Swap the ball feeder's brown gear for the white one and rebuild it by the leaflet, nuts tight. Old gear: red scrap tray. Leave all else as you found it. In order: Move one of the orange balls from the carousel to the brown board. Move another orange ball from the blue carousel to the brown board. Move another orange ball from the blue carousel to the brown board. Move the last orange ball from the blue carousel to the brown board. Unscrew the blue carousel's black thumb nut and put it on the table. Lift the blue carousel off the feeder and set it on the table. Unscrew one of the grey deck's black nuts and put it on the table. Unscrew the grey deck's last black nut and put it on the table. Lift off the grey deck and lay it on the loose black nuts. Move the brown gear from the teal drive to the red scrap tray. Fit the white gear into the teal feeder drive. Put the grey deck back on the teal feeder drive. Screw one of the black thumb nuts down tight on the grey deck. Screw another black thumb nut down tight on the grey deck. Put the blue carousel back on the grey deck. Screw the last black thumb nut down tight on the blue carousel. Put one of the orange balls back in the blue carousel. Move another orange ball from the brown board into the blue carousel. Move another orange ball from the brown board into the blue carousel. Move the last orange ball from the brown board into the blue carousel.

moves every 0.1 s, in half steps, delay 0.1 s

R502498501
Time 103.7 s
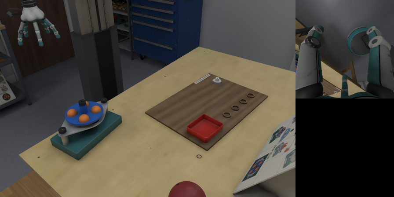C534 R365605548500600500573500569158t500410647i585472647m553573647r447573647l415472647e401458592

B503500500
B509498500
B518496500
B527495500
B535494500
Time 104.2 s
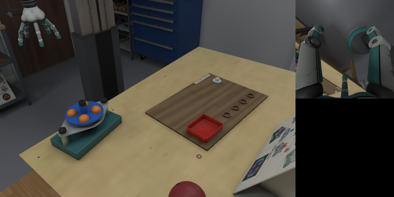C534 R368604544500600500573500569158t500410647i585472647m553573647r447573647l415472647e403458589

B541492500
B547491499
B551490499
B553490500
B553490500
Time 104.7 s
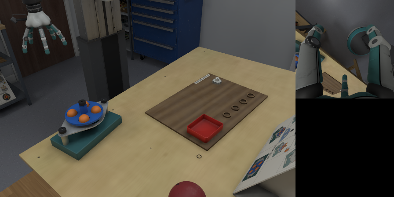C534 R381605522500600500573500569158t500410647i585472647m553573647r447573647l415472647e416458569

B553490500
B551490500
B546491500
B541492499
B535493499
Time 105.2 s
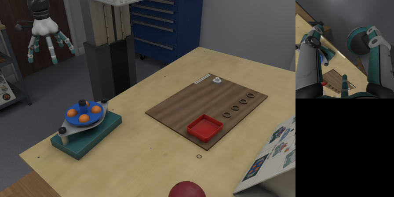C534 R396605498500600500573500569158t500410647i585472647m553573647r447573647l415472647e431458544

B527495500
B518497500
B509498500
hold
hold
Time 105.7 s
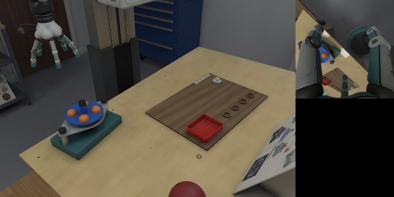C534 R402605489500600500573500569158t500410647i585472647m553573647r447573647l415472647e438457533

hold
hold
hold
Ri502499499l498499499
Ri510497495l490497495
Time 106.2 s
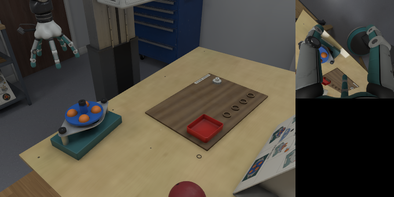C534 R402605489500600500573500569158t500410647i586472647m553573647r447573647l414472647e438458533

Ri519494489l481494489
Ri518494489l482494489
Ri516495489l484495489
Ri512496491l488496491
hold
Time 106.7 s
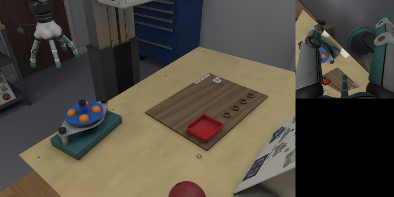C534 R402605489500600500573500569158t500410647i607465634m553573647r447573647l393465634e438458533

hold
R503498499500502500500
R511498490500514500500t500504500m498497500r502497500
R520496480500528500500t500507500m496494500r504494500
R526498474500534500500t500510500m494492500r506492500
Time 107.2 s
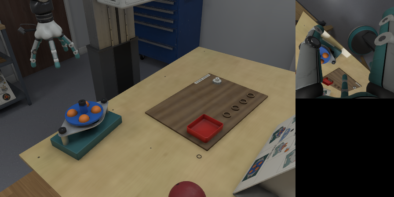C534 R403604488500600500578500563158t500412647i613463629m551571647r449571647l387463629e438458533

R527502472499534502500t500510500m494492500r506492500
R527504472499536502500t500509500m494492500r506492500
R527504472500536500500t500507500m494492500r506492500
R526504474500534500500t500505500m494491500r506491500
R526506474498534499500t500505500m494491500r506491500
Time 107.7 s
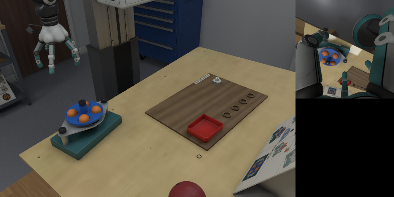C534 R410605480500600500594500533128t500427647i613463629m542558647r458558647l387463629e442459529

R526506474498536499500t500506500m494491500r506491500
R526504474500536500500t500507500m493491500r507491500
R527504472500536500500t500508500m493491500r507491500
R526506474500536500500t500508500m493491500r507491500
R526508474500534500500t500508500m493491500r507491500
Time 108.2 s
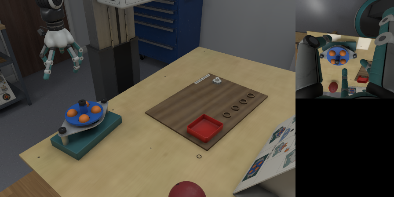C534 R417607472500600500600500499099t500437647i613463629m532544647r468544647l387463629e445461524

R524506473498534499500t500508500m493491497r507491497
R526506474498536499500t500509500m493490493r507490493
R526508474500536500500t500510499m493490489r507490489
R526508474500534500500t500510499m494491489r506491489
R525508476500534500500t500511495m498497494r502497494
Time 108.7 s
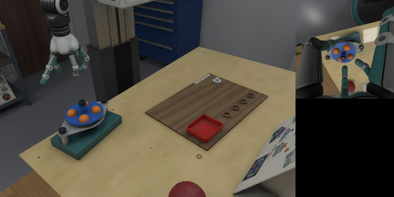C534 R424610464500600501594500466064t500451646i613463629m521529638r479529638l387463629e448464519

R526508474500536500500t500511491m498497496r502497496
R525508476499536502500t500511489
R521510478497532501500t500509493m499499499r501499499
R518510483498528499500t500508498i499501501m496495497r504495497l501501501
R511506490500518500500t500497503i500500499m499500500r501500500l500500499
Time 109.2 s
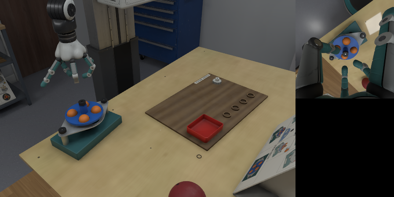C534 R430613457500600500578500438047t500468635i613463629m518525633r482525633l387463629e451467514

R505502496500508500500t500498498i500500499m500501500r500501500l500500499
Rt500502496i499500500m499498499r501498499l501500500
Rt500502496i501500500m501501501r499501501l499500500
R501498503i500500501l500500501
Ri501500500l499500500
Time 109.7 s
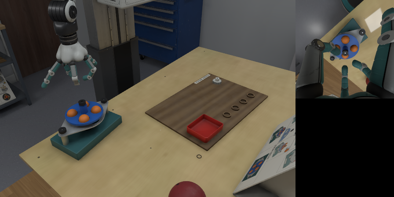C534 R431614456500600500574500433043t500469633i613463629m517524632r483524632l387463629e451469513

Rm501501500r499501500
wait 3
R501498506
R501496506
hold
hold
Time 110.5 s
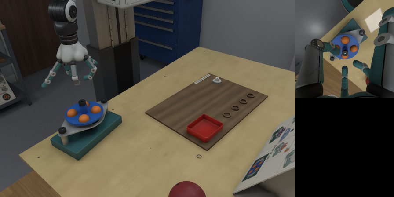C534 R431613456500600500574500433046t500469632i613464629m518525632r482525632l387464629e451469513

hold
R495504497500514500500
R488510490500530500500
R487514487500536500500
R488516485498536499500
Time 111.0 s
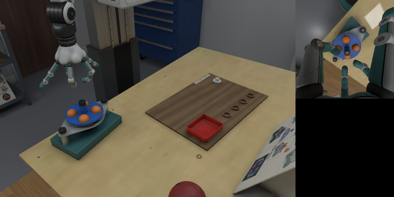C534 R430615454500600500564500423046t500469632i613464629m518525632r482525632l387464629e450470512

R489520488498536499500
R488520490499536502500
R488520490499536502500
R489520488500536500500
R489520488500536500500
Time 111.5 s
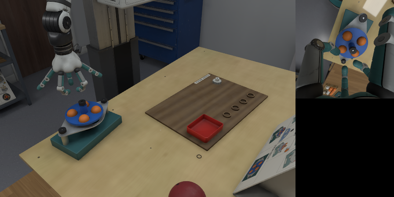C534 R426621451500600500534500406046t500469632i613464629m518525632r482525632l387464629e448476508

R489520491500534500500
R489520491500534500500
R491522492500536500500
R491520492497536501500
R493518496497532501500
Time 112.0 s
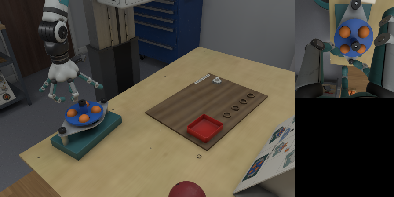C534 R423627447500600501500501400046t500469632i613464629m518525632r482525632l387464629e445483504

R497510498500518500500
R500504500500506500500
R500500500
hold
hold
R500516500
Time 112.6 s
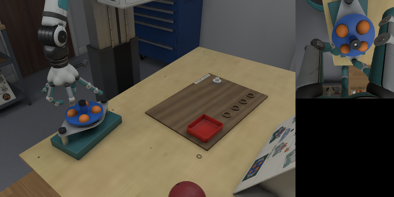C534 R422630446500600500488500401046t500469632i613464629m518525632r482525632l387464629e444485503

R499536497
R499550497
R501554498
R503542502
R501528503
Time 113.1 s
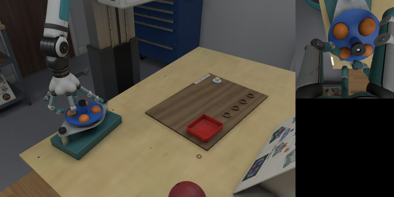C534 R422640445500600500488500401046t500469632i613464629m518525632r482525632l387464629e443494499

R500520504
R501516503
hold
R501502503
Rt500500501
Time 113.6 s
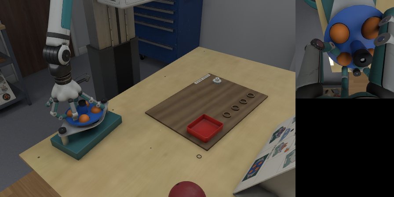C534 R422645445500600500488500401045t500469632i613464629m518525632r482525632l387464629e443498498

hold
Rm500501501
Rr500501501
Rt500500501m499500501r501499501
Rt500503501m497497501r502497501
Rr503496500
Rm497496500r503496500
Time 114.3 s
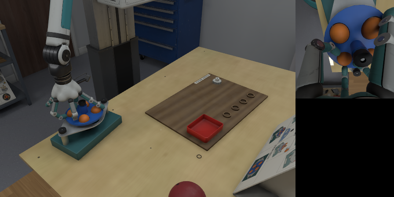C534 R422645445500600500488500401043t500470632i613464629m517524632r483524632l387464629e443498498

Rt500504500m497496500r503496500
Rt500505500m498496500r503496500
Rm498496501
Rt500500499m500499499r500499499
Rt500503498i498500502m498497498r502497498l502500502
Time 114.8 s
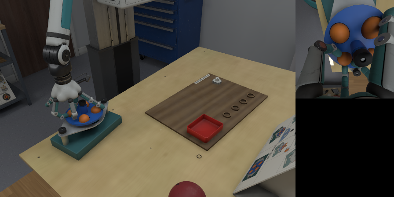C534 R422645445500600500488500401033t500474633i613464629m514520633r486520633l387464629e443498498

Rt500505496i494502505m497496496r503496496l506502505
Rt500506497i492502507l508502507
R501498503t500506497i494502505m497495497r503495497
R501490503i494502505l506502505
R501478503t500506497i492503507l506502504
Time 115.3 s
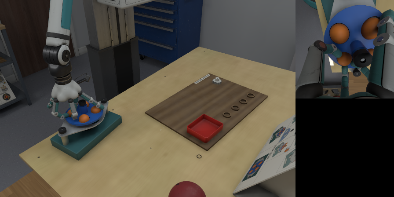C534 R422646445500600500488500401031t500475632i610464632m514519631r486519631l394465635e443498498

R499466502i492502506m497496498r503496498
R499458502
R501456503t500506497l505502503
R501456503i496501502m497495498r503495498l507502504
R502458504
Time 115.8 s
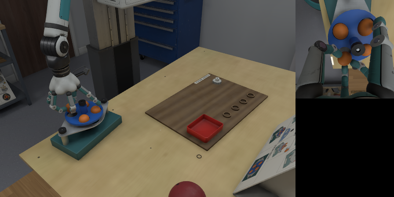C534 R422637445500600500488500401030t500476632i600467640m513519632r487518632l401468640e444491500

R510460504i495502503m496495497r504495497l505502503
R518462505i495502503l504502502
R526468507
R531476508
R535486508t500506496i498501501l502500501
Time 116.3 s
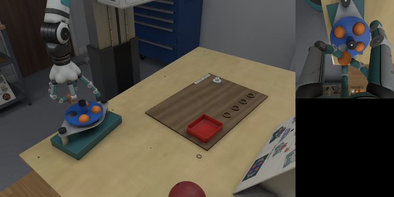C534 R426627446500600500488500401029t500476632i594470643m513518632r487518632l409471644e447483504

R537498509
R526512507
R516522505i498500501
R507526504
R502522504
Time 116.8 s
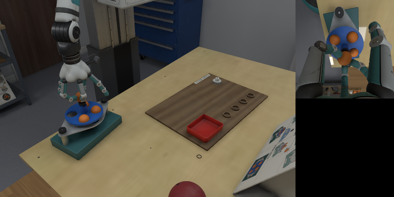C534 R433628447500600500488500401029t500476632i592470644m513518632r487518632l411471645e450482503

R501518503
R501514503
hold
hold
R500496504
R504482505
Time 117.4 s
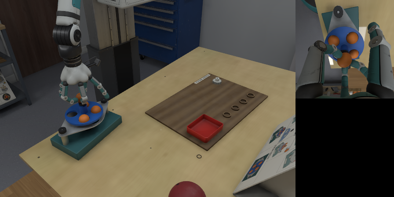C534 R433630447500600500488500401028t500476631i590470645m512518631r488517631l411471645e450483502

R520468506
R542456508
R571466512
R595482515
R605496517
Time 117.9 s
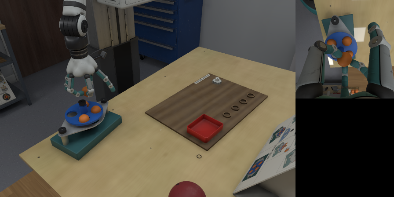C534 R442623449500600500488500401029t500476632i590470645m512518632r487518632l411471645e456476505

R605504517
R605508517
R604510516
R604512516
R602516518
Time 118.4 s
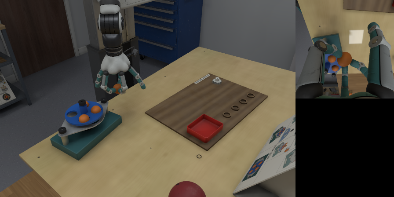C534 R471624453499600500488500401029t500476632i590470645m512518632r487518632l411471645e472474505

R602516518t500506497m498495497r502495497
R602518518
R604518516
R604520516
R601520517
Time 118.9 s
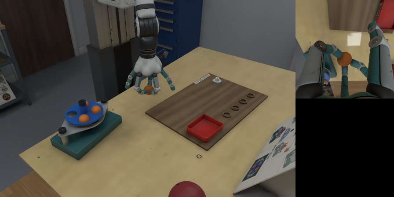C534 R500629457499600500488500401029t500476632i590470645m513518632r487518632l411471645e490477504

R601520517
R601522517
R601524517
R602524515
R602522515
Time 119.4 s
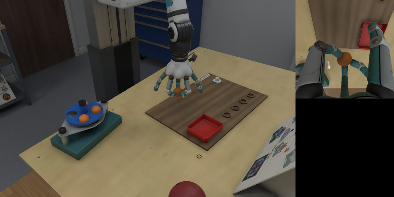C534 R529636461499600500488500401029t500476632i590470645m513518632r487518632l411471645e507484506

R599524515
R599524515
R600526514
R599526515
R599528515
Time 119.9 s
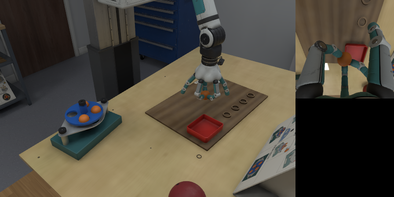C534 R554642464499600500488500401029t500476632i590470645m513518632r487518632l411471645e523495510

R595526515
R573524511
R550518508
R527510503
R511502502
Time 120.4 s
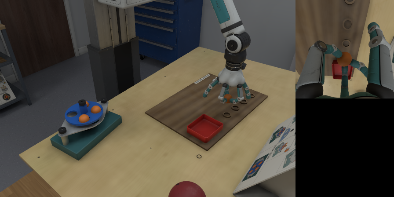C534 R580650468499600500488500401029t500476632i590470645m513518632r487518632l411471645e534509514

hold
hold
hold
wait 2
R495498497
hold
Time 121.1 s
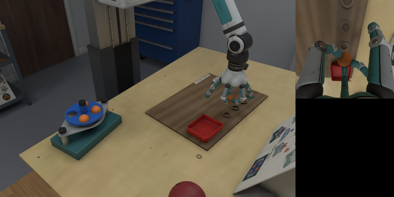C534 R581651468500600500488500401029t500476632i590470645m513518632r487518632l411471645e535510514

hold
hold
R496520502
R495542504
R495558504
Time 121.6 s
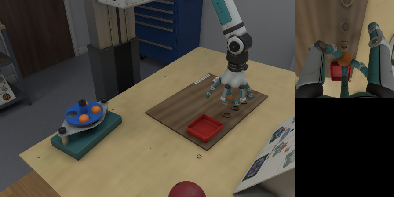C534 R581652468500600500488500401029t500476632i590470645m513518632r487518632l411471645e535511514

R499558502
R497548501
R497530501t500505497m498496498r502496498
R497514501t500502499m499499499r501499499
Rt500499500m500501500r500501500
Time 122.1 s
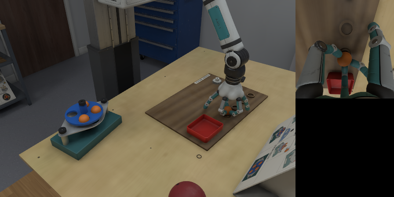C534 R581666468500600500488500401029t500476632i590470645m513518632r487518632l411471645e536523513

R497500501
Rt500499500m501501500r499501500
Rt500499500
Rt500497500m502502500r498502500
Rt500494500i507498496m505506500r495506500l492498496
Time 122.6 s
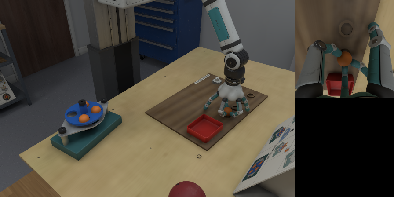C534 R581667468500600500488500401033t500474633i590470645m514520632r486519632l411471645e536524513

Rt500493499i513496492l487496492
Rt500497500i513496492m503504500r497504500l484495489
R497492501t500501500i513496491l487496491
R497472501500502500500i511497491l489496491
R491448499500506500500l493498495
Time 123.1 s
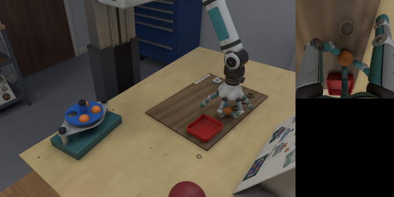C534 R581666468500600500488500401046t500468632i606465635m518525632r482525632l394466635e536524513

R466432497500516500500i505498495l495498496
R438428496500526500500
R418436495500532500500
R407448493502534501500
R403458493502534501500
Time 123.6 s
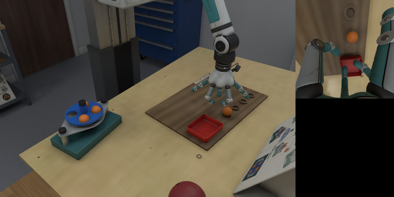C534 R567649467500600499467500406046t500469633i612463629m519525632r482525632l387463629e530504512

R400462493500532500500
R397466494500532500500
R396470496502532501500
R396474496502532501500
R396476493499532502500
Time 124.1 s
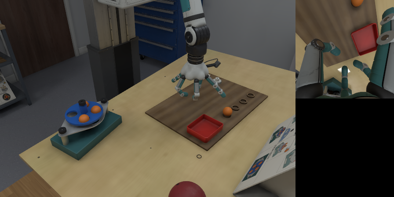C534 R539640466501600500440501420046t500469633i612463629m519525632r482525632l387463629e515489508

R396476493499532502500
R394478495502532501500
R396480496502534501500
R396482496499534502500
R394482495499532502500
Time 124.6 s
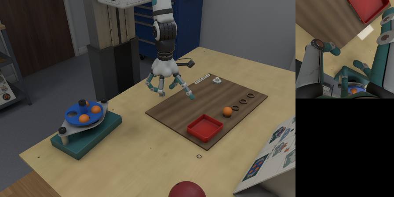C534 R511634464501600500418501443046t500469633i612463629m519525632r482525632l387463629e498480505

R394484495500532500500
R396486493500532500500
R394488495501532503500
R394486495501532503500
R396488496499532502500
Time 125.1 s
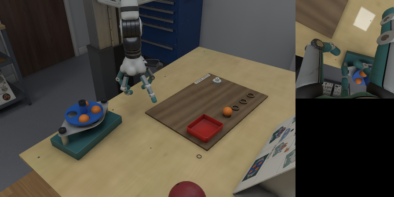C534 R484631462500600500405500468046t500469633i612463629m519525632r482525632l387463629e480476504

R396490496500534500500
R396492496500532500500
R394492495501532503500
R393494496501532503500
R395498497499532502500
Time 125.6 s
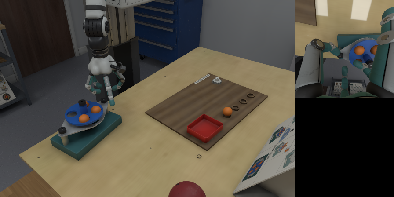C534 R453628460500600500400500502046t500469633i612463629m519525632r482525632l387463629e462475505

R402502497499532502500
R424506497500526500500
R449510498500518500500
R474506500
R490500501
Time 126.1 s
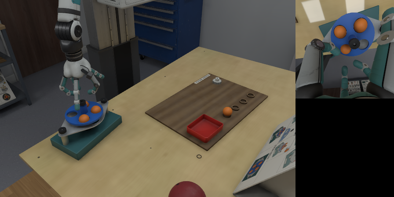C534 R432630459501600500403501525046t500469633i612463629m519525632r482525632l387463629e448479506

R499498502499500502500
hold
hold
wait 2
R502500504
R504500505
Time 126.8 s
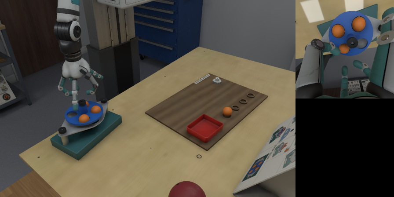C534 R431630459500600500403500525046t500469633i612463629m519525632r482525632l387463629e448479506

hold
hold
hold
R501522503
R502546504
R502556504
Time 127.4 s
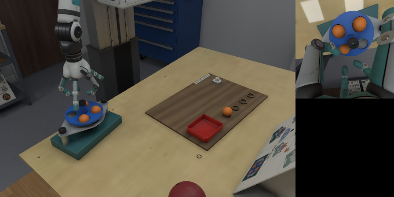C534 R431633459500600500403500525046t500469633i612463629m519525632r482525632l387463629e448480505

R501552503
R501540503
R501526503
R501512503
hold
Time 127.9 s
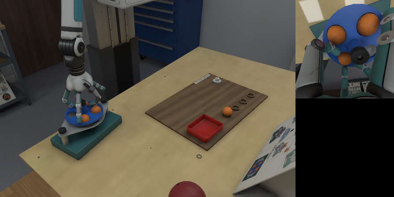C534 R432645459500600500403500525046t500469633i612463629m519525632r482525632l387463629e446490500

Ri500500501m499499500r501499500
Rt500503499i497501503m498497499r502497499l503501502
Rt500506498i494502505m496495498r504495498l506502505
Ri492503507l506502505
R501496503t500505498i493503506m496495498r504495498l506502505
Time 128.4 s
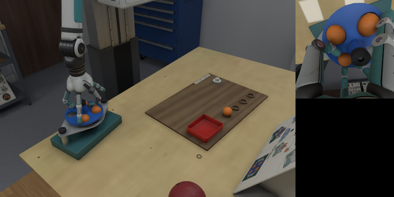C534 R432646459500600500403500525040t500472631i609464632m517523631r484522631l391464632e446491500

R501490506t500504499i493503506m497496499r503496499l506502505
R501478506l506502505
R502466504t500504499i495501504r503496499l506502504
R501458503t500503499m498497499r502497499l506502504
R501456503t500503499i498500501
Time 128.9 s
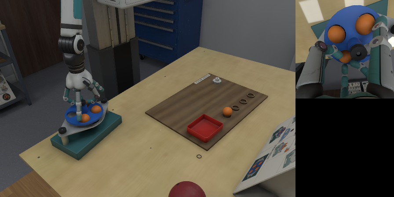C534 R432641459500600499403500526027t500478630i602467639m513518630r487517630l399467639e446487501

R500458500t500496503i502499498m502503503r498503503l499500500
R500474500t500499504i513496489m501501504r500501504l485495488
Rt500502503m499499503r501499503
Ri509497492m498497501r502497501
Rt500505500m497496500r503496500
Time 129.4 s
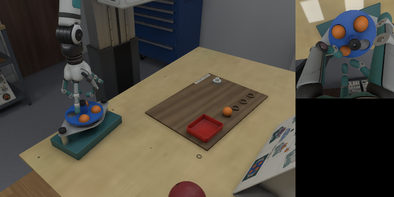C534 R432634459500600500403500525026t500479633i609465632m513518633r488517633l393465634e448481504

R501498503t500505500m497496500r503496500
Rt500502500m499498500r501498500
R501492503t500494500m503504500r497504500l496499496
R501482503t500490500m505508500r494508500
R501480503t500488500m507510500r493510500
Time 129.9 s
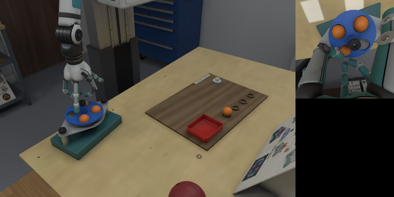C534 R432633459500600500403500525018t500483633i613464629m510514633r490514633l391464632e448481505

R499486502t500490500m506508500r494509500l497499498
Rt500494500
Rl497499497
R502498501r499501500
Rl499500499
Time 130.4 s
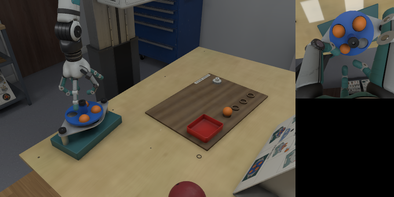C534 R431631459500600500403500525045t500469633i613464629m518524633r482525633l388464630e448479506

hold
hold
R498522503
R495546504
R498556503
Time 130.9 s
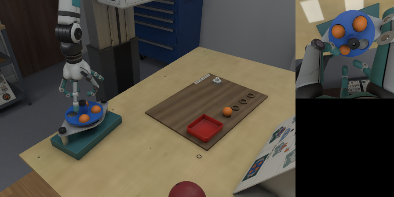C534 R431634459500600500403500525045t500469633i613464629m518525633r482525633l387463629e448480505

R499554502
R501542503
R501528503
R501512503
hold
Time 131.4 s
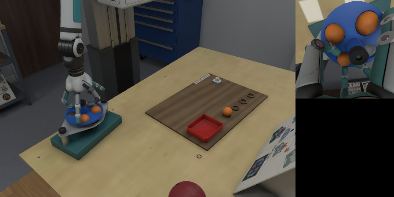C534 R431645459500600500403500525045t500469632i613464629m518524632r482525632l387463629e445490500

R502502504t500502501m498498501r502498501
Rt500503501m497497501r503496501
Rm497496500
Rt500504500m497496500r503496500
Rt500505500m497496500r503496500
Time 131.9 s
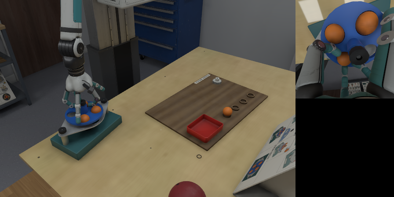C534 R431645459500600500403500525037t500472632i613464629m515521632r485521632l387463629e445491500

Rm498496500r503496500
Rt500500499m500499500r500499500
Rt500503498i497501503m498498498r501497498l503501503
Rt500505496i494502505m497496496r503496496l506502505
Rt500506497i494502505l506502505
R501500503i494502505m497495497r504495497l506502505
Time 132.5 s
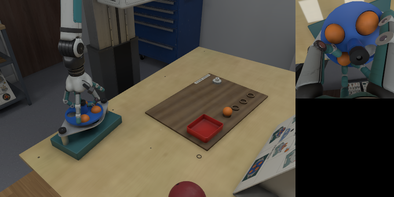C534 R431646459500600500403500525032t500474632i609465632m514519632r486519632l391465632e445491500

R501494503t500506497i494502505m497496498r503496498l506502505
R501484503i494502505l506502505
R501470503t500506497i494502505m497496498r503496498l506502504
R501462503t500506497i494502504r503495497l506502504
R501458503i494502504m497495497l507502504
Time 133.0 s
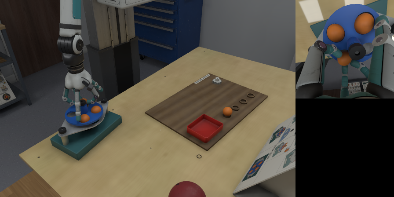C534 R431641459500600500403500525030t500476632i603467638m513518632r487518632l400468639e446488501

R501456503t500506497i493502504l507502504
R502456501i493502504l506502503
R502458497i494502503l505502503
R504462490i495502503r503495497l504501502
R506466480
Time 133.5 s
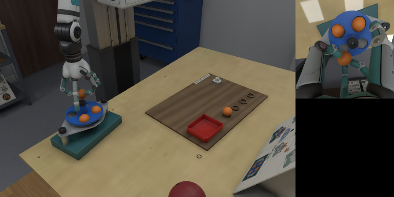C534 R431631459500600500403500525030t500476632i594470643m513518632r487518632l408470644e448479505

R507472471t500506496i497501501
R508480469
R508492465
R508506469
R505518482
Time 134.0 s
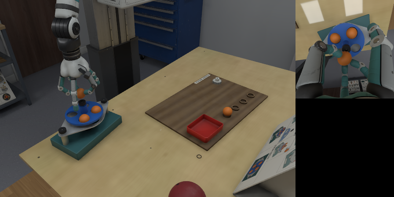C534 R433626450500600500403500525029t500476632i589471645m513518632r487518632l410471645e450478505

R503524495
R501524498
R501520503
R502516504
hold
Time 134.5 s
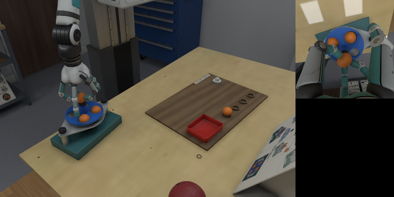C534 R433630448500600500403500525029t500477631i589471645m513518630r487518631l410471645e450483502

hold
R502496504
R507478504
R525458509500496500500
R551444513500490500500
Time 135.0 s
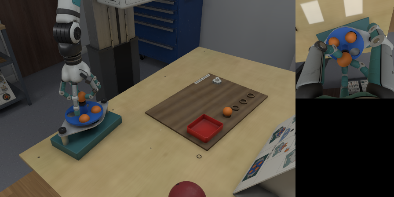C534 R434627448500600500403500525029t500476631i589471645m513518631r487518632l410471645e451482503

R580454520500486500500
R597472523500486500500
R605486524500484500500
R606494523500484500500m496497498r504495497
R606500523501484498500
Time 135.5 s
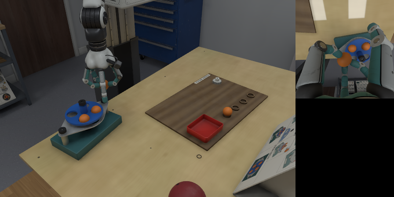C534 R459619453499600499401500512029t500476631i589471645m513518631r487518632l410471645e464471508

R607504525501484498500
R607506525500484500500
R605510524500484500500
R604514526501484498500
R605514524499486497500
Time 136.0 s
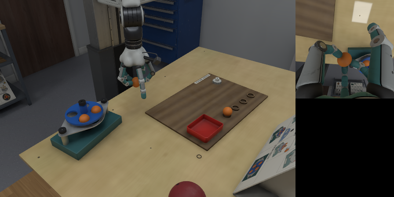C534 R488621459499600500400499496029t500476632i589471645m513518632r487518632l410471645e480469509

R604516523499486497500
R604518523501484498500
R604520523501484498500
R603522525498484499500
R602524522498484499500
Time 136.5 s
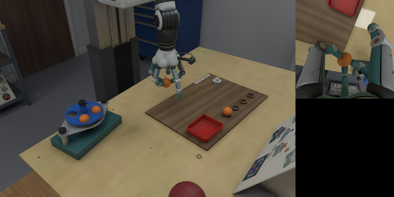C534 R514626464499600500401500483030t500476632i589471645m513518632r487518632l410471645e498473510

R602526522501484498500
R602528522501484498500
R601528524499484497500
R599530523499484497500
R598532522500484500500
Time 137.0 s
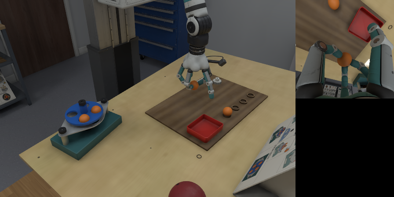C534 R546634471500600500406500467030t500476632i589471645m513518632r487518632l410471645e515482512

R599534520500484500500
R598538522499484497500
R596542521499484497500
R593544521501484498500
R591550520501484498500
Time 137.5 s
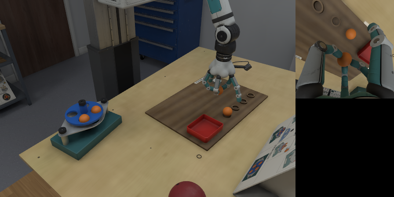C534 R573646477499600500412499453030t500476632i589471645m513518632r487518632l410471645e532496516

R585556519499486497500
R571564514499486497500
R555568511499486497500
R529556507
R508538503498498499500t500504498m498497498r504496497
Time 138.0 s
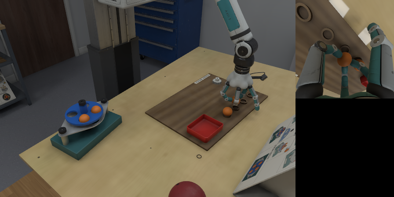C534 R594663481499600500419500441030t500476632i589471645m513518632r487518632l410471645e542519521

R498518499t500501499m499499499r501499499
R497506501t500499500m500501500r499500500
Rm500501500r499501500
Rt500499500m500501500
Rm501501500r500501500
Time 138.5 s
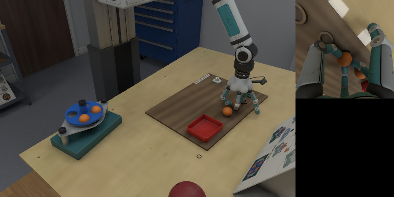C534 R594667481500600500419499441033t500475632i589471645m513519632r485519633l410471645e543525521

Rt500497500i502499499m502503500r498503500l498500499
Rt500493500i509497495m505506500r496506500l491497495
Ri513496493m505506500l487496492
R497498498t500497500i513496492m503503500r498503500l487496492
R495498497i511496492l487496491
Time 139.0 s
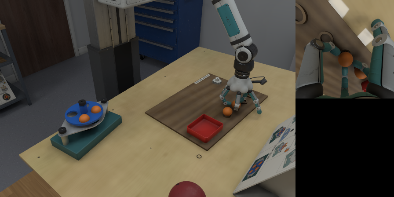C534 R594667481500600500419499441046t500468632i599468640m518525632r482525633l401468640e543525521

Ri510497492l490497492
Ri507497494l493498494
Ri505498496l497499497
Ri503499498
R496484500501498498500i502499498
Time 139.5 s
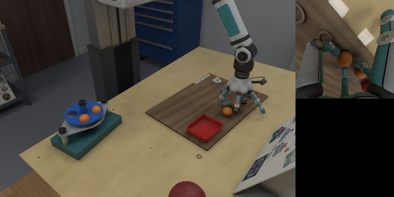C534 R594667481500600500419499441047t500468632i611464630m519525632r482525633l391465633e543525521

R491462499501494498500i501500499l496499496
R473442495500490500500
R445432489500482500500
R423434484500478500500
R409444483502476501500
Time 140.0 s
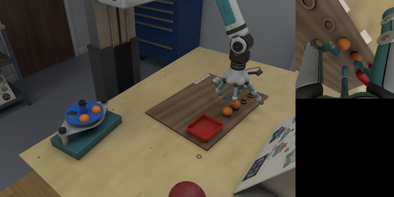C534 R586654479501600500426500433047t500468632i612464629m519525632r482525633l390465632e540512519

R403456481502474501500
R401462480500476500500
R401466480500476500500
R400468479501476503500
R398472478501476503500
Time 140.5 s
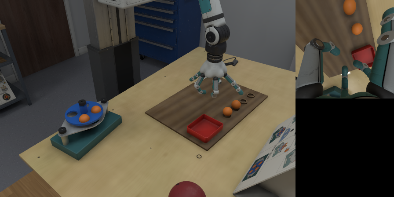C534 R562644474501600500442501419047t500468632i613464629m519525632r482525633l390465632e527494514

R398474478500474500500
R397476480500476500500
R397476480499476502500
R397478480499476502500
R397480480502476501500
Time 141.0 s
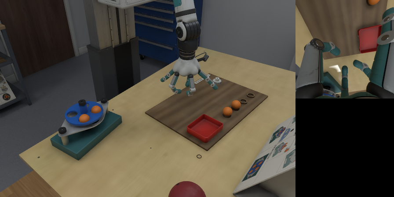C534 R531637468501600500465500406047t500468632i613464629m519525632r482525633l390465632e511483508

R397482480502476501500
R397484480499474502500
R397484480499474502500
R399484481499476502500
R397486480499476502500
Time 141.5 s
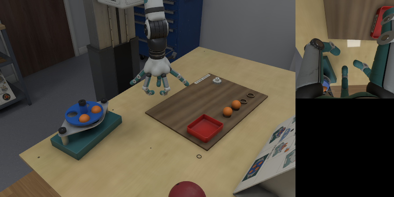C534 R503632462501600500488500401047t500468632i613464629m519525632r482525633l390465632e493478505

R396488481500476500500
R396488481502476501500
R397490480499476502500
R399492481499476502500
R397492480499476502500
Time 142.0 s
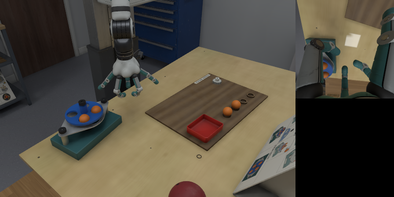C534 R475630456501600500511500401047t500468632i613464629m519525632r482525633l390465632e476476503

R397494480499476502500
R398498482502476501500
R411502484502478501500
R434508489499482502500
R461508494499488502500
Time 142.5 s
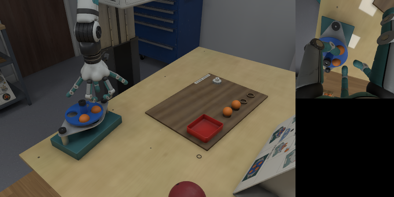C534 R448629450501600501533500406047t500468632i613464629m519525632r482525633l390465632e459479502

R482504498
R494500501
hold
R501498503
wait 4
R502498504
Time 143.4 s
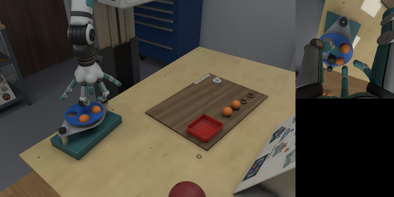C534 R445631450500600501536501407047t500468632i613464629m519525632r482525633l390465632e456481502

hold
R502498504
hold
hold
R501522503
R501546503
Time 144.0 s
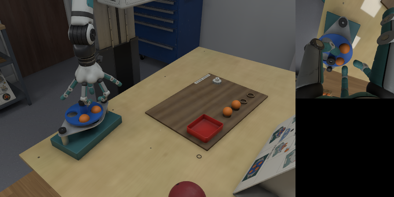C534 R445631450500600501536501407047t500468632i613464629m519525632r482525633l390465632e457481502

R501556503
R502550501
R501540503
R501528503
R500512504
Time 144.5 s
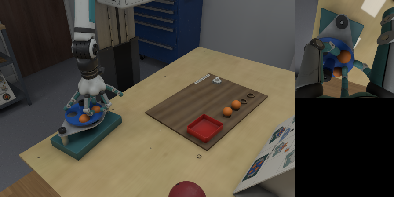C534 R445644450500600501536501407047t500468632i613464629m519525632r482525633l390465632e456492496

Rt500501501l495498495
Rt500502501m498498501r501498501l497499497
R501502503t500504501m497497501r502497501
Rr502496501
Rm497496500r502496500
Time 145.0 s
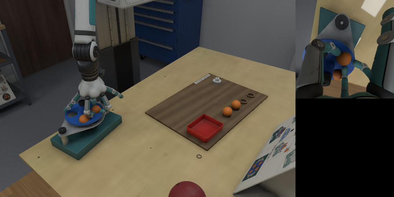C534 R445645450500600500536500407042t500471632i613464629m517523632r483523632l389464631e455493496

Rt500504500m497496500r503497500
Rt500505500r503497500
Rt500499501m498497501r500501501
Rt500500499m500499500r500499500l498499498
Rt500503498i497501503m498498498r502497498l500499500
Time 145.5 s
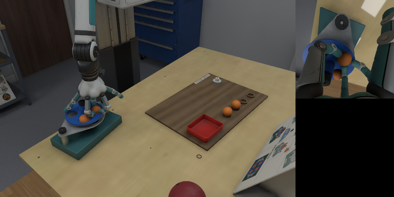C534 R445645450500600500536500407033t500475633i613464629m514520633r486520632l390464632e455493496

Rt500506496i494502505m497497497r503496497l503501503
R500498504i494502505l506502505
R501494503t500506497i494502505m497496498r503495498l508503506
R501484503i494502505
R501470503i494502504l506502505
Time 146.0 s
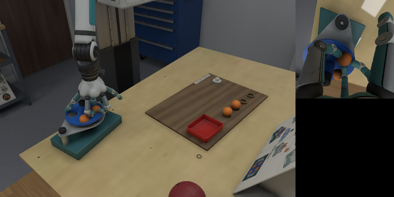C534 R445645450500600500536501407032t500475631i607465634m513519632r486519632l393465634e455492496

R501462503t500506497i494502504m497495497r504495497l506502504
R501458503i494502504l506502504
R499456502i493502504
R499456502i493502504r503495497l505502503
R494458501i493502504l505502503
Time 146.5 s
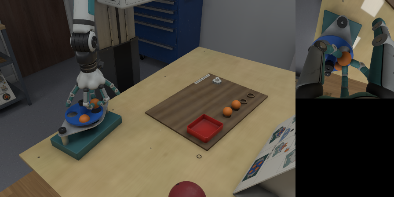C534 R445636450500600500536500407030t500476632i597468641m513518632r487519632l402468641e456485500

R487460501
R479466499i496501502l504501502
R472472496
R465482495
R463492495
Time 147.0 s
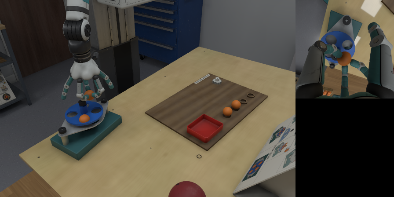C534 R441626449500600500536500407030t500476632i590471645m513518632r487518632l408470644e455479504

R467504496l502500501
R479516499
R493524500
R497526501
R501520503
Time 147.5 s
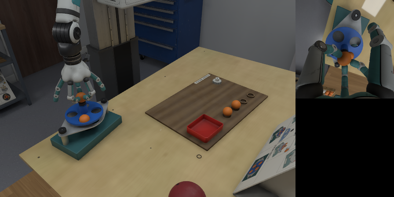C534 R434629447500600501536501407030t500476632i589471645m513518631r487518632l410470645e451482503

R501514503
hold
hold
R501496503
R505482503
R519466507
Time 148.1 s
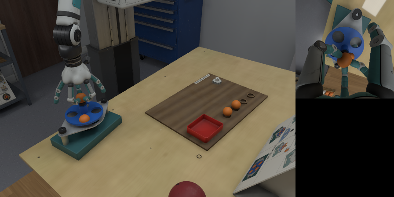C534 R434630447500600500536500407029t500476631i589471645m513517631r487518631l410470645e451483502

R539452513
R568458520
R590470526
R601482528
R602490529500498500500
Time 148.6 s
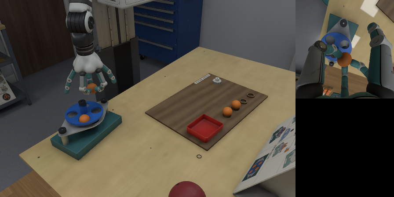C534 R448621451500600500536500407029t500476632i589471645m513518631r487518631l410470645e459473507

R602496529
R602496529
R602500529
R602502529
R601504528
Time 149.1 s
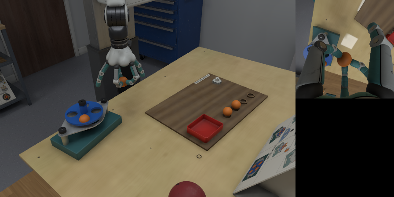C534 R476620458499600500537500407029t500476632i589471645m513518631r487518631l410470645e475469509

R601506528499498497500
R601508528
R599510530
R599512530
R601512528
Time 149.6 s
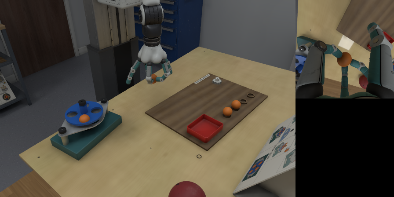C534 R504622466500600500538500407030t500476632i589471645m513518631r487518631l410470645e491469511

R601514528501498498500
R601516528
R599516527
R599516527
R599520527
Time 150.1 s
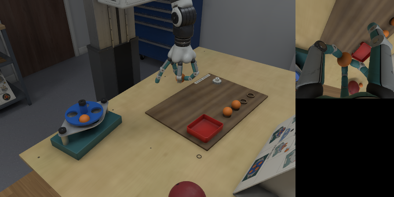C534 R532626473499600500538501408030t500476632i589471645m513518631r487518631l410470645e509474514

R596522528500498500500
R596522528
R597524526
R595528525
R595530525499498497500
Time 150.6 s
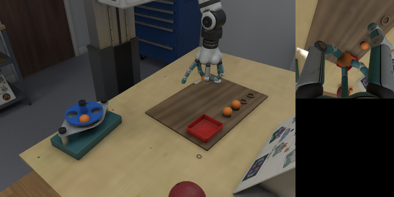C534 R560633481499600500539501408030t500476632i589471645m513518631r487518631l410470645e525483519

R594532527
R593536526
R590540526
R587544524t500506497m497497498r502495497
R583552522
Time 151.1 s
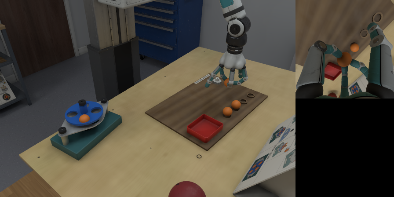C534 R587643488499600500540500408030t500476632i589471645m513518631r487518631l410470645e539498524

R577560520499498497500
R560570517
R542572512
R520558506
R504538500t500504498m498497499r502496498
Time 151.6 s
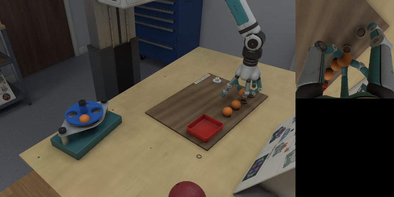C534 R606661493499600500541500409030t500476632i589471645m513518631r486518632l410470645e548522529

R498518499t500501499m499499499r501499499
Rt500499500m500501500r500501500
R497500501
Rt500499500m501501500r499501500
hold
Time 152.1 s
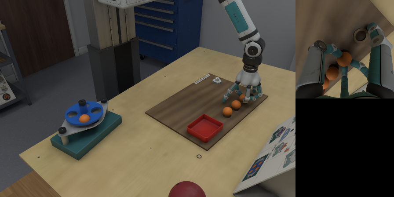C534 R607667493500600500541500409032t500475632i589471645m513519632r486519632l410470645e549528529

Rt500497499m502502499r498502499
Rt500494500i508498496m504506500r496505500l492498496
Ri513496492m504505500r497505500l487496492
R496496500t500498501i513496492r498504501l487496492
R494496498i513496491m501501501l489496492
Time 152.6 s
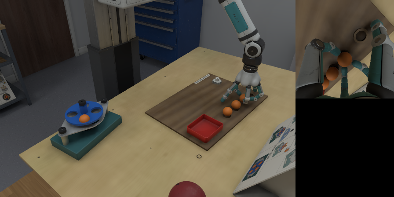C534 R607667493500600500541500409044t500469632i598468640m517524632r482524632l401468640e549528529

R495498497i509497493l489497492
Ri508497494l491497493
Ri506498495
hold
R494486501500498500500l499500498
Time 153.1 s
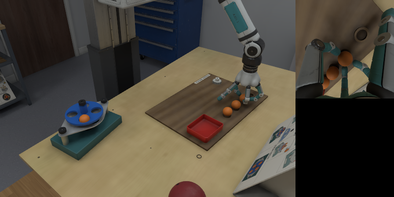C534 R606667492500600500541500409045t500469633i612463630m518525633r482525632l389464631e548528529

R489464498500496500500i502499498
R473444490500494500500i503499497l497499497
R445436482500488500500m501500500l498499498
R422438477500484500500
R409446471502484501500l496499497
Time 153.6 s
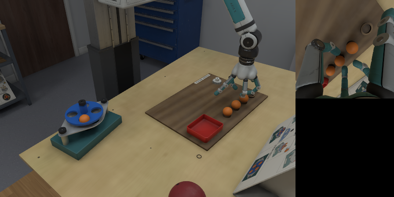C534 R598655490500600499547499412045t500469633i612463630m518525633r482525632l390464632e546515527

R403456469502484501500
R402464468502482501500l498499498
R402468468500482500500
R400470467499484502500
R400472467499484502500
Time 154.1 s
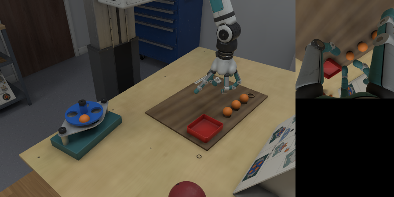C534 R572644481501600500561500421046t500469633i612464630m518525633r482525632l387463629e534496519

R400476467500484500500
R397478468502484501500
R397478468501484503500
R400478467499482502500
R400480467499482502500
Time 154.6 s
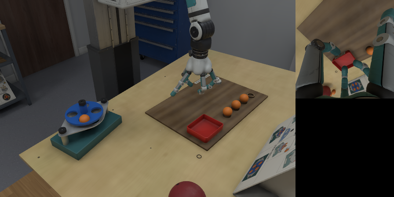C534 R544638472500600500573500432046t500469633i612464630m519525633r482525632l387463629e519486512

R397482468500484500500
R397484468500484500500
R397484468499484502500
R397484468499484502500
R400486467499484502500
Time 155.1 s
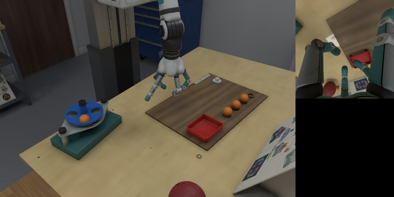C534 R516634463501600500583500444046t500469633i612464630m519525633r482525632l387463629e502480506

R399488469500484500500
R397488468502482501500
R397486468499482502500
R400488467499484502500
R399490469499484502500
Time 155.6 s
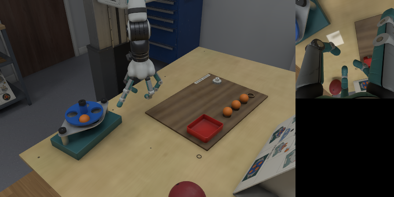C534 R489631454501600500591499459046t500469633i612464630m519525633r482525632l387463629e484478502

R399492469499484502500
R399492469499484502500
R399492469500484500500
R397494468500484500500
R399496469499482502500
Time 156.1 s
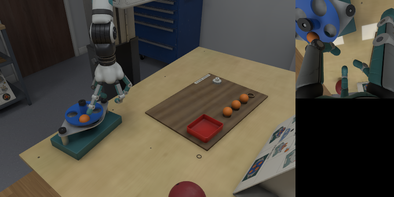C534 R461629444501600500596499474046t500469633i612464630m519525633r482525632l387463629e467481500

R401498470499482502500
R410502474499486502500
R430508479499490502500
R455508488499492502500
R481504497
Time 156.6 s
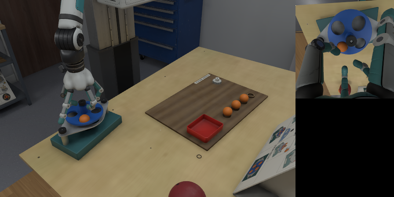C534 R437630437501600500599499487046t500469633i612464630m519525633r482525632l387463629e454487499

R496498500
R499498502
R499498502500500500500
hold
R501498503
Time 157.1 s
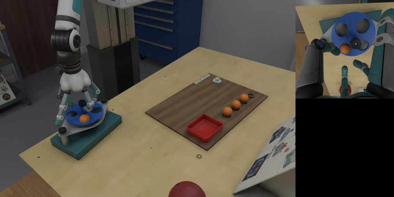C534 R435630436500600500599500488046t500469633i612464630m519525633r482525632l387463629e452489499

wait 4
R502498504
R504498505
hold
hold
hold
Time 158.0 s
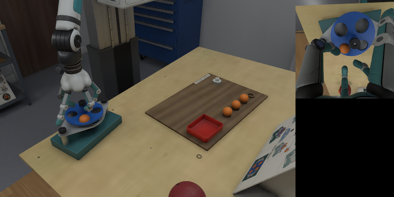C534 R436631436500600500599500488046t500469633i612464630m519525633r482525632l387463629e452489499

R502522504
R505546503
R503556502
R501552503
R501542503
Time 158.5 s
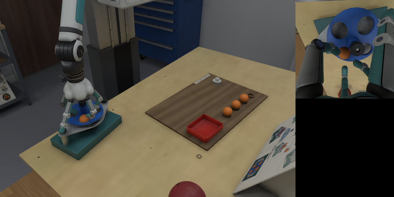C534 R437641436500600500599500488046t500469633i612464630m519525633r482525632l387463629e452495496

R501528503
R501512503
hold
Rt500501500i501500499m498498500r502498500
Rt500503500m497497500r503496500
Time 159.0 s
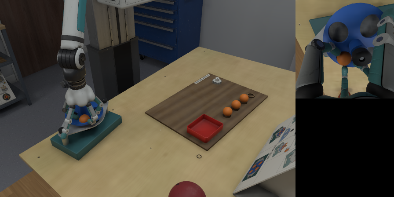C534 R437645436500600500599500488045t500470632i612464630m518524632r482525632l387463629e452500494

hold
Rm497497501r503497501
Rt500504501m498497501r502497501
Rt500504501m498497501r502497501
Rt500499500m497496500r503496500
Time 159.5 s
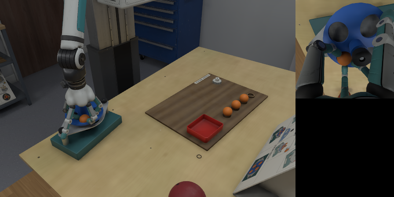C534 R437645436500600500599500488034t500474632i611464631m514520632r486520632l387463629e452500494

Rt500500499m500499499r500499499
Rt500503498i501500499m499498498r502498498l502501501
Rt500507496i497501502m498497497r503497497l505502505
R500498504t500507497i494502505m497496498l506502505
R501494503i493502506r503495497l506502505
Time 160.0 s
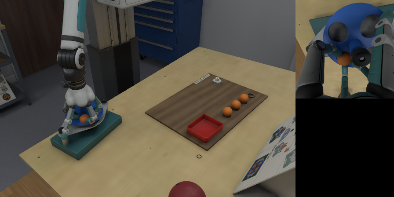C534 R437646436500600500599500488032t500474632i609465633m514519632r486519632l390464632e452500494

R501484503i493502505m497495497l508503506
R501472503t500506497i494502504l504502503
R501462503
R501456503i495502503m497495497l499500499
R501456503i493502504r503495497
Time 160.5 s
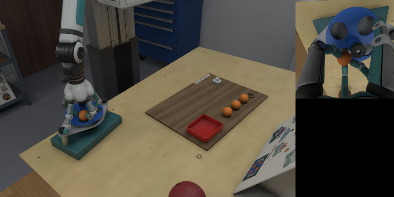C534 R437639437500600500599500488030t500475632i600467639m513518632r487519632l402469642e452496496

R501456503
R499458509t500506497i495502503r503495498
R498460515i496502502
R495466523
R492472531
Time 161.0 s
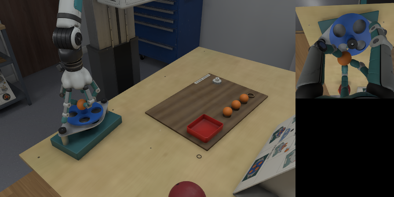C534 R436628438500600500599500488029t500476632i592471644m513518632r487518632l405469643e453487499

R491480537t500506496i498500501m497496498
R490490539
R493504533
R495518523
R499526513
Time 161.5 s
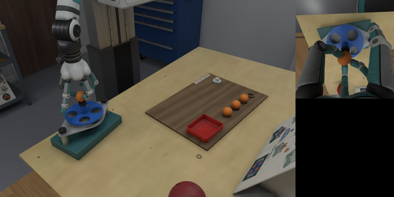C534 R434626447500600500599500488029t500476632i589471645m513518632r487518632l405469643e451480504

R500526504
R501520503
R502516504
hold
hold
R501496506
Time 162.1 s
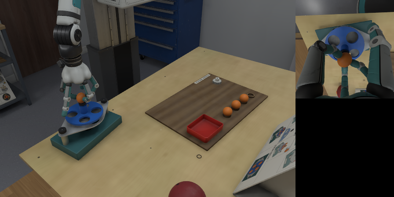C534 R434630448500600500599500488028t500476631i589471645m513518631r487517631l405469643e450483502

R504482505
R521466508
R543454515
R570458523
R592472530
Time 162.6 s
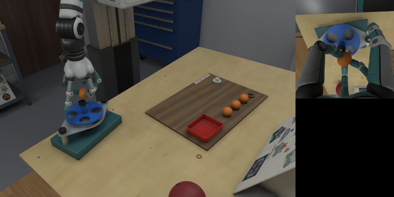C534 R438624449500600500599500488029t500476632i589471645m513518632r487517632l405469643e454477505

R602484534
R602490534500498500500
R602494534
R602496534
R602498534
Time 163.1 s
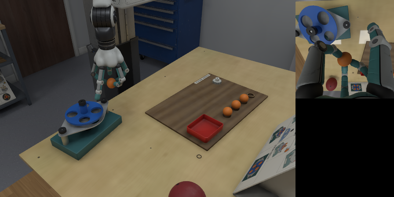C534 R465620457499600500599501489029t500476632i589471645m513518632r487518632l405469643e469469509

R602502534501498498500
R602504534
R600504533
R601506531
R600508533
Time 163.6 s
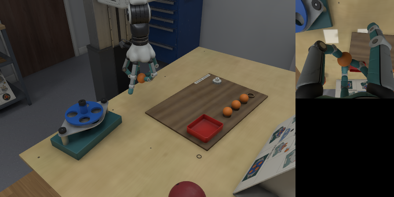C534 R494620466499600500599501490029t500476632i589471645m513518632r487518632l405469643e485467512

R600510533
R600510533
R600512533501498498500
R600512533
R600514533
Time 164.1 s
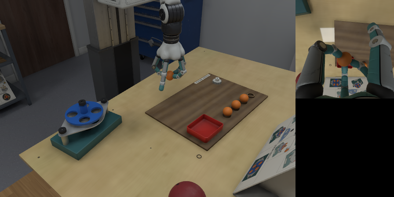C534 R519623474499600500599501490029t500476632i589471645m513518632r487518632l405469643e503469515

R597516533
R598516532
R598518532499498497500
R598520532
R598520532
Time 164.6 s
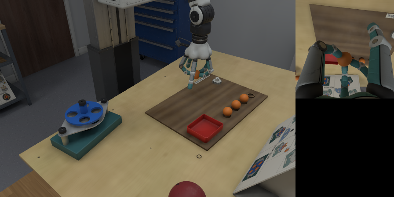C534 R547628483499600500600501491029t500476632i589471645m513518632r487518632l405469643e519476520

R597522531
R597524531
R597526531500498500500t500505497m497495496r504496496
R595528529
R592532530
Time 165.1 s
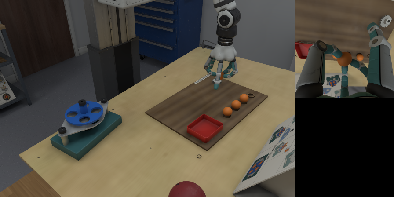C534 R578635492499600500600501492029t500476632i589471645m513518632r487518632l405469643e535487526

R592534530
R592538527
R589542528
R584550527499498497500
R579558524
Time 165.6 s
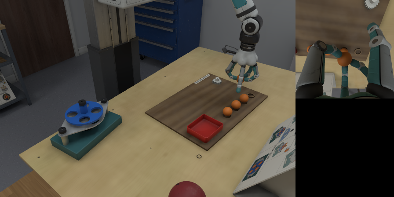C534 R604646500499600500600501492029t500476632i589471645m513518632r488518632l405469643e547505533

R564568519
R545572514
R522558509
R505538503t500504498m497497498r502497498l496498498
R498518499t500502499m499499499r501499499l499499499
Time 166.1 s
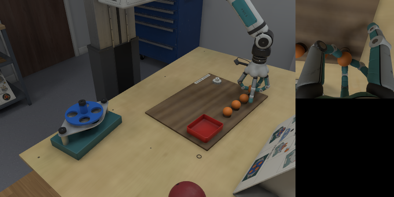C534 R619664505499600500600501493029t500476632i589471645m513518632r488518632l405469643e553531537

R497506498t500499500m500501500r500501500l501500500
Rm501501500r500501500l502501502
R497498501t500499500r499501500l500501500
R497498501t500499500m501501500l499500500
Rt500497500i504499498m502503500r497503500l496499498
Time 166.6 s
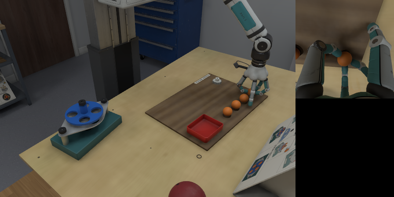C534 R620667505500600500600500493033t500474632i589471645m515519632r486519632l405470643e553534537

Rt500494500i511497494m504506500r496506500l493497495
Ri513496492l489496492
R496496500t500498500i513496492l492497494
R494496498i512496491
Ri510497492l492497493
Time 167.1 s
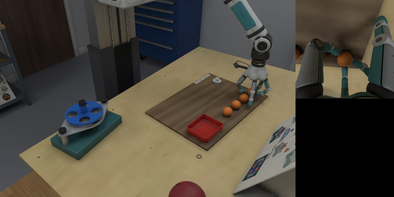C534 R619667505500600500600500493046t500468632i604466637m518525632r482525632l395466636e553533537

Ri505498496l493498494
Rl496499496
Ri504499496l497499497
R497490501
R497476501
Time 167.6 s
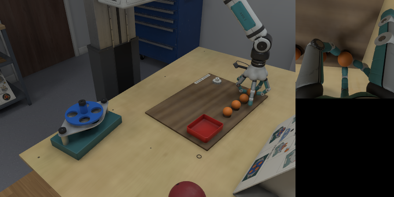C534 R619667505500600500600500493046t500469632i611464630m519525632r482525632l389464630e553533537

R498460499
R497448501
R496448500
R497456501
R497472501
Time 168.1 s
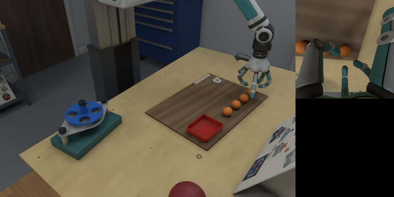C534 R619656504500600500600500493046t500469632i613464629m519525632r482525632l388464630e553523537

R497486501
hold
hold
hold
Rt500498503i499500502m501502503r498502503l501500501
Rt500486511i492502507m508512511r491512511l507502506
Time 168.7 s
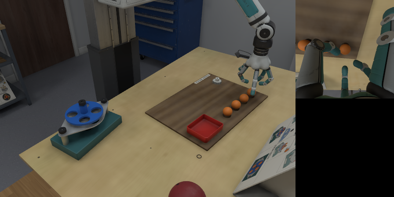C534 R619653505500600500600500493046t500469633i613464629m519525632r482525632l388463629e553520537

Rt500467515i482505513m521529516r478529516l517505512
Rt500454511i476508515m529540511r470540511l523508514
Rt500458503i481506510m526535503r474535503l520507511
Rt500473498
hold
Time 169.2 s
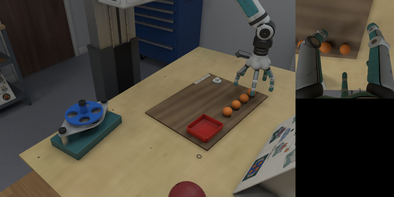C534 R619653505500600500600500493151t500417648i587472646m550568648r450568648l411471645e553520537

hold
hold
hold
R474488493500510500500t500509501i497501500m498498500r502498500l505501501
R449480484500522500500t500512501i494502500m496495500r504495500l508502501
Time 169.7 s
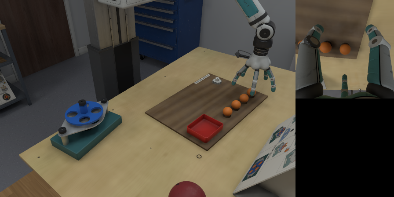C534 R619653504500600500600500492158t500410646i585472647m553572647r447572647l414472646e553520537

R430476479501530498500t500512500i491503500m494493500r506492500l510503500
R421478479500536500500t500508499i491503499m494492499r506492499l510503499
R416480475500538500500t500505499i490503499m494492499r506492499l510503499
R416482475500536500500t500504500i490503500m494492500r506492500l510503500
R416482475502536501500t500504500i490503500m494491500r506491500l510504500
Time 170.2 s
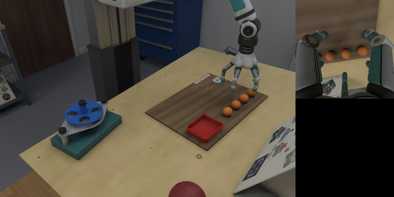C534 R599648498501600500592499462132t500426647i571477646m544560647r456560646l430477646e547505531

R415482474502538501500t500505500i490504500m493491500r507491500l510504500
R415482474499538502500t500506500i489504500m493491500r507491500l511504500
R416482475499536502500t500507500i489504500m493491500r507491500l511503500
R416484475500536500500t500508500i489504500m493491500r507491500l511503500
R416484475500538500500t500508500i489504500m493490500r507490500l511504500
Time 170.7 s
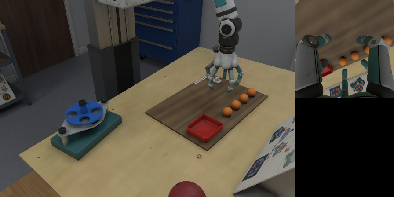C534 R576643491500600500573500432104t500435647i555482647m534547647r466547647l446482646e537493525

R416484475500538500500t500509500i489503500m493490500r507490500l511504500
R416484475502536501500t500509500i489503500m493490500r507490500l511504500
R413486476501536503500t500509500i489503500m493490500r507490500l511504500
R415486474499538502500t500510500i489504500m493490500r507490500l511504500
R416484475500538500500t500511500i489504500m493491500r507491500l511503500
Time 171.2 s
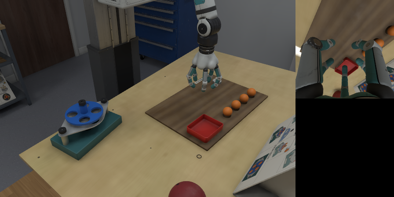C534 R553639484500600500544500410071t500449647i539487647m524533647r477532647l462488647e526485518

R416484475500536500500t500511500i490503500m497495500r503496500l505501500
R416486475500536500500t500511500i495502500m497495500r503496500l505501500
R415486477499536502500t500511500i496501500r502497500l504501500
R416486475499538502500t500503499i498501499m499498499r501498499l502501499
R416486475500538500500t500504498i492502497m495493497r505493497l507503497
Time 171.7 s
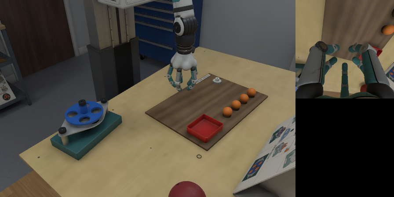C534 R531636477500600500510500401047t500466647i528491647m518524647r482525647l471490647e512479512

R416486475500536500500t500502500i499500500m499499500r501499500l501500500
R416486475499536502500t500503501r500500501
R415486477501538503500t500503501
R416486475500538500500t500502499i498501499m498498499r501498499l503501499
R416486475500536500500t500502500i501500500m501501500r499501500l499500500
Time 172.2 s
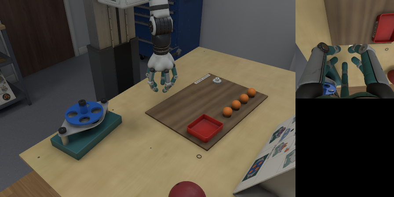C534 R508632470500600500474500403041t500470647i527491646m517523646r484523646l473491646e497476507

R416488475500536500500m501501500
R416488475499538502500
R415486477499538502500
R418486476500536500500
R418488476500536500500
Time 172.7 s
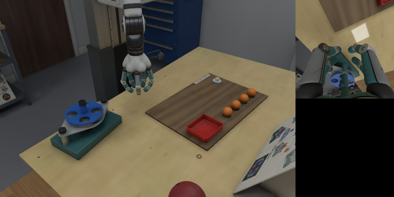C534 R485629463501600500442500418042t500471647i527491646m517523646r483523646l472491646e482474505

R416488475501536503500
R415488477501538503500
R418488476499538502500
R417488478500536500500
R417488478500536500500
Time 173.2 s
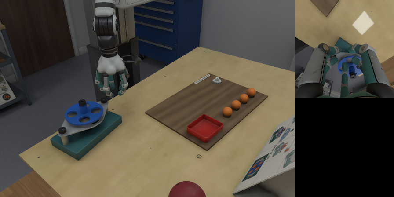C534 R462626456500600500417500444042t500471647i527491646m517523646r483524646l472491646e468474505

R417490478499538502500
R417492478499538502500
R420492477499536502500
R432496480500532500500
R448500486500526500500
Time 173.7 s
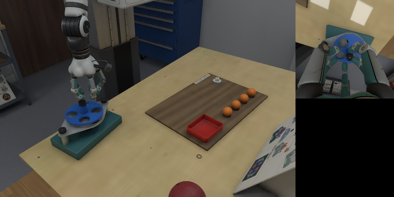C534 R439624449500600500403500476042t500471647i527491646m517523646r483524646l472491646e455477505

R469500492499514502500
R488498500
hold
R499498502
R499498502500500500500
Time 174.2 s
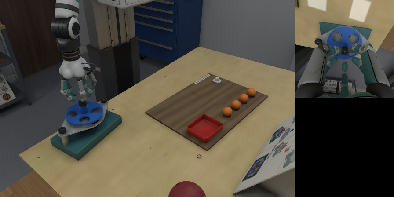C534 R433625448500600500401500484042t500471647i527491646m517523646r483524646l472491646e451479505

hold
hold
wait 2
R502498504
R504500505
hold
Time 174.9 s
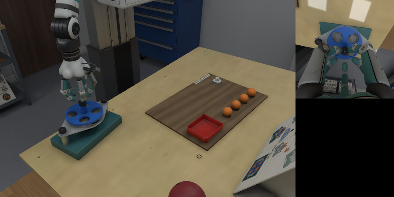C534 R433625448500600500401500484042t500471647i527491646m517523646r483524646l472491646e451479505

R502498504
hold
hold
R499516502500512500500t500502500i499500500m499499500r501498500l502501500
R499534502500522500500t500503499i497501499m498497499r502497499l503501499
R499534502500516500500t500506498i492503497m495493497r505493497l508503497
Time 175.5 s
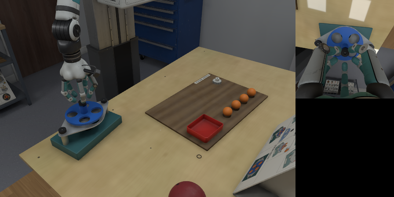C534 R434628448500600500400500490040t500472647i527491646m517523646r483523646l473491646e451480504

R502524501t500502500i499500500m499499500r501499500l501500500
R501514503t500503501i498501501m499498501r501498501l502500501
R501506503t500502501i499500502m499499502r501499502l501500502
Rt500504500m498498501r502498501
Rt500505500i496501500m497496500r503496500l504501500
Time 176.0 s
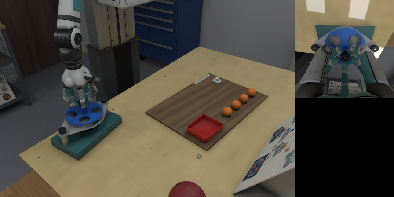C534 R434633448500600500400500495030t500477646i523493646m514519647r486519647l477492646e450485501

Ri495502500m497496500r503496500l504502500
Rt500504500m497496500r503496500l504502500
R501498503500492500500t500499500i495502500m500499500r500500499l504502500
R501498503500456500500i500500499m500500499r500500499l505502500
R501498503500418500500t500505498i494502497m496494497r505494497l505502498
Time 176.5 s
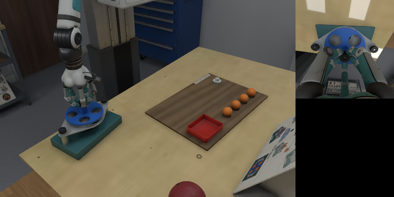C534 R434633448500600500400500493025t500480647i519494647m512516648r487517648l481494647e450485501

R501498503500400500500t500510496i488503494m492489494r509488494l510503494
R501498503500398500500t500513494i483505491m490485491r511485491l515505490
R501498503500398500500
R501498503500396500500i485504492
R501498503498396499500l513506492
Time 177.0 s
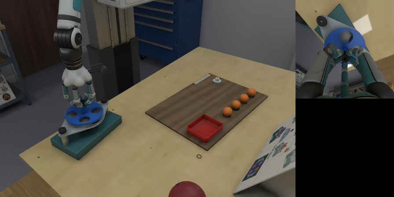C534 R434633448500600500451500413022t500481647i517495646m510516647r488516647l483494646e450485501

R501498503498398499500
R501498503500398500500
R501498503500396500500
R502498501500396500500
R502498501500398500500
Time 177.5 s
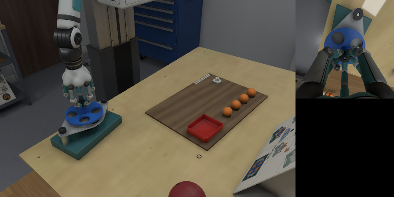C534 R434633448500600500545500411022t500481647i517495646m510516647r488516647l483494646e450485501

R501498503500398500500
R501498503500396500500
R502498501500396500500
R502498501500398500500m493485491r510486491
R502498501500398500500
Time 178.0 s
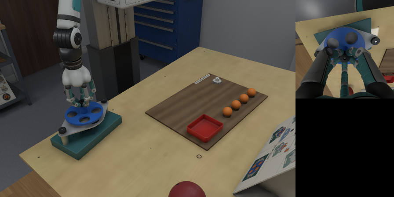C534 R433633448500600501599500488022t500481647i517494646m510516647r488515647l483494646e450485501

R501498503500396500500
R501498503498396499500t500509495i490504494m494490494r507490494l509504495
R501498503498398499500t500503499i497501499m498497499r502497499l503501499
R501498503500406500500t500499500i501500500m500501500r500501500l499500500
R501498503500444500500r500501500
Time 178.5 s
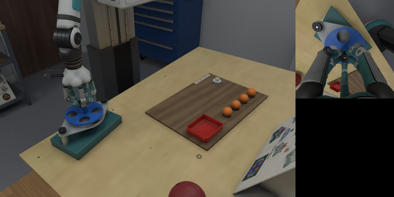C534 R433632448500600500566500575023t500480647i518494647m511516647r488516647l482493647e450485501

R501498503500492500500t500499499m501500499r500501499
R501498503500544500500i500500499m501500499l499500499
R502498501500584500500t500497500i503499500m502502500r498503500l497499500
R501498503500600500500t500495500i506498500m503504500r497504500l494498500
R501498503500602500500t500496500i506499499
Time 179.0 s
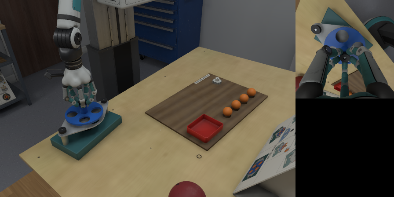C534 R434632448500600500584500554029t500477647i521493647m512518647r487518647l479493646e450485501

R501498503500602500500i503499500r499502500l497500500
R501498503500602500500m501501500
R501498503500602500500
R499496502499600502500
R499498502500600500500
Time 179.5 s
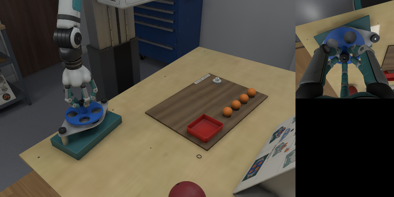C534 R434633448500600500592500461035t500474647i525492647m515521647r485521647l475492646e450485501

R502498501500602500500
R501498503500602500500
R501498503500602500500
R501498503500602500500
R501498503500602500500
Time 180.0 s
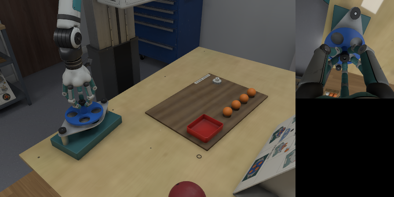C534 R434632448500600500521500402035t500474647i525492647m515521647r485521647l475492646e450485501

R501498503500602500500
R501498503500600500500
R499498502500600500500
R499498502500602500500
R501498503500602500500
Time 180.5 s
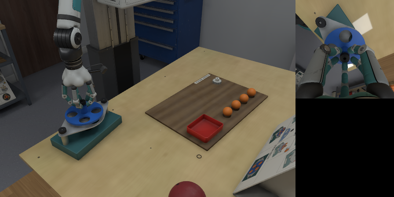C534 R433633448500600500431500427035t500474647i525492647m515521647r485521647l475492646e450485501

R501496503500602500500
R501496503499602502500
R501498503499602502500
R501498503500600500500
R501498503500600500500
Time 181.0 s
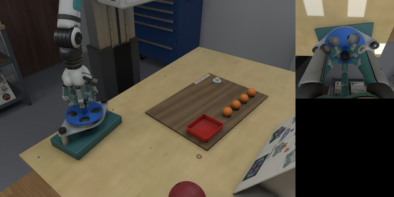C534 R434632448500600500401500516035t500474647i525492647m515521647r485521647l475492646e450485501

R501498503500602500500t500501500i499501500m500499500r501499500l501500500
R501498503500602500500t500505500i495502500m498496500r503496500l504501500
R501498503499600502500m497496500
R501498503499570502500t500505500i495502500m497496500r503495500l505501500
R502498501500530500500t500505500i495502500m497496500r503495500l505502500
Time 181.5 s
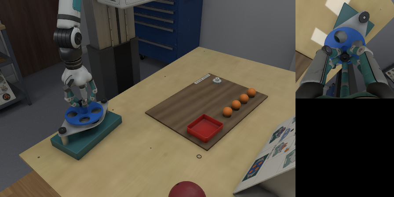C534 R434632448500600500454500589027t500479647i521493647m513518647r487518647l478493647e450485501

Rt500505500i495502500m500499500r503495500l505502500
Rt500500499i499500500r501499500l505502500
Rt500504498i494501497m496495497r504495497l504501498
R501500503500468500500t500508496i489503494m492489494r507490494l509503495
R501498503498426499500t500510495i486504492m490488492r508488492l511504492
R501498503498404499500t500508496i488503493m492489494r508490493l510504494
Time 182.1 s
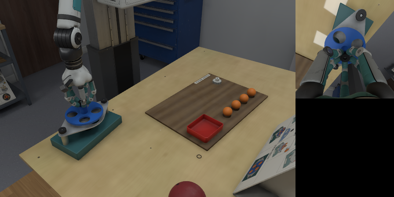C534 R434632448500600501457499590023t500481647i519494647m512517647r489515647l482494647e450485501

R501498503500398500500t500509496i487503493m492488493r509489493l511505494
R501498503500398500500t500510495i485504492m491487492r510488492l513506493
R501498503500398500500t500511494i484504491m490486491r511487491l514507492
R501498503500398500500
R501498503500398500500
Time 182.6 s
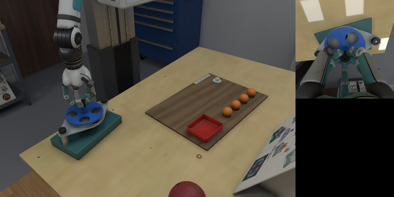C534 R434632448500600500401500512021t500482646i518495647m512516647r489515647l483493646e450485501

R501498503498396499500
R501498503500396500500
R501498503500398500500
R502498501501398498500
R502498501501398498500
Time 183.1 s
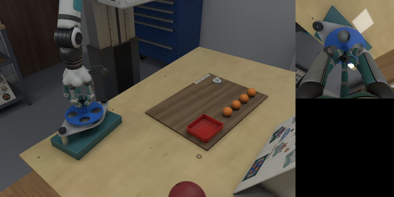C534 R434632448500600500435500424021t500482646i518495646m512516647r489515647l483494646e450485501

R502498501500398500500
R502498501500398500500i484503492l513507492
R502498501500398500500
R502498501500398500500
R501498503500398500500
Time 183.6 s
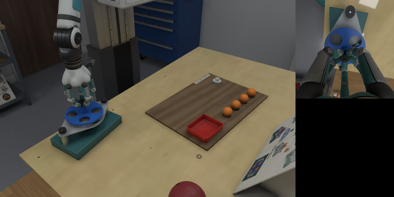C534 R433632448500600500526500403021t500482646i518495647m511516647r489515647l483494646e450485501

R501498503500396500500
R502498504500396500500
R502498504500398500500i484503492m491486492r512487491l513508492
R502498504500398500500
R502498504500398500500
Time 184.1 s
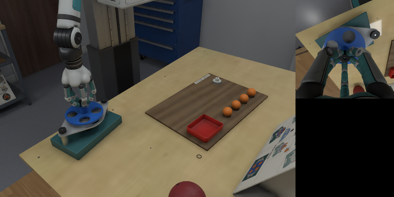C534 R433632448500600500595500467021t500482646i518495647m511516647r489515647l482494646e450485501

R502498504500398500500
R501498503500398500500
R501498503500398500500t500506497i492502496m495493496r506493495l507504496
R501498503500398500500t500500501i499500500m499500500r500499500l500499500
R501498503500418500500t500499500i501500500m500501500r499500500l499500500
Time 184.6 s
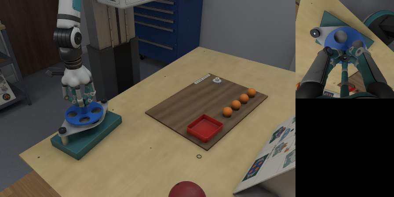C534 R434632448500600500580500560021t500481646i518494647m512515647r489515647l482494646e450485501

R500498504r500501500
R500498504500514500500t500499499i500499499m501500499r500501499l499501499
R501498503500562500500i501499499m501501499r500501499
R501498503500592500500t500495500i505498500m503504500r498505500l496499500
R501498503500602500500t500495499r496506499l495499500
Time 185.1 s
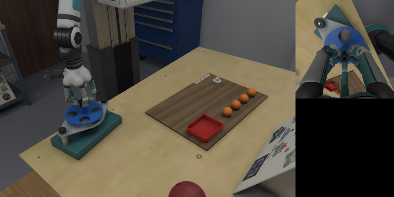C534 R434632448500600500571500571026t500479647i520493647m513517647r488516647l480493646e450484502

R501498503500602500500r497504500l496499501
R499498502500602500500t500499500l498500500
R499498502500602500500
R501498503499602502500
R501498503499602502500r500499500
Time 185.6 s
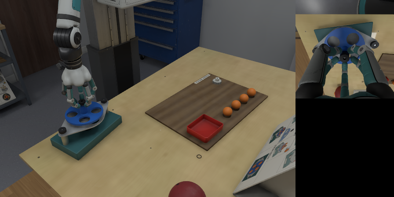C534 R433632448500600500598500482036t500474646i524492647m515521647r485521647l476492646e450485501

R501496503500602500500
R501498503500600500500
R499498502500600500500
R501498503500602500500
R501498503500602500500
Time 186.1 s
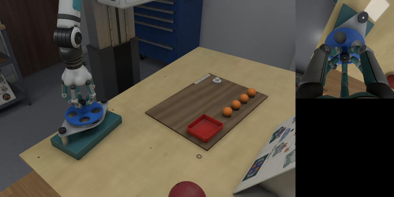C534 R433632448500600500541500409035t500474647i524492647m516521647r485520647l476492646e450485502

R501498503500602500500
R501498503500602500500
R501498503500602500500
R501498503500602500500
R501498503499602502500
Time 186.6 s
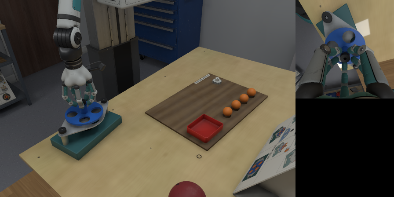C534 R434632448500600501448501415035t500474647i524492647m516521647r485520647l476492646e450485501

R501498503499600502500
R502496501500600500500
R499496502498602499500
R499498502500602500500
R501498503500602500500
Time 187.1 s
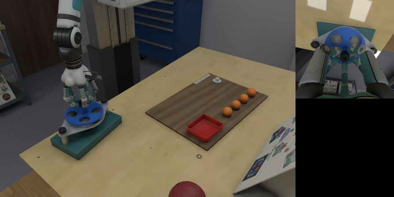C534 R433632448500600500400500494035t500474647i524492647m516521647r485520647l476492646e450484502

R501498503499602502500
R501498503499602502500t500502500i496501499m498497499r502498500l502500500
R501498503500600500500t500505500i494502499m496495499r503496500l504501500
R501498503500590500500t500505500r503496500
R501498503500554500500t500505500i495502500m497496500r503496500l504502500
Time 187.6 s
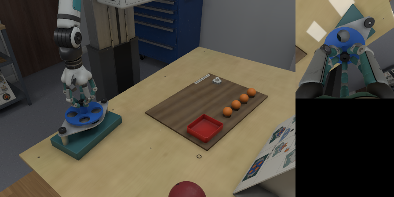C534 R433632448500600500439500579031t500476647i522493647m514519646r486519647l477492646e450484502

R501498503500518500500t500505500i500501500m497497500r503496500l504502500
Rt500501500i501500500m497497500r504496500l504501500
Rt500502499i498501499m499499499r502498499l501500499
R501498503500490500500t500506497i491503496m496494496r505494495l506502496
R501500503500452500500t500510495i486505493m493490493r507490493l511504494
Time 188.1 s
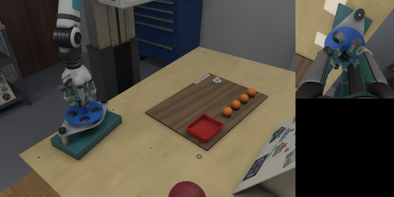C534 R434632448500600501460500591023t500480647i520493647m512515647r489516648l481494647e450484502

R501498503498416499500i488504494m493491495l510503495
R501498503498400499500i488504494m493491495r508490494l510503495
R501498503500398500500t500510495i486505493m492489493r509488492l512504494
R501498503500398500500t500511494i485505492m492488492r510488491l513504493
R501498503500398500500
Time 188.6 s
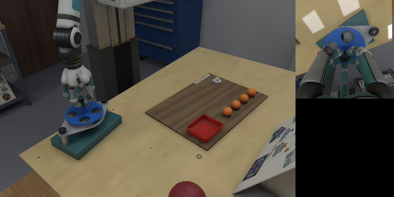C534 R433632448500600500409500541021t500481647i518494646m511515646r488515647l482494646e450485501

R501498503500398500500
R501498503500398500500
R501498503500396500500
R501498503500396500500
R500498504500398500500
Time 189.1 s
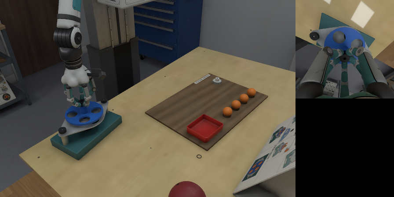C534 R434632448500600500415500448021t500482646i518494646m511515646r488515646l482494646e450485501

R500498504500398500500
R501498503500398500500m492487492r511488492
R501498503500398500500
R501498503500398500500
R501498503500398500500
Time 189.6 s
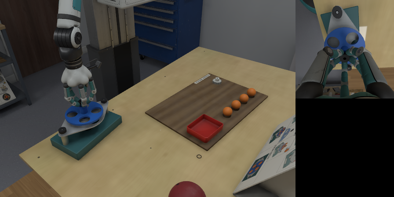C534 R434632448500600500495500400021t500482646i518494646m511515646r488515646l482495646e450484502

R501498503500398500500
R501498503500398500500
R501498503500396500500
R501498503500396500500
R501498503500398500500
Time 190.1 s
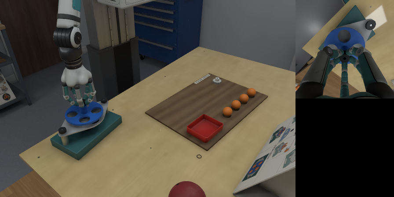C534 R434632448500600500580500440021t500482646i518494646m511515646r488515646l482495646e450484502

R501498503500398500500
R501498503500398500500i485504492r512489491
R501498503500398500500
R501498503500398500500t500509496i488503494m494490494r510491494l511503495
R501498503500398500500t500503498i495502498m497496498r503496498l504501498
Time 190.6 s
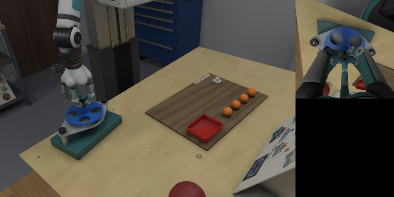C534 R434632448500600501595500532021t500482646i518493646m511514646r489515646l482495646e450485501

R501498503498400499500t500499500i500501500m500501500r499500500l499500500
R500498504498436499500i501500500r499500500
R500498504500482500500m500501500r500501500l499500500
R501498503500534500500t500500499i501500500m501501500r500501500
R501498503500578500500t500498499i503499499m502502499r499503499l498500499
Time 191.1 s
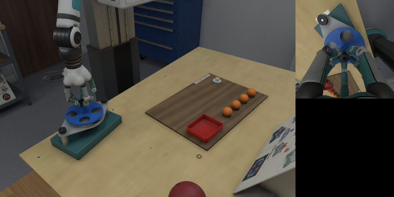C534 R433632448500600500555500584024t500479647i520493647m511516646r487516647l480494646e450484502

R501498503500598500500t500495500i505499500m503504500r498504500l495498500
R501498503499602502500t500495500i504499500r498504500l495497500
R501498503499602502500
R501496503500602500500t500499500l500500501
R501498503500602500500
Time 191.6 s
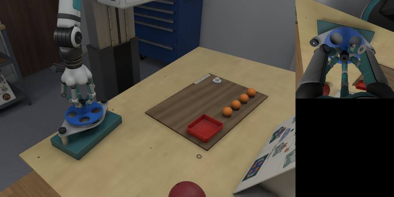C534 R434632448500600500599500513034t500474646i524492647m514520646r485520647l475492646e450484502

R499498502500602500500
R501498503500602500500
R501498503500602500500
R501498503500600500500
R501498503500600500500
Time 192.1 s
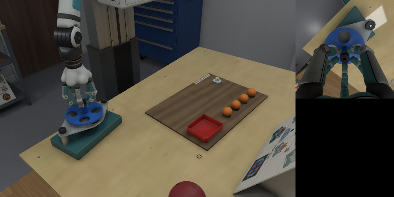C534 R434632448500600500566500425035t500474646i524492647m515520647r485521647l476492647e450484502

R501498503500602500500
R501498503500602500500
R501498503500602500500
R501498503500602500500
R499498502500602500500
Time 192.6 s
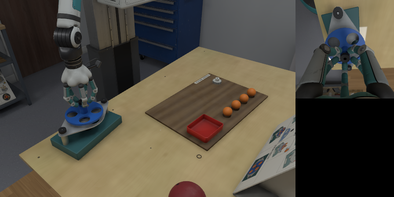C534 R434632448500600500476501403035t500474646i524492647m515520647r485521647l476492647e450484502

R499498502500602500500
R501498503499600502500
R501496503499600502500
R502496501500602500500
R501498503500602500500
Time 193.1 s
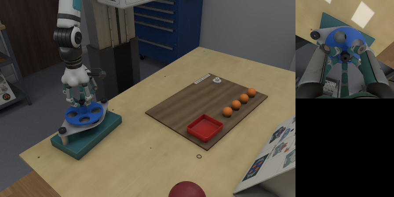C534 R434632448500600500407500464035t500474646i524492647m515520647r485521647l476492647e450484502

R501500503500602500500
R501498503500602500500
R501498503499602502500r500499500l501500500
R501496503499602502500t500503500i496501500m498497500r503497500l505501500
R501498503500600500500t500504500i495502500m497496500r503496500l506502500
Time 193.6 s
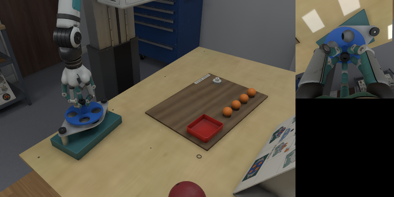C534 R434632448500600501418500557035t500474646i524492647m515520647r485521647l476492647e450484502

R501498503500578500500t500505500i495502500m497496500r503496500l506502499
R501498503500538500500t500505500i495502500m497496500r503495500l506502499
Rt500501500i495502500m497496500r503495500l503501500
Rt500499500i499500500m500499500r504495500l501500500
Rt500504498i493502497m496495497r504495497l506502497
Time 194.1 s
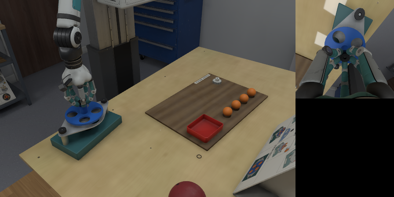C534 R434632448500600501460500592024t500479647i520493648m512516647r489516648l482495647e450484502

R499500502500476500500t500510496i488504493m493491494r506491493l512503493
R499498502498436499500t500513494i483506490m490487491r509488490l516505490
R501498503498408499500m492487492
R501498503499398502500l515506491
R501496503499396502500t500510495i484504491
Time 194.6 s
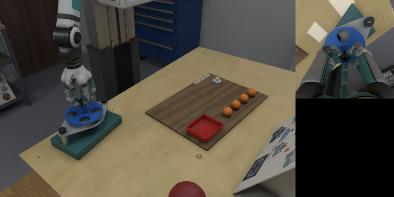C534 R434632448501600500426500568021t500480646i519495647m510516646r489514646l483494646e450484502

R501496503500398500500m494486492
R501496503501398498500
R501498503500398500500
R501498503500398500500
R502496504500398500500
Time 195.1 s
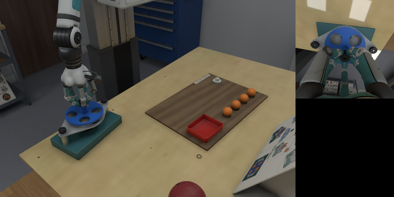C534 R433632448500600500403500477021t500480646i519495647m510516646r489514646l483494646e450484502

R502498504500398500500i484503491m494485492l514507492
R502498504500396500500
R502498504500396500500
R502498504501398498500
R502498504503398499500
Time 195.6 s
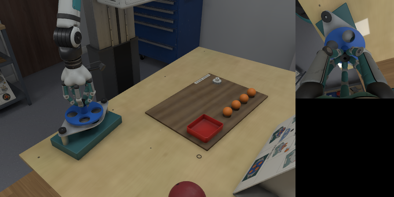C534 R433632448500600500465499406021t500480646i518494647m510516647r489515646l483495646e450484502

R502498504500398500500
R501498506500398500500
R501498506500398500500
R501498506500398500500
R501498506500398500500
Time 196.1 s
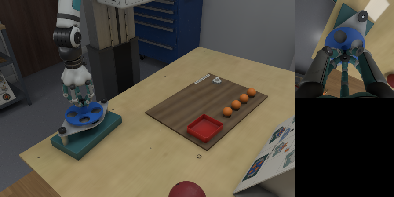C534 R433632448500600500557500418021t500480646i518494647m510516646r489515646l483495646e450484502

R501498506500396500500
R501498506500396500500
R501498506500398500500i484503492m495485491l515505491
R501498506500398500500
R500498507500398500500
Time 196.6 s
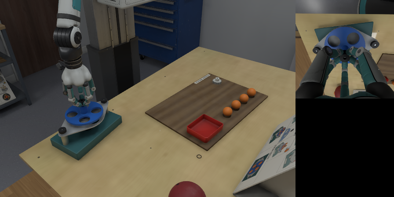C534 R434632448500600500600500502021t500480646i518494647m510515646r489515646l483495646e450484502

R498498506500398500500
R500498504500398500500
R500496504500410500500
R500492504500450500500i484505491r507488493l514505492
R498488503500484500500
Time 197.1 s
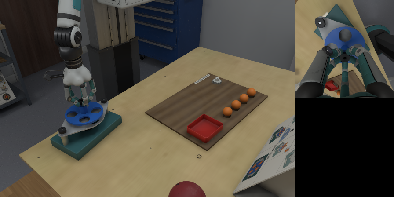C534 R434632448500600500558500582021t500480647i518492647m512514646r491515646l483495646e450484502

hold
Ri484506490m493487492r506488493l515504492
hold
hold
R505478503500506500500
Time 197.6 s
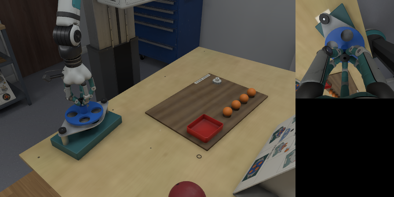C534 R434631448500600500552500586021t500480647i518493647m511514646r490514646l483495646e450483502

R513460501500514500500
R540466497499522502500
R567486491499530502500
R580506489500536500500
R580522487501536498500
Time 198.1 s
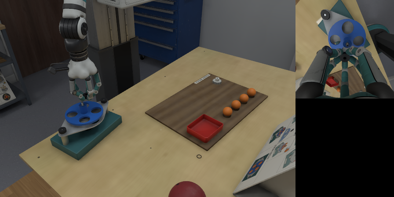C534 R442625447500600500565500576021t500480647i519493647m511514646r490514646l483495646e456479504

R574534488501536498500
R570542490500536500500t500511494i484506491m493487493r505488493l515503492
R566550492500536500500
R561558494498536499500
R552564493498538499500
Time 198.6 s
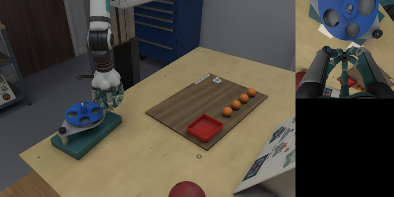C534 R462635443500600501587500550021t500480646i519494647m511515646r489514646l483494646e467486497

R545568496500538500500
R537572497498536499500m495486493r507489494l514506492
R530576498498536499500
R520578498500534500500
R514576500499530502500
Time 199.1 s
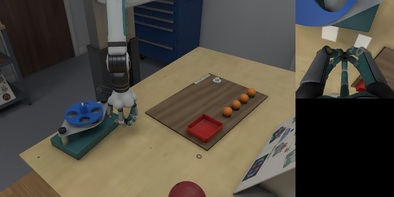C534 R474655441500600501599500516021t500480646i519494647m511515646r489514646l483494646e473503490

R506560502497518501500
R501538503t500508496i487503494m496489494r505491495l511504494
R501518503t500503499i496501498m499496498r502497498l504501498
R501506503t500499500i501500500m500501500r500501500l499500500
hold
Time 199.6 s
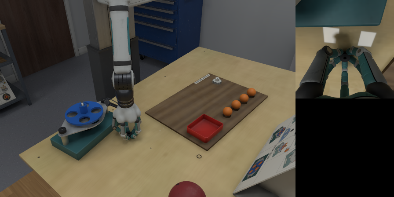C534 R476670441500600500600500502022t500480646i519494647m511515646r489514646l483494646e475516488

Rm500501500r499500500l499500500
Rt500499500i500500499m501500500r499500500
Rt500497500i503499500m502502500r498502500l497499500
Rt500493499i507498499m505506499r494507499l492497499
Rt500494500i506498500m505506500r495507500l492498500
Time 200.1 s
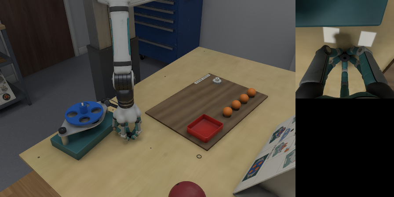C534 R476670441500600500600500502027t500477647i521493647m512517647r488516647l481494647e475517488

Rt500497500m503504500r497505500
R499490502500502500500
R496464502500506500500l499500500
R493436503500512500500t500498500i502499500m501502500r499502500l498499500
R486420503500522500500
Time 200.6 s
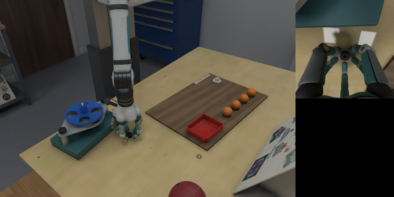C534 R476667441500600500600500500040t500472646i527491647m516523646r484522647l473492647e475514488

R478416505500532500500
R470416507500538500500
R464418508500538500500
R456424510500538500500
R449430510502538501500
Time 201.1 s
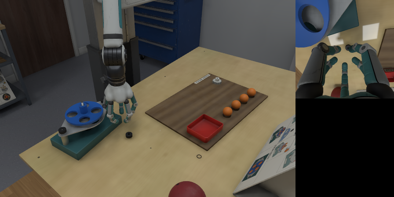C534 R469645442500600500596500471044t500470646i529491647m517524647r483524647l472491647e470494494

R440434512503536499500
R436440511501536498500
R430448513500538500500
R425454514500538500500
R421466516502536501500
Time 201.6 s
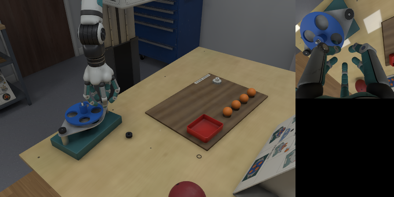C534 R452628445500600500579500439044t500470646i529491647m517524647r483524647l472491647e461481501

R424480516502536501500
R440500512500532500500
R461516509499524502500
R480514506
R493506503
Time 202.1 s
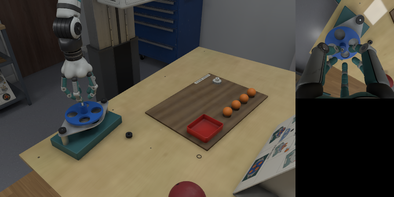C534 R435625448500600500557500418044t500470646i529491647m517524647r483524647l472491647e452479504

R499500502500500500500
hold
hold
R501500503
R501514503t500503500i496501500m498497500r502497500l504501500
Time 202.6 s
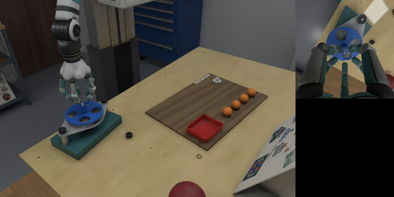C534 R434626448500600500556500417044t500470646i529491647m517524647r483524647l472491647e451480504

R499530502t500501500i498501499m499498499r501498499l502501499
R499538502t500505498i493502497m496494497r505493497l507502497
R501540503t500502500i498501500m499498500r501498500l502501500
R501532503t500501500i499501500m499499500r501499500l501500500
R501520503t500504499i495502498m497496498r503496498l505502498
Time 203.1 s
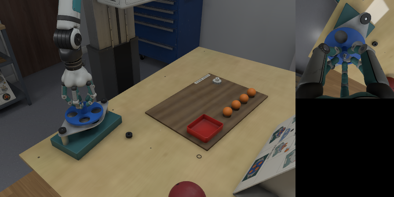C534 R434634448500600501556500417034t500474645i524492645m514520645r486520645l477492645e450486501

R501510503t500501501i499500501m500500501r500499501l500500501
R501504503t500503501i498500501m499498501r501498501l502501501
Rt500502501i499500502m500499502r501499502l501500502
Rt500505501i497501501m498497501r502497501l503501501
Rt500505500i496501500m497496500r503496500l504501500
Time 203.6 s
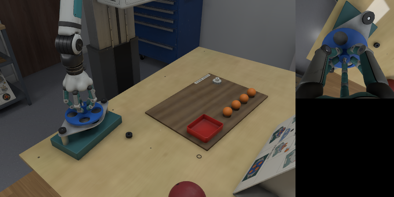C534 R434638448500600500556500417030t500477647i522493646m514519646r487518646l478493646e449489499

Rt500500499i495502500m497496500r501500500l505502500
Rt500504498i496501498m498497498r503496498l504501498
Rt500508496i491503495m495492495r506491495l509503495
R501498503t500512495i486505492m491488492r510487492l514504492
R501496503t500512494i485505491m491487491r510486490l516505491
R501490503r510486491
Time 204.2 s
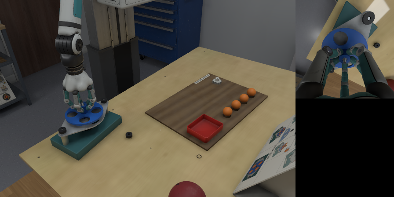C534 R434638448500600500556500417025t500480647i520494647m512517647r488517647l480494647e449489499

R501474503
R501456503m491488492
R501432503
R501416503500502500500
R505420510500508500500
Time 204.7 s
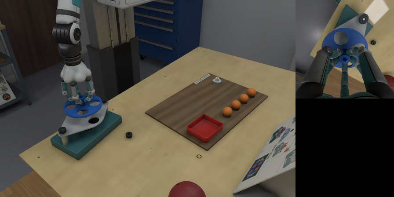C534 R434626448500600500556500417024t500480647i519494646m512516646r488516647l481494646e451482503

R513438520500514500500
R526462540500524500500
R538482560500532500500
R544496568501534498500
R546504569501534498500
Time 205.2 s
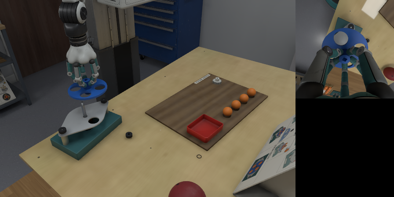C534 R440615458500600500537500407024t500480647i519494646m512516646r488516647l481494646e455469512

R545512571500536500500
R545518571500536500500
R543522567500534500500
R544528566501534498500
R542534565501536498500
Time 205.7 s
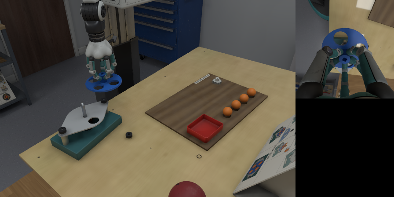C534 R452620476500600500505500400024t500480647i519494646m512516646r488516647l481494646e460464515

R539538562500536500500
R536544559500534500500
R535550553500534500500
R530560545500536500500
R524566537500536500500
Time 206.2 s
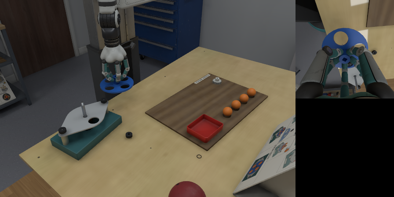C534 R463633492500600500471500404024t500480647i519494646m512516646r488516647l481494646e464469509

R514572526500534500500i485504493m492487493
R506576513500534500500
R503576507501534498500
R501570503500530500500
R499550502500520500500
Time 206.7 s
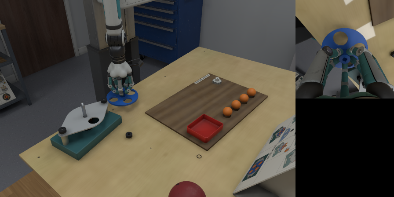C534 R466654496500600501441501419024t500480647i519494647m512516647r488516647l481494646e466488497

R499530502498510499500t500509496i489503494m493490494r506489494l511503494
R499514502t500503499i496501498m498497498r502496498l504501498
R501506503t500499500i501500500m500501500r500501500l499500500
Rr500501500
Rm501500500
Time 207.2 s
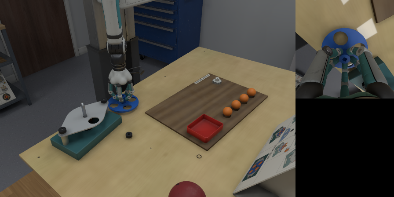C534 R466661496500600500436500423027t500478647i521493647m513518647r487518647l479494647e465497493

R499498502t500499500i501500500m501500500r500500499l500500499
Rt500497499i503499499m502502499r498502499l498499499
Rt500493499i507497499m504506499r496506499l493497499
Rt500493500i507497500m504506500r495506500l493497500
Ri505498500
hold
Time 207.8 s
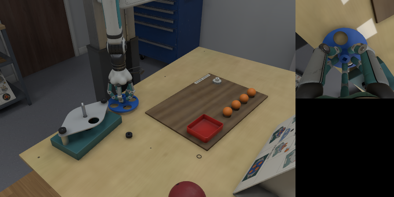C534 R466661496500600500436500423039t500472646i526491646m516522646r484522646l474491646e465496493

hold
hold
R495470497500514500500t500501500i499501500r501499500l501500500
R492438490500526500500
R486424481500532500500
R479426473500536500500
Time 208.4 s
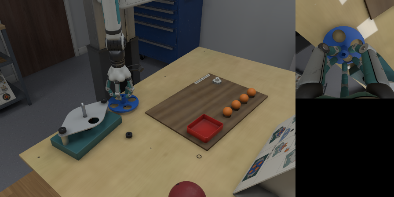C534 R465654495500600500429500430043t500471647i528491646m517524647r483524647l472491646e465490496

R471432460500538500500
R467438451500538500500
R463444446500536500500
R461450442500536500500
R459458438500536500500
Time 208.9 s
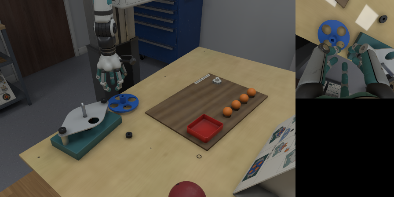C534 R457636483500600500409500459042t500471647i527491646m517524647r483523646l473491646e461474505

R455464436500536500500
R455468436502536501500
R455472433500536500500
R455476433500538500500
R453482432500538500500
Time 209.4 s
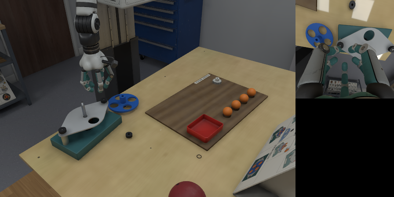C534 R445627465500600500400500492042t500471647i527491646m517524647r483523646l473491646e456473508

R454486431499536502500
R454490431499536502500
R454496431499536502500
R453502432500536500500
R453508432500536500500
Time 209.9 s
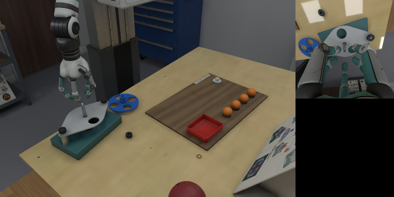C534 R432624445500600501404500528042t500471647i527491646m517524647r483523646l473491646e451480504

R455516433497536501500
R459530438497536501500
R463542446499536502500
R473550464499534502500
R486550481497528501500
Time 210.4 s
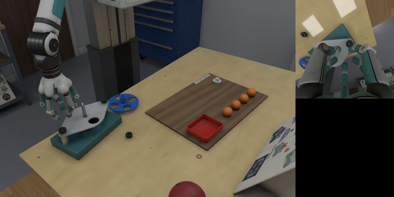C534 R420631427500600501419500559042t500471647i527491646m517524647r483523646l473491646e445498497

R495532492497516501500
R498510499
R500500500
hold
R501498503
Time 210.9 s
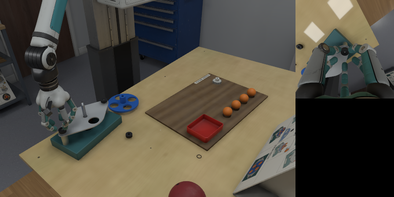C534 R418639424500600500428500569042t500471647i527491646m517524647r483523646l473491646e444507495

hold
hold
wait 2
R500516504500512500500t500502500i498500500m498498500r501499500l502501500
R500534504500522500500t500504498i496501498m497496498r503496498l504502498
R500536504500516500500t500501500i499500500m499499500r501499500l500500501
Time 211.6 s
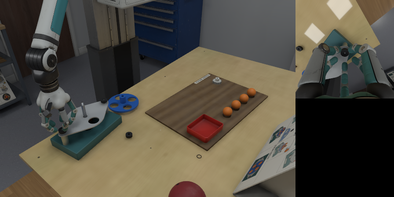C534 R418641425500600500432500573040t500472647i527491646m517523647r483523646l473491646e443508495

R499524502t500501500i499500500m499498500r501499500l501500500
R501514503t500504499i495502498m497495498r503496498l505502498
Rt500502500i499500500m499498500r501499500l502501500
R501500503t500504501i498501501m498497501r502498501l503501501
Ri499500502r501499502
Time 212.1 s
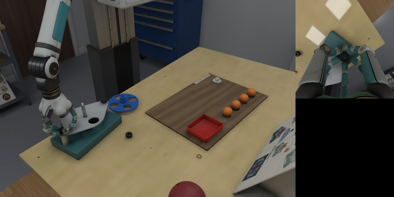C534 R418647425500600500436500576032t500476646i523492645m514519646r486519645l477492645e443513494

Rt500504501i497501501m497497501r502497501l503501501
Rt500505500i496502500m497496500r503496500l505502500
Rt500506500i495502500m496495500r503495500l505502500
Rt500501500i495502500m496495500r503495500l505502500
R501498503500492500500t500503498i498500499m498497498r502497498l502501499
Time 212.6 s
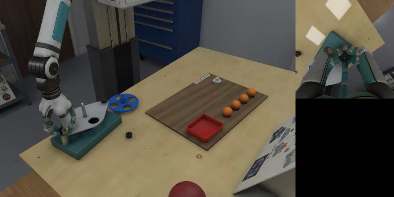C534 R418647425500600500435500576023t500480648i520494647m511516648r488516648l481494647e443513494

R501500503500456500500t500508496i493502496m495493495r505493495l508502496
R501500503500416500500t500512494i487504492m492488491r509489492l513504492
R501498503500400500500t500513493i485505491m491486490r511487491l515505491
R501498503500396500500i486504492m491486491
R501496503500396500500t500512494
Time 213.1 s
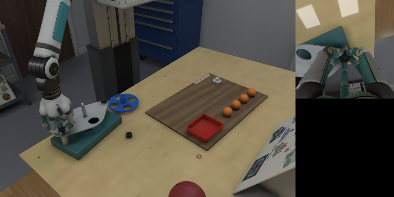C534 R418647424500600500403500525021t500482647i519494646m510515647r488515647l482494646e443513494

R500496504500396500500
R500496504500396500500
R501496503500396500500
R501496503500396500500
R501496503500396500500
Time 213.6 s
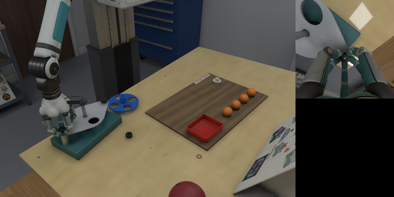C534 R418647424500600500426500432021t500482647i519494646m511515647r489515647l482495646e443513494

R501496503500396500500
R500496504500396500500
R500496504500396500500
R501498503500396500500
R501498503500396500500
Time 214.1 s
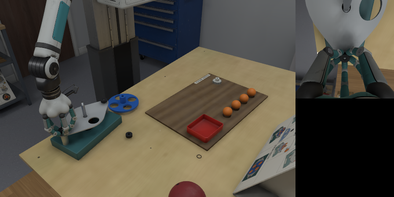C534 R418647425500600500516500401021t500482647i519494646m511515647r489515647l482495646e443513494

R501496503500396500500
R501498503502396501500r512488491l514503492
R500498504500396500500
R500498504500396500500
R500498504500396500500
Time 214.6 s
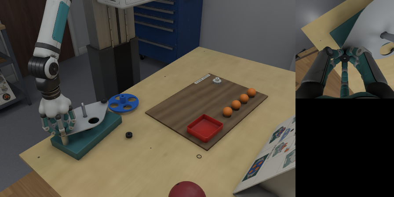C534 R418647424500600500591500459021t500482647i518494646m511515647r489515647l482495646e443513494

R501498503500396500500
R501498503500396500500
R500498504500396500500t500509495i489503494m492489493r509490493l511503494
R500498504500396500500t500504498i496501498m497496497r504496497l504501498
R500498504500398500500t500499500i501500500m500501500r500501500l499500500
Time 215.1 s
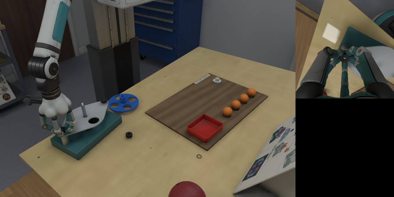C534 R418647425500600500584500554021t500481647i518494646m510515647r489515647l482494646e443513494

R501496503500434500500
R501496503500482500500i501500500m501500500r500501500
R501496503500536500500t500500499m501500500l500500499
R501496503500580500500t500498500i502499500m502502500r499502500l498499500
R499496502499600502500t500494500i505498500m504505500r497504500l495498500
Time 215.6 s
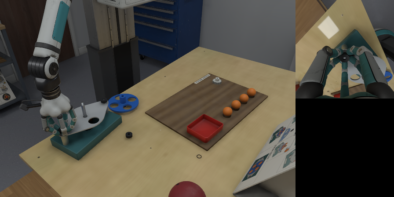C534 R418646425500600501573499568025t500479647i520494646m512516647r488517647l480494646e443513494

R499498502499604502500t500494500m503504500l495497500
R501498503500604500500t500497500i503499500l497499500
R501498503500604500500i501500500l499500500
R499498502500604500500i499500500
R501498503500604500500
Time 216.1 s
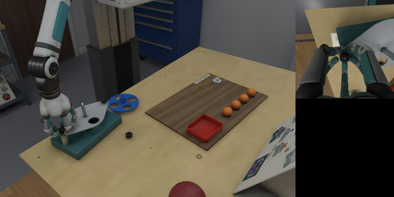C534 R418646425500600501597500477035t500474647i525492646m515520647r485521647l475492646e443513494

R501496503499604502500
R501496503499604502500
R501498503500604500500
R501498503500604500500
R499498502500604500500
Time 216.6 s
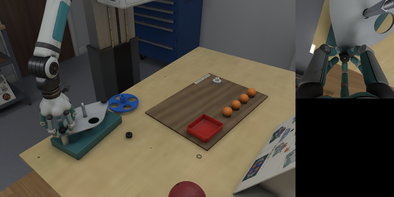C534 R418646425500600500534501406035t500474647i524492646m515521647r485521647l475492646e443513494

R499498502500604500500
R501498503500604500500
R501496503498604499500
R501496503499604502500
R501498503500604500500
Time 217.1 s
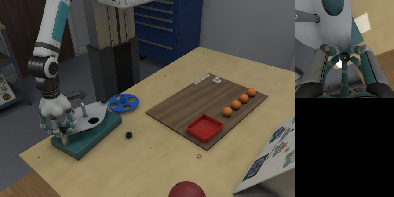C534 R418646425500600500440500420035t500474647i524492646m515521647r485521647l475492646e443513494

R502498501500604500500
R499498502500604500500
R501498503500604500500
R501498503499604502500
R501498503499604502500t500502499m499499499r501499499
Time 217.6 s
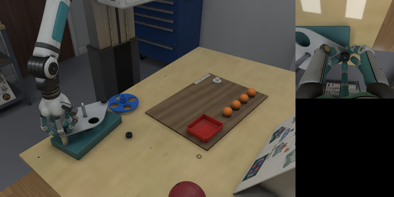C534 R418646425500600501400500507035t500474647i524492646m515521647r485521647l475492646e443513494

R501498503500604500500t500505499i497501500m497496499r503496499l504501500
R501498503500604500500t500506500i496502500m497495500r503495500
R501496503500576500500i496502500m497496500r503496500l505501500
R501496503500534500500t500505500i496502500m497496500r503496500l505501500
Ri495501500m499500500r503496500l505501500
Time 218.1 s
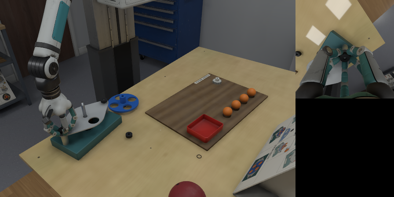C534 R418646425500600501438500578025t500479647i520494647m513517647r488516647l479493647e443513494

Rt500500499i497501500r503496500l502501500
Rt500504498i496501498m496495497r503496498l504501498
R499500502500472500500t500509496i490503494m492490494r506492494l510503494
R499500502498432499500t500513494i485505491m489486491r509488490l515505491
R501498503498406499500r510488491
R501496503499398502500i486503492
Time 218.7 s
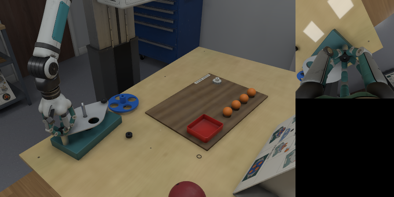C534 R418647425500600500421500562021t500481647i519495646m511515647r489514646l482494646e443513494

R501496503500398500500m491487492r510489492
R501496503500398500500
R501498503500398500500
R501498503500398500500
R501496503500398500500
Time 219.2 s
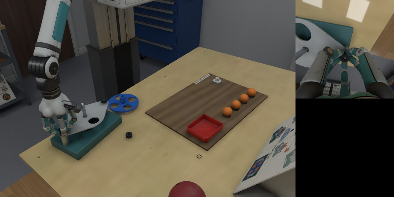C534 R418647425500600500404500470021t500482647i518495646m511515647r489514646l482494646e443513494

R501498503500398500500i485502492l514506492
R501498503500400500500
R501498503500400500500
R501498503500398500500
R501498503500398500500
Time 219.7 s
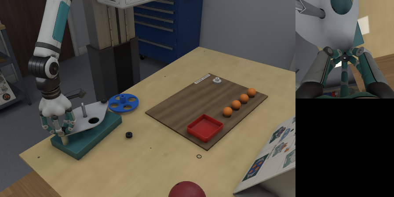C534 R418646424500600500470500405021t500482647i518495646m511515647r489514646l482494646e443513494

R500498504500398500500
R500498504500398500500
R501498503500398500500i485501492r511489491l514505492
R501498503500398500500
R500498504500398500500
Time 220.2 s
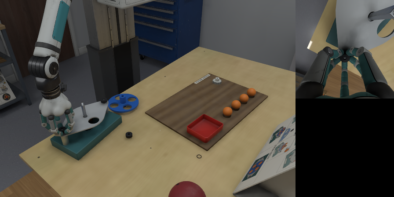C534 R418646424500600500561500421021t500482647i518495646m511515647r489514646l482494646e443513494

R500498504500398500500
R500498504500398500500
R500498504500400500500
R500498504500400500500
R500498504500398500500t500510495i486501493m492487492r510489492l513504493
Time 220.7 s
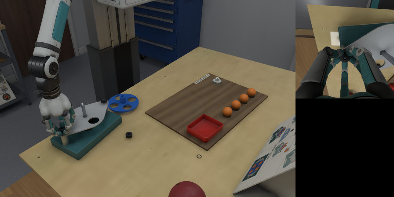C534 R418646424500600500600500506021t500482647i518495646m511515647r489515646l482494646e443513494

R500498504500398500500t500505498i493501497m496494497r505495497l507502497
R500498504500398500500t500500499i500501500m499500500r500500501l500501500
R500498504500428500500t500499500i501500500m500501500r500501500l499500500
R500498504
R500498504500526500500t500499500i501499500m501500500r500501499l500500499
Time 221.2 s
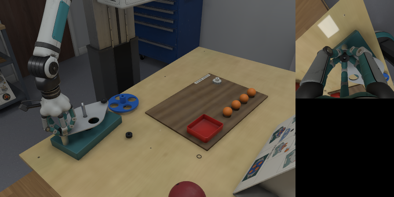C534 R418646425500600500559500580024t500480647i520495647m511516647r488515647l480494647e443513494

R500498504500572500500m502501499r500502499l499500499
R499496502500598500500t500495499i504498499m504505499r497505499l496499499
R499496502500604500500t500495499i504498500m503504500r497504500l495498500
R501498503499604502500l497498500
R501498503499604502500t500499501l499499501
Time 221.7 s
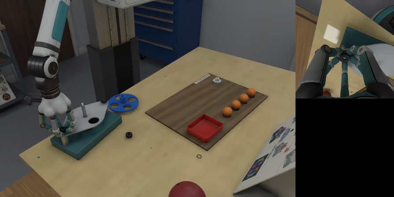C534 R418646425500600500596500530032t500475646i522493646m515519646r486519646l476493646e443513494

R502496501500604500500
R500496500500604500500t500501500
R499498502500604500500
R501498503500604500500
R501498503500604500500
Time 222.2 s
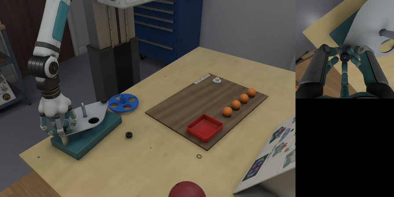C534 R418646425500600500577500436034t500475647i524492646m515520647r485520646l475492647e443513494

R501498503500604500500
R501498503500604500500
R501498503500604500500
R501498503500604500500
R501498503500604500500
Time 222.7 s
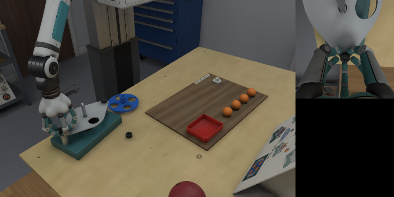C534 R418646425500600501489501401034t500475647i524492646m515520647r485520646l475492647e443513494

R499496502500604500500
R499496502499604502500
R501498503499604502500
R501498503500604500500
R501498503500604500500
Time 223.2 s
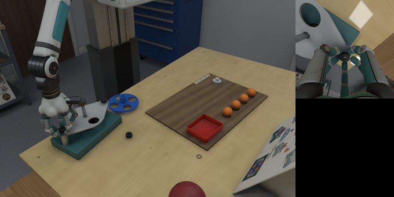C534 R418646425500600500411500455034t500475647i524492646m515520647r485520646l475492647e443513494

R501498503500604500500
R501498503499604502500
R501498503499604502500t500503500i497501500m498497500r502498500l504501500
R501496503498604499500t500505500i496501500m497496500r503497500l505502500
R501496503498584499500t500505500i496501500m497496500l505502500
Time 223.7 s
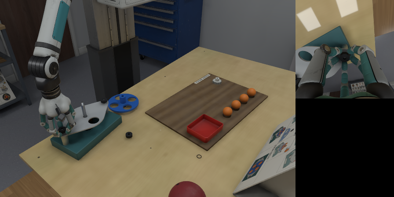C534 R418646425500600501413499550034t500475647i524492646m515520647r485520646l476492647e443513494

R499498502500542500500t500505500i495501500m496496500r503497500l506502500
Rt500500499i495502500m496496500r502497500l506502500
Rt500499500i495502500m499499500r502496501l503501500
Ri500500499r502496500l501500499
R501498503500480500500t500502499i496501498m497496498r501498499l506502497
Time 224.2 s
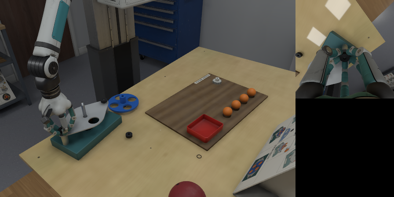C534 R418646425500600500438500579025t500478647i519494648m511516648r489516647l481494648e443513494

R501500503500440500500t500507497i491503495m494491495r505494495l512504494
R501498503500410500500t500510495i485505492m491486492r508490492l517506491
R501498503500400500500i484505492m491486492l517507491
R501498503498398499500t500510495i483505490m490485490r508489492l517507490
R501498503498398499500i483505491r508489493
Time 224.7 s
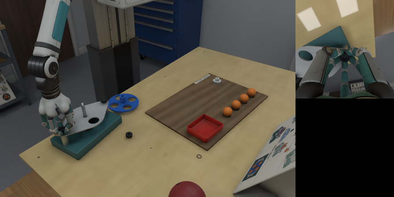C534 R418646425500600501405500532021t500480646i518494647m510515647r490514646l483493647e443513494

R501498503500398500500
R501498503500398500500
R501498503500398500500
R500498504500400500500
R501498506500400500500
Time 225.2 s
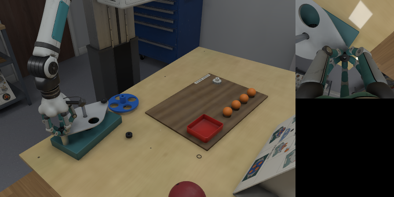C534 R418646424500600500420500440021t500480646i518494647m510516647r490514646l483494647e443513494

R501498506500398500500
R501498506500398500500
R500498504500398500500m492484491r507489493l517508491
R500498504500398500500
R500498504500398500500
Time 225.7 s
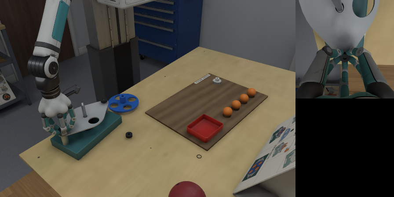C534 R418646424500600500504500400021t500481646i518495647m510516647r490514646l483494647e443512494

R500498504502398501500
R500498504502398501500
R500498504500398500500
R498498506500398500500
R498498506500400500500
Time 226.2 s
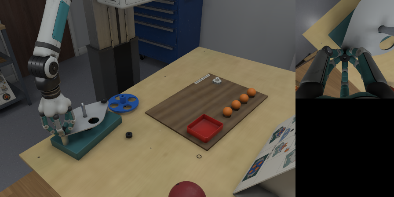C534 R418646424500600500585500447021t500481646i518495647m510516647r490515646l483494648e443513494

R500498504500400500500t500508496i483505490m492483490l517508489
R500498504500398500500
R498498506500398500500
R498498506500398500500t500505498i490503495m495490495r504493496l510504495
R498498503500398500500t500501500i499500500m500499500r501499500l501501500
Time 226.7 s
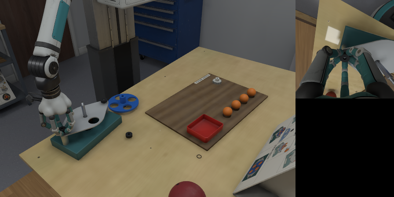C534 R418646424500600500592500539021t500481646i518495646m510516647r490515646l482494647e443512494

R498498503500420500500t500499500i501500500m500501500r500501500l500501500
Rm501501500l500501500
R498498503500514500500t500499499i501500499r500501499l500500499
R500498504500564500500l499500499
R500498504499594502500t500495499i504498500m503503499r498504499l496499499
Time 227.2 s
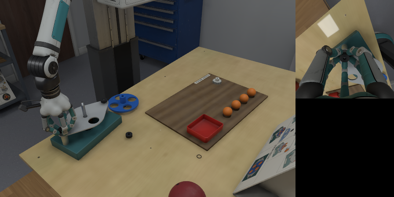C534 R418646425500600500563500578025t500479646i519495647m511518648r488516646l480494648e443513494

R499498502499604502500t500494500i505498500m504504499r496504500l494498499
R500496500500604500500t500496501r496504501l495498499
R501496503500604500500t500500501i502499500m502502500r498502501l497499499
R501498503500604500500m501500500l500499500
R502498501500604500500r500499500l501500500
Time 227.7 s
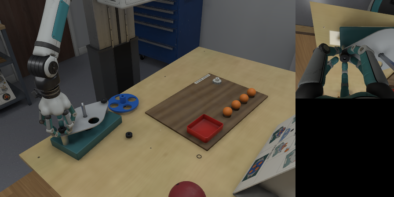C534 R418646425500600500600500494036t500473646i524493646m515521647r485521647l474492647e443512494

R499498502500604500500
R501498503500604500500
R501498503500604500500
R501496503500604500500
R501498503500604500500
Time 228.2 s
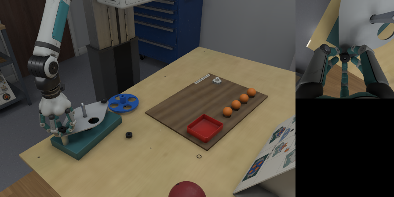C534 R418646425500600500550500413035t500475646i524493646m515521647r485520647l475492646e443513494

R501498503500604500500
R501498503500604500500
R499496502500604500500
R499498502500604500500
R501498503500604500500
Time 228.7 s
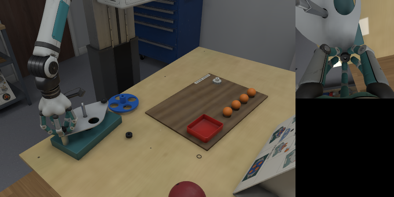C534 R418646425500600500455500411035t500475646i524493646m515521647r485520647l475492646e443513494

R501498503499604502500
R501496503499604502500
R501498503500604500500
R501498503500604500500
R501498503500604500500
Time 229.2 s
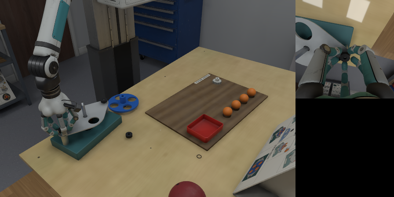C534 R418646425500600500401500489035t500475646i524493646m515521647r485520647l475492646e443513494

R501496503500604500500t500502500i498500500m498498500r502498500l502501500
R501498503499604502500t500505500i496501500m497496500r503496500l504501500
R499498502499590502500i496501500r503496500l505501500
R501498503500550500500t500505500i496501500m497496500r503496500l505501500
R501498503500516500500t500499500i496501500m497496500r503496500l505502500
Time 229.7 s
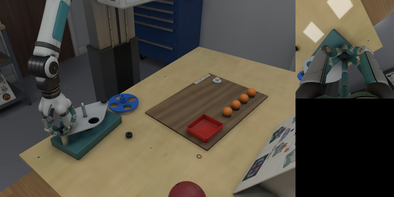C534 R418646425500600500433499574028t500478647i521493646m513518647r487517647l478493647e443513494

Rt500499500i495502500m497496500r503496500l505502500
Ri501500500m500499500r500500499l503501500
R501498503498486499500t500506498i494502497m497495497r504495497l505502497
R501498503498448499500t500510495i489504493m493491493r507490493l511504493
R499498502500414500500t500513494i484505491m490487491r510486491l515506491
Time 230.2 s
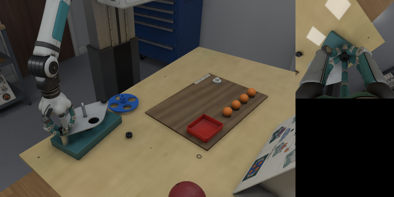C534 R418646425500600500436500576024t500478647i520494647m511515647r489516647l482494647e443512494

R499498502500400500500m491487491
R501496503500398500500t500511495m492487492l514506492
R501496503500398500500
R501496503500398500500
R501496503500398500500
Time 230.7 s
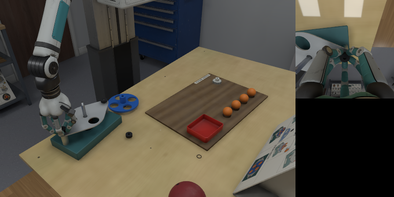C534 R418646425500600500400500497021t500480646i519495646m510515646r489515646l483494646e443513494

R501496503500398500500
R500496504500400500500
R500496504500400500500i486503493m493486492l513506492
R500498504500398500500
R500498504500398500500
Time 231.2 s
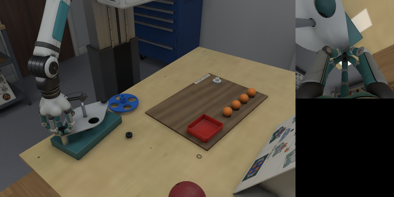C534 R418646424500600500445500416021t500480646i519495646m510515646r490515646l483494646e443512494

R500498504501398498500
R500498504501398498500
R501498506500398500500
R501498506500398500500
R500498504500398500500
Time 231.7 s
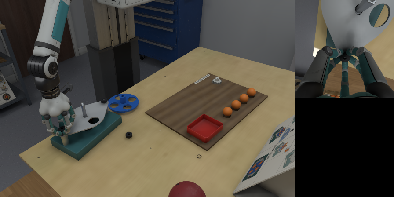C534 R418646424500600500538500408021t500480646i519494646m510515646r490515646l483494646e443513494

R498498506500400500500
R498498506500400500500
R498498506500398500500
R498498506500398500500
R500498504500398500500
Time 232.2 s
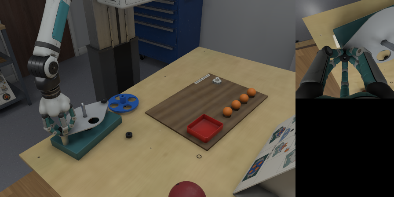C534 R418646424500600500598500479021t500480646i518494646m510515646r490515646l483494646e443512494

R500498504500398500500
R498498503500398500500
R498498503500398500500
R498496503500412500500
R498490503500450500500i487505493m493486492r508485491l513506493
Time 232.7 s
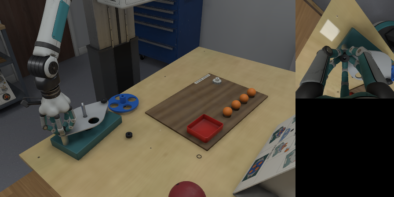C534 R418646425500600500573500569021t500480646i518494646m510515646r490515646l483495646e443513494

R498488503
R498490503
hold
hold
R503476502499506502500
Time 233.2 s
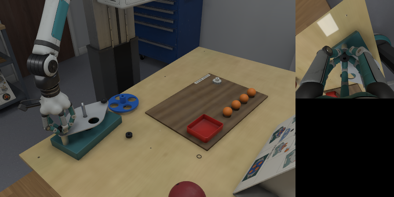C534 R418645425500600501556499583021t500480646i518494646m510515646r490515646l482494646e443512494

R513458501499512502500
R538462500500522500500
R563478497500530500500
R576494496500534500500
R581506495500534500500
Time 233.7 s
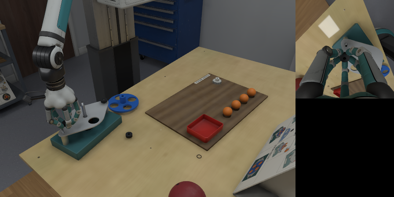C534 R425638424500600500568500574021t500480646i518494646m510514646r490515646l482494646e448504494

R580514494500534500500
R579520495501536498500
R578524497499536497500t500512494l513505493
R577528499498534499500
R575530498500534500500
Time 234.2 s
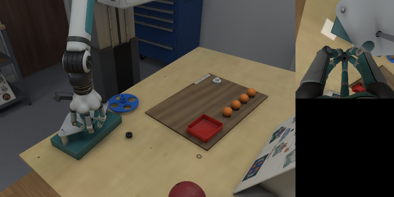C534 R447643422500600501588500547021t500480646i518494646m510514646r490515646l482494646e459506491

R574532495500536500500
R573536497500536500500
R570538497498536499500
R568544498498536499500
R563548497500534500500
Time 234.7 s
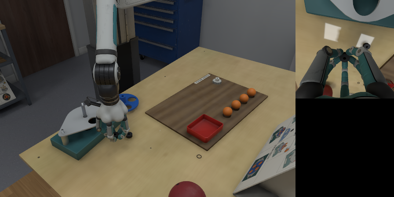C534 R468653421500600501599500515021t500480646i518494646m510514646r490515646l482494646e470514488

R553554498500534500500
R540558500498532499500
R522548502498522499500
R506530502497510501500t500509495i491504495m495490494r506488493l510504494
R499514502t500503498i497502498m498496498r502496498l503501498
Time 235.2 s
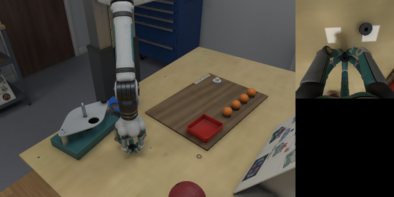C534 R481668420500600501599500486021t500480646i518494646m510514646r490515646l482494646e477529487

R499504502500502500500t500499500i501500500m500501500r500501500l499500500
hold
R501498503m501500500r500501500l499500500
Rt500499500i501500500m501500500r499500500
Rt500497500i503499500m502502500r498502500l497499500
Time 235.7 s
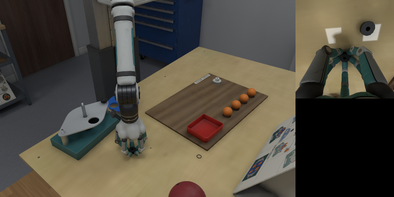C534 R480670420500600500599500484025t500478647i520494647m511516647r489517647l481494647e477531487

Rt500493500i507498500m505507500r495506500l493498500
Ri506498500
Rt500497500m504504500
hold
R499486502
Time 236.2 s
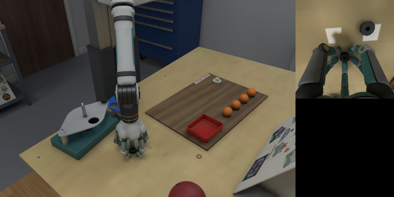C534 R481670420500600500599500484039t500472647i526492647m516522647r484522647l474492647e477531487

R498464503500502500500
R494444513500510500500t500499500i501500500m500501500r499501500l499500500
R486434526500524500500
R477434540500532500500
R470440552500534500500
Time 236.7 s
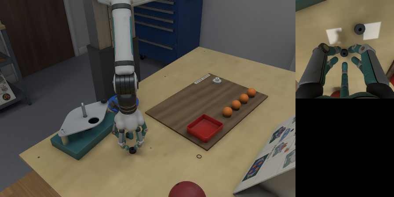C534 R479660422500600500597500475041t500471647i527491647m517523647r483523647l473491647e476518488

R465450559500536500500
R464458560500536500500
R463462562502534501500
R463464566502534501500
R462468568501534498500
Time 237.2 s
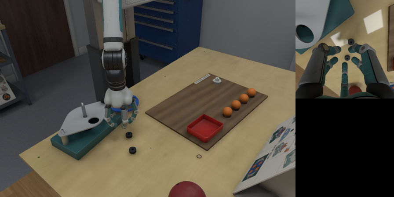C534 R470647438500600500583500444042t500471647i528491647m517523647r483524647l473491647e471498492

R459472569501534498500
R459476569502536501500
R459478569502534501500
R459480569500534500500
R458484570500534500500
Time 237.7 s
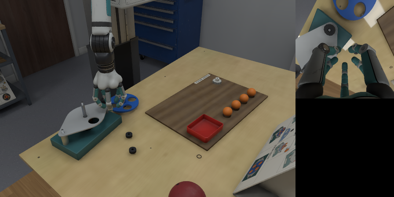C534 R459640456500600500560500420042t500471647i528491647m517523647r483524647l473491647e464485499

R464490565502532501500
R471500550502526501500
R482504531500518500500
R492502516
R496500507
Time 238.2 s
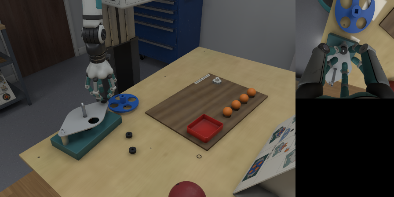C534 R450638470500600500537500407042t500471647i528491647m517523647r483524647l473491647e457479503

hold
hold
hold
R501516503500512500500t500502499i498500499m499498499r502498499l502501499
R500534504500522500500t500505498i493502497m496494497r505494497l507502497
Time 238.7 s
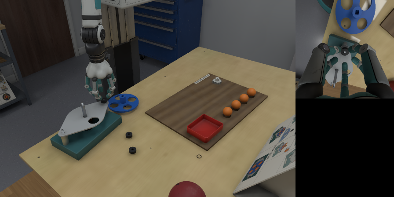C534 R449639471500600500536500407042t500471647i528491647m517523647r483523647l473491647e456479503

R499538502500516500500t500501499i499500499m499498499r501498499l502500499
R500530500500510500500t500503499i495502498m497496498r503496498l505501498
R501516503499534502500t500499502i502499502m501502502r499501502l498499502
R499502502499556502500t500502502i499500502m499499502r501499502l501501502
R501498503500542500500t500503501i499500502m499499502r501498502l501501502
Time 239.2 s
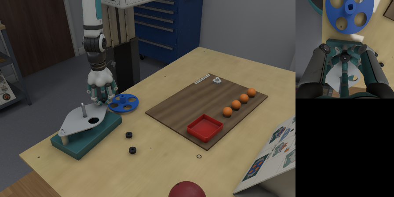C534 R449647471500600500510500400034t500474646i524492646m514520646r486520646l477492646e455486499

Rt500506500i496501500m497496500r503496500l504502500
Rt500506500i495502500m497495500r504495500l505502500
Rt500506500i495502500m497495500r504495500l505501500
Rt500506500i495502500m499499500r500499500l505501500
R501498503500494500500t500501499i499500500r500500499l506502500
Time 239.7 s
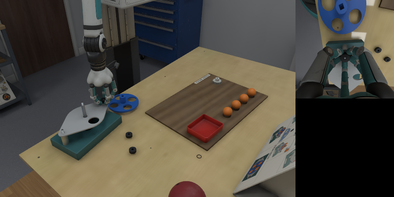C534 R449647471500600500497500400024t500480648i520493647m512516648r488516648l481494647e455486499

R501500503500458500500t500505497i495502497m496494496r505494496l505501497
R499500502500420500500t500508495i489503494m492488493r509488493l510503494
R501498503500402500500t500512494i485504492m490485491r512485491l514505491
R501498503500400500500t500512494i485505492m490484491r512485491l515505491
R501498503500398500500m490485491
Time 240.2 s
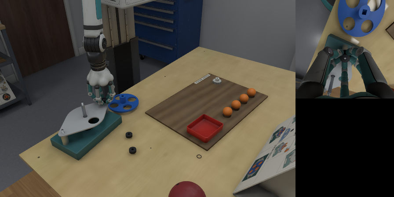C534 R449647471500600500554500416022t500482647i518493646m511516647r488515647l483495647e456486499

R501498503500398500500
R500498504500400500500i486506492
R500498504500400500500
R500498504500398500500
R500498504500398500500
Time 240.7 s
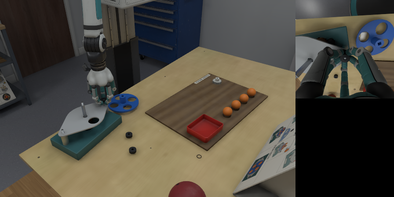C534 R449647471500600500600500496021t500482647i518494646m511515647r488515647l483495647e455486499

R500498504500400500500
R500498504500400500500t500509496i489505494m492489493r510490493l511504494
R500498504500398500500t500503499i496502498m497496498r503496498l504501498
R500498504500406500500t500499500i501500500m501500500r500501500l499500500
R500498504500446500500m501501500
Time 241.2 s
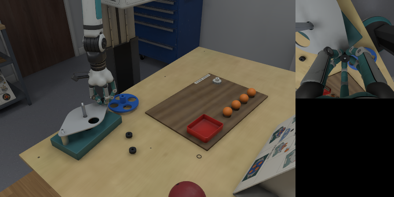C534 R449647471500600500561500579023t500481647i518494647m511516647r487515648l482494647e455486499

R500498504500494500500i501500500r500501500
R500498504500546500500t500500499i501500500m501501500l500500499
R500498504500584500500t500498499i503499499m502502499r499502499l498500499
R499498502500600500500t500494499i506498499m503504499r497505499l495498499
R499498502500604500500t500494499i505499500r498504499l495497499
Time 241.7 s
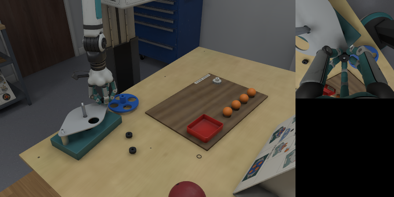C534 R449647471500600500581500559027t500478647i521493646m513518647r486517647l478495647e455486499

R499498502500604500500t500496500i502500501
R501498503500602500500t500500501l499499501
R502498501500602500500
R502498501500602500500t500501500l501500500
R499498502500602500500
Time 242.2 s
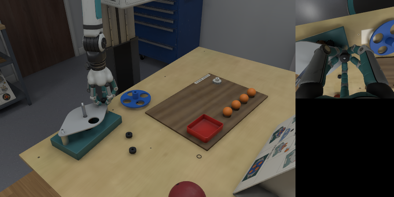C534 R449646471500600500594500466035t500474647i524492647m515521646r485520647l475492647e455486499

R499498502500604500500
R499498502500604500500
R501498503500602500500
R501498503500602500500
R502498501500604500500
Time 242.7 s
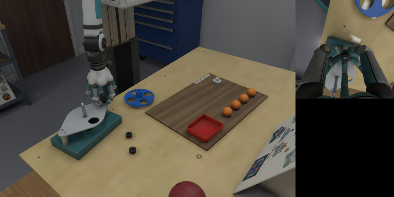C534 R449646471500600500524500403035t500475647i524492647m515521646r485520647l476492646e455486499

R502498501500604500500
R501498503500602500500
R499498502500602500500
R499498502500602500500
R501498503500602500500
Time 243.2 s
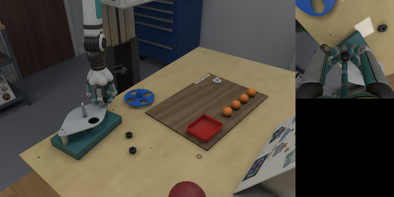C534 R449646471500600500433500426035t500475647i524492647m515521646r485520647l476492646e455486499

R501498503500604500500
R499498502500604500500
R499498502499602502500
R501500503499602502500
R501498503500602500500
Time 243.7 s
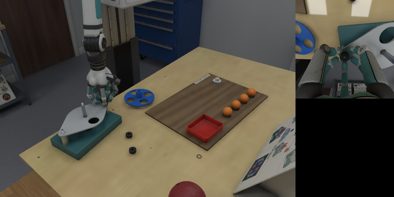C534 R449646471500600500401500514035t500475647i524492647m515521646r485520647l476492646e455486499

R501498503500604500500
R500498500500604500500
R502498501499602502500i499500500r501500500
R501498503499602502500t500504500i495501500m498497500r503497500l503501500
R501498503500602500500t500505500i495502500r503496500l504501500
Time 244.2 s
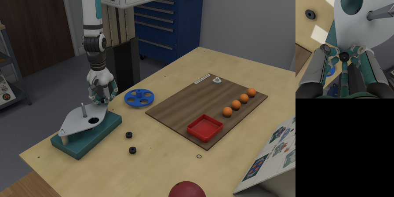C534 R449646471500600501457499590035t500475647i523492647m515521646r485520647l476492646e456486499

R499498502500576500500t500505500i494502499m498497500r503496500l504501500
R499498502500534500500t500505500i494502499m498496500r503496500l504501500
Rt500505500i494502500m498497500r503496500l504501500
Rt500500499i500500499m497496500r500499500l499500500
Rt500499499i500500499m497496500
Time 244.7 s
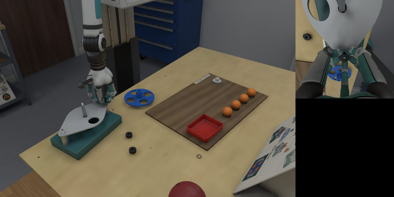C534 R449646471500600501500499600024t500481647i518494648m512516646r488517648l479494647e455486499

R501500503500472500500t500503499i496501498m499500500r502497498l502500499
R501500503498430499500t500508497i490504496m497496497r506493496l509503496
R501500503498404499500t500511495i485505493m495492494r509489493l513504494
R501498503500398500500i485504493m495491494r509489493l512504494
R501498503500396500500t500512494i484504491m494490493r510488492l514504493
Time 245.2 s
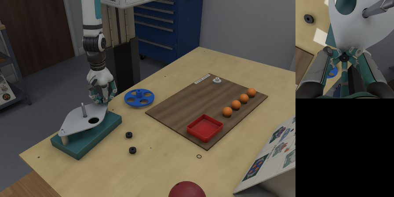C534 R449646471500600500448500586021t500481647i518495647m510514646r488515647l481494646e455486499

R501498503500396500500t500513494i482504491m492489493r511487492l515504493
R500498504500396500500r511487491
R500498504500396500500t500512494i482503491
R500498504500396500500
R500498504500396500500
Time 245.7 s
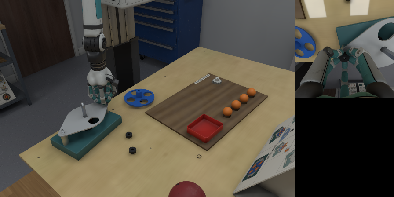C534 R449646471500600500400500504021t500481647i518495647m511514646r489515647l481495646e456486499

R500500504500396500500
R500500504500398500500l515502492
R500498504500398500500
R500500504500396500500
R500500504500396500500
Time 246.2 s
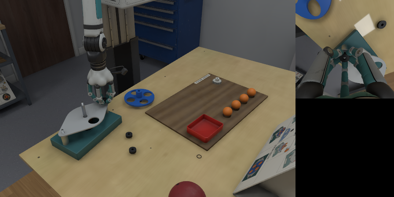C534 R449646471500600500441500419021t500481647i518495647m511514646r489515647l481495646e456486499

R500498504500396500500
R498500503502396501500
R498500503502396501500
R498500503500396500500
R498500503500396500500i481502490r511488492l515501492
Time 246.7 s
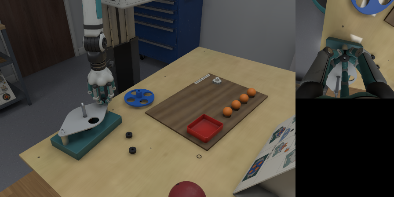C534 R449646471500600500536500407021t500481647i518495647m511514646r489515647l482495646e456486499

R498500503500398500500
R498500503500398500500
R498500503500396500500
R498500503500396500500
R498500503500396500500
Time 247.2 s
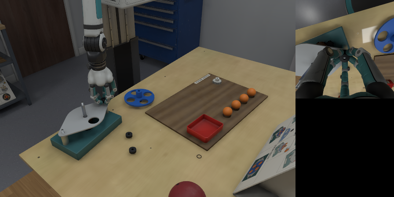C534 R449646471500600501597500478021t500482647i518495647m511514646r489516647l481495646e456486499

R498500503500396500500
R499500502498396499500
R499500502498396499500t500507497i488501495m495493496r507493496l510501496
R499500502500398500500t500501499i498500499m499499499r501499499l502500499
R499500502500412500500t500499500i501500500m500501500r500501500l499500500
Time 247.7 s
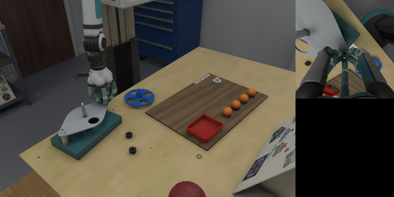C534 R449646471500600500572500569021t500481647i518495647m511514646r489516647l481494647e455486499

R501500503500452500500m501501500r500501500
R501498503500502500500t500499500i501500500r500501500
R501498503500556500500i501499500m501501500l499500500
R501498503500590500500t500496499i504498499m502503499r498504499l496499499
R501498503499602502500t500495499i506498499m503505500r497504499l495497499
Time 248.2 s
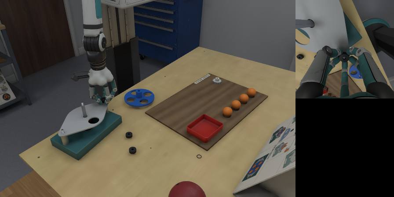C534 R449646471500600501571499571026t500478647i520494648m512516646r488517647l478495647e455486499

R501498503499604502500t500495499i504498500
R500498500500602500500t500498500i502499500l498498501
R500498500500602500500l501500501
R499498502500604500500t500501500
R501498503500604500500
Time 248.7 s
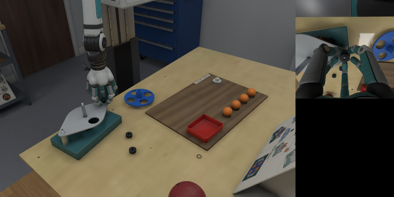C534 R449646471500600500598500481035t500474646i524492647m515521646r485521646l475492647e456486499

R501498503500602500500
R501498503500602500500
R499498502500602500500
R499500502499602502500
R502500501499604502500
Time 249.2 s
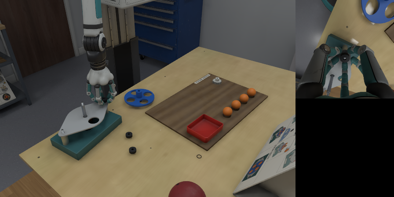C534 R449646471500600500539500408035t500474646i524492647m515521646r485521646l476492647e455486499

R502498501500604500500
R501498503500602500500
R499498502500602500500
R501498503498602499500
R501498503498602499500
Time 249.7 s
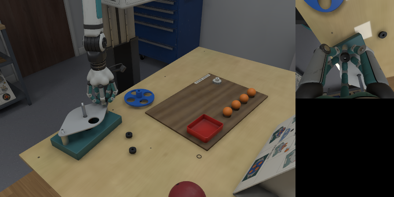C534 R449646471500600500445500416035t500474646i524492647m515521646r485521646l476492647e456486499

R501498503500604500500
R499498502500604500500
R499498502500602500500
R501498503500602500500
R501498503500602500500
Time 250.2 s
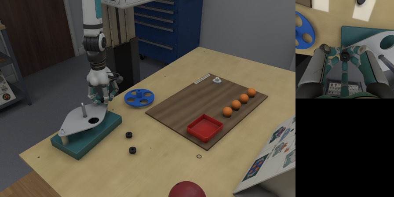C534 R449646471500600500400500499035t500474646i524492647m515521646r485521646l476492647e455486499

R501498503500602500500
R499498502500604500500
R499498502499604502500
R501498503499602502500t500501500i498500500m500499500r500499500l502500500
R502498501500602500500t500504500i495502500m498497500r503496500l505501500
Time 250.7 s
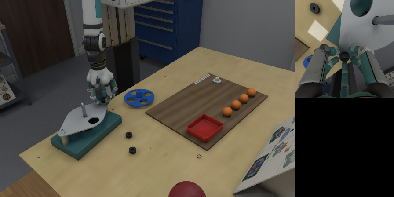C534 R449646471500600500443500582035t500474646i524492647m515521646r485521646l476492647e455486499

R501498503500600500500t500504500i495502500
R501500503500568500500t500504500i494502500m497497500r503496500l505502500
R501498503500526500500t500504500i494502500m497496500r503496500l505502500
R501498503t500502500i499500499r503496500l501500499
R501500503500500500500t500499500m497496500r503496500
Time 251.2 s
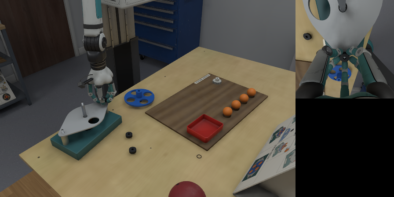C534 R449646471500600500500500600025t500479647i519494648m512517647r489516647l480494648e456486499

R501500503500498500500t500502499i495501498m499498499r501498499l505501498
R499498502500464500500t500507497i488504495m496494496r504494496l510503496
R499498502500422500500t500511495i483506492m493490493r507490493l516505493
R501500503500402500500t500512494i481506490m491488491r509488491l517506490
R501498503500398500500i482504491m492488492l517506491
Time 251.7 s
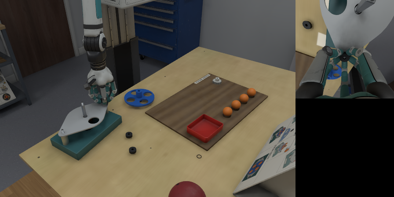C534 R449646471500600500462500593021t500480646i518495647m511516646r489514646l482494647e456486499

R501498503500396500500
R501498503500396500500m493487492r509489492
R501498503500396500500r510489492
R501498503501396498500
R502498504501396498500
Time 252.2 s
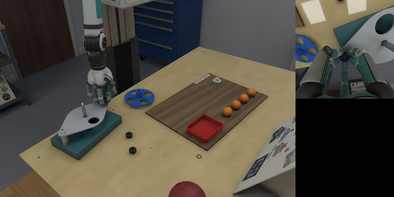C534 R449646471500600500402500520021t500481646i518495647m511515646r490514646l482494647e456486499

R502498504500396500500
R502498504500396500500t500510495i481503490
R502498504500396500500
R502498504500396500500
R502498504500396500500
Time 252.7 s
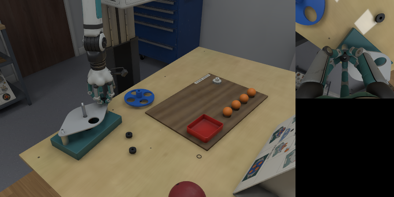C534 R449646471500600500429500429021t500481646i518495647m511516646r490515646l482495647e456486499

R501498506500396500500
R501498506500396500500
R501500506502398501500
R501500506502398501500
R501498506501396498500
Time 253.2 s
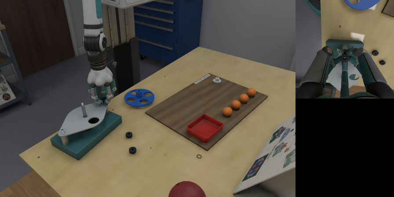C534 R449646471499600500520500402021t500481646i518495647m511516646r490515646l482495647e456486499

R501498506501396498500i482502490m492487492l516505491
R501500506500396500500
R501500506500396500500
R501500506500396500500
R500500504500396500500
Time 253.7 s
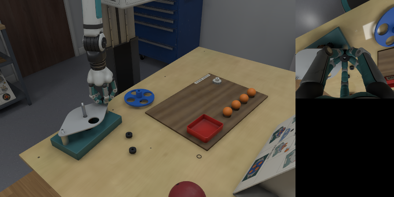C534 R449646471500600500593500462021t500481646i518495647m511516646r490514646l482495647e456486499

R500500504500396500500
R500500504500396500500
R500500504500396500500
R500500504500396500500t500505498i490501496m496493496r505494496l508503496
R500500504500396500500t500501500i499500500m500500501r501500500l501500500
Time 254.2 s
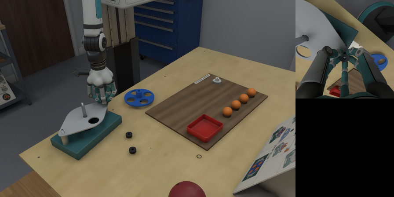C534 R449646471500600500582500557021t500481646i518495647m511515646r490514646l481495647e456486499

R500500504500418500500t500499500i501500500m500501500r500501500l499500500
R501498503m501501500r500501500
R501498503500514500500t500499499i501499499l500500499
R499498502500564500500m501501499r500501499l499500499
R499498502500594500500t500496499i504498499m503503499r497504499l496499499
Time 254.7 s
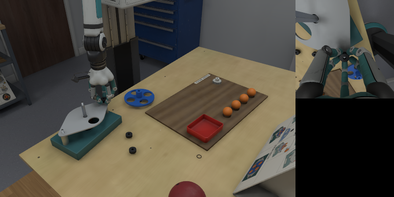C534 R449646471500600501559500580025t500478646i520494647m512517646r489516647l479494647e456486499

R501498503499602502500t500496500i504499500m502503500
R501498503499602502500t500497500l497499500
R500498500500602500500t500500501i503499500
R500498500500604500500m501501501r499501501
R499498502500604500500i501499500l500499500
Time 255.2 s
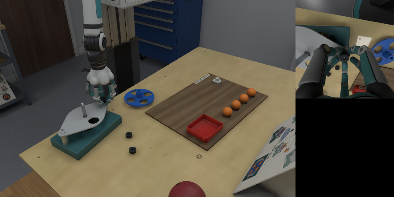C534 R449646471500600501600500497033t500475646i524493647m514520646r486520646l476493646e456486499

R501498503500602500500t500499500
R501498503500602500500t500499500
R501498503499602502500
R499498502499604502500
R502498501500604500500
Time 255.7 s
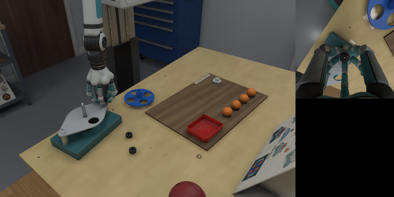C534 R449646471500600500553500415034t500474647i525492647m514520647r485520647l476492647e456486499

R501498503500602500500
R499500502500602500500
R499500502498602499500
R501498503500602500500
R501498503500604500500
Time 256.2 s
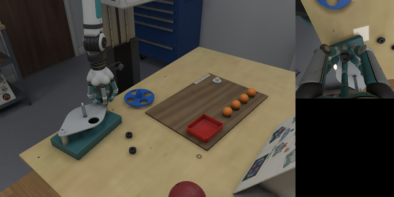C534 R449646471500600500459500409034t500474647i525492647m514520647r485520647l476492647e456486499

R502498501499604502500
R501498503500602500500
R499498502500602500500
R499498502500604500500
R501498503500602500500
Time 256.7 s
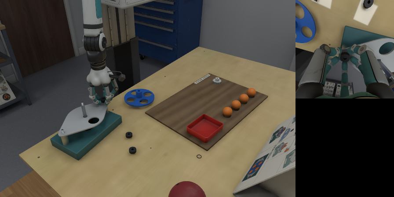C534 R449646471500600501401500483034t500474647i525492647m514520647r485520647l476492647e456486499

R501498503499602502500
R501498503499604502500
R501498503500604500500
R499498502500602500500
R499498502500602500500t500502500i498501500m499498500r501498500l502501500
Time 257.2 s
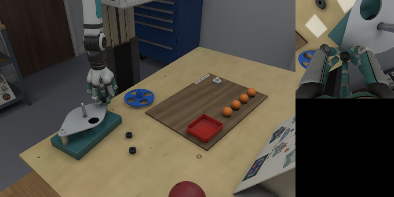C534 R449646471500600501431500573034t500474647i525492647m514520647r485520647l476492647e456486499

R502498501499602502500t500505500i495502500m497496500r503496500l505502500
R502498501499596502500t500505500m497495500r503496500
R501498503500560500500t500505500i494501500m497495500r503496500l505502500
Rt500505500i494501500m497495500r503496500l505502500
Rt500500499i497501500m499499500r503496500l505502500
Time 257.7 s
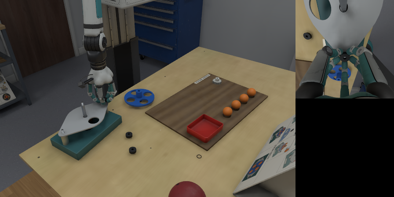C534 R449646471500600500499500600025t500479647i520493647m512516647r488516647l481494647e456486499

Rt500503498i496501498m497496498r502497498l503501498
R501500503500494500500t500508496i491503494m494491494r505493495l508502495
R499500502500456500500t500512494i485505491m490487491r508489492l513504492
R499498502500416500500t500513494i484506491m490486491r509488492l515505492
R501498503498400499500i484504492l514506492
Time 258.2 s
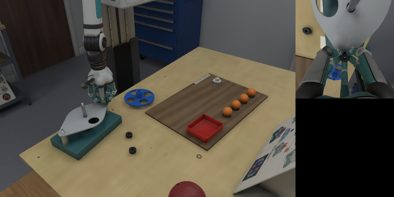C534 R449646471500600501477499597021t500480647i518495646m510516647r489514646l483493646e456486499

R501498503498398499500m492485491
R501498503500396500500
R501498503500396500500
R501498503500396500500
R501498503500396500500
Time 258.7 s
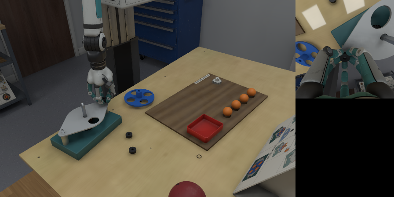C534 R449646471500600500406500535021t500481647i518495647m510516647r489514646l483494646e456486499

R501498503500396500500i484503491m493484491l514507492
R501498503500396500500
R501498503500396500500
R501498503501398498500
R501498503501398498500
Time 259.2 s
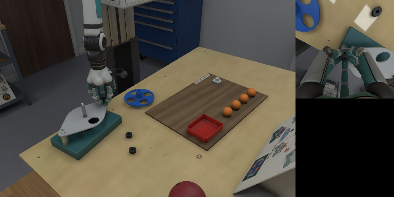C534 R449646471500600500419500441021t500481647i518495647m511516647r489515646l483494646e456486499

R502498504500396500500
R502498504500396500500
R502498504500396500500
R502498504500396500500
R502498504500396500500i484502492m494483491r509488492l514507492
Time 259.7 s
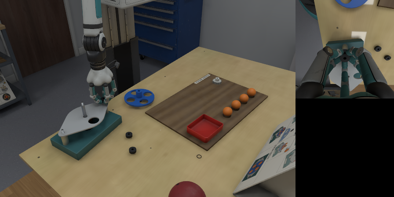C534 R449646471500600500494500400021t500481647i518495647m511516647r489515646l483495646e456486499

R502498504500396500500
R502500504500396500500
R501500506500396500500
R501498506500396500500
R501500506500396500500
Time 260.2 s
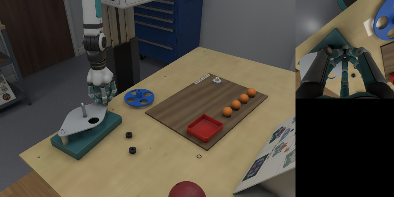C534 R449646471500600500586500449021t500481647i518494647m511515647r490515646l483495646e456485499

R501500506500396500500
R501500506500398500500
R500500504500396500500
R500500504500396500500
R500500504500396500500
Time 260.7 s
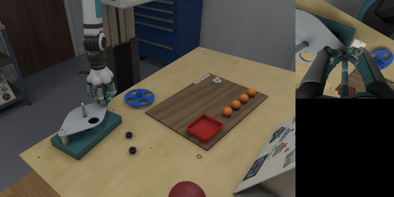C534 R449646471500600500590500543021t500481647i518493647m512515647r490515646l483495646e456485499

R500500504500396500500i485505491l514505492
R501496503500424500500
R501490503500466500500
R500490504m492485490r507487492l514504492
hold
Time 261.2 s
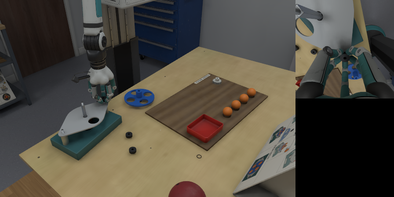C534 R449645471500600500546500589021t500480647i518493647m512514647r491515646l483495646e456485500

R499496502
hold
hold
R502486501500504500500
R506468499500508500500i484506491m492485491r506487493
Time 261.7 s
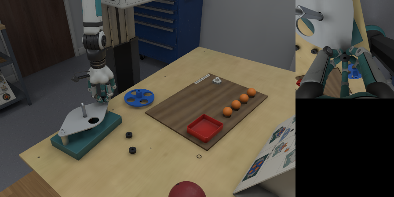C534 R449644471500600500547500588021t500480647i518493647m512514647r490515646l483495646e456484500

R523464491500516500500
R547476478500526500500
R564496467499532502500
R568514463500534500500
R568524463500534500500
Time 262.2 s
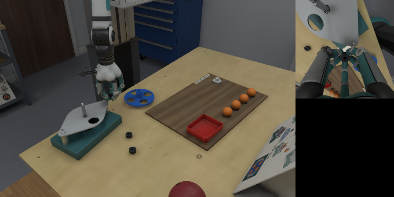C534 R460639465500600500565500576021t500480647i519494647m512515647r490514646l483494646e463481501

R567528465500534500500
R566532466498536499500
R564536467498536499500
R563538469498536499500
R563540469500536500500
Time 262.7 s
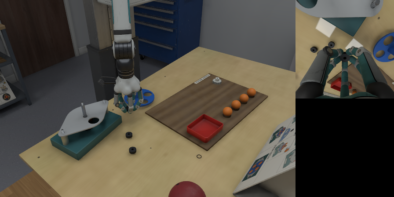C534 R479649455500600500586500550021t500480647i519494647m512515647r490514646l483494646e476491495

R560544469500536500500
R557548470498534499500
R550552473498534499500
R546554477498534499500
R531548484498526499500
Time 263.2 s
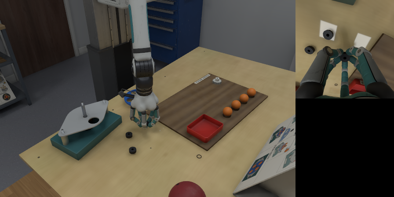C534 R494662446500600501598500519021t500480647i519494647m512515647r490514646l483494646e486506491

R513536494498514499500i485505492m492486492r506488493l513504493
R503520499498506499500t500506498i493503497m496493497r503494497l506502497
R501508503t500499500i499500500m500499500r501500500l500501500
R501502503i500499500m501500500r500501500l499500500
R499500502500500500500i500500499m501500499
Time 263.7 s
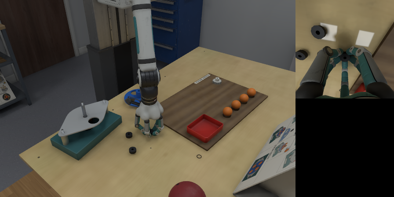C534 R497670445500600500600500509023t500479647i520493647m512516647r489515647l482494647e489516489

Rt500500499i501500499m501500499r499500499l499500499
Rt500499499i501500499m501501499r499501499
Rt500495500i505498500m503504500r496505500l494498500
Rt500492500i507498500m505507500r494507500l492498500
Rt500494500i505498500m503505500r495506501
Rt500498500
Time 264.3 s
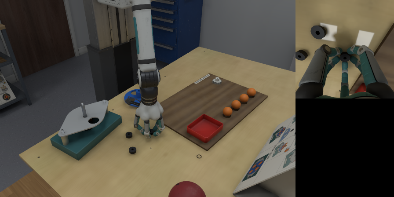C534 R497670445500600500600500508034t500474647i524492647m515520647r486520646l477493646e489516489

R501488503i501500500
R501474503
R499464502
R500460500
R499470502
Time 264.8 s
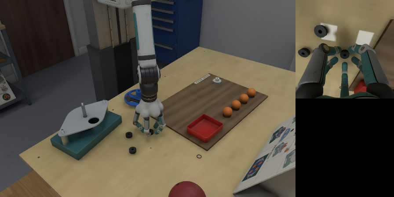C534 R497665445500600500600500509040t500472647i527491647m517522646r483523647l473492646e489512490

R499486502
hold
hold
Rt500497501i504499502m502503501r498502501l496498502
Rt500482505i519494505m510515505r490514505l478492506
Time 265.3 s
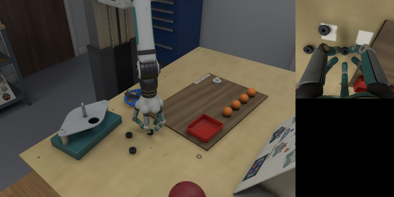C534 R497662445500600500600500509040t500472647i527491647m517522646r483523647l473492646e489509490

Rt500464505i558481500m523532505r477532505l452484504
Rt500447499i575475485m528539500r471540500l433478491
Rt500458496i563480478m527536495r474536495l441481482
Rt500474494l460487479
Ri514495489r492511496l480494486
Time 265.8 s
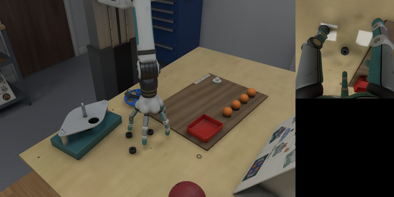C534 R497662445500600500600500509149t500416649i604466637m548566649r452566649l402468641e489509490

Ri506498495
Rl495499496
Rm500501500l498499498
R501486503500502500500
R501464503500508500500
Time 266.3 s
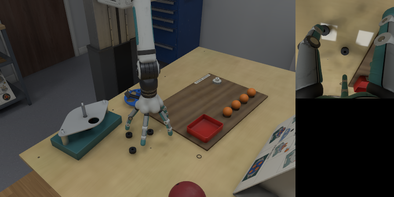C534 R497662445500600500600500508158t500410646i613463629m553573647r447572647l388464630e489509490

R492440502500514500500
R478418500500518500500
R461412501500520500500
R445416505500522500500
R430426505500522500500
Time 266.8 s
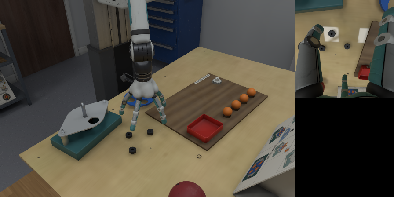C534 R491643445500600500600500493158t500410646i613463629m553573647r447573647l388463630e485494495

R420436506500522500500
R413446506502520501500
R409454506502520501500
R406462507500522500500
R403470507500522500500
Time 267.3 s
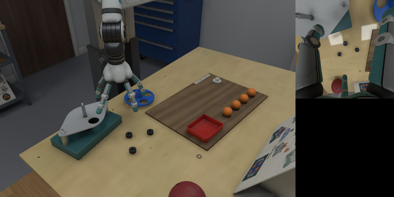C534 R468628446500600500596500473158t500410646i613463629m553573647r447573647l388463630e472480501

R400480508502522501500
R399492507502522501500
R403512507499522502500
R410536507499522502500
R433550505500518500500
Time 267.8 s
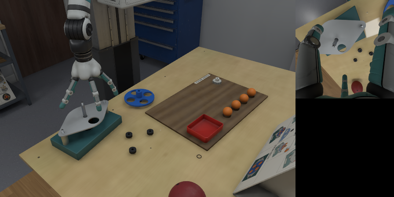C534 R441627447500600500588500453158t500410646i613463629m553573647r447573647l388463630e456479503

R464552505500516500500
R486540503499512502500
R496520502
hold
R501498503
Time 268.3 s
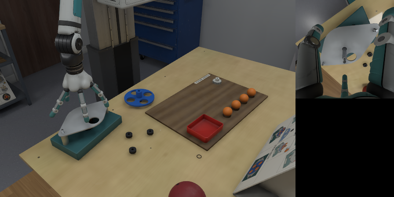C534 R434637448500600500583500444158t500410646i613463629m553573647r447573647l388463630e449488500

hold
hold
R501518503
R499536502500498500500
R499546502
R500546500
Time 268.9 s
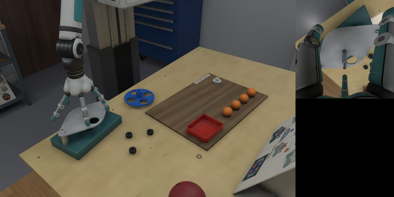C534 R433643448500600500583500445158t500410646i613463629m553573647r447573647l388463630e449492498

R501540503
R502526504
R501512503
hold
hold
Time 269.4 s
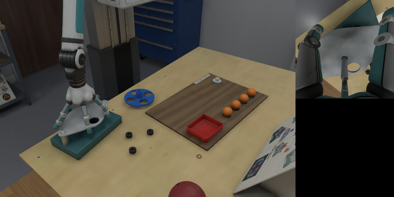C534 R434651448500600500583500445158t500410646i613463629m553573647r447573647l388463630e448499495

Rt500503500m499498500r501498500
Rt500506500m497496500r503496500
Rt500506500r503496500
Rt500505500m497497500r503496500
Rt500504500m497497500r503496500
Rm498496500r503496500
Rt500499501m501500500r500499500
Rt500505502i499500501m498497501r503496501l501500500
Rt500511503i496501504m494493503r506492503l503501503
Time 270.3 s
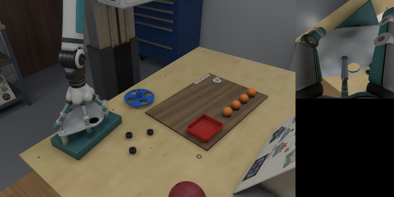C534 R434651448500600500583500445150t500416647i613463629m549567647r451567646l388463630e448499495

Rt500515503i493502506m492489503r508489503l506502505
Ri493502506l506502505
R501496503t500515502i494502505m492489502r508489502l506502505
R501492503i494502505l506502505
R502488501i494502505m493489502l505502504
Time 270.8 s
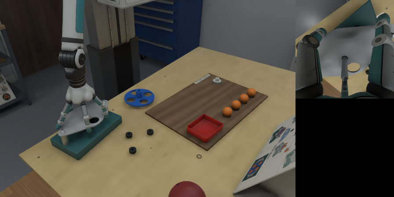C534 R434650448500600500583500445147t500418647i605466636m548566647r452566647l396466637e448499496

R500486500r508488502
R499490502
R499492502
hold
R501496503
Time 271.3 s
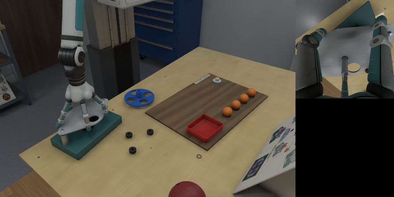C534 R434648448500600500583500445147t500419647i603467638m548566647r452566647l398466638e448497496

hold
hold
R501478503
R501454503
R501424503
R503406502
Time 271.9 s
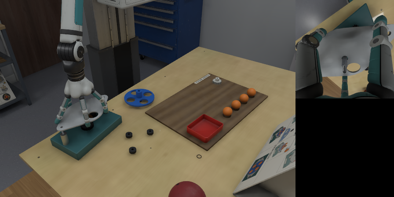C534 R434642448500600500583500445147t500419647i603467638m548566647r452566647l398466638e449493497

R517408496m493487503
R538424493
R568454486
R592484478
R600514476
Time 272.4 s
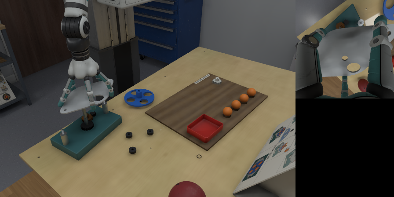C534 R445624445500600500583500445147t500419647i603466638m548566647r453566647l398466638e456478504

R599532478
R594548479
R587556482
R579566484
R571574486
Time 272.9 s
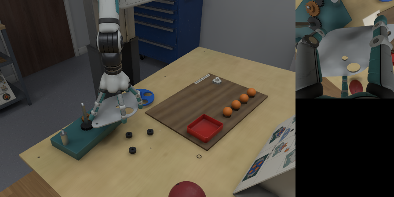C534 R471636438500600501583501445147t500419647i603466638m549566647r453566647l398466638e470487497

R560584488500502500500
R549590491
R533592493498500499500t500514502r507487503
R521588497
R509564501
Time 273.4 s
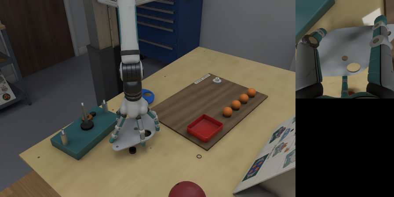C534 R484661435500600501583501444147t500419647i603466638m548566647r452566647l398466638e480509489

R502538501t500510502i498501501m495491502r506490502l501500500
R499518502t500503501i499500501m498497501r502497501
Rt500499500i500500501m500501500r500501500l499500500
Ri500500501m500501500
Rm500501500r499500500
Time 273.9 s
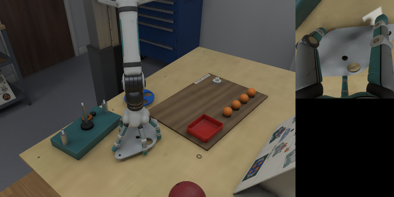C534 R485669435500600500583500444150t500417647i603466637m549567647r452567647l397466638e480519488

R499500502t500499500m501500500r499500500l501501501
Rt500497500i499501501m502502500r498502500l503501503
Rt500493500i501500500m504505500r495506500l499500499
Ri505499496r496505500l497499498
Rt500497500i508498494l495499496
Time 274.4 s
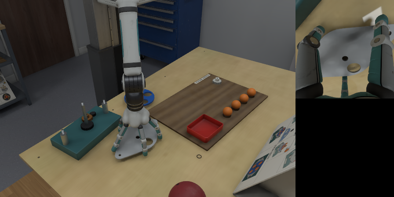C534 R485669435500600500583500444158t500411647i604466637m553572647r448572646l397466637e480519488

R501496503i508498493l491497493
R501482503
R499468502
R499464502
R500466500
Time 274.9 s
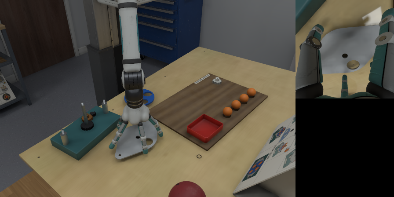C534 R485665435500600500583500444158t500410647i612464630m554573647r447573646l389464631e480516488

R501478503
hold
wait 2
Ri499500501l499500499
Ri493502506l506502505
Ri483505512l515505511
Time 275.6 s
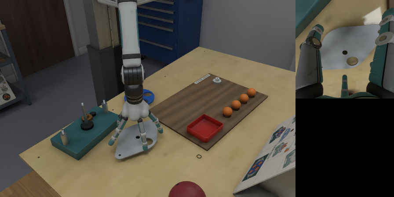C534 R485661435500600500583500444158t500410647i612464630m554573647r447573646l389464631e480512489

Ri477507515l521507513
Ri480506511l518506509
Ri488504506
hold
hold
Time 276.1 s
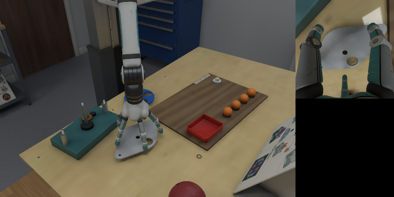C534 R485661435500600500583500444158t500410647i588471646m554573647r447573646l415472648e480512489

hold
R499490502t500504500i496501500m497497500r502497500l503501500
R498480503500498500500t500507500i493502500m495494500r505494500l506502500
R495472504500496500500t500509500i491503500m494492500r506492500l509503500
R491468506500494500500t500510500i490503500m494492500r506492500l509503500
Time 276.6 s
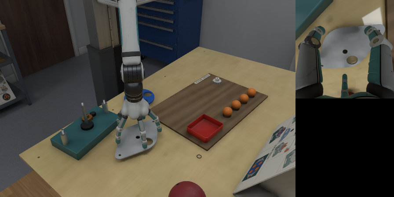C534 R484659435500600500583500445153t500416647i580474647m549568647r450568647l420474647e480510489

R486464508500494500500t500508500i490503500m494492500r506492500l510503500
R482462510500494500500t500506500i490504500m494492500r506491500l510503500
R478460512500494500500t500505500i490504500m494491500r506491500l510504500
R475462513500494500500t500505499i489504500m494491500r506491500l511504500
R473464513500494500500t500507499i489503500m494491500r507491500l511504500
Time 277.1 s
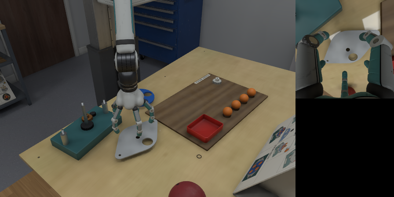C534 R480649437500600500587500450123t500428647i565479647m540555647r460555647l435479647e477501491

R471464515500494500500t500508500i489503500m494491500r507491500l511503500
R470466517500494500500t500508500i489503500m493491500r507491500l511503500
R469468516500492500500t500509500i489504500m493491500r507491500l511503500
R468470517500492500500t500509500i489504500m493491500r507491500l511504500
R468470517500494500500t500509500i489504500m493491500r507490500l511504500
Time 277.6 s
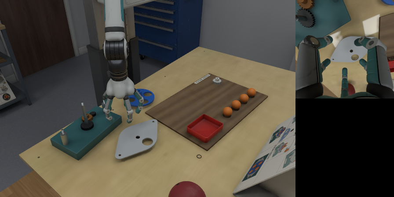C534 R472640441500600500590500456093t500440647i549484647m531542647r470542647l451484647e473492494

R466470516502494501500t500509500i489504500m493490500r507490500l511504500
R466472516502494501500t500510500i489504500m493490500r507490500l511504500
R465474518500494500500t500510500i489504500m493490500r507490500l511504500
R466474521500494500500t500511500i488503500m493490500r507490500l511504500
R465474518500494500500t500511500i489503500m493490500r507490500l511503500
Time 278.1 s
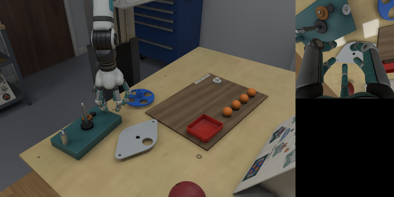C534 R462633445500600500592500461060t500455647i533490647m520528647r480528647l468490647e467484498

R464478520500492500500t500511499i494502499m496495499r504495499l506502499
R461480520500492500500t500511499i495502499m497496499r503496499l505501499
R461480520500494500500t500511500
R461480520500494500500t500501500i497501499m498497499r502497499l504501499
R461484520502494501500t500503498i491503496m494492496r505492496l509503496
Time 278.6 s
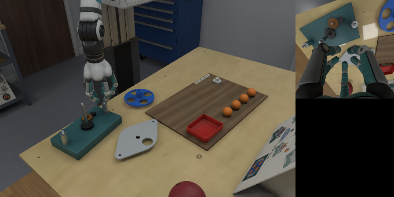C534 R452628450501600500594499467035t500472646i523493646m515520646r486520646l477492646e461479502

R459486519499494502500t500502500i500500501m500499500r500500501l500500501
R460488522499494502500m501502501l498499501
R460492522500494500500t500502501r497504502
R459498519500492500500t500501499i498501499m499499499r501498499l502501499
R461506520500492500500t500502500i501500500m501501500r499501500l499500500
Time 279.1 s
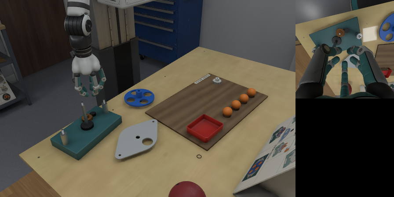C534 R441625455500600500596500473032t500474646i522493647m514519646r486519647l478493646e455475506

R464512520500494500500m501501501
R470518517502494501500
R477526514502494501500
R485534509500494500500
R490536505499494502500
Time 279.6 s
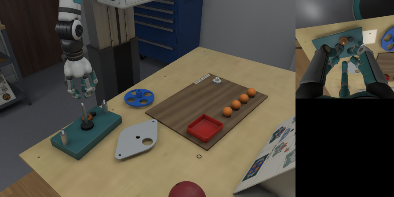C534 R432631459500600501598500479032t500476646i522493647m514520647r486519647l478493646e449478506

R495538504499496502500
R500538504500496500500
R501538503500494500500
R501536503497494501500
R502532504497494501500
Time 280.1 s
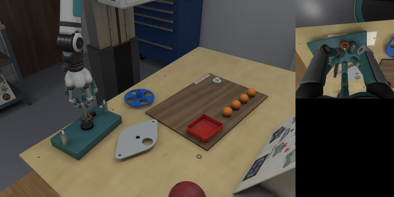C534 R431642459500600501599500485032t500476646i522493647m514520647r486519647l477493646e446487502

R501524503500496500500
R502516501500498500500
R502508501500498500500
R501506503
hold
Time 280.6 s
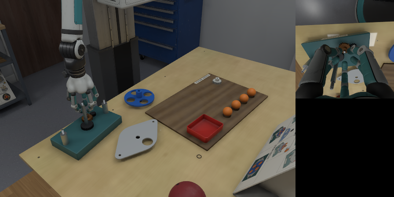C534 R431647459500600501599500488032t500476646i522493647m514520647r486519647l477493646e446492499

R501500503
hold
hold
R499520502
R499540502
R499540502
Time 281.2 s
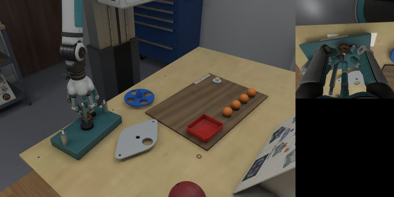C534 R431651460500600501599500488032t500476646i522493647m514520647r486519647l477493646e445494498

R499528502t500501500i498500500m499498500r501499500l501500500
R501516503t500504500i495501500m497495500r503496500l504501500
Rt500504500
R501500503t500504500i495502500m496495499r503496500l504501500
Rt500504500i495502500m496495499r503496500l504502500
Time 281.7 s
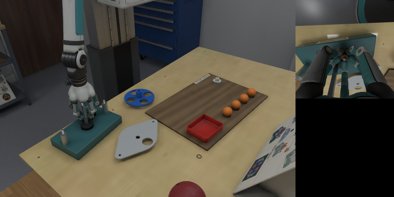C534 R431656459500600500599500488024t500480646i519494647m512516647r488516647l480493646e444500496

R501500503t500504500i495502500r503496500l504502500
Rt500504500i495502500m497496500r503496500l504502500
R501500503500500500500t500505500i499500499m500501500r501499499l505501500
Rt500501499i496501498m498498499r503497498l503501499
R501500503t500505497i490503494m495493495r506492494l508502495
R501494503t500508494i484505491m491487491r510487491l513504491
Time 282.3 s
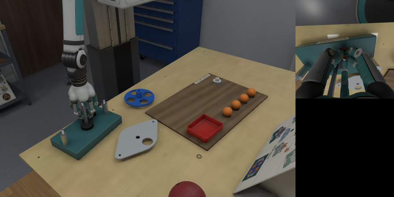C534 R431656459500600500599500488016t500485647i515495647m510513647r490514647l484495647e444500496

R501474503t500510495i483506490m490487491r510486491l515505491
R501450503t500509495l514504492
R502420501r510488492
R502402501
R509406501
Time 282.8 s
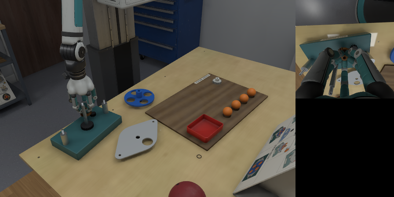C534 R431646460500600500599500488013t500485646i514495647m509511646r490512647l485496646e446491500

R522422500
R554444494
R583462489
R602480489
R607492488
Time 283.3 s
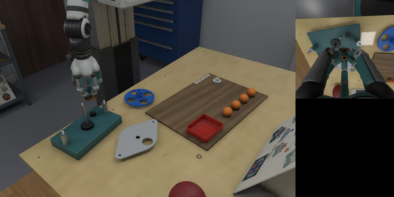C534 R442628458500600500599500488013t500485646i514495647m509511646r490512647l485496646e455476506

R607500488
R607502488
R607506488
R607510488
R606512486
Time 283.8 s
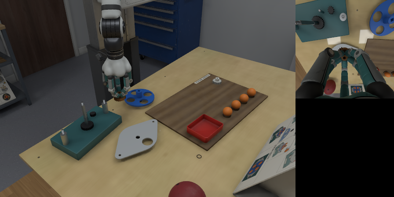C534 R469628454499600500599501488013t500485646i514495647m509511646r490512647l485496646e473476503

R605514488
R605514488
R605516488r511489492l515503492
R605518488
R605520488
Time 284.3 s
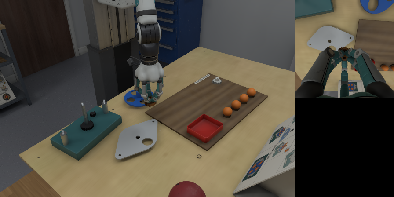C534 R501632450499600500599501488013t500485646i514495647m509511646r490512647l485496646e490482501

R603522487
R603524487
R603526487
R603528487
R599534489
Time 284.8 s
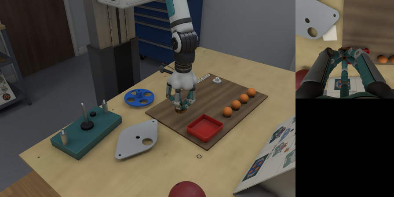C534 R528639446499600501599501488013t500485646i514495647m509511646r491512647l485495646e506494500

R592536490
R572536491
R546532494
R521520497
R507508500
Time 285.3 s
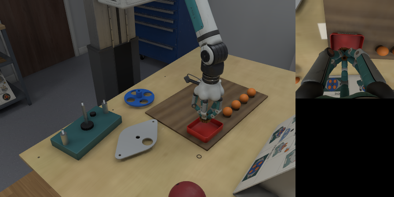C534 R552649443499600501599501488013t500485646i514495647m509511646r491512647l485495646e518510501

hold
hold
hold
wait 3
R496496500
hold
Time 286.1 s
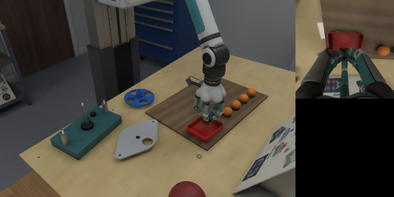C534 R554651443500600500599500488013t500485646i514495647m509511646r491512647l485495646e518512501

hold
Ri485506491r512489491l515502492
R499502502
R498516506
R498530511
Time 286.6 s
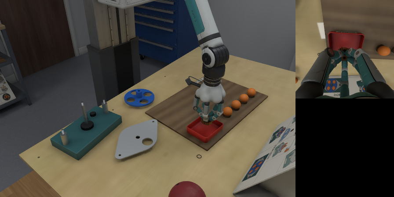C534 R553651443500600500599500488013t500485646i514496647m509511646r491512647l485495646e518512501

R497544508
R498548503
R498538503
R499522502t500507496i488504494m493491494r509492494l511502494
R498510499t500502499i496501498m497497498r503497498l504501498
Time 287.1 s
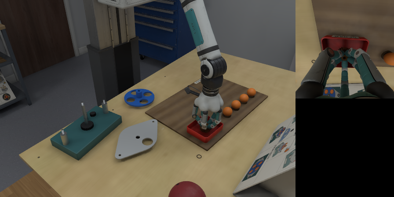C534 R553662444500600500599500488013t500485646i514496647m509511646r491512647l485495646e519521500

R497504501t500499500i500500499m500501500r499500500l499500500
Ri501500500r500501500
Rt500499500m500501500r500501500
Ri501500500m500501500r500501500l499499500
Rt500497499i503500499m502502499r498502499l497499499
Rt500493499i508498499m505506499r496507499l493497499
Rt500494500i507498500m504506500r496506500l494498500
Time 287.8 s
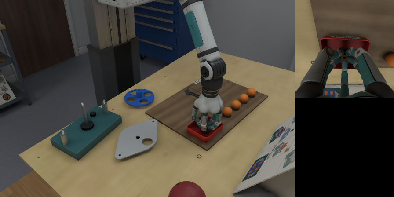C534 R553663444500600500599500488019t500482646i517495647m510513646r489514647l482494646e519522500

Rt500496501i505498500l496499501
R499494502r499501500l499500501
R500478507
R504460517t500498500i502499500m501502500r499501500l498499500
R513456544t500495500i504498500m503505500r497504500l495498500
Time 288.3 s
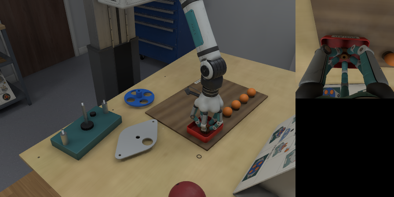C534 R553662444500600500599500488031t500476646i523493646m514519646r486519646l477493647e519520500

R524462574
R534474592l497499500
R534484600
R533490601
R535492602
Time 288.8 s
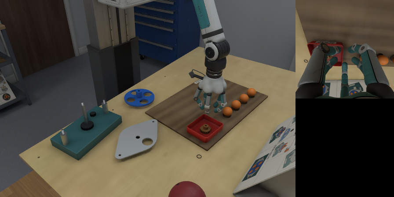C534 R560653464500600500599500488041t500471646i527491646m517524646r483523646l473491647e526505508

R535496602
R533500601
R534502600
R535504602
R535504602
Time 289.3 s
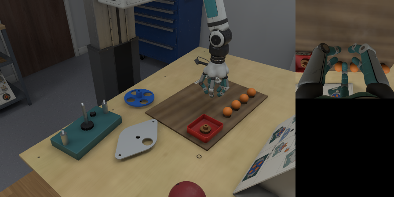C534 R570653492500600500599500488042t500471646i527491646m517524646r483523646l472491647e537498521

R533504601
R531506600
R532508599
R534510600
R532510596
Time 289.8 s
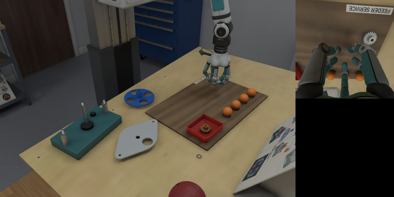C534 R580655520500600500599500488042t500471646i527491646m517524646r483523646l472491647e547497537

R525510577
R516510553
R509506527
R501500510
R498498503
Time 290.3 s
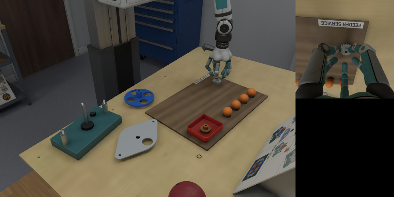C534 R587658538500600500599500488042t500471646i527491646m517524646r483523646l472491647e553500549

hold
hold
hold
R498512503500492500500t500503500i497501500m499498500r502498500l503501500
R498526506500486500500t500505500i496502500m498496500r503496500l505502500
R498526506500488500500
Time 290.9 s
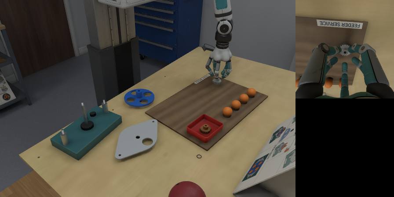C534 R587659539500600500600500490041t500472646i527491646m517523646r483523646l473491647e554501549

R499520502t500504500i496502500m497496500r503496500l504501500
R497512501t500505500i496501500m497497500r503496500l505501500
R496504500t500505500i495501500m497497500r503496500l505501500
Rt500505500i495501500m497496500r503496500l505502500
Rt500505500i495502500m497496500r503496500l505502500
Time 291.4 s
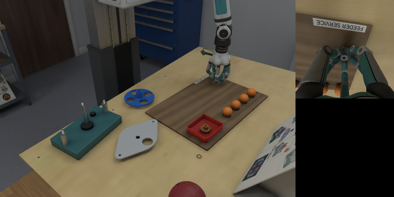C534 R587664540500600500600500495026t500480647i521493647m513518646r488517647l480493647e555505549

Rt500505500i495502500m497496500r503496500l505502500
Rt500505500i495502500m497496500r503496500l505502500
Rt500500499i495502500m497496500r500499500l506502500
Rt500499499i495502500m500499500l501500499
R497494501t500506497i494502497m497495497r504493496l507502496
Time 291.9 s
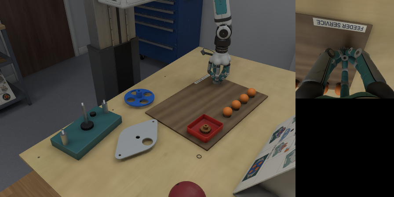C534 R587664539500600500600500495017t500484647i515495647m510514647r490514648l485495648e555505549

R494474498t500510496i489503493m493491493r508488493l512504492
R487452494t500511495i487504491m492488492r510487492l515505491
R464438482500502500500t500509496i489504493m494491494r507489493l512504493
R438434470i490504494
R421442460
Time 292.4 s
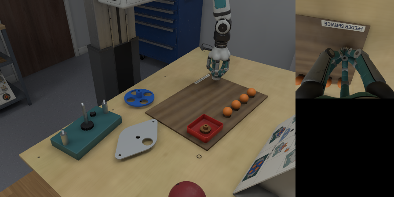C534 R583656538500600500600500495015t500485647i513495647m509513646r491513647l486495647e552496548

R414452457t500509495i489504493m494490494r507488493l513504493
R412462456500502500500t500510494i488504492m493489493r508487492l514505492
R410466455t500511494i487505491m492488492r509486491l516505491
R408470454t500512493i486505491r509485490l516505490
R408472454t500512494m492487492
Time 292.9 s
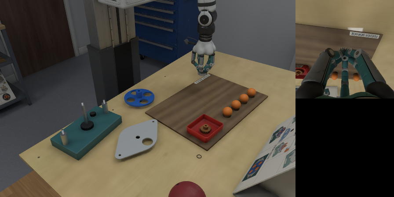C534 R561643526500600500600500494014t500486646i513496646m509513646r491513647l486496647e539481538

R406474454
R406476454i487505492
R406480454500502500500
R407482453
R405482452
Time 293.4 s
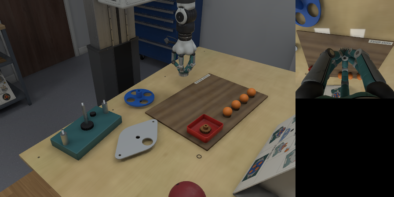C534 R535637513500600500600500493014t500486647i513496646m509513646r491513647l486496647e523474525

R404484453499502502500
R404486453
R404488453
R405488452
R406488450
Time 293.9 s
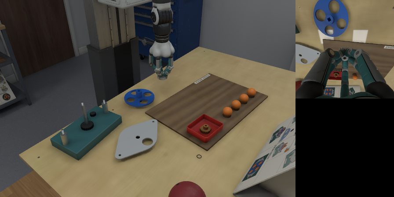C534 R512633502500600500600500492014t500486647i513496646m509513646r491513647l486496647e502470515

R406488450500502500500t500512493i488506493r508484490l516505491
R405490452
R405492452
R405494452
R405496452499502502500
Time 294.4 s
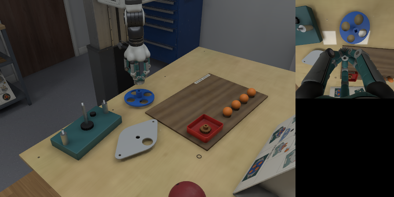C534 R484630487501600500600499491014t500486646i514496646m509513646r491513647l486496647e481468510

R405498452
R405500452
R406502454
R407504456
R407506453499502502500
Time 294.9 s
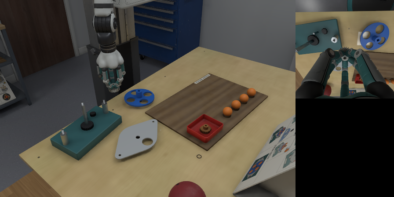C534 R458630473501600500599499490014t500486646i514496646m509513646r491513647l486496647e463472507

R408514454t500513493i488505493l515505491
R412520456
R427532466
R447542476
R474544488499502502500
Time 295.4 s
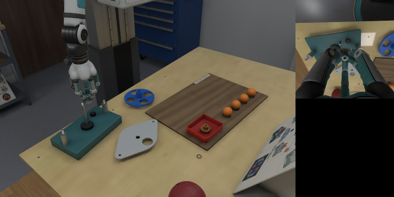C534 R434636461500600500599500489014t500486647i514496646m509513646r491513647l486496647e448482504

R494538498t500513492m493486491
R502522501
R502506501
hold
Rt501512493i491504495m495489493r507485491l513504493
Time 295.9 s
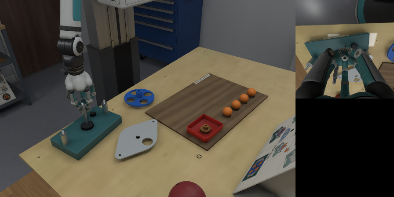C534 R430644459500600500599500488014t500486646i514496646m509513646r491513647l486496647e446489500

Rt500510495i492503496m496491495r505487493l510504494
Rm495490495
hold
hold
hold
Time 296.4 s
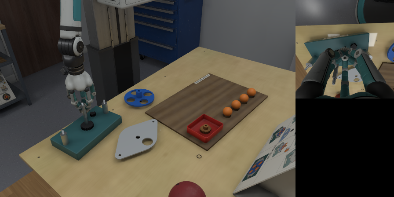C534 R431644459500600500599500488015t500486647i514496647m510513647r491513647l486496647e446489500

hold
R502498504
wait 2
R502498501
hold
R501500503
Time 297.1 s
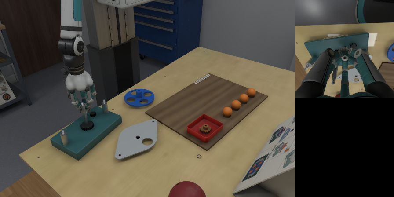C534 R431644459500600500599500488015t500486647i514496647m510513647r491513647l486496647e446489500

R501508503500498500500
R501516503500496500500
R501514503
R501508503500498500500
R501506503t501510494m495490494l510503494
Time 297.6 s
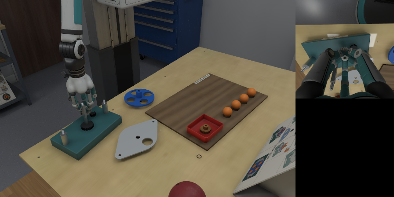C534 R431647460500600500600500490015t500486647i514496647m510513647r491513647l486496647e445492499

R501504503
R499504502
R499504502
R501502503
hold
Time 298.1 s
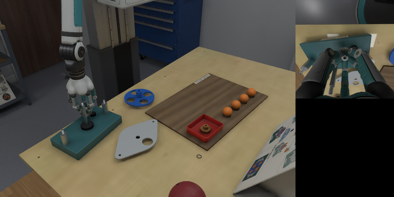C534 R431649460500600500600500491015t500486646i514496647m509513647r491513647l486495647e445493499

hold
R501516503
R501534503
R501534503
R501524503t501508496i494503496m496492495r505490494l508503496
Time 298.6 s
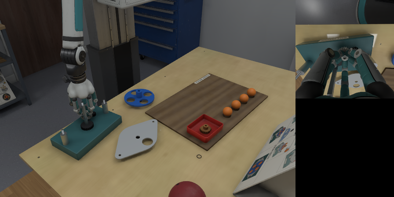C534 R431654460500600500600500491015t500486646i514496647m509513647r491513647l486495647e445497497

R501512503t500503499i498501499m499497499r502496498l503501499
R501504503t500499500i501500500m500501500r500501500l499500500
hold
Ri501500500m501500500r499500500
Rt500499500i501500500m501500500r499500500l499500500
Rt500497500i503499500m502502500r498502500l497499500
Rt500492499i507498499m505506499r496505499l493497499
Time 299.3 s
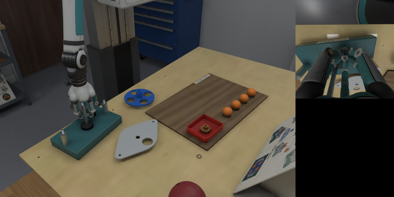C534 R431657460500600500600500491019t500484647i516495647m510514647r490515648l484495647e444500496

Rt500493500i507497500r496505499
Ri505498500m502503500r497503500
R501494503r499501500
R501478503l499500500
R499458502
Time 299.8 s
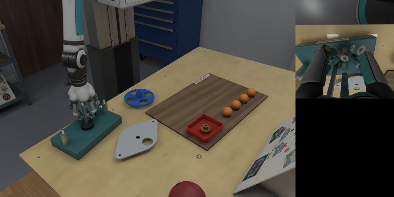C534 R431656460500600500600500491032t500476647i522493647m514519647r486520647l477492646e444500497

R501438503
R501432503
R501442503
R499460502
R500478500
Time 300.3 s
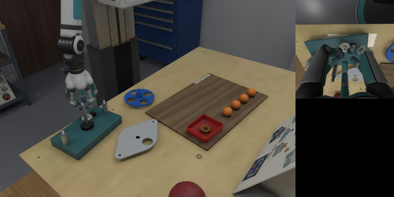C534 R431642460500600500600500491032t500476647i523493647m514519647r486519647l477492646e446487501

hold
hold
hold
Rt500495502i508497503m503504502r497504502l493498503
Rt500476506i524492506m514519506r486519506l467489507
Rt500453505i560481500m528538505r472538505l444482502
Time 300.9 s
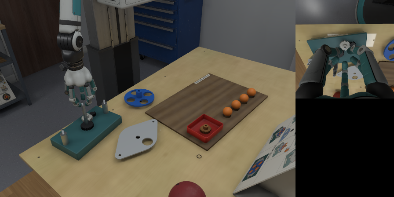C534 R431639460500600500600500491033t500475647i524492647m514520647r486520647l476492647e446486502

Rt500443498i576476485m533546498r467546498l430477487
Rt500459494i557481482m526536494r474536494l440481476
Rt500479494i530490484
Ri512496491
Ri511497491l494498495
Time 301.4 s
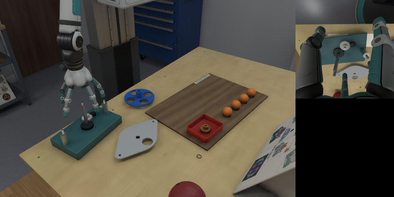C534 R431640460500600500600500491158t500412648i602467638m551570648r449570648l394466635e446486502

Rl497499498
R510484499500504500500
R523462493500508500500
R544450483500512500500
R566448471500516500500
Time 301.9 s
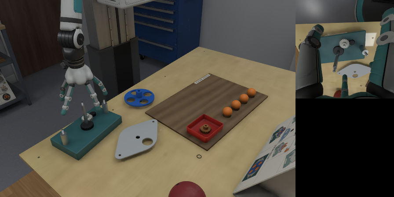C534 R432637459500600500599500489158t500410647i612464629m552572647r447573647l387464629e448483503

R584454465500516500500
R591462461500518500500
R592476459500518500500
R594488460499518497500
R594504460499518497500
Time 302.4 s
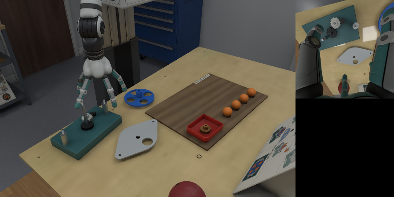C534 R455625449499600500596501472158t500410647i613464629m553572647r447573647l387464629e463477503

R591520461500516500500
R583542463500516500500
R572560468498518499500
R554578478498518499500
R537590486498518499500
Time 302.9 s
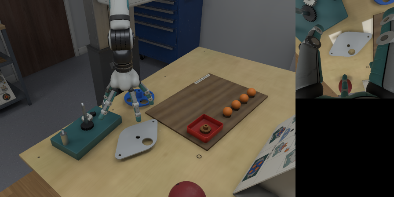C534 R479634438499600501590501456158t500410647i613464629m553572647r447573647l387464629e477488496

R523588493498516499500
R511574498498514499500
R503548499498508499500
R500520500
hold
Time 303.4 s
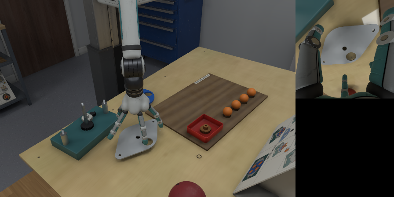C534 R485655435500600501583501444158t500410647i613464629m553572647r447573647l387464629e480506490

R501498503
hold
hold
R499516502
R498536503500502500500
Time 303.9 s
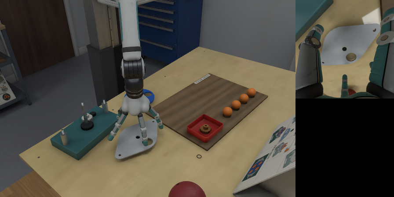C534 R485655435500600500583500444158t500410647i613464629m553572647r447573647l387464629e480507490

R500548504
R501546503
R501538503
R499526502
R499512502
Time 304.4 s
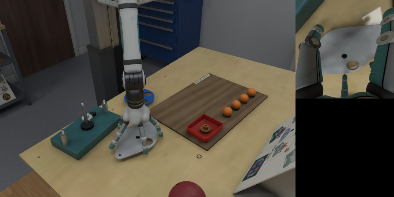C534 R485667435500600501583501443158t500410647i613464629m553572647r447573647l387464629e481517488

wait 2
Rt500502500m499499500r501499500
Rt500505500m497496500r503496500
Rt500505500
Rt500504500m498497500r502497500
Rt500503500m498497500r502497500
Rt500503500m498497500r502497500
Rt500501500r500499500
Rt500502501i499500501r501499501
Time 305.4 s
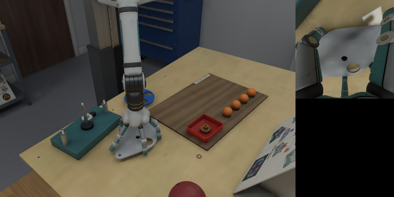C534 R485669435500600500583500444150t500416647i613464629m548567647r451567647l387464629e481519488

Rt500508502i496501504m496495502r504494502l502501502
Rt500514503i494502505m493491503r508490503l506502505
Rt500514503i494502505m493490503r508489503l507502506
R501494503t500515502i494502505m492489502r508489502l506502505
R501492503i494502505l506502505
R499490502i494502505l506502505
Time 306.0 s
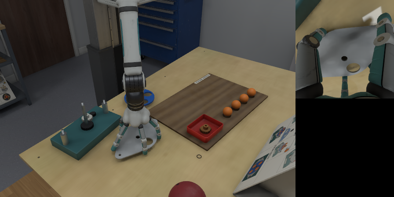C534 R485668435500600500583500443147t500418647i606466635m547566647r452566647l394466636e481519488

R499488502i494502504l506502504
R499488502
hold
R500494500t500513502i493502504r508488503l506502504
hold
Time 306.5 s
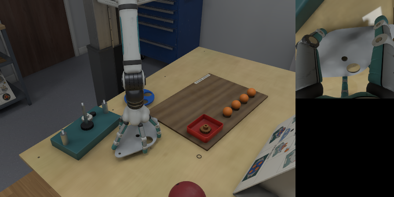C534 R485667435500600500583500444147t500419647i602467638m547566647r452567647l397467638e480517488

hold
hold
R498470503
R495442504
R484416506
R472404511
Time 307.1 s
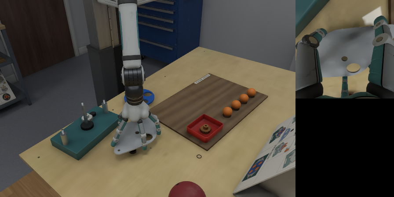C534 R485661435500600500583500444147t500419647i601467638m547566647r452567647l397467638e480511489

R456402513
R443408516
R429418519
R422428522
R414438524
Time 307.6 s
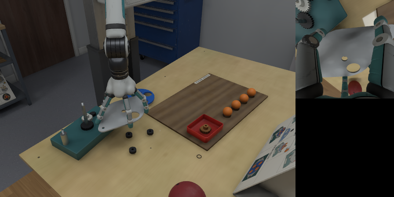C534 R471636438500600500583500444147t500419647i601467638m547566647r452567647l397467638e472489496

R408448525
R403460526
R400474527
R405496527
R416518525
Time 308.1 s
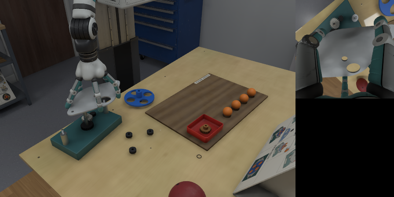C534 R449624444500600500583500444147t500419647i601467638m547566647r452567647l397467638e458479503

R447534516
R479538508
R496524502
R501508503
hold
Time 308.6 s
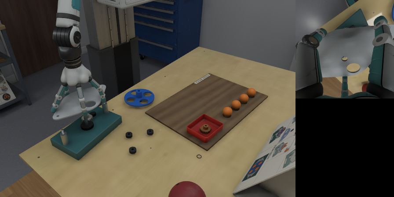C534 R433632448500600501583500444147t500419647i601467638m547566647r452567647l398467638e450484502

hold
hold
R502498501500498500500i494502504m493487503r508487503l506502504
R502500501
R501510503
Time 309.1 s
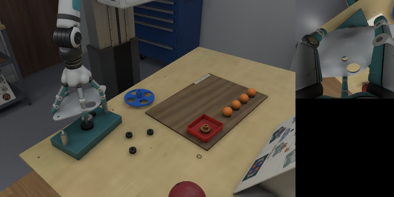C534 R433632448500600501583500444147t500419647i602467638m547566647r452567647l398467638e450484502

R501520503
R501526503
R501532503
R501542503
R501546503
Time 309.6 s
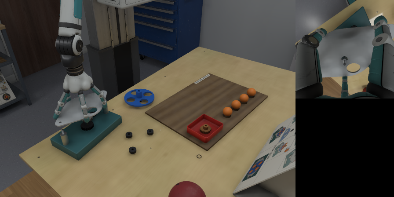C534 R434640448500600501583500444147t500419647i601466638m548566647r452567647l398467638e449489499

R501538503
R501528503
R501524503t500512502m492488503
R501522503
hold
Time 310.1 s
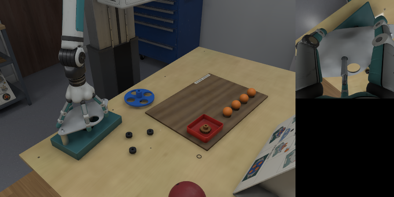C534 R434649448500600501583500444147t500419647i601466638m548566647r452567647l398467638e448498496

R499500502
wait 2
R501500503t500509501i496502503m494491502r506490502l504502503
R501502503t500503501i498501501m498497501r502497501l502501501
R501500503t500499500i499500500m500501500r500501500l501500500
R501498503i499500500l501500500
Rm500501500r499500500l501500501
R501494503t500499500i499501501m501500500r499500500l499500500
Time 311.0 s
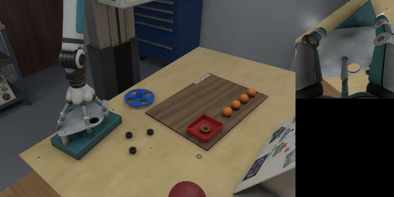C534 R434651448500600501583500444151t500417647i602466637m548568647r451568647l397466637e448499495

R501480503t500497500m502502500r498502500
R501468503t500493500i503500498m504504500r497505500l498500499
R499464502i507498495r497504500l495499496
R501468503i508498494m502502500l494498495
R500478500i507498495
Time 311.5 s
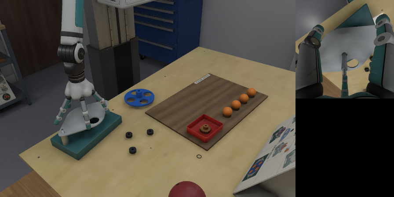C534 R433645448500600500583500444158t500410647i606465635m552572647r447573646l393465635e449495497

R501492503i505498496l496499497
Ri503499497l496499497
hold
hold
Ri499501501l502501502
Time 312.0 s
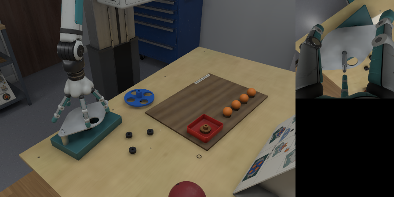C534 R434643448500600501583500444158t500410647i610464632m553572647r447573646l389464631e449493498

Ri492503506l511504509
Ri483506511l521507514
Ri481506511l523507514
Ri487504506
Ri495501501
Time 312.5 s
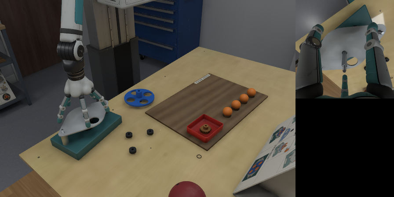C534 R434643448500600501583500444158t500410647i587472648m553572647r447573646l409470644e449493498

Ri501500498
Ri503499497
R501496503498498499500t500502500i503499496m499499500r501498500l503501500
R502482501498490499500t500505500i498500497m497496500r503495500l506502500
R502466501500480500500t500508500i495502498m495493500r505493500l508503500
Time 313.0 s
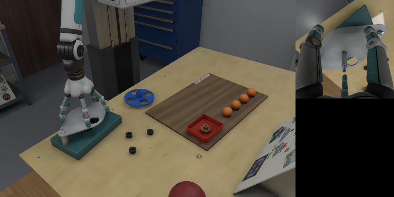C534 R434643448500600500584500446158t500411647i582473648m552572647r448572647l416472647e449493498

R505458503500474500500t500510500i492503499m494492500r506492500l509503500
R508456503500472500500t500509499i491503499m494492499r506492499l510503499
R515456502500472500500t500507499i490503499m494492499r506492499l510503499
R521458501500472500500t500506500i490503500m494492500r506492500l510503500
R528462501500472500500t500506500i490503500m494492500r506491500l510503500
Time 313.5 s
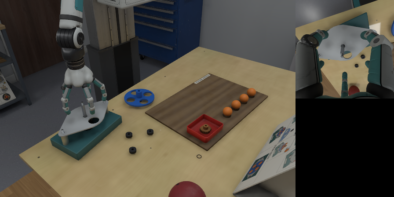C534 R435633448500600500594500466133t500424647i570477647m543560647r456560646l430477646e451484501

R533468500500472500500t500507500i490503500m494491500r507491500l510504500
R538476500500472500500t500508500i489503500m493490500r507491500l511504500
R540480500500472500500t500508500i489504500m493490500r507491500l511504500
R543486499500472500500t500508500i489504500m493491500r507491500l511503500
R545492500500470500500t500508500i489504500m493491500r507490500l511503500
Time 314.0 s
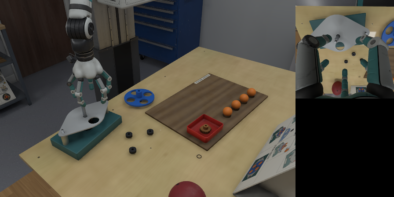C534 R446625447500600500600500495101t500436647i553483647m533545647r467546646l447483646e457478504

R547498501500470500500t500509500i489504500m493491500r507490500l511504500
R545502500500472500500t500509500i489504500m493490500r507490500l511504500
R545504500500472500500t500510500i489504500m493490500r507490500l511504500
R544506502500472500500t500510500i489503500m493490500r507491500l511503500
R542510501500472500500t500511500i489503500m493491500r506491500l511503500
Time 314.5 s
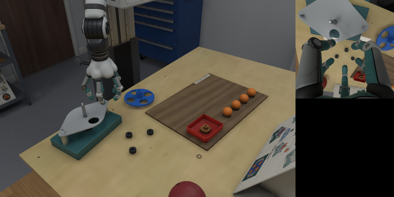C534 R459625447499600500597500523068t500451647i537488647m523531647r477531646l463488647e464478503

R542512501499472497500t500511500i495501500m497496500r503496500l505501500
R543512499499472497500t500511500i495502500m497496500r503496500l505502500
R540514500500472500500t500511500m499498500
R539518501500470500500t500502499i495502499m497496499r502496499l504502499
R539520501498470499500t500505498i490503496m494491496r506491496l510503496
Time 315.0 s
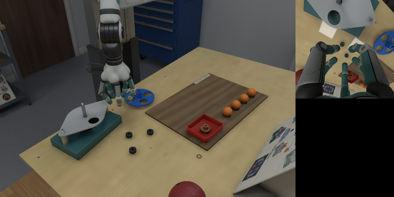C534 R470630446500600501588500548045t500468647i528491647m517524647r483524647l472491647e471480500

R539520501498472499500t500503500i500499500m500499500r500500501l501500500
R539522501500472500500t500503499i497501499m499498499r502498499l503501499
R536522499500472500500t500507498i493502497m496494497r505494497l507502497
R536524499500472500500t500501501i503499501m502503501r498503501l497499501
R535526501498472499500
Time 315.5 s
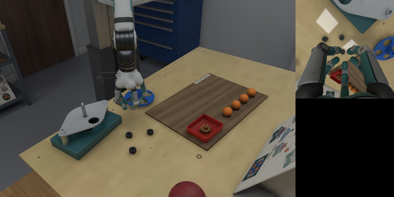C534 R481636446500600500571500570030t500473645i520493644m513517644r488517644l479493644e477485498

R534528503498472499500t500497502l493498503
R532528501500472500500
R531530500500470500500
R529532499498472499500
R527534503498472499500
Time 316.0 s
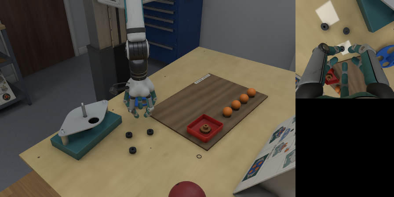C534 R490645445500600500549500587041t500471647i527491646m517523646r483523647l473491647e483492495

R525534502500472500500
R522536502500472500500
R519538500500472500500
R514540500500472500500
R509538501498472499500
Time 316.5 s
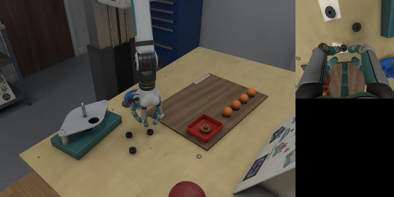C534 R496655445500600501524500597041t500471647i527491646m517523646r483524647l473491647e488502492

R505532503498474499500
R502520504
R502508501500496500500
hold
hold
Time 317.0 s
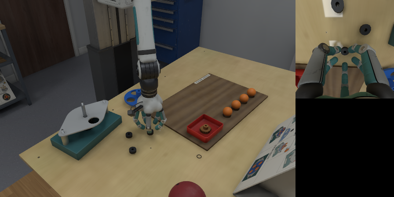C534 R497662445500600501509499600041t500471647i527491646m517523646r483524647l473491647e489508491

hold
R497516501498500499500t500504500i497501500m498498500r502497500l503501500
R496534500t500504499i496501499m498497499r503496499l504501499
R497536501t500501500i499500500m499500500r501499500l501500500
R499526502t500503500i497501500m498498500r502498500l503501500
R499514502t500504500i496501500m498497500r502496500l504501500
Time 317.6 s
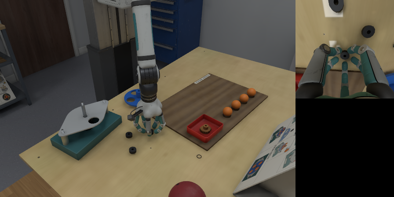C534 R497668445500600500509500600036t500474646i524492646m515521646r485521646l475492646e489514490

Rt500505500i496502500m498497500
R499500502t500505500i496502500m498497500r503496500l505502500
Rt500505500i496502500m498497500r503496500l504501500
Rt500505500i496501500m498497500r503496500l504502500
Rt500499500i499500500m498497500r500500499l505502500
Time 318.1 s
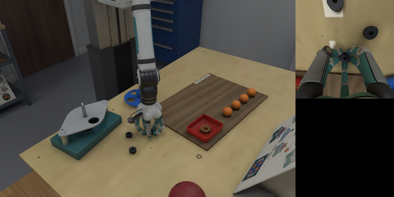C534 R497670445500600500509500600026t500480647i520494647m513518646r488517647l481494647e489516489

Rt500501499i499500499m500499500r501498499l501500499
R501498503t500506497i493502496m497495497r505493496l506502496
R499492502t500511496i488504494m494491495r508489494l511503494
R495472504500504500500t500509496m494492495l510503495
R487452509500508500500m494492495
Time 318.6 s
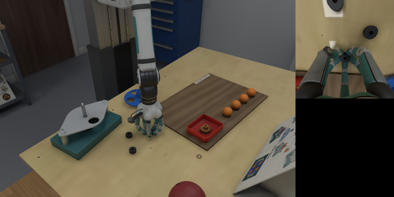C534 R497669445500600500509500600023t500482647i519494646m512516646r488516647l482495646e489515489

R468434517500512500500t500508496l510502495
R446426530500516500500m493492495r508489494
R433430538500518500500t500509495i488504494m493491494r508489493l511502494
R426436543502518501500t500510495i487505493m492490493r509487492l513503493
R423442543502518501500t500511494i486505492m491489492r510486491l514503492
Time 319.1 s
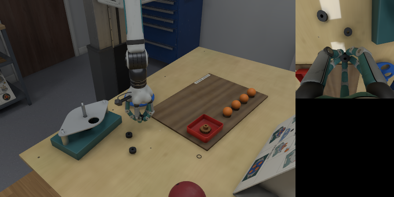C534 R486653451500600499522501598022t500482647i518494646m511516646r488516647l483495646e482497493

R422446545500518500500
R419448546500518500500
R416450546502518501500
R418456547502518501500
R422460545502516501500
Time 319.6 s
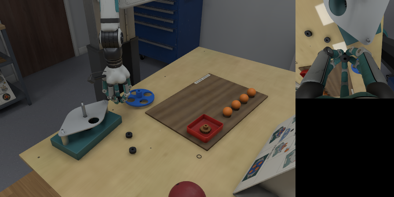C534 R464638462500600499538500592022t500482646i518494646m511516646r488516647l483495646e467481500

R436470538502514501500
R454484528500510500500
R474494514
R491496506
hold
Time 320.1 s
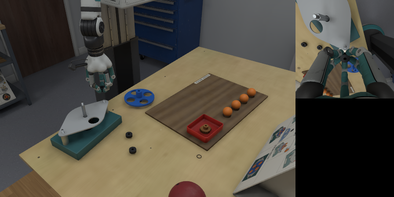C534 R449632471501600500548500588022t500482646i518494646m511516646r488516647l483495646e457474507

hold
hold
R502516501i487506493m492489493r511487492l514502493
R502532501
R502538501
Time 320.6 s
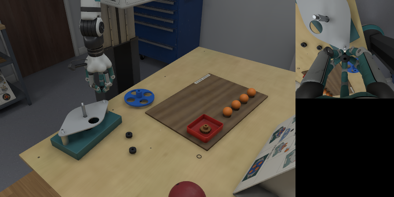C534 R449633471500600500548500588022t500482646i518494646m511516646r488516647l483495646e457475506

R500534500500502500500
R501526503
R501518503
R499510502
R501508503
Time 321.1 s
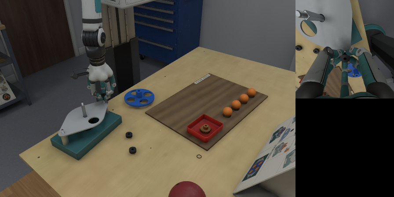C534 R449642471500600500549500587022t500482646i518494646m511516646r488516647l483495646e456482501

R501506503
R501504503
R499504502
R501504503
R501502503
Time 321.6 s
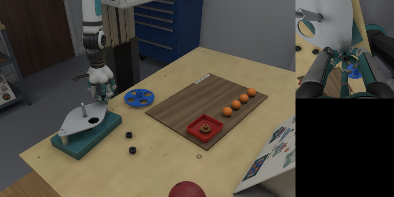C534 R449644471500600500549500587022t500482646i518494646m511516646r488516647l483495646e456484500

Rr512487491
hold
hold
R501504503500496500500
R501508506500494500500
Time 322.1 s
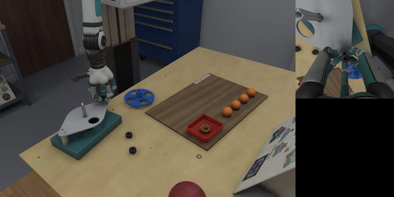C534 R449644471500600500549500587022t500482646i518494646m511516646r489516647l483495646e456484500

R502508504
R501506506500506500500
R501502506500544500500
R501502506500582500500
R501502506500600500500
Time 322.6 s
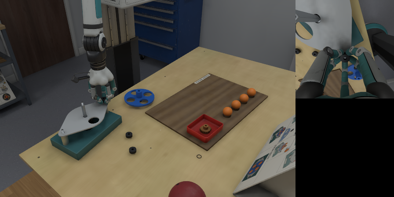C534 R449646471500600500558500581021t500482647i518494646m512515646r489516647l483494646e456486499

R501502506500606500500
R501502506500606500500
R501502506503604499500
R502502504501604498500
R502502504500606500500
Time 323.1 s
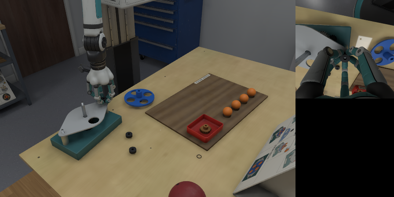C534 R449646471500600500600500498021t500482647i518494646m512515646r489516647l483495646e456486499

R502502504500606500500
R502502504500606500500
R502502504500606500500
R502502504501604498500i487508493m491490493r510487491
R502502504501604498500
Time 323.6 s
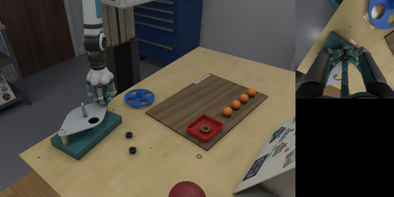C534 R449646471500600499553500415021t500482647i518494646m512515646r489516647l483495646e456486499

R503502502500606500500
R503502502500606500500
R502502501500604500500
R502502501500604500500
R502502501500606500500
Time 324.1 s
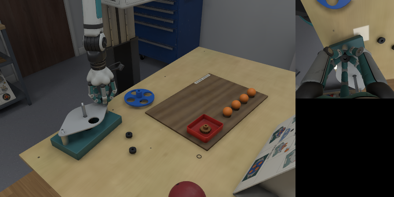C534 R449646471500600500459500409022t500482646i518494646m511516646r488515647l483495646e456486499

R502502501500606500500
R501500503500604500500
R501500503498604499500
R501502503498606499500
R501500503500606500500
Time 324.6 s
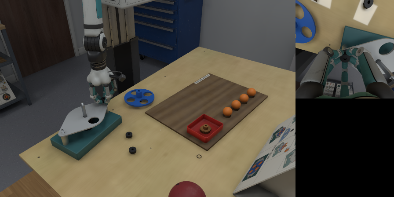C534 R449646471500600500401500483022t500482646i518494646m511516646r488516647l483495646e456486499

R501500503500604500500
R499502502500604500500
R499500502500604500500
R501500503500604500500t500510495i488506493r510489492l513501493
R500500504500604500500t500505498i494503497m496495497r505495497l506501497
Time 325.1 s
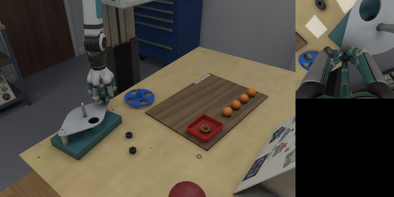C534 R449646471500600500432500573022t500482646i518494646m511516646r489515647l483495646e456486499

R500500504500604500500t500499500i499500500m499500500r499500500l499500500
R500502504500574500500i501500500m500501500
R500502504500528500500m500501500r499500500
R501502503500474500500t500500499i501501500m501501500r500501500l500500499
R501500503500428500500t500498500i502501500m501502500r499502500l499499500
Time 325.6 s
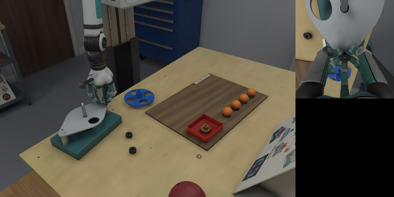C534 R449646471500600500497500600025t500480647i519493647m512517646r487516647l481494646e456486499

R501500503500404500500t500494500i505499500m504505500r498505500l495498500
R501498503500398500500t500494499l494498500
R501498503500396500500t500497500r498502500l496499501
R501498503500396500500i501499500m500501501
R499498502500398500500m499499501
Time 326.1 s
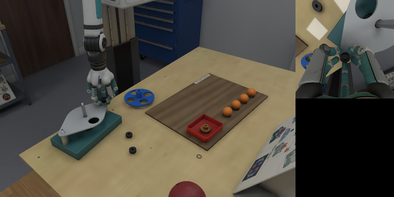C534 R449646471500600500431500572035t500474646i524493647m515521646r485521647l477492646e456486499

R499498502500398500500
R499498502500398500500
R501498503500398500500
R501498503500398500500
R502498501500398500500
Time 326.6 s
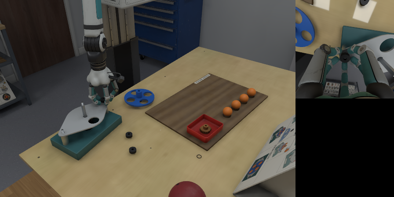C534 R449646471500600500404500473035t500474647i524492647m515521647r485520647l476492647e456486499

R500498500500398500500
R499498502500396500500
R501500503500396500500
R501500503500398500500
R501498503500398500500
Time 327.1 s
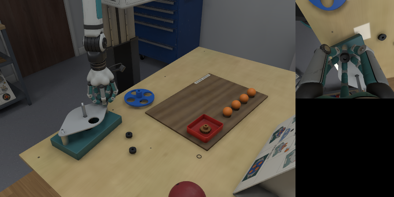C534 R449647471500600500469500405035t500474647i524492647m515520647r485520647l476492647e456486499

R499498502500398500500
R499498502500398500500
R501498503500398500500
R501498503500398500500
R501498503500398500500
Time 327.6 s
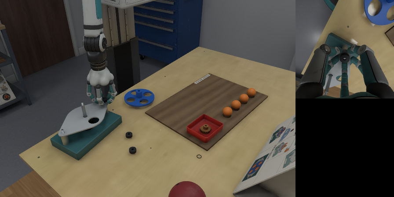C534 R449647471500600500561500421035t500474647i524492647m515520647r485520647l476492647e456486499

R501498503500398500500
R501498503500398500500t500501500i499500500m499499500r501499500l501500500
R499498502500398500500t500504500i496501500m497496500r503497500l505502500
R500498500500398500500t500505500i495502500m497495500r504496500l506502500
R502498501500424500500t500505500i495502500m497495500r504495500l506502500
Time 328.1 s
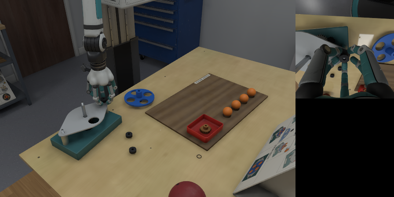C534 R449646471500600500600500506032t500476647i523492647m514519647r485520647l477492647e456486499

R501498503500466500500t500505500i495502500m496495500r504495500l506502500
Rt500500499i495502499m499499499r504495499l502501499
Rt500503499i498501499m498497498r502497498l504502498
R501500503t500507497i493502496m495491495r505493495l510504495
R501500503498528499500t500511495i488504493m492487493r508489492l516506492
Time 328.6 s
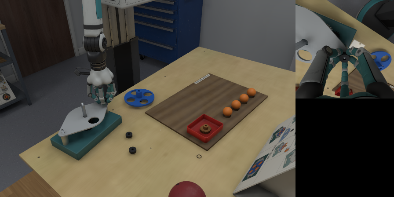C534 R449646471500600501592500539024t500479647i519494647m511516647r489515647l481493648e456486499

R501498503500570500500t500513494i485505491m490485491r510486491l518507490
R501498503500594500500l517506490
R501498503500602500500t500512494
R500498504500604500500r508486492
R500498504500604500500
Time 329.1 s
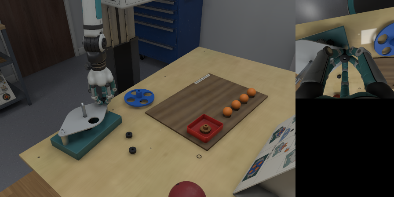C534 R449647471500600500594500467021t500480647i518494646m511515647r490515647l483494647e456486499

R501498503500602500500
R501498503500602500500
R501498506500604500500
R502498504500604500500
R502498504500604500500
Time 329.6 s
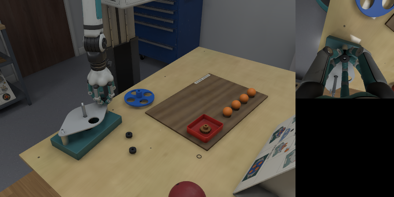C534 R449647471500600500525500403021t500481647i518494646m510515647r490515647l482494647e456486499

R502498504500604500500i486505492r507485491l517505490
R502498504500602500500
R502498504500602500500
R502498504500604500500
R502498504500604500500
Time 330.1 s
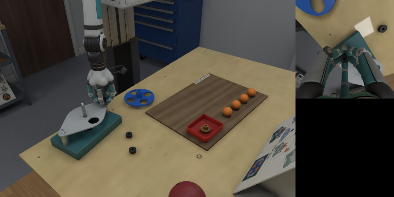C534 R449647471499600500434500425021t500481647i518495646m510516647r490515647l483494647e456486499

R502496504498604499500
R501496503498604499500m492485491
R501498503501602498500
R501496503500602500500
R502496504500604500500
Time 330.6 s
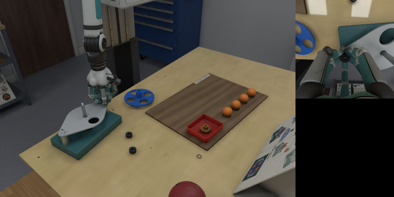C534 R449647471500600500401500513021t500481647i518495646m511515647r490515647l483494647e455486499

R503496502500604500500
R502496501500604500500
R501496503500604500500l515505492
R501496503500604500500t500505497i493502496m496493496r503493496l507503496
R501496503500602500500t500501500i500501500m500501500r500501500l500501500
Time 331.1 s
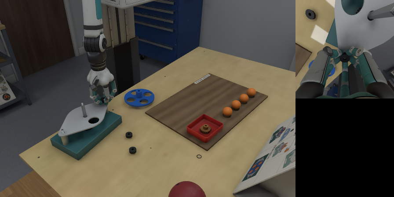C534 R449647471500600500457500590021t500480647i518494646m511515647r490515647l483494647e456486499

R502498501500572500500t500499500i501500500l499500500
Rm500501500r499500500
R501498503499476502500t500499499i501500499r499500499l500499499
R501500503497428501500t500499499m501501499r498501499l499499499
R502500501498404499500t500495499i505499499m504505499r496504499l494498499
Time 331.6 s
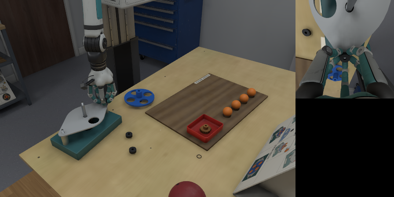C534 R449647471500600500481500598025t500478647i521494647m512517648r489516647l481493647e456486499

R500498500500398500500t500496500i505498500m505505499r496505500l493499500
R501498503500396500500i505497500m503503500r497503501l495499500
R501498503500398500500i501499500l498500500
R499498502500398500500i499500500m500499500
R499498502500398500500
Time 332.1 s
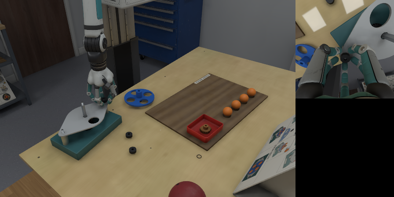C534 R450647471500600500408500540036t500474647i526492646m516522647r485521647l475492647e456486499

R501498503500398500500
R501498503500398500500
R501498503500398500500
R499498502500398500500
R499498502500396500500
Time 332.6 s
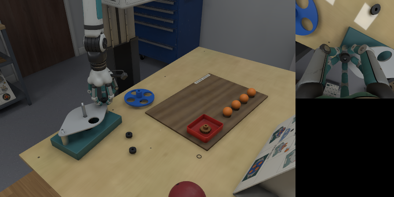C534 R450647471500600500415500447035t500474647i524492646m515521647r485521647l475492646e456486499

R501498503500396500500
R501498503500398500500
R502498501500398500500
R500498500500398500500
R501500503500398500500
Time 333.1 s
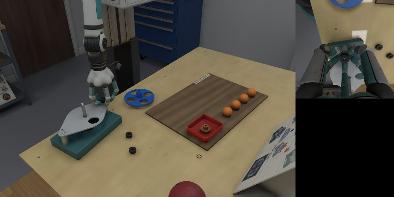C534 R450647471500600500497500400035t500474647i524492646m515521647r485521647l475492646e456486499

R501500503500398500500
R501498503500398500500
R499498502500398500500
R499498502500398500500
R501498503500396500500
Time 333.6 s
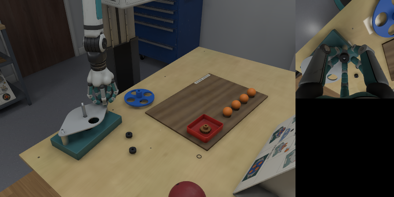C534 R449647471500600500581500441035t500474647i524492646m515521647r485520647l475492646e456486499

R501498503500396500500i501500500r501499499
R501498503500398500500t500504500i497501500m498497500r503496499l503501500
R501498503500398500500t500505500i496501501m497496500l505502500
R501498503500426500500t500505500i496501500m497496500r503496500
R500498500498468499500t500505500i495501500m497496500r502497500l505502500
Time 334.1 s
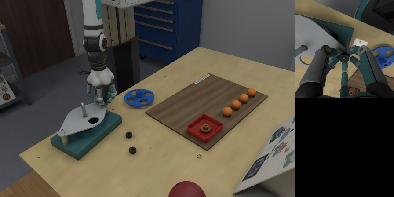C534 R450647471500600501595500532028t500478647i522493647m514518647r487517646l478493647e456486499

R500498500498492499500t500500499i495502500m497496500r502497501l505502500
Rt500499500i495502500m497496500r503496500l505502500
Rt500502499i498500499m499499499r501499499l502500499
R501500503499528502500t500507498i493502496m496494496r504494496l508502496
R501500503500570500500t500511495i487504492m492490492r507490492l513504492
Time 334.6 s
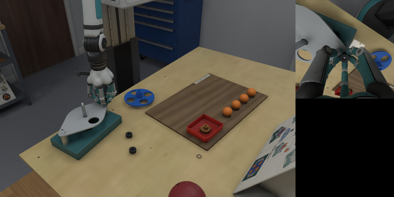C534 R449647471500600500593500537023t500479647i520494648m512515647r489515647l481494648e456486499

R501498503500596500500t500512494i484505491m490487491r509487491l516505490
R501498503500602500500m490488492
R501498503500604500500l516503492
R501498503500604500500m490489492
R501496503500604500500i486505492
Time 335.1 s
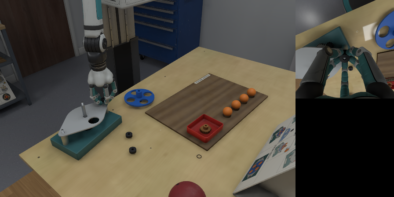C534 R449647471500600500586500449020t500481646i518494646m511514646r490514646l482495646e456486499

R500498504500604500500
R501498506500602500500
R501496506500602500500
R502496504500604500500
R502498504498604499500
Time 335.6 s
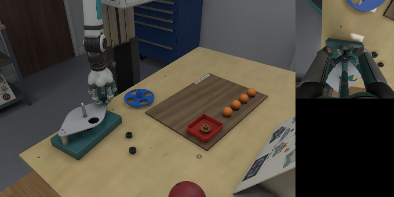C534 R449647471499600500506500400021t500481646i518495646m511515646r489514646l482495647e456486499

R502498504498604499500r509489492
R502496504500604500500
R502496504501604498500
R502498504498604499500
R502496504500602500500
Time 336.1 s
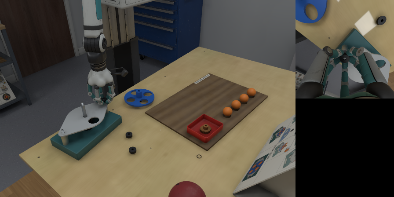C534 R449647471500600500420500440021t500481646i518495646m511515646r489515646l482496647e456487499

R502496504500602500500
R502496504500604500500
R503496502498604499500
R503496502498604499500m490489492r509487492l515501492
R502496504500604500500
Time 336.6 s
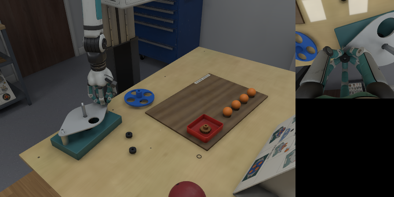C534 R449647471500600500406500533021t500482646i519496646m511515646r490515646l482496646e456487499

R502496501500604500500
R502496501500602500500i486503493r508488493
R502496501500602500500t500505498i493502497m495495497r504494497l507501497
R502496501500604500500t500499500i500501500m499500500r500500499l501500500
R502498501499574502500i501500500m500501500r500501500l499500500
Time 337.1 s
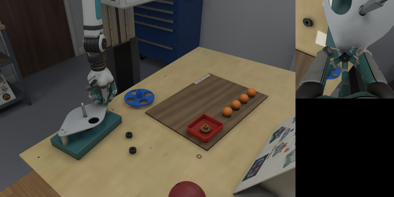C534 R449647471500600500474500597022t500481646i519495647m512515647r490516646l482496647e455487499

Rr499500500
R502500501500476500500t500500499i501500499m500501499r499500499l499499499
R502500501500428500500t500499499i501500499m500501499r499501499l499499499
R500500500500404500500t500495500i504498500m502504500r497504500l496498500
R499498502500398500500i504498500m503504500
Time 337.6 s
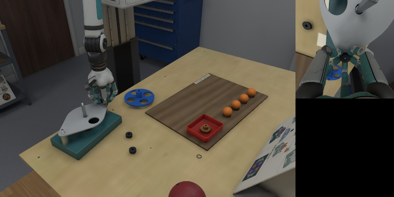C534 R450647471500600500463500593026t500479646i522495646m513517646r488517646l480495646e456487499

R499498502500398500500t500498500i504498500
R501498503500398500500i501499500l498499500
R501498503500398500500t500500501l499499500
R501498503501398498500t500499500m500499500l499499500
R501498503501398498500t500499500m499499500r499500500
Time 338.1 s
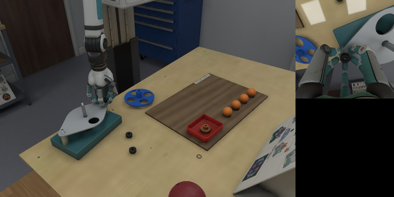C534 R450647471499600500402499521034t500476647i525493646m516521646r486520646l476493646e456487499

R499498502498396499500i499499500m499500500l500499500
R499498502498396499500
R501498503500398500500
R502498501500398500500
R502500501500398500500
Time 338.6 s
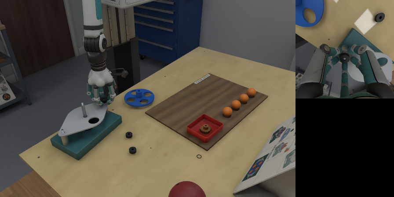C534 R449647471500600500428500431034t500475646i524492646m515521646r485520646l476492647e456487499

R499500502500398500500
R499498502500398500500
R501498503500398500500
R502498501500396500500
R501498498498396499500
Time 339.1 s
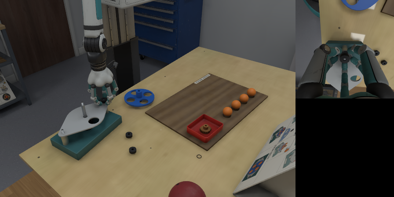C534 R450647472500600501516501401034t500475646i524492646m514521646r485520646l475487647e456487499

R500498496497398501500l500508499
R500498493497396501500l499513499
R501498491497396501500r502501500l496517500
R503500492500396500500r502502500
R502500501500396500500i501500500r500501500l499501500
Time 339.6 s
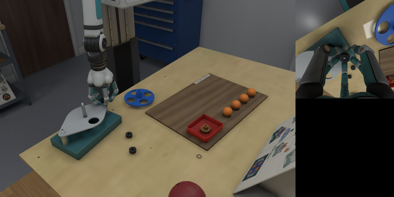C534 R450647471500600500591500458034t500475646i524492646m514521646r485521646l476495646e456486499

R501498503500396500500t500503500i497501500m499497500r502498500l503498500
R498498503500398500500t500504500i496501500m498496500r502497500l505498500
R499498502500426500500t500504500r502496500
R501498503498466499500t500504500i496501500m497496500r502496500l504500500
Rt500502500i496502500m497496500r502496500l504501500
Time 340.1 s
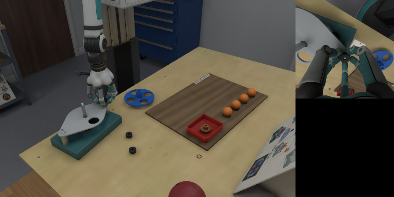C534 R449647471500600500592500538027t500478646i521493646m513517646r487518646l480494646e456487499

Rt500499500i501500500r503496500
Ri501500500m500500499r502498500l502501500
R501500503500528500500t500505498i494502497m497495497r503496497l505502497
R499500502500568500500t500510496i487504494m494491494r506493494l509503494
R499500502500594500500r505492495
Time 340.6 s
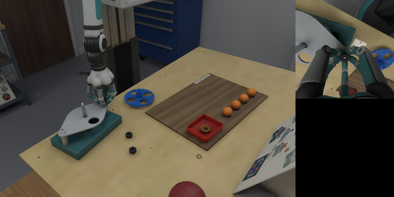C534 R450647471500600500597500525023t500479646i520493646m512515646r489515646l482495646e456487499

R501498503500600500500i488505494m493492495r505491495l510502495
R501498503500602500500t500509496i488505494m492490494r506490494l511501495
R501498503500602500500t500510495i487506493m492489493r507488493l513502493
R501498503500602500500i486506492m492488493r508488492l514502493
R501498503500602500500
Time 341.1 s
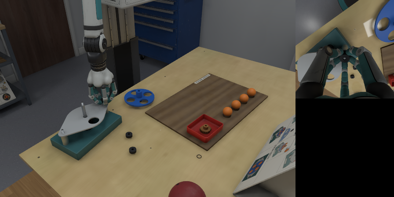C534 R449647471500600500576500435021t500480646i518493646m510515646r489515646l482495646e456487499

R501498503500600500500
R501498503500600500500m492489493
R502498504500602500500
R502498504500602500500
R502498504500602500500
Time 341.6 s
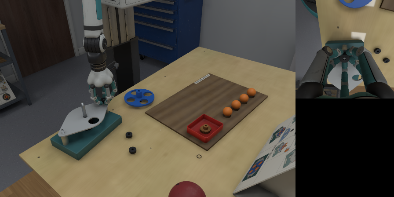C534 R449647471500600500491500400021t500480646i518493646m510515646r489515646l482495646e456487499

R502498504500602500500
R502498504500600500500
R503498502500600500500i487506493m493488493l515502492
R503498502498602499500
R503498502498602499500
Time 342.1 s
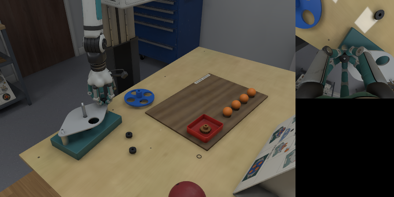C534 R449647471500600500413500451021t500481646i518494646m510515646r489515646l482495646e456487499

R503498502500602500500
R503498502500602500500r507487492l515501492
R503498502500602500500
R502498501500600500500
R503498499500574500500i488509492m490490492r506486492l515499492
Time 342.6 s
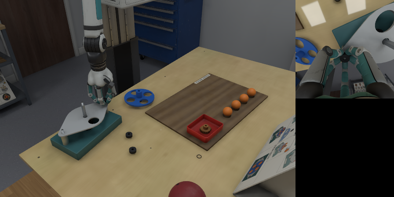C534 R449647471500600500410500543021t500481646i518492646m512514646r490516646l482497646e456487499

R503498499500534500500i488511492m488491492l516496492
Ri489513492m487492492r504485492l517494492
hold
Rm486492492r503484492l517493492
hold
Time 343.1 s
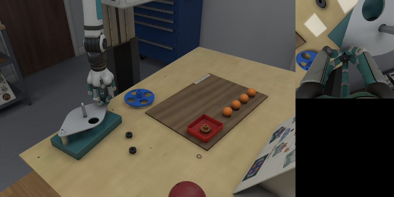C534 R449647471500600500423500563021t500481646i518492646m513513646r491516646l482498645e456487499

Rt500508496i489511493m488491493r505486493l516494493
Rt500504498i495505497m494496497r502493497l507498497
R502498501t500499500i499500500m501500500r501500500l500501500
Ri501500500r500501500l499500500
Rm500501500r499500500
R502498501t500499500i501500500m500501500r499500500l500498500
R502496501t500498500i502500500m500501500r499500500l499498500
R502482501t500497500i503499500m501502500r498502499l497498500
R503462499500498500500t500501500i500500499m499500499r499499499l500499500
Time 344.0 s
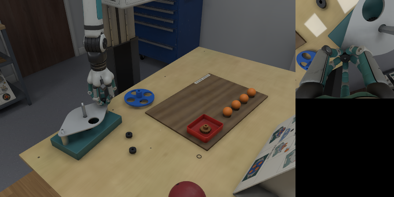C534 R450647471500600500423500563027t500479646i520491646m515516647r489518647l480497646e456486499

R509452486500488500500t500498500i502500500m501502499r498502499l498499500
R520456468500476500500t500494500i505499500m503506500r496504500l495497500
R532474449500470500500i506500501r496505501l494496501
R540496437500468500500t500495501m502505501r496503501
R542512434500466500500
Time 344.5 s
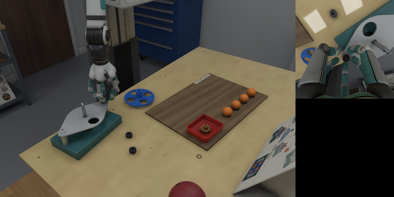C534 R455637462500600500412500548038t500473646i525490646m517521646r485522646l474493646e460480502

R541520436500464500500m500502500l499498500
R540524437498464499500i501500500r499501500
R540526437498466499500
R539530439500466500500
R537532441500466500500
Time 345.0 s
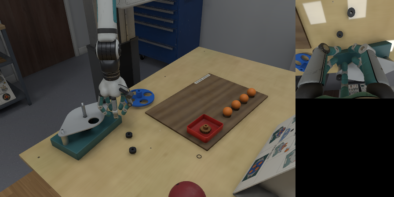C534 R466644444499600500401499517042t500471647i527491647m517523646r483523646l473491647e468491495

R536534443498466499500
R536536443498466499500
R536540443498466499500
R535542444498466499500
R529538454498468499500
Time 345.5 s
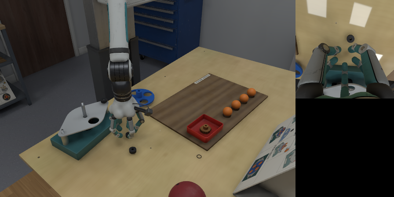C534 R476655427500600501401500484042t500471647i527491647m517523646r483524646l473491647e475509489

R521532466498474499500
R513522480498484499500
R505510492
R503502499
hold
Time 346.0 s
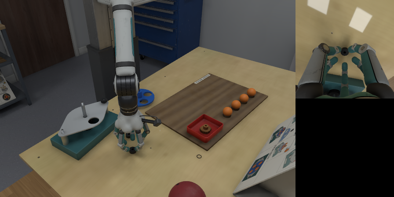C534 R481662420500600500405500468042t500471647i527491647m517523646r483524646l473491647e477523487

hold
hold
R499516502t500503500i498501500m499499500r501499500l502501500
R498532503t500502500l501501500
R498534503t500505498i494503498m496495498r504495498l506502498
R499524502t500502500i499501500m499500500r500499500l501500500
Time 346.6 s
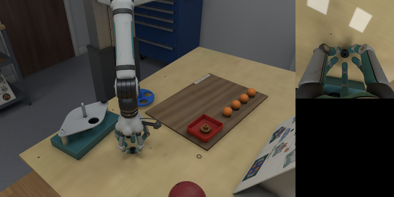C534 R481666420500600500405500468040t500473647i526491647m517523646r483523646l474491647e477526487

R499514502t500504500i497501500m498498500r502497500l504501500
R499504502t500503501i497501501m498498501r501498501l503501501
R501500503t500505500i496501500l504501500
Rt500505500i495501500m498497500r503497500l505502500
Rt500505500i495502500m497496500r503496500l505502500
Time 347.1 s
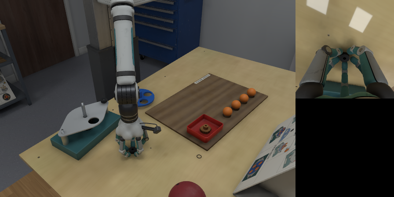C534 R480670420500600500405500468030t500479647i521493647m514519647r486519646l479493647e477531487

Rt500505500i495502500m497496500r503496500l505502500
Rt500501500i500500499m497496500r501498500l500500499
Rt500503498i495501497m498497498r502496498l505501497
R499494502500498500500t500507496i489503494m495492495r506492495l511503494
R493474503500492500500t500511494i484505492m492488492r509488492l516505492
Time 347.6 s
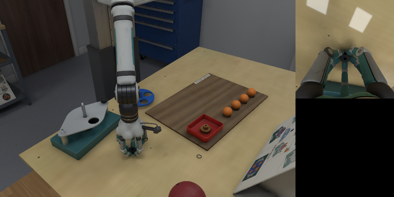C534 R481670420500600500405500468024t500482647i519494647m512517647r487517647l481494647e477530487

R486452503500486500500t500511494i484505492m491488492r510488492l516505492
R469440504500476500500
R451438507500468500500r509488492
R439442506500464500500
R432448507500464500500
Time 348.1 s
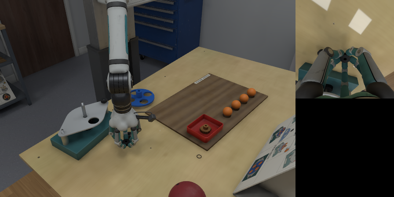C534 R474658420500600500413500452021t500483646i518494647m511516646r488516646l482495646e473518488

R429454507502464501500
R429456507502464501500
R429458507500466500500
R426460508500466500500
R424462508500464500500
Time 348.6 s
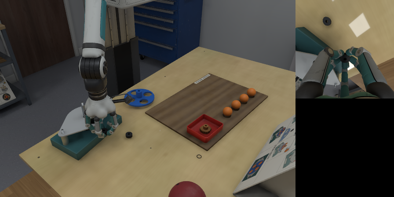C534 R455646422500600500434500425021t500483646i518494647m511516646r488516646l482495646e463508490

R424464508500464500500
R425464507499464502500
R425466507499464502500
R424466508502466501500
R425470509502466501500
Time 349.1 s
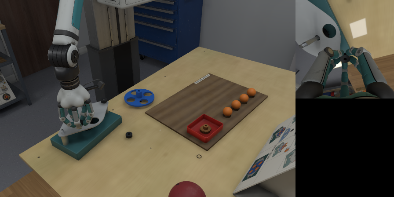C534 R434636423500600499463500407021t500483646i518494647m511516646r488516646l482495646e452502494

R435478506500470500500
R449486506500478500500
R473492504499488502500
R492496505
R501498503
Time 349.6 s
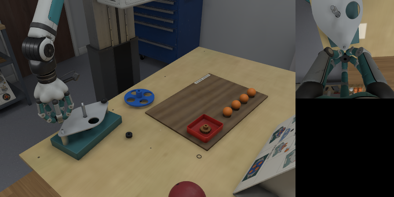C534 R418632424500600500486500401021t500483646i518494647m511516646r488516646l482495646e444501496

hold
hold
Rm491488492r510488492l516503492
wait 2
R500514504
R498530506
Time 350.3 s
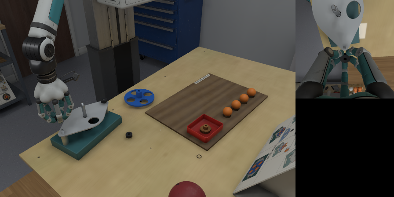C534 R418632424500600500486500401021t500483646i518494647m511516646r488516646l482494647e444501496

R500538504
R499534502
R501526503
R501516503
R501510503
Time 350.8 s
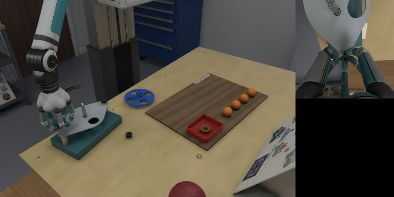C534 R418641425500600500486500401021t500483646i518494647m511516646r488516646l482494647e443508495

R501508503
R501506503
R501504503
R501504503
R501504503r511489492l515505492
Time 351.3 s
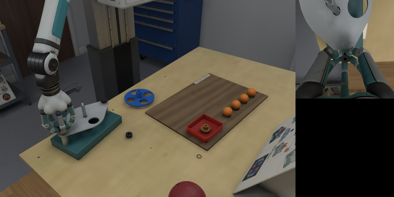C534 R418644425500600500486500401021t500483646i518494647m511516646r488516646l482494647e443510494

hold
hold
hold
R500502500500484500500
R501506498500466500500
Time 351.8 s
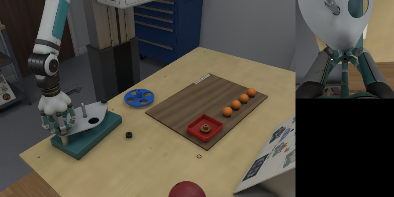C534 R418645425500600500488500401021t500483646i518494647m512516646r489516646l482495647e443511494

R500504500500452500500
R500500500500442500500
R500498500500436500500
R501496498498440499500
R501500498498462499500
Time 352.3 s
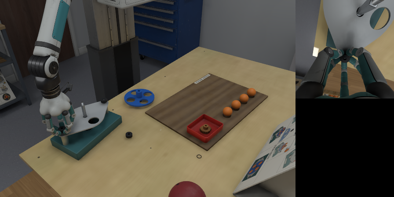C534 R418646425500600501537500407022t500483646i518496646m509517646r486514646l483493647e443513494

R501502498499492502500i486502493m496486493r515492492l514508492
R499502497499540502500i486500493m497485493r517493492l514510492
R499502497500582500500
R500502500500600500500
R502502501498604499500t499510495i485505492r511491493l515506492
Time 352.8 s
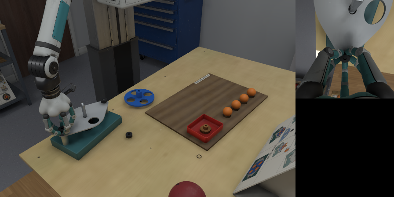C534 R418646425500600501507501400021t500483646i517492647m513514646r490516646l482496646e443513494

R503502499498606499500t499510495i485508492m489490492r508489493l515503492
R503502499500606500500
R503502499500606500500
R501502498499606502500i485508491m489490492r508489493l515502492
R500502500499606502500
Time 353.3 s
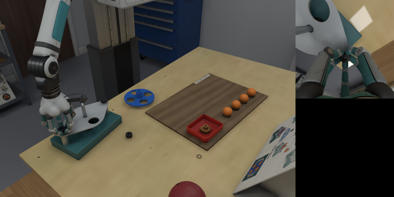C534 R418646425500600500421501439021t500483646i518492647m513514646r490516646l482495646e443513494

R500502500500606500500
R500502500500606500500
R500500500499606502500i486508492
R499500502499606502500
R499502502500606500500
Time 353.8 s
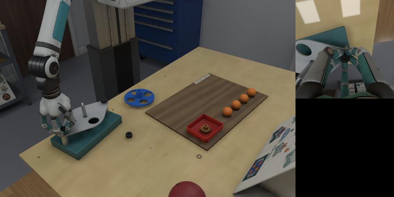C534 R418646424500600500405500532021t500483646i518493647m512515646r489516646l482495647e443513494

R499500502500606500500
R499500502500606500500l516502492
R499502502499606502500t500507497i490505495m493493495r506493495l511501495
R500500504499604502500t500501499i498501499m498498499r502498499l503500499
R500500504500594500500t500499500i500499500m501500500r501500500l499500500
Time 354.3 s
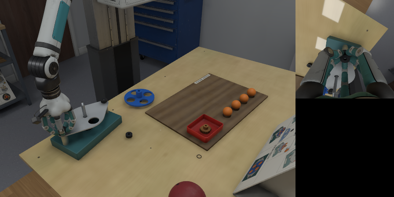C534 R418646424500600500475500597022t500483646i518494647m512516646r488516646l482494647e443513494

R500502504500554500500t500499500i501500500r500501500
R501500503500502500500t500499500i501500500m500501500l499500500
R501500503500450500500m500501500r499501500
R501500503500414500500t500496500i503499500m502503500r498503500l497499500
R501500503500400500500t500493500i505499500m503505500r497505500l495498500
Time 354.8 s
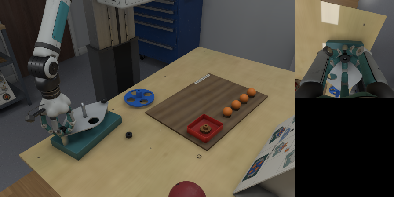C534 R418646424500600500482500598026t500480647i520493647m513517646r487518647l480494647e443513494

R501498503500398500500i504499500m503504500
R501496503500396500500t500497500m501502500r499502500l498499500
R501496503500396500500r500499500
R501498503500398500500m499499500
R501498503500398500500
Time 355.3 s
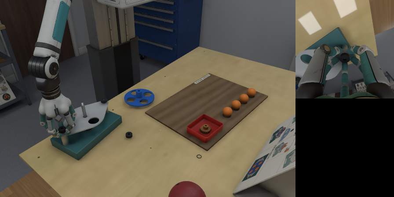C534 R418646424500600500413500549036t500474647i524492647m515521646r485522647l476492647e443513494

R501498503500396500500
R499498502498396499500
R499498502500398500500
R501498503500398500500
R501498503500398500500
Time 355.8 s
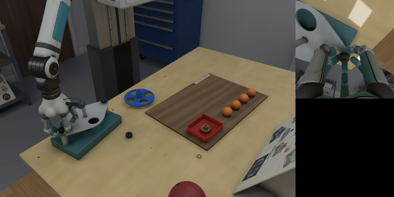C534 R418647424500600500416500447035t500474647i524492647m515520646r485520647l476492647e443513494

R501496503500398500500
R501496503500396500500
R501498503500396500500
R501498503500398500500
R501498503500398500500
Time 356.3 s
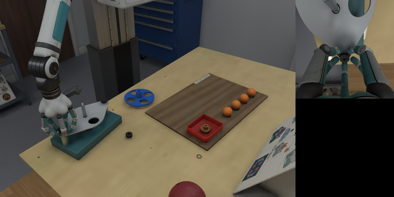C534 R418646424500600500498500400035t500474647i524492647m515520646r485520647l476492647e443513494

R499498502500398500500
R499498502500398500500
R501498503500396500500
R501498503500396500500
R501498503500398500500
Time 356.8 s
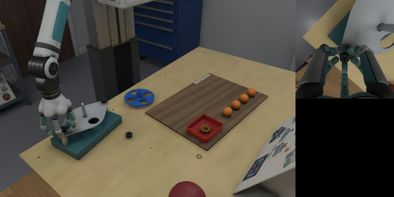C534 R418647424500600500582500442035t500474647i524492647m515520646r485520646l476492647e443513494

R501496503500398500500
R501496503500398500500
R501498503500396500500
R501498503500396500500t500502499i498501499r501500500l502500499
R501498503498398499500t500505499i495502499m498497500r503497500l505501499
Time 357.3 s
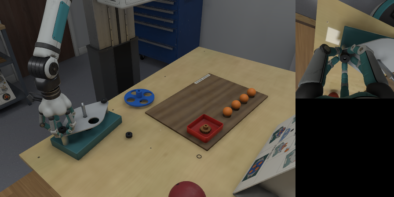C534 R418647424500600501593500536035t500474647i524492647m515520646r485520647l476492647e443513494

R501498503498400499500t500505500i495502500r503496500l505502500
R499498502500428500500t500504500i496502500m497496500r503496500l504502500
R499496502500470500500t500504500i500499500m497496500r503496500l504502500
Rt500505500i501499500m497496500r500499500l505501500
R501498503t500499500m500499500l503501500
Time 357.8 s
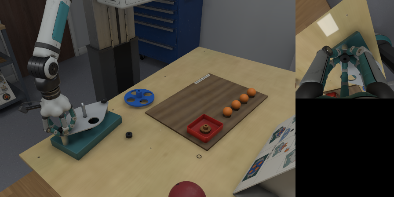C534 R418646424500600500556499583025t500480647i520493647m512517647r488517647l481494647e443513494

Rt500503498i493502498m497495497r504494497l505502497
R501498503499530502500t500507495i488504494m493491493r508489493l511503493
R501498503499574502500t500511494i484506492m490487491r510486491l515505491
R501498503500598500500i486506492
R501496503500604500500m491489492r509488492l514504492
R501496503500604500500
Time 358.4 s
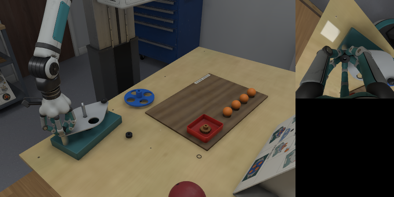C534 R418647424500600500587500550022t500481646i518493646m512515646r489515646l483495646e443513494

R501496503500602500500l514503492
R501496503500604500500m490490493
R501496503500604500500
R501496503500604500500
R501496503500604500500
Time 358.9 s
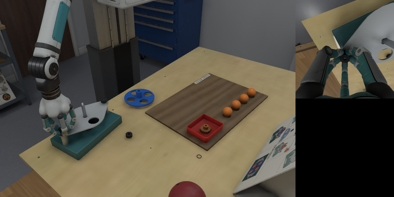C534 R418647424500600500589500455022t500481646i518493646m511515646r489515646l483495646e443513494

R501496503500604500500
R501496503500604500500i487508493l515503492
R502496501500602500500
R502496501500602500500
R502496501499604502500
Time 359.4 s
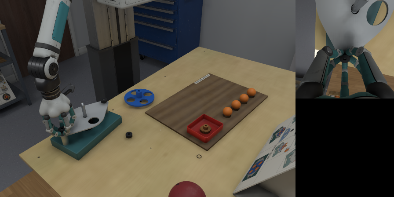C534 R418647424500600501512500401022t500481646i518493646m511515646r489515646l483495646e443513494

R502496501499604502500
R502496501500604500500
R502496501498604499500
R500496500498604499500
R500496500500604500500
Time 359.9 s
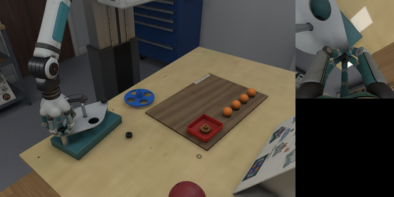C534 R418647425500600500424500435022t500481646i518494646m511515646r488515646l483495646e443513494

R500494500500604500500
R502496501499604502500
R500496500499604502500
R499494502500602500500
R499494502498602499500
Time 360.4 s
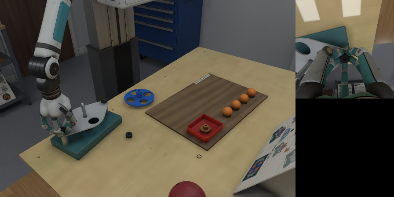C534 R418647424500600500404500528022t500481646i518494646m511516646r488516646l483495646e443513494

R499496502500604500500
R501494503500604500500
R501494503499604502500t500505498i493504496m495494496r505493496l509502496
R501496503500604500500t500501500i499500500m499499500r500499500l501500500
R501496503500586500500t500499500i501500500m500501500r500501500l499500500
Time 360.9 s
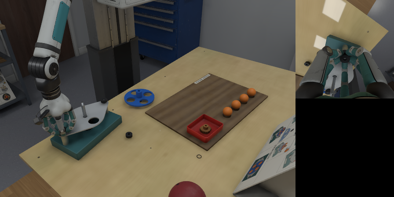C534 R418647424500600500470500595022t500481646i518494646m511516646r488516646l483495646e443513494

R501498503500542500500
R502498504500490500500t500499499i501500499m500501499r500500499l500499499
R502498504500442500500m500501499r499500499l499499499
R501498503500410500500t500496500i504499500m502503500r497503500l497498500
R501498503500398500500t500496500i503499500m503503500r498503500l497499500
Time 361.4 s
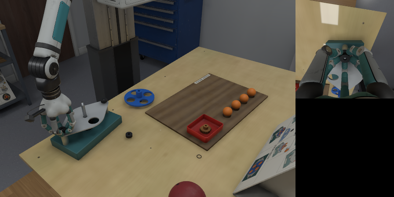C534 R418647424500600500488500599026t500479646i520493646m512518646r487517646l481494646e443513494

R501498503500396500500t500498500
R501498503500396500500i502500500l497499500
R501498503498398499500t500500501
R501498503498398499500
R498498503500398500500t500499500
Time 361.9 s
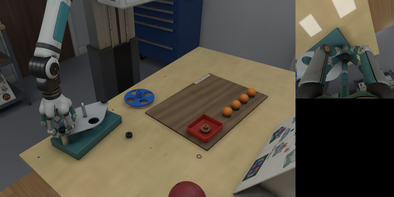C534 R418647424500600500411500546033t500476646i524492646m515521646r485520646l477493646e443513494

R501498503500396500500t500499500
R501498503500396500500r500501500
R501498503500398500500
R501498503500398500500
R501498503500398500500
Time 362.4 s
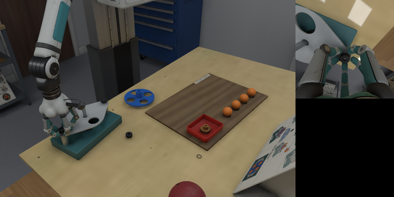C534 R418647425500600500413500451034t500475646i524492646m515521646r485520646l476492646e443513494

R499496502500398500500
R499496502500396500500
R501498503500396500500
R501498503500398500500
R501498503500398500500
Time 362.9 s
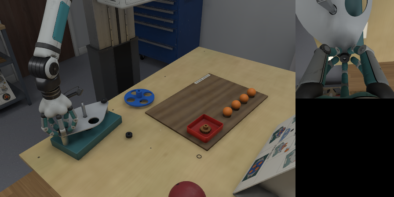C534 R418647425500600500492500400035t500475646i524492646m515521646r485521646l476492646e443513494

R501498503500398500500
R501498503500396500500
R501496503500396500500
R501496503500398500500
R501498503500398500500
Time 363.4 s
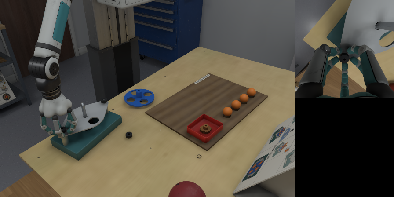C534 R418647425500600500578500438035t500475646i524492646m515521646r485521646l476492646e443513494

R501498503500398500500
R501498503498398499500
R499498502498396499500
R499498502500396500500t500501500i499500500m500499500r501499500l501500500
R501498503500398500500t500505500i496501500m498497500r502496500l505501500
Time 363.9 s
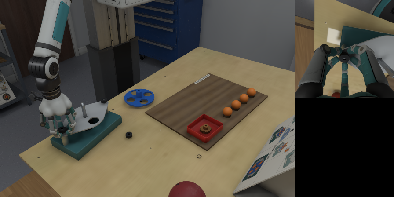C534 R418647425500600500595500530035t500475646i524492646m515521646r485521646l476492646e443513494

R501496503500402500500
R501496503499436502500t500505500i495501500m498497500r503496500l505502500
Rt500499500i495502500m498496500r503496500l505502500
R501498503500496500500t500499500i495502500m498497500r503496500l505502500
Ri500500499m497496500r503496500l500501500
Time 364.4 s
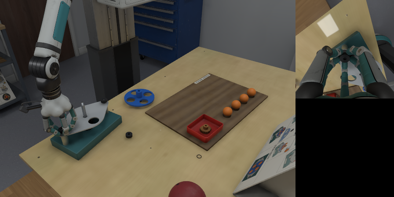C534 R418647425500600500556500583026t500479647i519494647m513517646r488516647l481494647e443513494

Rt500504499i496501498m498498499r502497498l504502498
R501500503498506499500t500508496i490503494m495493495r506492494l510504494
R501500503498540499500t500512495i484505492m492489492r509488491l516506491
R501498503500580500500t500511495i484506491m491488492
R501498503500600500500r508488492
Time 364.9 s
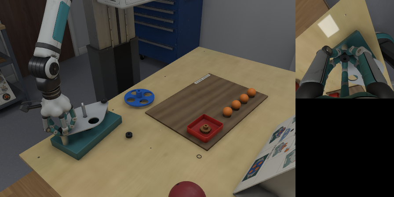C534 R418647425500600500565500576022t500480646i518493646m511515646r490515646l483494647e443513494

R501498503500604500500t500510495
R501496503500604500500
R501496503500604500500
R501496503500604500500
R502496504500604500500
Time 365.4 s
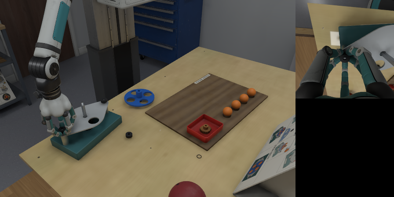C534 R418647424500600500599500489021t500480646i518494646m511515646r490515646l483494646e443513494

R502496504500602500500
R502496504500602500500
R502496504500604500500
R502496504500604500500
R502496504498604499500
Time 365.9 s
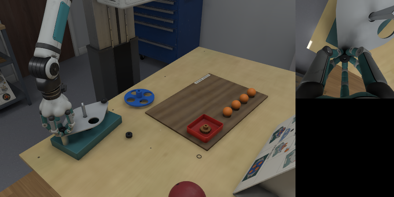C534 R418647424499600500546500411022t500480646i518494646m511515646r490515646l483494647e443513494

R502496504498604499500
R502496504500604500500
R502496504500604500500
R503496502498604499500i486506492m493488493r507487492l515505491
R502496501498604499500
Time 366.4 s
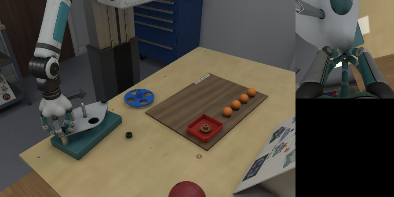C534 R418647425499600500451500413022t500481646i518494646m511516646r490515646l483495647e443513494

R502496501500602500500
R502496501500602500500
R502496501498604499500
R502496501498604499500
R502496501500604500500
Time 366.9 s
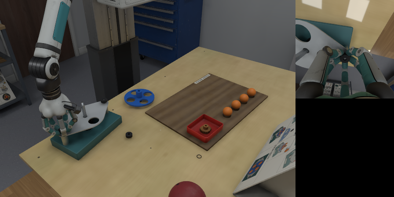C534 R418647425500600500400500492022t500481646i518495646m511516646r489515646l483495646e443513494

R502496501500604500500
R502496501500604500500
R501496503500604500500
R501496503500604500500l514506492
R501496503499604502500t500504498i493503497m496494497r503494497l507503497
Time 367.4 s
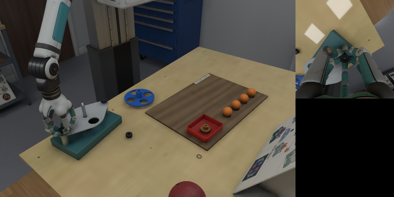C534 R418647425500600500439500579022t500481646i518495646m511516646r490515646l483495646e443514494

R501496503499604502500t500500499i500501500m499500500r500500501l500500501
R501496503500578500500t500499500i501500500m500501500r499500500l500499500
R501498503r499500500l499499500
R502500504500480500500t500500499i500500499m500501499r499500499
R502500504500432500500t500499499i501500499m501501499r499501499l498499499
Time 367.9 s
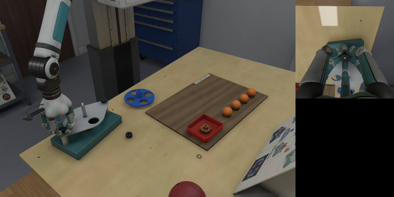C534 R418647425500600500508500600025t500479647i520493647m512517647r489517647l482495647e443513494

R501500503500404500500t500496499i504499499m503504499r497504499l495499499
R501498503500398500500t500496500i503499499l494500500
R501498503498398499500t500498500m502502500r498502500
R499498502498396499500t500500501m500500501l498500501
R499498502500396500500
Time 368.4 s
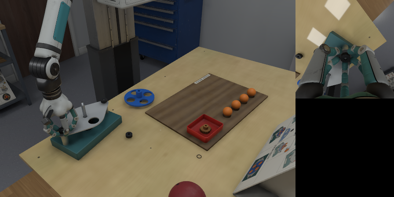C534 R418647425500600500432500574033t500475646i524493646m514521646r486520646l477493646e443513494

R501498503500398500500i499500500l501500500
R501498503500398500500
R499498502500396500500
R501498503500396500500
R501498503500398500500
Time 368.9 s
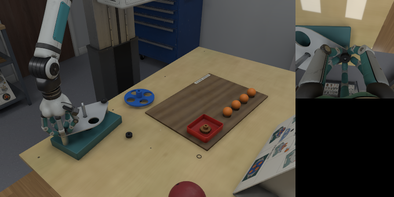C534 R418647425500600500401500484032t500476646i523493646m514520647r486520646l478493646e443513494

R501498503500398500500
R501498503500398500500
R501498503500398500500
R499498502500396500500
R499498502500396500500
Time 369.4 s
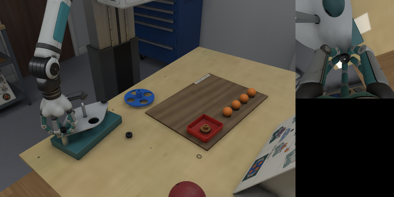C534 R418647425500600500457500410032t500476646i523493646m514520647r486520646l478493646e443513494

R501498503498398499500
R501498503498398499500t500500499
R501498503500398500500
R501498503500396500500
R500500504500396500500t500500501
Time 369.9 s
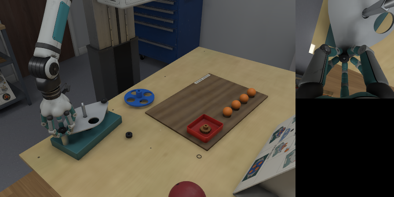C534 R418647424500600500551500414033t500476646i523493646m513523647r486520646l478493646e443513494

R500498504499398502500i501500500r500501500
R501498503499398502500m502499499
R502498501500396500500m502499500
R501498503500396500500m501500500l499500500
R501498503500398500500t500499500i500499501r499500501
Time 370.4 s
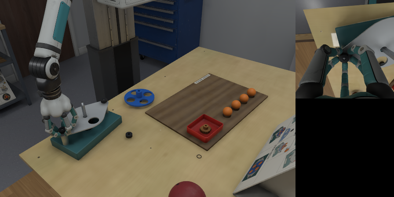C534 R418647425500600500600500495032t500476647i524493646m515519646r486520646l478493646e443513494

R501498503500398500500t500502500i499500501m499500501r500499501l502500501
R501498503500398500500t500505500i496501500m498497500r502497500l504501500
R501498503500406500500i496501500m497497500r503497500
R499498502500444500500t500500499i495501500m497496500r503496500l505502500
R501498503t500499499i496501500m497496500l500501500
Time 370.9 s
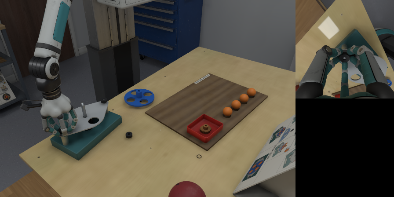C534 R418647425500600500568500573029t500478647i522493646m513518646r487518646l479493647e443513494

Ri500499500m497496500r503496500
R501498503498500499500m501500500r503496500l500501499
Rr503496500
Rt500503499i494502497m496495497r503496497l506502497
R499500502499510502500t500507497i488504495m492490494r506492494l512504495
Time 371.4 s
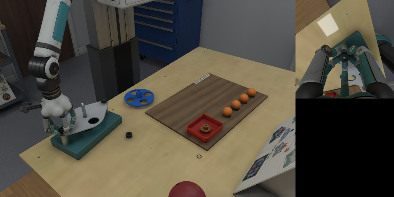C534 R418647425500600500555500583024t500477646i521493647m512516647r490514647l479494647e443513494

R499500502499548502500t500510495i483506491m489486491r509488490l516505491
R500498500500586500500i486505493m491488493r508489492l514504493
R499498502500600500500i485505492m491488492r508488492l515503492
R499498502500602500500r508489492
R499498502500602500500
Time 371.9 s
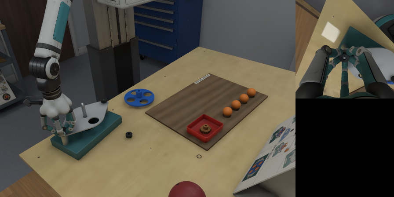C534 R418647425500600500590500543020t500479645i518494646m511514646r490513646l482495646e443513494

R498498503500604500500
R500498504500604500500
R500498504500602500500
R500498504500602500500
R500498507500602500500
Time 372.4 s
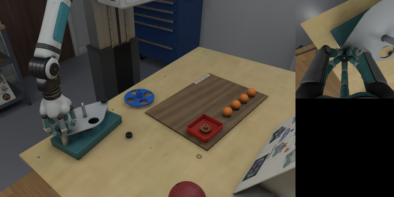C534 R418647424500600500586500450021t500479645i518494646m510514646r490513646l481495646e443513494

R500498507500604500500
R500498507500604500500
R500498507500602500500
R503498507501602498500
R503498507501602498500m490488492r509489492l515501492
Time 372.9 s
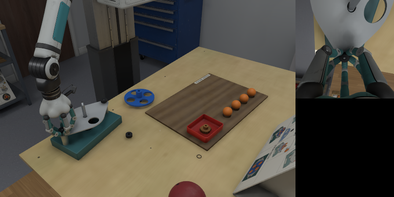C534 R418647424500600499507499400021t500479645i518494646m510514646r490514646l481495646e443513494

R503498507500604500500
R505498508500604500500
R505498508501602498500
R506498506501602498500
R506498506501604498500
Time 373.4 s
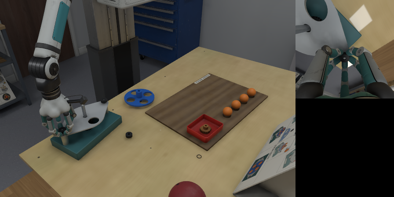C534 R417647424500600499421499439021t500480645i518495646m510515646r490514646l481495646e443513494

R506498506501604498500r508490493l516501492
R507498504501602498500
R505498503500602500500r509489492
R505498503500602500500
R506498502501598498500
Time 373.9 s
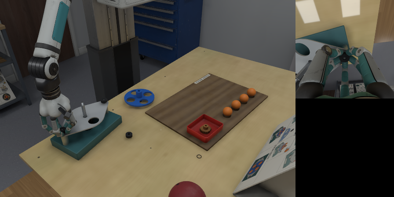C534 R417647425500600500405500531021t500479645i518494646m511514646r491514646l481496646e443513494

R506498502501564498500m488489492r507488493
R504498500500524500500
R504498500i486508492m486490491r505487493l516499492
hold
R504498500499504497500
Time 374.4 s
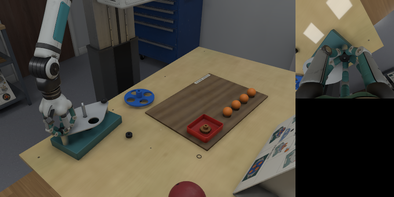C534 R418647425499600500430499571021t500479645i518492646m512514646r492515646l482496646e443513494

R504498500499526497500i486509492r504487493l516498492
R504498500500552500500
R504498500500566500500
R504498500500564500500i487510492m486490491r503486493l517497492
R503498502500542500500i488512492r500485493
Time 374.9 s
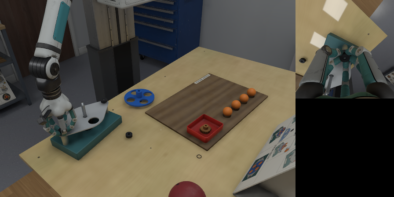C534 R418647425500600500456500590021t500479645i518492646m512514646r493516646l482496646e443513494

R503498502498518499500
Ri490516492m485492492r498484494l517495492
Rr497483494l517494492
Rt500506497i491511494m490492494r500487495l514498494
Rt500502499i497505498m495497498r500495498l505499498
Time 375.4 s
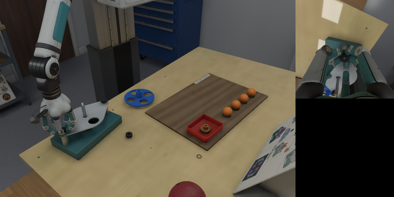C534 R418647425500600500474500596020t500480645i516490646m512513646r494516646l482497646e443513494

Rt500499500i500499500m501500500r500501500l500501500
Rl499500500
Rt500499500i501500500m500501500r499500500
R503496502r499500500l499499500
R503492502t500498500i502500500m500502500r498501500l498498500
R502472504500496500500i502500499m500502499r498501499
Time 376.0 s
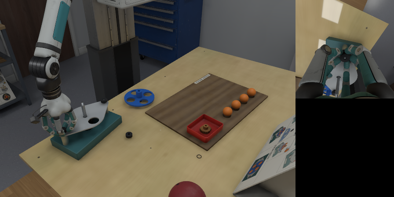C534 R418647425500600500474500597025t500478645i518489647m514514647r494518646l480497646e443513494

R503448507500492500500t500500499i500501499m499500499r499500500l500499500
R507428511500482500500t500497500i503500499m501503499r497503500l497499500
R514422523500470500500t500493500i508500500m504508500r492506500l493497500
R523426538500466500500t500494501r491505500l493496500
R533438552501466498500t500497501i506501501m503506501
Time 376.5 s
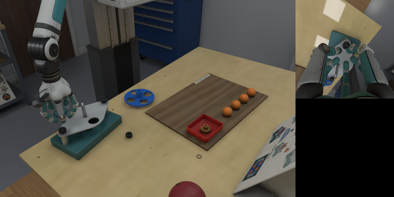C534 R421631428500600499458500591036t500472645i524489646m516520646r488522646l475494646e445499497

R540456563501464498500t500499501m501503501l498497501
R544472568502464501500r498501501
R545488571502466501500i501501500
R547498572501466498500
R547506575501464498500
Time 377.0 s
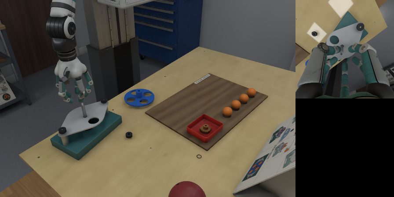C534 R432623446500600500431500572044t500470646i528490646m518524647r483525647l472491647e450480504

R548512573500464500500
R547516572500466500500
R545520571500466500500
R545526571501466498500
R546528569501466498500
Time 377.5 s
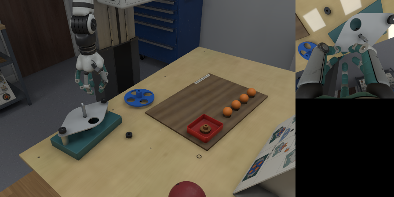C534 R445628465500600499411500545044t500470646i529491646m518524647r483525647l472491647e455473508

R545530567500464500500
R544534568500464500500
R543536567500466500500
R542538565500466500500
R540542563500466500500
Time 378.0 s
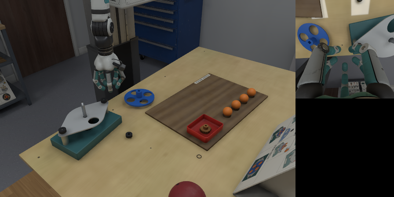C534 R456636482500600500401500516044t500470646i529491646m518524647r483525647l472491647e460475505

R538544560500466500500
R531542548500470500500
R521536534500476500500
R512522519500486500500
R505508508
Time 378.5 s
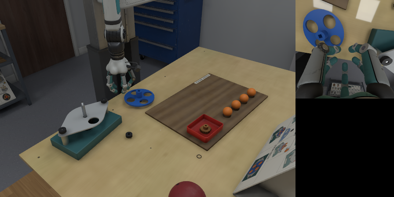C534 R465648496500600500401500485044t500470646i529491646m518524647r483525647l472491647e465483499

R502502504
hold
hold
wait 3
R497500501
hold
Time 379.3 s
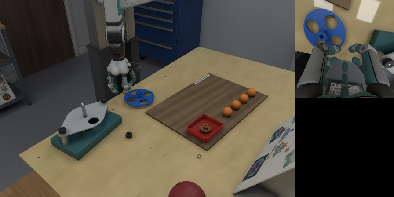C534 R466649496500600500401500485044t500470646i529491646m518524647r483525647l472491647e466485498

hold
hold
R512492507500494500500
R525488516500486500500
R541490526500478500500
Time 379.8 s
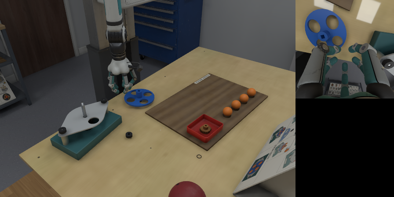C534 R467648497500600500402500481044t500470646i529491646m518524647r483525647l472491647e467484498

R553494532500474500500
R558498532500472500500
R555502530500474500500
R541504526501480498500
R524506518501484498500
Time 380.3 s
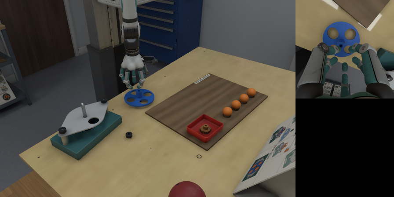C534 R482648505499600500409500459044t500470646i529491646m518524647r483525647l472491647e481484499

R511506509
R505504503498498499500
hold
R501498503
R499498502500500500500
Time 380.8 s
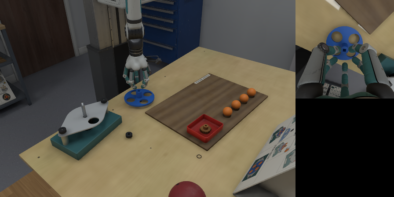C534 R484649506500600500411500454044t500470646i529491646m518524647r483525647l472491647e485485499

hold
hold
hold
R501516503t500503500i497501500m498497500r502496500l504501500
R501532503t500505500i496501500m497497500
R501540503t500501500i498501500m498498499r502497499l503501499
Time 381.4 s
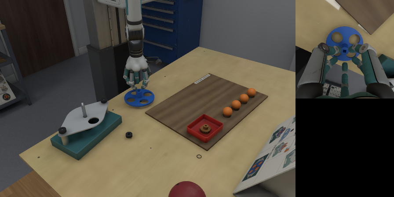C534 R485652506500600500411500454041t500472646i527491646m517523647r483523647l473491647e486487498

R499540502t500505498i493502497m495494497r505493497l508503497
R499532502t500501500i498500500m499499500r501499500l501501500
R499522502t500503499i496501499m498497499r502497499l504502499
R499512502t500505498i493502497m496494497r504494497l507502497
Rt500510496i488504494m492489494r508489494l513504494
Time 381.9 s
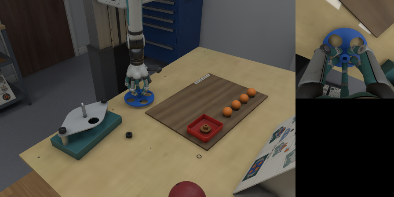C534 R485661506500600500411500454030t500476646i522493645m514519645r487518646l479493646e487497494

Rr507490494l512504494
R499500502i490504495
Rr506492495
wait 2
R499498502
hold
R499496502
R499492502
R499478502
R497460498
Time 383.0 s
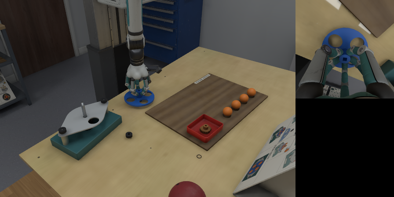C534 R485660506500600500411500454025t500479645i520493644m512517644r488516644l481494645e486497494

R487436487500504500500
R477422476500508500500
R464420463500508500500
R456426453500508500500
R450434445500510500500
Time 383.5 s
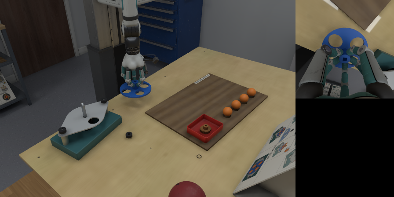C534 R480644501500600500409500458025t500479645i520493644m512517644r488516644l481494645e480479501

R446440440500510500500
R444446436500508500500
R442450435500508500500
R440454434502508501500
R439458433502508501500
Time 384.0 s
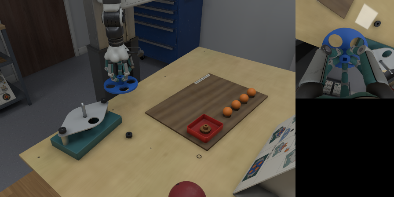C534 R465628484500600500406500466025t500479645i520493644m512517644r488516644l481494645e467467511

R438462430500510500500
R438466430499510502500
R436470429499508502500
R436474429500508500500
R436480429500508500500
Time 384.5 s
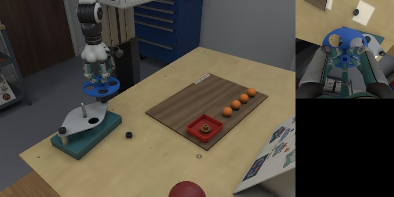C534 R448618464500600500404500474025t500479645i520493644m512517644r488516644l481494645e459466513

R439488433499508502500
R454504449499508502500
R471516467
R486512484
hold
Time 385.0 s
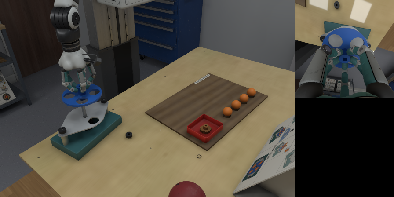C534 R434618448500600501402500480025t500479645i520493644m512517644r488516644l481494645e452474508

hold
R501498503
R499498502500502500500
hold
hold
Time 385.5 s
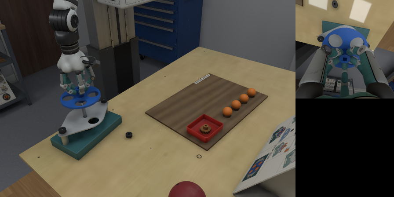C534 R433618447500600500402500481025t500479645i520493644m512517644r488516644l481494645e452475507

hold
Rm493491494l510505494
hold
R502496504
hold
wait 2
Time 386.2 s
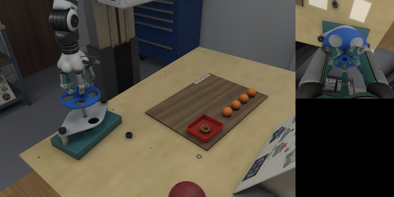C534 R434618448500600500402500481025t500479645i520493644m512517644r488516644l481494645e452475507

R501504503
R502510504
R502514504
R501518503
R501522503
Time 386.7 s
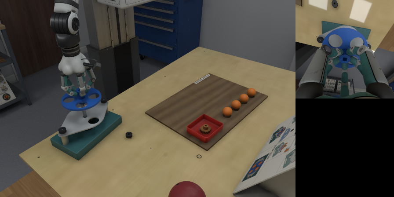C534 R434621448500600501402500481025t500479645i520493644m512517644r488516644l481494645e452477506

R501520503
R501510503
hold
hold
hold
R501514503
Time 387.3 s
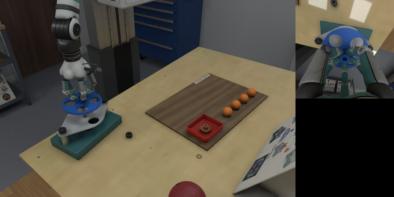C534 R434625448500600500402500481025t500479645i520493644m512517644r488516644l481494645e451479504

R501530503
R499542502
R501546503
R501536503
R501522503t500505497i493503497m495493496r505494497l508503496
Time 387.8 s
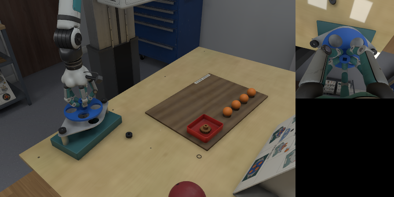C534 R434634448500600501402500481025t500479645i520493644m512517644r488516644l481494645e450486501

R501510503t500502499i498501499m498498499r502498499l503501499
R501502503t500499500i500499500m501500500r500500499l499500500
Ri501500500r500500499
Rt500499500i501500500m500500499r499500500
Rt500499500i501500500m500501500r499501500l499500500
Rt500497500i503499500m502502500r498502500l497499500
Rt500497500m502503500r498503500l496499500
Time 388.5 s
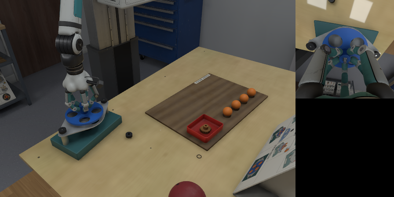C534 R434638448500600500402500481029t500477645i522493645m513518645r487518645l479494645e450489499

Rt500497500
R501494503t500497501i502499501m502503501r498503501l496499501
R501474503t500497501i503499501r498503501l497498501
R503452502498496499500t500498501i502499501l498499501
R514436500498484499500i502500501m501501501r499502501
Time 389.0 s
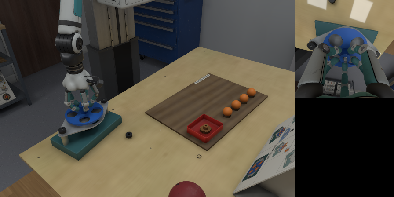C534 R434636448500600500402500481038t500473646i525492645m516522645r484521645l474492646e450487500

R530436498500472500500i501500501m501501501l499500501
R551460494502468501500
R567490491500466500500
R573516489500466500500
R570532490500466500500
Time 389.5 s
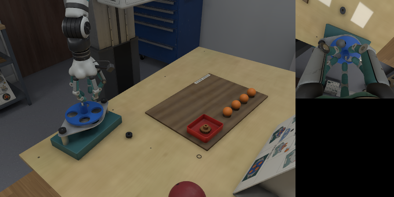C534 R444624446500600500409500458041t500472646i527491647m517523646r483523646l473491647e457478504

R566542492500466500500
R563548495500466500500
R558552494498466499500
R556554493498464499500
R551558494498464499500
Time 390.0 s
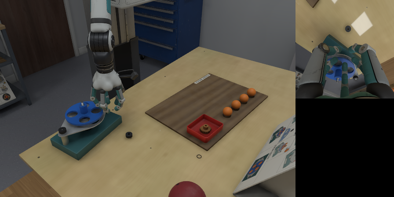C534 R462636443500600500428500431041t500472646i527491647m517523646r483523646l473491647e467487497

R545562496500466500500
R540566497500466500500
R534568498498466499500
R524560499498472499500
R512546500498478499500
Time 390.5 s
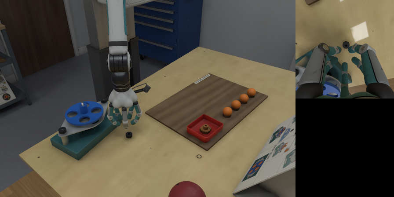C534 R474655442500600500455500411041t500472646i527491647m517523646r483523646l473491647e474502491

R504526500498486499500
R502510501
R501500503500500500500
R501498503
hold
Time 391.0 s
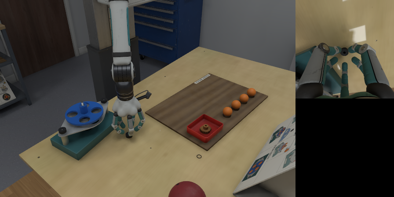C534 R476662441500600500465500406041t500472646i527491647m517523646r483523646l473491647e475509489

hold
R499500502t500499500l501500500
R497516501t500503500i497501500m498498500r502498500l503501500
R497532501t500502500i496501499m498497499r502498499l504501499
R496534502t500505498i491503496m495493497r505493497l509503496
R499526502t500501500i498501500m499499500r500499500l503501500
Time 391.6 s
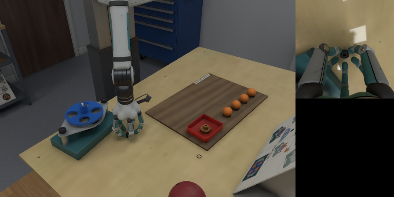C534 R476666441500600500465500406038t500473646i525492646m516522646r484522646l475492647e475513488

R501514503t500503501i498501501m499498501r501498501l503501501
R501504503i499500502m499499502
Rt500504501i497501501m498498501r502498501l504501501
Rt500505500i496501500m497496500r502497500l505501500
R499498502t500505500i495501500m497496500r503496500l505502500
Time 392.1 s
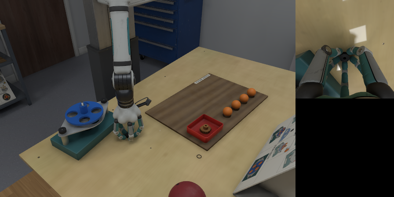C534 R476670441500600500465500406028t500478647i521493647m513518647r487519646l480494647e475516488

Rt500506500i499500500m497496500r503496500l501500499
Rt500500499m500500499r503496500
Rt500503498i494502497m497496497r502497498l507502497
Rt500508495i488504494m494491494r505493495l513504494
Rt500512494i483505491m490487492r508489492l517505491
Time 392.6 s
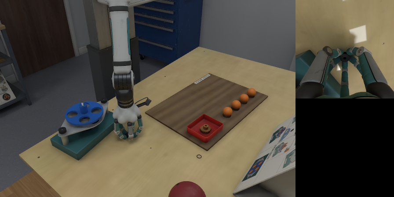C534 R476670441500600500465500406023t500480647i520494647m512516646r489516647l482494647e475516488

R499484502500496500500t500512494i483505491m490487492r508488492l517505491
R499462502500490500500l517504491
R496444502500482500500
R488430504500474500500
R478424505500468500500i483504491
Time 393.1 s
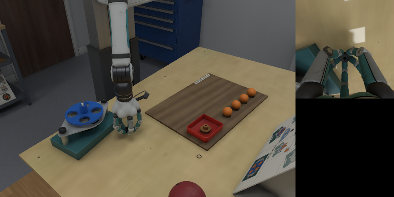C534 R475661441500600500474500403021t500482646i519495647m511515646r489515646l482495647e474510489

R470424507500466500500
R464428508500466500500
R459432509500466500500
R454436509500468500500i483503491r509490492
R451440509502468501500
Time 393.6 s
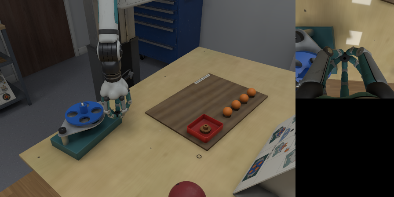C534 R465642443500600499507499400021t500482646i519495647m511515646r489515646l482495647e469493494

R446442511502466501500
R443444511500466500500
R440446512500466500500
R439448511500466500500
R438452513502466501500
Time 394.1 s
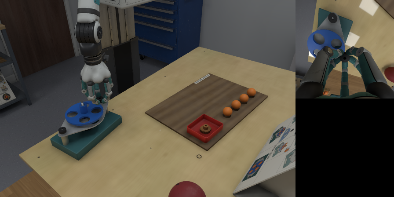C534 R450627445500600499538499407021t500481646i519494647m511515646r489515645l482495647e461481501

R435456513502468501500r509490493l517503491
R439466511500470500500
R451482509500476500500
R470492507500484500500
R488498504
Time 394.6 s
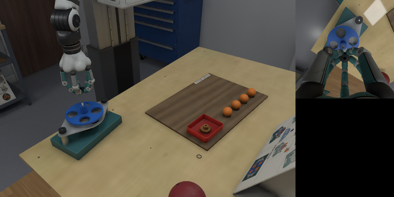C534 R434618448501600500561500421021t500481646i519494647m511515646r489515645l482495647e453475507

R496498502
R501498503501500503500
R501498503
Rl517502491
hold
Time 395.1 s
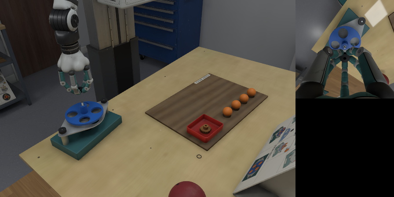C534 R433618448500600500563500422021t500481646i519494647m511515646r489515645l482495647e452475507

hold
R501514503
R501528503
R501536503
R501534503498500499500
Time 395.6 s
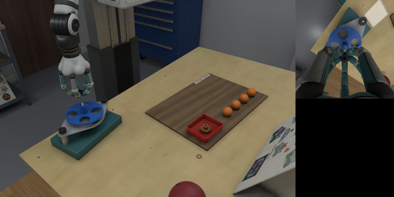C534 R433623448500600501563501422021t500481646i519494647m511515646r489515645l482495647e451477506

R501526503
R500518504
R501510503
R501506503
R501506503
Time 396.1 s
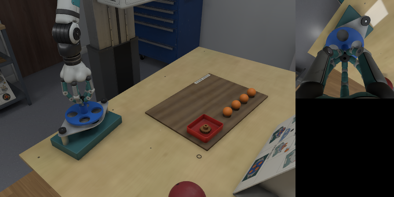C534 R433629448500600500563500422021t500481646i519494647m511515646r489515645l482495647e450482503

R501506503
R501504503
R501502503
R501502503
Ri482502490l518501491
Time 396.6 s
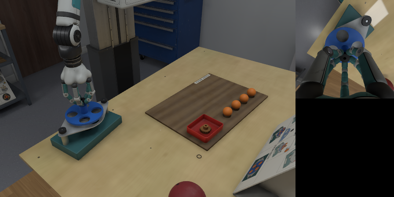C534 R434631448500600500563500422021t500481646i519494647m511515646r489515645l482495647e450483502

hold
hold
R501500503500484500500
R501502503500472500500
R501504503500480500500
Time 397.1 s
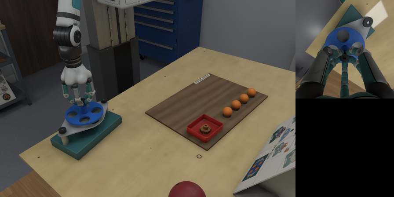C534 R434631448500600500569500427021t500481646i518494647m511515646r489515645l482494647e450484502

R501504503500500500500
R501502503500544500500
R501502503500584500500
R501502503500604500500
R501502503500608500500
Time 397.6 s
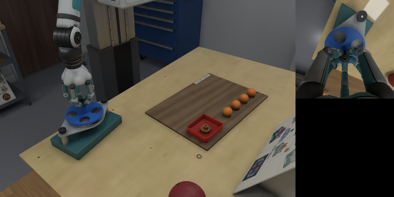C534 R434632448500600500538500408021t500481646i518494647m511515646r489515645l482494647e450484502

R501502503500608500500
R502502504500608500500
R502500504500608500500
R501500503500606500500
R501502503500606500500
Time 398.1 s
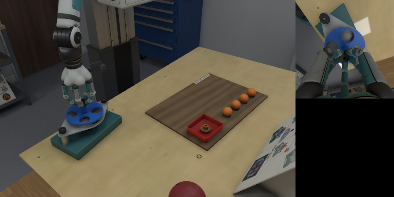C534 R433632448500600500442500418021t500481646i518494647m511515646r489515645l482494647e450484502

R502500504500608500500i483504491r508490494
R502500504500608500500
R501500503500606500500
R501500503499606502500
R502500504499608502500
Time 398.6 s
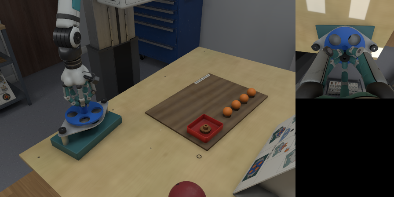C534 R433632448500600501400500505021t500481646i518494647m511515646r489515646l482494647e450484502

R501500503500608500500
R501500503500606500500
R502500501500606500500
R502500501500606500500t500509495i487502493m493491494r506493495l514501493
R501500503499606502500t500503498i495501498m498497498r502497498l505500498
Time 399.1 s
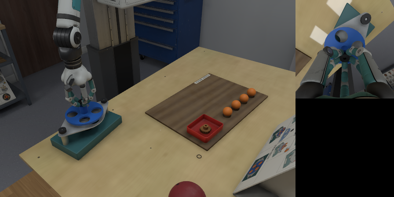C534 R434632448501600500451500587021t500481646i518494647m511515646r489515646l482494647e450484502

R501500503499598502500t500499500i501500500m500501500r499500500l499500500
R502500501500558500500r500501500
R501500503500508500500t500499500m500501500r500501500
R501500503500456500500t500499500i501500500r499501500l499499500
R501500503500416500500t500497500i503499500m502502500r498502500l497498500
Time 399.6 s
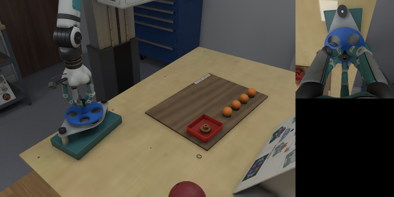C534 R434632448500600500497500600025t500479647i520494647m512516647r488516646l480494647e450484502

R501500503500400500500t500495500i505498500m503504500r497505500l494498500
R501498503498398499500t500495500i503498500l496498500
R502496501498400499500t500498500r499502501
R499496502500400500500
R499498502500398500500
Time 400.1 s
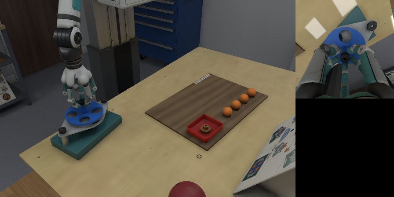C534 R434632448500600500418500558035t500474647i524492647m515520647r485521647l476492647e450484502

R501500503500398500500
R501498503500400500500
R501498503498400499500
R501498503498398499500
R499498502500398500500
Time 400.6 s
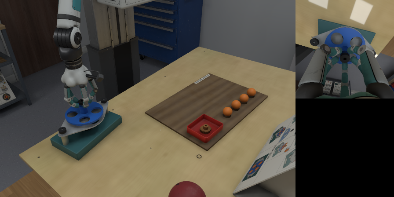C534 R434632448501600500406500466034t500475647i524492647m515520647r485520647l476492647e450485501

R499498502500398500500
R501498503500400500500
R501498503500400500500
R502496501500398500500
R501498503498398499500
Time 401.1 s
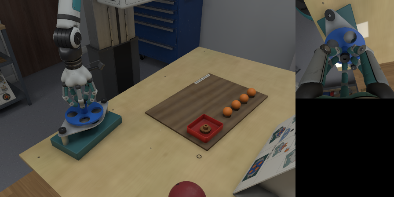C534 R434632448500600500475501403034t500475647i524492647m515520647r485520647l476492647e450485501

R501498503498400499500
R501498503499400502500
R501498503499398502500
R501498503500398500500
R499498502500400500500
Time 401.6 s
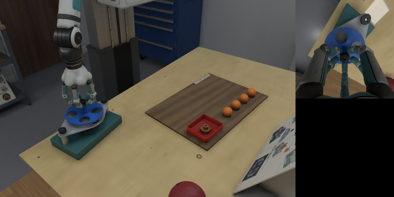C534 R434632448500600500565500424034t500475647i524492647m515520647r485520647l476492647e450484502

R499498502500400500500
R501498503500398500500
R501498503500398500500
R501498503500400500500
R501498503498400499500t500501500i498501500m500499500r501498500l502501500
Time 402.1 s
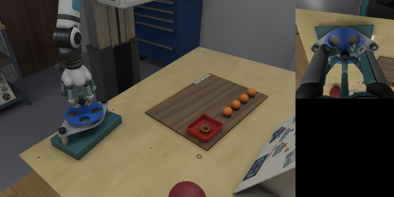C534 R433632448500600500599500510034t500475647i524492647m515520647r485520647l476492647e450485501

R501498503498398499500t500504500i495502500m497496500r503496500l505502500
R501496503499398502500t500505500i494502500r504495500l506502500
R501496503499426502500t500505500i494502499m497496500r504495499l506502499
R501498503500468500500t500505500i494502499m497496500r504495499l507502499
Rt500501500i498500499m497496500r501499499l502501499
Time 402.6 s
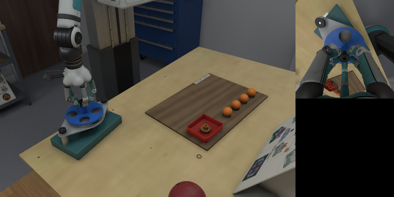C534 R434632448500600500561500579025t500479647i520494647m512516647r488516647l481493647e450484502

Rt500502499i497501498m499499499r502498498l503501498
Rt500506497i491502495m496494496r506492495l508503495
R501500503500526500500t500510495i486504493m493490493r510488493l514505493
R501498503500568500500t500512494i483505491m491487492r512485491l517506491
R501498503500594500500m490488492r511486491l517505491
R501498503500602500500r510486491l516504491
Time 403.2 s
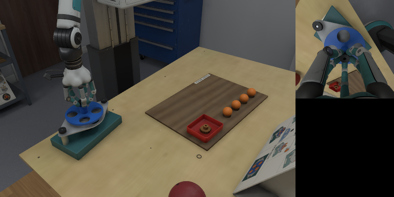C534 R434632448500600500578500563021t500481646i519494647m511514646r489515647l482495647e450485501

R501498503500602500500i484506491l516503491
R501498503500602500500
R501496503500602500500
R501496503500602500500
R501498503500602500500
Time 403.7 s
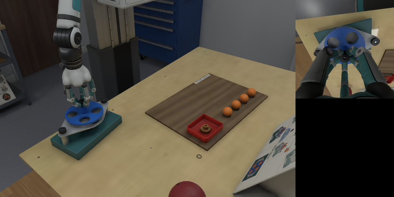C534 R434632448500600500596500472021t500481647i519494647m511514646r489515647l482495647e450485501

R501496503500602500500
R501496503500602500500
R501498503500602500500i484506491m489489492l517502491
R501496503500602500500
R501496503500602500500
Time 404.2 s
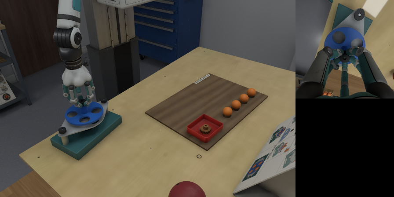C534 R433632448500600500531500405021t500481646i519494647m511514646r489515647l482495647e450485501

R501496503500602500500
R501496503500602500500
R501496503500602500500
R501496503500602500500
R501496503500602500500
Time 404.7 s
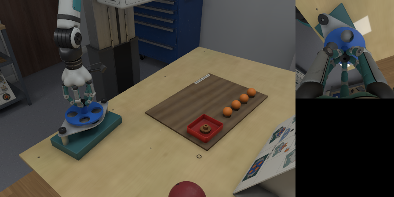C534 R433632448500600500439500421021t500481646i519494647m511515646r489515647l483494647e450485501

R501496503498602499500
R501496503498602499500
R501496503500602500500
R501496503500602500500
R501496503500602500500
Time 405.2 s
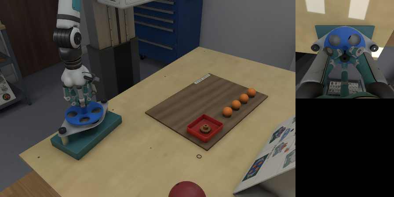C534 R433632448500600500400500506021t500481646i519494647m511515646r489515647l483494647e450485501

R501496503500602500500
R502496501500602500500
R501496503500602500500
R501496503500602500500t500507497i490504495m494493495r507492495l510501495
R501496503500602500500t500501499i498501499m499499499r501499499l502500499
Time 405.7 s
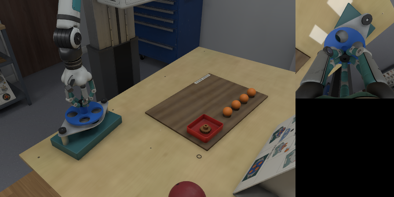C534 R434633448500600500448500585021t500481647i519494647m511515646r489515647l483494647e450485501

R501496503500588500500t500499500i501500500m500501500r499500500l499500500
Rr499500500
R501498503499496502500t500499500m500501500r499500500l500499500
R501500503499446502500i501500499r499501499l500499499
R501498503500412500500t500496499i504499499m502503499r498503499l497498499
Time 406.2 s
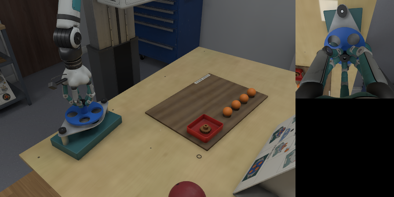C534 R434632448500600500500500600025t500479647i521494647m512516647r487516648l480494647e450485501

R501498503500400500500t500494499i505498499m503504499r497506499l495499499
R501498503500400500500i503498500m503504500r498505500l495499500
R501498503500400500500t500499500r499502500
R501498503500398500500
R501498503500398500500
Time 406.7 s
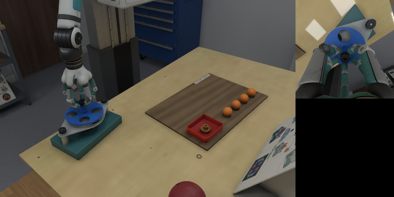C534 R434632448500600500422500562036t500473646i525492646m515521646r485521647l476492646e450485501

R501498503500400500500
R501498503500400500500
R499498502500398500500
R499498502500398500500
R501498503500400500500
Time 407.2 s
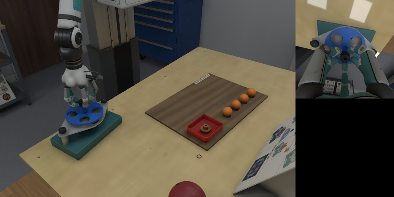C534 R434632448500600500404500471035t500475646i525492646m515521647r485521647l476492646e450485501

R501498503500400500500
R502498501500398500500
R501498503500398500500
R501498503500400500500
R501498503500400500500
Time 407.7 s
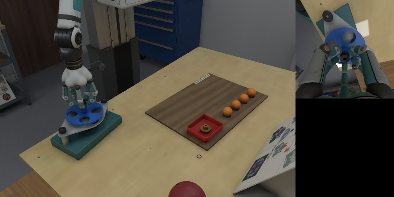C534 R434633448500600500470500405035t500475646i525492646m515521647r485521647l476492646e450485501

R501498503500398500500
R501498503500398500500
R501496503500400500500
R501496503500400500500
R501498503500398500500
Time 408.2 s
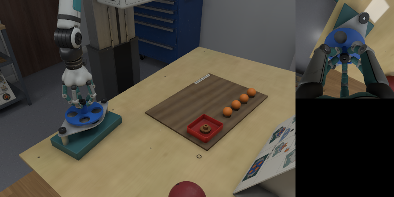C534 R434633448500600500561500420035t500475646i525492646m515521647r485521647l476492646e450485501

R501500503500398500500
R499498502500400500500
R499498502500400500500
R501498503500398500500
R501498503498398499500m499499500r501499500l501500500
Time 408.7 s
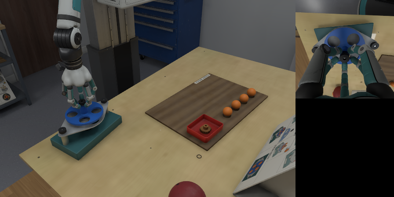C534 R434633448500600500600500504035t500475646i525492646m515521647r485521647l476492646e450485501

R502496501498400499500t500504500i496502500m497496500r503496500l504501500
R501496503499402502500
R501498503499434502500t500504500i496502500m497496500r503496500l504502500
R501498503500474500500t500504500i495501500m497496500r503496500l505502500
Rt500500501i495501500m497496500r503496500
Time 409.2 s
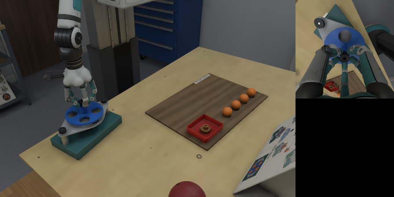C534 R434632448500600500562500578027t500478646i521493646m512517647r487517647l479493647e450485501

Rt500499500i498500500m497495500r501500500l505501500
R501500503500504500500t500503499i497501498m498497498r503496498l503501498
R501500503500536500500t500508497i491503495m495493495r506492495l509503495
R501500503500576500500t500512495i486505492m492489492r509487492l514505492
R501498503500596500500t500511494i485506491m491488491r510486491l515504491
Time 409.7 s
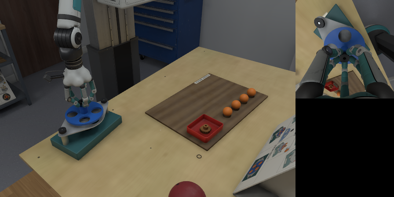C534 R434632448500600500569500573023t500479647i519493647m511515647r489516647l482494647e450485501

R501498503500600500500i486506492
R501498503500602500500
R501496503500602500500r509487491
R501496503500602500500l515503492
R501498503500602500500
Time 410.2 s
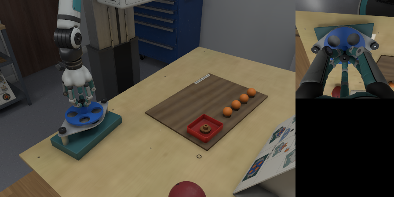C534 R434633448500600500599500487021t500480646i518493646m510514646r489515647l482495646e450485501

R500496504500602500500
R500496504500602500500
R500496504500602500500
R500496504500602500500
R501496506500602500500
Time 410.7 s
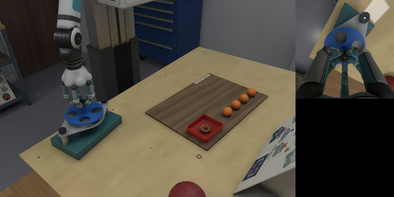C534 R434633448500600500545500411021t500481646i518494646m510514646r489515647l482495646e450485501

R502496504500602500500i487507492m491489492r508486491l515502492
R502496504500602500500
R502496504500602500500
R501496506501602498500
R502496504501602498500
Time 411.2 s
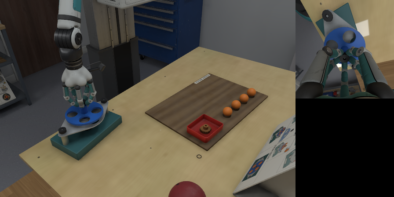C534 R434633448500600500452500412021t500481646i518495646m510515646r488515647l482495646e450485501

R502496504500602500500
R502496504500602500500
R502496504500602500500
R502496504500602500500
R502496504500602500500
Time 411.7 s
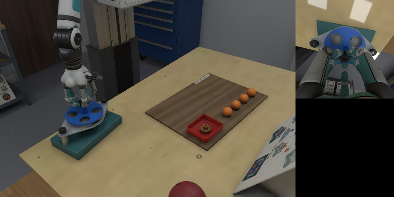C534 R433633448500600500401500490022t500481646i518495646m510515646r488515647l482495646e450485501

R502496504500602500500
R502496504500602500500
R502496504500602500500
R502496504500602500500
R502496504500602500500t500505498i493503497m496493497r505493496l508502497
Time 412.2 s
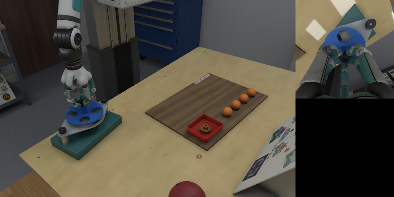C534 R433633448500600500435500576021t500481646i518495646m510515646r488515646l482494646e450485501

R502496504500602500500t500501500i500501500m499500500r500500501l500501500
R502496501499580502500t500499500i501500500m500501500r499500500l499500500
R502498501r499500499
R501498503500486500500t500499499i500501499m500501499r499500499l500499499
R501498503500438500500i501501499m500501499r499501499l499499499
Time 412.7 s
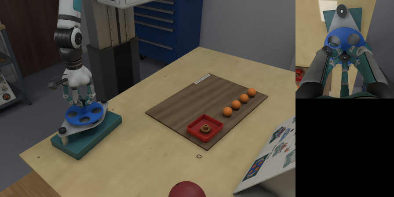C534 R434633448500600500504500600025t500479646i520493647m512516647r488516647l481495647e450485501

R501498503498408499500t500497499i503500499m502503499r498503500l497499500
R501498503498400499500t500497500i503499500m502503500l497499500
R499498502500400500500t500498500m502502500
R501498503500398500500m502502500r499502500l498499500
R502498501500398500500i501499500l498499500
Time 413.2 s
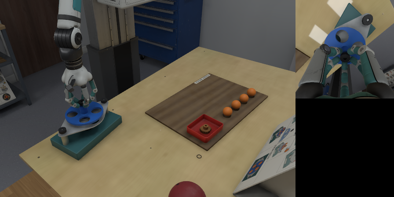C534 R434633448500600500432500573032t500476646i523494646m513519646r486519647l478493646e450485501

R501498503500400500500t500499501i501499501
R501498503500400500500m501500501
R499498502500398500500
R499498502500398500500
R501498503500400500500
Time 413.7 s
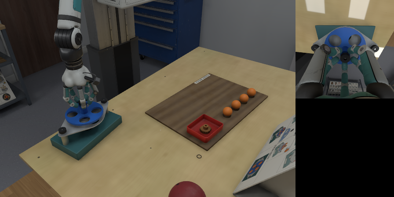C534 R434633448500600500401500486035t500475647i524492647m515521647r485520646l476492646e450485501

R501496503498400499500
R501496503498398499500
R501498503500398500500
R501500503500398500500
R501498503500400500500
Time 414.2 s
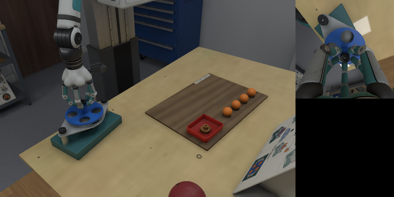C534 R434633448500600500455500411035t500475647i524492647m515520647r485520646l476492646e450485501

R501498503500400500500
R501498503500398500500
R499498502499398502500
R500496500499400502500
R502496501500400500500
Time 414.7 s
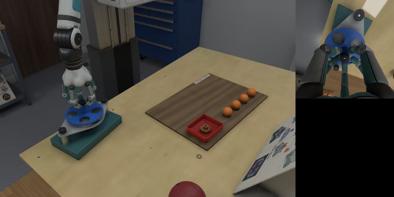C534 R434633448500600500548500412035t500475647i524492647m515520647r485520646l476492646e450485501

R501498503500398500500
R501498503500398500500
R501498503500400500500
R501498503500400500500
R501498503500398500500
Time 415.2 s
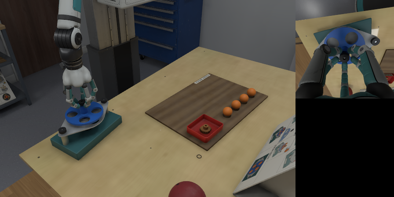C534 R434633448500600500599500489035t500475647i524492647m515520647r485520646l476492646e450485501

R501498503498398499500t500502500i497500500m498498500r501499500l501500501
R501498503498400499500t500505500i494501500m497496500r503496500l504501501
R501498503500406500500t500505500m497495500
R501498503500442500500t500505500i494502500m496495500r503496500l505502500
R501498503500480500500t500500499i494502499m496495499r503496500l506502499
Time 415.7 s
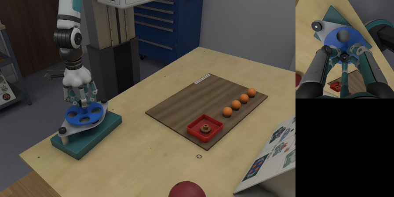C534 R434633448500600500567500574027t500478647i521493647m513517647r487518647l479493647e450485501

R501498503t500500499i499501499m496495499r503496500l506502499
Rt500504499i496501498m498497498r502498499l503501498
R502498501500508500500t500509497i490503495m495493495r505494496l508503495
R499498502500544500500t500511495i486504493m493490493r506492494l511504493
R501498503500584500500i486505493r506491494l512504494
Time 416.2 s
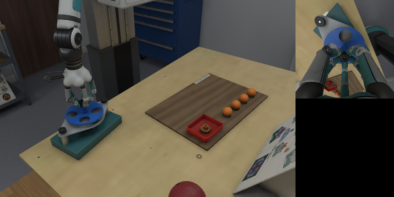C534 R434633448500600500562499578023t500479647i519494647m511515647r489515647l482494647e450485501

R501498503499604502500t500510495i486505492m492488493r506489493l513503493
R501496503499606502500t500511495i485506491m491487492r507488492l515503492
R501496503500606500500i484506491m491487491r507487492
R501496503500606500500t500512494
R501496503500606500500
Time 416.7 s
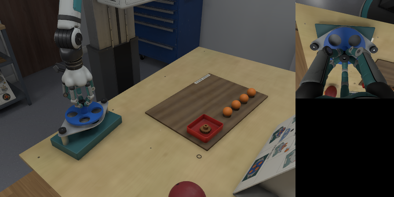C534 R434633448500600500600500499021t500480647i517494647m510514647r490515646l482494646e450485501

R501496503500606500500l516504492
R501496503500606500500
R501496503500606500500
R500496504498606499500
R500496504498606499500
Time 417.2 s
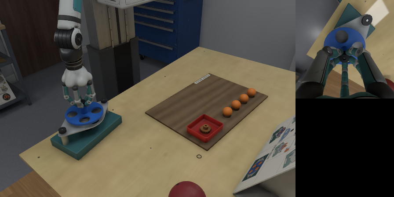C534 R434633448500600500553500415021t500480647i517494647m510514646r489515646l482494647e450485501

R500496504500606500500i485507492m492487492r507486492l516503491
R500496504500606500500
R501496506500606500500
R501496506500606500500
R502496504501606498500
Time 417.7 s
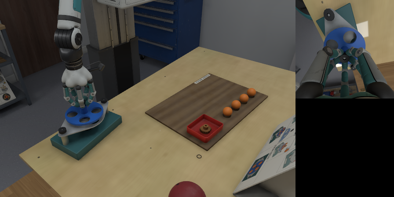C534 R434633448500600500456500410021t500481647i517495647m510515647r489515646l482494647e450485501

R502496504501606498500
R501496506500606500500
R501496506500604500500
R502496504500604500500
R502496504500606500500
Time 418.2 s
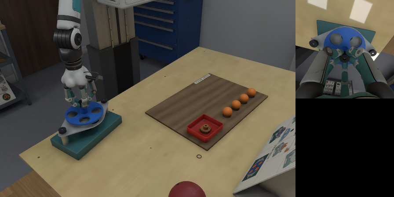C534 R433633448500600500401500488022t500481647i518495647m510515647r489515646l482494646e450485501

R502496504500606500500
R502496504500600500500
R502496504500562500500
R502496504500522500500t500511495i484506491m491486491r506485491
hold
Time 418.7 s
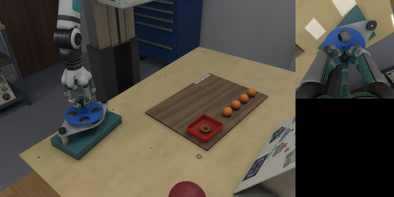C534 R433633448500600500427500568021t500481647i517494647m511514647r490516646l482495646e450485501

Ri485508490l516501492
R503496502500506500500
R503496502500542500500
R503496502500582500500
R503496502500600500500i485509491m489487491r504484491
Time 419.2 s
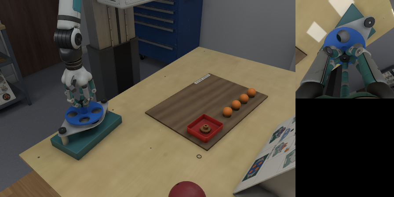C534 R433633448500600500438500579021t500481647i518493647m512514647r490516646l482495646e450485501

R502496501500596500500
R502496501500560500500i485512490m487489491l515498492
R501496503500522500500
Ri486515490m485491491l516494492
hold
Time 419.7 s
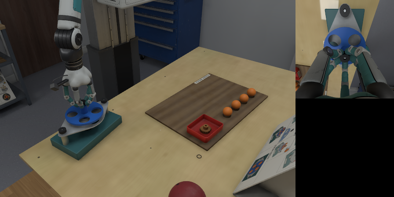C534 R434633448500600500497500600021t500481647i517490647m514512647r490515645l483497646e450485501

Ri486516490m484492491r503485492l516493492
hold
R501494503
Ri486516490m483492491l516493492
hold
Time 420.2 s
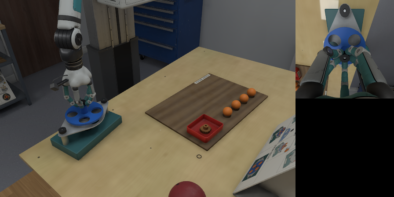C534 R434633448500600500496500600021t500481647i518491647m513513647r489514646l482496646e450485501

hold
R501494503498500499500t500505498i492506496m492495496r503493497l508499497
R501494503498496499500t500501500i500499500m501500500r501500500l500501500
R501494503500494500500t500499500r500501500l499500500
R501496503500492500500i501500499m500501499
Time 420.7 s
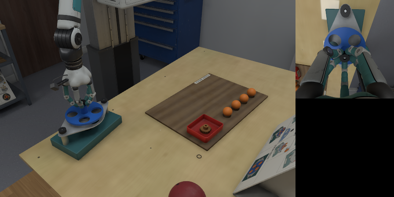C534 R434633448500600500494500600022t500480647i518491648m514513647r489515646l482497647e450485501

R501496503500492500500t500499499i501501499r499500499l500499499
R501496503500486500500m500501499r499500499l499499499
R501498503500452500500t500495500i505499500m502504500r497504500l496498500
R499498502500416500500t500496500i505500500m502506500l495497501
R499498502500402500500i504501500m501505500r497504501l496497501
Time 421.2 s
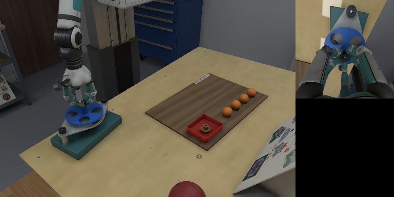C534 R434633448500600500474500597027t500477647i521490647m515516647r487517646l480496646e450485501

R501498503500398500500m500503500r499502500
R501498503500398500500
R501498503500398500500i500501500r500501500
R501498503500398500500
R501498503500398500500
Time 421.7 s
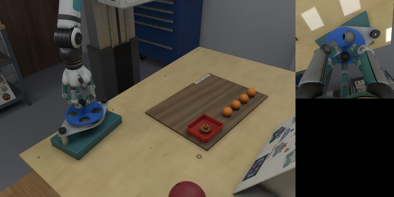C534 R434633448500600500406500534035t500475647i525491647m516520647r485520646l476493647e450485501

R499498502498398499500m499500500
R499498502498398499500
R501498503500400500500t500504500i496501500m498498500r501498501l504501500
R501498503500400500500t500506500i494502500m497496500r502497501l505501500
R501498503500418500500t500506500m497496500r503496500l506501500
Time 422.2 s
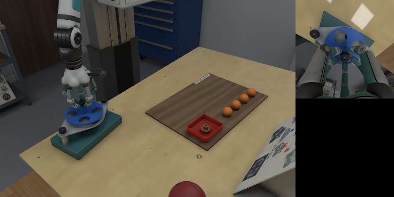C534 R434633448500600500419500442034t500475647i524492647m515520647r485521646l476493647e450485501

R501498503500458500500t500506500i494502500m497496500r504495500l506502500
R501498503500488500500t500506500i494502500m497496500r504495500l506502500
Rt500502499i498501499m499499499r501499499l502501499
Rt500505497i493502496m496494497r505494496l507502496
R501500503500518500500t500509494i487504492m493489493r508489492l513504492
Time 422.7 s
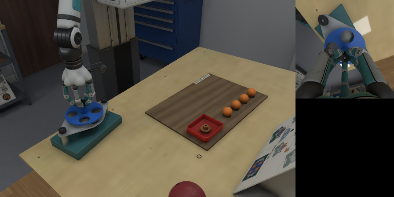C534 R434632448500600500446500416024t500482648i519494648m512517648r487517648l482494648e450485501

R501498503500554500500t500512493i484505490m491486491r510486490l516505490
R501496503500564500500t500511494m490487491
R501496503500538500500t500509495i487508492m489490492r506487493l515501492
Rt500510495i487511491m486491492r504485493l516498492
Ri487512491m485492492l517496492
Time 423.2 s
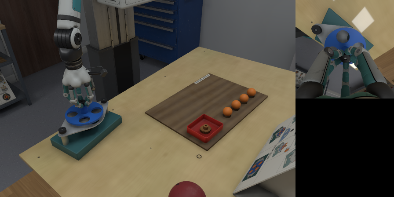C534 R434633448500600500421501439021t500483646i516490646m515513646r492518646l482498646e450485501

Ri487513491r503484493
R500496500500520500500i487514491m484492492l517495492
R500496500500558500500
R500496500499586502500i488515491m483493491r502483492l518494491
R499496502499596502500
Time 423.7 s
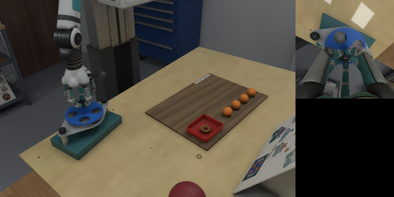C534 R434633448501600500407501463021t500483646i517491647m515513646r492518646l482496646e450485501

R499496502500580500500m481494492r500482492l516499492
R498496503500544500500t501510494i490513492m480496492r498480492
hold
Rt501510495i492513494m481499493l519496491
hold
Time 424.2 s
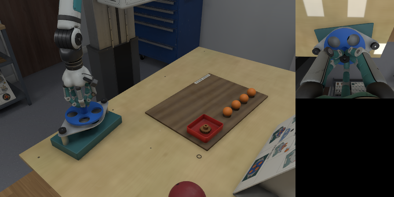C534 R434633447500600500400500507021t500483646i515493646m515510645r494519646l482495647e450485501

Rt500505498i495505497m490499497r500488496l510499496
R498498506t500501500i499501500m499500500r500499500l501500500
Rt500500499i501500500m500501500r499500500l499500500
R498496506t500499499r498500500
Ri501501499m499502500r498500500l499499500
R500496504t500499500r498501500
R501486506t500496500i504501499m501505500r497503500l496498500
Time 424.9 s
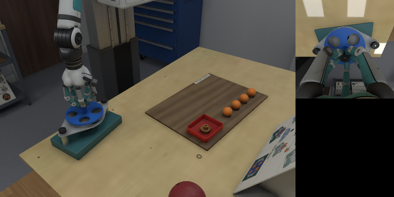C534 R434633448500600500400500508025t500481646i517491646m518510646r493521647l480495647e450485501

R504468505t500494500i506501500m500508500r495502500
R519458507t500497500i504502500m497506500r496500500l499499500
R548460509t500496500i505500500m499506500r495501500l497498499
R575472512t500494500i507498500m501507500r494503500l494497499
R593486514t500493500i508497501m503507501r494504500l493497500
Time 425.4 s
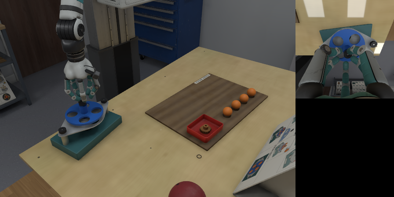C534 R439625449500600500400500508033t500476646i522493646m516518646r488522646l477493647e454478504

R602496515t500495500i506498501
R602504515500502500500
R601508517t500499500m500502500
R601510517r499500500
R601512517499500497500
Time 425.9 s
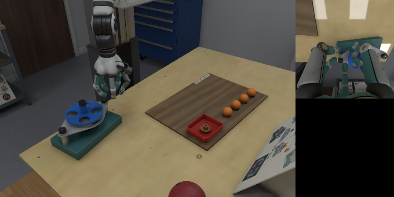C534 R466625452499600500400499509047t500469646i530490647m519525647r482526646l470490647e469475504

R601514517
R601516517
R600516518
R599516515500502500500
R599518515
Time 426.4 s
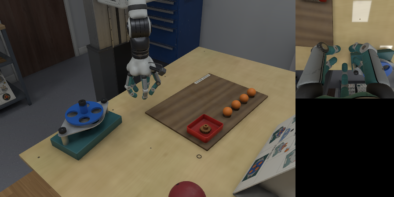C534 R494629456500600500400500509048t500468646i530490647m519526647r481526647l470490647e486477504

R599520515
R599520515
R599520515
R597520514499502497500
R597522514
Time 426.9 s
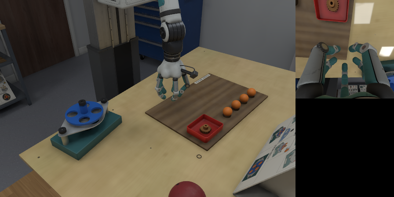C534 R522635460499600500400499510048t500468646i530490647m519526647r481526647l470490647e503483505

R597522514
R597522514
R597522514
R596524516
R596526516
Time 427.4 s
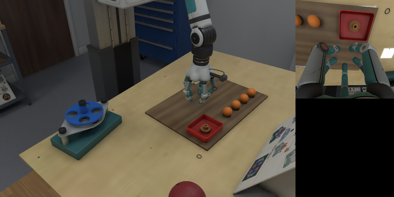C534 R549642464500600500401500511048t500468646i530490647m519526647r481526647l470490647e519492508

R596526513500502500500
R596526513
R584524513
R562520511499500497500
R539514506
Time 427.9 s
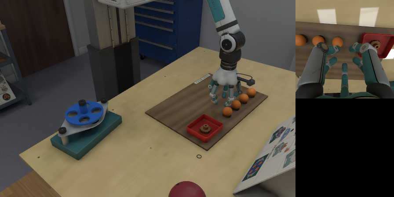C534 R575649467499600500401499512048t500468646i530490647m519526647r481526647l470490647e532506513

R518506502
R504500500
hold
hold
hold
hold
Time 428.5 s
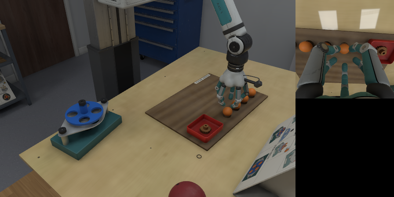C534 R581652468500600500401500512048t500468646i530490647m519526647r481526647l470490647e535510514

hold
hold
R497500498
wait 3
R496514502t500501500i499500500m500499500r501499500
R498532503
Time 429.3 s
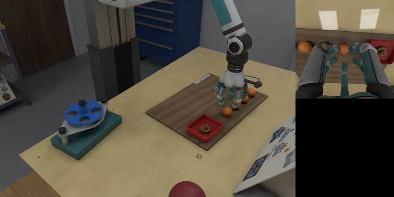C534 R581652468500600500401500512048t500468646i530490647m519526647r481526647l470490647e535511514

R498542503
R499542502
R497534501
R498522499t500501500i499501500m499499500r501499500l502500500
R498510499t500505500i495502500m497496500r503496500l505501500
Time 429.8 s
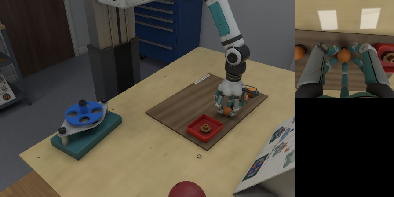C534 R581663468500600500401500512046t500469646i529490647m519525647r482525646l470490647e536520513

R497504501l505502500
Rt500505500i495502500m497496500r503496500l505502500
Rt500499500i495502500m497496500r500499500l500500499
Rt500499500i495502500m497496500r499500500l499500499
Ri500500499m496496500
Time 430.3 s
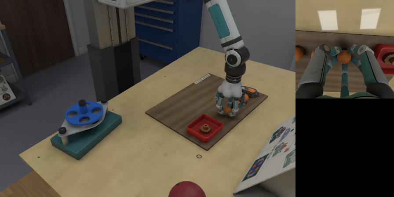C534 R581664468500600500401500512037t500472647i524492647m515520647r484522647l473491647e536521513

Rt500505498i495502497m497496497r504495498l507503498
R497498501t500508497i490503495m495493495r507491496l512504496
R497492501t500509497i489504495m494491494r508490495l513505495
R493476500l512504495
R483458497
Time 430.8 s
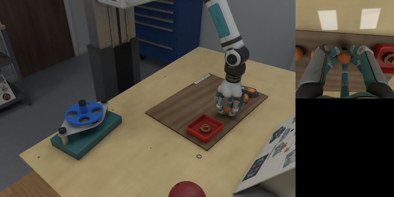C534 R581663468500600500401500512033t500475646i522493646m514518646r486521646l474492646e536521513

R457446489t500507497m493492495r506490495l512503495
R429444486i490504495
R410448481
R404454479t500508496i489504494m493491495r507490494l513504494
R402460478
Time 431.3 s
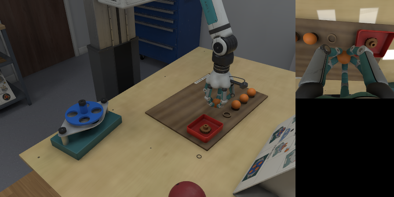C534 R564650465500600500401501512030t500476646i520493645m513517645r486519646l476492646e529505510

R401464480t500509496i488504494m493490494r508489493l514505493
R400464479
R400466479m493491494l514505493
R400468479r507489494
R400470479
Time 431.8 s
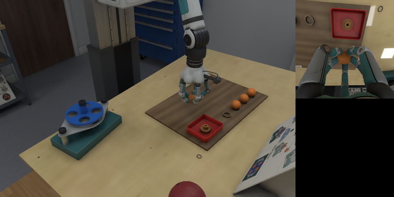C534 R537640459501600500401501512029t500477645i520493645m513517645r487519645l476492646e513491505

R400470479
R399472481
R399474481
R398474478
R398474478
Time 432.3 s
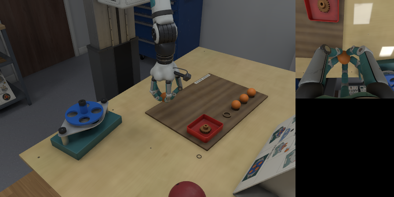C534 R510633453501600500401501512029t500477645i520493645m513517645r487519645l476492646e496483503

R399476481
R399478481
R397478480i489505494m493492495l515504492
R397480480
R399482481
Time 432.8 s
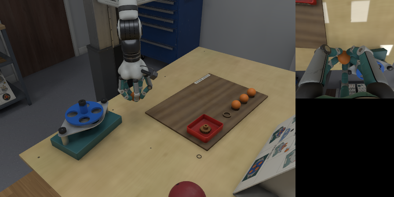C534 R482627447501600500401501512029t500477645i520494645m512517645r487519645l477492646e479479502

R398484478
R397486480
R397492480
R399496481
R399506481
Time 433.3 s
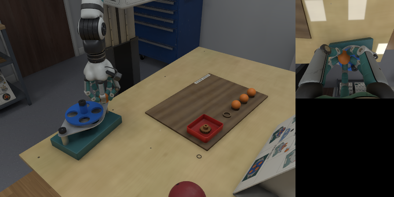C534 R456624441501600500401501512029t500477645i520494645m512517645r487519645l477492645e463480502

R406514483
R436526488
R470530495
R490522501
R496508502
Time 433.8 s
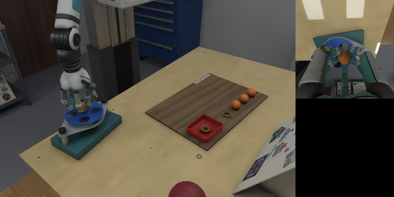C534 R436630436501600500401500512029t500477645i520494645m512517645r487519645l477492645e452488499

hold
Rt501508496i489504495m493493496l515505492
hold
hold
hold
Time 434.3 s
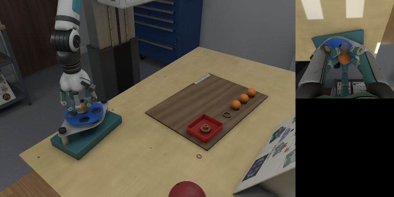C534 R435631436500600500401500512029t500477645i520494645m513517646r487519645l477493645e452489499

R501498503
R502498504
R504498505
hold
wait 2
R500514500
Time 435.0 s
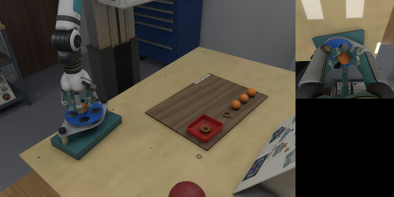C534 R436631437500600500401500512029t500477645i520494645m513517646r487519645l477493645e452489499

R501530498
R502538501
R502534501
R501528503
R501520503t501506497i491503496m495494497r505491496l511504495
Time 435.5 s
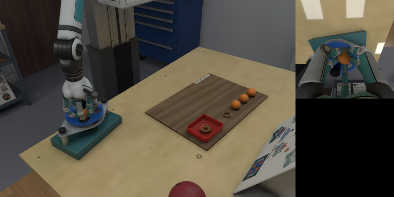C534 R436637436500600500401500512029t500477645i520494645m513517646r487519645l477493645e452495496

R501510503t500502499i497501499m498498499r502497499l504501498
R501504503t500499500i501500500m500501500r500500499l499500500
Rr500500499
Rt500499500m500500499r500500499
Ri501500500m501501500r500500499l500500499
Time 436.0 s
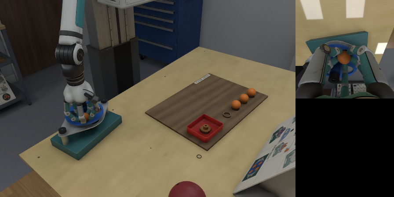C534 R436642436500600500401500512033t500475646i522494646m513519646r486521646l474492646e452497495

Rt500498500i502499500m502502500r499502500l498499500
Rt500495500i507497500m504506500r497504500l496498500
Rt500493500i509497500m505507500r496504501l495498500
Rt500496501i507497501r497502501
Ri503499501m502502501l498499501
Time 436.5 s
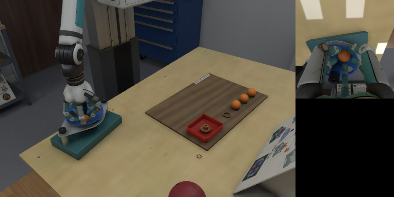C534 R436642436500600500401500512041t500471646i526492646m516522646r484524646l472491646e452497495

Rt500499501m501501501r499501501
Rt500501500i498501499m499499500r501499500l501500500
Rt500506498i492503497m496494497r504494497l507502497
Rt500508497i488504496m493491496r507491496l511504496
Rt500505498i493502498m496494498r504494498l507502498
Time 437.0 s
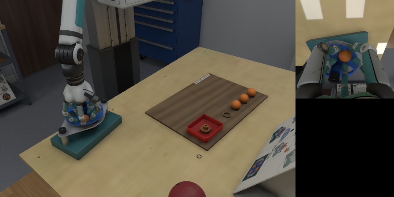C534 R436642436500600500401500512043t500470646i528491646m518524646r483524646l470490646e452497495

R499484502t500495501i506498502m503504502r496505502l496499502
R499462502i509497503r494508503l493498503
R502442504t500495502
R510428506500498500500i503499501r498503501
R533430511500496500500
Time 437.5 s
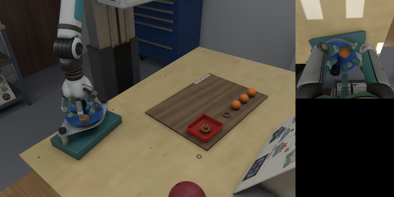C534 R436635436500600500401500512046t500469646i530490646m518524646r481525646l471491646e452492497

R562446518500496500500t500499500
R585466526500496500500m501501500
R595482529500494500500
R599492530501494498500
R599500530501494498500
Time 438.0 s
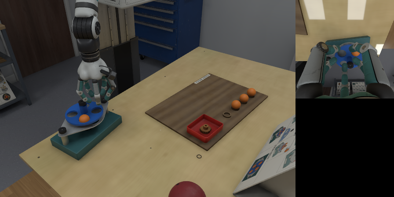C534 R454623441500600499400500507048t500468646i530490647m519526646r481526647l470490646e463478502

R601504531500494500500
R600508533500494500500
R598508532501496498500
R598510529501496498500
R599512530500494500500
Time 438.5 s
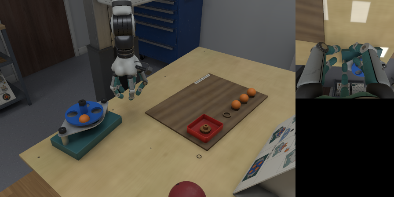C534 R481624449500600500400500502048t500468646i530490647m519526646r481526647l470490646e478476504

R598516532500494500500
R598516529499494497500
R598518529499494497500
R597518531500494500500
R597518531500494500500
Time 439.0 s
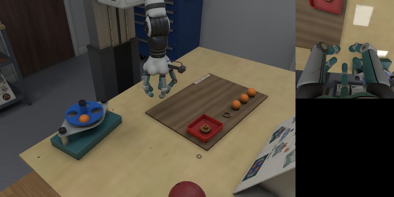C534 R509629457500600500400500497048t500468646i530490647m519526646r481526647l470490646e494478505

R598518529499496497500
R597520531499496497500
R596522528501494498500
R596522528501494498500
R596522528498494499500
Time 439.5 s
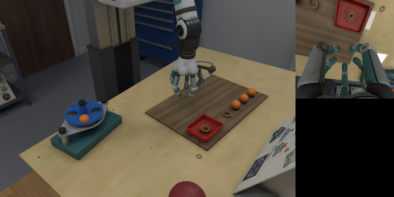C534 R536635465500600500400500492048t500468646i530490647m519526646r481526647l470490646e511484508

R595522529498494499500
R595524529501494498500
R594524527501494498500
R594524527
R593526528499496497500
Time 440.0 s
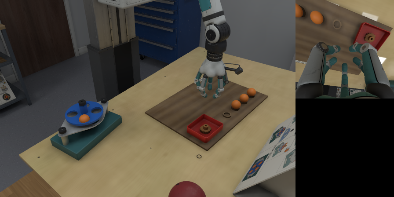C534 R563642472500600500401500486048t500468646i530490647m519526646r481526647l470490646e527493514

R593526528501494498500
R592526527500494500500
R579524524498494499500
R559522519
R537514509
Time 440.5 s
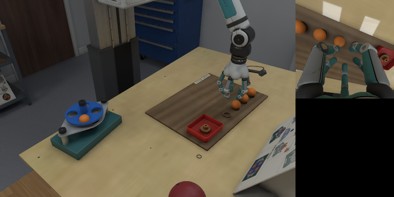C534 R589650479499600500402499481048t500468646i530490647m519526646r481526647l470490646e540507520

R516504505
R503500502501498498500
hold
hold
hold
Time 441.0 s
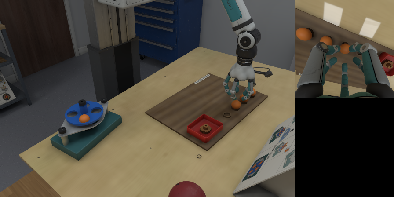C534 R594652481500600500402500480048t500468646i530490647m519526646r481526647l470490646e542511522

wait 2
R497496498
R495496497
R496498500
hold
R497498501
R497500501t500501500i499500500r501499500
R497512501t500502499i496501499m498498499r502497499l503501499
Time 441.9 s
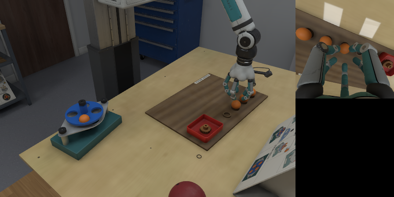C534 R594652481500600500402500480048t500468646i530490647m519526646r481526647l470490646e542511522

R497530501t500506498i492503497m495494498r505493497l508503497
R497540501t500499500i499500500m500501500r501500500l500500501
R497544501t500499501i503499501m501501501r499502501l498499501
R497534501
R497522501i500500501r500500501l501500500
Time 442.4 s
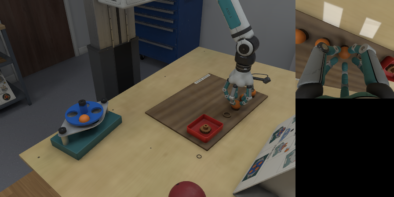C534 R594660481500600500402500480044t500469646i527491646m517524646r483524646l472491646e542519521

R498512499t500504500i496501500m498497500r502496500l504502500
Rt500505500i495502500r503496500
R497500501t500505500i495502500m497496500r503496500l504501500
Rt500505500i495502500m498497500r503496500l500499500
Rt500499500i500500499m498497501r500500499
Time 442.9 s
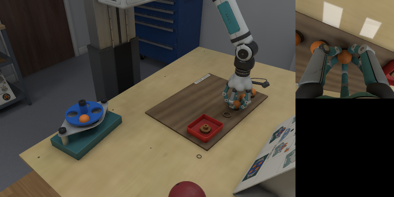C534 R594664481500600500402500480039t500473647i526492647m516523646r484522647l474492647e543523521

Rt500502499i496501498m499499499r502497498l503501499
Rt500506497i491503496m496494497r506492496l509503497
R497496501t500510496i487504495m494492495r508489495l512504495
R496494500
R494478498m494492496l511503495
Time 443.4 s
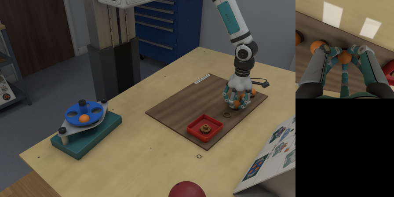C534 R594664481500600500402500480034t500475646i524492647m515520646r485520646l476492646e543522521

R485462498
R459454493i489503495m495492496
R430454487r507491495l510503495
R410458481i489504495m495493496
R402464478l510503495
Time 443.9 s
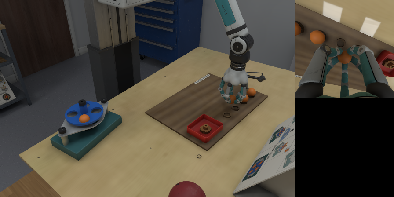C534 R585655479500600500402500480031t500476646i522493646m514519645r486519646l478492646e539510519

R401468480t500508496i488504494m494492495r507490494l511503495
R400472482t500509496i486504493m493491494r508489493l513504494
R399474481
R397476480
R398478478
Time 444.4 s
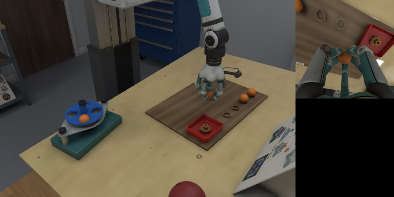C534 R559647473501600500402501480029t500477646i522493646m513518645r487518646l478493645e526495512

R399480481
R399480481
R399480481
R399480481
R399482481
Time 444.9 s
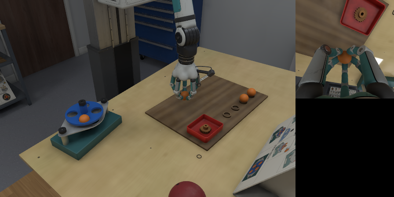C534 R531641468501600500402501480029t500477646i522493646m513518645r487518645l478493645e510486506

R397482480
R399482481
R400482479
R399484481
R399486481
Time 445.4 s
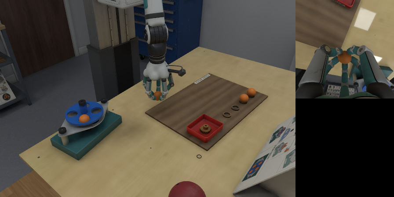C534 R503637462501600500402501480029t500477646i522493646m513518645r487518645l478493645e492481502

R399484481
R399484481
R399486481
R399488481
R399488481i487505493r507489494l513503494
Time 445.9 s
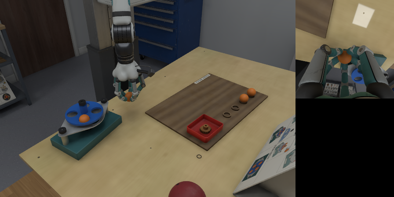C534 R475633456501600500402501480029t500477646i522493646m513518645r487518645l478493645e474479501

R399488481
R402488483
R420492487
R444496491
R470498495
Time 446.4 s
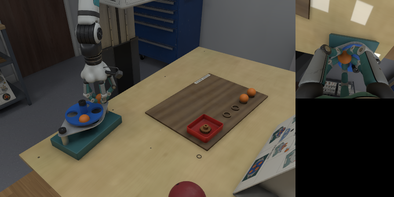C534 R449631451501600500402501480029t500477646i521493646m513518645r487518646l478492646e459480502

R487498499
hold
hold
R501498503
hold
hold
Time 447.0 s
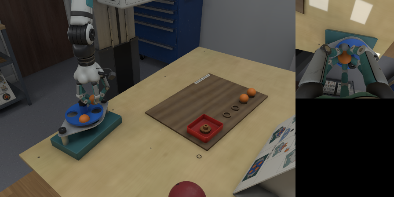C534 R445631450500600500402500480029t500477646i521493646m513518645r487518646l478492646e456481502

hold
hold
R502498504
R504498505
Ri487503493m495491495r508490494
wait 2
R499514502
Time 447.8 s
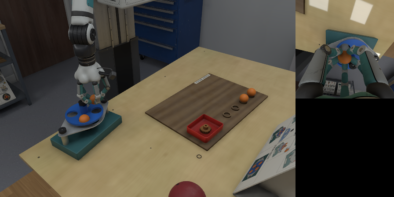C534 R445631450500600500402500480029t500477646i521493646m514518645r487518645l478492646e457481502

R499530502
R500538504
R501534503
R501528503
R501520503t500507496i490503495m495494496r505493496l510502495
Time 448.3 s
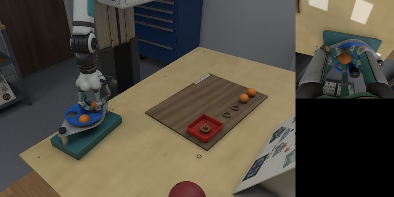C534 R445639450500600500402500480029t500477646i521493646m514518645r487518645l478493646e456487499

R501510503t500502499i497501499m498498499r502497499l503501499
R501504503t500499500i501500500m501500500r500501500l499500500
hold
Rt500499500m501500500r500500499
Ri500500499m500501500r499500500l500500499
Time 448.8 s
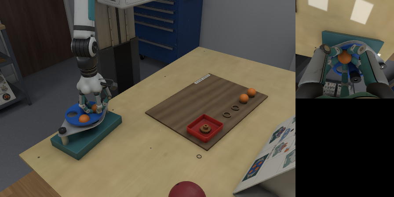C534 R445642450500600500402500480033t500475646i523492646m515519645r486520646l476492646e455489497

Rt500497500i502499500m501502500r498502500l498499500
Rt500495500i506498500m503505500r496505500l495498500
Rt500493500i506498500m504506500r496506500l494498500
Rt500496501i507498501m502504501r496506501
Rr496504501l497499501
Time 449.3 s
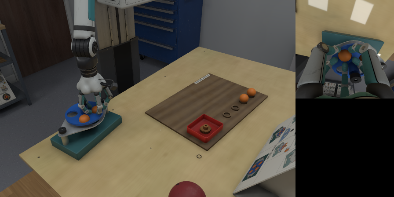C534 R445642450500600500402500480045t500469646i529490646m518525646r482525646l471490646e455489497

Ri504499501r497503501l499500501
Rt500501500
hold
hold
Ri501500501r500500501
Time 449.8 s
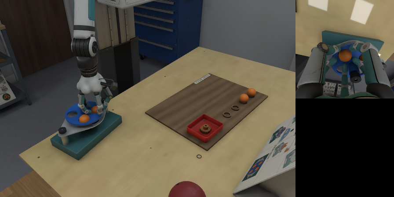C534 R445642450500600500402500480048t500469647i532490646m518525646r480527646l470490647e456489497

Ri500500501
hold
Rr501499500
Ri499501500
hold
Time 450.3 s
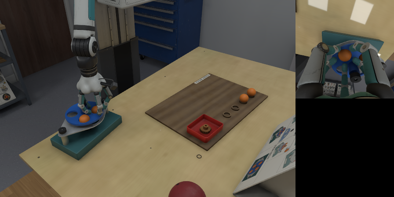C534 R445641450500600500402500480048t500469647i532489647m518525646r480527647l470490647e456489498

Ri499501500r501499500
R501488503i499501500
R501466503i499501500r502499500
R507446504r501499500
R522442509
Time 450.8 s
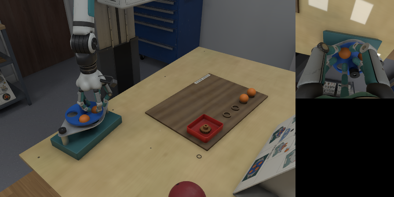C534 R445637450500600500402500480047t500469647i531490647m518525646r482526647l470490647e456487499

R547450516t500499500m501500500r499500500
R578468523
R599482527500498500500i500499500
R607494530
R607500530500498500500
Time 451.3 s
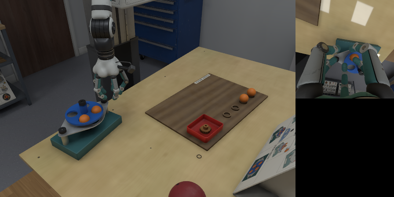C534 R464628455500600500402500479048t500468647i530490647m519525647r481526647l470490647e466476504

R607504530
R606506531501498498500
R606508531
R604510530499498497500
R605512529
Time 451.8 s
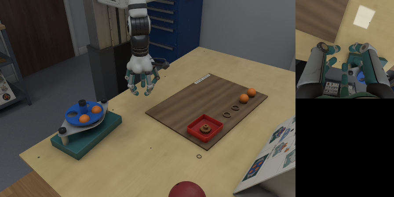C534 R494630463500600500402500478048t500468647i530490647m519525647r481526647l470490647e484475505

R605512529500498500500
R605514529500496500500
R604514530
R604514530
R604516530499498497500
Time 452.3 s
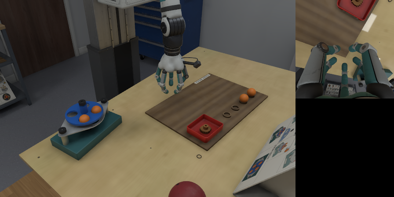C534 R523634471499600500403499476048t500468647i530490647m519525647r481526647l470490647e503478508

R602516529
R602518529501498498500
R603518528
R603518528501498498500
R602518529
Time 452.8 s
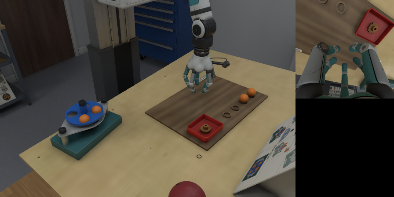C534 R552639478499600500403500474048t500468647i530490647m519525647r481526647l470490647e521485514

R602520529498498499500
R601520528
R602520527499498497500
R602520527501496498500
R601522528
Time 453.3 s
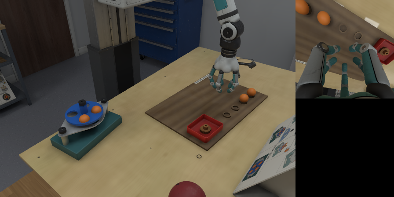C534 R581645486499600500404499472048t500468647i530490647m519525647r481526647l470490647e536496521

R601522528
R591520525499498497500
R568518520
R542514512
R520506506
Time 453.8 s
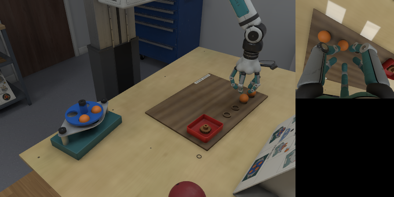C534 R605651493499600500404499471048t500468647i530490647m519525647r481526647l470490647e547511529

hold
hold
R498498499
hold
hold
hold
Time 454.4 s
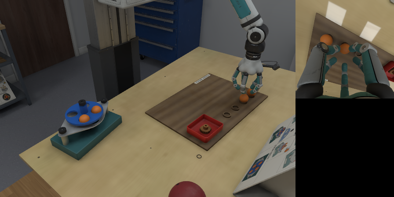C534 R607652493500600500404500471048t500468647i530490647m519525647r481526647l470490647e548514529

hold
hold
R494496498
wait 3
R498516499t500501500i499501500m499500500r501499500l501500500
R497532498
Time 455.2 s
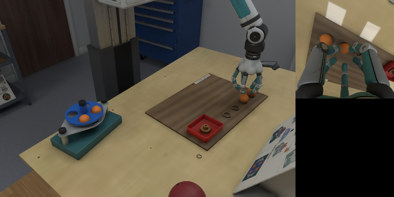C534 R606652493500600500404500471048t500468647i530490647m519525647r481526647l470490647e547514529

R496542500
R497542501
R497534501
R497522501t500502500i498501500m499499500r502498500l502501500
R497510501t500506500i495502500m497496500r504496500l505502500
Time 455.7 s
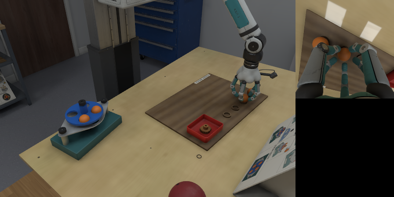C534 R606662492500600500404500471046t500469647i529491647m518525646r482525647l471490647e548523529

R497504501i495502500r504496500
Rt500501500i494502500m497496500r503495500l505502500
Ri494501499m497496500r503495499l501500499
Ri499500499m497496500r500499499l500500499
Rm497496500
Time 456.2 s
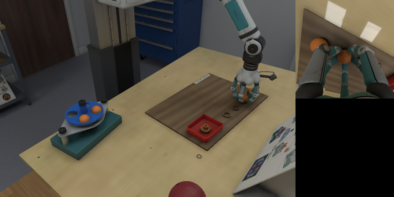C534 R606664492500600500404500471037t500471647i525492648m515521647r485521647l474492647e548525529

Rt500503499i495502498m499498499r503497498l504501499
R497496501t500508497i489504496m496494496r507491496l510503496
R496492500t500512495i484505493m492489493r510487493l515505494
R491476499t500512495i483505492m491487492r510486492l516506493
R481458497500498500500l515505493
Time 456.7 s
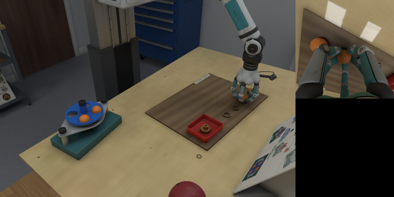C534 R606664492500600500404500471033t500473647i523492647m513519646r486519646l475492646e548525528

R453448492m492489493
R423450487500498500500
R406454483500496500500
R400458482502496501500
R399462481502496501500
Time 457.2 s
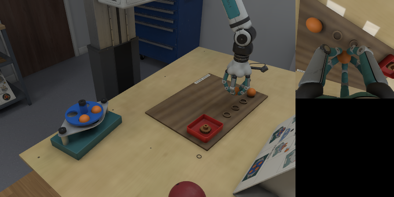C534 R591652490501600499405500468029t500475646i521493646m512517645r487517646l477493646e543506525

R397466480
R396468481499496502500
R394468480
R394470480502496501500
R394472480
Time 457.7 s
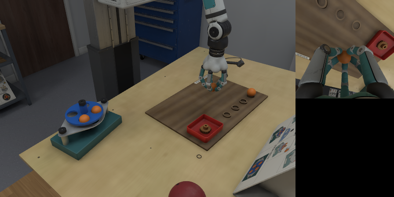C534 R563643484500600499406500465029t500475646i521493646m512517645r487517646l477493646e529490518

R394474480500496500500
R396474481
R396474481499498502500
R394476480501496503500
R394478480
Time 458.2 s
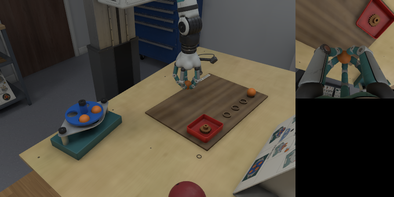C534 R535635479501600500407501462028t500475646i521493646m512517645r487517646l477493646e513479513

R394478480500496500500
R394478480
R393478482499498502500
R393480482499496502500m493491494r507489494
R394482480
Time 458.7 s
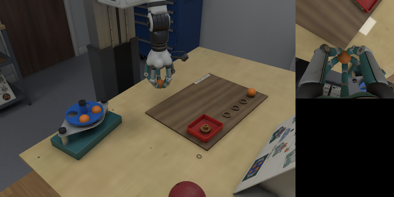C534 R509630474501600500408501460028t500475646i521493646m512517645r487517646l477493646e494472509

R394484480501496503500
R395484483
R395484483500496500500
R393486482500496500500
R392488479
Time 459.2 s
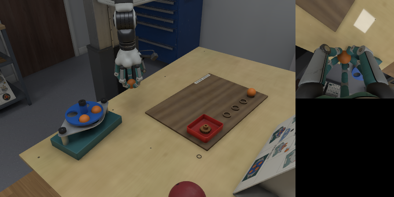C534 R477625468501600500410501456028t500475646i521493646m512517645r487517646l477492646e475469508

R394490480499498502500
R395494483499496502500
R393498482499496502500
R395508483501496503500
R404516484
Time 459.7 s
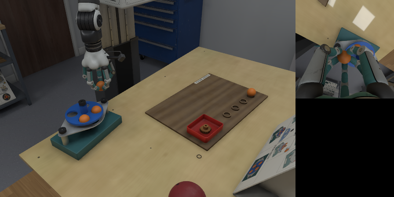C534 R450624462501600500412501453028t500475646i521493646m512517645r487517646l477492646e457471509

R434526489499498502500
R464530494499498502500
R487522499
R497508501
hold
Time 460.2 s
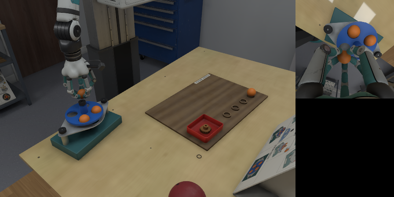C534 R431630459500600500413500451028t500475646i521493646m512517645r487517646l477492646e448479506

R501500503
hold
hold
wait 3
R502498504
R504498505
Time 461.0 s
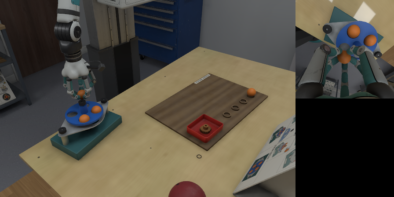C534 R431631459500600500413500451028t500475646i521493646m512517645r487517646l477492646e448479506

hold
hold
hold
R500514500
R500530500
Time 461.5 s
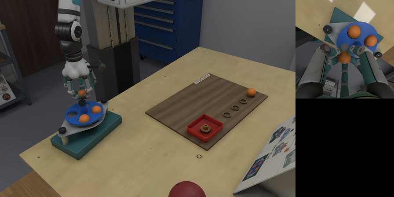C534 R431631459500600500413500451028t500475646i521493646m512517645r487517646l477492646e448479506

R502538501
R502534501
R499528502
R501520503t500507496i489503495m495493496r506492496l510504495
R501510503t500502499i496501499m498498499r502497499l504501499
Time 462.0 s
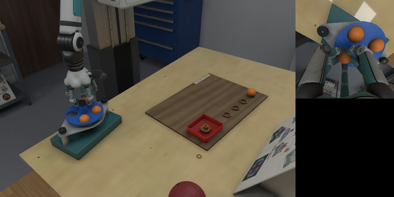C534 R431641459500600500413500451029t500475646i521493646m512517645r487517646l477492646e447486502

R501504503t500499500i501500500m500501500r499500500l499500500
hold
Rt500499500i501500500m501500500r500500499
Ri501500500m501500500r500500499l500500499
Rt500497500i503499500m502502500r499502500l498499500
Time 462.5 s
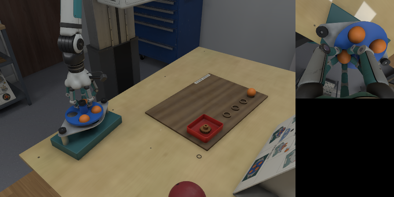C534 R431642459500600500413500451033t500473646i523493646m513519646r485519646l475492646e446487501

Rt500494500i507497500m504505500r496506500l495498500
Rt500494500i508497500m505506500r496507500l494498500
Rt500494500i508497500r497505500
Ri506498501
Rt500498501i503499501m501501501l499500501
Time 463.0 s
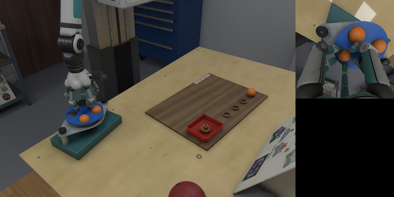C534 R431642459500600500413500451048t500466646i531490646m518525646r482525646l469490646e446487501

Rt500501500i498501500m499498500r501498500l502501500
Rt500506498i492503497m495493497r505493497l509503497
Rt500511496i486505494m491488494r508488494l514505494
Rt500510496i487505494m492489494r508489494l513504494
R502490501t500497502i506498503m505507503r495506503l494498503
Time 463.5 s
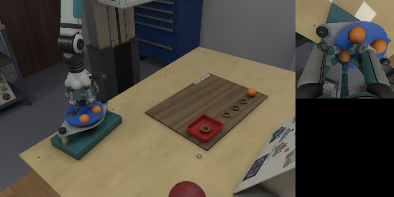C534 R431642459500600500413500451031t500473644i522493642m513517643r487518642l478493643e446488501

R501470503i510497505m508511505r493510505l490497505
R502448504r493510505
R510430506500498500500m503504501r497504501l496499501
R528426508i501499500r499501500
R559440516501496498500
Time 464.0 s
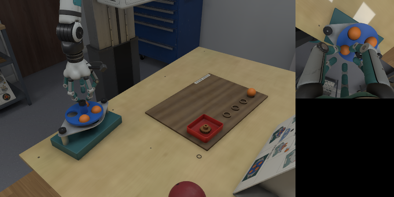C534 R432632459500600500413500451048t500469646i530490647m519526647r481526647l469490647e448479505

R585460523501494498500
R598476524500496500500
R604484526500496500500
R606492527500496500500
R603498528501494498500
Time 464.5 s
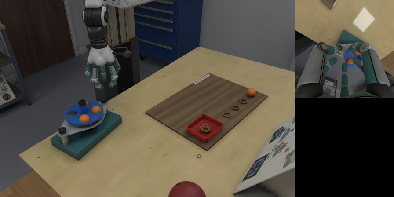C534 R458621465500600500415499447048t500468646i530490646m519526646r481526646l469490647e462468510

R603500528501494498500
R603502528
R603504528498496499500
R603506528499494497500
R603508528501494498500
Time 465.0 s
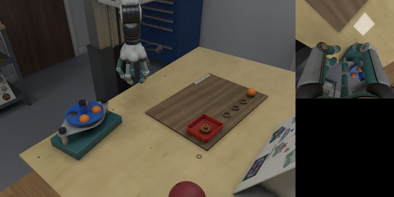C534 R486622472499600500418499443048t500468646i530490646m519526646r481526646l469490647e480466512

R603510528501496498500
R603510528501496498500
R602510527499494497500
R603512525498494499500
R603514525500496500500
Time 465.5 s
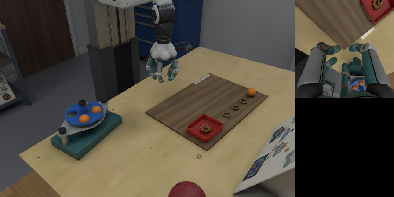C534 R512625478500600500420500440048t500468646i530490646m519526646r481526646l469490647e498468514

R602514527501496498500
R602514527499496497500
R600516525499494497500
R600516525501494498500
R600518525501496498500
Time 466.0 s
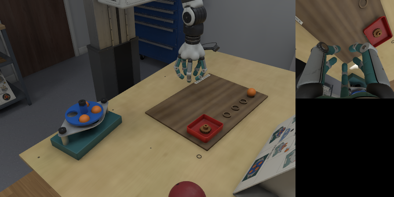C534 R544630486500600500423499436048t500468646i530490646m519526646r481526646l469490647e516474519

R600518525501496498500
R600518525499494497500
R600518525
R600520525501496498500
R598522524500494500500
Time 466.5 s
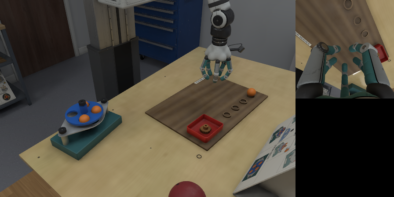C534 R572636493500600500426500433048t500468646i530490646m519526646r481526646l469490647e532483525

R598522524500494500500
R598524524501496498500
R598526524499496497500
R595528525499494497500
R595530525
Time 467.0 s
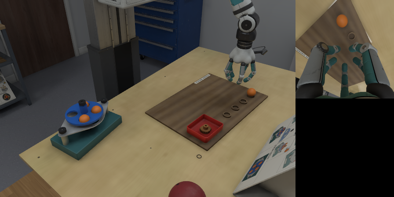C534 R600643500499600500430499429048t500468646i530490646m519526646r481526646l469490647e545499532

R588532522501496498500
R565532517501496498500
R541526510
R520514506499498497500
R506504502
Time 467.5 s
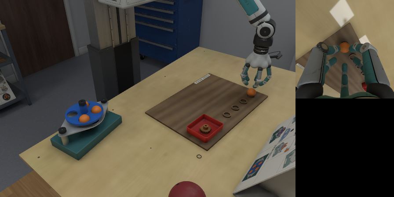C534 R619652504499600500432500427048t500468646i530490646m519526646r481526646l469490647e552518537

hold
hold
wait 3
R496496500
R494496498
hold
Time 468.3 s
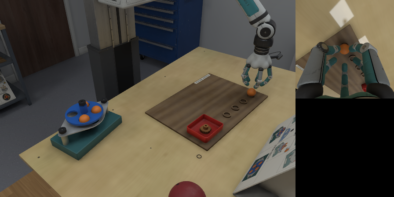C534 R620652505500600500432500427048t500468646i530490646m519526646r481526646l469490647e553519537

hold
hold
R496516500l501500500
R494532501t500504499i495502498m497496498r503496498l506502498
R494542501t500501500i499501500m499500500r501500500l501500500
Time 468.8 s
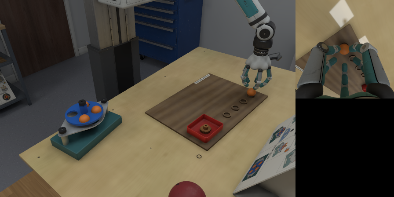C534 R619654504500600500432500427048t500468646i530490646m519526646r481526646l470490647e553520537

R497542501t500502499i497501499m498498499r502498499l503501499
R497534501t500499501i501500501m500501501r499501501l498499501
R497520501t500500501i500500501l500500501
R497510501t500503501i497501501m499498501r501498501l503501501
R497504501t500505500m498497500l504501500
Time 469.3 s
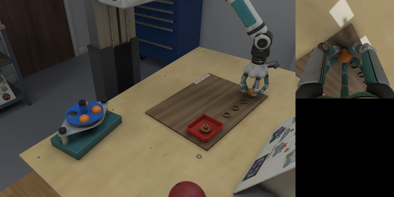C534 R619664504500600500432500427045t500470647i529491646m518525646r482525646l472491647e553529537

Rt500503500i495502500m498496500r503497500l505502500
Rt500499500i499500500m497496500r503496500l505502500
Rm498496500r503496500l500500499
Rm501500500r503496500l500500499
Rt500503499i496501498m498498499r501498499l505501498
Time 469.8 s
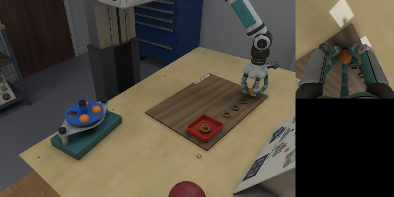C534 R619664505500600500432500427037t500471647i526491647m516521647r485521647l475492647e553530537

Rt500508497i490504496m495493496r504494496l511503496
R496492500t500512495i485505493m491489493r508489493l516505493
R491476499t500511495i483505492m490487492r509488492l517505492
R482460495t500508497i486504494m493490495r507490495l514504494
R455450486t500506497i490503495m495493496r505493496l511504495
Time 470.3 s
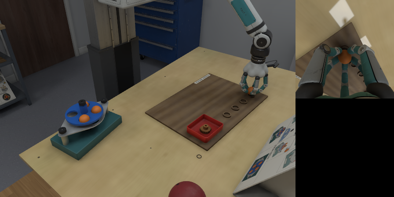C534 R618661504500600500432500426031t500475646i524492646m514519645r487518645l478493646e553527536

R426450479t500505498i490503496m495493497
R408454473
R402460471t500506497r505493496l511504495
R399464472t500505498r505494497
R399466472t500506498i489504495m494492496r505493496
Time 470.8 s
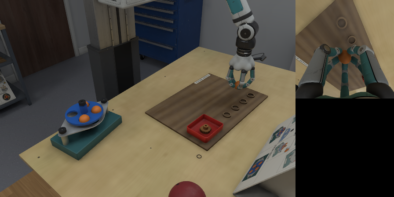C534 R596649498501600500432501427030t500476646i523492646m514518646r487518645l478493646e546506530

R398468471t500505498i490503495m495493496r504494496l510503495
R398470471m494493496r505493496l511503495
R398470471
R399472469t500507497i488504495m494492495r506492496l512504494
R397474468t500505498i490503496m495493496r505493497l511504495
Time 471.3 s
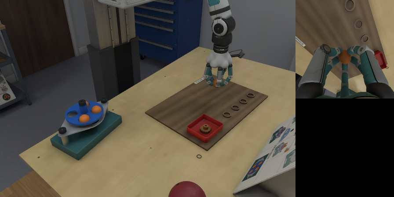C534 R569641489501600500432501426030t500476646i523493646m514518646r487518645l479493646e534490523

R396474470i491503496r504494497l510504495
R398474471
R398476471t500506497i489504495m494492496r505493496l512504494
R396476470i490503495m494493496l511504494
R396476470t500505497m495494496r504494496l510504495
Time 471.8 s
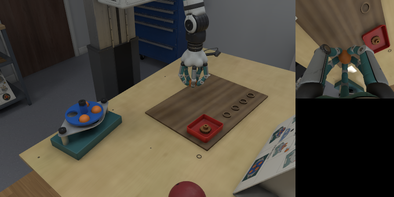C534 R541635481501600500432501426030t500476646i523493646m514518646r487518646l479494646e518480515

R398478471t500506497i489503494m494492495r505493495l512504494
R398480471t500507497i488504494m493491494r506491495l513504493
R396478470t500508497i486504494m492490494r507490495l515505493
R395480471
R397480472i487504493
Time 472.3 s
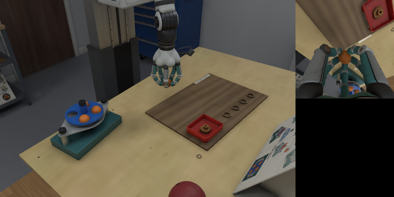C534 R513629472501600500432501427029t500476646i523493646m513518645r487518645l479494646e500473510

R398482471l515505492
R396482470
R396482470
R398484471t500506497i488504495m493491495r506492495l513504493
R398484471t500507496i487504494m492490494r507491494l515505492
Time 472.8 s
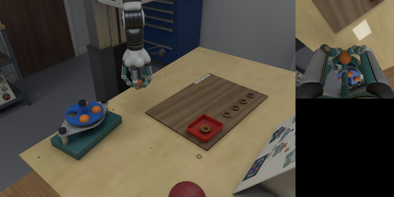C534 R484624464501600500432501427029t500476646i523493645m513518645r488518646l479494646e481470508

R397486472
R398486471t500504498i491503496m495494497r503495497l510504495
R398488471t500505498i489504495m494492496r504493496l512504494
R395490471t500504499i491503496m495493497r504494497l510504495
R395492471t500505498i490503495m494492495l511504494
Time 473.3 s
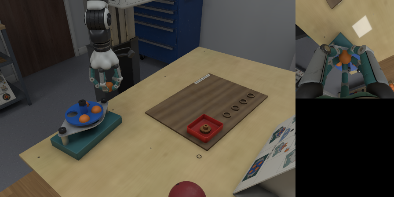C534 R456621455501600500432501427030t500476646i523493646m514519646r487518645l479494646e465471508

R398494471t500504498i491503496m494493496r504494497
R398502471
R401508473
R419520479t500505498i490504495
R440532486t500504498i491503496
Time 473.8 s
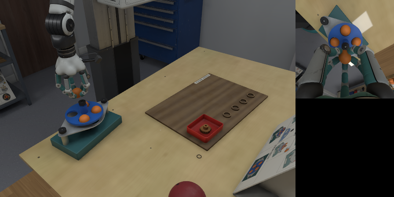C534 R428622447501600500432501427030t500476646i523493646m514519646r487518646l479494646e450478506

R469538492t500505498i489504495m494492495r505493496l512504494
R491534499t500504498i491503496m495493496r504494497l511504495
R502522501
R502508501l511504494
R501502503
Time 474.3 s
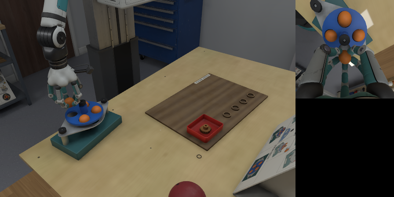C534 R422630445500600500432501426030t500476646i523493646m514519645r487518646l479494646e444486503

hold
hold
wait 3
R504498505
hold
hold
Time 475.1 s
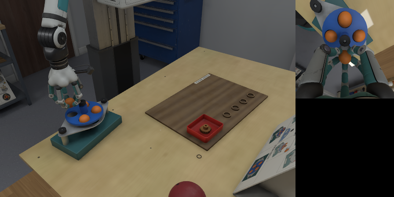C534 R422631446500600500432500427030t500476646i523493646m514519646r487518646l479494646e444486502

hold
R501514503
R501530503
R501538503
R499534502
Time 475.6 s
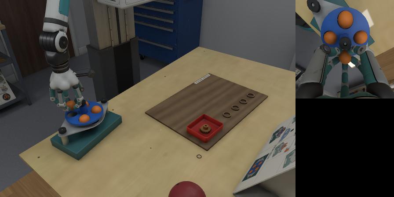C534 R422635446500600500432501427030t500476646i523493646m514519646r487518646l479494646e444489501

R501528503
R501520503t500503499i493503497m495495497r503496498l509503496
R502510501t500501500i498501499m498498499r501499499l503501499
Rt500499500i501500500m501500500r500501500l499500500
R501500503m501500500
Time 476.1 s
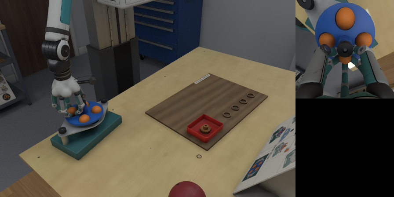C534 R423642446500600500432501427032t500475646i524493646m514519646r487519646l478494646e443494499

Rt500499500m500501500r499500500
Ri501500500m500501500r499500500l499500500
Rt500497500i503499500m501502500r498502500l498499500
Rt500495499i504498499m503503499r497504499l496499499
Ri504498499m503503499l496499499
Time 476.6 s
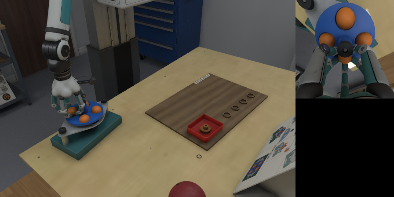C534 R423642446500600500432500427037t500472646i526492646m516521646r485521646l475493646e443495499

Rt500499500i503499500r499502500
Rt500501500i501500500m500501500l499500500
R499490502i500500501l500499501
R501470503
R501446503t500499501m500500501r499501501l499499501
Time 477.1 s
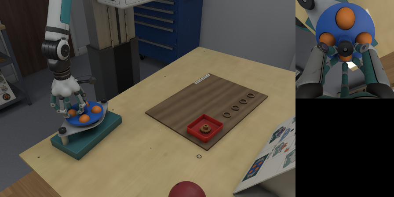C534 R422640446500600500432500427042t500470645i529491646m517524645r484524646l472492646e443494499

R502424504499496502500m501501501r498501501l498499500
R507416511500488500500t500496501i503499500m503504501r497504500l495498500
R516422527500478500500t500493500i507497500m505506500r495506500l492497500
R522434540500470500500t500490500i510496500m506508500r494509500l490496500
R528444549500466500500t500489500i511496500m507509500r493509500l489496500
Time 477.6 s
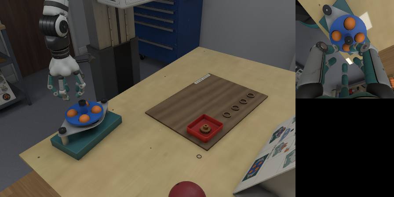C534 R425621450500600499442499419054t500465646i533489646m521528646r480528646l466489646e446479506

R534450555501466498500t500489500i511497500m507509500r493509500l489496500
R536454559503466499500
R537458561502466501500l496499500
R539462562500466500500
R538466564501466498500
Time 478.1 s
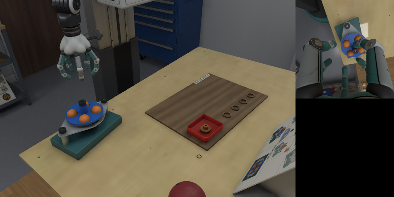C534 R434608465500600500471499404079t500452646i545486646m528538646r472538646l455485646e453463518

R536468566501466498500
R537474561500468500500
R532484551500474500500
R522492536503482499500
R510496518503492499500
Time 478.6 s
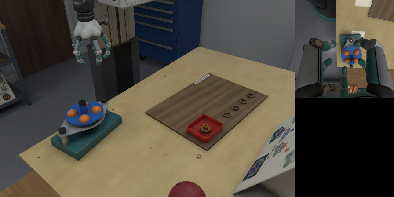C534 R444602480500600499499499400079t500452646i546486646m528538646r472538646l455485646e459452530

R503500507500498500500
hold
hold
R500498500
hold
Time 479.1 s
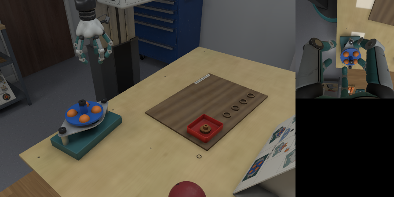C534 R444602481500600500502500400079t500452646i546486646m528538646r472538646l455485646e459452531

hold
R500500500
hold
hold
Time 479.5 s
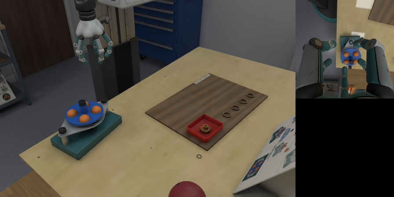C534 R444602481500600500501500400079t500452646i546486646m528538646r472538646l455485646e459452531

R499498502
done
